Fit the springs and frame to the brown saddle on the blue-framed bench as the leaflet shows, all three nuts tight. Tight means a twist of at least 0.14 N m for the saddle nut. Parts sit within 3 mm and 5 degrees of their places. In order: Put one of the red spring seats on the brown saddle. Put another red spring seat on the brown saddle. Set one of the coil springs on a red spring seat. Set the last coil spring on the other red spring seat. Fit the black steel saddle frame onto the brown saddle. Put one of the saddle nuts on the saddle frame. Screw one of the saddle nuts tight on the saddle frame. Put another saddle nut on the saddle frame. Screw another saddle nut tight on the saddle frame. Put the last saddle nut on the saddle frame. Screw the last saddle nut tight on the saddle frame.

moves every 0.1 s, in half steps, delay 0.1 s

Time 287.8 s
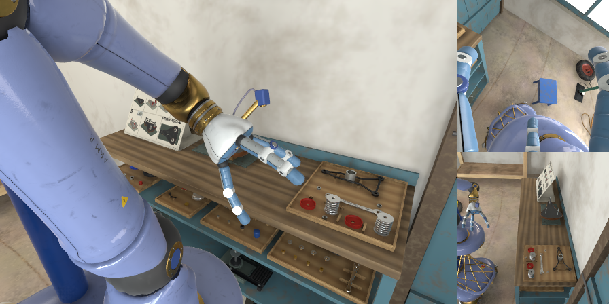C527 R518563343570560462448507415142t500418647i571541647m429541647e458494292

hold
R500498500t500506500i495497500m505497500
Rt500512500i490494500m510494500
R500498500t500511500i490494500m510494500
Rt500509499i491495499m509495499
Rt500506500i491495500m509495500
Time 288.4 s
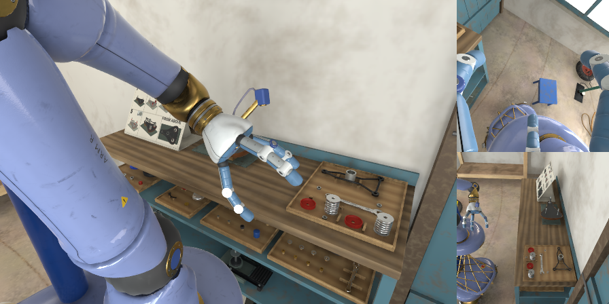C527 R518563343570560462448507415126t500429647i561535647m439535647e458494292

Rt500505500i490495500m510495500
Rt500506500i490494500m510494500
R500496500t500507500i490494500m510494500
R500486500t500508500i490494500m510494500e500488500
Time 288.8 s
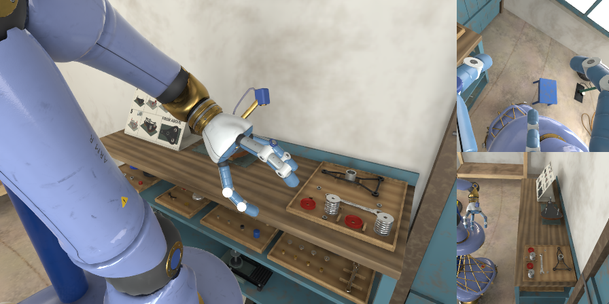C527 R518562343570560462448507415104t500437647i550529647m450529647e458494292

R500470500t500508500i490494500m510494500e500470500
R500456500t500508500i490494500m510494500e500458500
R500448500t500508500i495497500m505497500e500456497
R500448500t500508500i496497500m504497500e500456497
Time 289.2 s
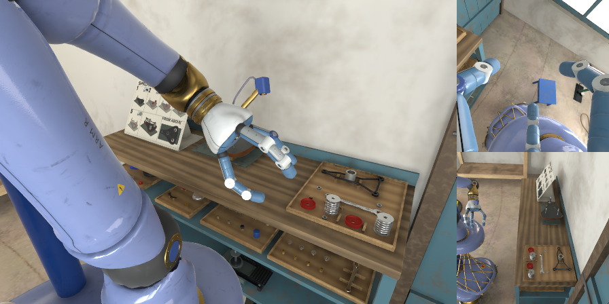C527 R518557343570560462448507415079t500447647i538522647m462522647e458489292

R500456500t500511500i497498500m504498500e500456500
R500470500t500501499i497498499m503498499e501456506
Rt500509498i485492496m514492496
Rt500503500i499500500m501500500
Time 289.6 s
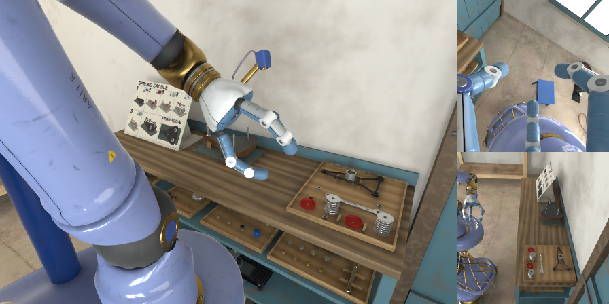C527 R518548343570560462448507415065t500457647i534519647m466519647e458480292

Rt500504501
Rt500502501
hold
Rt500501500 B501501501
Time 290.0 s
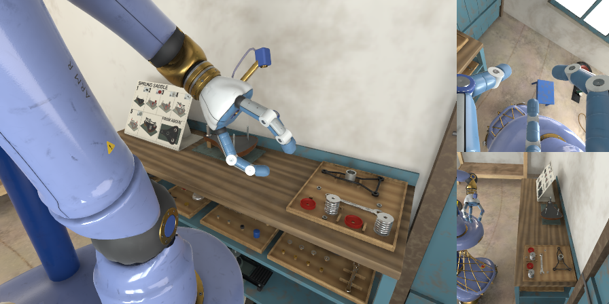C527 R518547343570560462448507415059t500461647i532519647m468519647e458479292

B506506508
B515515520
R502500504 B525525532
B532534542
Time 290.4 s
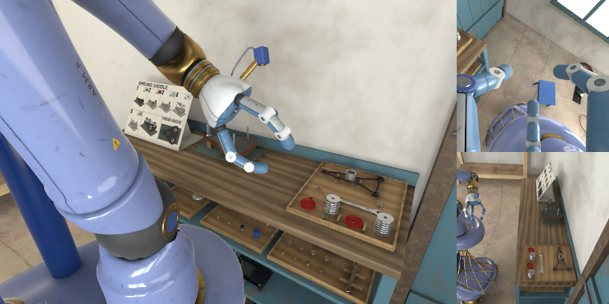C527 R517547348571560464450507414060t500462647i533519647m468519647e460479296

B538540551
B542545558
B544547559
B544548559
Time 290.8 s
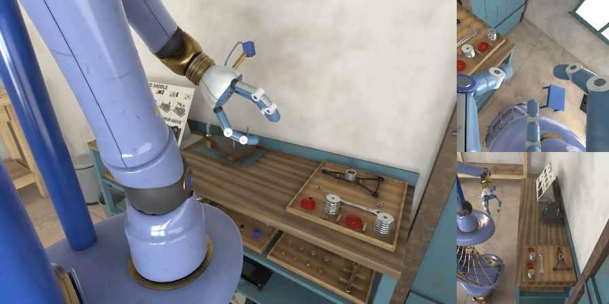C527 R515547378575560474463507407060t500462647i533519647m468519647e465479318

B541545556
B537540550
B531532541
B523523530
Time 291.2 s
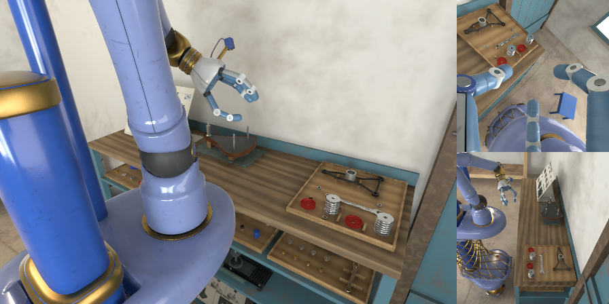C527 R507547412579560486478506403060t500462647i533519647m468519647e467479345

B513513517
hold
hold
hold
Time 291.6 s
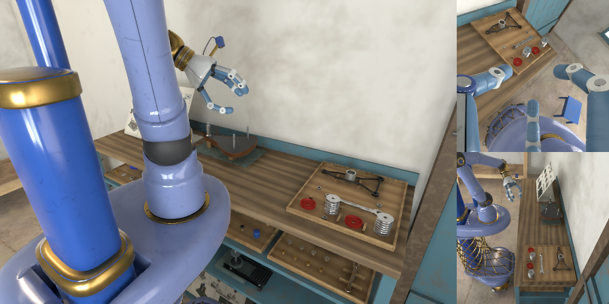C527 R503547424579560491484506402060t500462647i533519647m468519647e467479355

hold
hold
R503500501502502499500
R506500503505504497500
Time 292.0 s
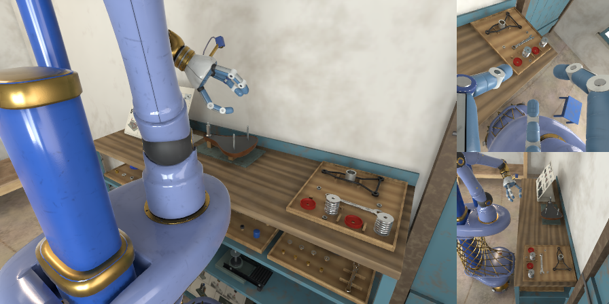C527 R503547424579560491484507402060t500462647i533519647m468519647e467479355

R511500507510510494500
R518500510517516493500e482494520
R525502515523520489500e475492529
R532504518529524485500e475490536
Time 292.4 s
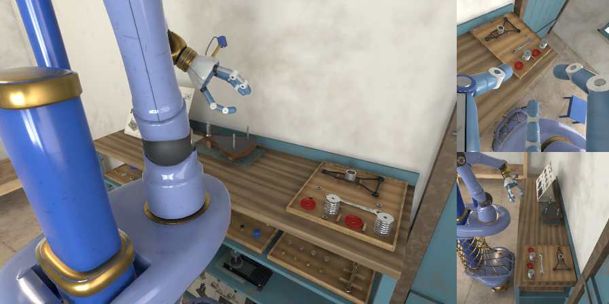C527 R505547425580559490479512403060t500462647i533519647m468519647e465478357

R540508521533526485500e476488546
R547514521538530482500e479488554
R554520521543532482500e484490563
R562528522548532483500e494492569
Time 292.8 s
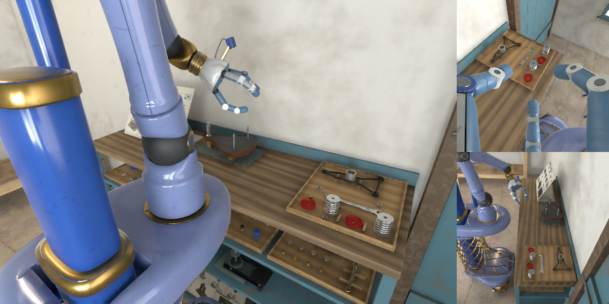C527 R513549428584553486464535413060t500462647i533519647m468519647e461476367

R567536519552534486500e505492571
R573548513555536486500e517496576
R576560506558538489500e532500574
R576570499561538494500e547502568
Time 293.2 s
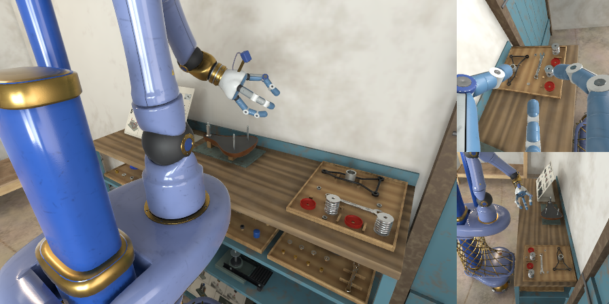C527 R528557433585548481450568447060t500462647i533519647m468519647e462474382

R574580491564540499500e561504559
R571590483568544502500e574510547
R565598476570548505500e586516531
R556602469573552510500e591520513
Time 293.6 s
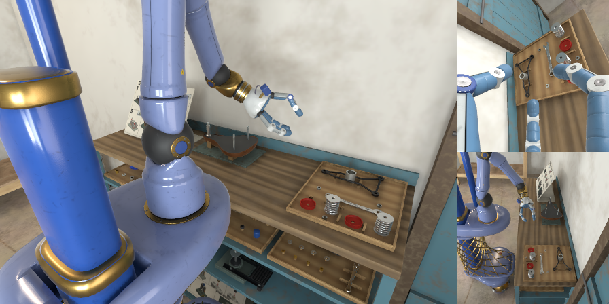C527 R543573431580556478443582499060t500462647i533519647m468519647e475475395

R545602466575556514500e596522497
R534600464574560515500e594526479
R524594465573562517500e590528463
R517586469571564518500e582530449
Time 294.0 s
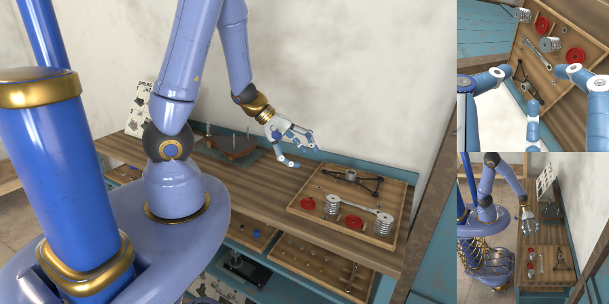C527 R553595425567572481450562561060t500462647i533519647m468519647e495480396

R512576472568566518500e573532438
R507564477564564518500e562532431
R503552482561562517500e551530426
R501540486556556516500e540528425
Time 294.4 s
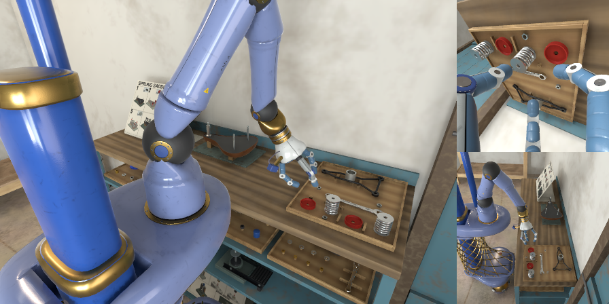C527 R555610420552585490480524595060t500462647i533519647m468519647e510487384

R501532490549552515500e530528429
R500522493543546514500e520526435
R501514495535538512500e513522443
R501510495528530509500e508518454
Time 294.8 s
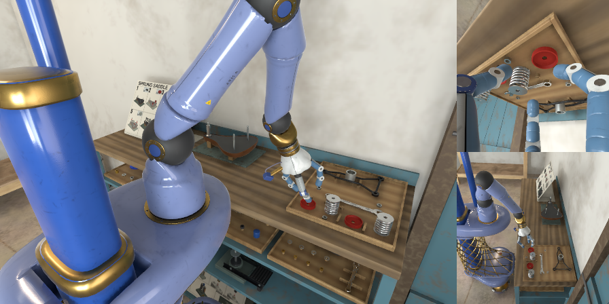C527 R555618418540591504520487597060t500462647i533519647m468519647e517493370

R502506496520522507500
R502504499514514504500
hold
hold
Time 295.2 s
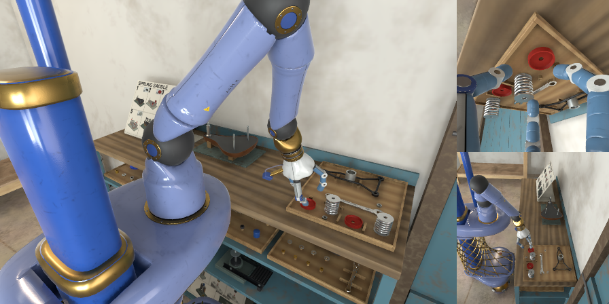C527 R555620418537592514541471586060t500462647i533519647m468519647e518496363

hold
R503504505497502506500m500499500
R509506511495504515500t500507499i492495498m508495498
R518510519490506527500t500502500i498499500m502499500e524514525
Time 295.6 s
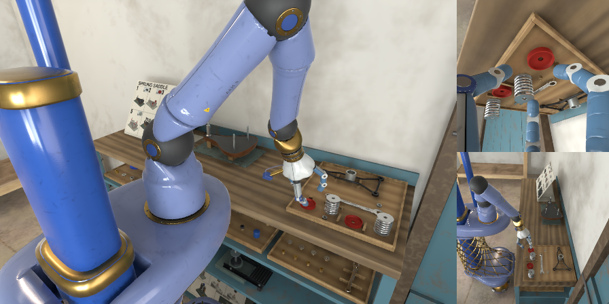C527 R555620418536592514542471586060t500462647i533519647m468519647e519496363

R520516523486506536500t500507499i491495498m509495498e546542508
R516522523486506543500t500499501i502501501m498501501
R512524521487508540500i502501501
R505524513490506527500t500497500
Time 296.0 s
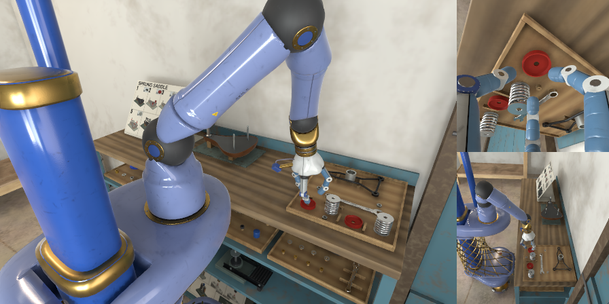C527 R558623422514599505550489586046t500468646i527516646m474515646e527503366

R501520506495502515500
R500510500
hold
hold
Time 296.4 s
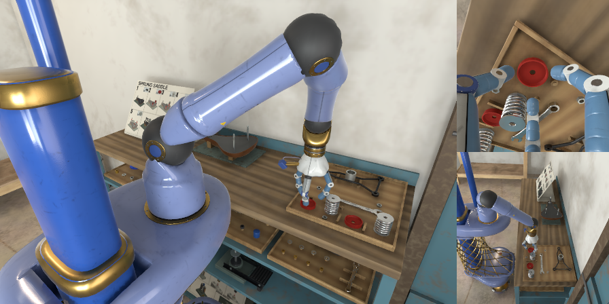C527 R559627424499600500553500585054t500465646i530517647m470517647e533511367

hold
hold
R500496500500508500500
R498490501500520500500
R498484501502536499500
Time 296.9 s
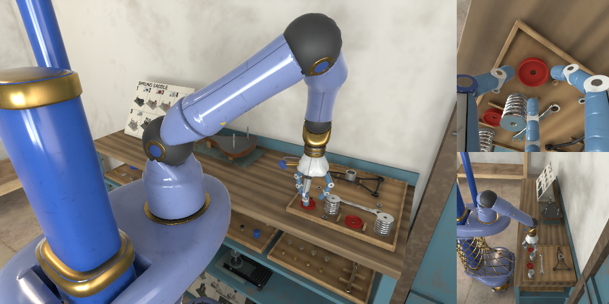C527 R559627424500600500555500584054t500465646i530517647m470517647e533511367

R496484500502550499500e486480508
R496496500502562499500e492486514
R498512501500568500500
R500520500500566500500
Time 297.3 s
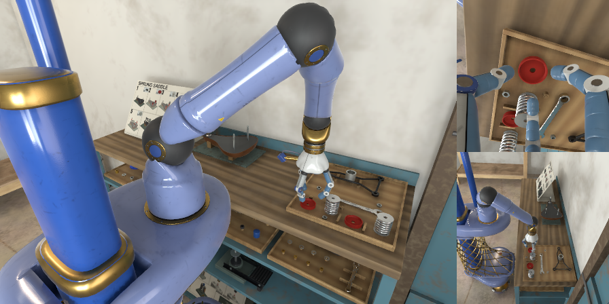C527 R558625424500600500579500561054t500465646i530517647m470517647e531507369

R499524498500558500500
R500526500503540501500
R500524500502522499500
R500524500
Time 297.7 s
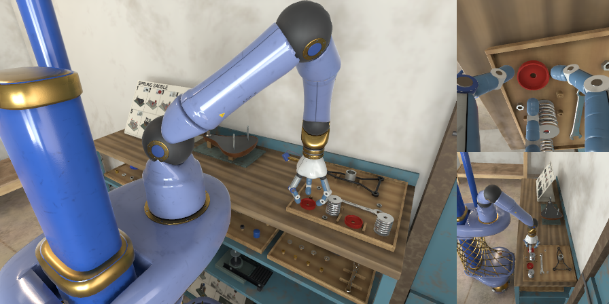C527 R558630424500600500597500525054t500465646i530517647m470517647e532507374

R500520500500502500500t500502500i497498500m503498500
R500514500t500504501i497499501m504497500e510512497
Ri496500501m505497500
Rt500505500i495500500m502499500
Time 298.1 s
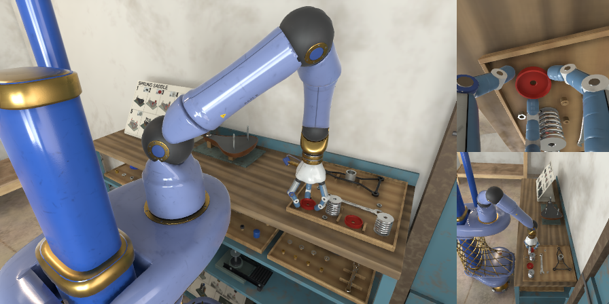C527 R558633424500600500598500520049t500466646i528514646m472516647e533509375

Rt500506500i499502500m500501500
Rt500506500
Rt500506500
Rt500504500
Rt500506497i491496497m509495497
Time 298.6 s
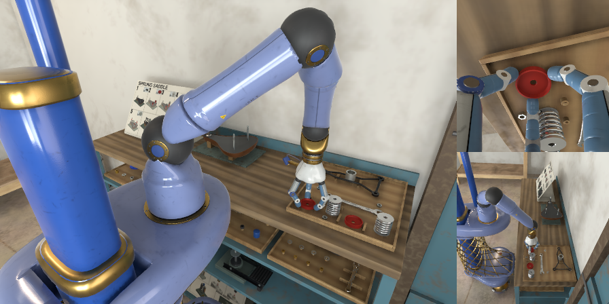C527 R557633424499600500598501520046t500471647i527515647m472516647e534509375

Rt500512495i484491493m517490493
Rt500516493i479489490m521487490
Ri479490491m520488491
Ri480490492m520489492
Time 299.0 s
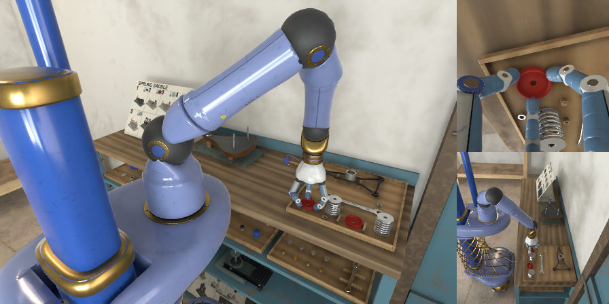C527 R558633424499600500598501520042t500472646i526513646m473515646e534509375

Rt500515495
hold
R502500499
R502488499
R501468502
R496436509
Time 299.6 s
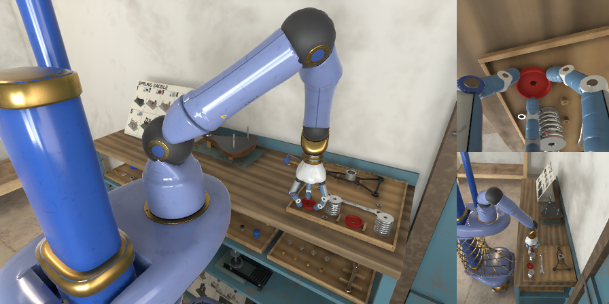C527 R558633424500600500598500520042t500472646i525513646m473515646e533509375

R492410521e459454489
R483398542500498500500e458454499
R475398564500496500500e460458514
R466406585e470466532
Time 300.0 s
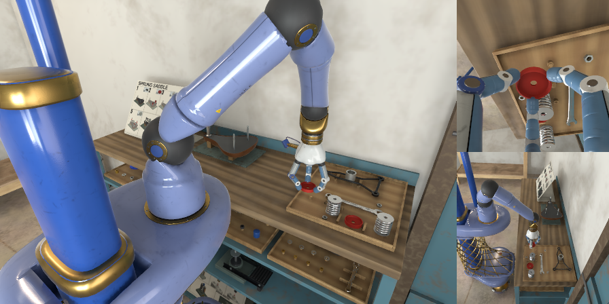C527 R556616428501600500598499521042t500473646i525514646m473515646e525500374

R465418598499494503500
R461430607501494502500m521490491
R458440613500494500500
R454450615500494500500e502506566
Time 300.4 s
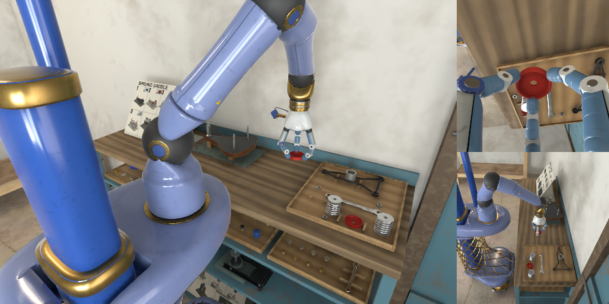C527 R549599447500600500597500525042t500473646i525514646m473515646e520494382

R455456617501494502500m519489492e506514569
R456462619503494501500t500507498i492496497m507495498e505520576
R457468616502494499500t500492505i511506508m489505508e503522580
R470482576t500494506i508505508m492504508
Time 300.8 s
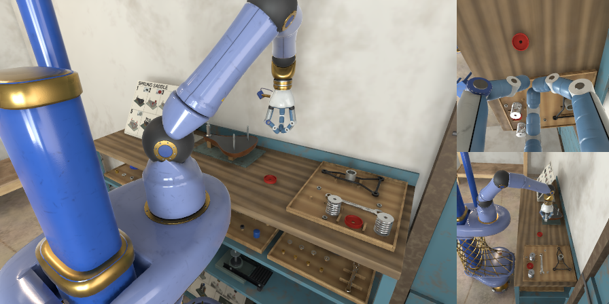C527 R540589471500600500596500529003t500488641i507504638m493505639e521496397

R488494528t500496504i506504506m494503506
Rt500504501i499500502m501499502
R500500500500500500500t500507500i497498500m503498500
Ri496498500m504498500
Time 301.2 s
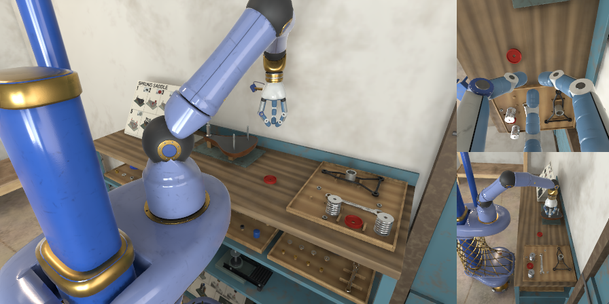C527 R536587481500600499595500530019t500483646i515509646m485509646e521498404

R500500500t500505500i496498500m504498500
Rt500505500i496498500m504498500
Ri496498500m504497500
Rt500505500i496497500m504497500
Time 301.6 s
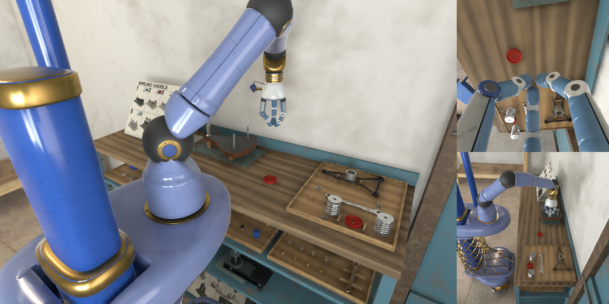C527 R536587481500600499595500530006t500491646i510506647m490506647e521499404

R500500496t500493500i504502500m496502500
R498504489t500487500i510505500m491506500
R497516479t500482500i514508500m486508500
R493542465t500482500i516509500m484509500
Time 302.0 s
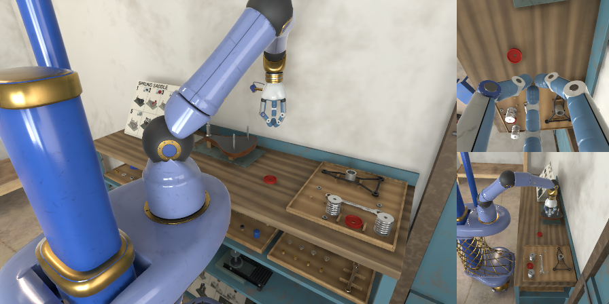C527 R536587480500600499595500530011t500487647i511507646m488507647e521498404

R492570451t500482500i516510500m484509500
R492592447t500487500i512507500m488507500e517510481
R494604450e526520489
R493610457501498502500e529530502
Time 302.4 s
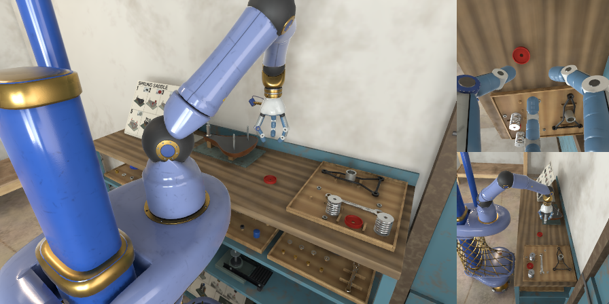C527 R534600471500600499595500530053t500465647i529517647m471517647e522498400

R493604469e528534512
R496590481e526534520
R498572489502500499500e519530521
R500548496
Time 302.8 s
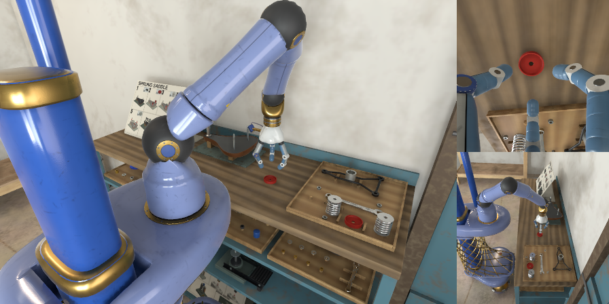C527 R533622464500600499595501531059t500462647i532519647m468519647e528505402

R499526498
R500510500
R500502500
hold
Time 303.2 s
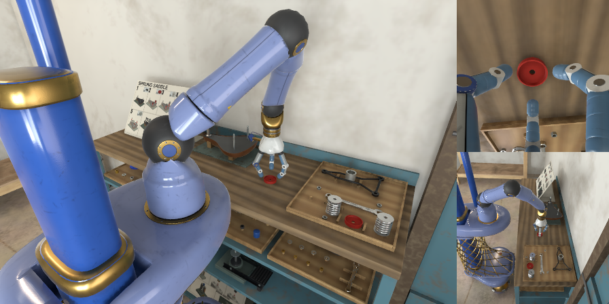C527 R533629463500600500595500530059t500462647i532519647m468519647e530509405

hold
hold
R500508500
R500516500
R498524501
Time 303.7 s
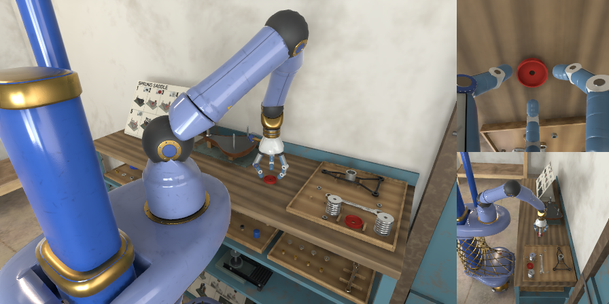C527 R533630463500600500595500530059t500462647i532519647m468519647e530509405

R500524500
R500520500
R500516500
hold
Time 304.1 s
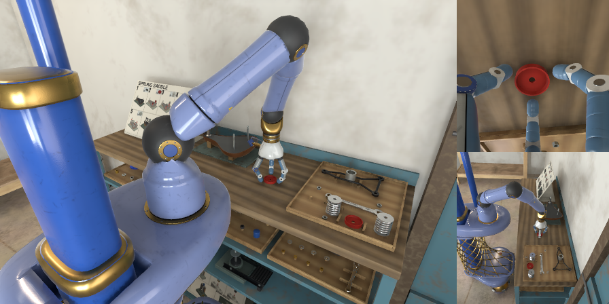C527 R533635464500600500595500530059t500462647i532519647m468519647e531511407

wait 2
Rt500503500i497498500m503498500
Rt500505500i496497500m505497500
Rt500505500i496497500
Rt500505500i495498500m505497500
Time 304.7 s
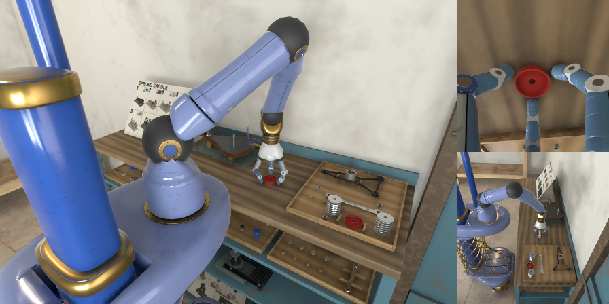C527 R533635463500600500595500530055t500464647i530517647m470517647e532512408

Rt500505500i495498500m505497500
Rt500505500i495498500m505497500
Rt500501500i499499500m502499500
Rt500507498i492495497m509495497
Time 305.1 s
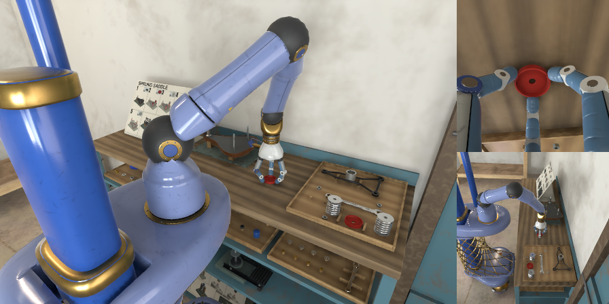C527 R533635463500600500595500530045t500469647i526515647m474515647e532512408

Rt500512495i485491493m516491492
Rt500516494i480489491m520488490
Rm519489491
hold
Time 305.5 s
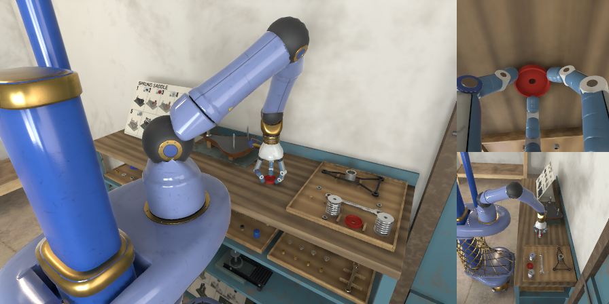C527 R533635463500600500595500530042t500470646i525515646m476514646e532512408

R500500500
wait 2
R500486500
R500466500
R499434505e485468474
R495408515e478460471
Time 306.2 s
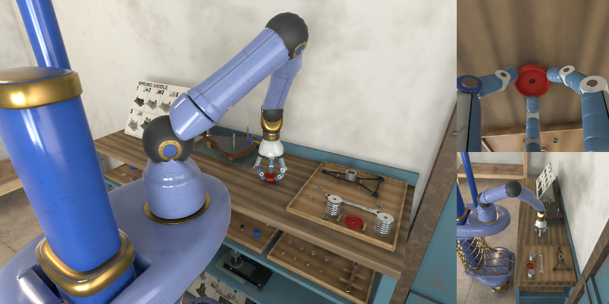C527 R533631464500600500595500530042t500470646i525515646m476514646e530510407

R491392531e472458480
R486388550e469464495
R482394571e472478516
R477402588e477492537
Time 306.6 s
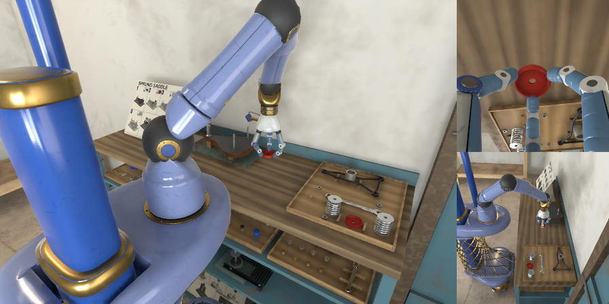C527 R531612470500600501595499531042t500470646i525515646m476514646e525501402

R474416601e481504555
R472426610e483516570
R470438615e482528580
R468448619e478538589
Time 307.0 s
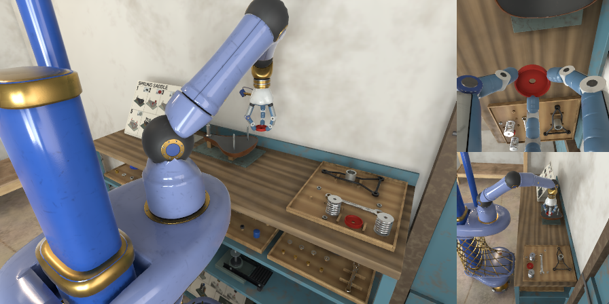C527 R526592492500600500595500531042t500470646i525515646m476514646e521502413

R467458624e470548599
R467468624502502499500e462558604
R470482611
R475494591
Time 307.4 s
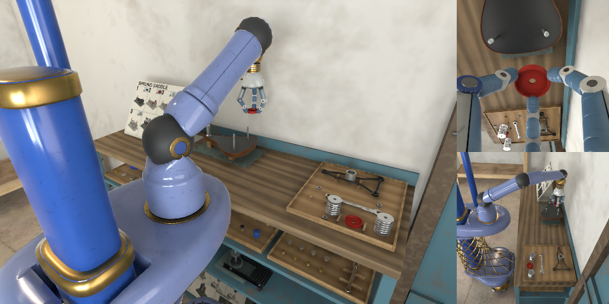C527 R519584517499600499595501530042t500470646i525515646m476514646e515511433

R483506559
R492516530
hold
R500504504
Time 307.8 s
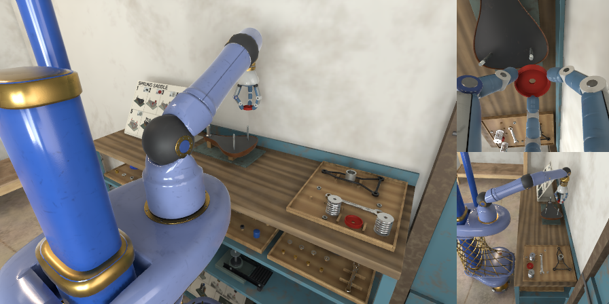C527 R516586527499600499595501530042t500470646i525515646m476514646e508521446

hold
hold
R500512500
R499528498
R501550497
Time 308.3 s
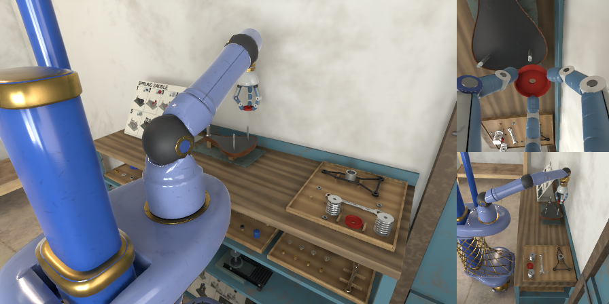C527 R516587527500600500595500530042t500470646i525515646m476514646e508522446

R500566496
R498568497
R498556497i481489491m517489492
R499540498e512516500
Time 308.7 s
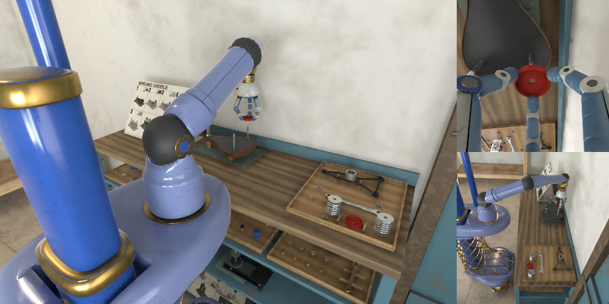C527 R516599527500600500595500530042t500470646i525515646m476514646e510524446

R500526500
R500516500
R500512500
R500508500
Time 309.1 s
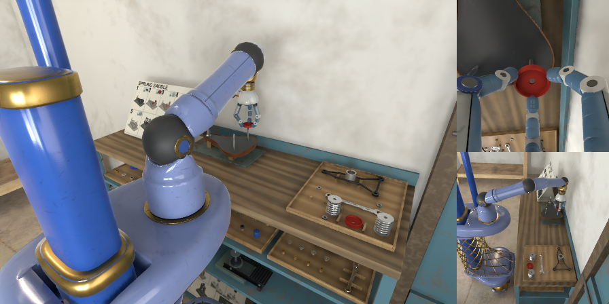C527 R516605527500600500595500530042t500470646i525514646m476514646e512527446

R500506500
hold
hold
R500510500
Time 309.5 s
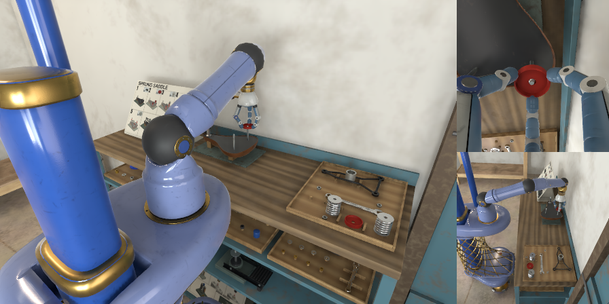C527 R516606526500600500595500530042t500470646i525514646m475513646e512527446

R500524500
R500542500500498500500
R500552500
R500554500
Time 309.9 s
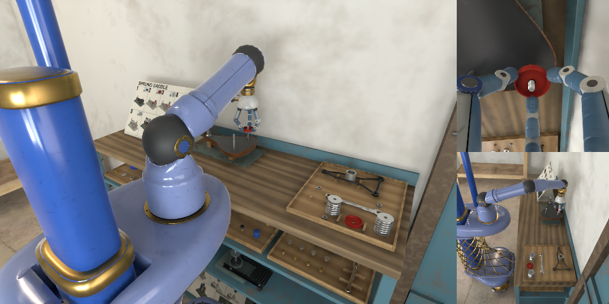C527 R516611526500600500595500530042t500470646i525514646m475513646e512529447

R502548499
R500534500
R500520500
R501510502t500516494i482488492m518490492
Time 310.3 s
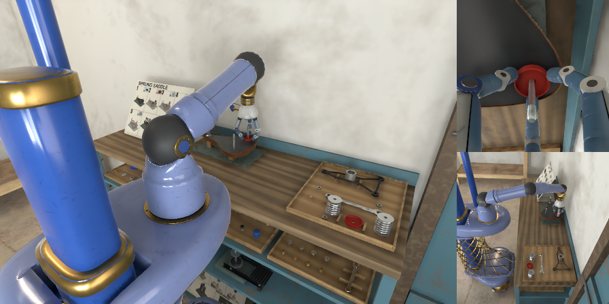C527 R516621526500600500595500531042t500470646i525514646m475513646e513534448

hold
hold
Rt500512496i486491495m514492495
R502500499t500504499i495497499m505497499
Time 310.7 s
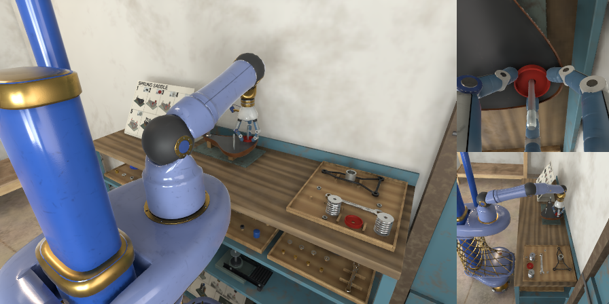C527 R516622526500600500595500531042t500470646i525514646m476514646e513534449

Rt500499500i500501500m499500500
Rt500499500i501501500m499500500
R500500500t500498500m499501500
Rt500498500i502501500m498501500
Rt500494500i505503500m494504500
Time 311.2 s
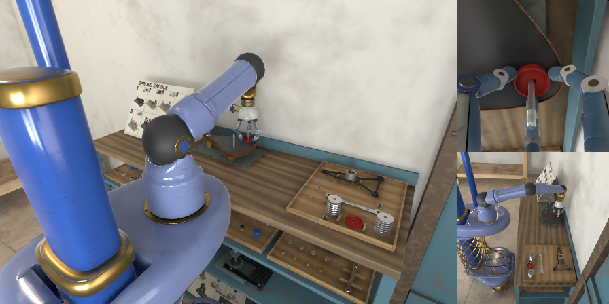C527 R516622526500600500595500531047t500467646i527515647m474515647e513534448

Rt500493500i505503500m494504500
Rt500493500
Rt500495500
R500492500i501501500
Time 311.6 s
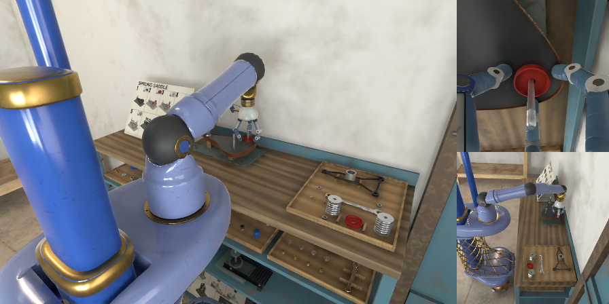C527 R516622526500600500595500531059t500461646i532518647m468518647e513534448

R500476500e503492494
R500448500t500502501e501480490
R500416500t500503501e496466489
R509406483502500499500t500503500
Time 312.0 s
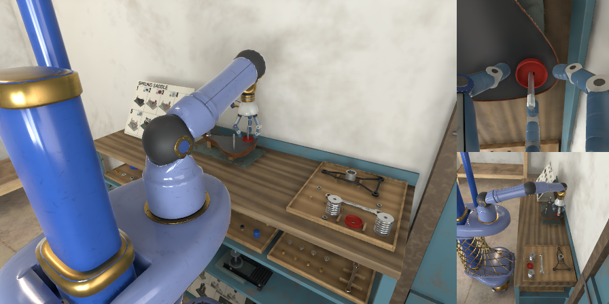C527 R516615526500600500595500531061t500460647i532519647m467519647e513532447

R526418454503498498500
R548442423507496496500
R562464401510494494500e545420392
R569480385512492493500e542424378
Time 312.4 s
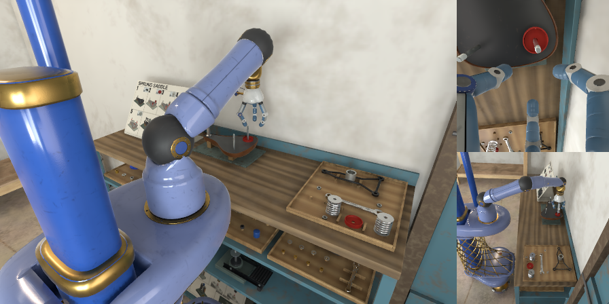C527 R523600516503600505594496533060t500462647i533519647m467519647e517518437

R571492381513492490500e529432376
R571500381513490487500e513440381
R570502382511490484500e501446388
R571506381509490483500
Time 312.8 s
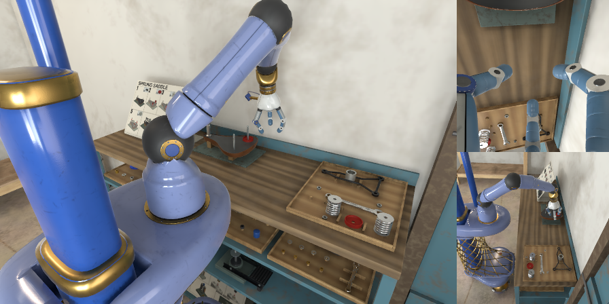C527 R538598492511598516591484538060t500462647i533519647m467519647e523503411

R570508382506490483500
R569510385503490482500
R567512386499490482500e480474431
R569514385495490484500e490486436
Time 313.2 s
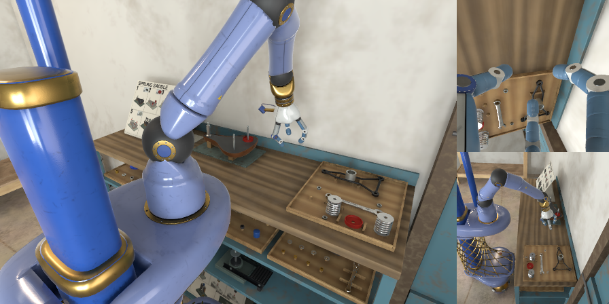C527 R553599468522595522585470543060t500462647i533519647m467519647e519494392

R572516386490490487500e498496441
R571518388488490491500
R568522388486492492500
R570524387484492493500
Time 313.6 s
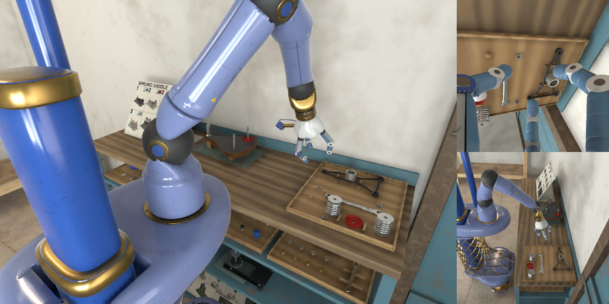C527 R568603445529594519579466551060t500462647i533519647m467519647e518492379

R569528389484494493500e516520453
R570534391485494495500
R569538392488496495500
R560544404489496497500
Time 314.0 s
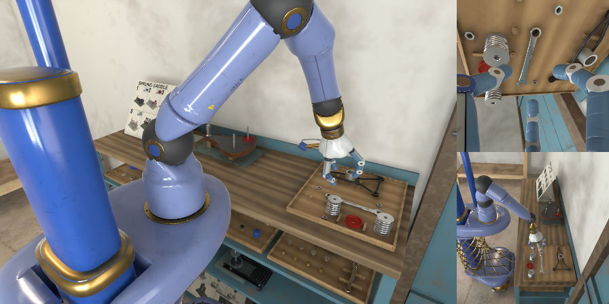C527 R582609422532594511575468558060t500462647i533519647m467519647e521496369

R549550422491496496500
R534548447494498497500e526532485
R515538475496500498500
R507524491
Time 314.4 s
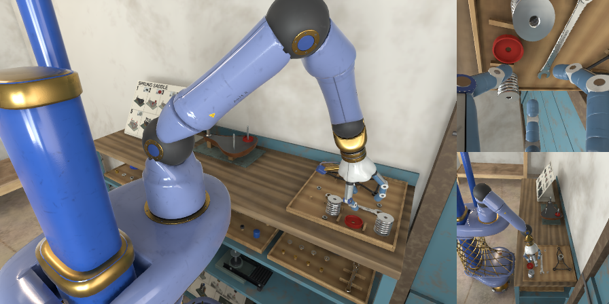C527 R591619407533594507573470561060t500462647i533519647m467519647e526503363

R502510499
hold
hold
hold
hold
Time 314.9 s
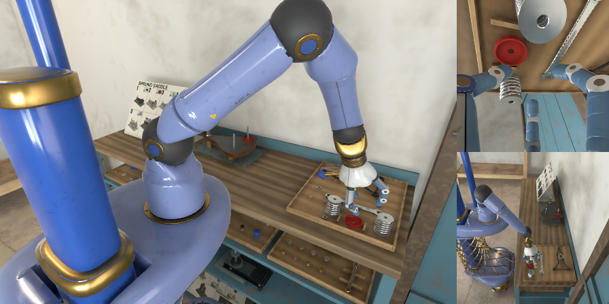C527 R592622406534594506573470561060t500462647i533519647m467519647e528505363

R503508505504498502500
R507516508509498504500
R511524510516498507500
R512528512517496506500
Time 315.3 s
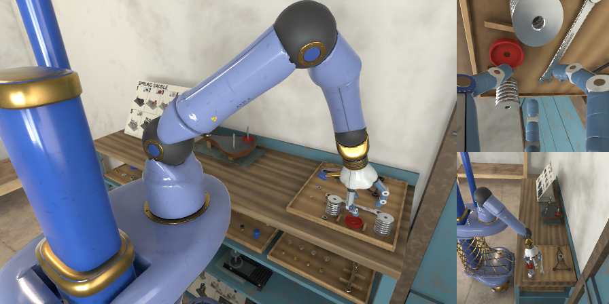C527 R593624408532594511573468561060t500462647i533519647m467519647e529507362

R508528509512496505500
R507524508506498503500
R512512512503500501500
R519504517
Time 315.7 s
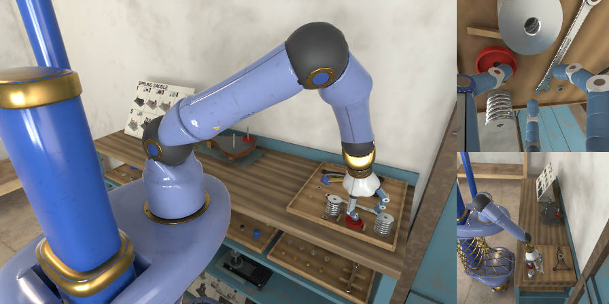C527 R594629410528594518573466560060t500462647i533519647m467519647e532514357

R522500522
R521500520
R520500518
R518498515e509514504
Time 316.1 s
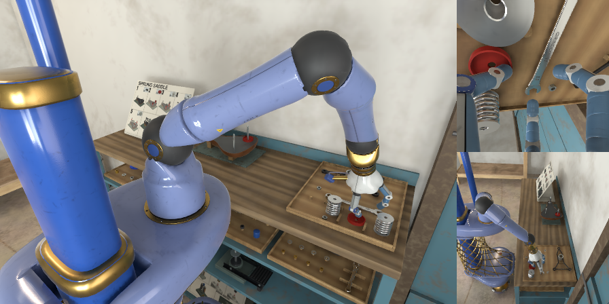C527 R599629414528594518573466559060t500462646i533519647m467519647e535517359

R509490507498500501500e503506498
R495482496494500506500e496498493
R483480482487502517500
R473486474482502529500
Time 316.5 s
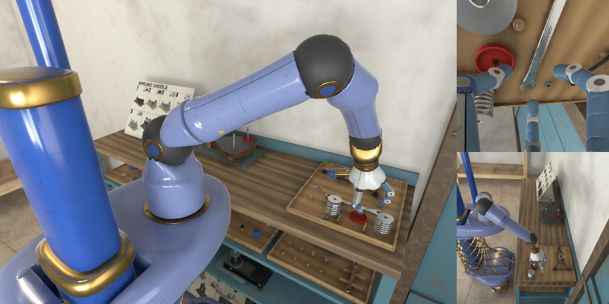C527 R599627415525595516574470560060t500462646i533519647m467519647e536518359

R470494473480500533500
R471502475481500530500
R476506484485500523500
R485506490490500515500
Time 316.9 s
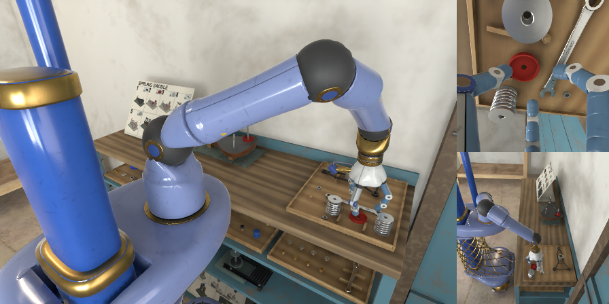C527 R593626409505600503578494563060t500462646i533519647m467519647e537520360

R494504494495500508500
hold
hold
hold
R499508498500502500500
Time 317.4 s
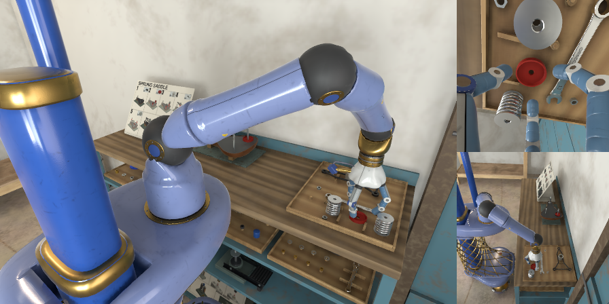C527 R591627408500600500578500563060t500462646i533519647m467519647e538522361

R498518497500504500500
R498524497
R499526498
R500522500
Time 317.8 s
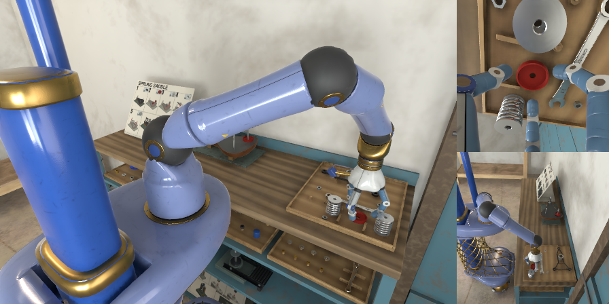C527 R591630407500600500579500561060t500462646i533519647m467519647e539523361

R500516500
R500508500
R500504500
Rt500503500i498499500m503498500
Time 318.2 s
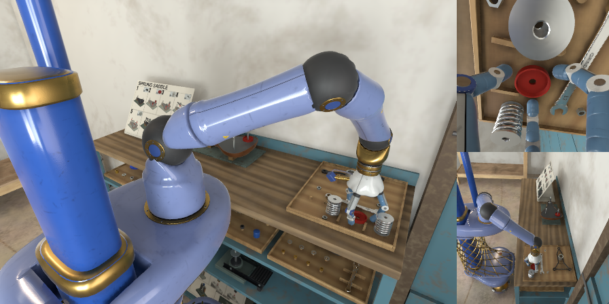C527 R591633407500600500579500561060t500462646i532519646m467519647e540525362

Rt500505500i496498500m505497499
hold
Rt500505500m505498500
Rt500505500i496498500m504498500
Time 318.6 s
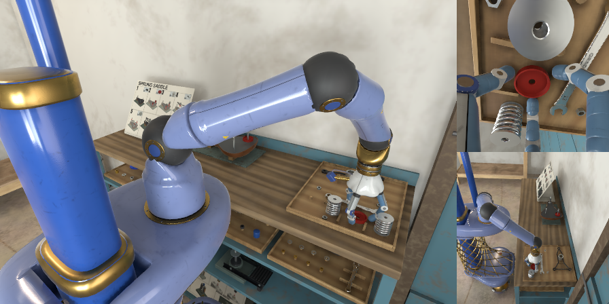C527 R591633407500600501579499561053t500466646i531518646m471516646e540525361

Rt500505500m504498500
Rt500500501m499500500
Rt500499500i497498501m499500500
Ri497498501
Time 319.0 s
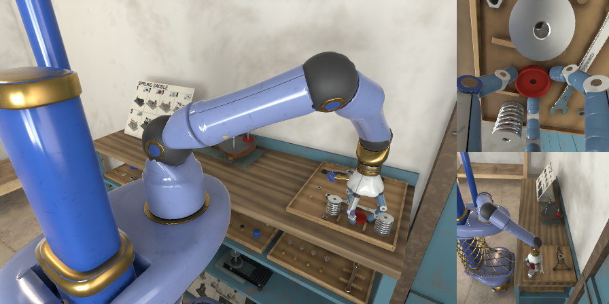C527 R591633407500600500579500561047t500469647i528516646m474516647e540525362

Ri496498500
Ri496498500
Ri495498500
hold
Rt500504499i496498499m505497499
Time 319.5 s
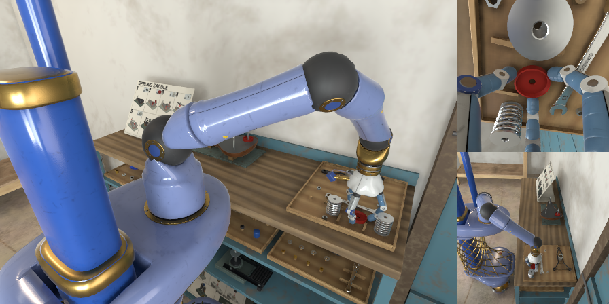C527 R591633408500600501579499561047t500468647i526515647m473516647e540525361

Rt500510497i489494496m512493496
Rt500515495i482490492m519489492
Rt500515494i481489491m519489491
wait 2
R500488500i482490492
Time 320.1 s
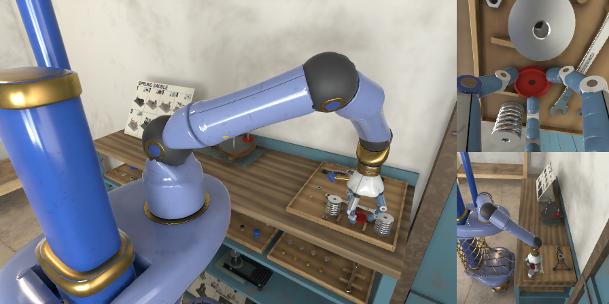C527 R591634407500600500579500561042t500470646i525514646m475515646e540525362

R498470501e491486493
R494438506e483468494
R485414514e474450499
R468404533500502500500e467438508
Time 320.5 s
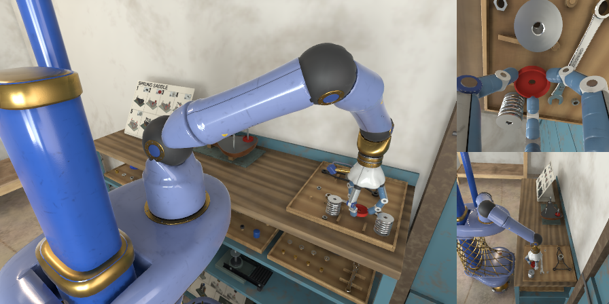C527 R590625408500600500579499561042t500470646i524514646m475515646e538521361

R453402551e464436517
R441412565e464440526
R433422575499502503500e465444532
R425434581e469450537
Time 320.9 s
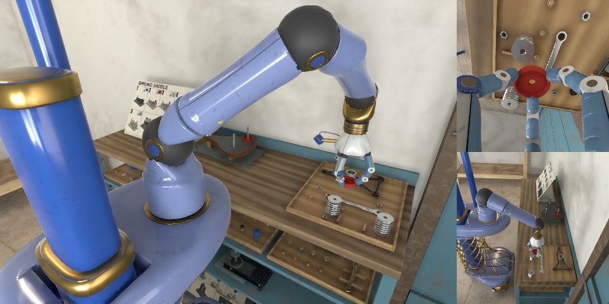C527 R580606419501600500579499561042t500470646i524514646m475515646e531508364

R420444585501504502500e470456539
R418452586e472462542
R417458588e475468545
R417464591501502502500e478474550
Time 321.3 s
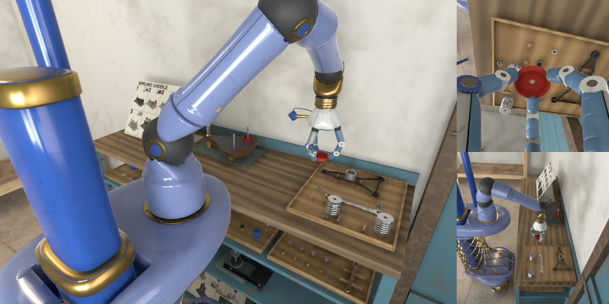C527 R564594436501600500581500559042t500470646i524514646m475515646e524498372

R415468592e479478552
R413472593501502502500e483484554
R415476592500502500500e486488555
R413480593503504501500e488494558
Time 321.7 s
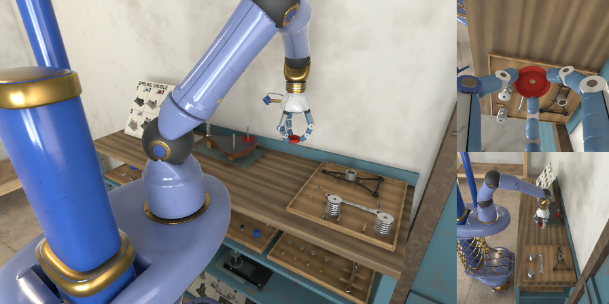C527 R546588455500600499582500558042t500470646i524514646m475515646e519493383

R413482593e488498563
R413486593e489502567
R416488594503502501500e489508572
R415492592e490512573
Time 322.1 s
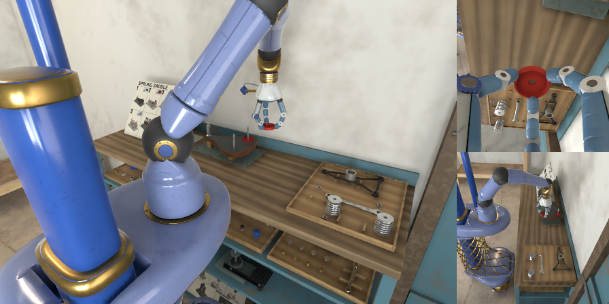C527 R528585474500600500583500556042t500470646i524514646m475515646e517493396

R413496593e487518577
R413500593503502501500e486522583
R416506589e482526580
R427512578e483528573
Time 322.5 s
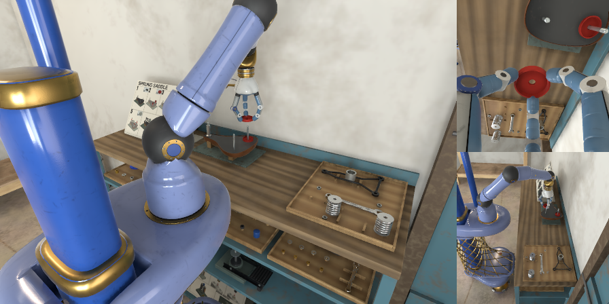C527 R513584491500600500583500555042t500470646i524514646m475515646e514496413

R443518561e484526560
R466522536e490518538
R484522516e498512520
R496514505
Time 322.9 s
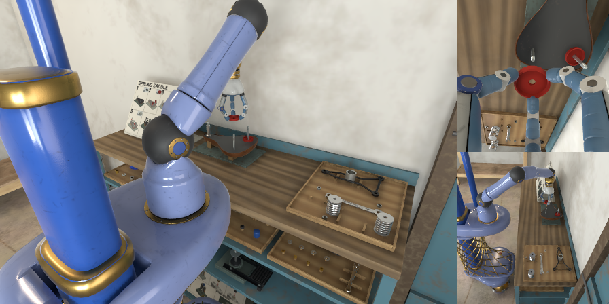C527 R500588504500600499584500555042t500470646i524514646m475515646e511502426

hold
hold
hold
hold
R502514499
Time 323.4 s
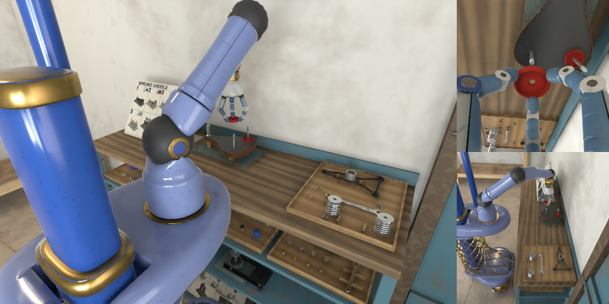C527 R500590504500600500583500555042t500470646i524514646m475515646e511502426

R502532499
R500554500
R500564500
R500552500
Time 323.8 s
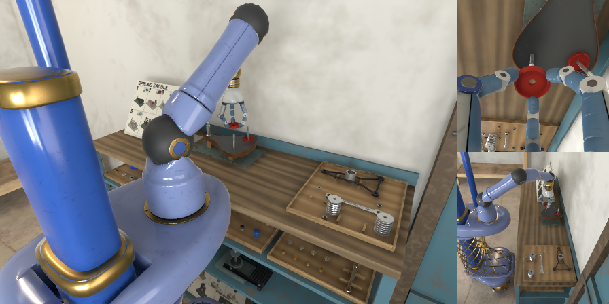C527 R500598504500600500584500555042t500470646i524514646m475515646e512504428

R502536499
R502522499e508512505
R500516500i483489493e506510503
R500508500e504506502
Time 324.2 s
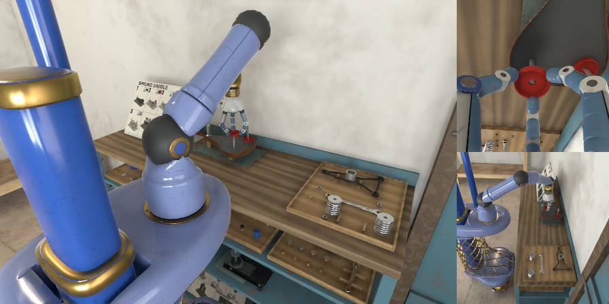C527 R500605504500600500584500555042t500470646i524514646m475515646e514508430

hold
hold
R500512500
R500526500
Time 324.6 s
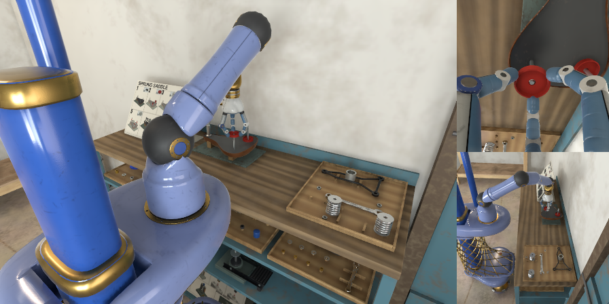C527 R500606504500600500584500555042t500470646i525513646m475515646e514508431

R500542500
R500552500
R500554500
R500546500
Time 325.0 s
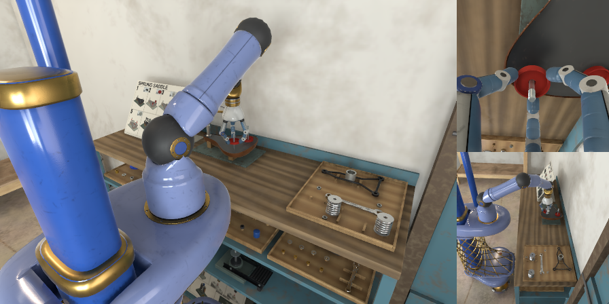C527 R500615504500600500584500555042t500470646i525513646m475515646e515512433

R500534500i482491492
R500522500
Re507508500
R502502499
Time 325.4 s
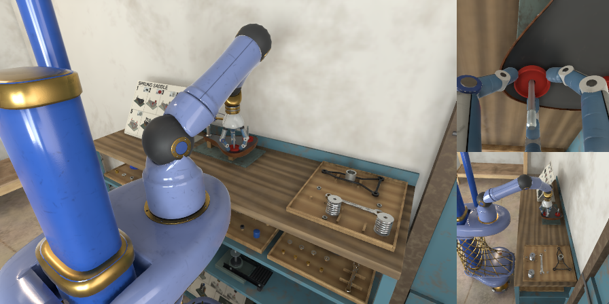C527 R500622504500600500584500555042t500470646i525514646m475515646e515515436

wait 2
Rt500511497i486493495m514492495
R500498500t500504499i495497499m505497499
Rt500499500i501500500m499500500
Rt500499500i501501500m499500500
Rt500498500i501501500m499501500
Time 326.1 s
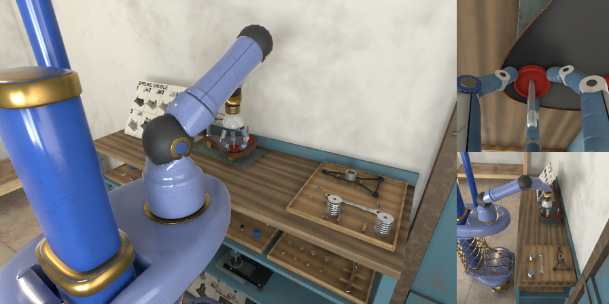C527 R500622504500600500584500555044t500469646i526514647m474515646e516516436

Rt500498500i501501500m499501500
Rt500495500i506504500m495503500
Rt500495500m495503500
Rt500497500
Rm498501500
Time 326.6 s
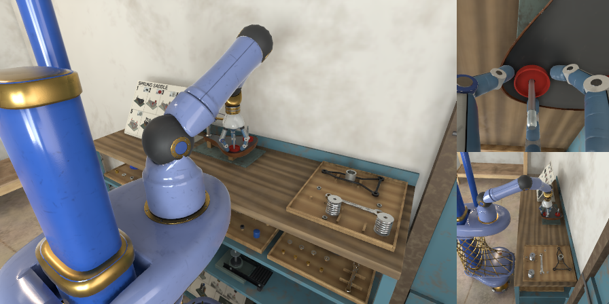C527 R500622504500600500584500555055t500464646i531517647m470518647e516516436

R500492500t500501500i497499500m502498500
R500476500t500506499i490495498m509494498
R500450500t500501500i499499500m501499500
R499422498t500507499i493495498m508496498
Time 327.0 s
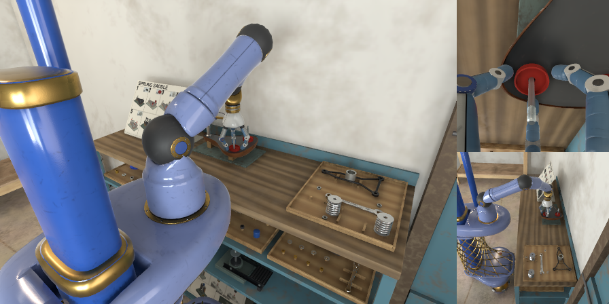C527 R500620504500600500584500555056t500463646i531518647m469518647e516515435

R509414488t500499501i503502501m496502501
R525426467503500498500i503502501m497502501e504454444
R545450439507500496500
R565472413513500495500
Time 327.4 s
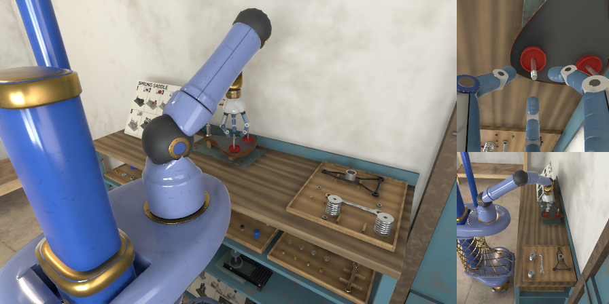C527 R502604501501600502584498555050t500466646i528516646m472516646e515506427

R576490397515500491500
R579500393518500487500e490444389
R579506390517500485500
R579508393516500484500
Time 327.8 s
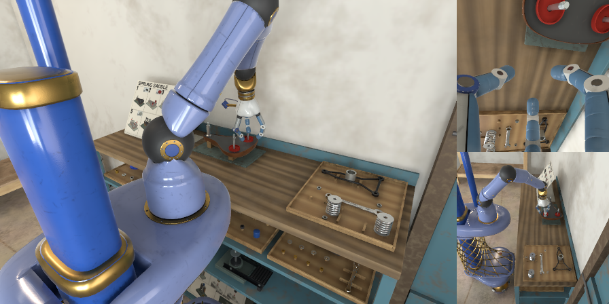C527 R517600482508599514583486554053t500465647i530517647m470517647e514493405

R579510393512500481500
R577512394505500481500e463472445
R578514396500502484500e478484455
R578516396494502490500
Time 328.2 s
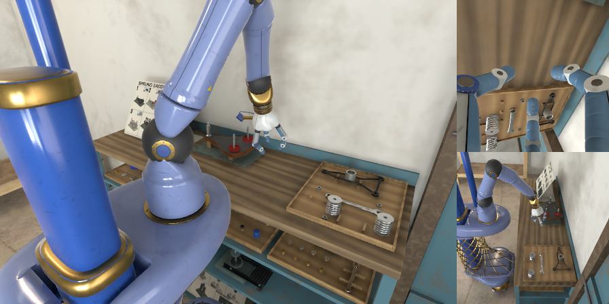C527 R534602461520595523580470552053t500465647i530517647m470517647e506485390

R578516396490502492500
R581516397489502493500
R581516397489502493500e516510460
R579516398489502493500e520514458
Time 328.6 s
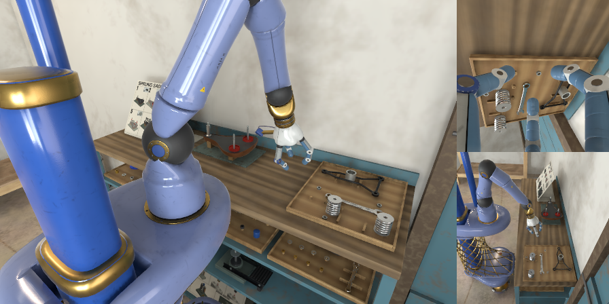C527 R548605442526595520579467552053t500465647i530517647m470517647e506484381

R573514403489502493500e519516461
R563514418490502494500
R549510438491502496500
R532506460
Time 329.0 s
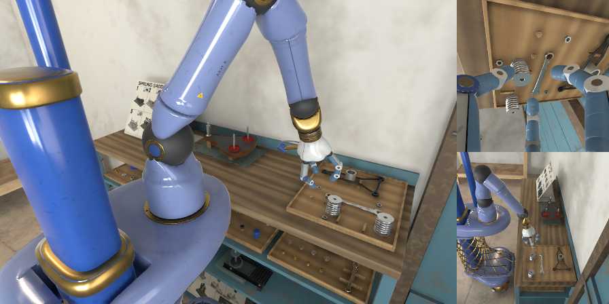C527 R564609421530594513578468554053t500465647i530517647m470517647e510488372

R517502478
R507500491499502498500
hold
R498500501
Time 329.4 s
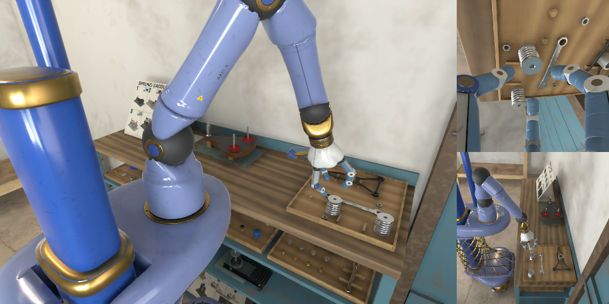C527 R570610413532594510578468554053t500465647i530517647m470517647e512489370

hold
hold
R508506502499500505500
R516512504495500512500
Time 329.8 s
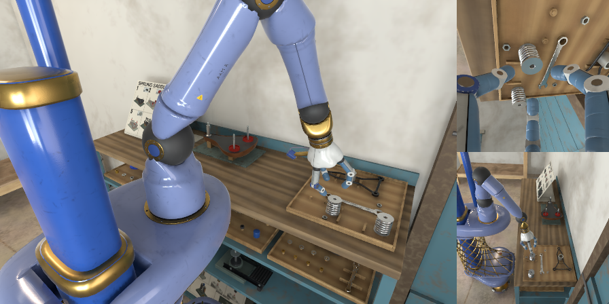C527 R570610414532594510578468554053t500465647i530517647m470517647e512489371

R525522504492500526500
R526532505487500538500
R522542506488500539500
R515548505492500533500e568576497
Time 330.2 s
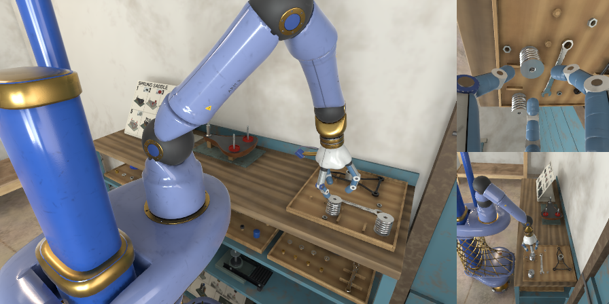C527 R574615414516599504582485555053t500465647i530517647m470517647e523499366

R506546503494500517500e545554501
R503540501t500503500i497498500m503498500
R500530500t500505500i495497500m505497500
R499520498t500505500
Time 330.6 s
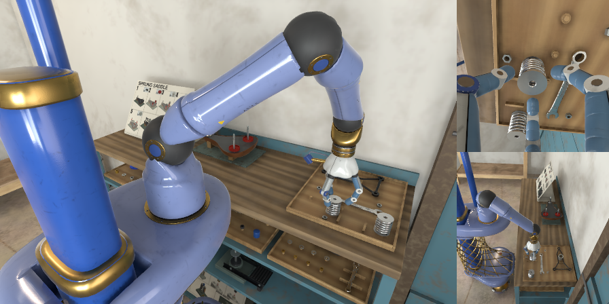C527 R575624415500600500583500556052t500466647i530517647m471517647e533511366

R500510500t500505500i495497500m505497500
Rt500505500i495497500m505497500
R500500500t500505500i495497500m505497500
Rt500500499i495497500m505497500
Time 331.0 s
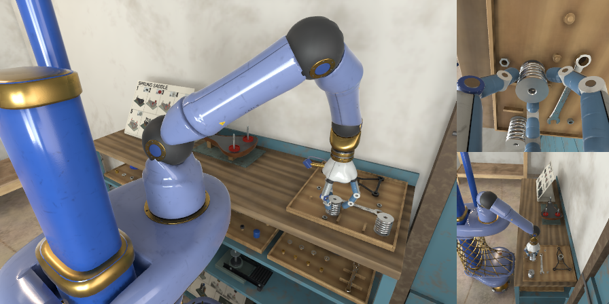C527 R575627415500600500583500556040t500472647i525514647m476514647e534512366

Rt500504498i495497498m504497498
Rt500510496i487493494m512493494
Rt500517494i481489490m519490490
Rt500518493i479488489m520489489
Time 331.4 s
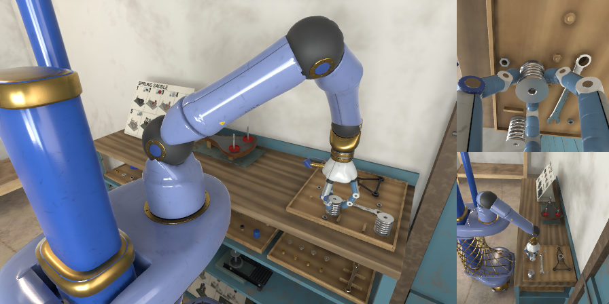C527 R575627415500600500583500556035t500474646i522512647m479512646e534512366

R500496500i480488489
R500484500
R499466503
R494436510
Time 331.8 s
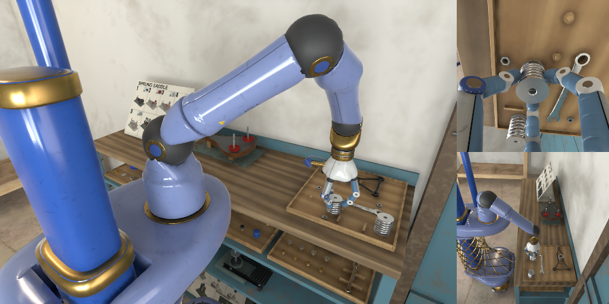C527 R575625415500600500583500556034t500474646i521513647m479512646e534511366

R487410522e465456500
R476398542e461452509
R466398564501502502500e463454524
R457410584e470460539
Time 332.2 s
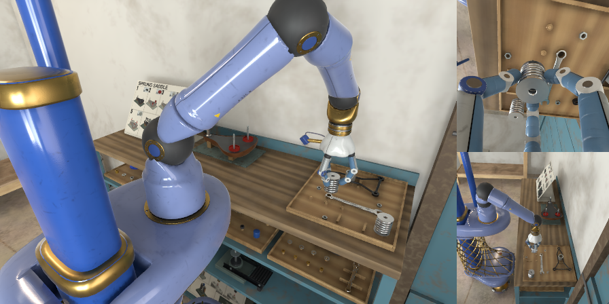C527 R572607421501600500583499556034t500474646i521513647m479512646e527503367

R451422594e476468546
R446434601e482476552
R445442607e487484557
R442452611e492492561
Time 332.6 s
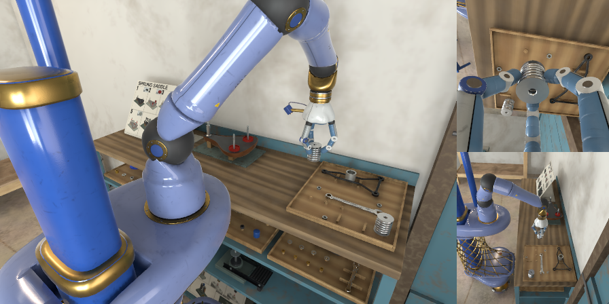C527 R562591441500600500583500555034t500474646i521513647m479512646e521495376

R442458613e495496566
R441464612502502499500e498502568
R441468612
R440472614
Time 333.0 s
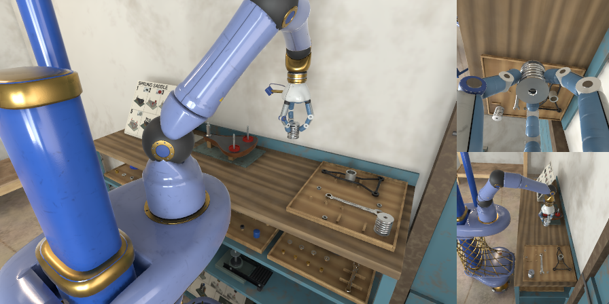C527 R551584461500600500584500555034t500474646i521513647m479512646e520494390

R440476614
R438480616e499526584
R438484616
R441488616503500501500
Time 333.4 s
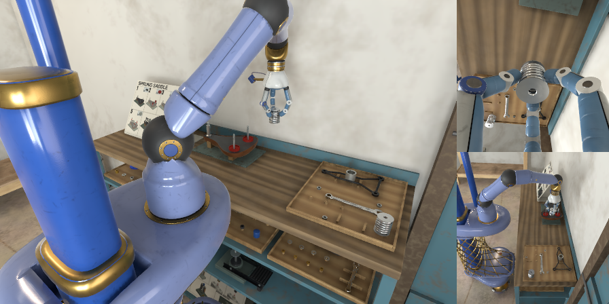C527 R536578488500600499584500555034t500474646i521513646m479512646e520498407

R437492618
R438498616i480487489
R441502612e464558600
R447510599503502498500e462560590
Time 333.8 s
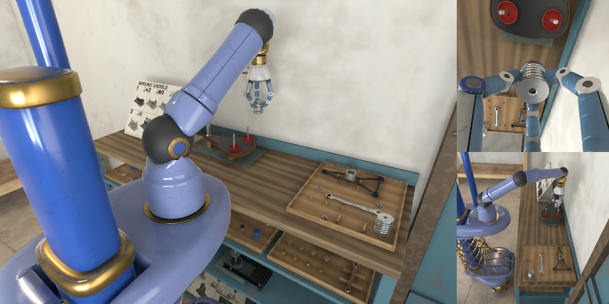C527 R524577512499600499584501555034t500474646i522512647m479512646e515507428

R457516581e462554573
R474520550
R489522525
R500514507
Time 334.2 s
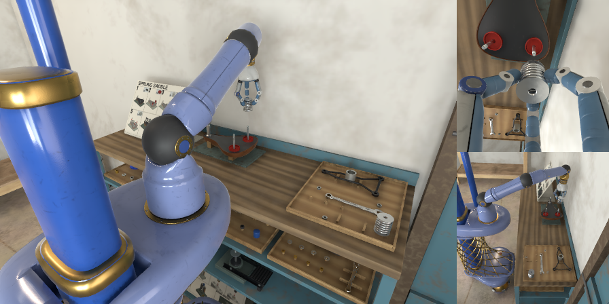C527 R516580526500600499584500554034t500474646i522512647m479512646e508518444

hold
hold
hold
hold
R502514499
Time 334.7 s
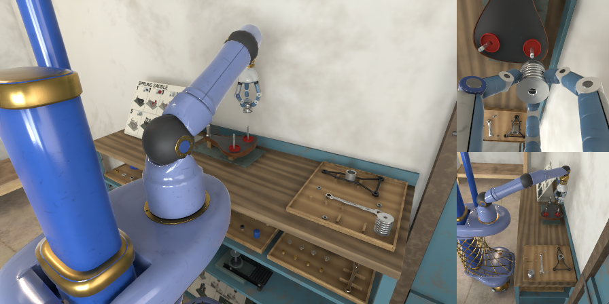C527 R516582526500600500584500554034t500474646i522512647m479512646e508519445

R502534499
R502558499
R500568500
R500558500
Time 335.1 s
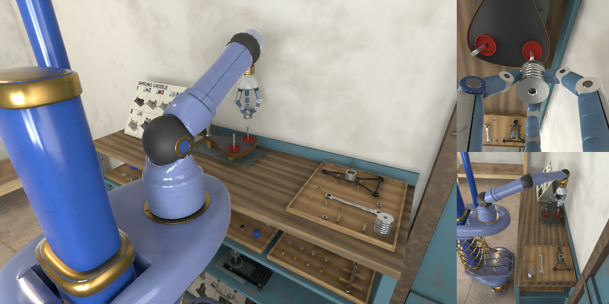C527 R516591526500600500584500554034t500474646i522512647m479512646e509521445

R500538500
R499524498
R500516500
R500508500500498500500
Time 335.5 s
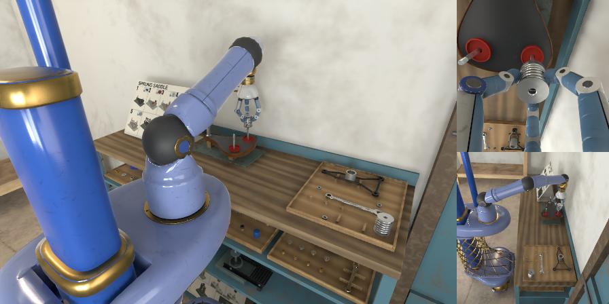C527 R516599526500600500584500554034t500474646i522512647m479512646e511523445

hold
hold
R500514500
R501532502
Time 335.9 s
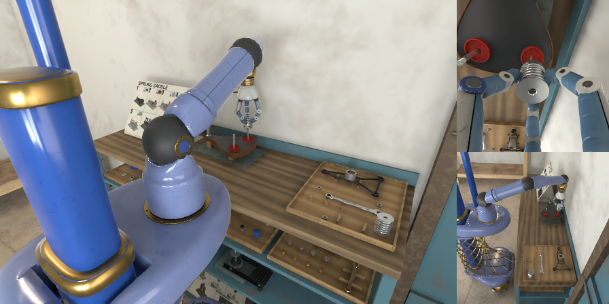C527 R516600526500600500584500554034t500474646i522512647m479512646e511524445

R503544501
R503546501
R503538501
R501530502e508518502
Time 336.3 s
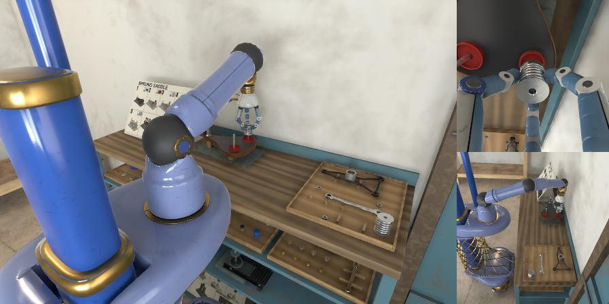C527 R516609526500600500584500554034t500474646i522512647m479512646e512527447

R501526502
R503524501
R502516499
hold
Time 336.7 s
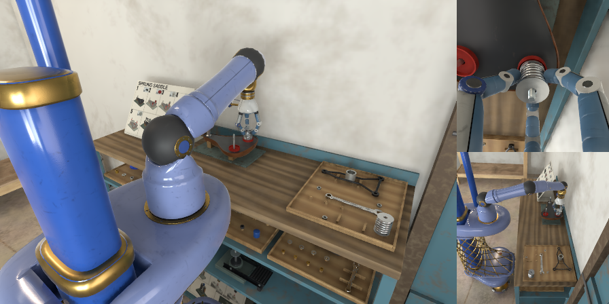C527 R516614526500600500584500554034t500474646i522512647m479512646e513531447

hold
Ri480486488m519490490
R501500502t500512495i485489492m515492493
R501498502t500504499i495496498m505497498
Rt500499500i500501500m499500500
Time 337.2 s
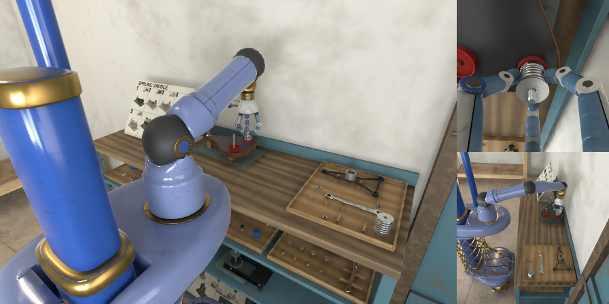C527 R516615526500600500584500554034t500474646i522512647m479512646e513531447

Ri501501500m499501500
Rt500499500i501501500m499501500
Rt500499500i502501500m498501500
Rt500495500i505503500m494503500
Rt500492500i506504500m493504500
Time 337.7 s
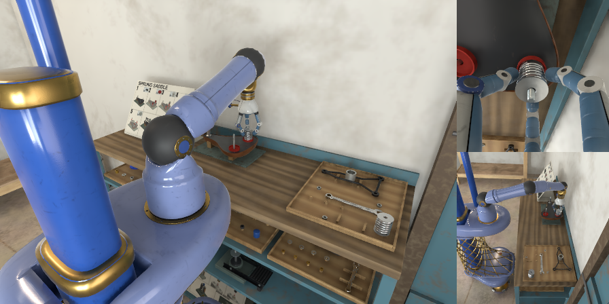C527 R516615527500600500584500554040t500471647i524513647m477513646e513531447

Rt500494500m494504500
Rt500498500
R500498500
R500484500
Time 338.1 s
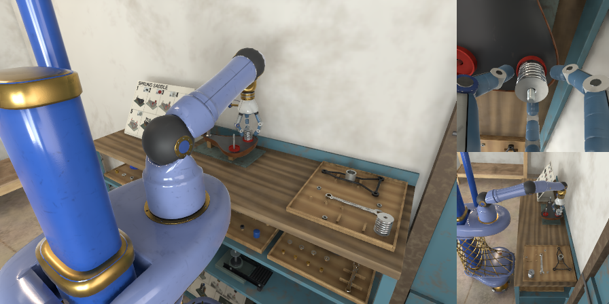C527 R516615527500600500584500554054t500464647i530517647m470517646e513531447

R501468497
R506444490
R512428477502500499500
R531436447506500494500
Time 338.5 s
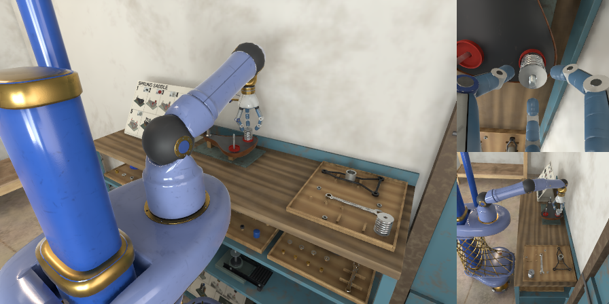C527 R516608526500600500584499554054t500465647i530517647m470517647e513527446

R550458412510500489500e537414406
R564478388511500484500e535412386
R567490381512500481500e517416388
R565498382510500478500e497422397
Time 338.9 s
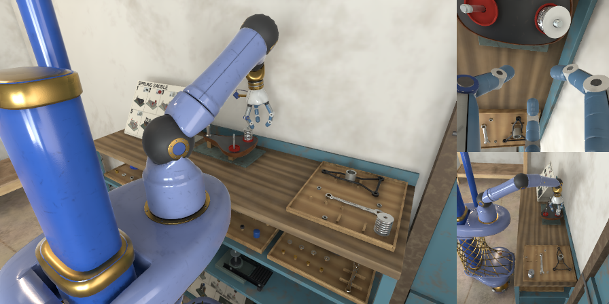C527 R526599510508599507584489554054t500465647i530517647m470517647e518510428

R567502381509502476500e481428409
R564506383508502474500e469438423
R565508385505502474500e461446437
R565510385501502474500e458456453
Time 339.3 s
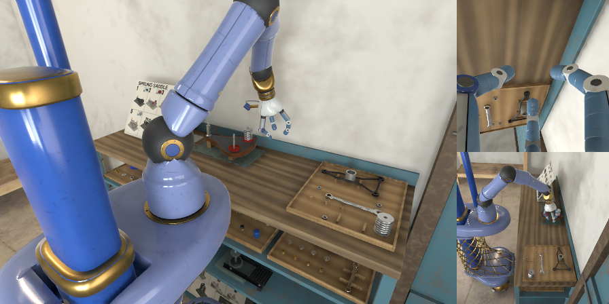C527 R542599484528595516580468551054t500465647i530517647m470517647e515495408

R566510387496502474500e463466464
R566512387492504479500e474476469
R566512387489506486500e488486472
R568514388488504491500e501494469
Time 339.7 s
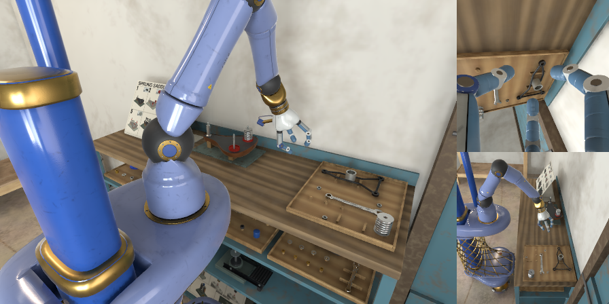C527 R556602460543589513574456550054t500465647i530517647m470517646e507487399

R567514389485504495500e509500469
R568514388482506497500
R568514388483506499500
R568516388484504500500
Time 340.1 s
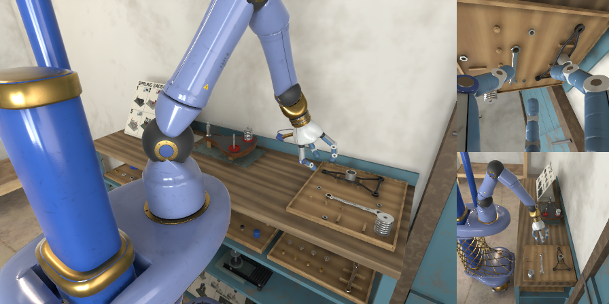C527 R571605436547588502575459553054t500465647i530517647m470517647e508486393

R567516386486504499500
R567518386485506497500e531518466
R566516391486506499500
R560516402487504501500
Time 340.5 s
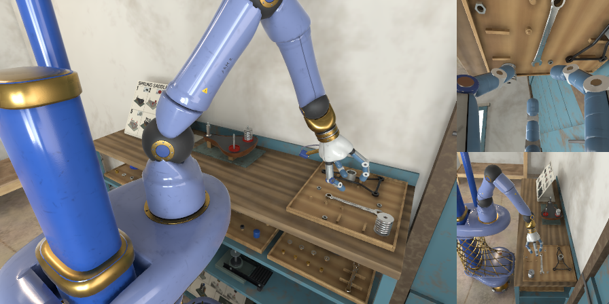C527 R583608415547588494576464554054t500465647i530517647m470517647e513489386

R549512418488502500500
R535508442491502501500
R523504463
R510502482
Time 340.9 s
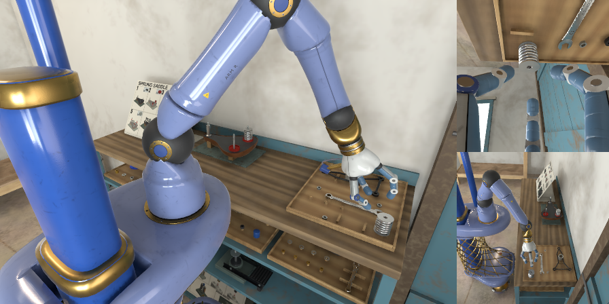C527 R594611397545588486577469555054t500465647i530517647m470517647e519493380

hold
R500500500
hold
hold
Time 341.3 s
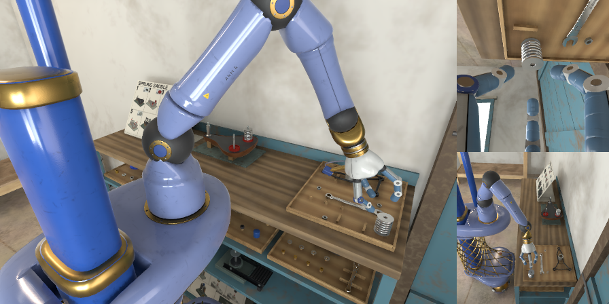C527 R595611395546588485577469555054t500465647i530517647m470517646e519493380

R506502499500500504500
R514506496502500511500
R523512491507502524500
R526518489510502536500e546556429
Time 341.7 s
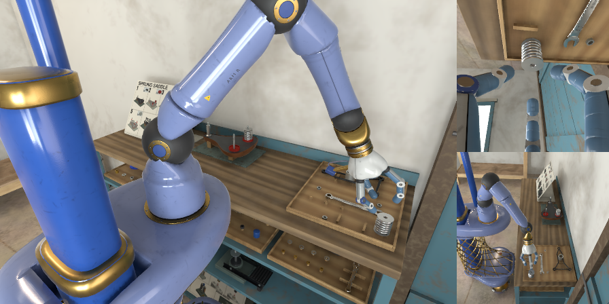C527 R597612395541590486579473555054t500465647i530517647m470517646e521495378

R529524490516500546500
R527530491518500550500
R519536493515500542500
R510540497510500529500
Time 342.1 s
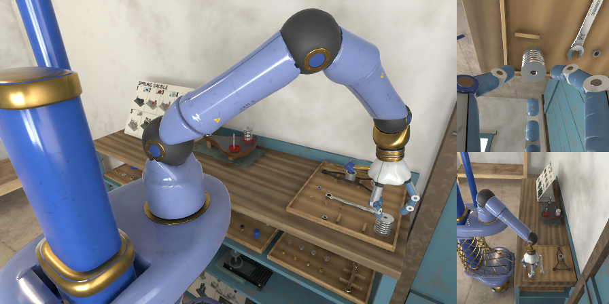C527 R601617394510599496585494552054t500465647i530517647m470517646e532509364

R504538500506498515500
R503536501t500503500i497499500m502499500
R502530499500500500500t500506500i495497500m504498500
R500522500i495497500m504498500
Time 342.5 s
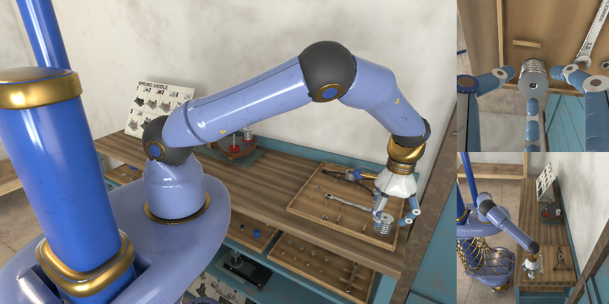C527 R602625394500600501585500553051t500466647i529517647m470517646e538521362

R500512500t500506500i495497500m504498500
Rt500506500i495497500m504498500
Rt500506500i495497500m504498500
Rt500501499i499500499m504498500
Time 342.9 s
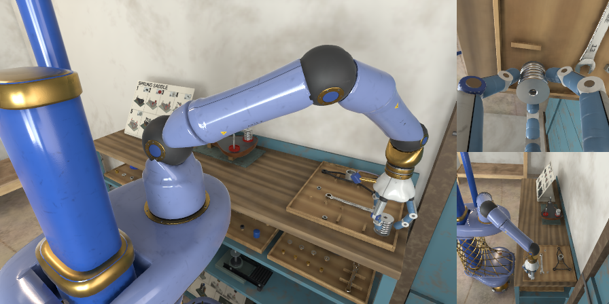C527 R602628394500600500585500553039t500473647i523513647m475514646e539522362

Rt500500499m504498500
Rt500504499i496497498m502499499
Rt500510497i487492495m509495496
Rt500514495i482489492m514492493
R500496500i483490493
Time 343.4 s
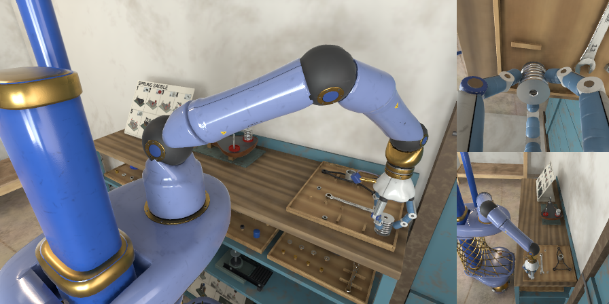C527 R602628394500600500585500553035t500475647i522513646m478513646e539522362

R500486500i484490493
R498468501i485490493
R492440507e481468495
R484414516t500513495i484489493m515492494e473452497
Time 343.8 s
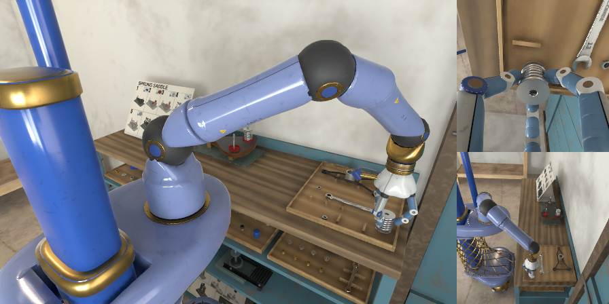C527 R602623394500600500585500553034t500476646i522513647m478513646e538520362

R469400534t500515494i482488491m517491492e463438508
R453398551t500517493i480487490m519490491e457430518
R437408567i479486489e454432525
R429422577e455438529
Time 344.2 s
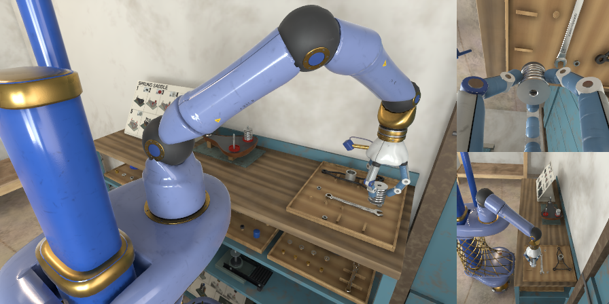C527 R595603402501600500585499553034t500476646i522513647m478513646e531508364

R424434584e455444534
R422442588e456452535
R417450591e458456539
R415458592e461462540
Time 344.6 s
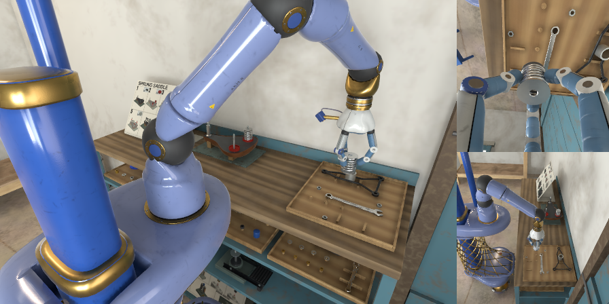C527 R579590419501600500585500553034t500476646i522513647m478513646e521496370

R414462595e465468539
R414466595501498502500e468474540
R414472595e471478541
R414474595e474484543
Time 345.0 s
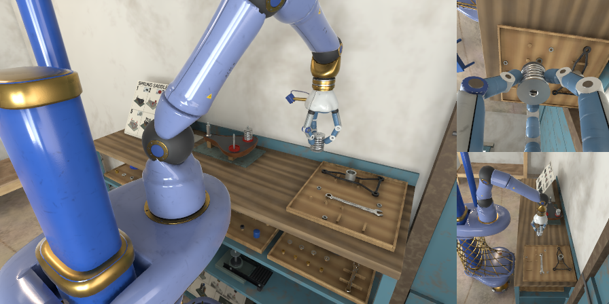C527 R561582438500600500584500554034t500476646i522513647m478513646e513489379

R414478597503500501500e479488543
R413480596e484492544
R414484595e489496548
R413486596e493502551
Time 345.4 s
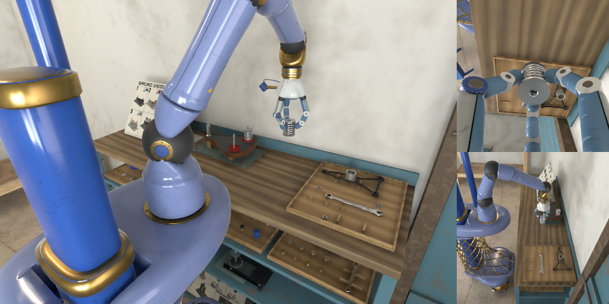C527 R543578457500600500584500554034t500476646i522513647m478513646e508486388

R414488597e498508555
R413492596e498512559
R413496596e498516564
R414498595503498501500e498520568
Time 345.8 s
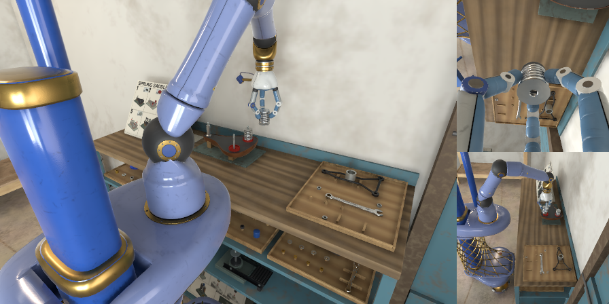C527 R525576477500600499584501554034t500476646i522513647m478513646e508487400

R414502595e496524572
R416508594e492528577
R425516581e491530571
R439520566e492528561
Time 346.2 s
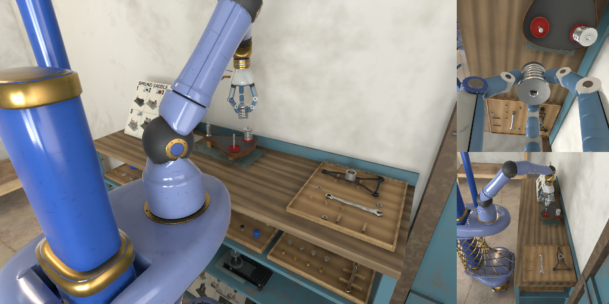C527 R507578497500600499584501554034t500476646i522513647m478513646e507493416

R463522540e496522540
R483522519
R496516505
R500506500502500499500
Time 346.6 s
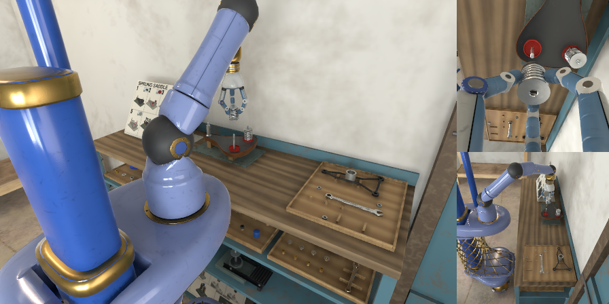C527 R500583504500600499584501554034t500476646i522513647m478513646e506498425

hold
hold
hold
R500514500
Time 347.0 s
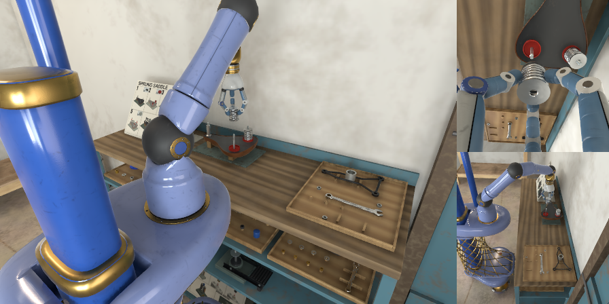C527 R500583504500600500584500554034t500476646i522513647m478513646e506498425

R500532500
R499554498
R496564498
R497554499
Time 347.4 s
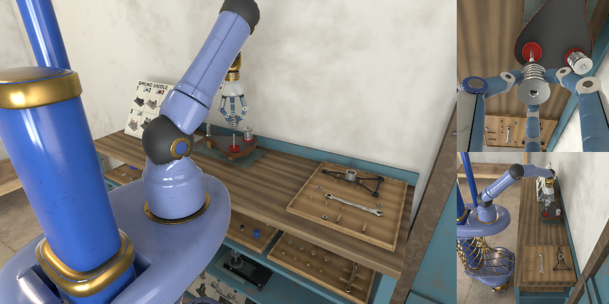C527 R500591504500600500584500554034t500476646i522513647m478513646e507499427

R499536498
R502522499
R502516499
hold
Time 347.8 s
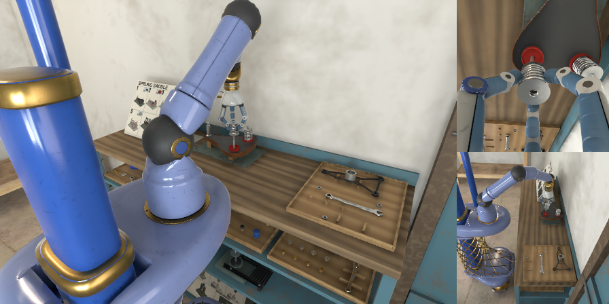C527 R500599504500600500584500554034t500476646i522513647m478513646e508502429

R500502500
hold
Rm520490490
R500502500
R500516500e509510504
R500530500
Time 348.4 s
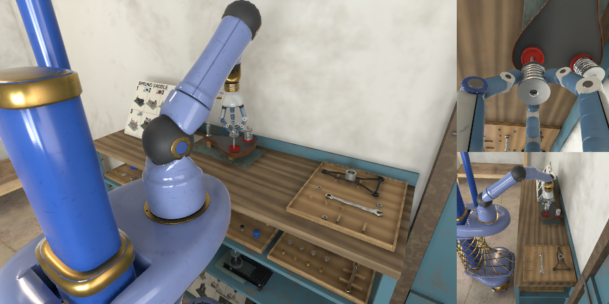C527 R499600504500600500584500554034t500476646i522513647m479513646e508502430

R503542501
R503546501
R501540502
R502530499
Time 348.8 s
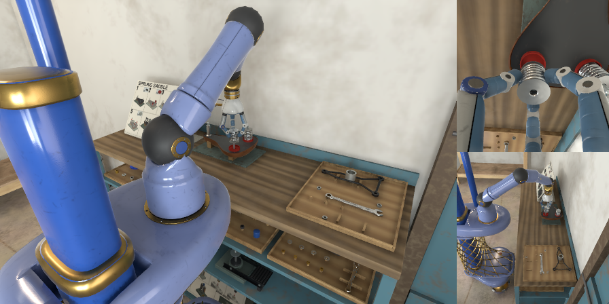C527 R500608504500600499584500554034t500476646i522513647m479513646e510506432

R500526500
R501524502
R501514502
R500504500
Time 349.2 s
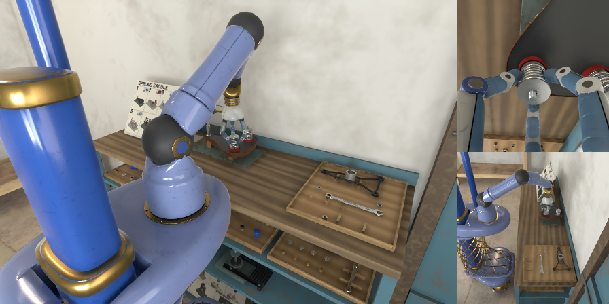C527 R500614504500600499584500554034t500476646i522512647m479513646e510509434

hold
hold
Rt500509497i489493495m510495496
R501498502t500501500i499500500m501500500
Rt500499500i501500500m499500500
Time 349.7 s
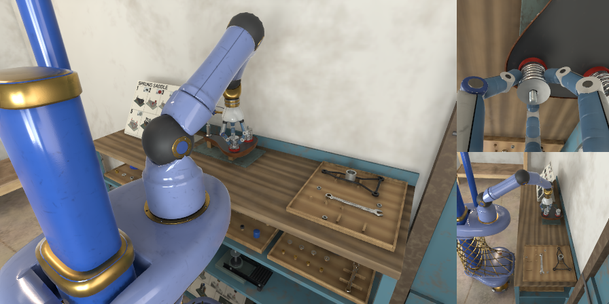C527 R499615504500600500584500554034t500476647i522513647m479513646e510509435

Rt500499500i501501500m499501500
Rt500499499i502501499m499501499
Rt500498499m498502499
Rt500492499i507504500m493504500
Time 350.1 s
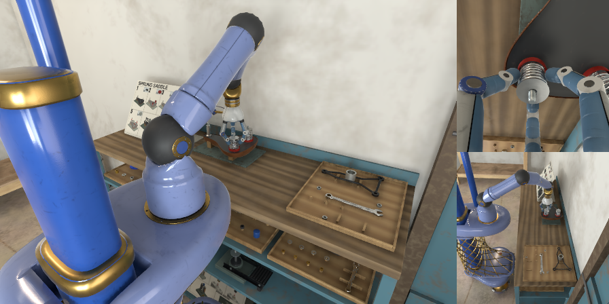C527 R500614504500600500584500554039t500473647i524514647m476514646e510509435

Rt500491500
Rt500494500m496502501
Rt500500501i499500500
R499490498t500502500i497498499m502499500
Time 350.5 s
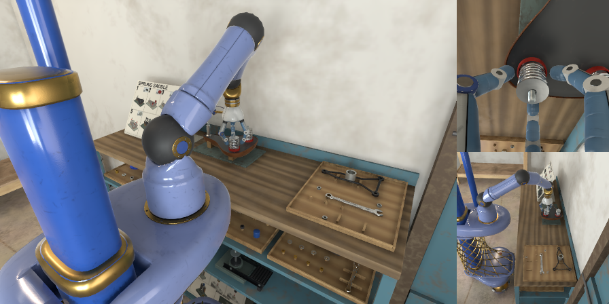C527 R500614504500600500584500554053t500464646i530517647m470517646e510509435

R501474497t500507498i490494497m509495497
R507452496502498499500t500502499i498499499m502499499
R517434493503496498500t500507498i492496498m508495498e500468468
R542442477506492490500t500499501i504502502m497502502e501462455
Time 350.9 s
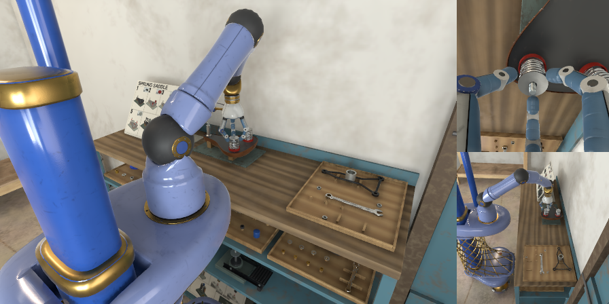C527 R500609504501600500584499554042t500469645i524514645m475514645e510506432

R575466462509486481500e500458444
R598488449511478468500e491456442
R607500446511474459500e482456450
R607506446507472452500i501501500e473462467
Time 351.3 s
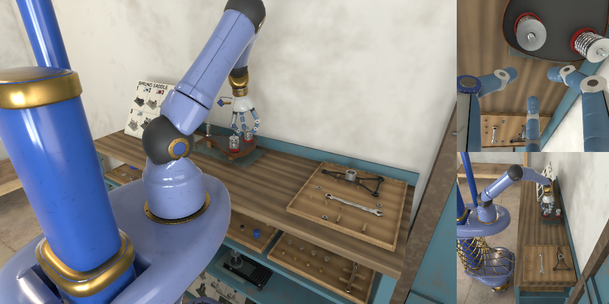C527 R514601497514599508577485562046t500469646i527515647m473516647e509497422

R604510448500470449500e471472482
R604514448491470450500e480486498
R606516447483470452500e493500509
R609518449476470463500
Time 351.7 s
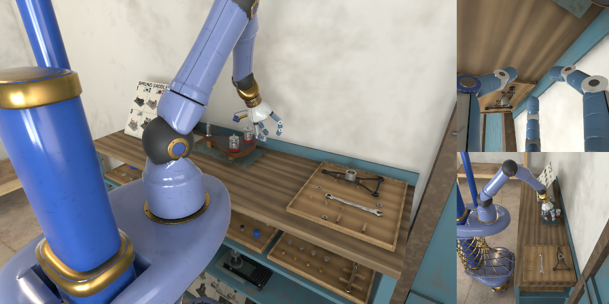C527 R537604486543589515553462576048t500468646i528516647m473516647e505492417

R615520446467470475500
R621522445461472486500
R622524444462474490500
R622524444464476494500e552538490
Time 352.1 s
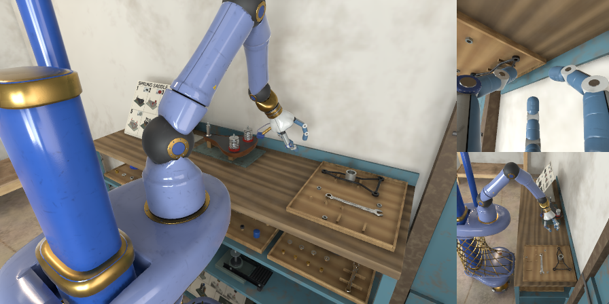C527 R561608475557582508527472592048t500468646i528516647m473516647e510495417

R618524444466480494500e554540489
R608522450472484496500e550540491
R593520457477488497500
R571516467483492499500
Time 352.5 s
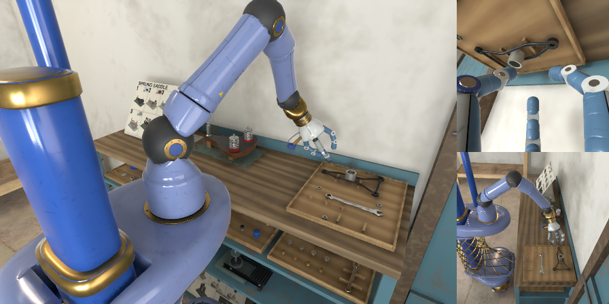C527 R585612464559581498512494599048t500468646i528516647m473516647e521503415

R546510480490496499500
R523506488
hold
R502500499
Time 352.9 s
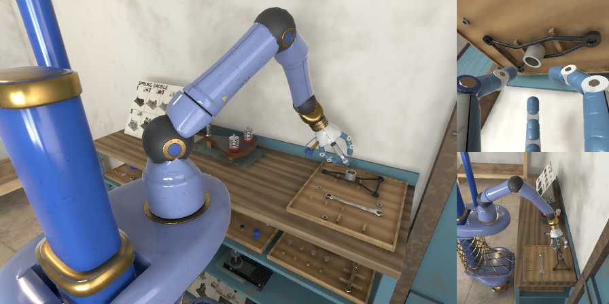C527 R596615459559581494508502600048t500468646i528516647m473516647e525507414

hold
hold
R504500500498496504500
R509502499493492509500
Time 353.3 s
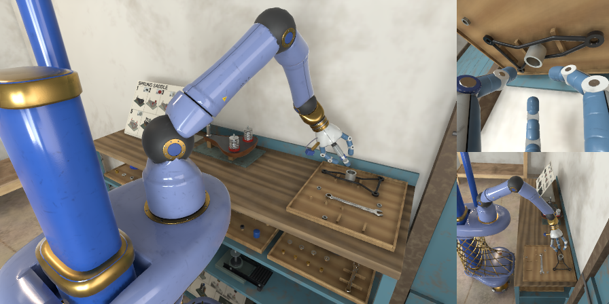C527 R596615459559580494508502600048t500468646i528516647m473516647e525507414

R514506496490482518500
R520510495485472530500
R526512494482458541500e557548443
R526514494480446549500e566572442
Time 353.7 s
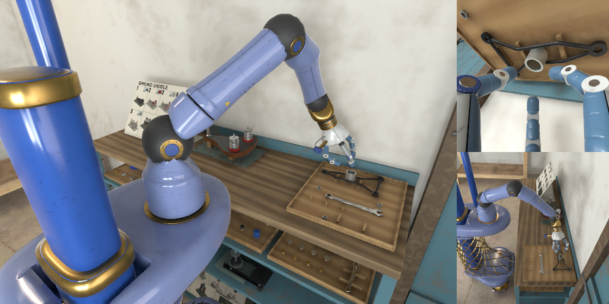C527 R599617458546588495491510599048t500468646i528516647m473516647e530511410

R525516492484440551500e563588453
R523520496488440551500e552600478
R519522496493446544500e538596501
R512524497497456534500
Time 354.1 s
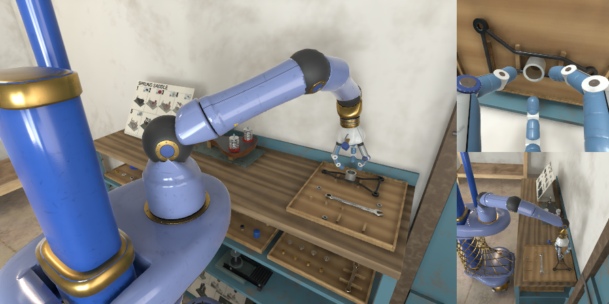C527 R603620458514599499448508585048t500468646i528516647m473516647e542528401

R506528499499472522500
R503532501501486509500i499499500m501499500
R501530502t500504500i495497500m504497500
R502524499
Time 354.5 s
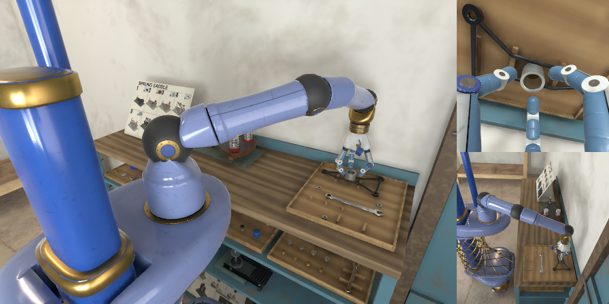C527 R604626457500600500433500575047t500468646i527516647m473516647e546541404

R500518500500500500500t500504500i495497500m505497500
Rt500504500i495497500m505497500
Rt500504500i495497500m505497500
Rt500504500i495497500m505497500
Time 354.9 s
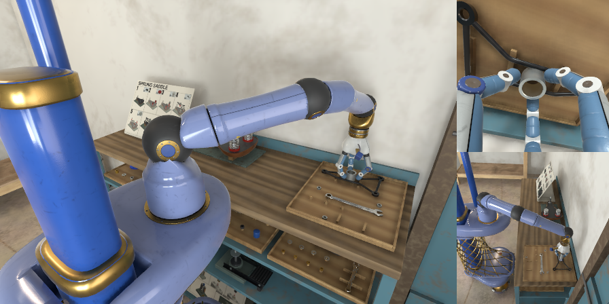C527 R604629457500600500433500574034t500474646i521512647m479512647e546544404

Rt500504501i499499500m501500500
Rt500504499i493496497m507496497
Rt500513494i481489490m518490490
Rt500520489i472484482m528484482
Rt500522488i470483480m529483481
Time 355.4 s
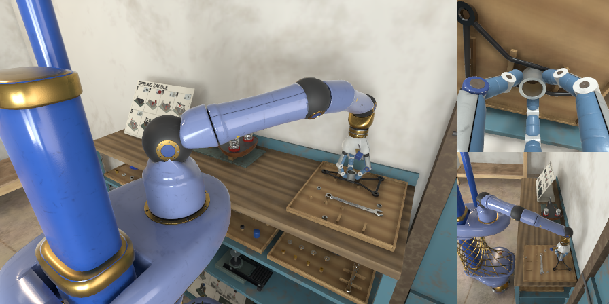C527 R604629457500600500433500574028t500477646i519511647m481511646e546544404

R500488500
R500474500
R491448501500502500500i472483481
R479422503500506500500
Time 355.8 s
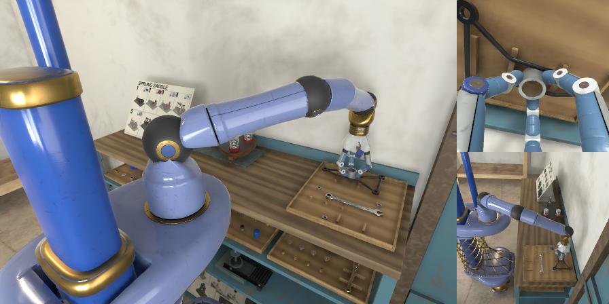C527 R604627457500600500433500574027t500478646i518511646m481511646e546542404

R453406507500510500500
R425408511500514500500e473406467
R404418515500518500500e466404466
R391430520500520500500e460410475
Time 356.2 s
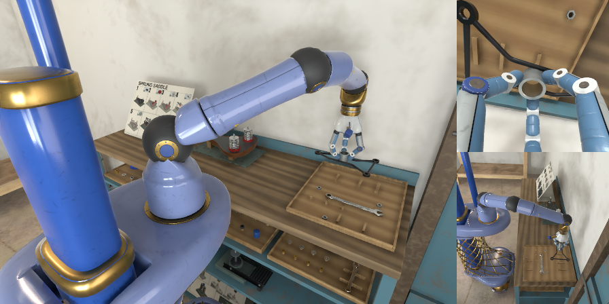C527 R596610459500600500438500579027t500478646i518511646m481511646e542527399

R383442525501520502500
R381450531501522502500
R381458535499524503500
R380462541499526503500
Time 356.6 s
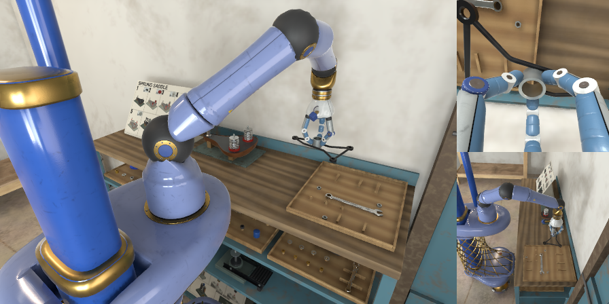C527 R569597464501600500453500588027t500478646i518511646m481511646e533509396

R381468547501526502500
R382470551501526502500e454462527
R382474560501528502500e459474536
R387480564501528502500
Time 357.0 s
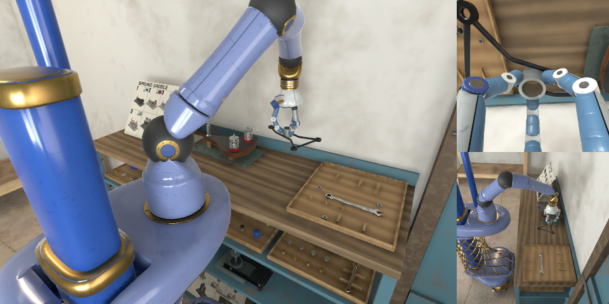C527 R545590474501600500470500595027t500478646i518511646m481511646e522498401

R389482572501526502500
R394484576501526502500
R400486582503526501500
R403490587503524501500
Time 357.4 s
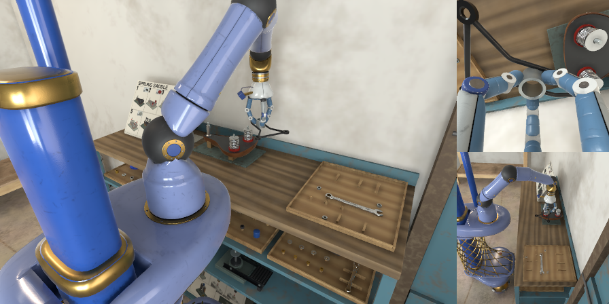C527 R523587489500600499489501599027t500478646i518511646m481511646e514495411

R409494593503522501500e475526575
R412496599503520501500
R419502599501520502500
R422504600501518502500
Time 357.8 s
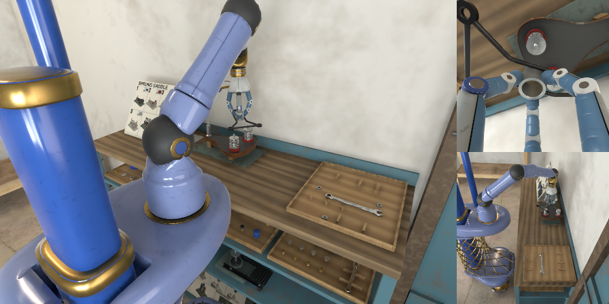C527 R504586508500600500505500600027t500478646i518511646m481511646e507500427

R431512592502514499500
R445518579502510499500
R463520555
R482522529503502501500
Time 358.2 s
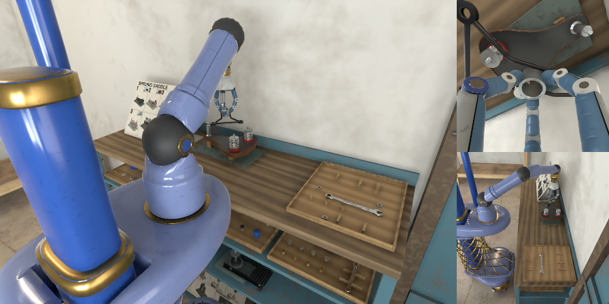C527 R490590526500600499515501599027t500478646i518511646m481511646e498511445

R496516509
hold
R502498499502500499500
hold
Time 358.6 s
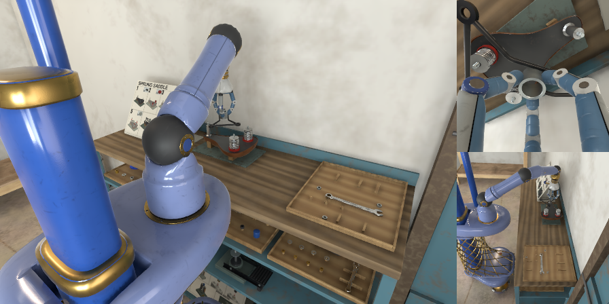C527 R489593528500600500515500599027t500478646i518511646m481511646e497515448

R500498500
R500508500498500501500m528485482
R500522500496502500500
R500532500494504501500
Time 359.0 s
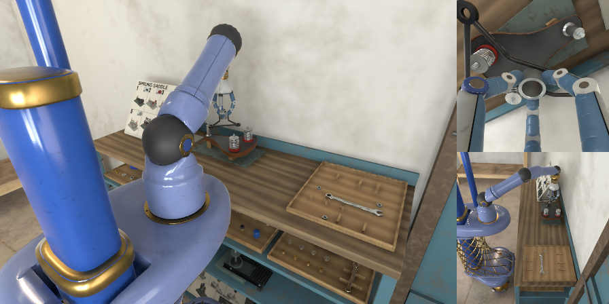C527 R489594529500600499516501599027t500478646i518511646m481511646e497515448

R498536501494504501500
R498530501496504500500
R500524500
R500516500e508512502
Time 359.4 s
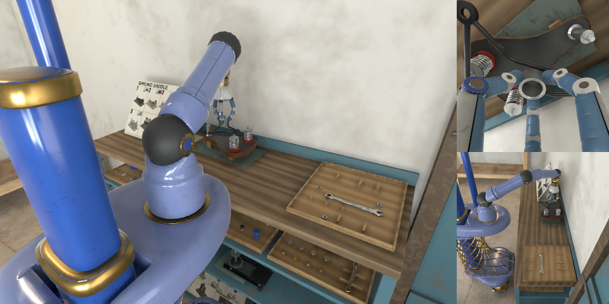C527 R489601529499600495519505598027t500478646i518511646m482511646e496520452

R500514500e510510501
R502514499e505508501
R500512500e501504502
R499508498
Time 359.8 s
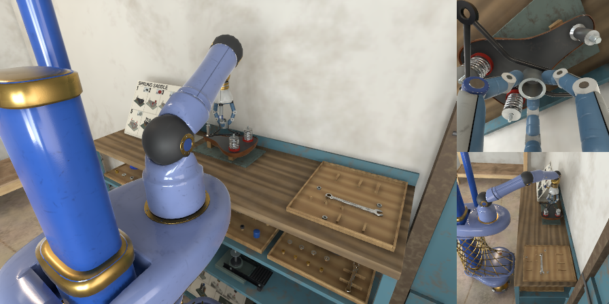C527 R489605529499600496519504598027t500478646i518511646m482511646e498522452

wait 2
R500498500
Rt500521489i473484482m527485483
Rt500510496i486492493m514492494
Rt500499500i500500501m501500500
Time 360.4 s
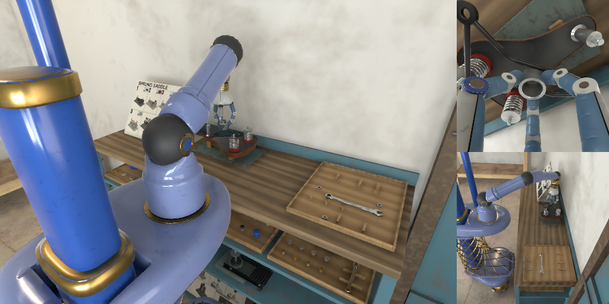C527 R489606529499600496519504598027t500478646i518511646m482511646e498522452

Ri501500500m499500500
R502496499t500499500i501501500m499501500
R502492499t500499499i501501499m499501499
R499490498t500496500i504503500m496503500
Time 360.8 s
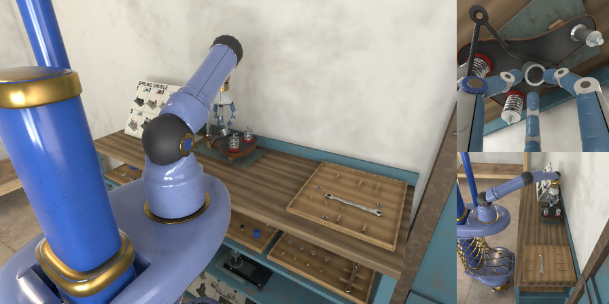C527 R489606529499600496519504598031t500476646i520512647m480512647e498522452

R499484498t500490501i510505500m491505500
R500476500t500487501i512506500m488506500
R500476500t500491500m491505500
hold
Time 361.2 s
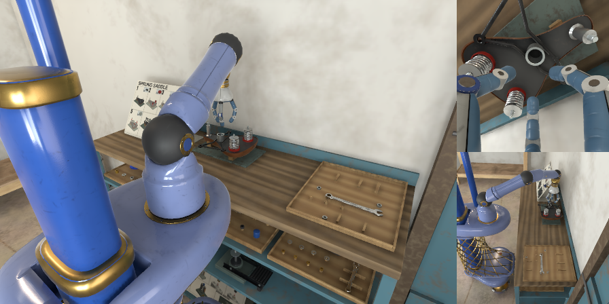C527 R489602529499600496519504598053t500464647i530517647m471517647e497521452

Rt500499500
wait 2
Rt500497501i502502501m497502501
Rt500485503i512507503m487507503
Rt500473504i526515503m474515503
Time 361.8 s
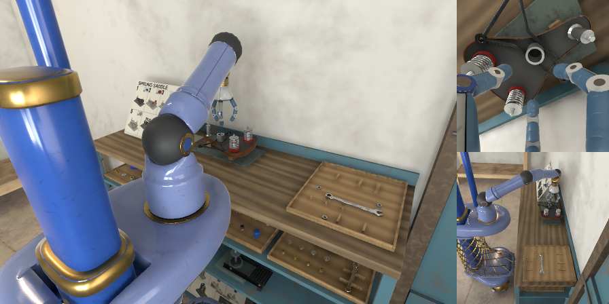C527 R489601529499600496519504598061t500462647i533519647m467519647e497520452

Rt500463499i532519499m468519499
Ri526515496m474515496
Rt500483496m485508496
Rt500492498
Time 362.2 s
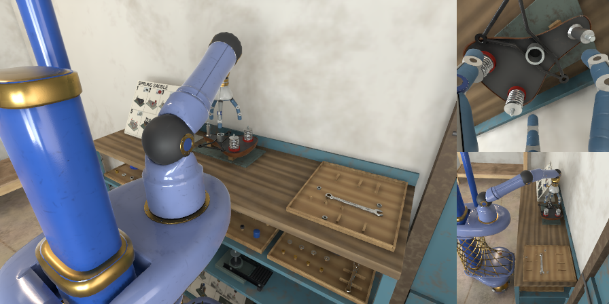C527 R489601529499600496519504598139t500422648i567539648m433539648e497520452

hold
Rt500499500m499501500
Rt500501500
hold
hold
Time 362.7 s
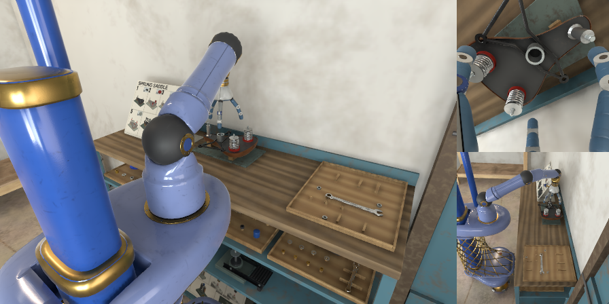C527 R489601529499600496519504598142t500418647i571541646m429541646e497520452

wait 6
R500498500500506500500t500504500i497498500m503498500
R500498500500512500500t500509500i492495500m508495500
R499500498502516499500t500512500i489494500m510494500
R497500499502518499500t500510500i490494500m510494500
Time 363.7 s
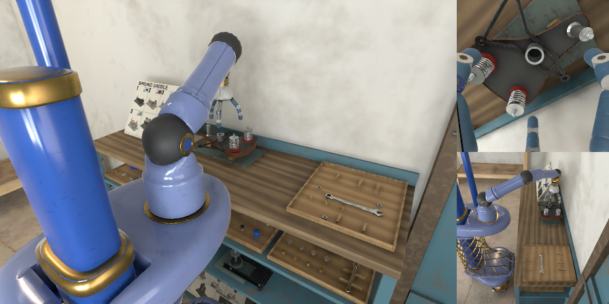C527 R489601529499600496524505597134t500425647i565537647m435538647e497520452

R497498499503522501500t500507500i490494500m510494500
R497498499501526502500t500506500i490494500m510494500
R498500497500528500500t500505500i490494500m510494500
R497500499502528499500t500506500i490494500m510494500
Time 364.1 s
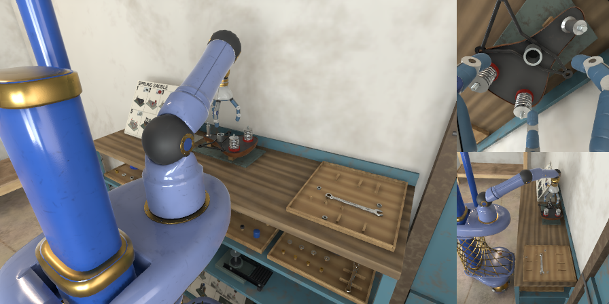C527 R488601528498600496540504592108t500435647i552530647m447530647e496519451

R496500500502530499500t500507500i490494500m510494500
R496500498502532499500t500508500i490494500m510494500
R496502498502532499500t500509500i490494500m510494500
R496504498502532499500t500509500i489494500m511494500
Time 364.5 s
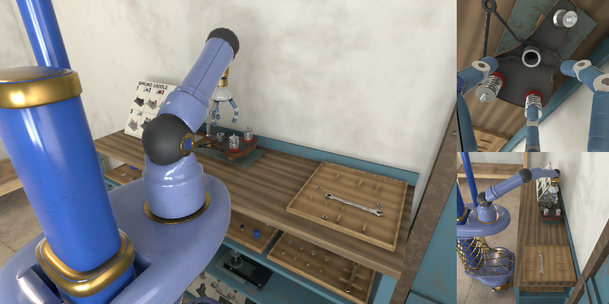C527 R487601528499600497559503580084t500444647i540523647m459523647e495517451

R497506499502532499500t500509500i489494500m511494500
R496508500502532499500t500509500i495498500m506497500
R496512498502532499500t500512500i495498500m505497500
R495514499503532501500t500512500
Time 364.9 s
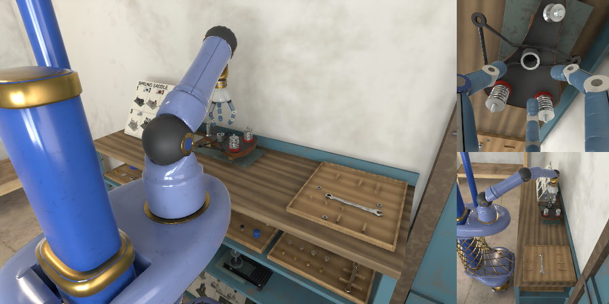C527 R487603528499600498577502564060t500456647i530517647m469517647e494516451

R497516499503530501500t500502499i496498499m504498499
R497514499502528499500t500509497i487492495m514492495
R496516498502526499500t500505500i500499500m501500500
R496516498502524499500t500509499i493495498m508496498e501504502
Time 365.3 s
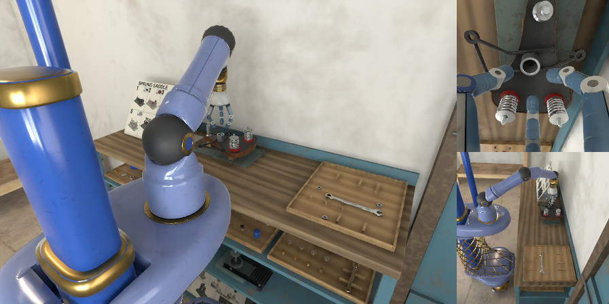C527 R486606528500600499589501546040t500466645i522513644m478512645e492516451

R497514499502522499500t500500501i506504502m494504502
R497514499500520500500
R497514499500514500500
R497512499500510500500
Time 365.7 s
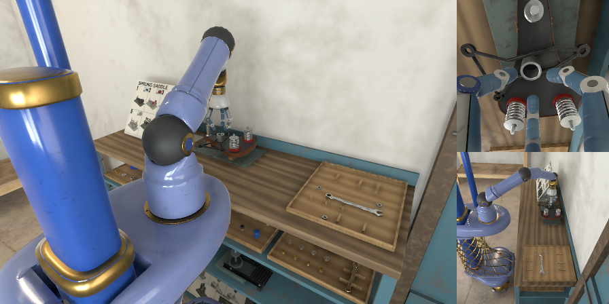C527 R485609528500600500594500533043t500469646i525515646m475514646e492516451

R497510499
R497508499
hold
hold
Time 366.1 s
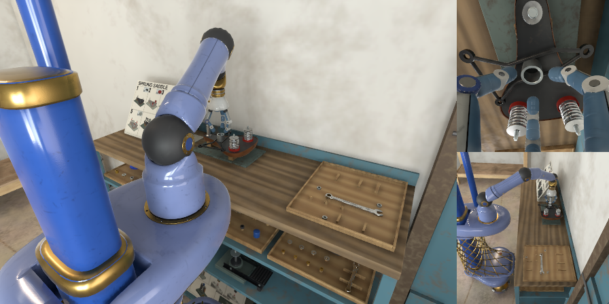C527 R485611528500600500596500529047t500468646i527516646m473516646e491517452

R502500499
hold
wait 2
R499510498
R499520498
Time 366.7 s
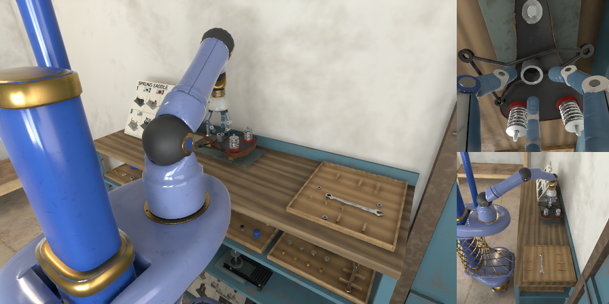C527 R485611528500600500596500529047t500468646i527516646m473516646e492517452

R500526500
R500528500t500502500i498499500m502499500
R500524500t500504500i497497500m504498500
R500518500
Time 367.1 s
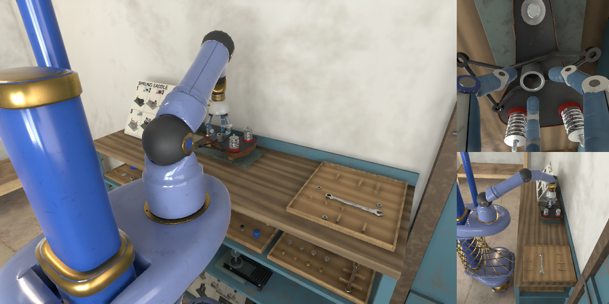C527 R485616527500600499596500529047t500468646i527516646m473516646e492519453

R500510500t500504500i497498500m504498500
Rt500504500i496498500m504497500
Rt500504500
Rt500504500i496498500m504497500
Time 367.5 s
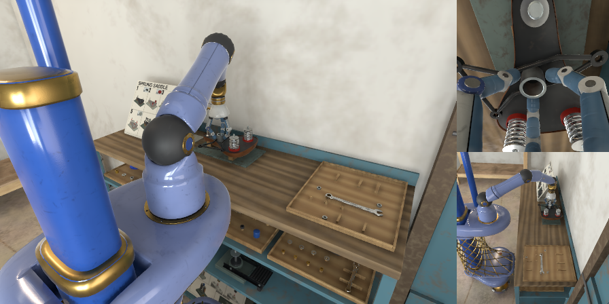C527 R485619527500600499596500529037t500474646i523513646m478513646e492521454

Rt500504500i496498500m504498500
Rt500499500i496498500m500501500
Rt500507497i490494496m510494495
Rt500516493i480488489m521488488
R500496500i480489488m521488488
R500484500t500516493
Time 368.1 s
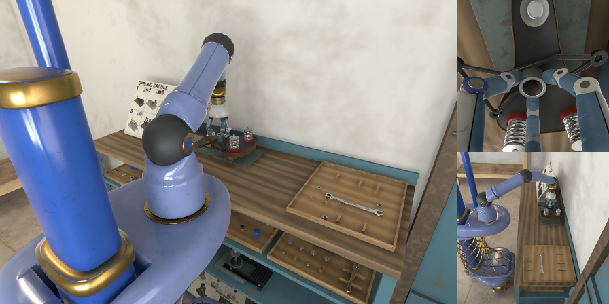C527 R485619527500600500596500529029t500477646i519511646m481511646e492521454

R500468500m519489489
R500444500t500517492i481489489m521488488
R499422498t500519491i478487487m524487486
R501410497500498500500t500521489i476486484m526485483
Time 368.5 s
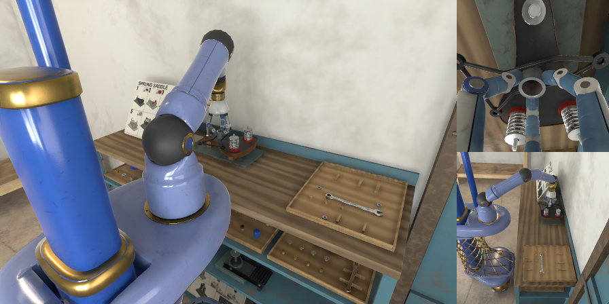C527 R485613527500600500596500529028t500477646i518511646m481510646e491518452

R502412499500492500500t500522488i475485483m527485482
R503432501498470501500
R504452500497446499500t500522489i475485484e514496492
R507474500497428499500
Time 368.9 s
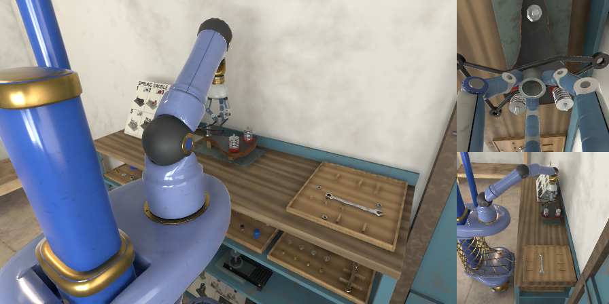C527 R485596527500600500593500538027t500478646i518511645m481510646e490511448

R508488502497420499500
R508496502497416499500
R508500502497416499500
R508498502500418500500
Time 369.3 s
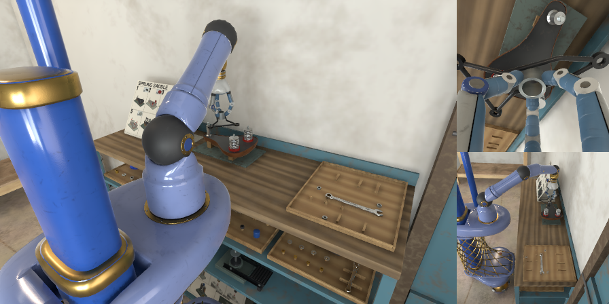C527 R487593528500600500558500581027t500478646i518511645m481510646e494513448

R507498500500424500500
R506498499497436499500
R504500500497450499500e514514504
R503498501499466498500
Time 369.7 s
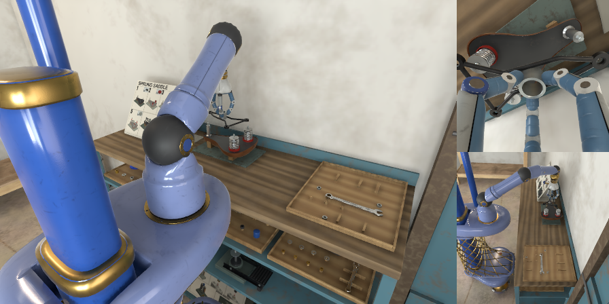C527 R488593528500600500508500600027t500478646i518511645m481510646e497514448

R503498501500480500500
R500498500500490500500
hold
hold
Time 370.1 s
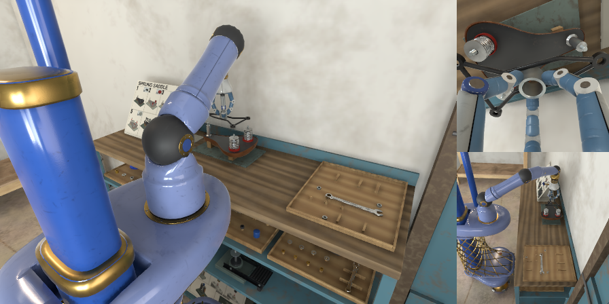C527 R489593528500600500491500600027t500478646i518511645m481510646e498516448

hold
R499512498499500498500
R500526500499498498500
R500534500497496499500
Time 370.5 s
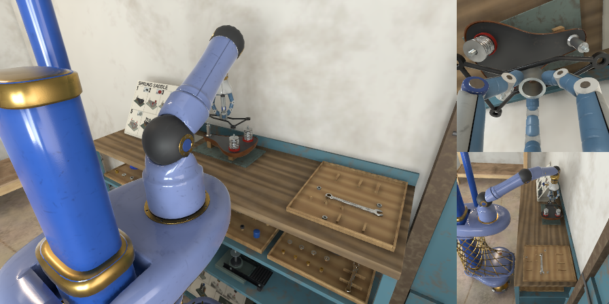C527 R489595528501600500490500599027t500478646i518511645m481510646e498516448

R500534500497496499500i476484484
R499526498499498498500
R500518500
R502514499
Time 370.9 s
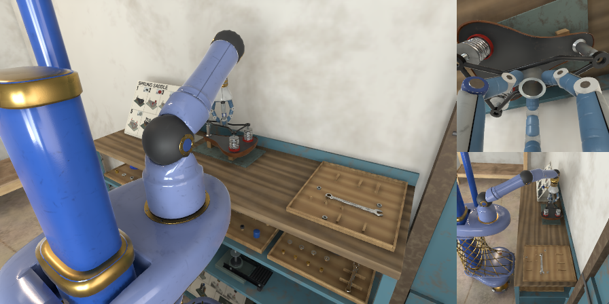C527 R488601528501600498488502599027t500478646i518511645m481510646e499519450

R502514499
R500514500
R500512500
hold
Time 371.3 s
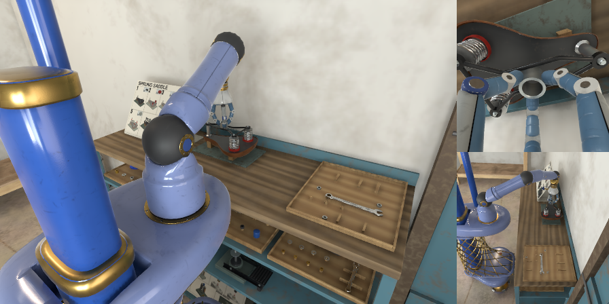C527 R489605528501600499488502599027t500478646i518511645m481510646e499520451

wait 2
R500500500t500517492i481487489m521488488
R500498500t500506498i493495497m508496497
Rt500499500i501500500m499500500
R499498498t500499500i501501500m499501500
R499494498t500499500i501501500m499501500
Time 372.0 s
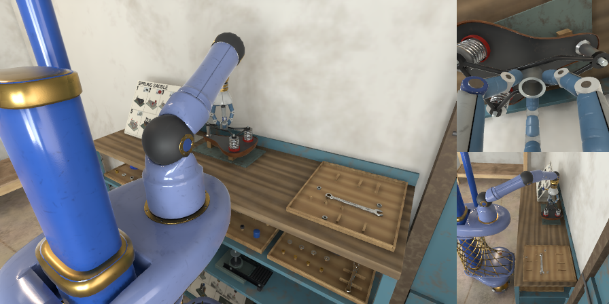C527 R489606528501600499488501599031t500476646i520511646m480511646e499520451

R500488500t500498500i501501500m499501500
R500478500t500494500i505503500m495503500
R500472500t500488500i510506500m490506500
Ri511506500m490506500
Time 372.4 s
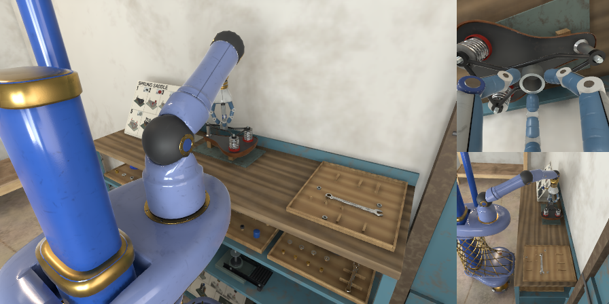C527 R489602528501600499488501599039t500472646i523514646m476513646e498519450

R500492500t500493500
hold
hold
Rm499501500
Rt500493502i506503502m494504502
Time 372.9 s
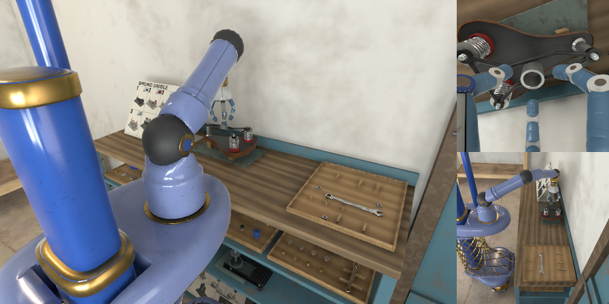C527 R489601528501600499488501599059t500462646i532519646m468518646e498518450

Rt500483504i518510504m482511504
Rt500465502i530517502m470517502
Rt500466499i531518498m469518498
Rt500475496i522513496m478512496
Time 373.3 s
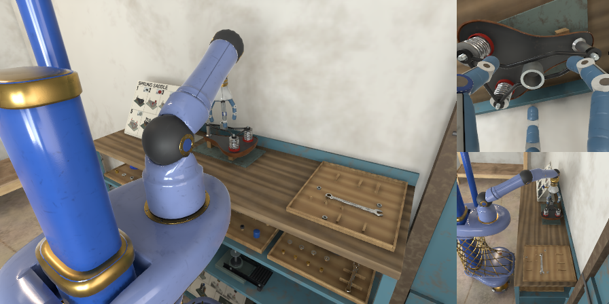C527 R489601528501600499488502599111t500436650i555532650m445532650e498519450

Rt500488497m489506497
hold
hold
hold
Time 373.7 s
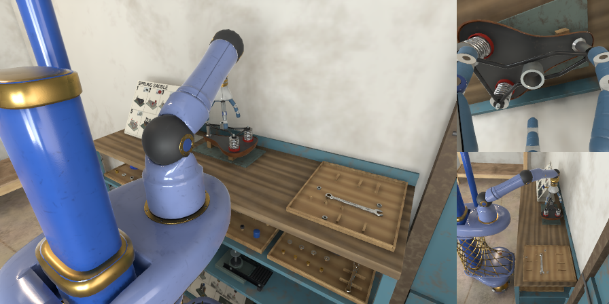C527 R489601528501600499488502599142t500418647i571541646m429541647e498519450

R506488494503500501500t500506500i497498500m502499500
R514478485505498501500t500512500i492495500m507496500
R536474463513496506500t500512500i489494500m510495500
R559478442521492508500t500509500i490494500m509495500e567440409
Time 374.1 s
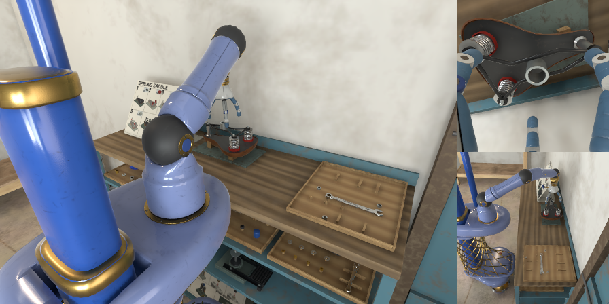C527 R490598526501600502487498599134t500427647i565537647m434538647e500516448

R577486422532488511500t500506500i490494500m509495499e582434375
R588496409541484511500t500505500i490494500m509495500e579436351
R591506402545484506500t500505500i490494500m509495500e567450346
R591512402542482501500t500506500i490494500m510494500
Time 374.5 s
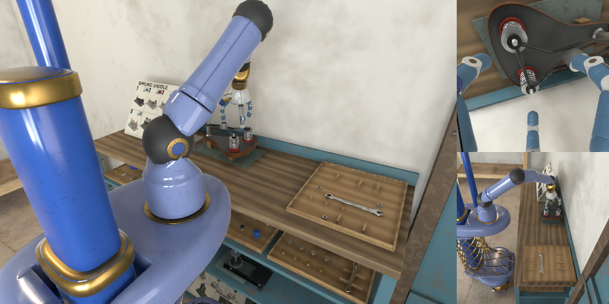C527 R507596511493596527480472594109t500436647i552530647m446532647e514502424

R592516404533482492500t500507500i489494500m509494500
R593518406521482485500t500508500i489494499m509494500
R592522408509482481500t500508500i489494495m510494499
R591524409501484478500t500508499i490494490m510494494
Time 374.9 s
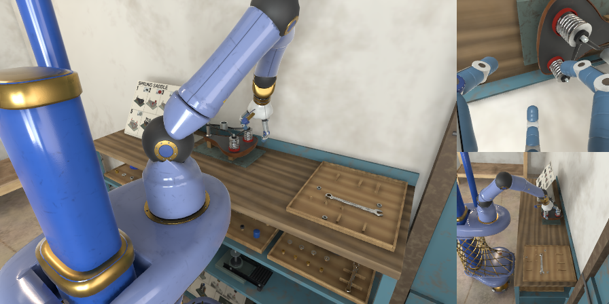C527 R526598492496588547466455582085t500444647i539523646m457525647e522498397

R592528411498484478500t500508499i489494487m511494490e519512431
R589530410496484477500t500509498i490494491m511494487e520518432
R592534411491484477500t500511493i490495495m510495491e519520442
R588538413483484480500t500512490i491495499m509495495e517520458
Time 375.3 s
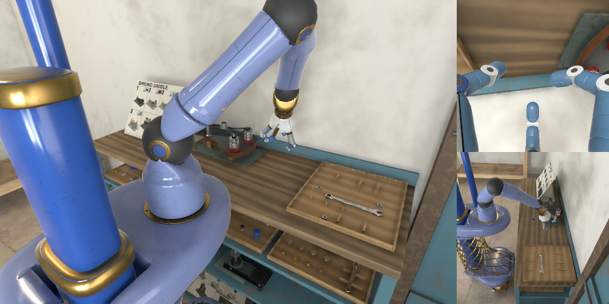C527 R545604474505589546449462577056t500455645i526515633m471516635e527500381

R588542418470484488500t500513489i490494500m509495499e524528481
R586544421456486493500t500511493i496497500m511494500e532538507
R579550433452488501500t500508496i495497500m504497500
R571556439452490505500t500506499m505497500
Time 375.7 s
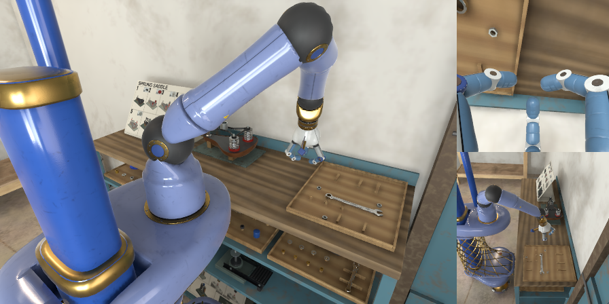C527 R563614456507596526438484576030t500471633i517510633m482510633e532507375

R556560453460492507500t500505500
R539558468472496507500t500505500
R522548482481498504500t500507500
R508534493
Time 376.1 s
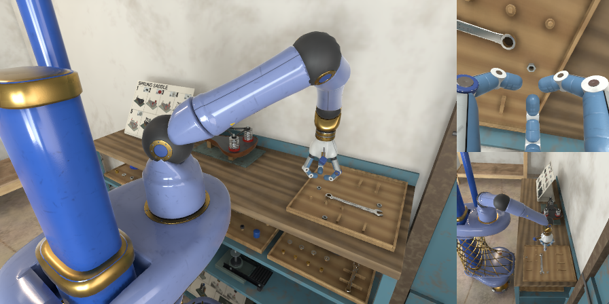C527 R573626446500600503434498575021t500478633i514508633m485508633e540518382

R500516500t500501499i499500499m501500499
R500504500499500498500t500502498i496498497m504498497
Rt500502500i501500500m500500499
Ri501500501m499500501
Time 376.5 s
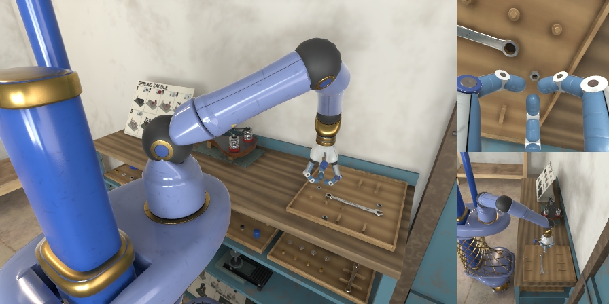C527 R574629446500600500433500575015t500482632i512507631m487507631e542521385

hold
hold
R498510501
R497520502
R497526502
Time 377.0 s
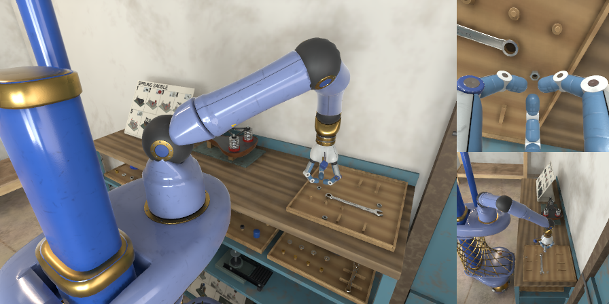C527 R574630446501600500433500575017t500483633i514508633m486508633e542522385

R497526502
R498524501
R500518500
hold
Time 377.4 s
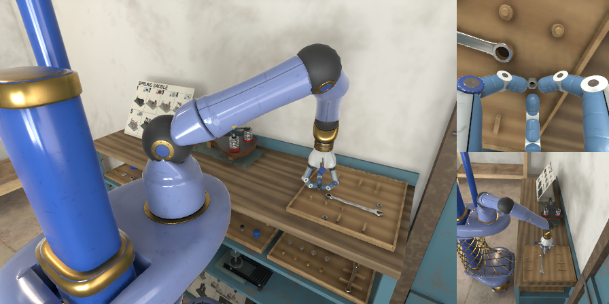C527 R573636446500600500433500575017t500483633i514508633m486508633e543524387

hold
hold
R500500500t500505500i496498500m505498500
hold
Rt500505500i495497500m505497500
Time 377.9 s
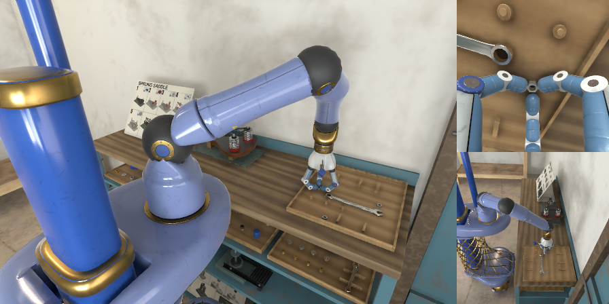C527 R573637446501600500433500575015t500485633i513508633m487508633e543525387

Rt500499500i498499500
Rt500502498i497498497m503498497
Rt500503497i495497495m505497495
Ri496498496m504498496
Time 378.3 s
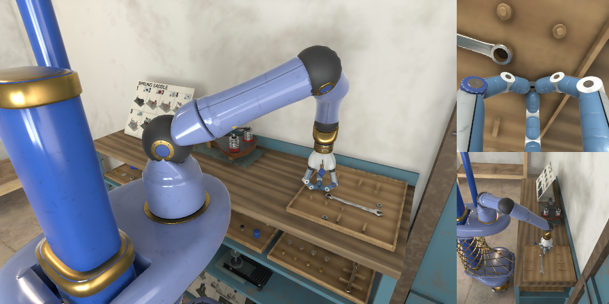C527 R573637446501600500433500575008t500487632i510506633m490505633e543525387

hold
Rt500503498i496497497m504498497
Rt500504498i495497497m505497497
Ri494496496m506497496
R500492500
R500480500t500505497i493496495m507496495e497494490
R496456505500494500500t500506496i492495494m508495494
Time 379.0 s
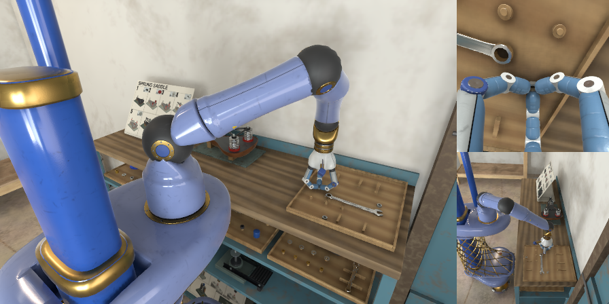C527 R573636446500600500433500575008t500488632i510506632m490506632e543525387

R491430512500486500500
R479414531498474501500
R463412552498462501500
R450420569498452501500e484474524
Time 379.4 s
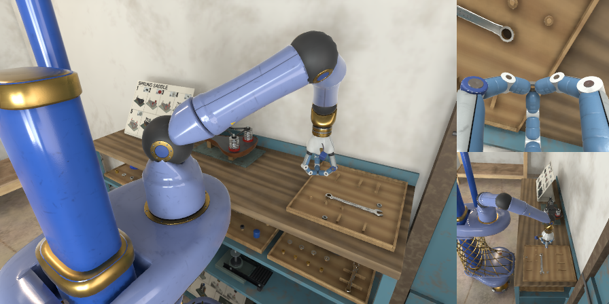C527 R570621451501600500424500565008t500488632i510506632m490506632e540518386

R444434577498446501500
R442446583499444503500
R440456587499442503500
R439464585498440501500
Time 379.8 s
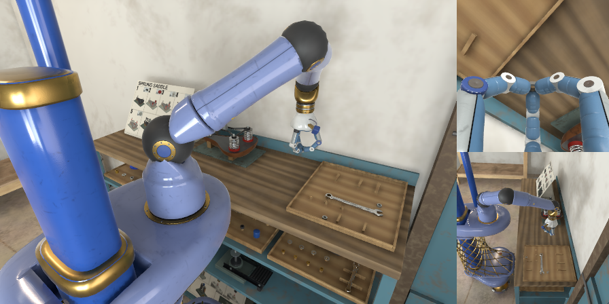C527 R559607467500600500405500531008t500488632i510506632m490506632e537514392

R439470585500438500500e498514555
R440476584500438500500
R441478586500438500500
R437482586500440500500
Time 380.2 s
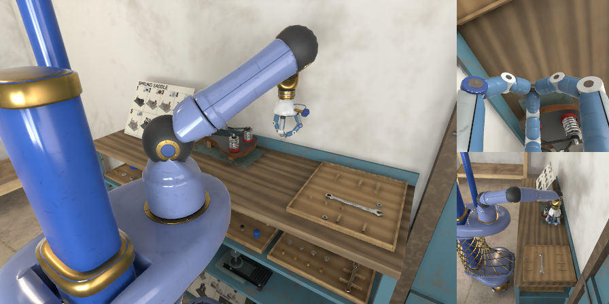C527 R546602484500600500401500487008t500488632i510506632m490506632e536516404

R438484588500440500500
R436488589500442500500e479530575
R434490592500444500500e472534579
R432494594500446500500e464536584
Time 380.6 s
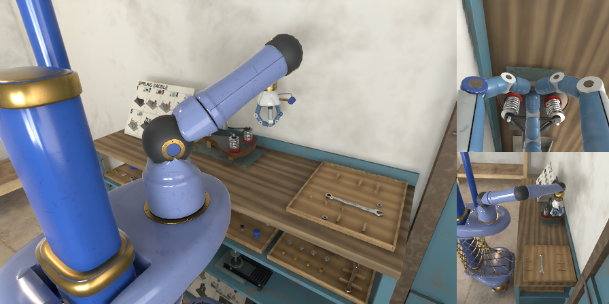C527 R533599502500600499415500447008t500488632i510506632m490506632e532521420

R431498596502452499500e454536587
R438504588502462499500
R449510574502472499500
R462516553502480499500
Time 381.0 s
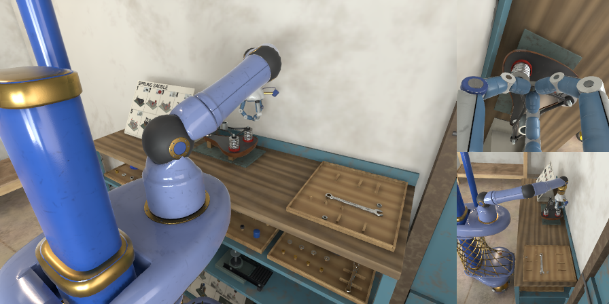C527 R521599519500600499435499424008t500488632i510506632m490505632e523529438

R478520529502490499500
R493516511
hold
hold
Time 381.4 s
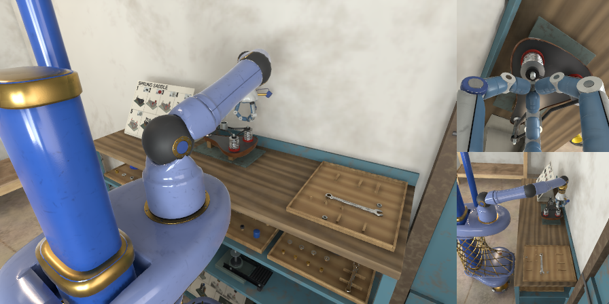C527 R515602526500600499442500418008t500488632i510506632m490505632e517533445

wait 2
R500500500
R500506500
R500514500
R499520498
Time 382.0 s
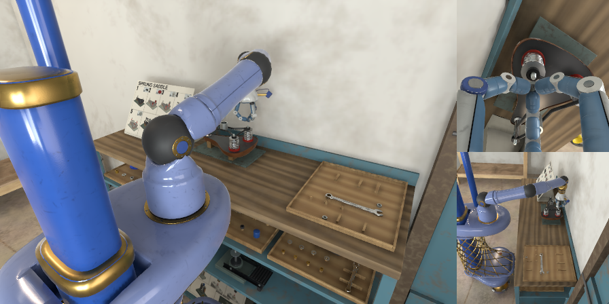C527 R515603527500600500442500419008t500488632i510506632m490505632e517533445

R499522498
R499518498
R500510500
R502506499
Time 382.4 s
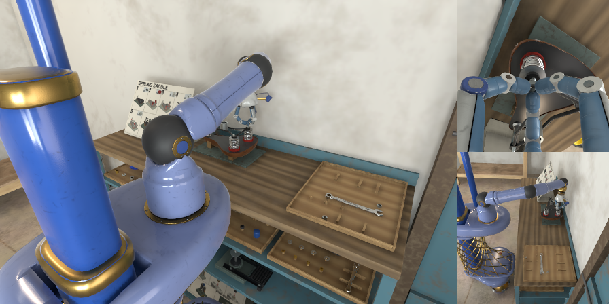C527 R515607526500600500442500419008t500488632i510506632m490505632e518535445

Ri493494494m507496495
R500502500
R497502499
R497504499500498500500
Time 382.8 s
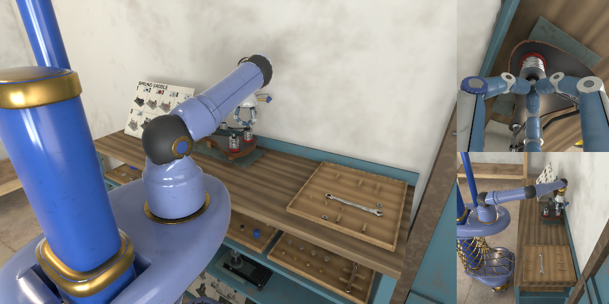C527 R515608526500600500442500419008t500488632i510506632m490505632e518535445

R500506500
hold
hold
R500502500500548500500t500507495i492494494m508495495
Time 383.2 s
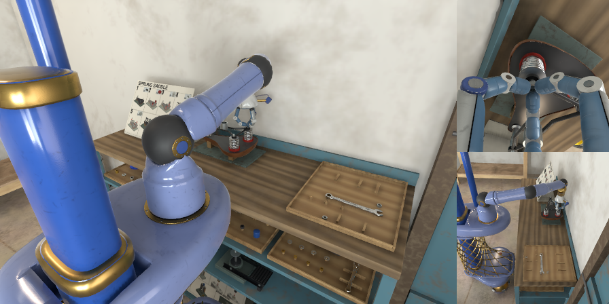C527 R515609526500600500443500418008t500488632i510505632m490506632e518535445

R500502500503594501500e497494502
R500502500503614501500
R502502499503616501500
R502502499503618501500e493490504
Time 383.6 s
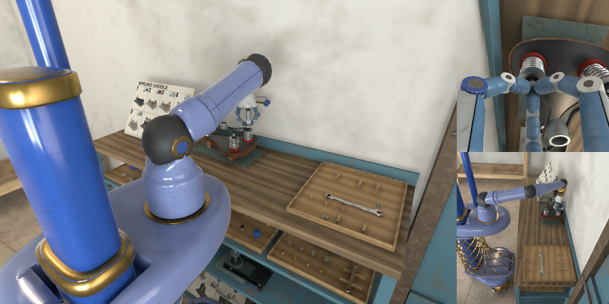C527 R515609526500600500409500458008t500488632i510505632m490505632e517534445

R502502499503618501500
R502502499503616501500
R502502499503616501500
R500502500503616501500e492492502
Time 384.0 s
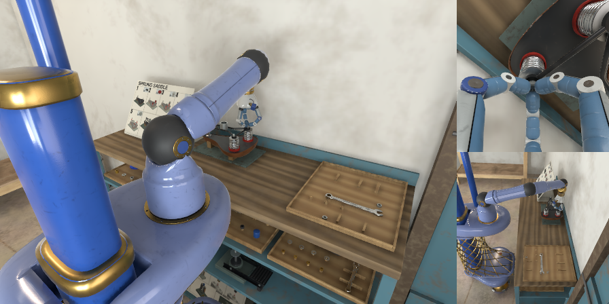C527 R515609526500600500408500540008t500488632i510505632m490506632e515531445

R499502498501616502500
R501502497501616502500
R499502498503616501500
R499502498503616501500
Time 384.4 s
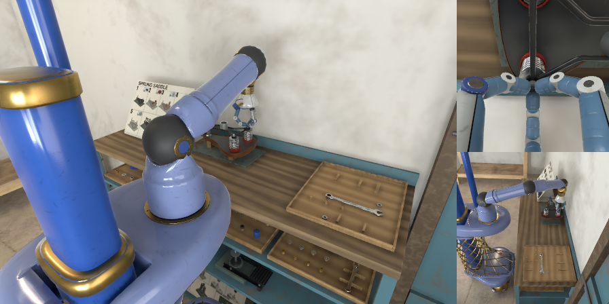C527 R515609527500600500458500591008t500488632i510506632m490506632e513529446

R499502498503616501500e490490503
R499500498503618501500
R499500498503618501500
R499500498503616501500
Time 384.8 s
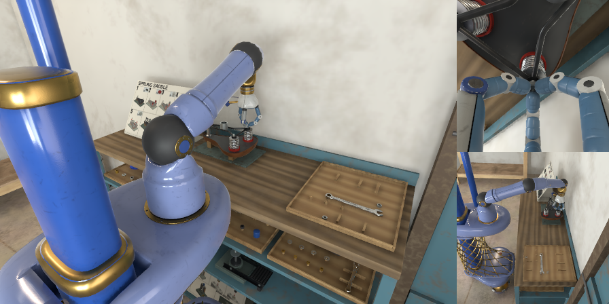C527 R515609526500600500539500592008t500488632i510506632m490506632e511526447

R499500498503616501500t500505496i494495495m506496495
R499500498503616501500t500502499i498498499m502498499e488490503
R498500501503610501500t500499500i501500500m499500500
R498500501503570501500t500498500i501501500m499501500
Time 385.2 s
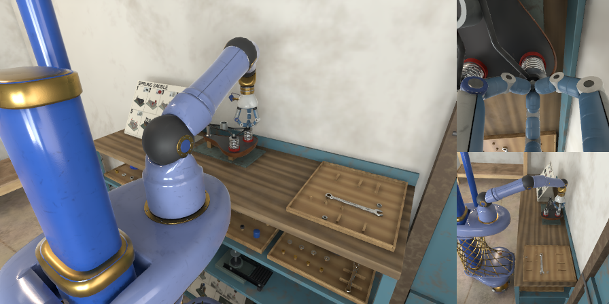C527 R515609526500600500598500522008t500488632i511506632m490506632e507523448

R498500501500520500500t500497500i502501500m498501500
R499500498497458499500i503502500m498501500
R500500500497410499500i502501500m498501500
R500500500500386500500m498501500
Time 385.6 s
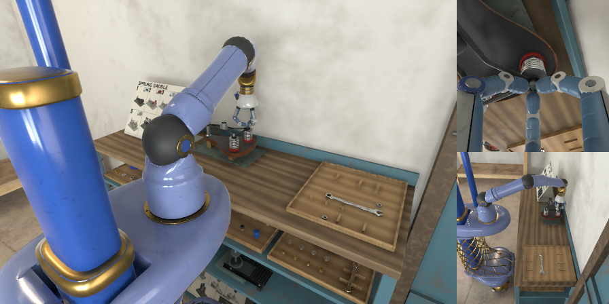C527 R515609526500600500600500503012t500485632i512507632m489507632e506523448

R502500499498384501500i501501500m498501500e521512492
R502500499497384499500
R500500500497384499500
R498500501497384499500e516516495
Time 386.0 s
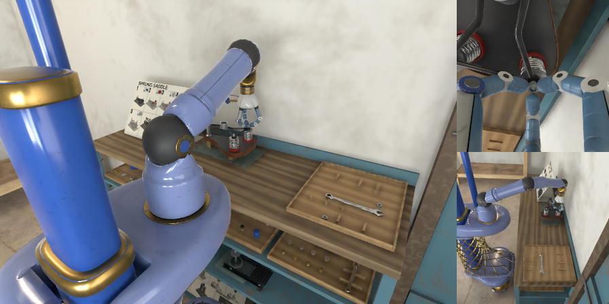C527 R515609526500600500565500576015t500485632i514508632m486508632e510525447

R500500500497386499500
R502500499497386499500
R500500500497384499500
R500500500497382499500e514516496
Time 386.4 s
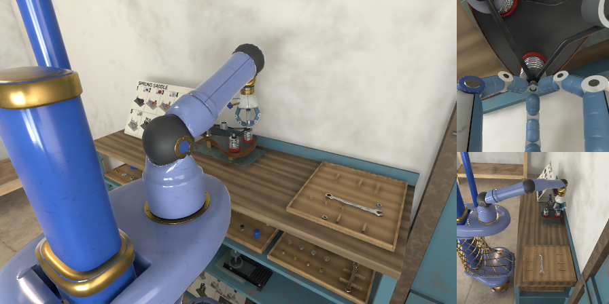C527 R515609526500600500488500599016t500485632i514508632m486508633e513528446

R500500500497384499500
R500500500497384499500t500499500
R500500500497384499500
R500500500497384499500t500499501e512518497
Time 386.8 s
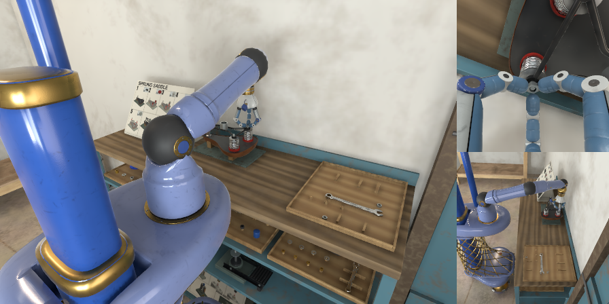C527 R515609526500600500424500565016t500485632i514508632m486508633e515531446

R500500500497384499500
R500500500497384499500
R500500500497384499500t500503500i498499500m502499500
R500500500497384499500t500505500i496498500m504497500e510514497
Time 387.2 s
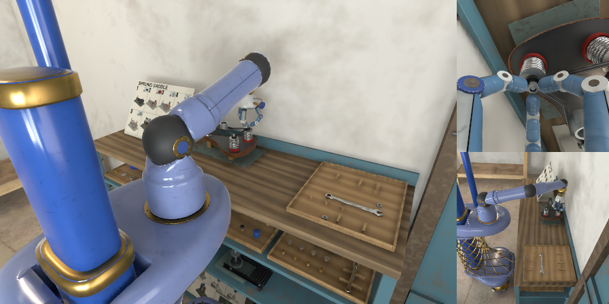C527 R515609526500600500403500477016t500484633i514508632m486508633e517534446

R500500500499392498500t500505500
R500500500500432500500t500505500i496498500m504497500
R499500498500472500500t500501499i499499499m502499499
Rt500502497i496497497m505498496
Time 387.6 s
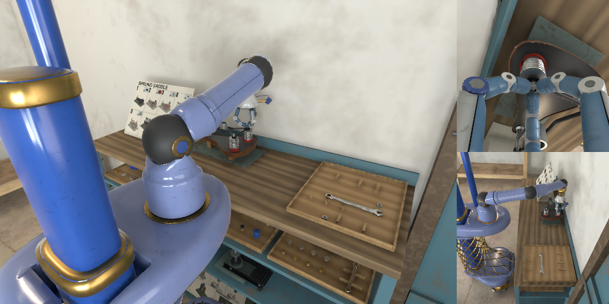C527 R515609526500600500441500420009t500488633i511507633m489506633e518536445

hold
R500500500500510500500t500504498i495497498m506498497
R500500500500548500500
R500500500503588501500
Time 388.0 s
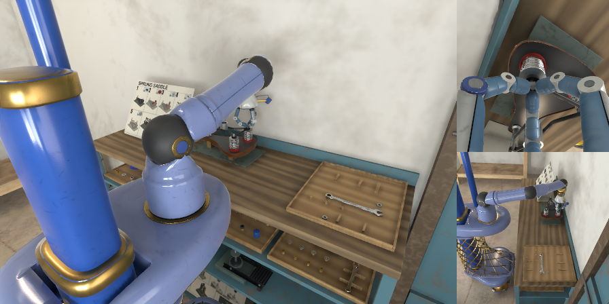C527 R515609526500600500442500418008t500488632i511506632m489505632e519536445

R500502500503610501500t500505497i494496496m507497496e496494500
R500502500503616501500
R500502500503616501500
R500502500503616501500
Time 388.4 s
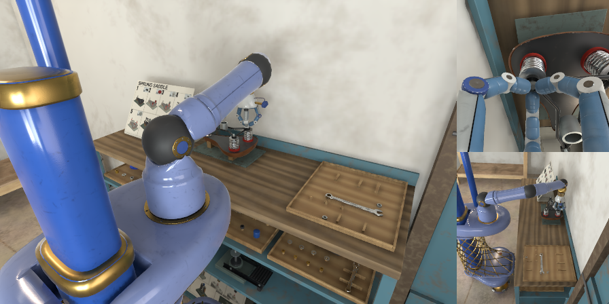C527 R515609526500600500402500478008t500488633i510506632m489505633e517534445

R500502500503616501500t500506496i493495494m508497494e492490502
R500502500501618502500
R500502500503616501500
R500502500503616501500t500507496i492494494m510496494
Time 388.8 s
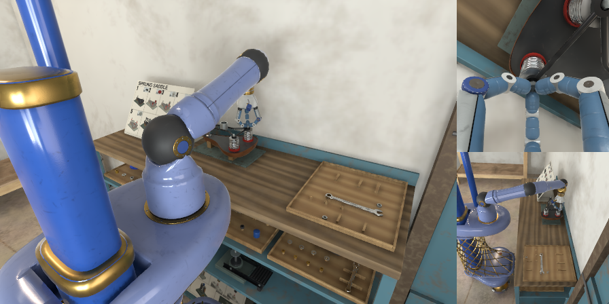C527 R515609526500600500418500558008t500488632i510506632m489505633e515531446

R500500500503618501500e491490501
R500500500503616501500t500508495i491493493m511495492
R500502500503616501500
R500502500503616501500
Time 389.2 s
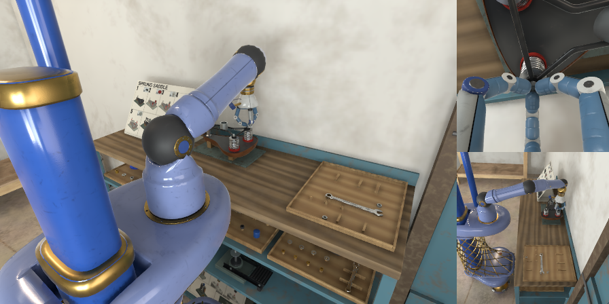C527 R515609526500600500488500599008t500489632i510506632m489505633e513528446

R500500500503618501500
R500500500503616501500e488490503
R500500500503616501500
R500500500503616501500t500506497i493495495m509496495
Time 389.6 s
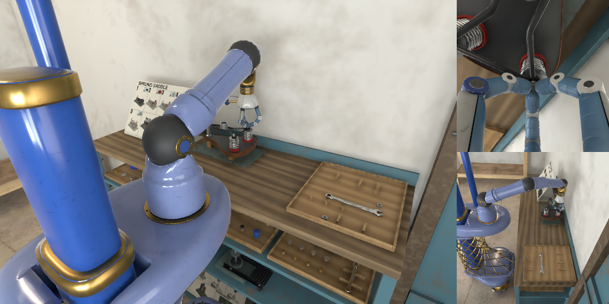C527 R515609526500600500566500575008t500489632i510506632m489505633e509526447

R500500500503616501500t500502499i498498498m503499498
R500500500503608501500t500499500i501500500m499500500
R500500500502570499500t500498500i501501500m499501500
R500500500502518499500t500497500i502501500m498501500
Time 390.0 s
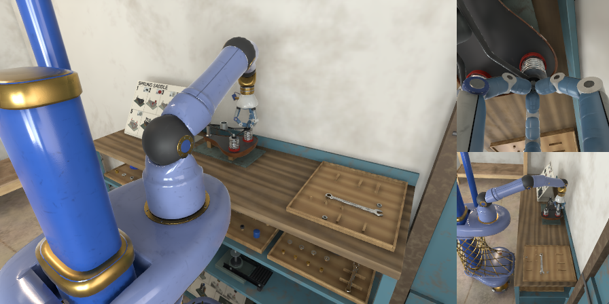C527 R515609526500600500600500503008t500488633i510506632m489506633e506523448

R500500500500458500500t500497500i502502500m497501500e514506496
R502500499497410499500m497501500
R502500499497388499500t500498500m498501500
R500500500497382499500i501500500
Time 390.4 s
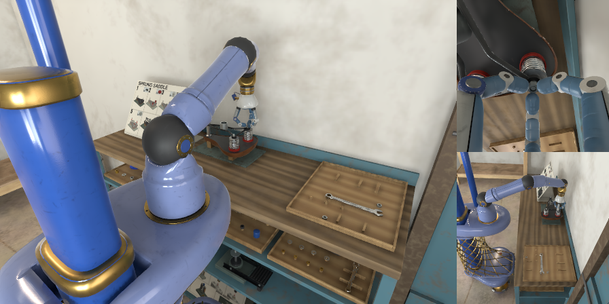C527 R515609526500600500599500512013t500485633i512508632m487507633e507524448

R498500501497384499500e516514495
R500500500497384499500
R500502500497384499500
R500500500497384499500e518516494
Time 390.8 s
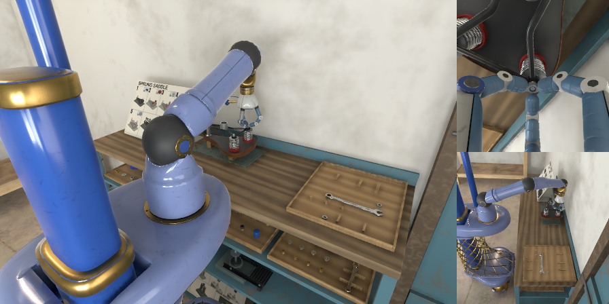C527 R515609526500600500549500587016t500484632i513508632m486507633e510526447

R500500500497384499500
R500500500497384499500
R500500500497384499500
R500500500497384499500
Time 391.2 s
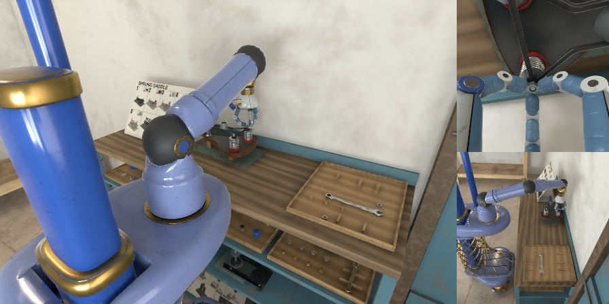C527 R515609526500600500468500595016t500484632i513508632m486507633e513529446

R500500500497384499500e514518496
R500500500497384499500
R500500500497384499500
R500500500497384499500
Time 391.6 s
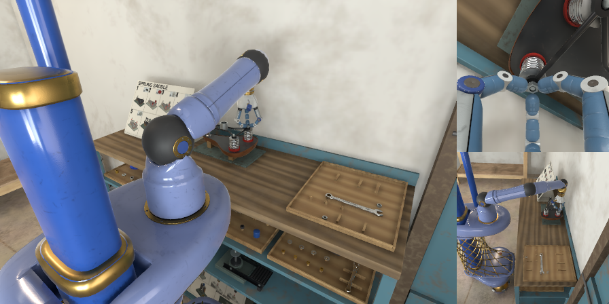C527 R515609526500600500408500539016t500484632i513508632m486507633e516532446

R499500498497384499500e511514498
R499500498497384499500t500503500i498499500m503499500
R500500500497384499500t500505500i496498500m505498500
R500500500497392499500t500505500e508516498
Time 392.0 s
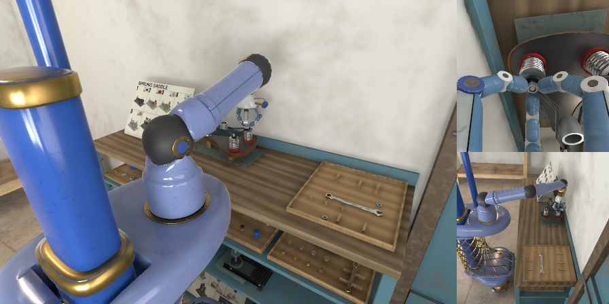C527 R515609526500600500409500458015t500485633i513508632m486507633e518535445

R500500500500430500500t500499500i496497500m505497500
R500500500500472500500t500502498i497498497m503498497
R500502500t500503498i496497497m504498496
hold
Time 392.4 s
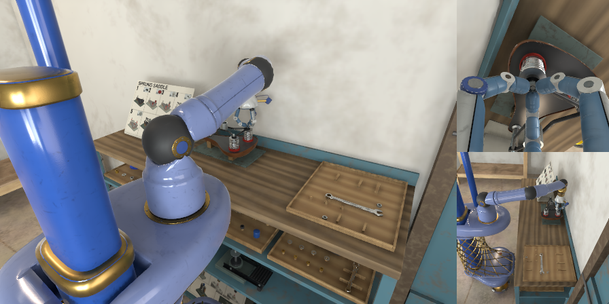C527 R515609526500600500443500418009t500487632i510506633m490505633e519537445

R500502500500510500500i496497497m504498497
R500502500500548500500t500503498m505497496
R500502500503590501500i495496496m506497496
R500502500503612501500t500504498
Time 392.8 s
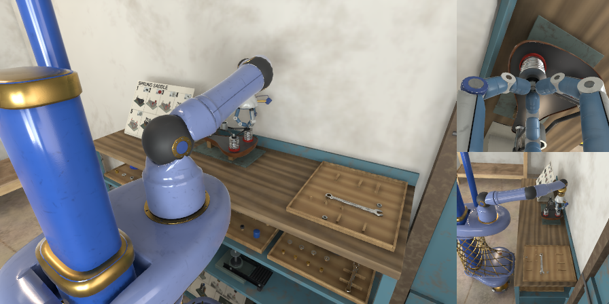C527 R515609526500600500433500426008t500488632i510507632m489506632e518536445

R500502500503618501500t500505497i494495495m507497495e492490502
R500502500503616501500i493495495m508496495
R500500500503616501500
R500500500503616501500t500506496i492494494m509496493
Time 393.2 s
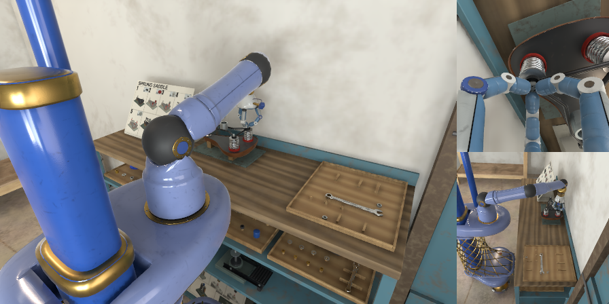C527 R515609526500600500400500499008t500488632i510507632m489505632e517533445

R500500500501618502500e492492502
R500500500503618501500
R500500500503616501500
R500500500503616501500
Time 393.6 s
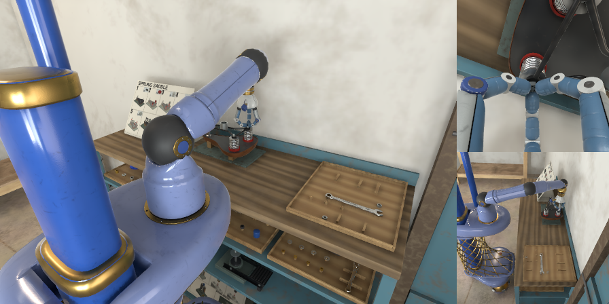C527 R515609526500600500432500573008t500488632i510507632m489505632e515531446

R500500500503616501500
R500500500503616501500e490490503
R500500500503616501500
R500500500503616501500
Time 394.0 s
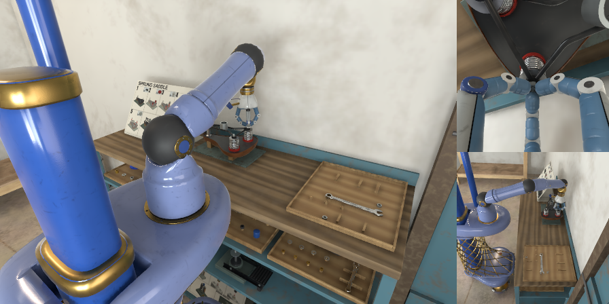C527 R515609526500600500509500600008t500488631i510507632m489505632e512528447

R500500500503618501500
R500500500503616501500e488490503
R500500500503616501500t500505497i495495495m507497495
R500500500503616501500t500502499i498498499m503499499
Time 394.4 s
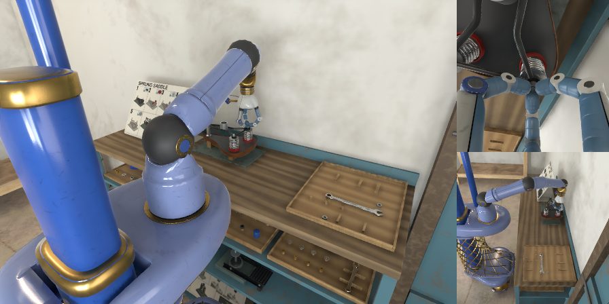C527 R515609526500600500580500559008t500488631i510507632m489505632e509525447

R500500500503610501500t500499500i501500500m499500500
R500500500502570499500t500498500i501501500m499501500
R500500500500520500500t500497500i502501500m498501500
R499500498500458500500m498501500
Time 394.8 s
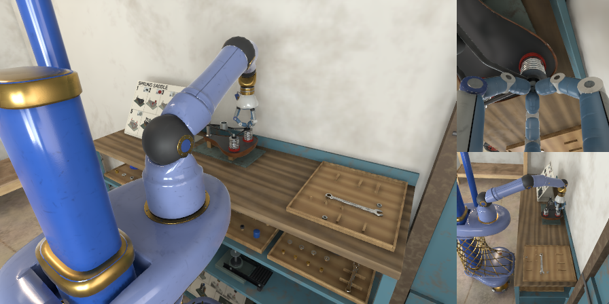C527 R515609526500600500600500493009t500487631i510507632m489506632e506523448

R499500498499410498500e519510493
R500500500497386499500i502501500m499501500
R503500501497384499500t500499501
R500500500497384499500i502500501
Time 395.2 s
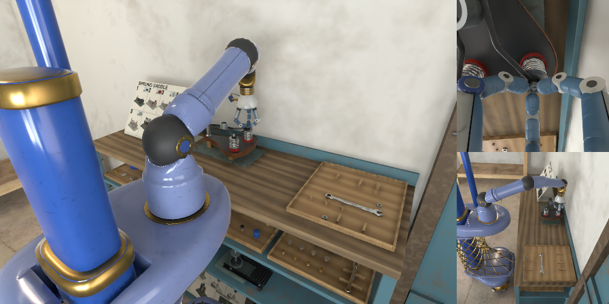C527 R515609526500600500591500542013t500485632i512508632m487507632e508525447

R499500498497384499500
R500500500497384499500e517516497
R503500501497384499500
R502500499497384499500m499501501
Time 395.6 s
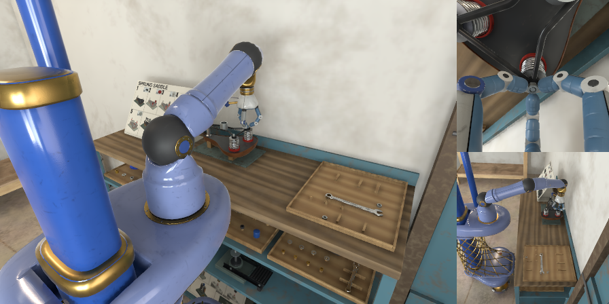C527 R515609526500600500529500596015t500484632i514508633m487507632e511527447

R498500501497384499500
R500500500497384499500e514516496
R500500500497386499500
R500500500497384499500
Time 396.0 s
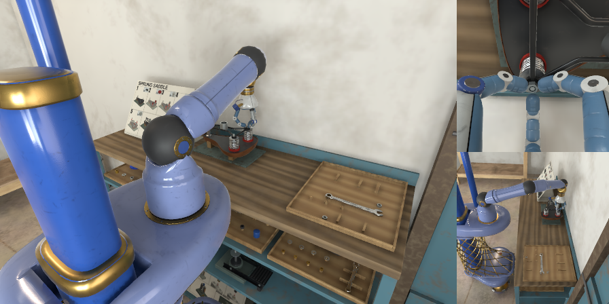C527 R515609526500600500448500585016t500484633i514508633m486508633e514530446

R499500498497384499500
R499500498497386499500e512516497
R500500500497384499500
R500500500497384499500
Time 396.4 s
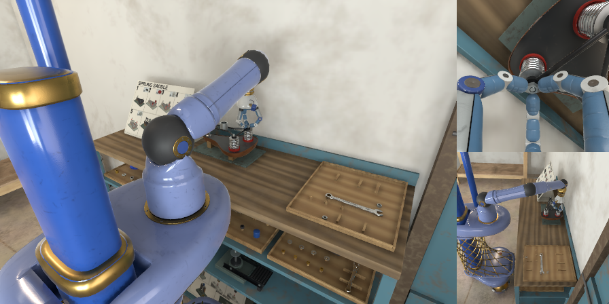C527 R515609526500600500402500519016t500484633i514508633m486508633e516533445

R500500500497384499500t500503500i497499500m503498500
R500500500497384499500t500505500i495497500m505497500e510516497
R500500500499392498500t500505500
R500500500500430500500t500499500i498498500m505497500
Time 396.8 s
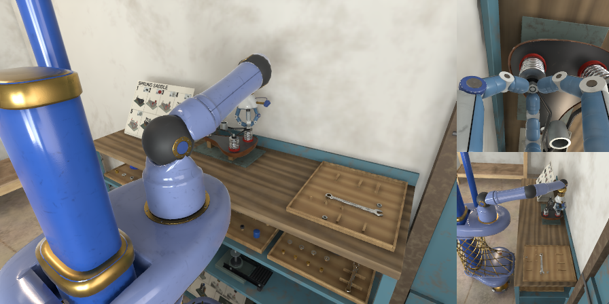C527 R515609526500600500420500440011t500487633i512507633m488507633e518536445

Rt500502498i497498497m504498497
R500502500500496500500i495497496m505498496
Rt500503498
R500500500500508500500i496497497
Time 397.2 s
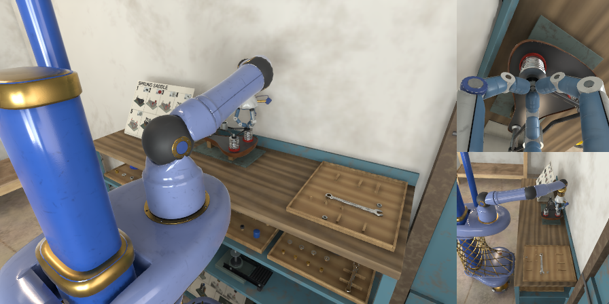C527 R515609526500600500442500418008t500487632i511506633m490505633e519536445

R500500500500546500500
R500500500503590501500m504498497
R500502500503612501500e496492500
R500502500503616501500
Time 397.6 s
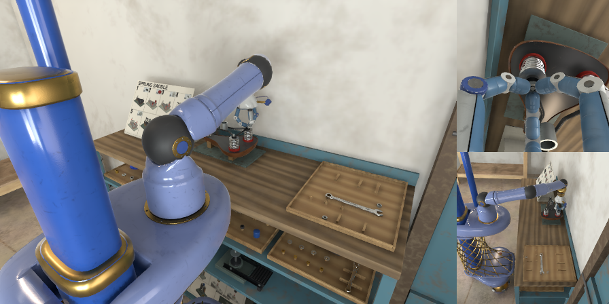C527 R515609526500600500420500441008t500487632i511506632m490505633e518535445

R500500500501616502500t500503498i495497497m505498497
R500500500503616501500
R500500500503616501500e494490501
R500500500503616501500t500504498i494497496m506497496
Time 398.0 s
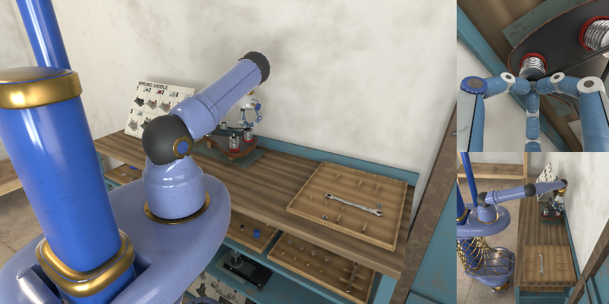C527 R515609526500600500402500519008t500488632i510506632m490505632e516532445

R500502500503616501500
R500500500503618501500t500505497i493496495m507496495
R500500500501616502500t500506497i493495495m508496494e489492502
R500500500503616501500t500506496i492495494m509496493
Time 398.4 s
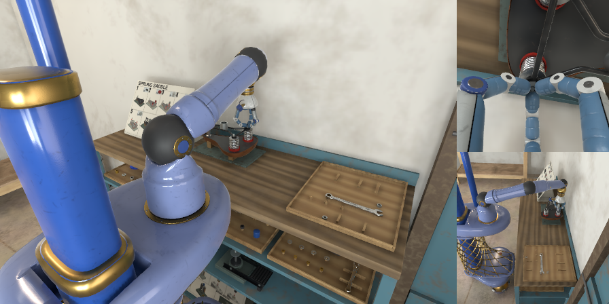C527 R515609526500600500449500586008t500488632i510506632m490505633e514530446

R500500500503616501500i492494494m509495493
R500500500503616501500
R500500500503616501500
R499500498503616501500e489490502
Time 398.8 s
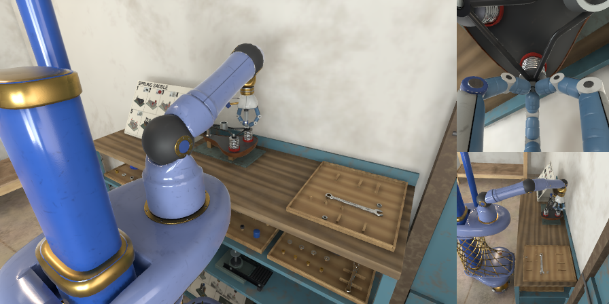C527 R515609526500600500520500598008t500488632i510507632m490505633e511527447

R499500498503616501500
R499500498503616501500t500505497i494495495m507496495
R500500500503616501500t500502499i498498498m503499498
R500500500503608501500t500499500i501500500m499500500
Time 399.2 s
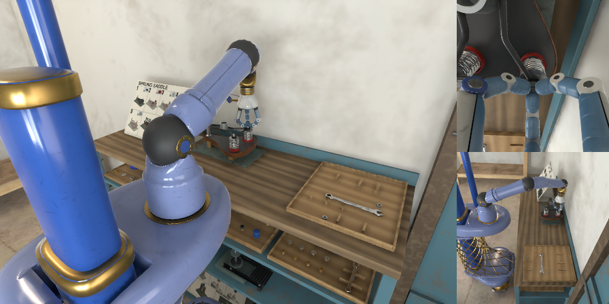C527 R515610526500600500591500541008t500488632i510507632m490505632e508525448

R500500500502568499500t500498500i501501500m499501500
R500500500500518500500t500497500i502501500m498501500
R500500500499458498500i502502500m497501500e512506497
R500500500499412498500i502501500
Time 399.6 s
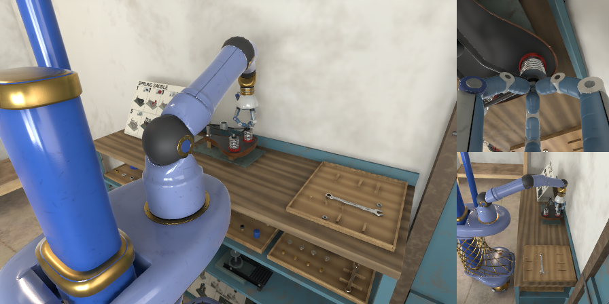C527 R515610526500600500600500493010t500486632i511507632m489506632e506523448

R500500500497388499500i502501500m498501500
R500500500497384499500m499501500
R500500500497384499500t500499501
R501500497497384499500e520516495
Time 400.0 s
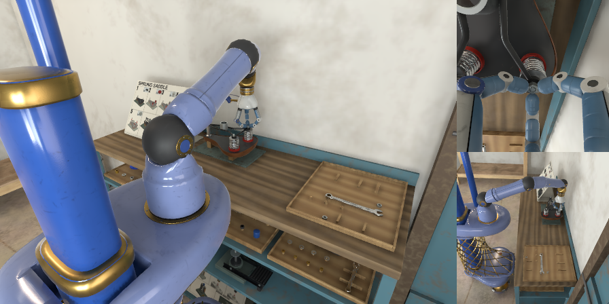C527 R515610527500600500580500560015t500485632i513508632m486507632e509525447

R500500500497384499500
R500500500497382499500
R500500500497384499500
R500500500497384499500e515518498
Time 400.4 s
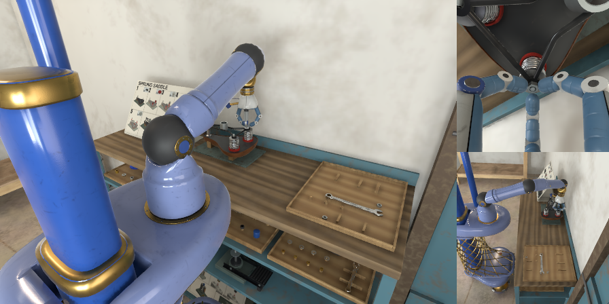C527 R515610526500600500508500600016t500484632i513508632m486508632e512528446

R502500499497384499500
R500500500497384499500
R498500501497384499500
R500500500497384499500e511516498
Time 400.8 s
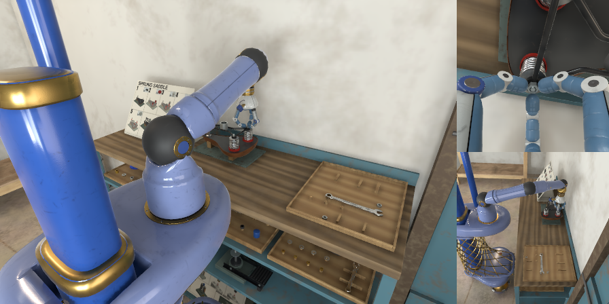C527 R515610526500600500432500573016t500484632i513508632m486508632e515531446

R500500500497384499500
R500500500497384499500
R499500498497382499500e509514499
R500500500497384499500t500503500i498498500m502499500
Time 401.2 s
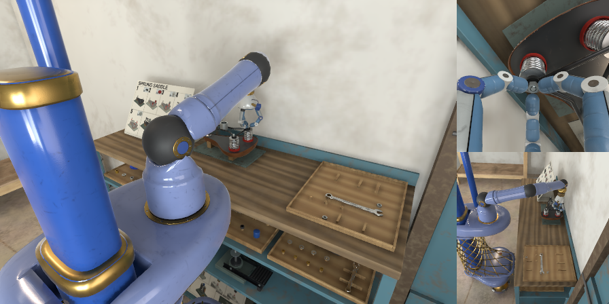C527 R515610526500600500400500498016t500484632i513508632m486508632e517534445

R500500500497384499500t500505500i496497500m504498500
R498500501499392498500t500505500m504498500e508510498
R500500500499430498500t500499500i498499500m504498500
Rt500501499i498498499m502499499
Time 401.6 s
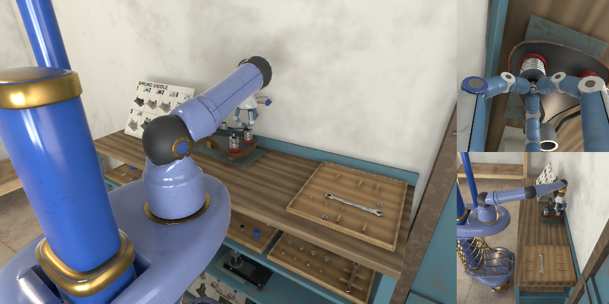C527 R515610526500600500426500433011t500487633i511507633m488506633e518536445

R500502500500496500500t500503497i496497496m504498496
Ri496497497
R500500500500508500500
R500500500500546500500t500502499m504498498
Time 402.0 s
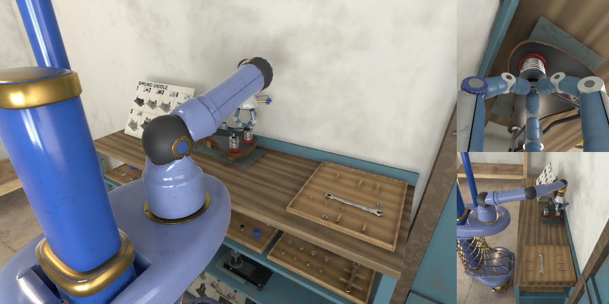C527 R515610526500600500442500418008t500488632i511506632m489506632e519537445

R500500500503588501500
R500500500503612501500t500503499e496492500
R500500500503618501500
R500502500503616501500t500503498i495497497m505498497
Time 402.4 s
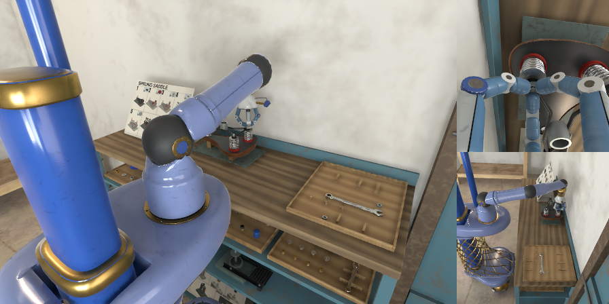C527 R515609526500600500409500458008t500488632i511506632m489506632e518535445

R500500500503616501500t500504498i494497496m506497496
R500500500503616501500e492490502
R500500500503616501500t500505497i493496495m507496495
R500500500503616501500
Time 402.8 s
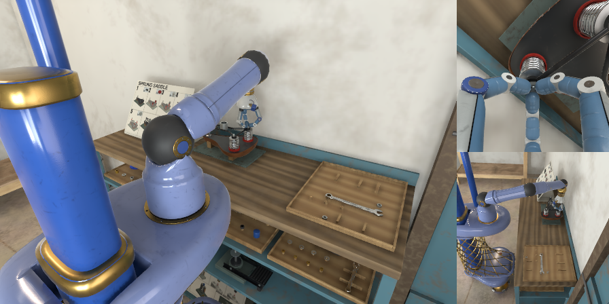C527 R515609526500600500408500539008t500488632i510506632m489506632e516532446

R500500500503616501500t500506496i492495494m509496494
R500500500503616501500e492492502
R500500500503618501500
R500500500503616501500
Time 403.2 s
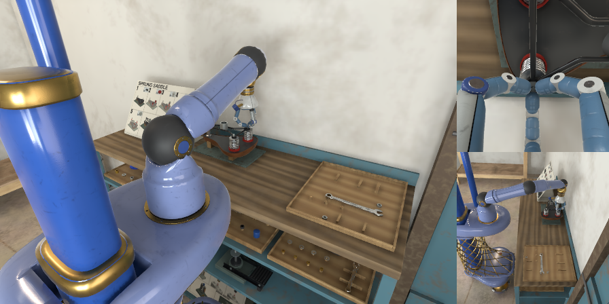C527 R515610526501600500468500595008t500488632i510507632m489505632e514529446

R500500500503616501500
R500500500503616501500
R500500500503616501500e489490502
R500500500503616501500
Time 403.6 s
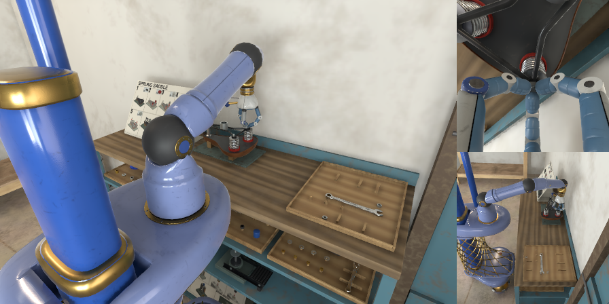C527 R515610526500600500549500587008t500489632i510507632m489506632e511527447

R500500500503616501500t500504497i493496495m507497495
R500500500503616501500t500502499i498498498m503499498
R500500500503608501500t500499500i501500500m499500500
R500500500502570499500t500498500i501501500m499501500
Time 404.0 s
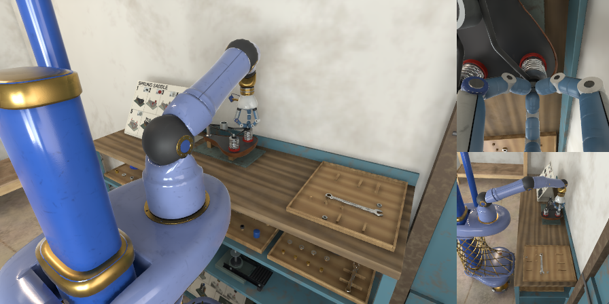C527 R515610526500600500598500522008t500489632i510507632m489506632e508524448

R500500500502520499500t500497500i502501500m498501500
R500500500500458500500i502502500m498501500e511506496
R500500500497410499500m498501500
R502500499497388499500t500499500
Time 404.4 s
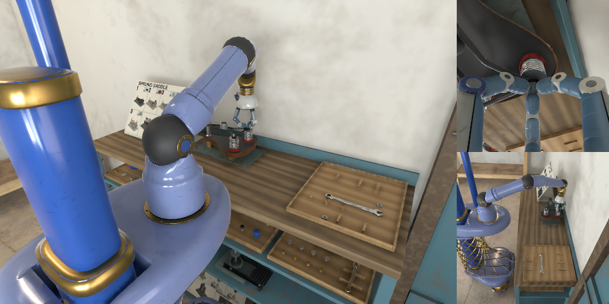C527 R515610526500600500600500504012t500486632i512508632m488507632e507524448

R500500500497384499500t500499501i501500501
R500500500497384499500t500499501m499501501e520516495
R500500500497384499500
R500500500497384499500i501500500
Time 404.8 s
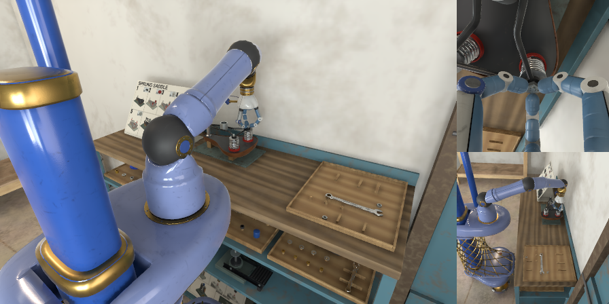C527 R515610526500600500566500575015t500485632i513508633m487507632e510526447

R499500498497384499500
R500500500497384499500
R500500500497384499500e517518497
R500500500497384499500
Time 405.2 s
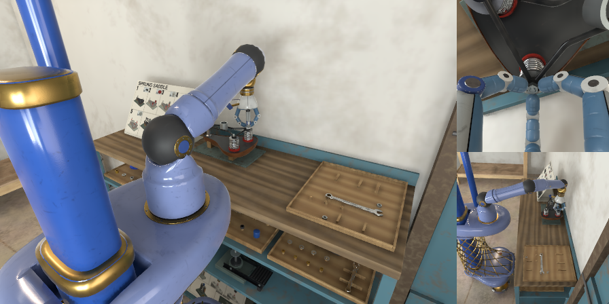C527 R515610526500600500488500599016t500484633i514508633m486508633e513528446

R500500500497384499500
R500500500497384499500
R500500500497386499500e511516498
R500500500497384499500
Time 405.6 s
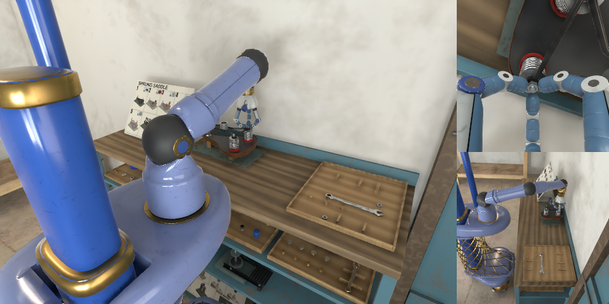C527 R515610526500600500418500557016t500484633i514508633m486508633e516531446

R500500500497384499500
R499500498497384499500
R500500500497384499500t500503500i498498500m503499500e510516497
R500500500497384499500t500505500i496497500m505497500
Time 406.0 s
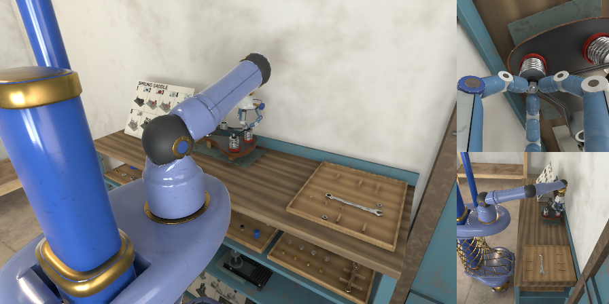C527 R515610526500600500403500477016t500484633i514508633m486508633e517534445

R500500500497392499500t500505500i496497500
R500500500500430500500t500499500i495498500m501500500
R500500500500472500500t500502498i497498497m504498497
Rt500503497i496498496m505498496
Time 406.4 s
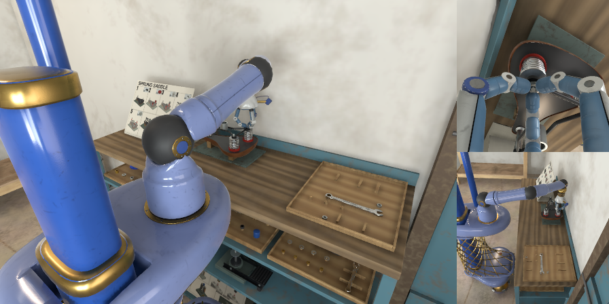C527 R515610526500600500441500420009t500488633i511506633m489506634e519536445

hold
R500502500500510500500
R500500500502548499500i496497497m504497497e502502499
R500500500502588499500t500503498i495497496m505497496
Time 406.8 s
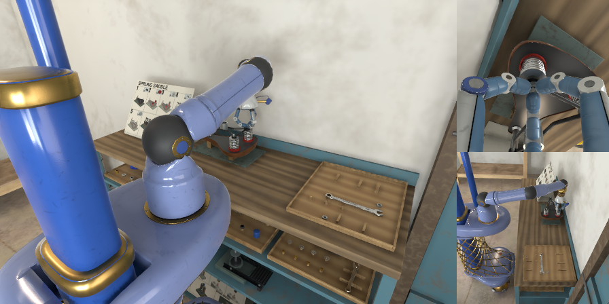C527 R515610526500600500441500419008t500488632i511506632m490506632e518537445

R500500500503610501500t500504498i494496496m506496496
R500500500503616501500
R500500500503618501500t500505497i493495495m507496495
R500500500503616501500m508496494e494490501
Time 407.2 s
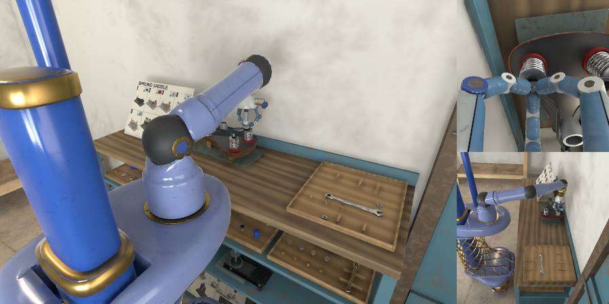C527 R515610526500600500402500478008t500488632i511506632m490506632e517535445

R500500500503616501500t500506497i492494494
R500500500503616501500t500506496m509495493
R500500500503616501500
R500500500503618501500
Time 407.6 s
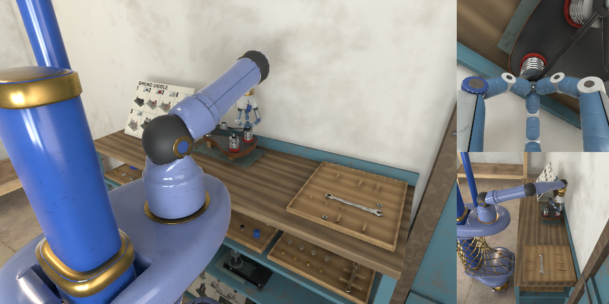C527 R515610526500600500413500549008t500488632i510506632m490506632e516532446

R500500500503616501500e492492502
R500500500503616501500
R500500500503616501500
R500500500503616501500
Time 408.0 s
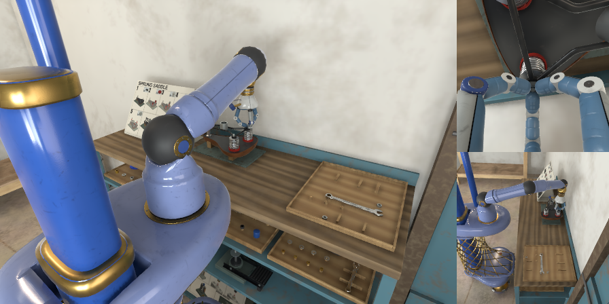C527 R515610526500600500488500599008t500488632i510506632m490505632e513529446

R500500500503616501500
R500500500503616501500e489490502
R500500500503616501500
R500500500503616501500t500505497i494495495m507497495
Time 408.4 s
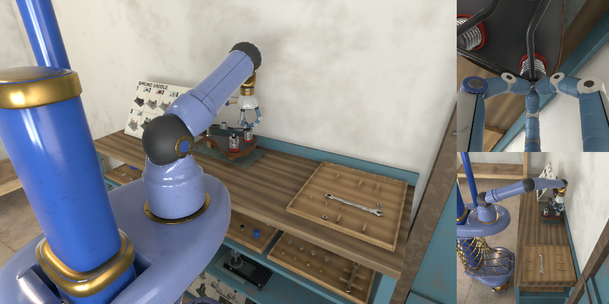C527 R515610526500600500566500575008t500488632i510506632m490505632e510527447

R500500500504616500500t500502499i498498498m502499498
R500500500503610501500t500499500i501500500m499500500
R500500500502570499500t500498500i501501500m499501500
R500500500500518500500t500497500i502501500m498501500
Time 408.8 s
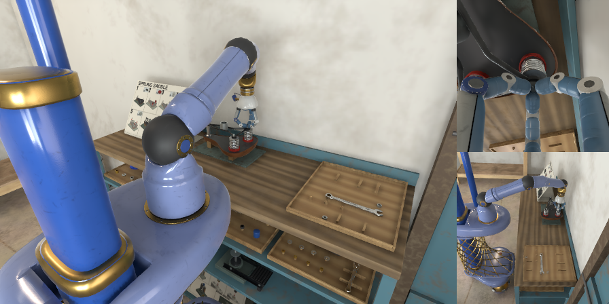C527 R515610526500600500600500503008t500488632i510506632m490506632e507524448

R499500498499454498500i502502500m498501500e512508497
R500500500497404499500i502501500m498501500
R500500500497380499500
R500498500497376499500t500499501
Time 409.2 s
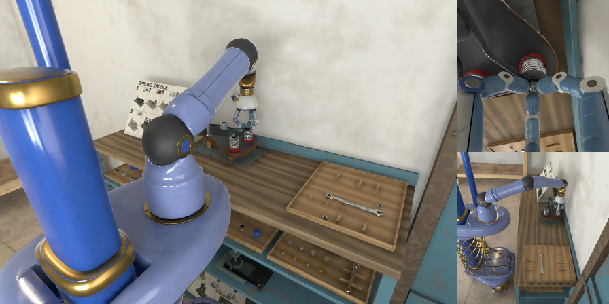C527 R515610526500600500599500514013t500485632i512507632m488507632e508525448

R502500499497376499500m499501501
R500500500497376499500e520518495
R500500500497374499500
R500500500497374499500
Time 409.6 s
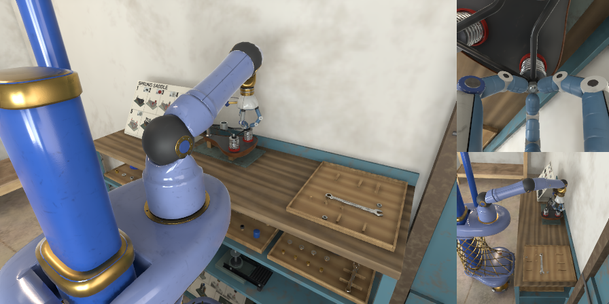C527 R515610526500600500542500591015t500484633i513508632m486508633e511527447

R500500500497376499500
R500500500497376499500e515518498
R500500500497376499500
R500500500497376499500
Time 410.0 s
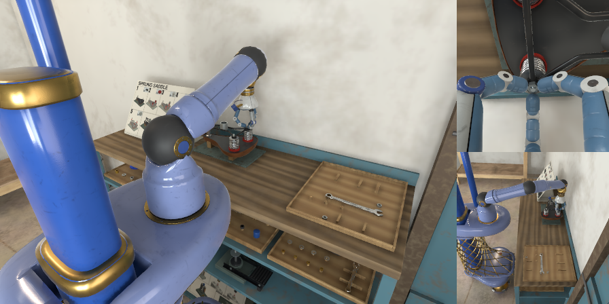C527 R515610526500600500454500589015t500484633i513508632m486508633e515530446

R499500498497376499500
R500500500497384499500e511516498
R500500500497426499500
R500500500499472498500
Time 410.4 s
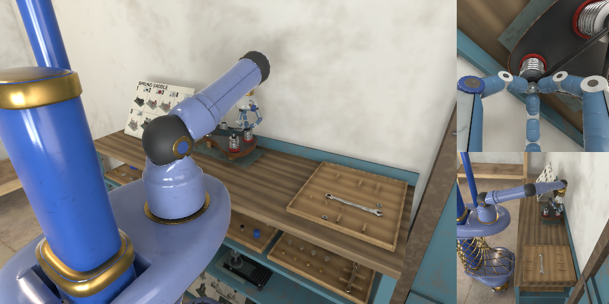C527 R515610526500600500402500522015t500484633i513508632m486508633e517533445

hold
R500498500500500500500
R500500500
hold
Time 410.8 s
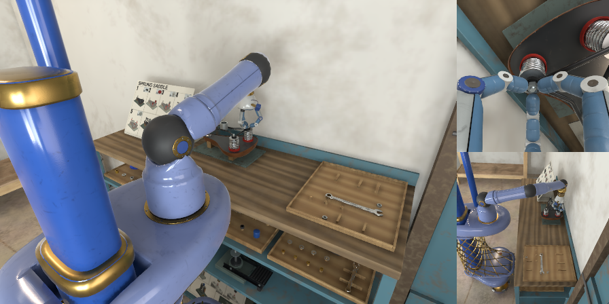C527 R515610526500600500400500509015t500484633i513508632m486508633e517534445

R500500500500498500500
R500500500500486500500
R498502501500474500500t500503500i498499501m503498500
R498502501500478500500t500505500i496498501m505497500
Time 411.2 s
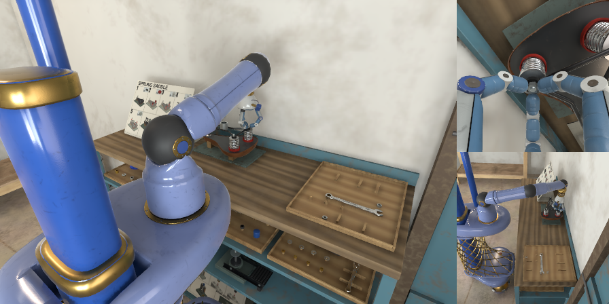C527 R515610526500600500400500505015t500484633i513508632m486508633e517534446

R500500500t500505500i496498500
Rt500499500i499500500m505497500
Rt500503497i495497496m505497496
Rt500510493i487492489m513493489
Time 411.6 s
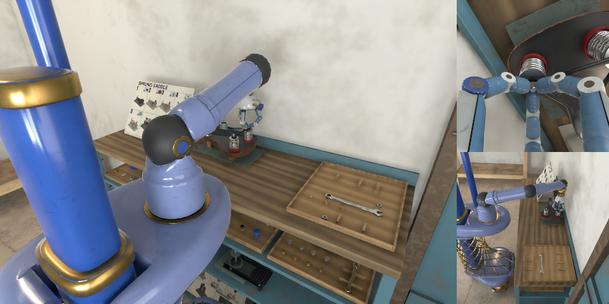C527 R515610527500600500400500495009t500487633i511507634m490506634e517534446

Rt500514491i483490486m516491485
Rt500512492i484490487m515492487
Rm515491486
hold
R499500498500502500500
R499500498500516500500
R499500498500532500500t500514490i482489484m517490484
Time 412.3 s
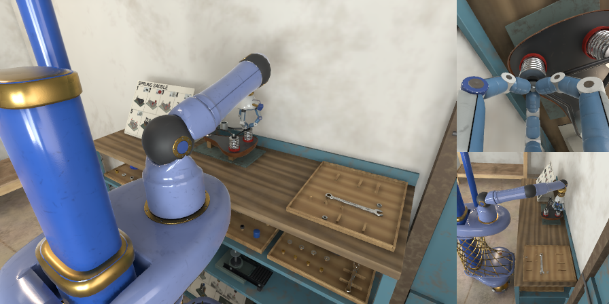C527 R515610527500600500400500496007t500488632i510507633m491505633e517534446

R499500498501548502500t500515489i481488483m518489482
R499500498503558501500i481487482m519489481
R499500498502568499500i480487481e499496498
R499500498500574500500t500516488m520488480
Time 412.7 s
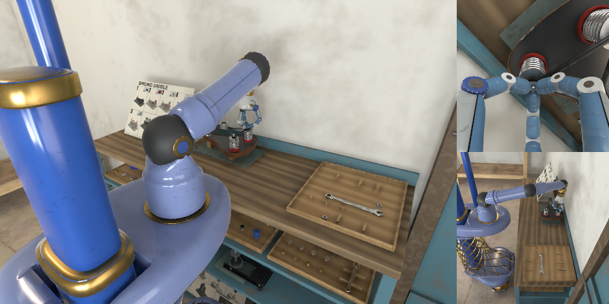C527 R515610527500600500403500526007t500488632i510507633m491505633e516533446

R499500498501580502500i479486480m520488479
R499500498503584501500
R499500498503584501500
R499500498503584501500
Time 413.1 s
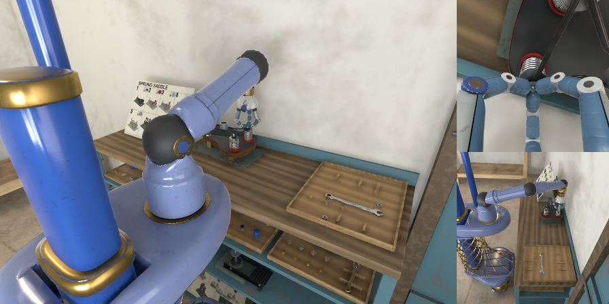C527 R515610527500600500432500574007t500488632i511507633m491505633e515532446

R497500499503582501500e494492501
R497500499503580501500
R497500499501572502500
R497500499500564500500
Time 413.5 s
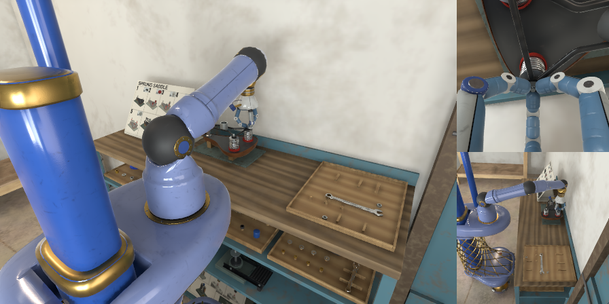C527 R516610527500600500477500597007t500488632i511507633m491505633e514530446

R497500499500554500500
R497500499502544499500
R497500499502526499500
hold
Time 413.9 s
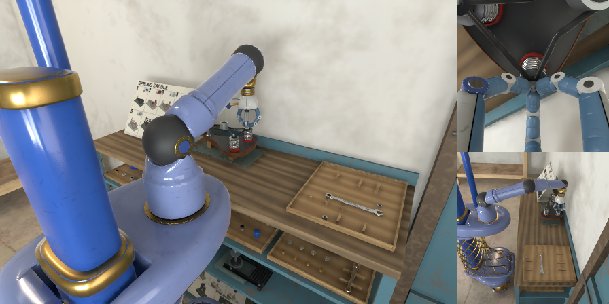C527 R516610526500600500523500597008t500488632i511506633m491506633e512528447

R496500500500502500500t500517487i478486478m520487478
hold
Rt500513491i482489485m516489485
R496498500t500505497i493496495m506496495
Rt500499500i500500501m499500500
Rt500498500i501501500m499501500
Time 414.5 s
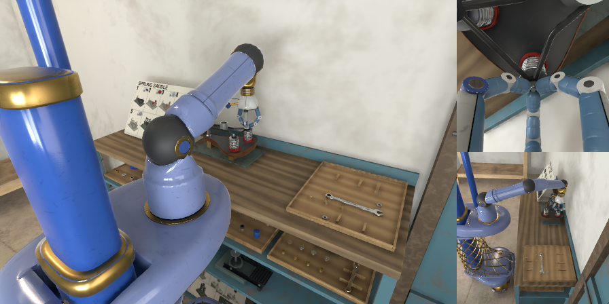C527 R516610526500600500527500596008t500488633i511506633m491506633e512528447

Rt500497500i502501500m498501500
Rt500497500i503502500m498501499
Rt500497500i503502500m498502500
R500496500m498502500
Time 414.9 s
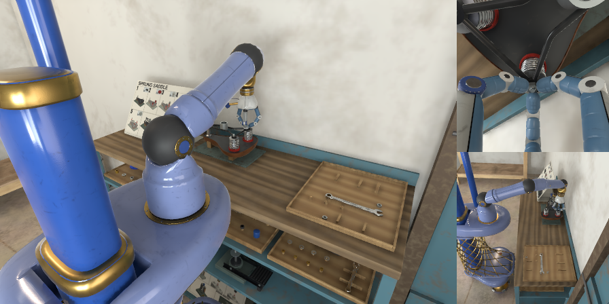C527 R515610526500600500527500596012t500486633i512507633m489507633e511528447

R502484499t500499500
R506470494503500501500m498500500e511486487
R525460471511498503500
R549458445521494504500
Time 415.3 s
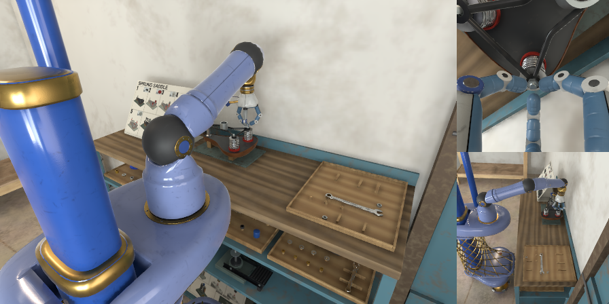C527 R515608526500600500527500596017t500483632i515509633m487509633e512526446

R572468421534490506500
R581480406542488505500e576436341
R584492399547486500500e567454330
R584500399548486495500
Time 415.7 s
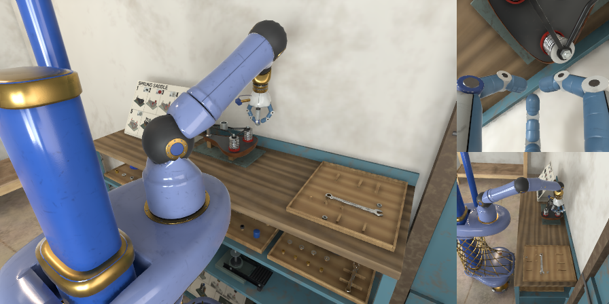C527 R528600513497597523522479595018t500483632i515509633m486508633e525512421

R586504398547484489500
R586508398539484484500
R586510398525486479500
R585512401511488475500e510514399
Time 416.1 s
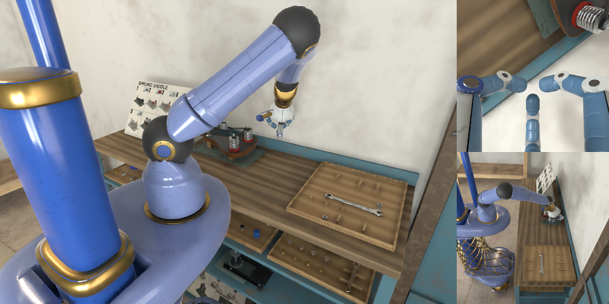C527 R546600493501585553510447585018t500483632i515509633m486508633e533508389

R588514401501488474500
R589516403495488473500
R587518404494488474500
R587520404493488472500
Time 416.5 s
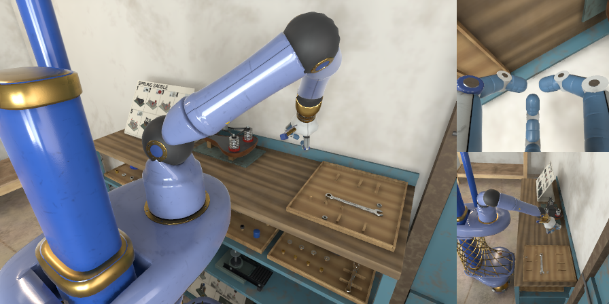C527 R565603473512581557492444582018t500483632i515509633m486508633e534511370

R588524402491490473500e501528439
R586526405486490476500
R587526407475490485500
R586528410462490495500
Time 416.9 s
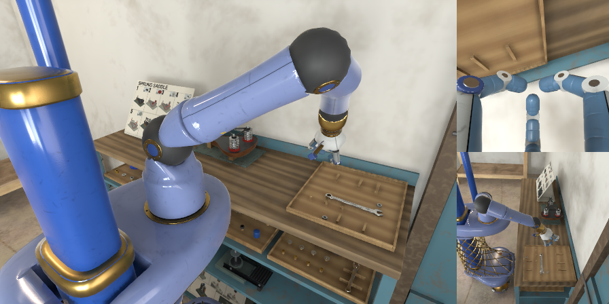C527 R581607455521581554477450584018t500483632i515509633m486508633e534517356

R585532415452490505500
R581534422445490514500i500499499
R577538426448492519500e543552570
R570542433452492521500e544566579
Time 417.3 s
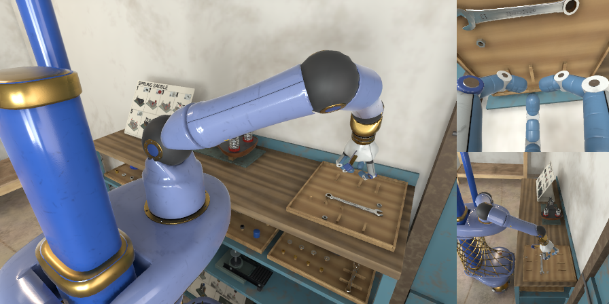C527 R599614436519593533468474591018t500483632i515509633m486508633e540525359

R556550446463494520500
R540552462474496515500
R523544480485498509500
R510532494490498503500
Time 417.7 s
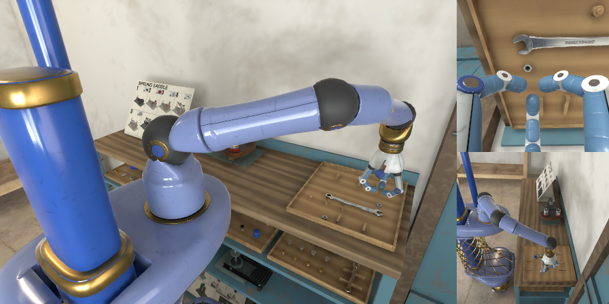C527 R612625421502600504463497593017t500483632i515508632m486508633e547539373

R503516501
hold
hold
hold
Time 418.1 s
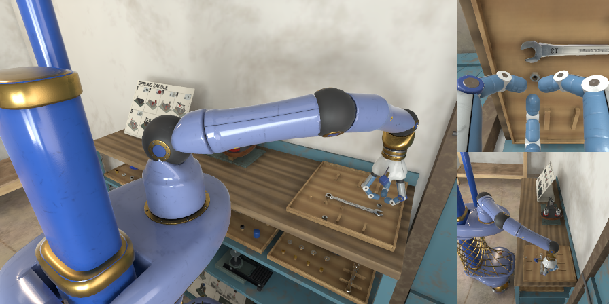C527 R614630420500600500462500593017t500483632i515508632m486508633e548543376

hold
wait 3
R499508503
R499518505
R499524505
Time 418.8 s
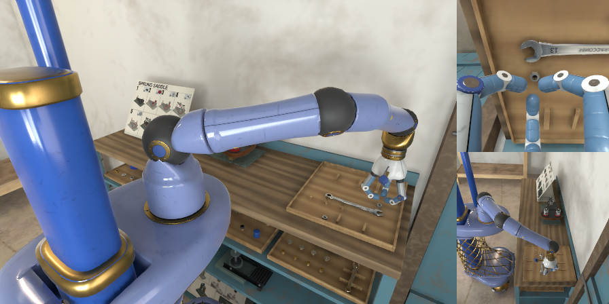C527 R613630420500600500463500593017t500483632i515508632m486508633e549543376

R499526503
R498524501
R500518500
R500510500
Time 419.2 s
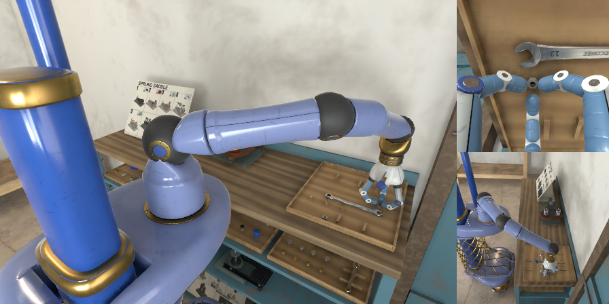C527 R613635421500600500463500593017t500483632i515508632m486508633e549546377

hold
hold
Rt500503500i498499500m503498499
Rt500505500i496498500m505497499
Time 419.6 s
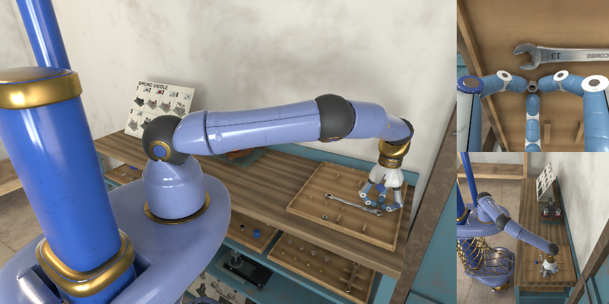C527 R613637421500600500463500593017t500483632i515508632m486508633e549547378

Ri496498500m505497500
Rt500504500i496498500m504498500
Rt500504500i496498500m504498500
Rt500501499i497499498m503498498
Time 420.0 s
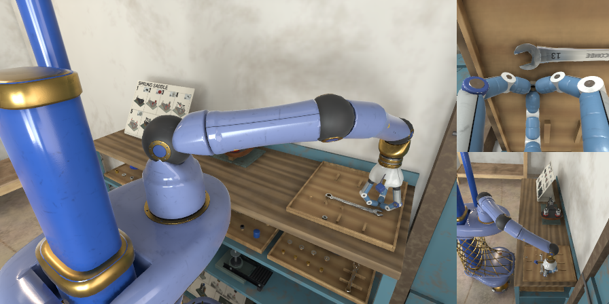C527 R613637421500600500463500593008t500488633i511506633m490506633e549547378

Rt500502497i495498496m505497496
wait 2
Rt500504498i495498497m505498496
Ri494497496m506497496
R500498500t500505497i493497495m507497495
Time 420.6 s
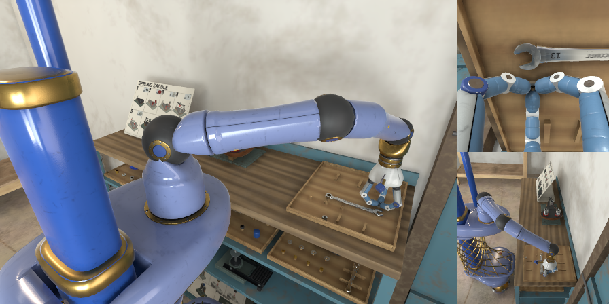C527 R613637421500600500463500593008t500488632i511506632m490505632e549547378

R500486500i493496495
R497466502t500504497i494497496m506497495
R486436508500492500500e493462488
R473414518500484500500e488446484
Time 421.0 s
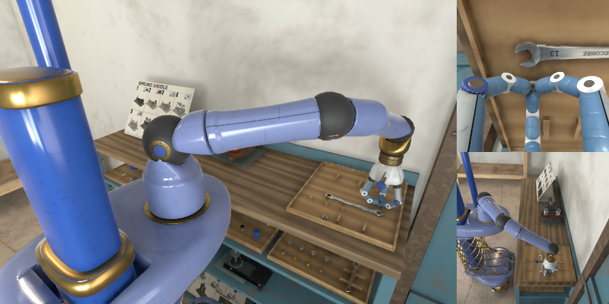C527 R613635421500600500463500593008t500488632i511506632m490505632e549544377

R453408535500474500500
R431412552499466503500t500505497i493496495m507496495
R415426564499460503500i492496494m508496494
R404438570499456503500t500506496e478444502
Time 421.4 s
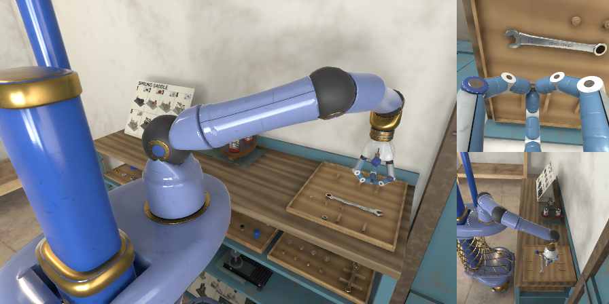C527 R604616428501600500447501585008t500488632i511506632m490505632e545531374

R401450572499452503500e480456505
R400458575499450503500e484464512
R400466575499446503500i492495494e486470520
R400470575499446503500e489476525
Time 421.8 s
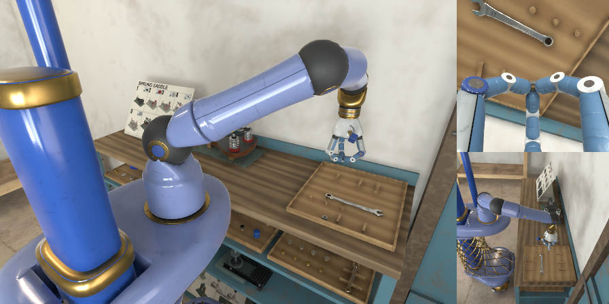C527 R584605442501600500423501563008t500488632i511506632m490505632e541520376

R400476575499444503500e491482531
R400478575501444502500e494488536
R402482574501444502500t500505497i493496495m507496495e496492540
R402484574499444503500t500504497i494497495m506497495e497496546
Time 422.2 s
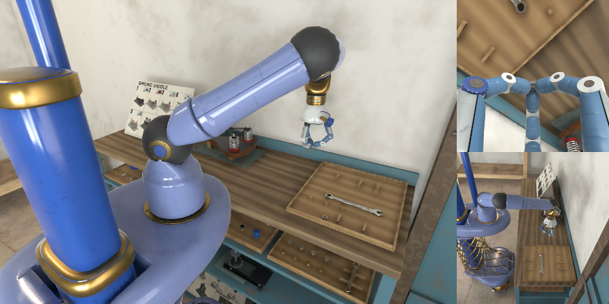C527 R563599457501600500404501528008t500488632i511506632m490505632e539516382

R400488575499446503500t500505497i493496495m507496495e497500553
R399490576499446503500t500504498i494497496m506497496e495504559
R399492576501448502500e492506565
R399494576500450500500e489508572
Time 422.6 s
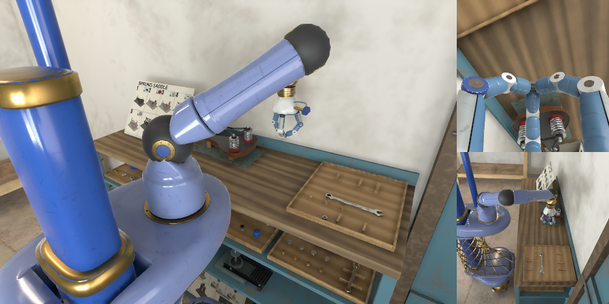C527 R543596473500600500401500488008t500488632i511506632m490505632e538515393

R395498578500452500500t500504497e486512578
R393500579501454502500e482514583
R395506578501460502500e475516587
R399510573501466502500t500505497i493496495m507496495e470520587
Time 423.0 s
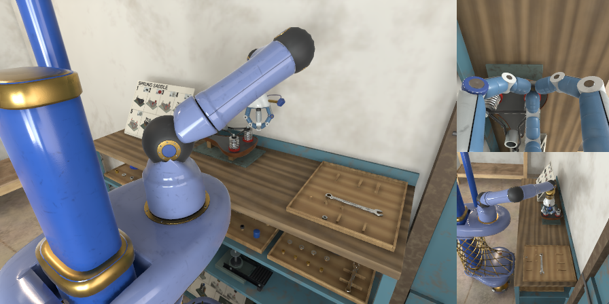C527 R521596489500600500411500455007t500488632i511506632m490505632e534518410

R411518566500472500500t500505496i492495494m508495494e470522576
R431522552503480501500t500506496e474522562
R457524533503488501500e485518537
R480522514
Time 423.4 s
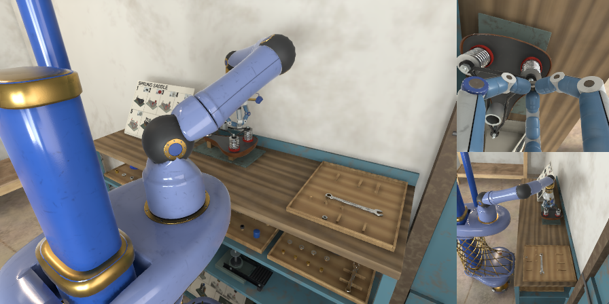C527 R502599502500600499422500437007t500488632i511506632m490505632e528522426

R495514503
hold
hold
hold
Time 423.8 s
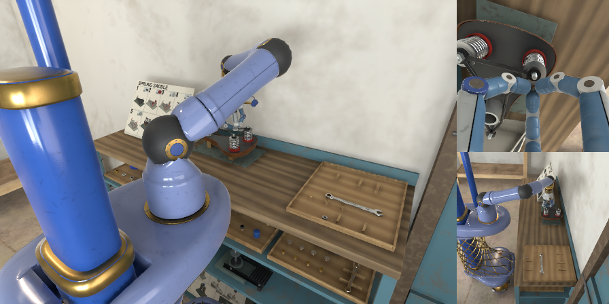C527 R500602504500600500423500436007t500488632i511506632m490505632e528524429

R499508498
R499516498
R499520498
R499518498
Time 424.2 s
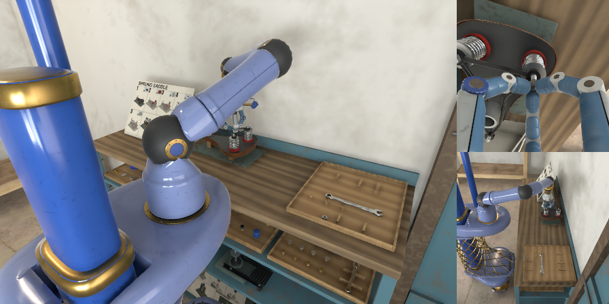C527 R500604504500600500423500436007t500488632i511506632m490505632e528524429

R499512498
R502506499
R502504499
hold
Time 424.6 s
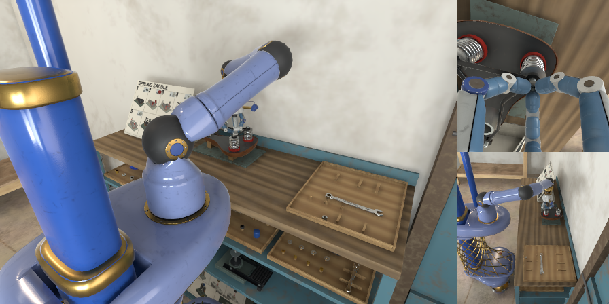C527 R500607504500600500423500436007t500488632i511506632m490505632e528525429

R498502501
R497502502
R498504501
R500504500
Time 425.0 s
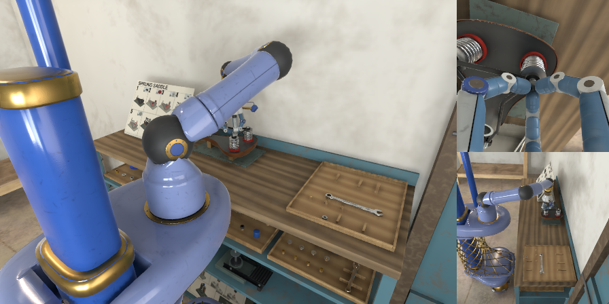C527 R499607504500600500423500436007t500488632i511506632m490505632e528525429

hold
R500502500
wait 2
R500502500500546500500e497494502
R500502500501592502500t500507495i491495493m509495493
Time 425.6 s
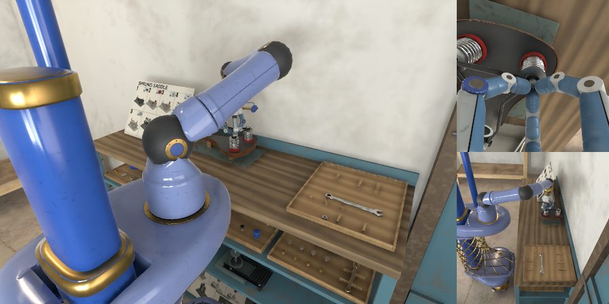C527 R499608504500600500422500438007t500488632i511506632m491505632e528525429

R500502500503614501500
R499502498503618501500e482476501
R499502498503618501500
R499502498501616502500
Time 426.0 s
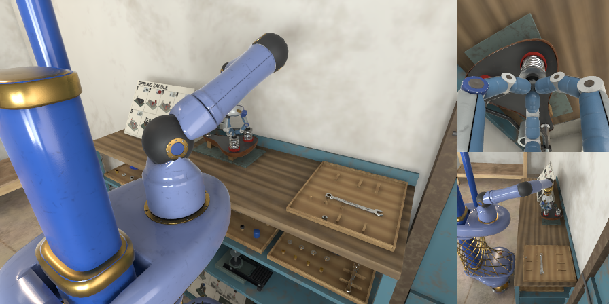C527 R500608504500600500401500514008t500488632i511506632m490505632e525521430

R499502498501616502500e480474505
R499502498503616501500
R499502498503616501500
R499502498503618501500e474476504
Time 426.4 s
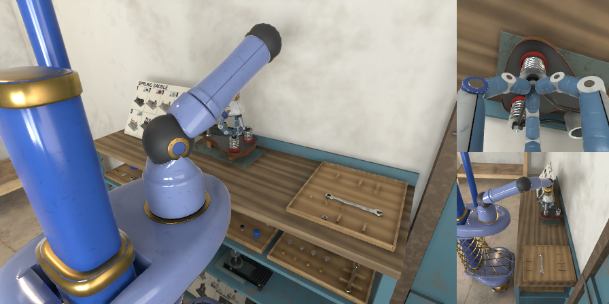C527 R500608504500600500444500583008t500488632i511506632m490505632e521515430

R499502498503618501500
R497502499503616501500
R497502499503614501500e474478506
R497502499504616502500
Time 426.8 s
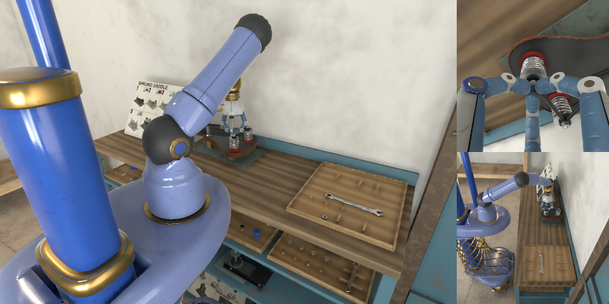C527 R500608504501600500524500597008t500488632i511506632m490505632e515510431

R497502499504618502500
R498502501503616501500
R498500501501616502500e468484509
R498500501501616502500t500505497i493495495m507496495
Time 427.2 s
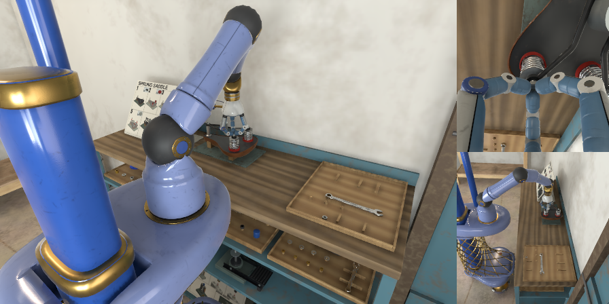C527 R500608504500600500588500547008t500488632i511506632m490506632e508505433

R498500501503616501500t500502499i498498498m503498498
R498500501502608499500t500499500i501500500m499500500e469486507
R498500501502570499500t500498500i501501500m499501500
R500500500500520500500t500497500i502501500m498501500
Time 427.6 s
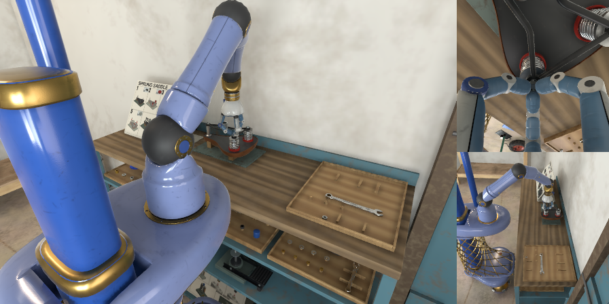C527 R499608504500600500596500471008t500488632i511506632m490506632e502502434

R500500500500458500500t500497500m498501500
R500502500499410498500i502501500m497501500
R502502499499388498500m498501500e535516493
R500500500497384499500
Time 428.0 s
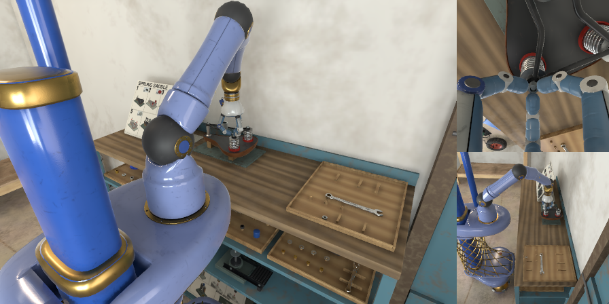C527 R499609504500600500600500497013t500485632i513507632m488507632e503502434

R500500500497384499500
R500500500497384499500e534522494
R499500498497384499500
R502500499497384499500
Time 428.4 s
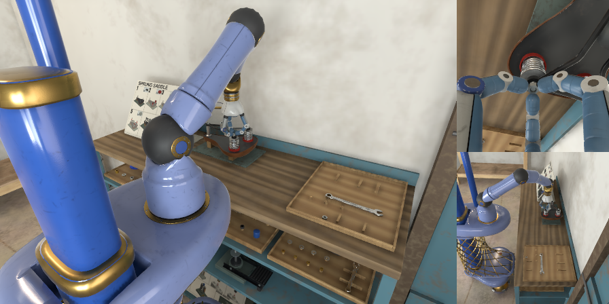C527 R499608504500600500561500579015t500485632i514508632m487508632e510506432

R500500500497384499500e532526495
R500502500497386499500
R501502502497384499500
R498500501497384499500e528530497
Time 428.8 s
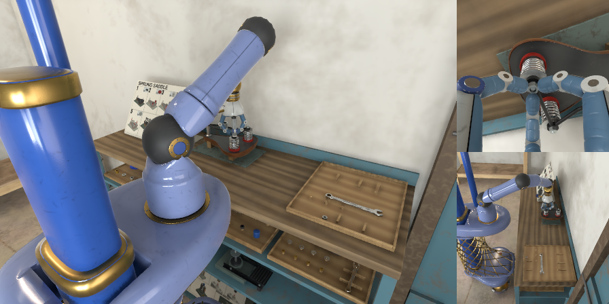C527 R500609504500600500482500598015t500485632i514508632m487508632e517511431

R498500501497384499500
R502500499497386499500
R500500500497386499500e521528497
R500500500497384499500
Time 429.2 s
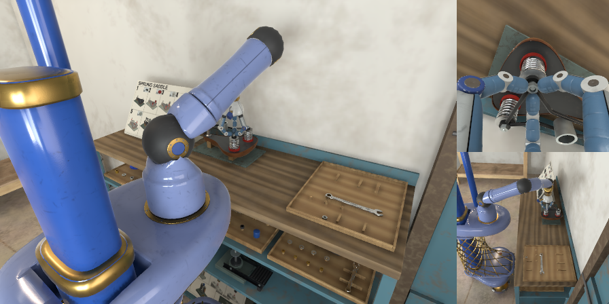C527 R500608504500600500415500552015t500485632i514508632m487508632e522517430

R500502500497384499500e522532498
R500500500497384499500t500502500i498499500m502499500
R500500500497384499500t500504500i496498500m504498500
R498500501499392498500e515526498
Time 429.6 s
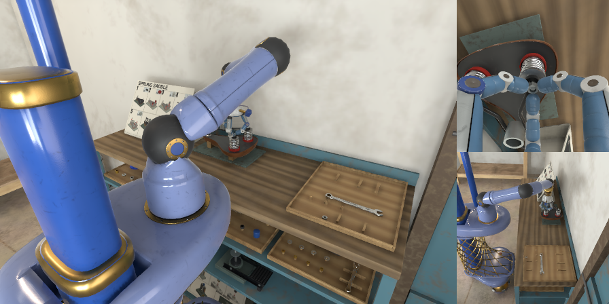C527 R500609504500600500402500482014t500485632i513507632m487507632e527523430

R499500498499430498500t500501501i498499500m504498500
Rt500501499i498498498m502499498
R500502500500496500500t500502498i496497497m504498497
R500502500
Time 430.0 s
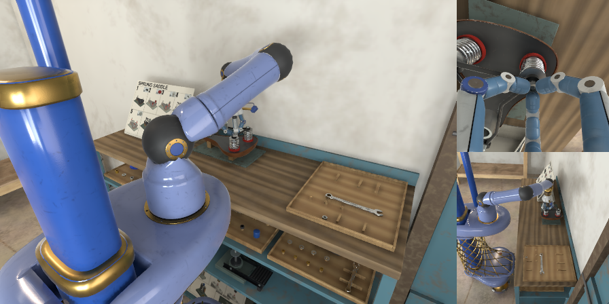C527 R499608504500600500424500435009t500487632i511506632m490506632e529526429

Rt500504499i496498498
R500502500500508500500
R500502500501548502500m504498498
R500502500503590501500i496497498
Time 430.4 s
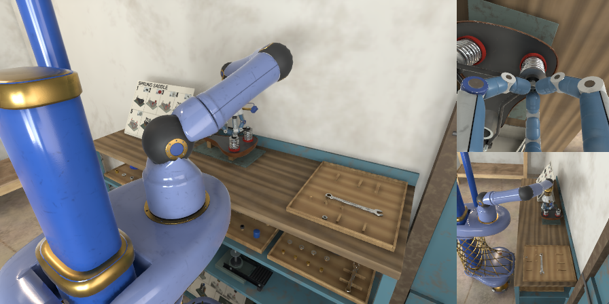C527 R500608504500600500420500439008t500488632i511506632m490506632e529526429

R499502498503612501500e485476502
R499502498503616501500
R500502500501618502500
R500502500501618502500e480476505
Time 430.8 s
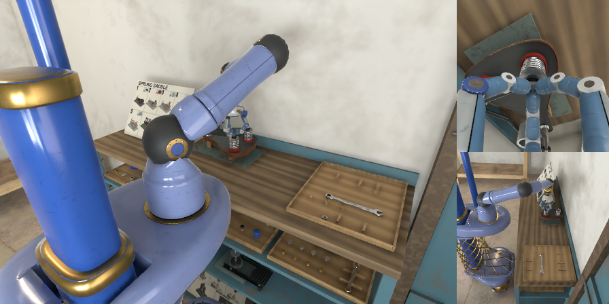C527 R500608504500600500401500513008t500488632i510506632m490506632e526521429

R500502500503620501500
R499502498503618501500
R499502498503618501500e477474504
R500502500503618501500
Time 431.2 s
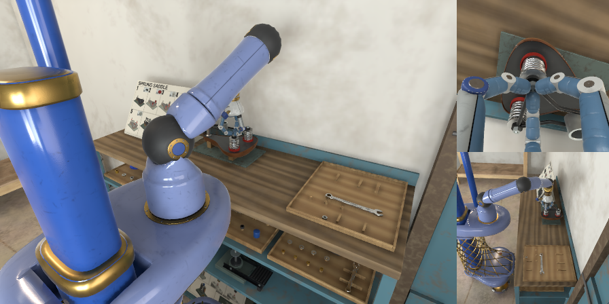C527 R500608504500600500444500583008t500488632i510506632m490506633e521515430

R500502500503616501500
R500502500503618501500e474476504
R498502501503618501500
R500502500503616501500
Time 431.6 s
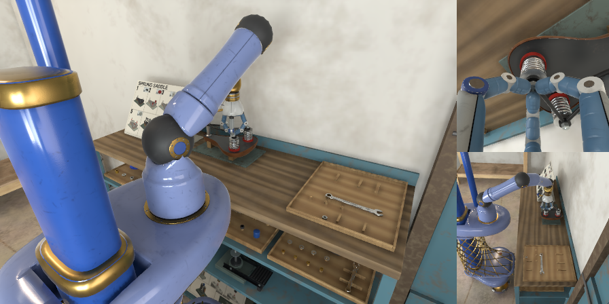C527 R500609504500600500524500597008t500488632i510506632m490506633e515510431

R500500500503616501500
R500500500503618501500e473482505
R500500500503616501500
R500500500503616501500t500502498i498497498m503498498
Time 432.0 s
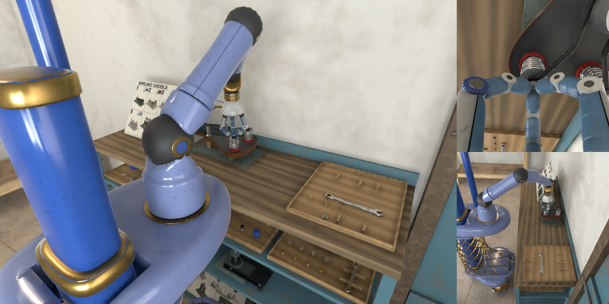C527 R500609504500600500588500547008t500488632i510506632m490506633e509506433

R499500498503616501500t500501499i499499499m501499499
R500500500503608501500t500499500i500501500m499500500
R500500500502570499500i501501500m498501500
R498500501502520499500t500497500i502502500e500500500
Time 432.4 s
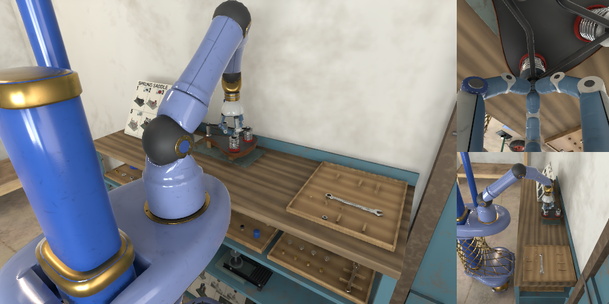C527 R500609504500600500596500471009t500488632i511506632m489506632e502502434

R499500498500458500500t500497500m497502500
R502500499497410499500i502501500
R500500500497388499500
R498500501497382499500t500499500m499500500e535520493
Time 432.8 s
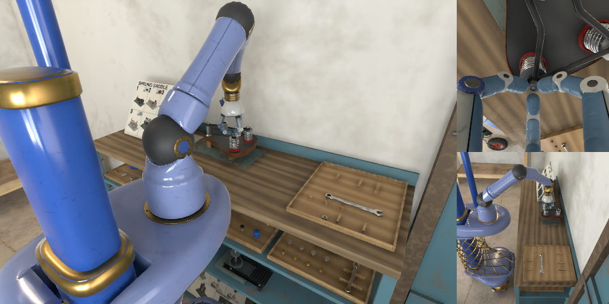C527 R500609504500600500600500507015t500485632i513508632m487508632e504503434

R500502500497382499500
R503500501497384499500
R500500500497384499500e534522494
R500500500497384499500
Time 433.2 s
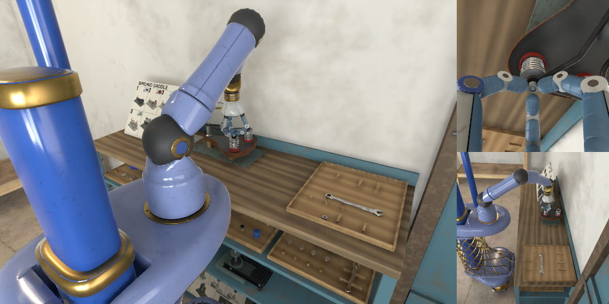C527 R500609504500600500561500579016t500484632i513508632m486508632e511507432

R500502500497384499500
R500502500497384499500e531528493
R500500500497384499500
R502500499497384499500
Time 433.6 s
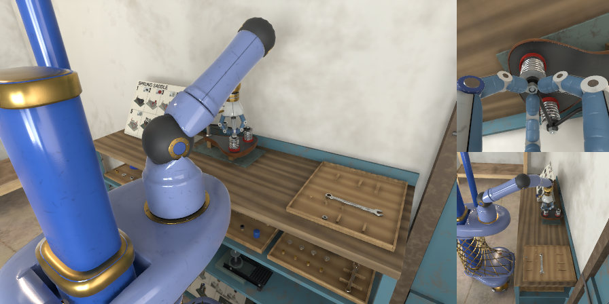C527 R499609504500600500492500600016t500484632i513508632m486508632e517512431

R500500500497386499500e526528496
R497500499497384499500
R500500500497384499500
R500500500497384499500e522530498
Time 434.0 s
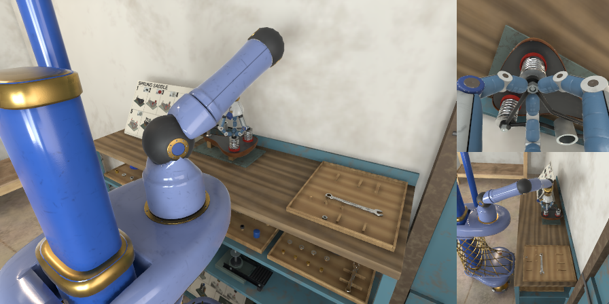C527 R500609504500600500415500552016t500484632i513508632m486508632e523517430

R498500501497384499500
R500500500497384499500t500503500i498499500m502499500e521532499
R497500499497384499500t500505500i496498500m504498500
R500502500497392499500m504498500
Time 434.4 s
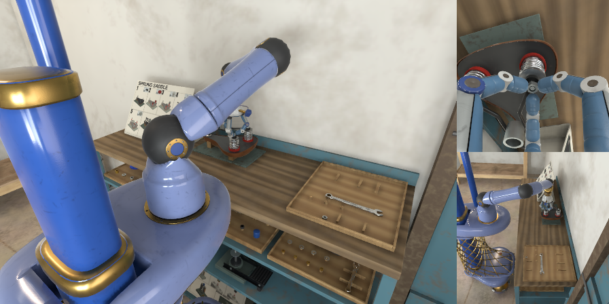C527 R499609504500600500404500471014t500486632i513507632m487507633e527523430

R500502500499432498500t500499500i496497500m504498500
R500502500500472500500t500500499i499499499m501500499
Rt500503498i496496497m504498497
Ri496497496
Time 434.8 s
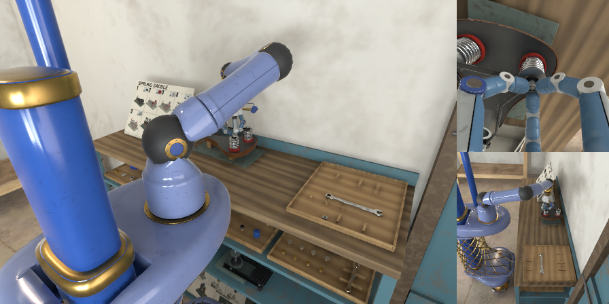C527 R499609504500600500424500435010t500486632i511507633m490506632e528526429

R500500500500510500500
R500500500502548499500e497496502
R500502500502588499500
R500502500503612501500t500503498i495496497m504497497
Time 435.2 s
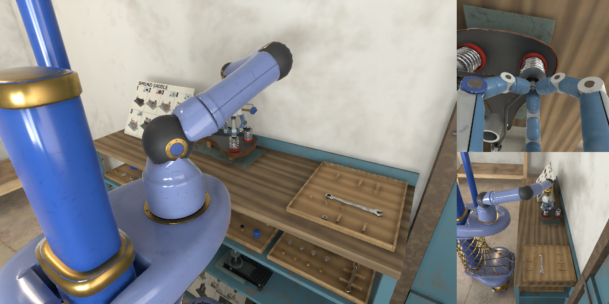C527 R499609504500600500411500454009t500487632i510507632m490506632e528526429

R500500500503616501500t500504498m505497497
R500500500503616501500i494495496m506496496e483476503
R500500500501616502500t500505497
R500500500501616502500t500506497i493495495m507496495
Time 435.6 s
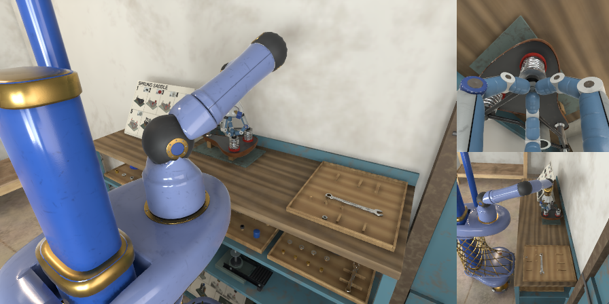C527 R499609504501600500406500534008t500487632i510506632m489506632e525520430

R500500500503616501500m508496494e478474502
R500500500504616500500t500506496i492494494m509495493
R500502500503616501500
R500500500503616501500e475474505
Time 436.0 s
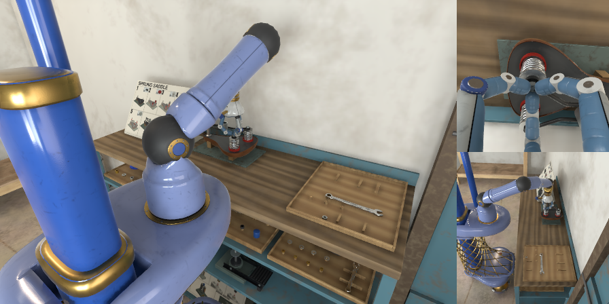C527 R499609504500600500463500593008t500488632i509506632m489505632e520515431

R500500500503616501500
R499500498503616501500
R499500498503616501500
R499500498503616501500e473480505
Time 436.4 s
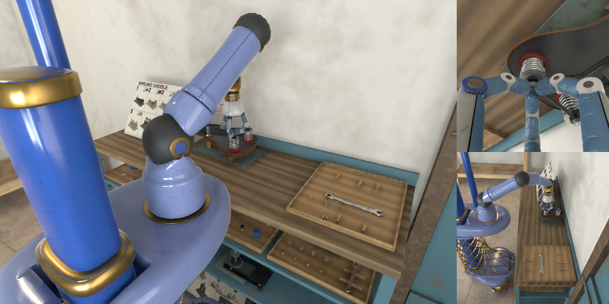C527 R500609504500600500544500590008t500488632i509507632m489505632e514509432

R499500498503616501500
R499500498503616501500
R499500498503616501500t500505497i494495495m507496495
R499500498503616501500t500502499i498498498m503499498e471484506
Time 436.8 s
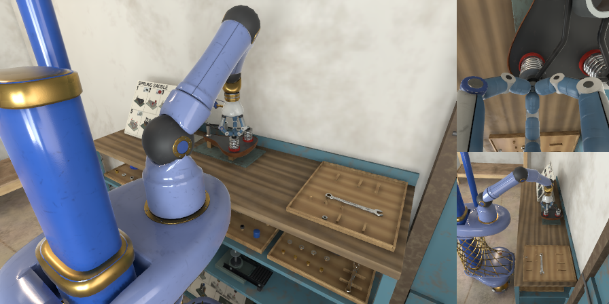C527 R500609504500600500596500527008t500488631i509507632m489505632e508505433

R499498498503608501500t500499500i501500500m499500500
R497498499502568499500t500498500i501501500m499501500
R498500501500520500500t500497500i502501500m497501500
R500500500500458500500t500498500
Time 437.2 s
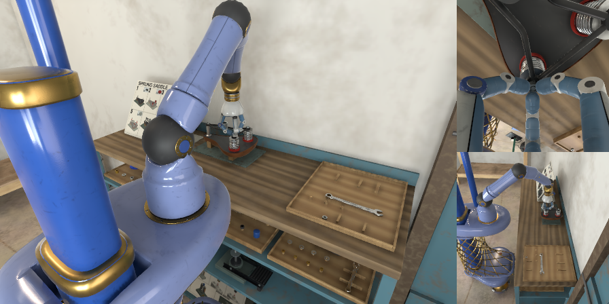C527 R499609504500600500595500468009t500487632i511507632m489506632e502502434

R502500499497410499500
R499500498497386499500i502501500m499501500e535518493
R500500500497382499500
R503500501497384499500t500499501
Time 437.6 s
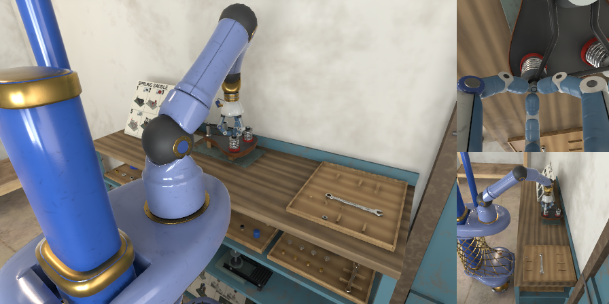C527 R499609504500600500596500529014t500485632i513508632m487507632e506504433

R500500500497386499500i501500500e534524494
R500502500497384499500m500501501
R502502499497384499500
R500500500497384499500e532526495
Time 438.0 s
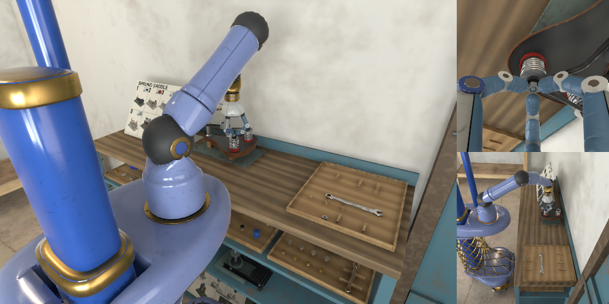C527 R500609504500600500543500590016t500484632i514508632m487508632e513508432

R500500500497384499500
R500502500498384501500
R498502501497384499500e527528495
R500500500497384499500
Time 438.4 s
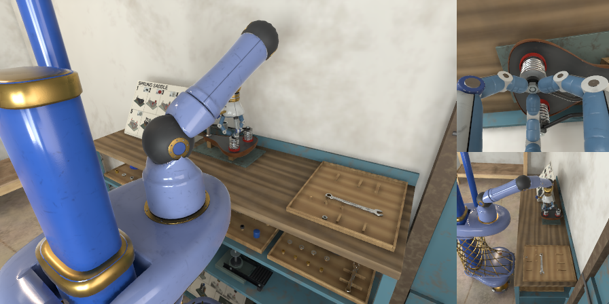C527 R499609504500600500461500592016t500484632i514508632m486508633e519513431

R500500500497386499500
R500500500497384499500e521528497
R499500498497384499500
R500500500497384499500e520528498
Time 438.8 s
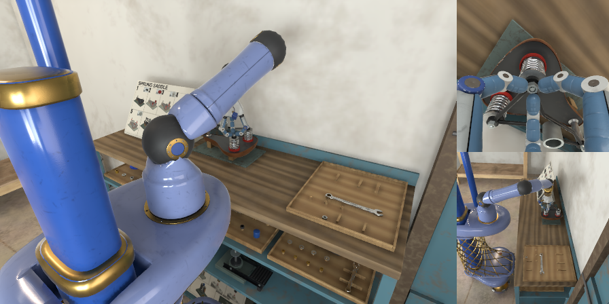C527 R499609504500600500406500533016t500484632i514508632m486508633e524519430

R500500500497386499500t500503500i498499500m503498499
R498500501499384498500t500505500i496498500m504497499e518530499
R500500500499392498500m504497500
R500500500499432498500t500499500i496497500m504497500
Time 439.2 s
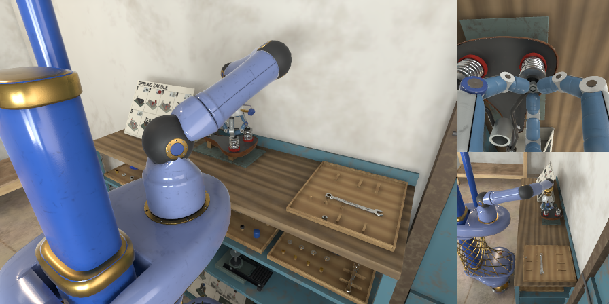C527 R499609504500600500412500453010t500487633i512507633m489506632e528525430

R499502498499472498500t500501499i499498499m502499499
Rt500503497i496497496m505498496
Rt500504498i496498497m504499497
R500502500500510500500
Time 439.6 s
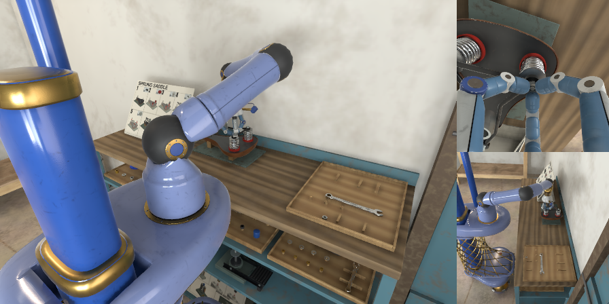C527 R499609504501600500424501435009t500487632i511506632m490505632e529527429

R500502500501548502500e497494502
R500502500501590502500
R500502500503612501500e487478501
R500502500503620501500
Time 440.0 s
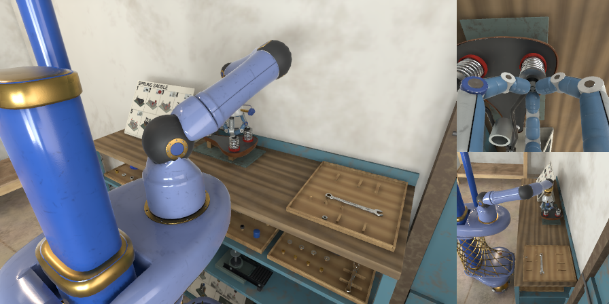C527 R499609504500600500404500471009t500488632i511507632m490506632e528525430

R500502500503620501500
R500502500503618501500e480472502
R499500498503616501500
R499500498503618501500
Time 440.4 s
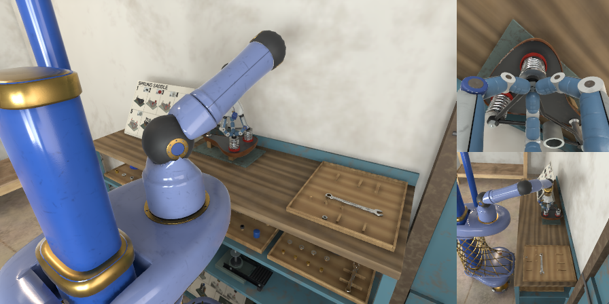C527 R500609504500600500415500552009t500488632i511507632m490506632e524519430

R499500498503618501500e479476503
R500502500504616502500
R500502500504616502500
R500500500503616501500m504497497
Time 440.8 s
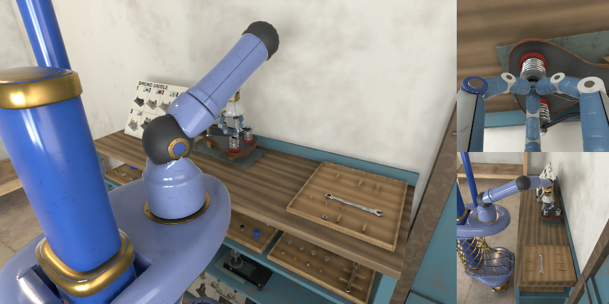C527 R500609504500600500483500598008t500488632i510507632m490506632e519514431

R500500500501616502500e472478507
R500500500503616501500
R500500500503616501500
R499500498503616501500e471480506
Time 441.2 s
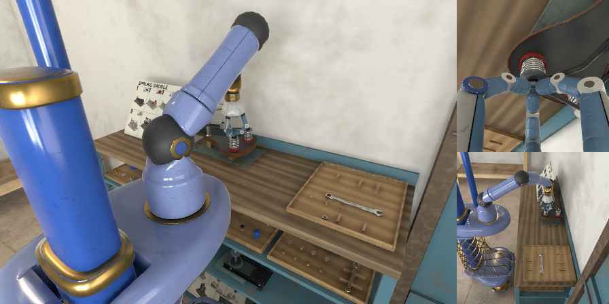C527 R500609504500600500561500579008t500488632i510507632m490506632e513509432

R500500500503616501500
R500500500503616501500t500502499i498498499m503498498
R500500500503618501500t500501499i499499499m501499499e467482508
R499500498503608501500t500499500i501500500m499500500
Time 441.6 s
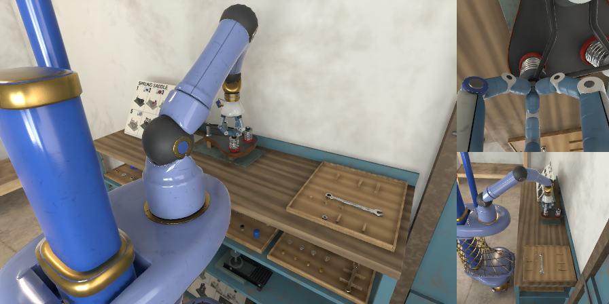C527 R500609504500600500600500507008t500488632i510507632m489506632e506504433

R500500500500568500500t500498500i501501500m499501500
R500500500500520500500t500497500i502501500m498501500
R500500500500458500500i502502500m498502500
R500500500499410498500m498501500e528512493
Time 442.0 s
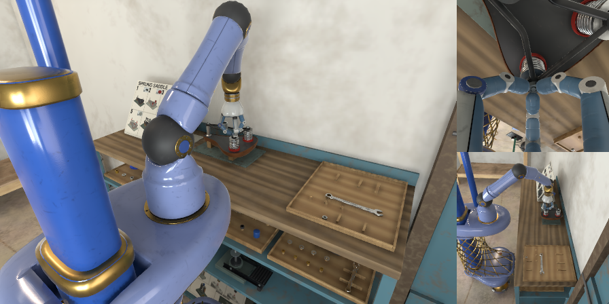C527 R499609504500600500596500471012t500486632i512507632m488507632e502502434

R500500500497388499500t500499500
R500500500497384499500i501500500
R500500500497384499500t500499501e534520491
R500500500497384499500
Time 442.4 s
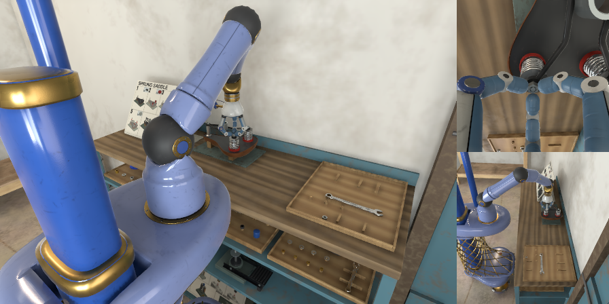C527 R499609504500600500588500548015t500485632i513508632m487507632e508505433

R503500501497384499500
R500500500497386499500e531524493
R499502498497384499500
R500502500497384499500
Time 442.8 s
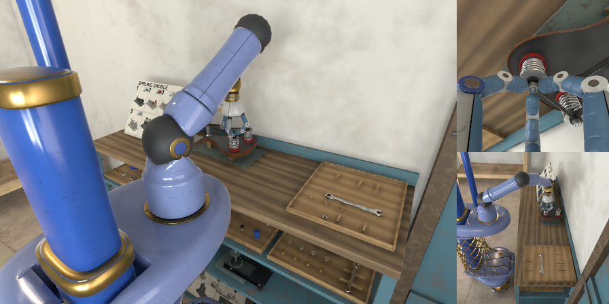C527 R499609504500600500534500594015t500484633i513508632m487507632e515510432

R500500500497384499500e529528494
R498500501497384499500
R502500499497386499500
R500500500497384499500e526530496
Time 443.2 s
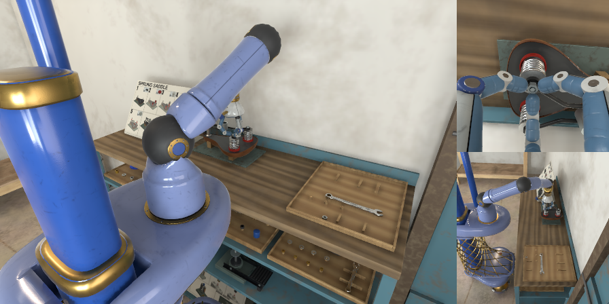C527 R499609504500600500444500583015t500484633i514508632m487507632e521515430

R500500500497384499500
R500502500497384499500
R500502500497384499500e520528498
R500500500497384499500t500503500i498499501m502499501
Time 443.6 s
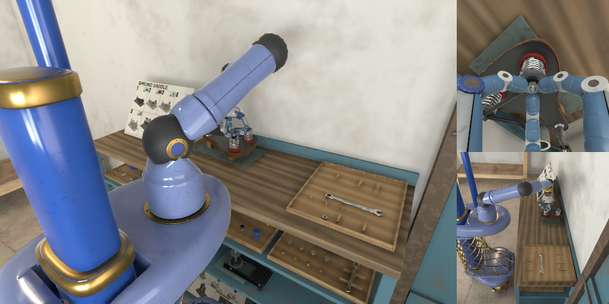C527 R499609504500600500403500524015t500484633i514508632m487507632e525521430

R500500500497384499500t500505500i496498501m504498501e518530499
R497500499497390499500t500505500i496497500m504498500
R500500500499430498500t500500499i498498500m505497500
R500502500500472500500t500502498i497497497m503498497
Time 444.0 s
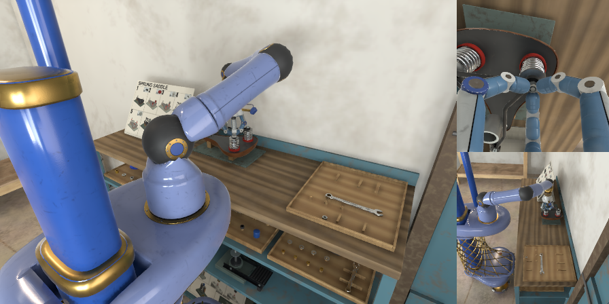C527 R499609504500600500421500439010t500487633i511507633m489506633e529527430

Rt500503497i496497496m504498496
hold
R500500500500510500500
R500500500502548499500t500503499e496492500
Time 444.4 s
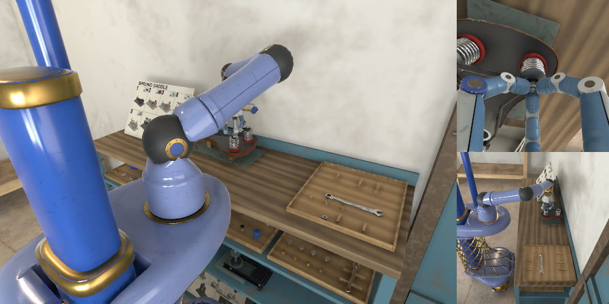C527 R499609504500600500424500435009t500487632i511507632m490506632e529527429

R500500500503590501500
R500500500503612501500i495496497m505498497
R500500500501614502500t500504498m505497497e483476503
R499500498503616501500i494496496m506497496
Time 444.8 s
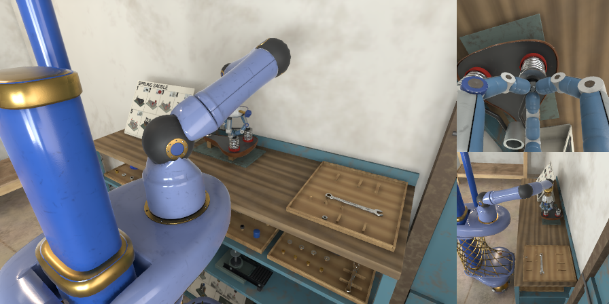C527 R499609504500600500400500493009t500487632i511507632m490506632e527524430

R500500500503616501500t500505497i493495495m507496495e483476503
R500500500503616501500
R500500500503616501500t500506496i493495494m509496494
R500500500503616501500e477474504
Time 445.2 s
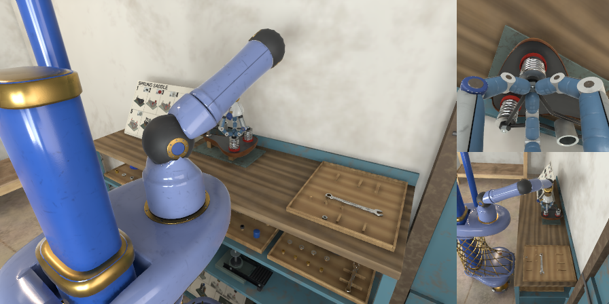C527 R499609504500600500428500569008t500488632i510506632m489505632e523518430

R500500500503616501500
R499500498503616501500
R499500498503618501500t500506496i493494494e474476504
R499500498504616502500
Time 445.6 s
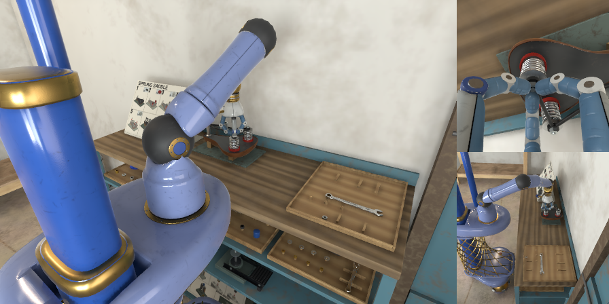C527 R500609504501600500493500600008t500488632i510507632m489505632e517512431

R500500500504616502500
R500500500503616501500
R500500500503618501500e471480506
R499498498503618501500
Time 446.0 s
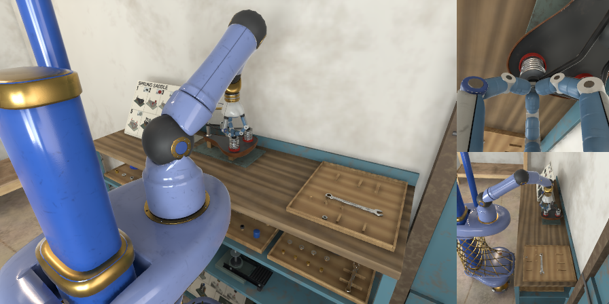C527 R500609504500600500576500565008t500488631i510507632m490505632e511508432

R497498499503616501500t500505498i494495496m507497495
R498498501503614501500t500501499i498498498m502499498
R500498500503608501500t500499500i501500500m499500500e474486506
R500500500501570502500t500498500
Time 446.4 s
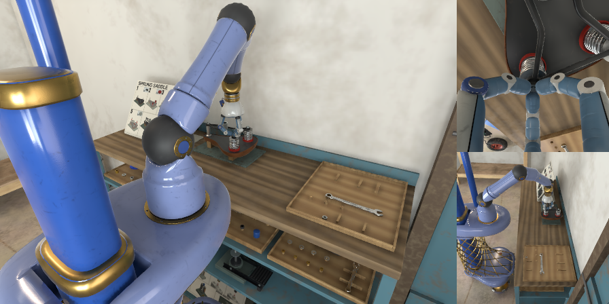C527 R500609504500600500600500497008t500488632i510507632m490506632e505503434

R500500500500520500500t500497500i502501500m498501500
R500500500499458498500m498501500
R499500498499410498500
R500500500497388499500i501501500m498501500e534518491
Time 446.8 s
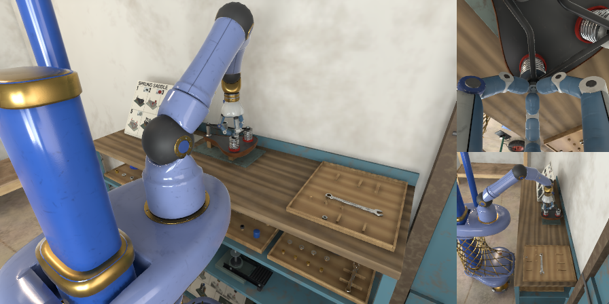C527 R499609504500600500599500487012t500485632i512507632m488507632e504503434

R500500500497384499500t500499500i501501500
R501500502497384499500t500499501i501500500
R500500500497384499500e534522494
R500500500497384499500
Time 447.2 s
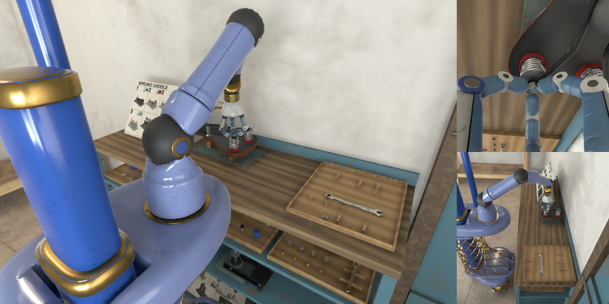C527 R499609504500600500576500565015t500484632i513508632m486507632e510507433

R502502499497386499500i501500500
R500502500497384499500m500501500e531528493
R500500500497384499500
R500500500497386499500
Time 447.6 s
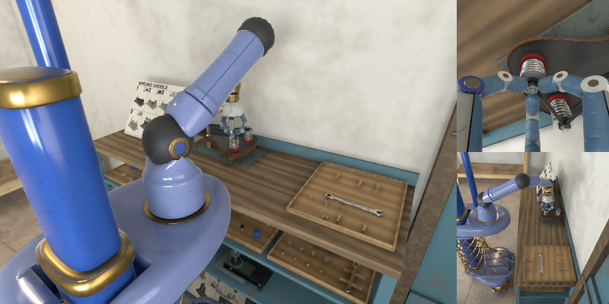C527 R499609504500600500502500600016t500484633i514508632m486508632e517512431

R498500501497384499500e526528496
R500500500497384499500
R502500499497384499500e526530496
R499500498497384499500
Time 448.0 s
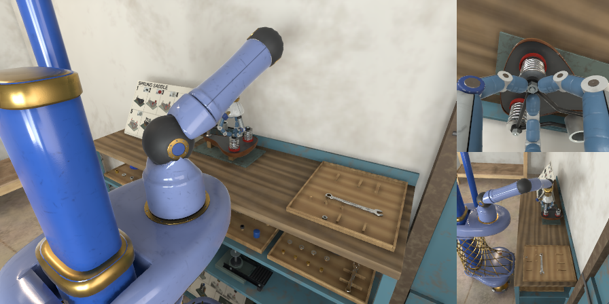C527 R500609504500600500428500569016t500484633i514508632m486508632e522517430

R500502500497384499500e521530499
R500500500497384499500
R500500500497384499500t500503500i498499500m502499500e518528499
R497500499499384498500t500505500i496498500m504498500
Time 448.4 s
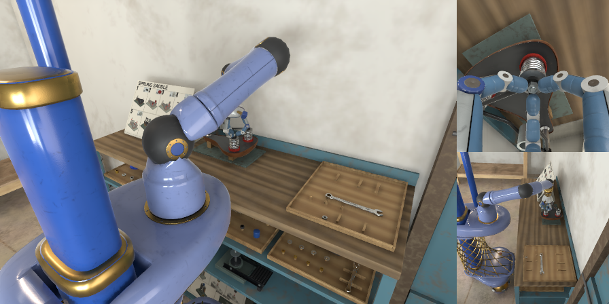C527 R500609504500600500400500493016t500484633i514508632m486508632e526523430

R500500500499392498500t500505500e515526498
R500500500499430498500t500499500i496498500m504497500
Ri501500500m501499500
R498502501500496500500t500503498i497498498m503498498
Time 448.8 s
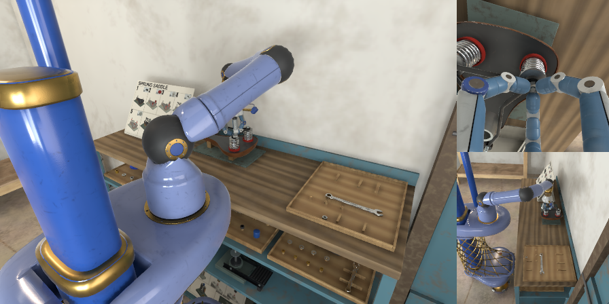C527 R500609504500600500423500436009t500487633i511506633m489506633e529528429

R500502500t500505498i495498497m504498497
R500502500500500500500
R500502500500508500500i495497497
R500502500500546500500
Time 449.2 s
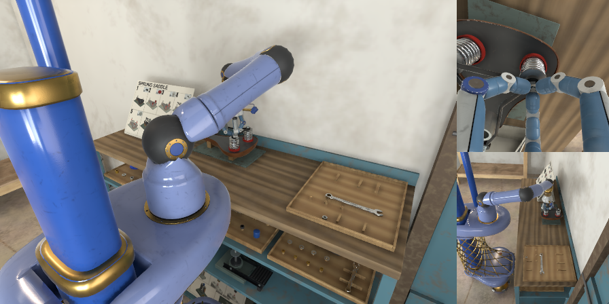C527 R500609504500600500424500436008t500488632i511507632m490506632e529528429

R500502500501590502500
R500502500503612501500i496497497e487478501
R499502498503618501500
R499502498503618501500
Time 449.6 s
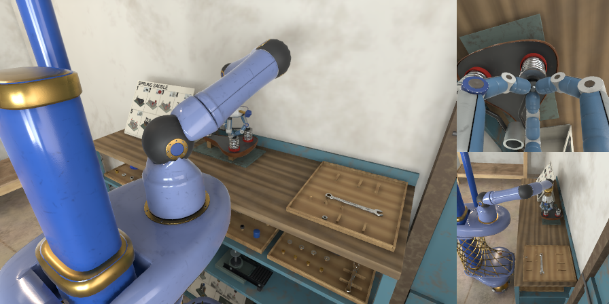C527 R500609504500600500400500492008t500488632i511507632m490506632e527524430

R500500500501618502500e481474504
R500500500501616502500
R499502498503616501500e481476504
R499500498503616501500
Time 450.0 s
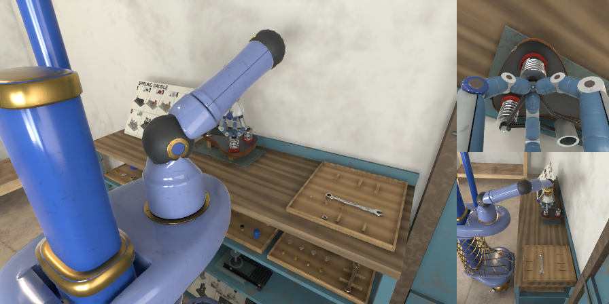C527 R500609504500600500428500569008t500488632i511506632m490506632e523519430

R499500498503616501500
R500500500503616501500e474474504
R498500501503616501500
R500500500503616501500
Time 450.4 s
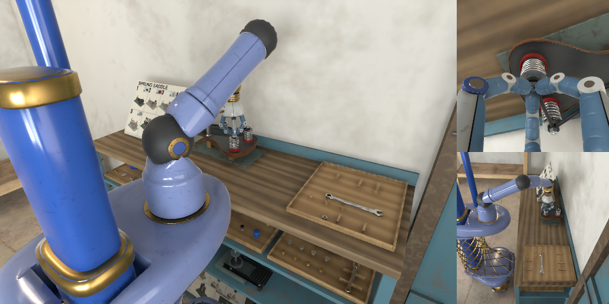C527 R499609504500600500503500600008t500488632i510506632m489506632e518513431

R500500500503616501500e473478505
R500500500503616501500m506498496
R500500500503616501500
R500500500503616501500e469480507
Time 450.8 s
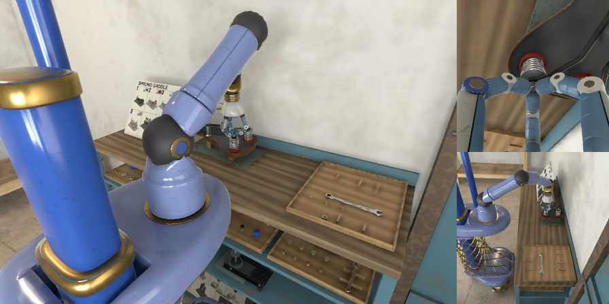C527 R499609504500600500577500564008t500489632i510506632m489506632e512508432

R500500500503616501500i496498498m505498497
R500500500503616501500t500501499i499499499m502499499
R500500500503608501500t500499500i501500500m499500500e472484507
R500500500502570499500t500498500i501501500m498501500
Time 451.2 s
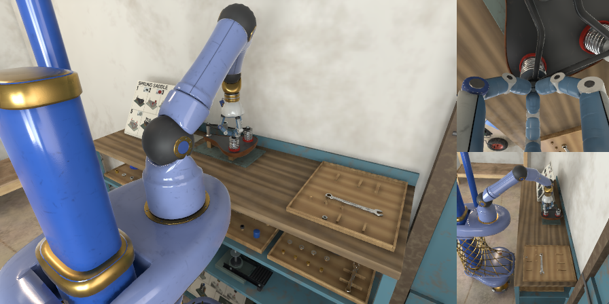C527 R499609504500600500599500486008t500489632i511506632m490506632e505504434

R500500500500520500500t500497500i502501500
R500500500500458500500t500497500m498501500
R500498500497410499500i502501500m498501500
R500500500497388499500e534518491
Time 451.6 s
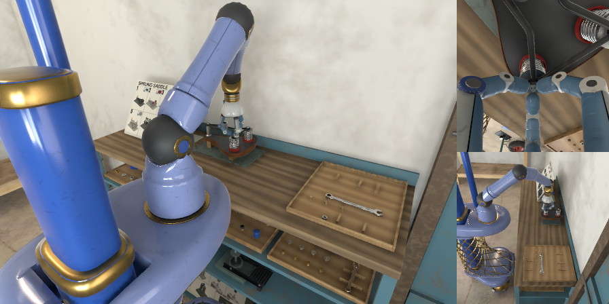C527 R499610504500600500599500487013t500485632i512507632m488507632e504503434

R500500500497384499500t500499500
R502500499497384499500
R500500500497384499500e534524491
R500502500497384499500
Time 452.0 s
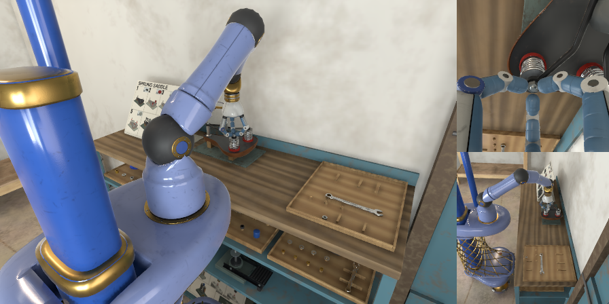C527 R499609504500600500576500565015t500484632i513508632m486508632e510507433

R502500499497384499500t500500501
R498500501497384499500e532526495
R498500501498392501500
R502502499498430501500
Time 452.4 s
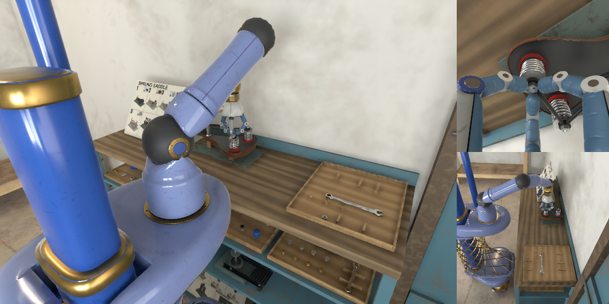C527 R499609504500600500503500600015t500484633i513508632m486508632e517512431

R500500500
hold
hold
hold
hold
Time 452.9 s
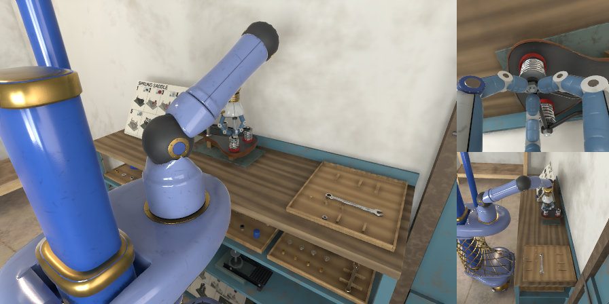C527 R499609504500600500482500598015t500484633i513508632m486508632e519514431

R502502499500482500500
R502502499500466500500t500503500i498499501m502499501
R502502499500474500500t500505500i496498501m504498501
Rt500505499m504498500
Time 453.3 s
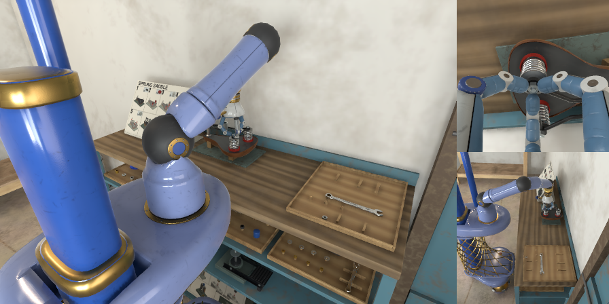C527 R500610504500600500468500595013t500486633i513507633m487507633e520515431

Rt500505500i500500499m505497500
Rt500503498i495497497m504497497
Rt500509493i486492489m513493489
R498500501t500515487i479488481m520489480
Rm519489482
Rt500512491i484490487m515491487
hold
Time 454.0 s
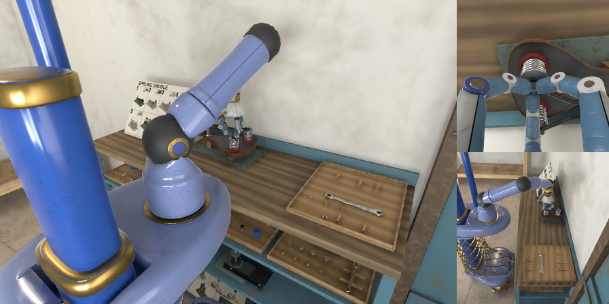C527 R500610504500600500467500594007t500489633i511507632m490506632e520515431

R498500501500502500500
R500500500500516500500
R500500500500532500500t500512490i483490485m517491485
R500500500500548500500i483490486m516491486e492494502
R500500500502558499500i483490485
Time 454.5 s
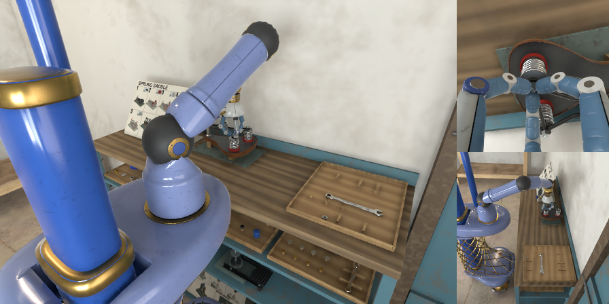C527 R500610504500600500482500598007t500489633i511506633m490506632e519514431

R500500500502566499500t500514489i481488483m519490483
R498500501503574501500t500516487i479487480m520489480
R498500501501578502500i478487479m521488479e483486503
R500498500503582501500
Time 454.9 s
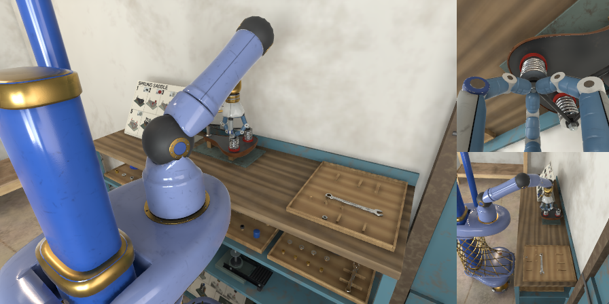C527 R500610504500600500531500595007t500489632i511506633m490506632e516511431

R501498502502584499500
R501498502502584499500e480486505
R501498502503582501500
R501498502503578501500
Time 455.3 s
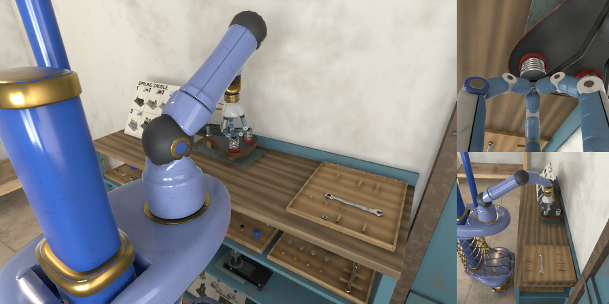C527 R500610504500600500580500561007t500489633i511506633m490506632e512508432

R501498502503572501500
R501498502501566502500
R501498502500554500500
R501498502502544499500
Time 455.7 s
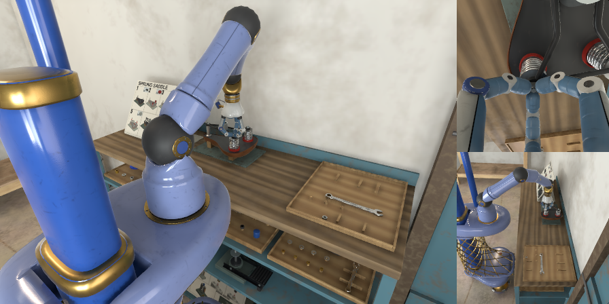C527 R499610504499600500599501515008t500489633i511506633m490506632e508505433

R501498502502526499500
hold
hold
R501496502t500513490i482490485m517491486
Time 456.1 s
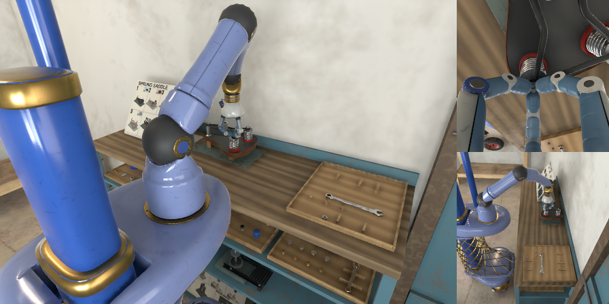C527 R499610503500600500600500500008t500489633i511506633m490506632e506504434

Rt500505497i493496496m506496496
Rt500499500i501500500m499500500
Rt500498500i501501500m499501500
Rt500497500i502501500m498501500
Rt500497500i503502500m498501500
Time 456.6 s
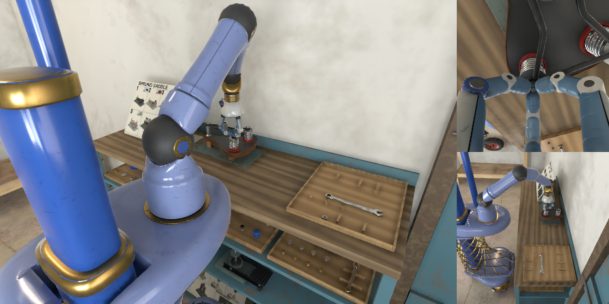C527 R499610504500600500600500500009t500488633i511506633m489506633e505504434

Rt500497500i503502500m497502500
Rt500497500
R501500497
hold
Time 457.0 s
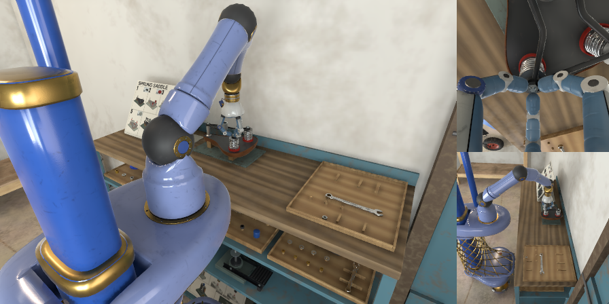C527 R500610504500600500600500500016t500484633i514508633m487508633e505504434

hold
Ri499500500
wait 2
R502484499
R503470494502498499500e505486481
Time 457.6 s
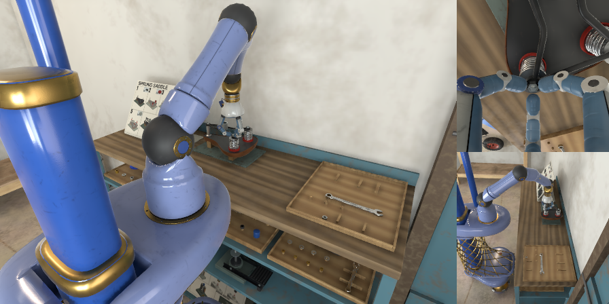C527 R500610503500600500600500500017t500483633i514508633m486508633e506504433

R518462468507488500500
R539466440513478502500
R557476415520468498500
R564488404526458494500
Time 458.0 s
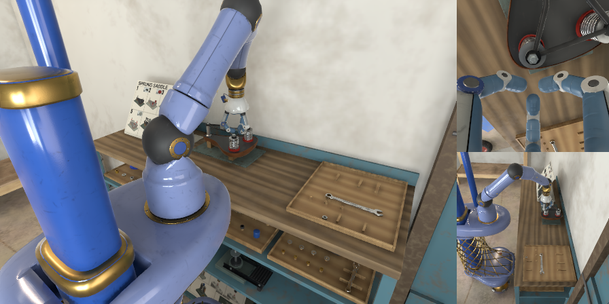C527 R505602496500600508599499511017t500483633i514508633m486508633e507498424

R564498400526452489500e510458380
R564504400523448484500e510470387
R562508405517446478500
R562512408509444476500
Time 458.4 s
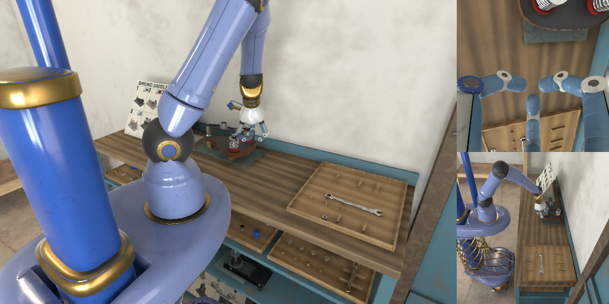C527 R519602476503596527589485542017t500483633i514508633m486509633e509488400

R560514409501442474500
R559514412494442474500
R559516414488442472500e515508438
R559518414485444471500e516512440
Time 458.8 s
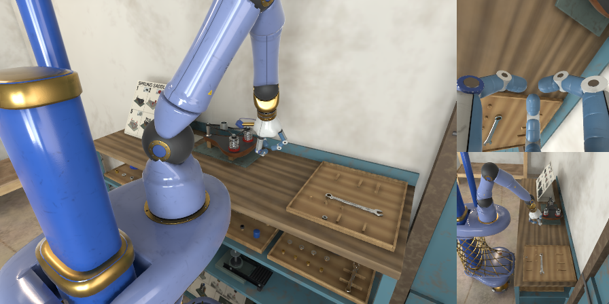C527 R531604458509594532560469574017t500483633i514508633m486509633e510487384

R560520413485444471500e512512442
R560520413485444474500e511516445
R559524414480444477500e518522443
R560528413475444482500e524532442
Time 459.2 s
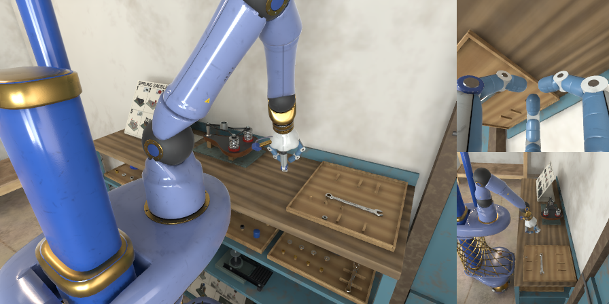C527 R543608442515595529524468592017t500483633i514508633m486509633e513490371

R560530413470446492500e535546442
R563534414465450500500e545556450
R562542417466454509500e553564460
R559548423469460514500e554568473
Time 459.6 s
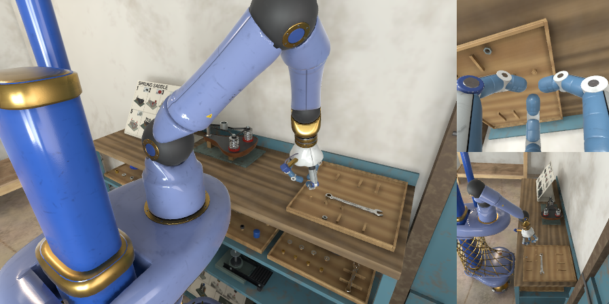C527 R555614424513598517484486598017t500483633i514508633m486509633e520499358

R547554438476470514500e549564485
R534554455483478510500e541556494
R518544475490486506500e530538503
R508532490495492503500
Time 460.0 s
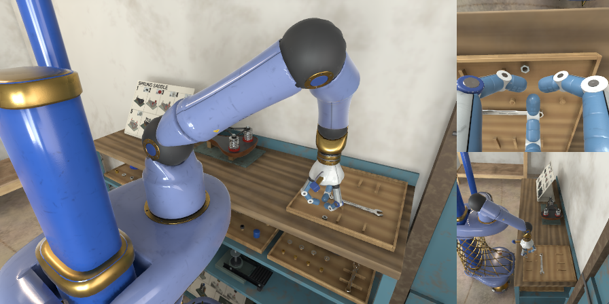C527 R565626409501600502460499592017t500483633i514508633m486509633e530513353

R503516498
R500506500
hold
hold
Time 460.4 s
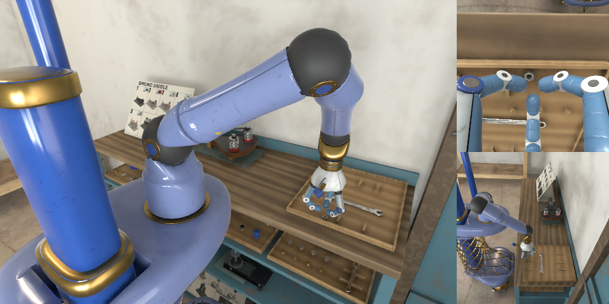C527 R566630409500600501458499591017t500483633i514508633m486509633e532516353

hold
hold
R499508505
R499516510
R498522513
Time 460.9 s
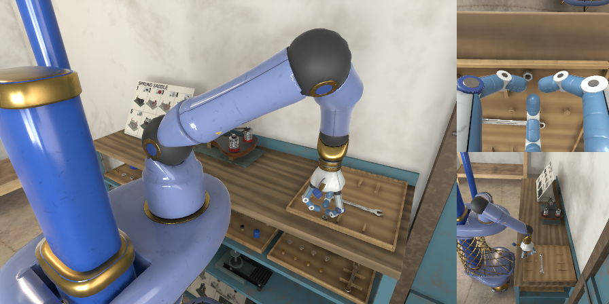C527 R565631409500600500458500591017t500483633i514508633m486509633e533516354

R496522514
R499518510
R500512504
R498506508
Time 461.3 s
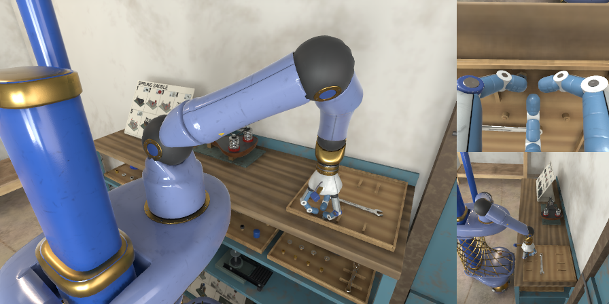C527 R565635412500600500458500591017t500483633i514508633m486509633e535519356

R497502518
R498502524
R496502525t500501500
R496500528
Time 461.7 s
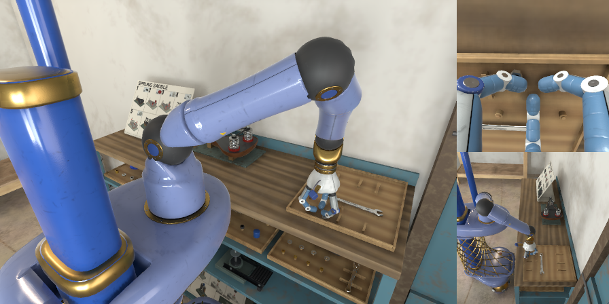C527 R565636415500600500458500591017t500483633i514508633m486509633e536519359

R496498528
R496500525
R498500520
R498496513t500499500e502504503
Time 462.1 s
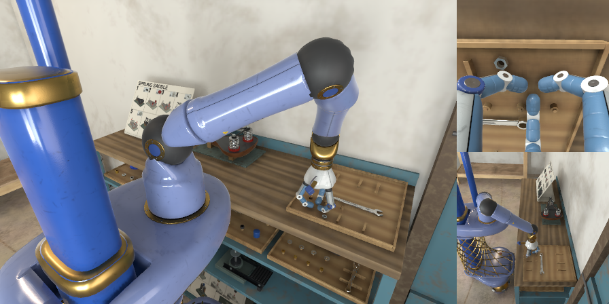C527 R564636420500600500458500591016t500484633i514508633m486509633e538520363

R500492504e499502494
R501488497500496500500
R501486495500488500500
R504482491500470500500
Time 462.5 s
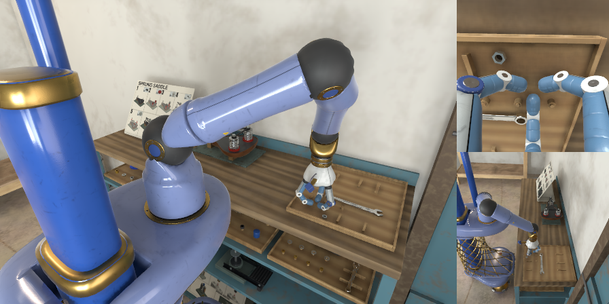C527 R564634421500600500456500590017t500483633i514508633m486509633e538520363

R507482484498454501500
R506486483498446501500
R505490485498450501500e497508476
R504496491500464500500
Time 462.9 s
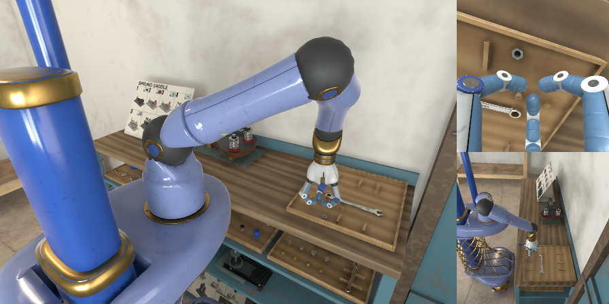C527 R565631418500600500430500571017t500483633i514508633m486509633e536519359

R504498495500478500500
R500500500500490500500
hold
hold
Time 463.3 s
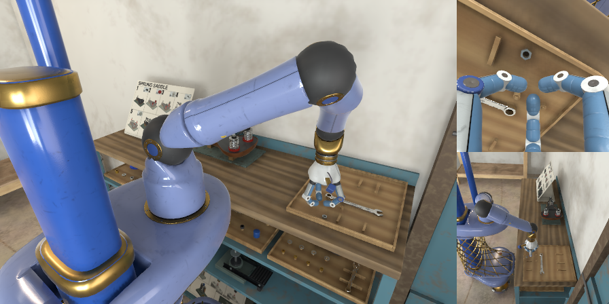C527 R565630418500600500420500561017t500483633i514508633m486509633e536520357

hold
R500500493500506500500
R503500485498516501500
R504502475497534502500
R504504472497550502500
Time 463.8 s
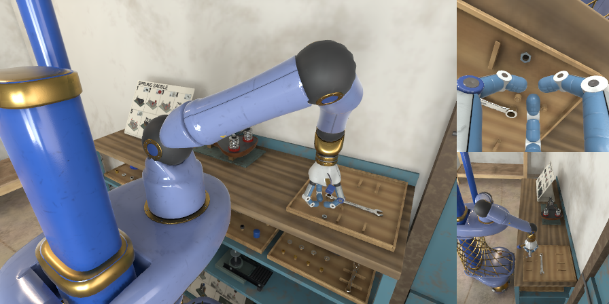C527 R566630416500600500424500565017t500483633i514508633m486509633e536520356

R504506472496556500500e496494500
R504510472494552501500e498498501
R504514479496538500500e502504503
R502516487497522499500
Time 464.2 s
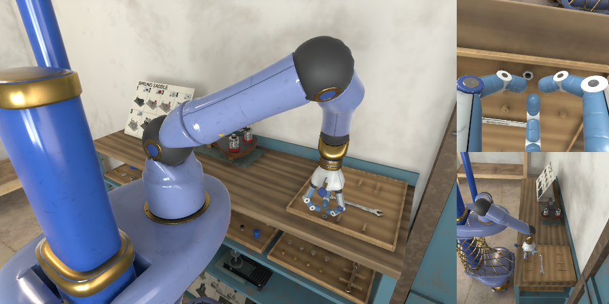C527 R566632410498600497452502588017t500483633i514508633m486509633e535519356

R500518496498510501500
R499518498
R500512500
Rt500503500i497498500m503498500
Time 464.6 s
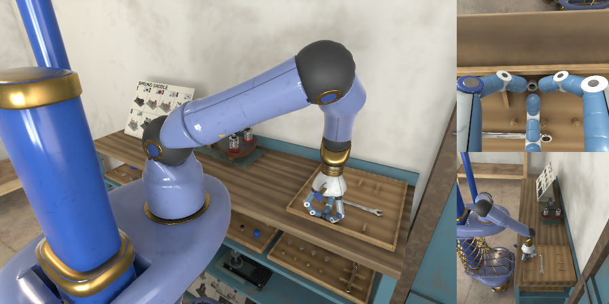C527 R566636409496600495462503592017t500483633i514508633m486509633e536520357

Rt500505500i495497500m504497500
Rt500505500m504497500
Rt500505500i495497500m505497500
Rt500500499i499499499m501499499
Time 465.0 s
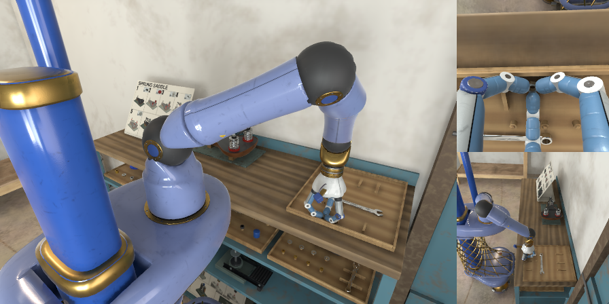C527 R567636409497600495461503592009t500487633i511506633m489506633e537521357

Rt500502498i495497496m504497496
Rt500503497i495497495m505497495
hold
Ri494497496
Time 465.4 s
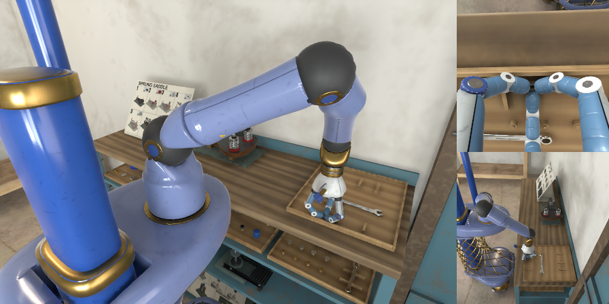C527 R567636409497600495461503592008t500487632i510505633m490506632e536521357

Rt500504497m505497496
Rt500505497i493497495m506496496
R500498500
R500484500t500506496i492496494m507496495
R498466501500498500500i491495494m508495494
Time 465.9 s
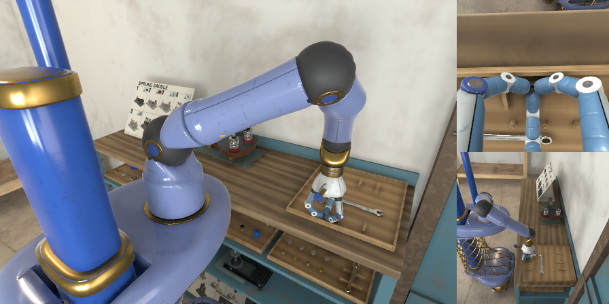C527 R567636408496600495461503592007t500487632i510505632m490506632e536521357

R491438512500490500500
R481418527500482500500e471454498
R463410552501474502500e473454509
R447414571502468503500e478458522
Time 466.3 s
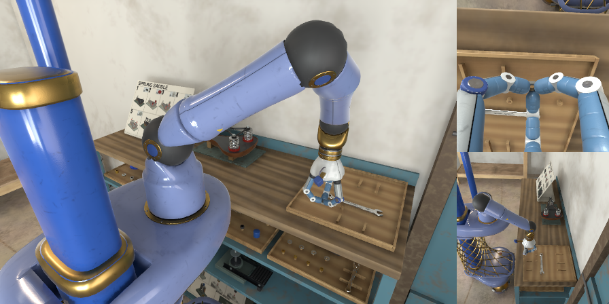C527 R564622412498600495453503588007t500487632i510505633m490506632e532513357

R436428589502460503500e486466536
R430440597501454502500e495478542
R429452600501450502500
R429458600502448503500
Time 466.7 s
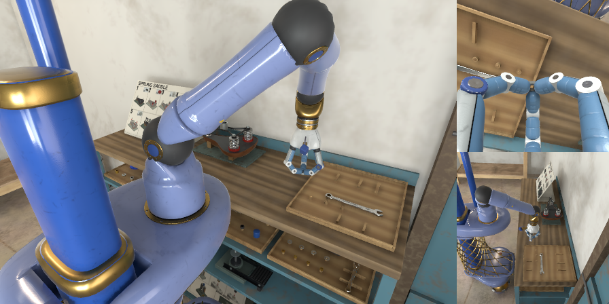C527 R552609428498600496433502574007t500487632i510505633m490506632e529506363

R429464600502446503500
R431470599502446503500e518510562
R431476599502444503500e521516567
R430480597504444502500e517518571
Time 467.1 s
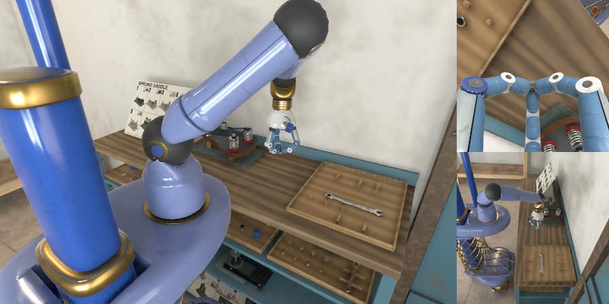C527 R536600451498600496408500539007t500487632i510505633m490506632e531505376

R430482597504442502500e512518579
R431482596503442501500e508520584
R430484597503442501500e504524589
R430488597503442501500e497526590
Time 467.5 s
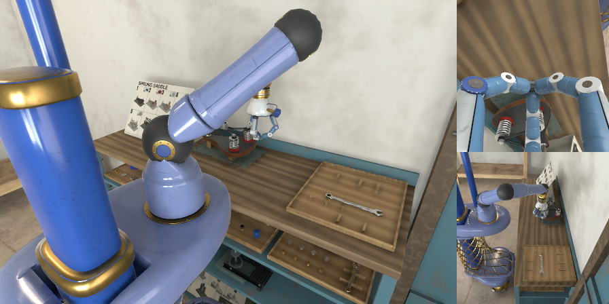C527 R521596471499600497400499497007t500487632i510505633m490506632e533509393

R430490597503442501500e490528594
R430492597503442501500e483530596
R429492600503444501500e475532599
R429494600503446501500e466534599
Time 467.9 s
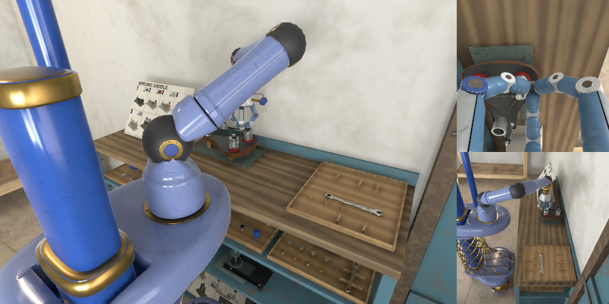C527 R508595488499600498408498461007t500487632i510505633m490506632e531515413

R426498602503446498500e457538600
R424500603503448498500
R423502606503450501500
R424504608503454501500
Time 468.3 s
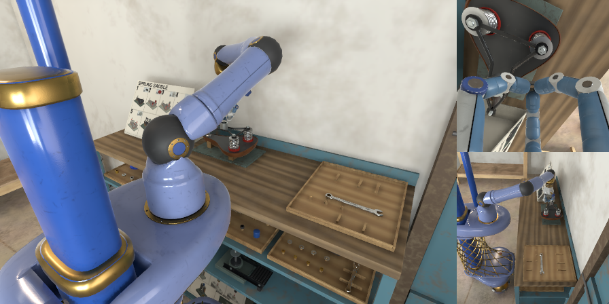C527 R491594512499600498433498426007t500487632i510505633m490506632e522523434

R426508606503460498500
R427512604503464498500e398554583
R436520589503472498500
R453526570503482498500
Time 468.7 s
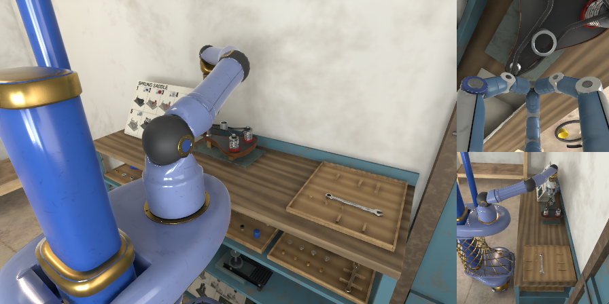C527 R475597533499600498457498410007t500487632i510505633m490506632e503533454

R473526544503490498500
R487524522504494500500t500507495m507494494
R500514507
R501504502
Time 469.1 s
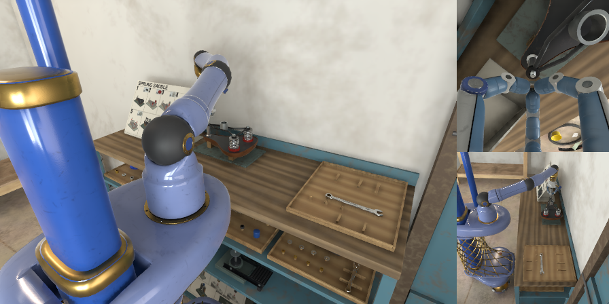C527 R470602541500600499464499407007t500487632i510505633m490506632e489540462

hold
hold
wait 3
R501498502
hold
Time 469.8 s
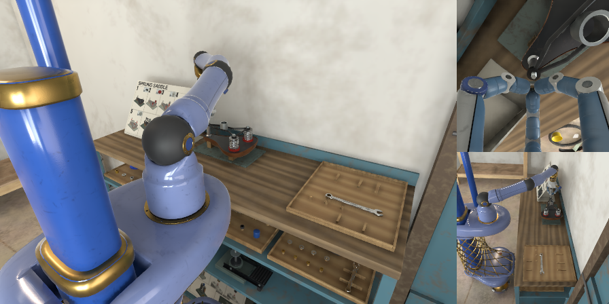C527 R470602541500600500464500407007t500487632i510505633m490506632e490540462

hold
hold
R501510497
R501518497
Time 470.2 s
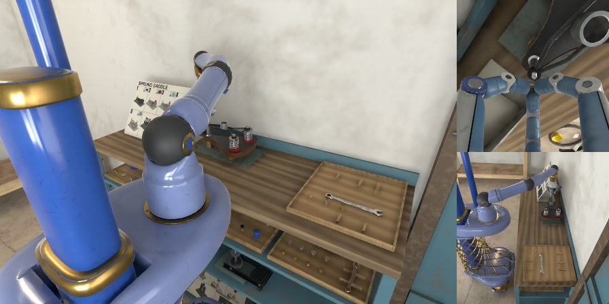C527 R470602542500600500464500407007t500487632i510505633m490506632e490540462

R501522497
R501520497
R501514497
R502508499
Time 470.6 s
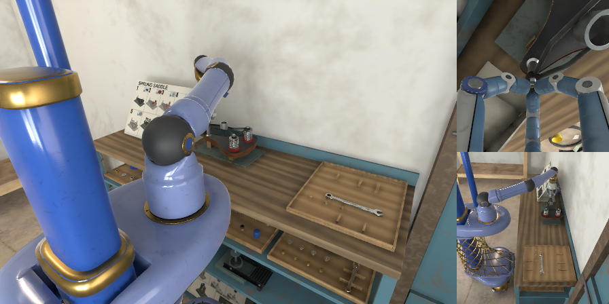C527 R470607541500600500464500407007t500487632i510505633m490506632e491541462

R502504499
hold
R499502498
R497502499
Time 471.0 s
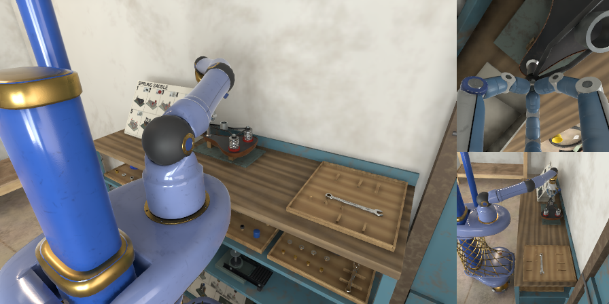C527 R470608541500600500464500407007t500487632i510505633m490506632e492542462

R498504501
R500504500
R500504500
hold
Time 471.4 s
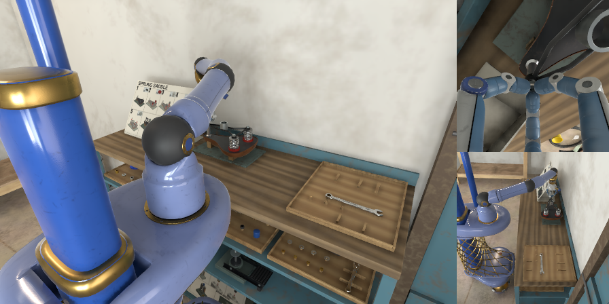C527 R470608541500600500464500407007t500488632i510505633m490506632e492542462

hold
R501502502500550500500
R501502502503600501500e499502503
R501502502503624501500
R503502501503624501500t500508494i490495493m508493494
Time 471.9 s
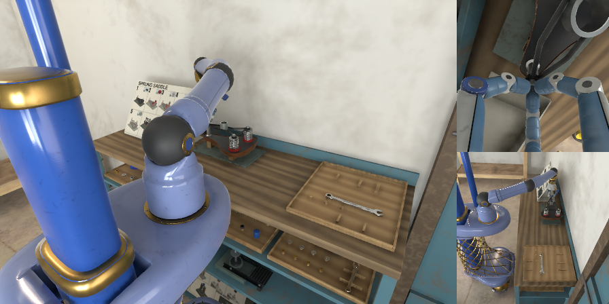C527 R470608541500600500435500424007t500488632i510505633m490506632e491542462

R503502501503626501500
R503502501504626502500
R503502501502626503500
R502502499501626502500e496498500
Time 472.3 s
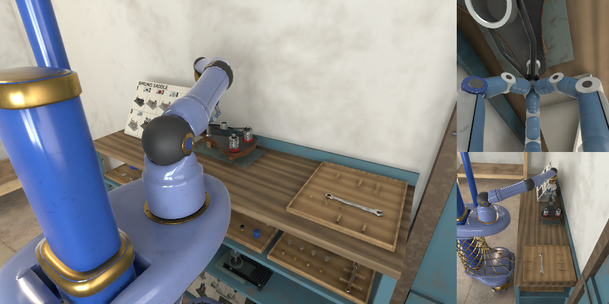C527 R470608541500600500400500502007t500488632i509506633m490506633e490540462

R502502499501628502500
R502504499503628501500
R502504499503626501500
R502504499503626501500t500506496i493496495m506495495e499496498
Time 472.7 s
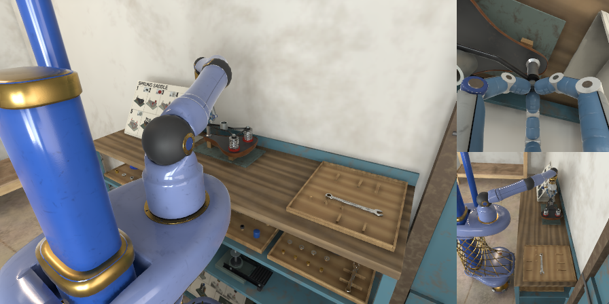C527 R470608541500600500440500580007t500488632i509506633m490506633e489538462

R503504498501626502500t500502499i497498499m502498499
R503504498501616502500t500499500i501500500m499500500
R502504499501576502500t500498500i501500500m499500500
R502502499501522502500t500497500i502501500m498501500
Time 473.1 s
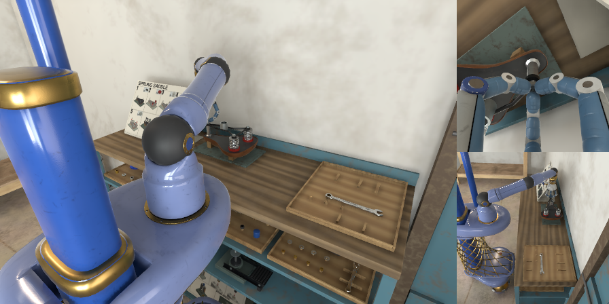C527 R470609541500600500523500597008t500488632i510506633m490506633e488537462

R502502499500458500500t500497500i502502500m497502500
R502502499499406498500i502502500
R500500500499380498500e510512501
R499498498497376499500i502501500
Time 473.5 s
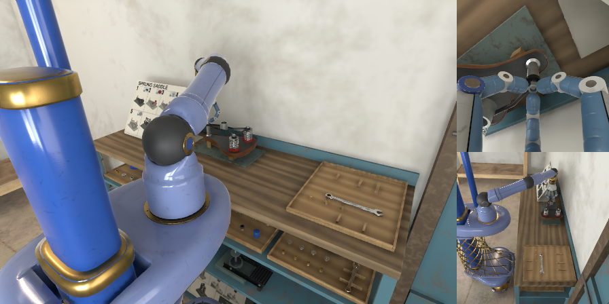C527 R470609541500600500503500600014t500485632i512508632m487508632e489537462

R500500500496376498500m499500500
R498500501498376497500
R500500500499374498500e510510501
R502498499497376499500
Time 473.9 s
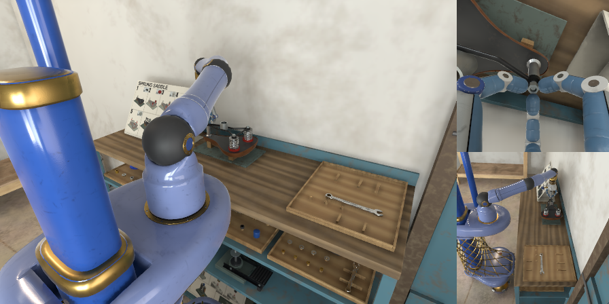C527 R470609541500600500424500565016t500484632i514509632m486508633e489539462

R502500499497376499500t500500501
R497500499496374498500i500499500
R499500498499374498500e504508502
R500500500499376498500t500503500i498498500m502499500
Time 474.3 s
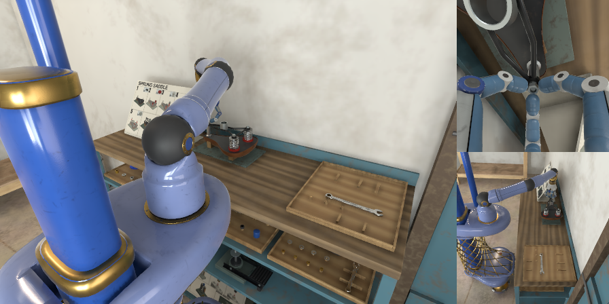C527 R470609541500600500402500480016t500484633i514508632m486508633e491541462

R502500499499376498500t500505500i496498500m504498500
R500498500497384499500t500505500i496498500m504498500e504510502
R500500500497424499500t500500499i496498500m504498500
Rt500499499i496498500m500500499
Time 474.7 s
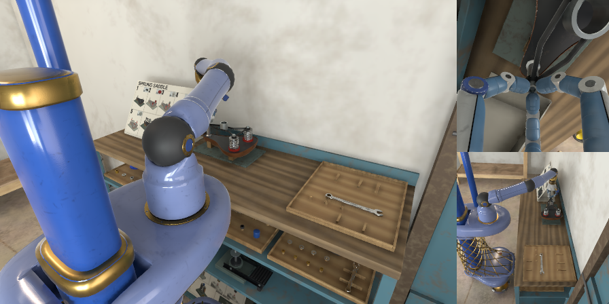C527 R470609541500600500452500412010t500487633i511506633m488507633e492542462

Rt500500499i499500500m501500500
R500502500502500499500t500504498i496498497m504498497
Rt500505498i496498497m505497497
Rm505497497
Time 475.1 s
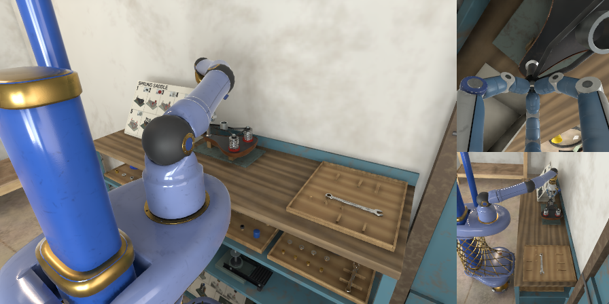C527 R470609541500600500464500407008t500487632i510505633m489506633e492543462

R500502500500510500500
R500502500501552502500
R500502500501596502500
R500502500501622502500
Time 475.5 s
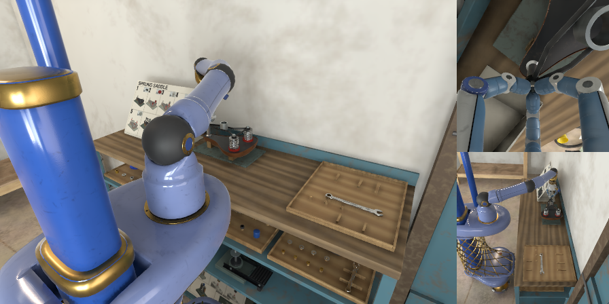C527 R470609541500600500452500412008t500488632i510506632m489507633e492542462

R500502500501626502500e496498500
R500502500503626501500
R500502500503624501500
R500502500503626501500
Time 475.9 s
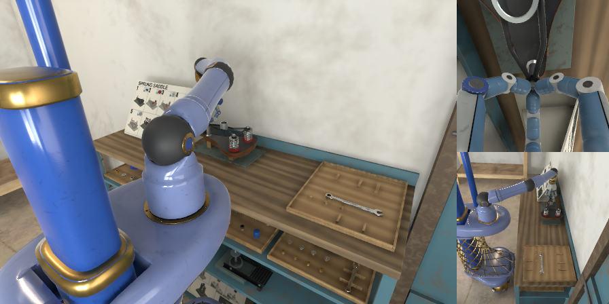C527 R470609541500600500402500481008t500488632i510506632m489507633e491541462

R500502500502626503500e498498501
R501502502502624503500
R501502502503626501500
R503502501503626501500
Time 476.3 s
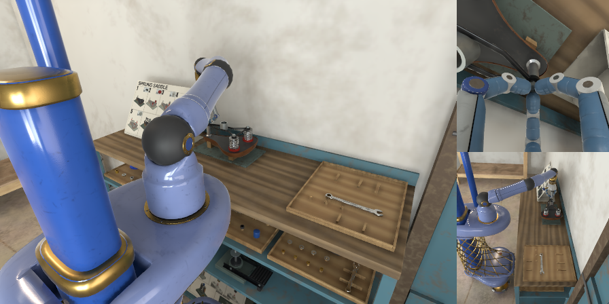C527 R470609541500600500417500556008t500488632i510506632m489507633e490539462

R502502499503624501500t500502499i496498498m504498498e497492499
R502502499501624502500t500501499i499499499m501499499
R502502499501616502500t500499500i501500500m499500500
R502502499503576501500t500498500m499501500
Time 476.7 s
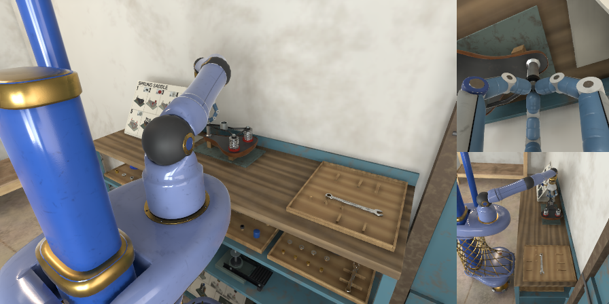C527 R470609541500600500503500600008t500489632i510506633m489507633e488537462

R502502499502522499500t500497500i502501500m498501500
R500500500500454500500t500497500i502502500m497502500e507506500
R500500500497404499500m498501500
R502500499497382499500
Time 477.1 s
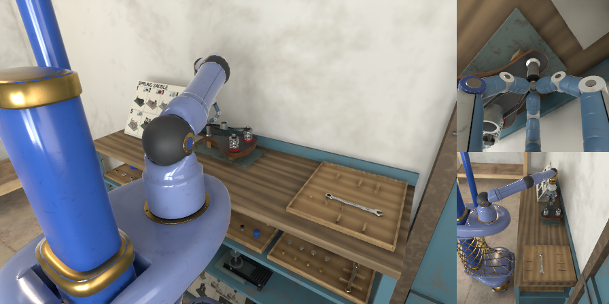C527 R470609541500600500523500597013t500486632i512507632m488508632e488537461

R500500500497376499500
R500500500497376499500e506514503
R500500500497376499500
R500500500499376498500t500499501
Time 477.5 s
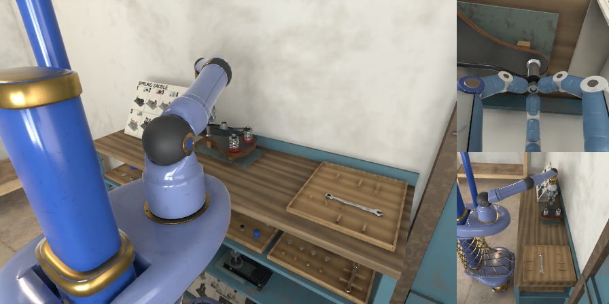C527 R470609541500600500440500580015t500485632i513508633m487508632e490539462

R500498500498374497500
R500498500498376497500e504512502
R500500500497376499500
R500502500497376499500
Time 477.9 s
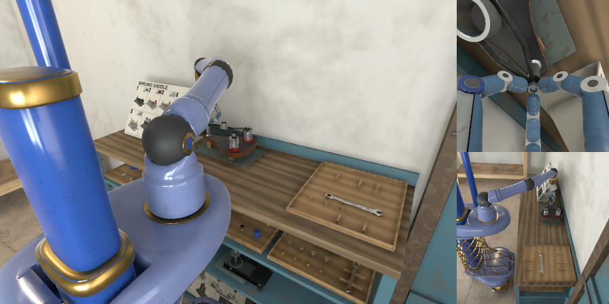C527 R470609541500600500400500503016t500484633i513508633m487508632e491540462

R500500500497376499500t500503500i498498500m502498500
R497500499499374498500t500505500i496497500m504497500e505510501
R500500500499382498500t500505500
R502500499499424498500t500500499i498499500m502499500
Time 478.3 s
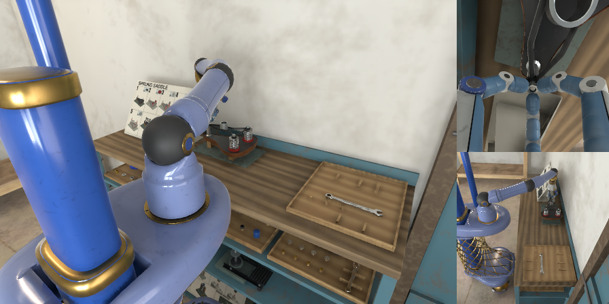C527 R470609541500600500435500424011t500486633i512507633m488507633e491542462

R500500500t500502497i497498497m504498497
R500500500500496500500t500503497i496498496m506498496
R500500500
R500500500500508500500t500503499
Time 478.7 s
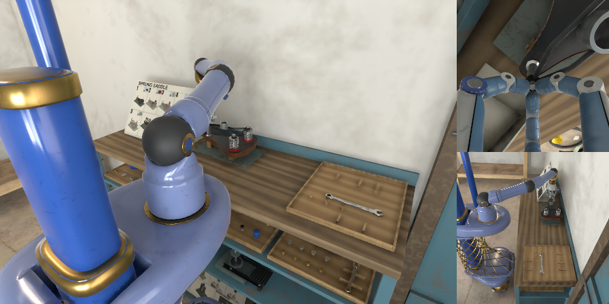C527 R470609541500600500464500407009t500487632i511506632m489506633e491543462

R500500500500550500500i495497497m506497496
R500500500503596501500t500504498
R500500500503620501500i494496496m507496495e501496497
R502502499503624501500t500505497i493496495m508496494
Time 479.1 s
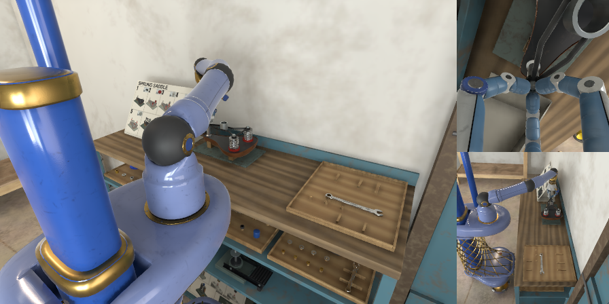C527 R470609541500600500435500424009t500488632i511506632m489506633e491542462

R502502499501624502500
R502502499502626503500t500506497i492495494m509495493
R500500500504624502500e498494501
R500500500503624501500i491494493m510495492
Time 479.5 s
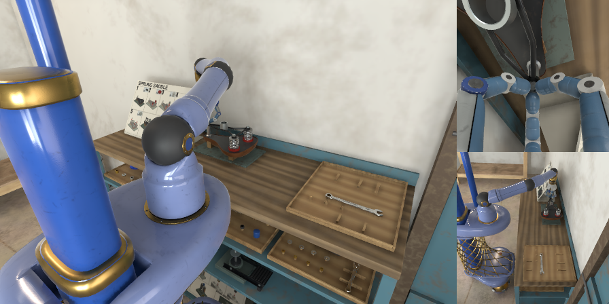C527 R470609541500600500400500504009t500488632i510507632m489506632e490540462

R500500500501626502500
R500500500501624502500
R500500500503626501500e497494499
R502500499503624501500t500504498i494495496m508497495
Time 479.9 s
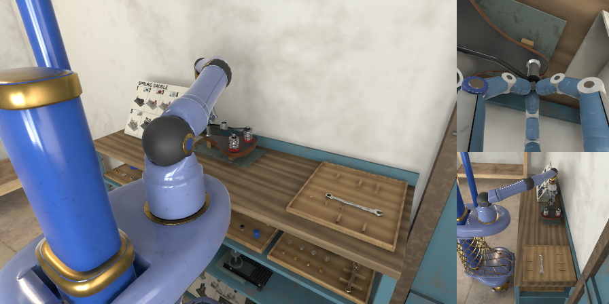C527 R470609541500600500441500580008t500489632i510507632m489505632e489539462

R502500499504624502500t500501499i498498498m503499498
R502502499504616502500t500499500i501500500m499500500
R502502499501576502500t500498500i501501500m498501500
R500500500500522500500t500497500i502501500m497501500
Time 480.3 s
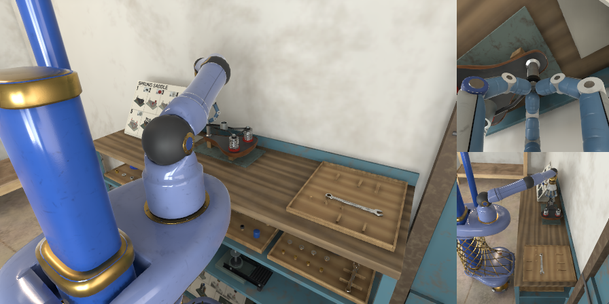C527 R470609541500600500524500597008t500489632i510507632m489506632e488537461

R500500500500454500500t500497500e507506500
R500500500499404498500
R502500499497380499500i501501500m499501500
R500498500497376499500t500499501i502500501e505512501
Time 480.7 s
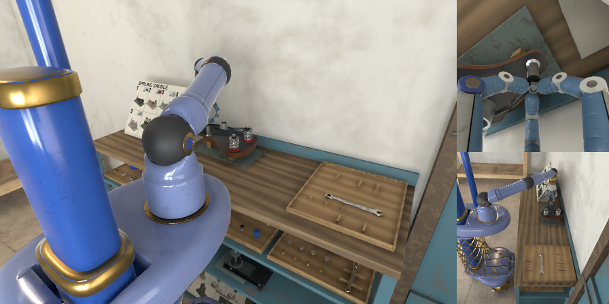C527 R470609541500600500503500600014t500485632i512508632m486507632e489537462

R500500500497376499500m500501501
R500500500499376498500
R500500500498376497500e505510501
R500498500498376497500
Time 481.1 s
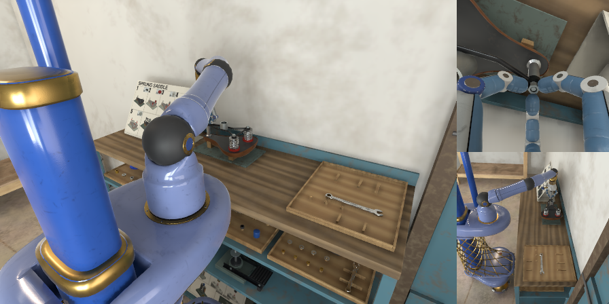C527 R470609541500600500424500565016t500484633i513508633m486508633e490539462

R500500500496374498500
R500500500497374499500
R500500500497374499500e504512502
R500500500497376499500t500503500i497498500m503499500
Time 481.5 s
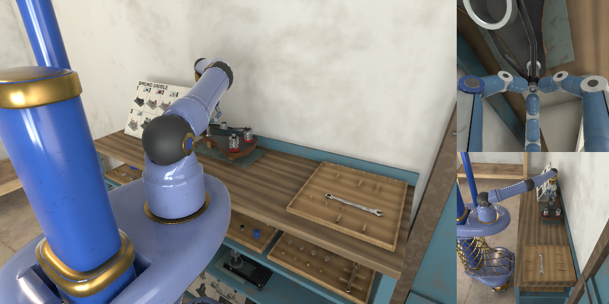C527 R470609541500600500402500480016t500484633i514508633m486508633e491541462

R500500500497376499500t500505500i496497500m505498500
R499500498499384498500t500505500i495497500m505497500
R499500498499426498500t500500499i499500500m501499500
R500500500500472500500t500502498i496498497m504498497
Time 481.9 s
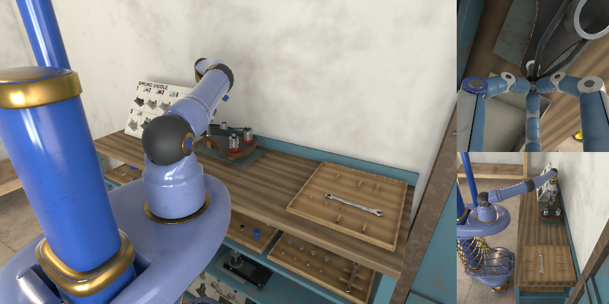C527 R470609541500600500452500412010t500487633i511506633m489507634e491542462

R500502500t500503497i496498496m505498495
R500500500500500500500t500504498i495497496m505498496
Ri496497497
Ri496497497m505497497
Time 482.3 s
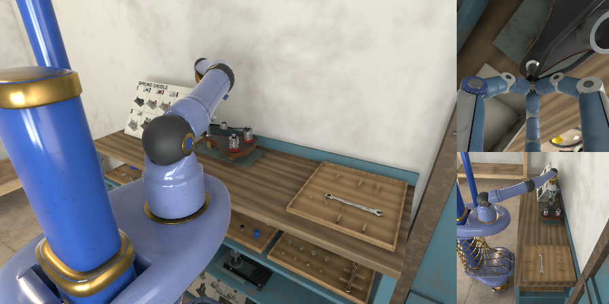C527 R470609541500600500464500407008t500488632i510506632m489506632e491542462

R500500500500508500500t500504498i495496496m506497496e503506498
R500500500503550501500t500505498i494496496e506502499
R502502499503596501500t500505497m507496495
R500502500501620502500i493495495m508496495
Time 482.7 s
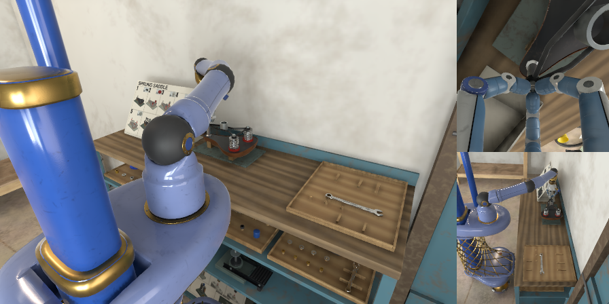C527 R470609541500600500452500413008t500488632i510506632m489506632e492543462

R500502500501624502500t500506496m509495494
R500502500503624501500i492494494e499496498
R500502500503624501500t500507496m510495493
R502502499501624502500
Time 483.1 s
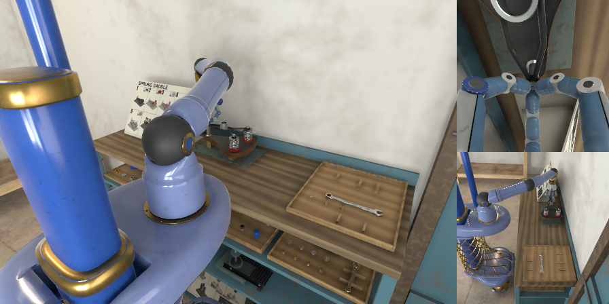C527 R470609541500600500402500481008t500488632i510506632m489506632e491541462

R502502499501624502500
R502502499503626501500e499496498
R500502500503626501500
R500502500504624502500
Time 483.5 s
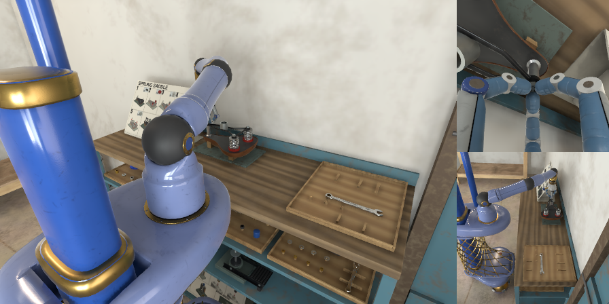C527 R470609541500600500424500565008t500489632i510506632m489506632e490539462

R502502499504624502500t500505497i494494495m508496495
R502502499503626501500t500502499i498498498m503499498e497494499
R502502499501618502500t500499500i500501500m499500500
R502502499501576502500t500498500i501501500m499501500
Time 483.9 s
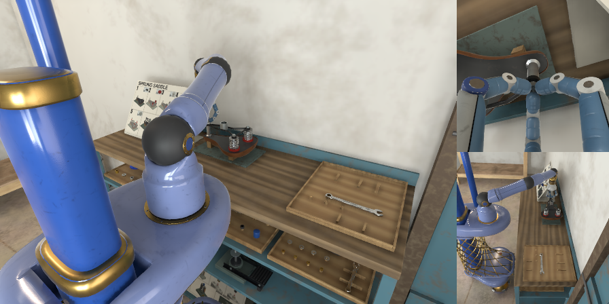C527 R470609541500600500503500600008t500489632i510507632m490506633e489538462

R502500499500522500500t500497500i502501500m498501500
R500500500499454498500t500497500i502501500m497501500
R501500502499404498500i502501500
R500500500497380499500
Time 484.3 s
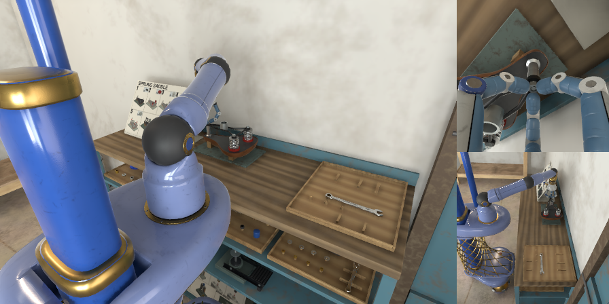C527 R470609541500600500524500597012t500486632i512508632m488507632e488537462

R502500499497374499500e510512501
R500500500497374499500
R500500500497374499500t500499500i501500500
R498498501499376498500e505510501
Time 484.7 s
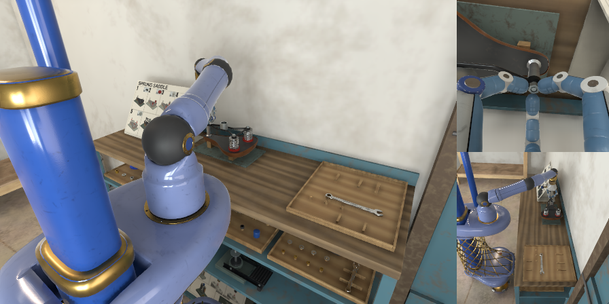C527 R470609541500600500440500580015t500485632i513508632m486508632e490539462

R500500500499376498500t500499501
R502500499496376498500
R500500500496376498500
R497500499497376499500e504510500
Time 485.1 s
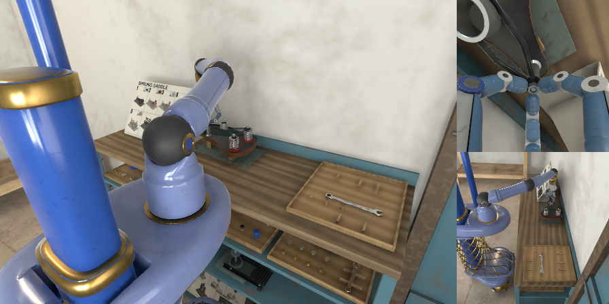C527 R470609541500600500400500503016t500484633i514508632m486508632e491541462

R499500498499374498500t500503500i498499500m502499500
R502500499499374498500t500505500i496498500m504498500
R500500500499384498500t500505500m504498500e505510501
R500500500497426499500t500500499i496498500m500501500
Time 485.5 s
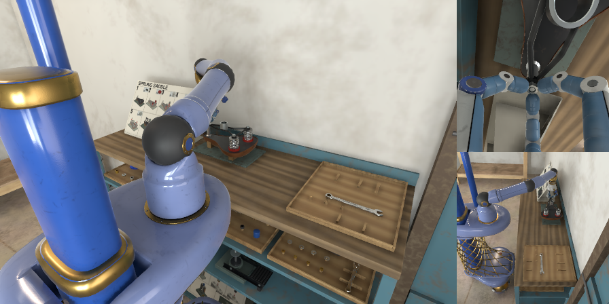C527 R470609541500600500435500424012t500486633i512507632m488507633e491542462

R500500500500472500500t500499500i496497501m499501500
Rt500503498i498498498m504498497
R500500500500500500500t500504498i497498497m506496497
Rt500504498m505497497
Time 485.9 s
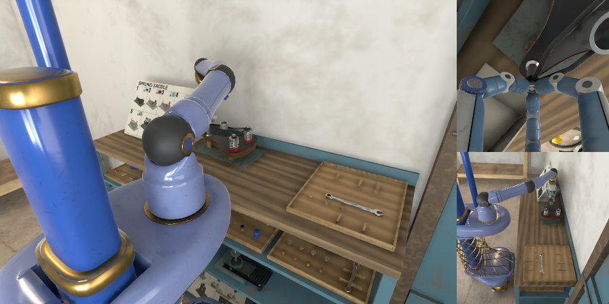C527 R470609541500600500464500407009t500487632i509506633m489507632e492543462

Ri496498497m505497497
R500502500500508500500t500504498i495497497m505497497
R500502500500550500500i495497496m506496496
R500502500503596501500t500505498i494496496m507496496
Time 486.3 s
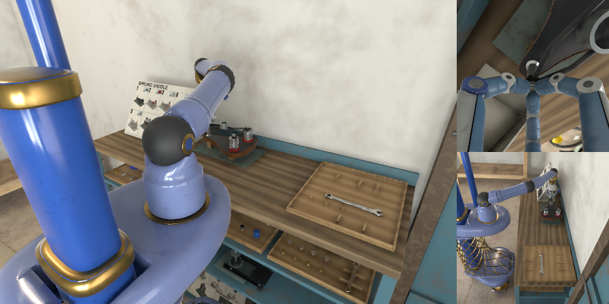C527 R470609541500600500462500407008t500488632i510506632m490506632e492543462

R500502500503622501500t500505497i494496495m508495495
R500502500503626501500e499496498
R500502500501626502500t500506496i492495494m509495493
R502502499502626503500
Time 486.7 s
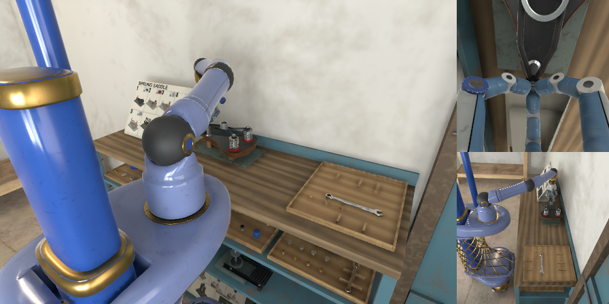C527 R470609541501600500409501459008t500488632i510506632m490506632e491542462

R502502499503628501500
R502502499503628501500t500507496m510494493e498496501
R500502500503626501500
R502502499502626503500
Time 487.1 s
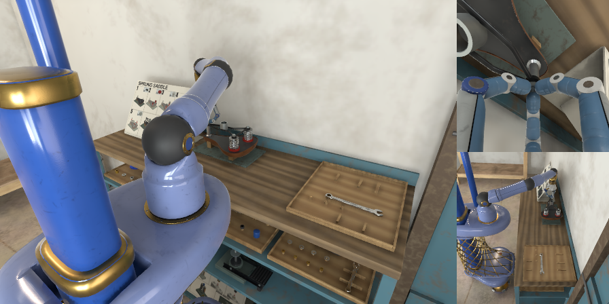C527 R470609541501600500411500546008t500488632i510506632m490507632e490540462

R502502499502624503500
R502502499503624501500t500505497i494495495m508495494
R502502499503624501500t500501499i498498498m503498498e496492500
R502502499503616501500t500499500i501500500m499500500
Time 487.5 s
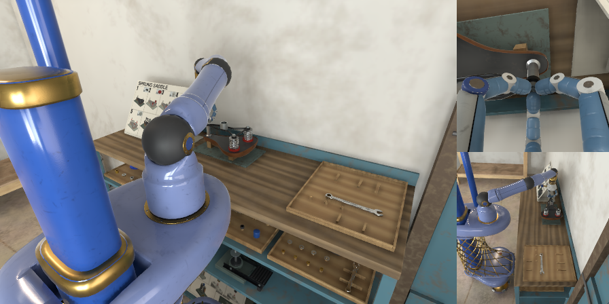C527 R470609541500600500481500598008t500489632i510507632m490507632e489538462

R502502499501574502500t500498500
R502500499500522500500t500497500i501501500m497501500
R502500499500456500500t500497500i502502500
R500500500499406498500e510510501
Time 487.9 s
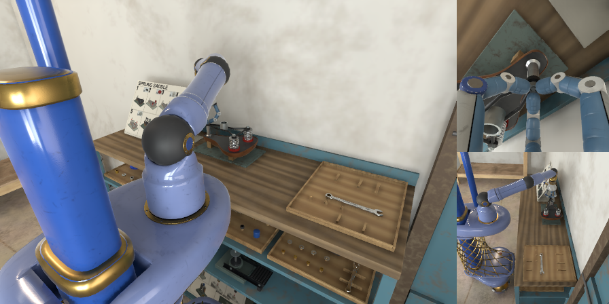C527 R470609541500600500534500594010t500487632i511507632m489507632e488537462

R500500500497380499500
R501500502497376499500i501500500
R500500500497376499500m499500500
R500500500497376499500t500499501e504512500
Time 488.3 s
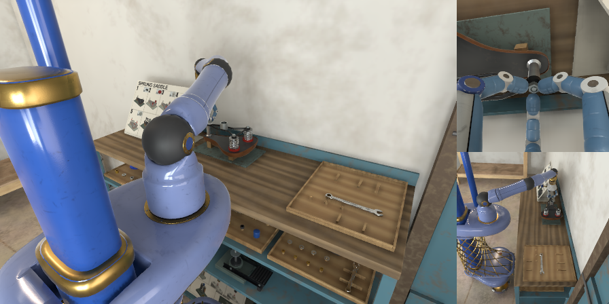C527 R470610541500600500459500591014t500485632i513508632m487508632e490539462

R500500500499376498500
R500500500499376498500
R499498498498374497500
R500500500496376498500i501500501e501514502
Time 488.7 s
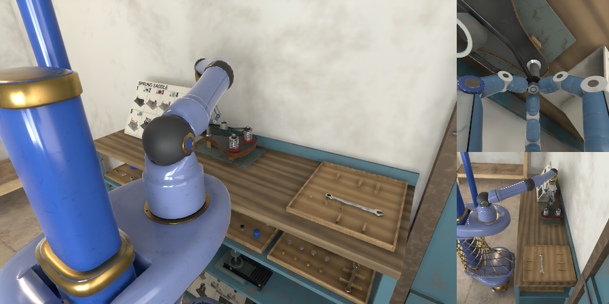C527 R470610541500600500403500525015t500484633i513508632m486508632e491540462

R500500500496376498500
R500500500497376499500t500503500i498499501m502499501
R500500500499374498500t500505500i496497500m504498501
R500500500499384498500t500505500i495497500e505510501
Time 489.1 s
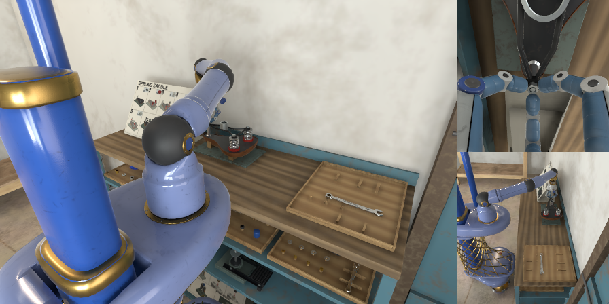C527 R470609541500600500420500440015t500485633i513508633m487508632e491542462

R500500500499424498500t500500499i495497500
Rt500501499i498499498m503498498
Rt500503498i496498496m505497496
hold
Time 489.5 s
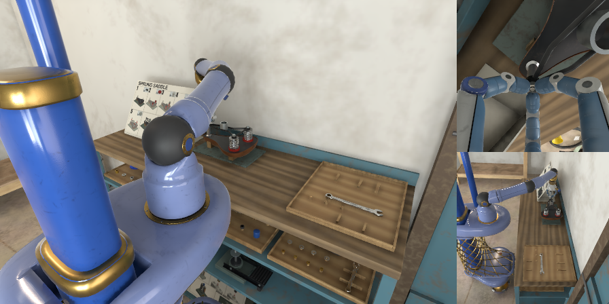C527 R470609541500600500464500407009t500487632i510506634m489506633e492543462

R500500500500508500500
R500500500501550502500
R500500500501596502500
R500500500501620502500
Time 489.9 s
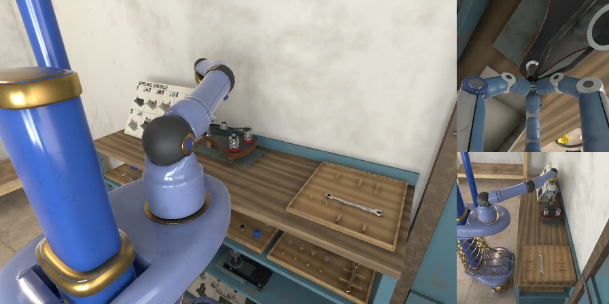C527 R470609541500600500451500413008t500488632i510506632m489506633e492543462

R500502500503624501500e498498501
R500502500503624501500
R500502500503624501500t500503498i496496497m505497496
R500502500503626501500
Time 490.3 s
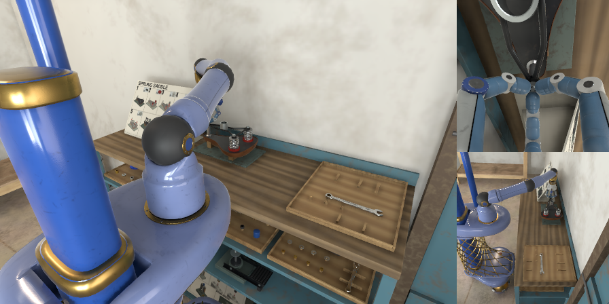C527 R470609541500600500405500470008t500488632i510506632m489506633e491542462

R502500499504624502500e500492500
R502500499502624503500
R502500499502624503500t500504498i495495496m506496495
R502500499503624501500e498494501
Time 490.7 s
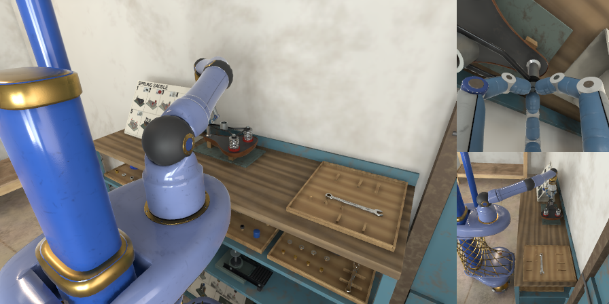C527 R470609541500600500424500565008t500488632i510506632m489506632e490540462

R502500499503626501500i495496496m506497496
R502502499501626502500t500501499i498499499m502499499
R502502499503618501500t500499500i501500500m499500500
R502500499503574501500t500498500i501501500m499501500
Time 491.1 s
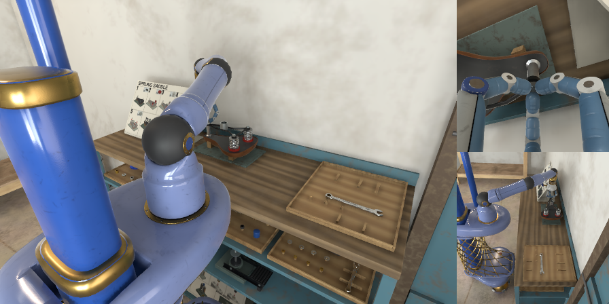C527 R470610541500600500504500600008t500489632i510506632m489506632e489538462

R502500499501520502500t500497500i502501500m498501500
R501500502498456501500i502501500m497501500
R500500500497406499500i501501500m498501500e505514501
R500500500499380498500t500499500i501501500
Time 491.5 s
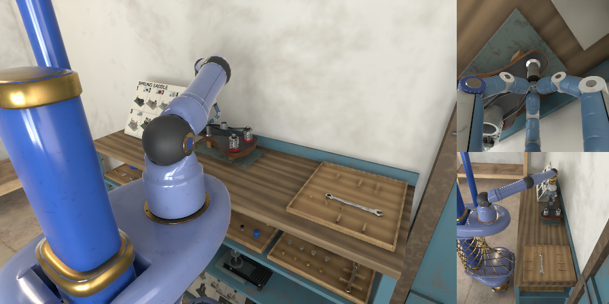C527 R470610541500600500531500595012t500486632i512507632m488507632e488537462

R502500499499376498500i501501500
R500500500497374499500t500499501
R497500499496374498500e504514502
R500500500498376497500
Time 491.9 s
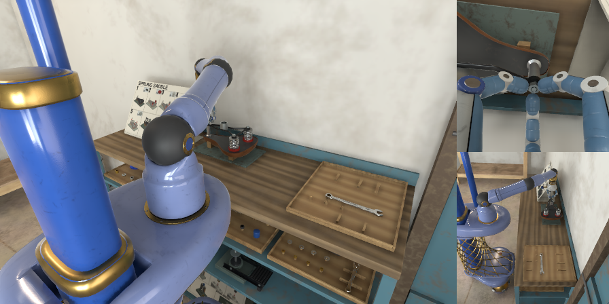C527 R470610541500600500440500580015t500485632i513508632m487508632e490539462

R500500500499376498500
R500500500497376499500
R500498500497376499500e503510501
R500498500497374499500
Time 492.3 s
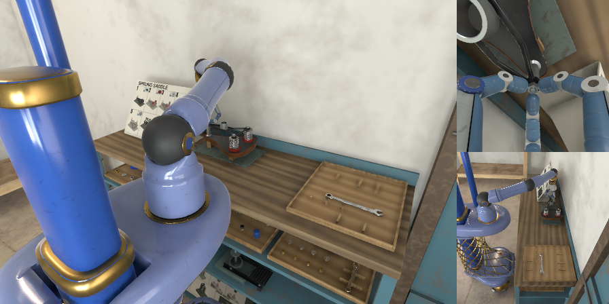C527 R470610541500600500400500503015t500484632i513508632m487508632e491541462

R502500499499376498500t500503500i498498500m502499500
R500500500499376498500t500505500i496497500m504498500e506508499
R500500500498384497500t500505500
R500500500499424498500t500499500i496498500m500501500
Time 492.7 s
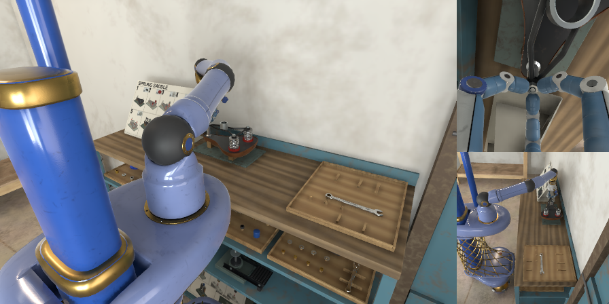C527 R470610541500600500435500424011t500487633i512507632m488507633e492543462

R499502498t500499500i496498500m500501500
Rt500502499i497498498m504498498
R498502501500500500500t500505498i497498497m505496497
hold
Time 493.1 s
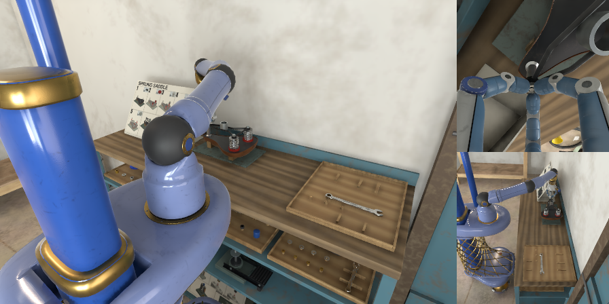C527 R470609541500600500464500407009t500487633i509505633m488507633e492543462

Rt500504498
R500502500500510500500
R500502500500552500500
R498502501501596502500
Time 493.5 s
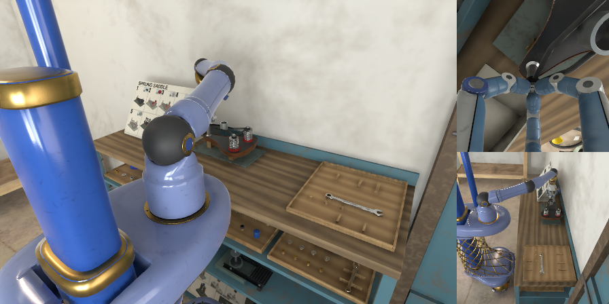C527 R470609541500600500462500407008t500488632i509506632m489507633e492543462

R498502501503622501500e497498499
R500502500503628501500
R500502500501626502500
R500502500502626503500
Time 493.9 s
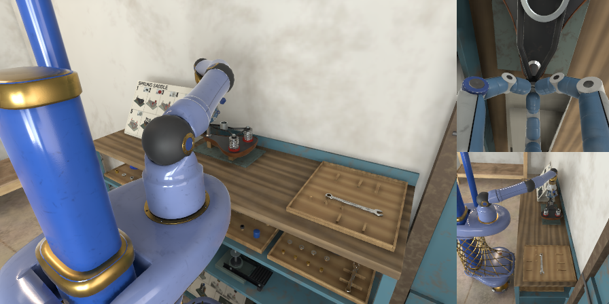C527 R470609541500600500409500460008t500488632i510506632m489506632e491542462

R500502500504626502500e502494499
R500502500503624501500
R500502500501626502500
R500502500501626502500
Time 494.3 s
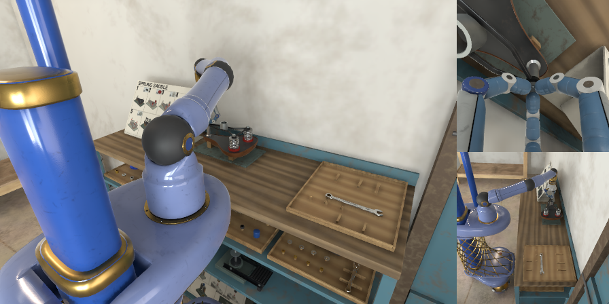C527 R470609541500600500407500536008t500488632i510506632m489506632e490540462

R502502499503624501500e498496501
R502502499503624501500t500502499m503497498
R503502501503624501500t500501499i499499499m501499499
R503502501503618501500t500499500i501500500m499500500
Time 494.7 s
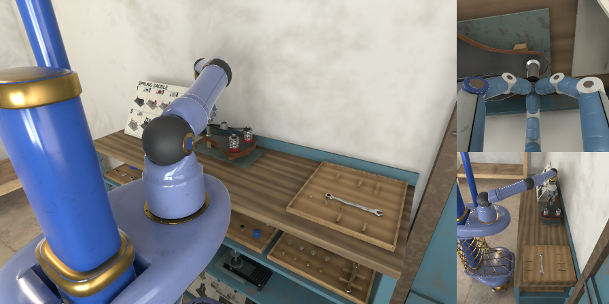C527 R470610541500600500470500595008t500489632i510506632m489506632e489539462

R502502499501574502500t500498500i501501500
R502500499501520502500t500498500i502501500m498501500
R500500500500456500500t500497500i502502500m497502500
R500500500499406498500e509510499
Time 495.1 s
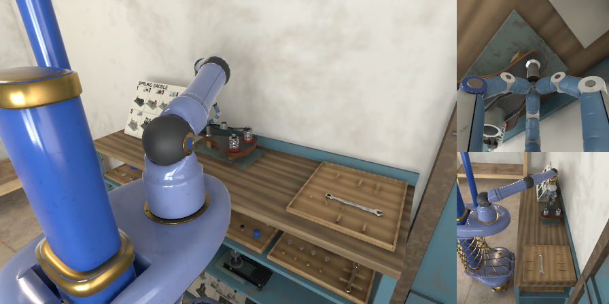C527 R470610541500600500535500594010t500487632i511506632m489507632e488537462

R500500500497380499500
R502500499497374499500
R500500500497376499500
R498500501499376498500e505510501
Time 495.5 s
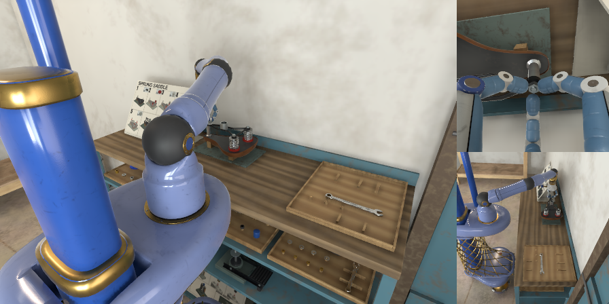C527 R470610541500600500459500591015t500485632i513508632m486508632e490539462

R500500500499376498500
R499500498498374497500
R500498500496374498500e502512499
R500500500496374498500
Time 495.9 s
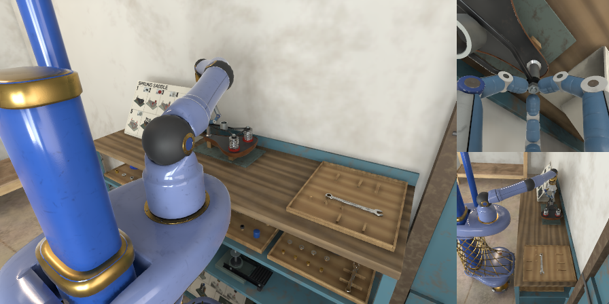C527 R470610541500600500403500525015t500485632i513508632m486508632e491540462

R501500502497376499500
R499500498497376499500t500502500i498499500m502499500
R499500498499376498500t500505500i496497500m504498500e509508499
R500500500499384498500
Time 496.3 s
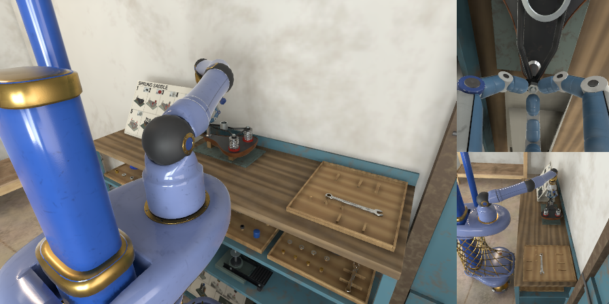C527 R470610541500600500420500440015t500485632i513508632m486508632e491542462

R500500500499426498500t500499500i496497500m504497500
R497500499500470500500t500498500i496498500m500500499
Rt500502499i498499498m502499498
R500500500500500500500t500504499i496498497m504498497
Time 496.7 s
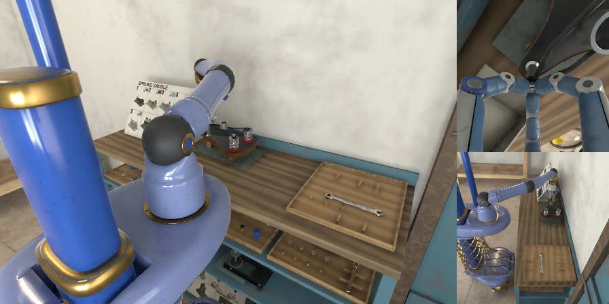C527 R470610541500600500464500407009t500486632i510505633m489506633e492543462

Rt500504498
R498500501500508500500
R498502501501550502500
R500502500501596502500i495497497m505497497e498502501
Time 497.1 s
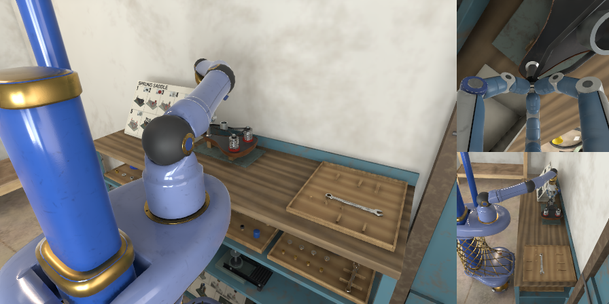C527 R470610541500600500462500407008t500487632i510505632m489507632e492543462

R500500500503620501500t500504498i494497496m506496496
R500500500503626501500
R500502500503626501500t500505497i493496495m507496495
R501502502501626502500e495498499
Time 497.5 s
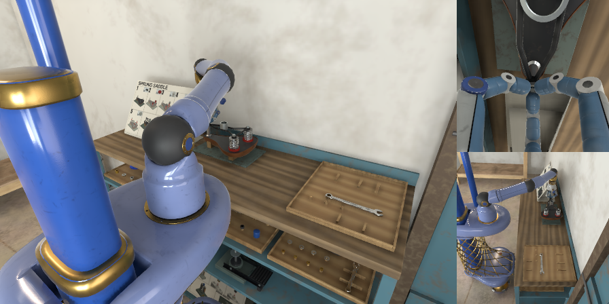C527 R470610541500600500409500459008t500488632i509506632m489506632e491542462

R501502502501626502500t500506497i492495494m509496494
R503500501503624501500
R503500501503624501500t500507496i491494493m510495493
R502502499504624502500e500494500
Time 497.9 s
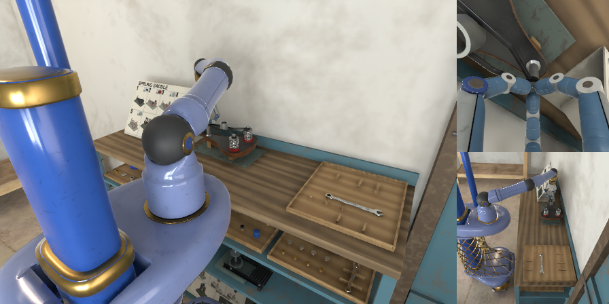C527 R470610541500600500412500547008t500488632i509506632m489506632e490540462

R502502499504626502500
R503500501503624501500t500505497i493495495m508496495
R503500501501624502500t500501499i498498498m503498498e494496501
R502500499501616502500t500499500i501500500m499500500
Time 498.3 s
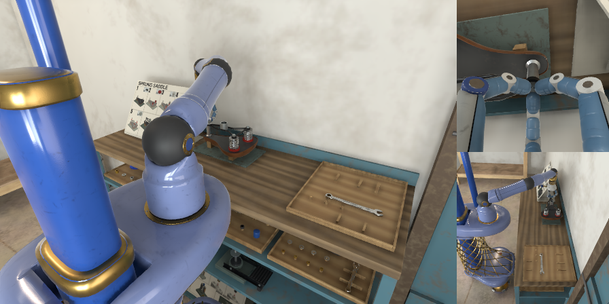C527 R470610541500600500481500598008t500489632i509506632m489507632e489538462

R502502499501576502500t500498500i501501500m499501500
R502500499502522499500t500497500i502501500m497501500
R502500499500456500500t500497500i502502500m497502500
R502500499497404499500m498501500
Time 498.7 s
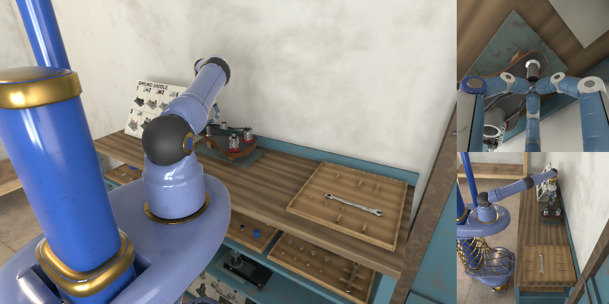C527 R470610541500600500535500594010t500487632i511506632m489507632e488538462

R500500500497380499500e507512500
R500500500499376498500i501501500
R500500500499376498500i501500500
R500498500497376499500e503510501
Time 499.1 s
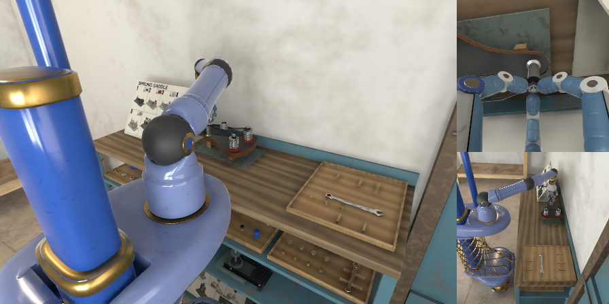C527 R470610541500600500460500591015t500485632i513508632m487508632e490539462

R498500501496376498500
R500500500496374498500
R499500498497374499500e505512501
R500500500499376498500
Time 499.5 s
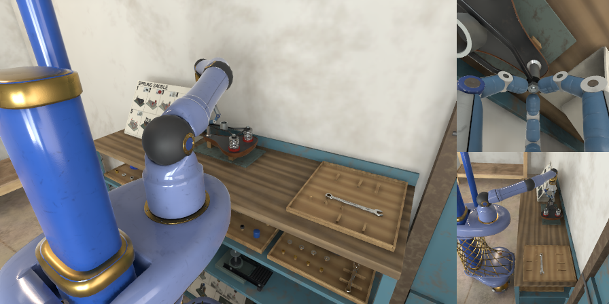C527 R470610541500600500403500525015t500485632i513508632m487508632e490541462

R500500500499376498500
R500500500499376498500
R502500499497376499500e504512502
R502500499497384499500t500499501
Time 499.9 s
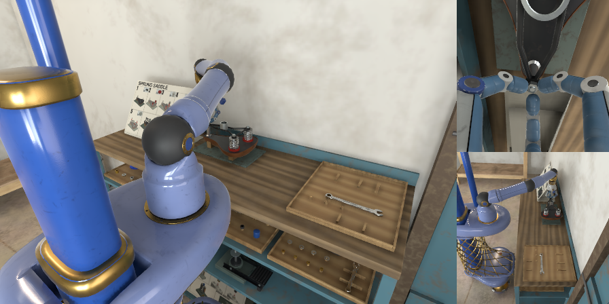C527 R470610541500600500414500449015t500485632i513508632m487508632e491542462

R500500500499426498500
hold
hold
R500498500500500500500
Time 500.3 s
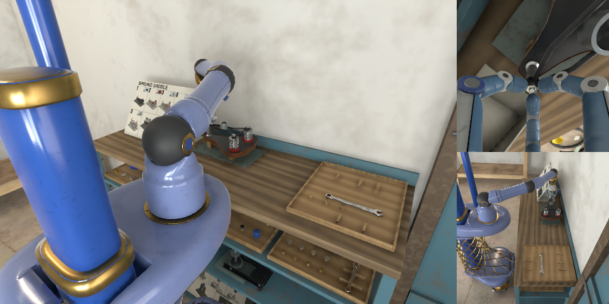C527 R470610541500600500464500407016t500484633i513508632m487508632e492543462

hold
hold
R498500501500484500500
R497502499500470500500t500503500i498498500m502499500
R497502499500476500500t500505500i496497500m504498500
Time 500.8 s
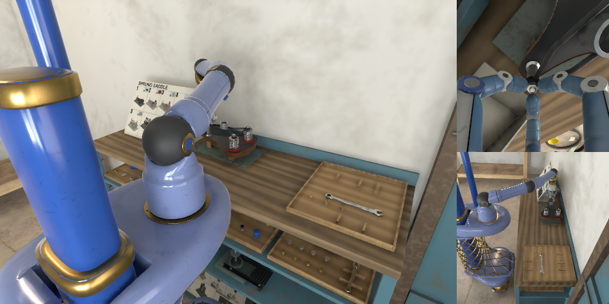C527 R470610541500600500471500404016t500484633i513508632m487508632e492543462

Rt500505500
Rt500500499i496498500m504497500
Rt500499499i500500499m504497500
Rt500507495i491495493m507495494
Rt500505498i495497496m503498497
R501500502
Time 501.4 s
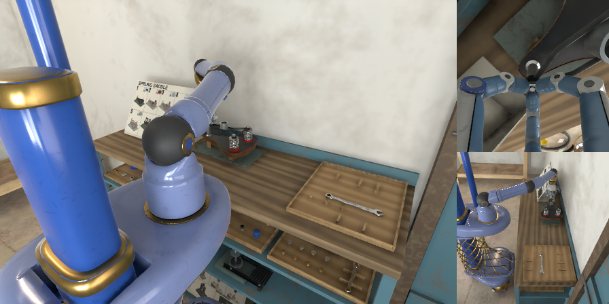C527 R470610541500600500478500402008t500487632i511506632m491505633e492543462

R500500500500504500500
R500500500500520500500m503498497
R500502500500538500500
R500502500501558502500i495496497e501504502
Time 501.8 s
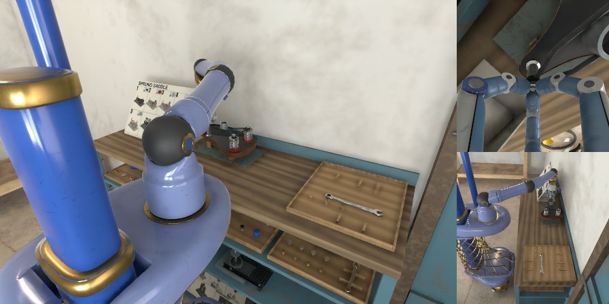C527 R470610541500600500469500405008t500488632i511506632m491506632e492543462

R500502500501572502500i495496496m504498497
R500502500501582502500t500504498i494495496m505498497
R500500500502586499500t500505498i493495495m506497496
R500500500502584499500t500505497m506497495
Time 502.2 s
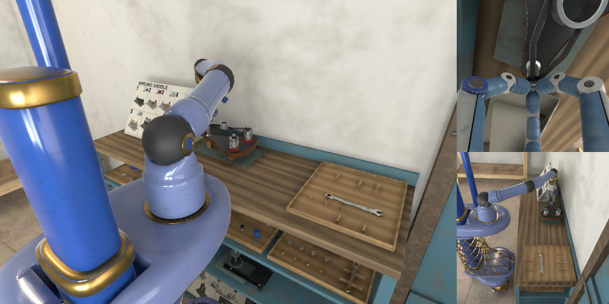C527 R470610541500600500425500433008t500488632i511506632m491506632e491543462

R499502498501580502500t500506497i492494494m507496495
R499502498501568502500t500506496i491494493m508496494e502502499
R499502498501554502500t500507495i490494492m508495493
R501502497500530500500t500508495i488494492m509494493
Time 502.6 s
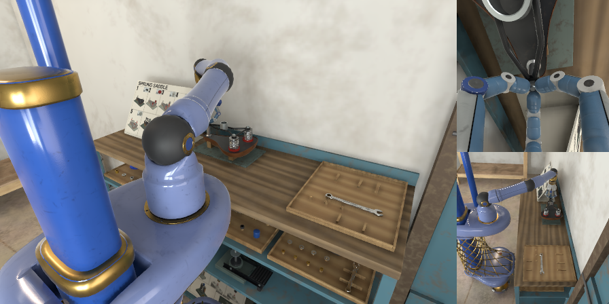C527 R470610541500600500402500480009t500487633i512505633m491507632e491542462

Rt500509494i487495491m509493492
R499502498500502500500i486495490m510492491
Rt500510494m510491491
Ri485494489m511490490
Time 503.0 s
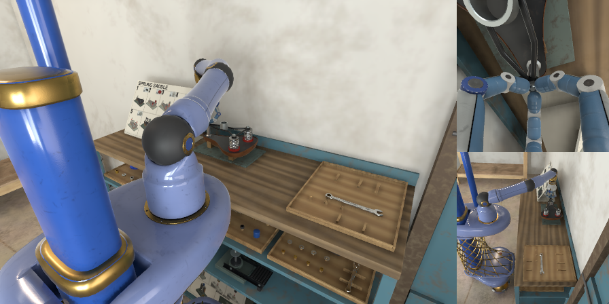C527 R470610541500600500401500490009t500487633i512505633m491508632e491542462

Rt500511493i484494488m511490489
Ri483494488m512489489
Rt500512492i483493487m513489488
hold
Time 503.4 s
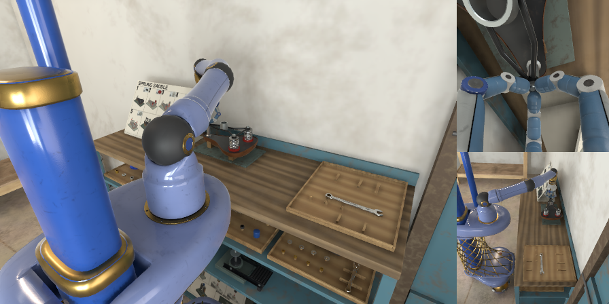C527 R470610541500600500401500490009t500487633i512505633m491507632e491542462

Rt500513491i482493485m514488486
hold
R499502498498502501500t500514491i480492484m515487485
R500502500500522500500
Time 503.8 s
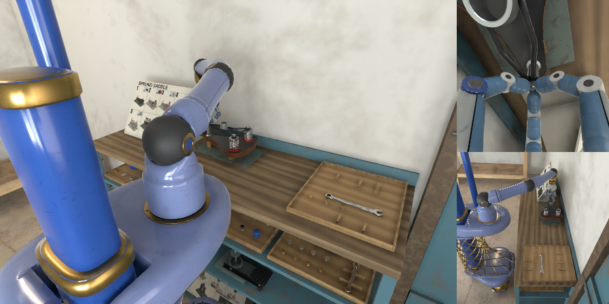C527 R470610541500600500401500490009t500487633i512505633m490507632e491542462

R500502500501544502500t500515490i479492483m516486484
R499502498501556502500t500515489i479491482m517486483
R499502498501554502500t500516489i478491481m517486482
R499502498500534500500t500516488i477491480m518485481
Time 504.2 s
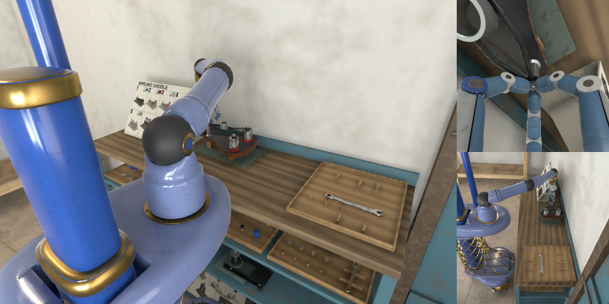C527 R470610541500600500402500520009t500487633i512505633m491508633e490541462

R499502498500514500500i476492479m518484480
Rt500517488i475492478m518482479
hold
R499502498500502500500t500517487i474492477m519482478
R499502498500512500500
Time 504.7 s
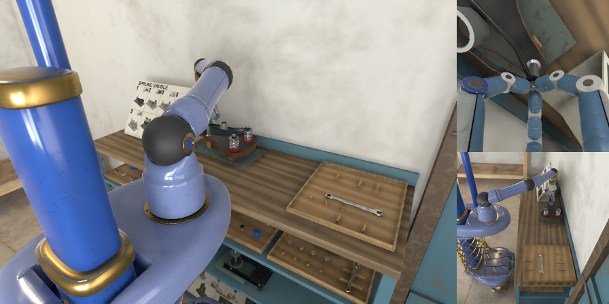C527 R470610541500600500405500530009t500487633i512504633m491509633e490540462

R499502498500524500500
R499502498501530502500m518481477
R499502498501530502500e504504502
R499502498500520500500
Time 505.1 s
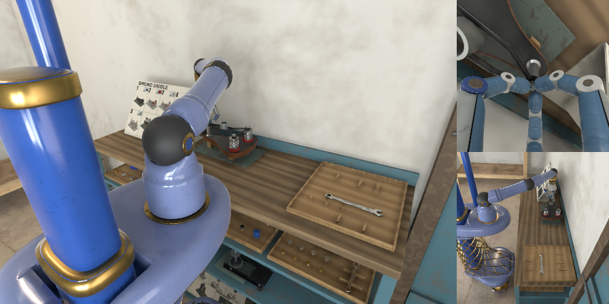C527 R470610541500600500410500543009t500487633i512504633m491509633e490540462

hold
Ri474493477m518479477
hold
Rt500513491i481492484m517485483
Rt500505497i492498495m506494495
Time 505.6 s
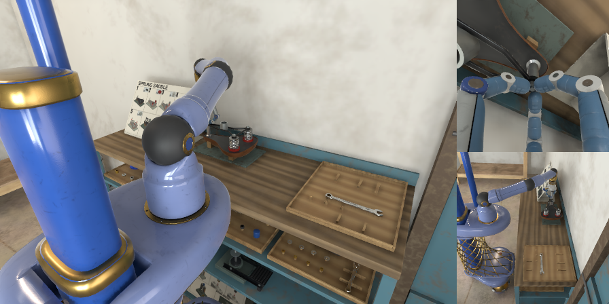C527 R470610541500600500414500551009t500487633i512504633m490508633e490540462

Rt500499500i501500500m500501500
R500500500t500498500i501501500m499501500
Rt500497500i502501500m498502500
R500500500t500497500i503502500
Ri503503500m497502500
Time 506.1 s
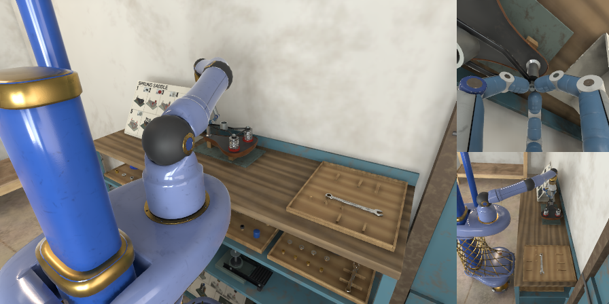C527 R470610541500600500414500551012t500485633i512504633m490509633e490541462

R500498500i502503500m497500500
R500486500503500501500t500494500i506505500m493502500
R499472498507500500500t500488500i510507500m489504500
R502466496525500499500t500485501i513509501m486506501
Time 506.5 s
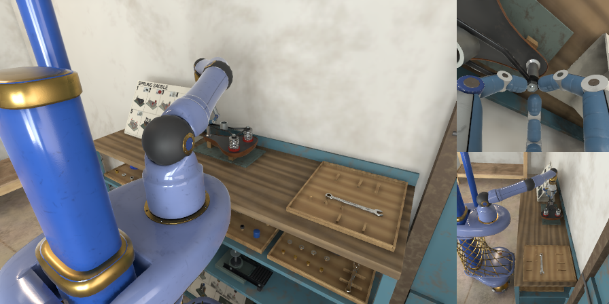C527 R470609541500600501414500551019t500482633i516508633m486510633e490540462

R503466494546500499500t500489501
R504466486564498499500e598410414
R500466481576498499500e580404404
R496468474573496498500e548410411
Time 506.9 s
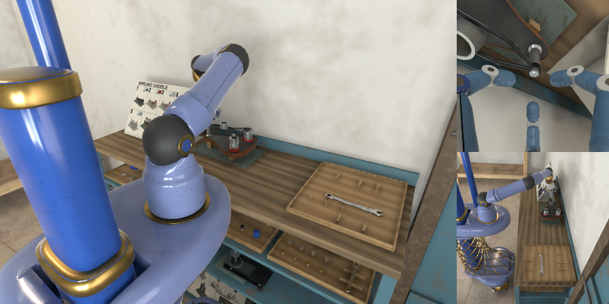C527 R470602541502596529414487550048t500468634i528516634m473516634e505526450

R493470469561496501500e522428431
R491470461537496504500e513446443
R494464450516498504500e509454448
R498468453
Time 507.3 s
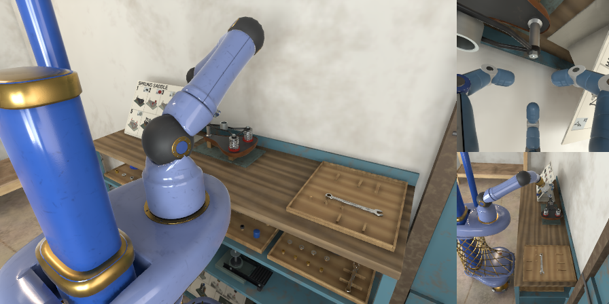C527 R470595536502575567414468539050t500467634i529517634m472516634e511510435

R500480465500500500500
R500492481
hold
hold
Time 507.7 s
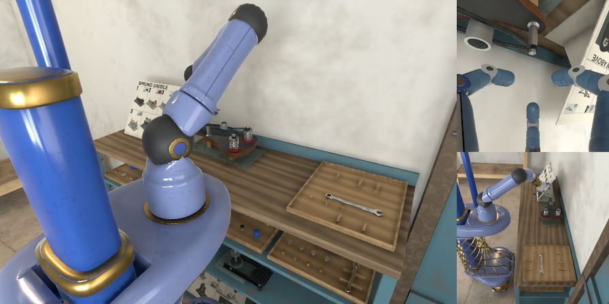C527 R469590529502573568414467538050t500467634i529517634m472516634e512504428

hold
hold
hold
hold
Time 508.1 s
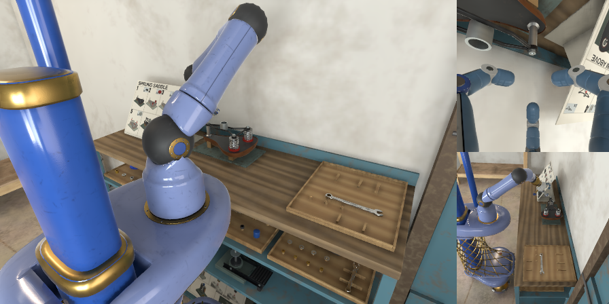C527 R469590528502573568414467538050t500467634i529517634m472516634e511504428

hold
hold
hold
hold
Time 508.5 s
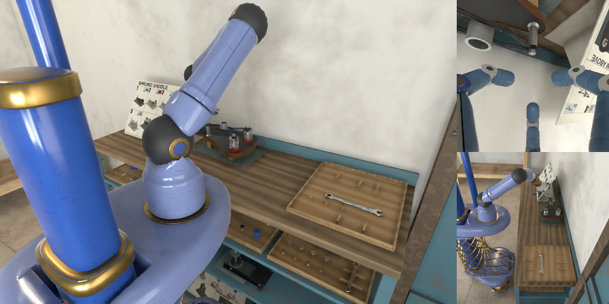C527 R469590528502573568414467538050t500467634i529517634m472516634e511504428

done
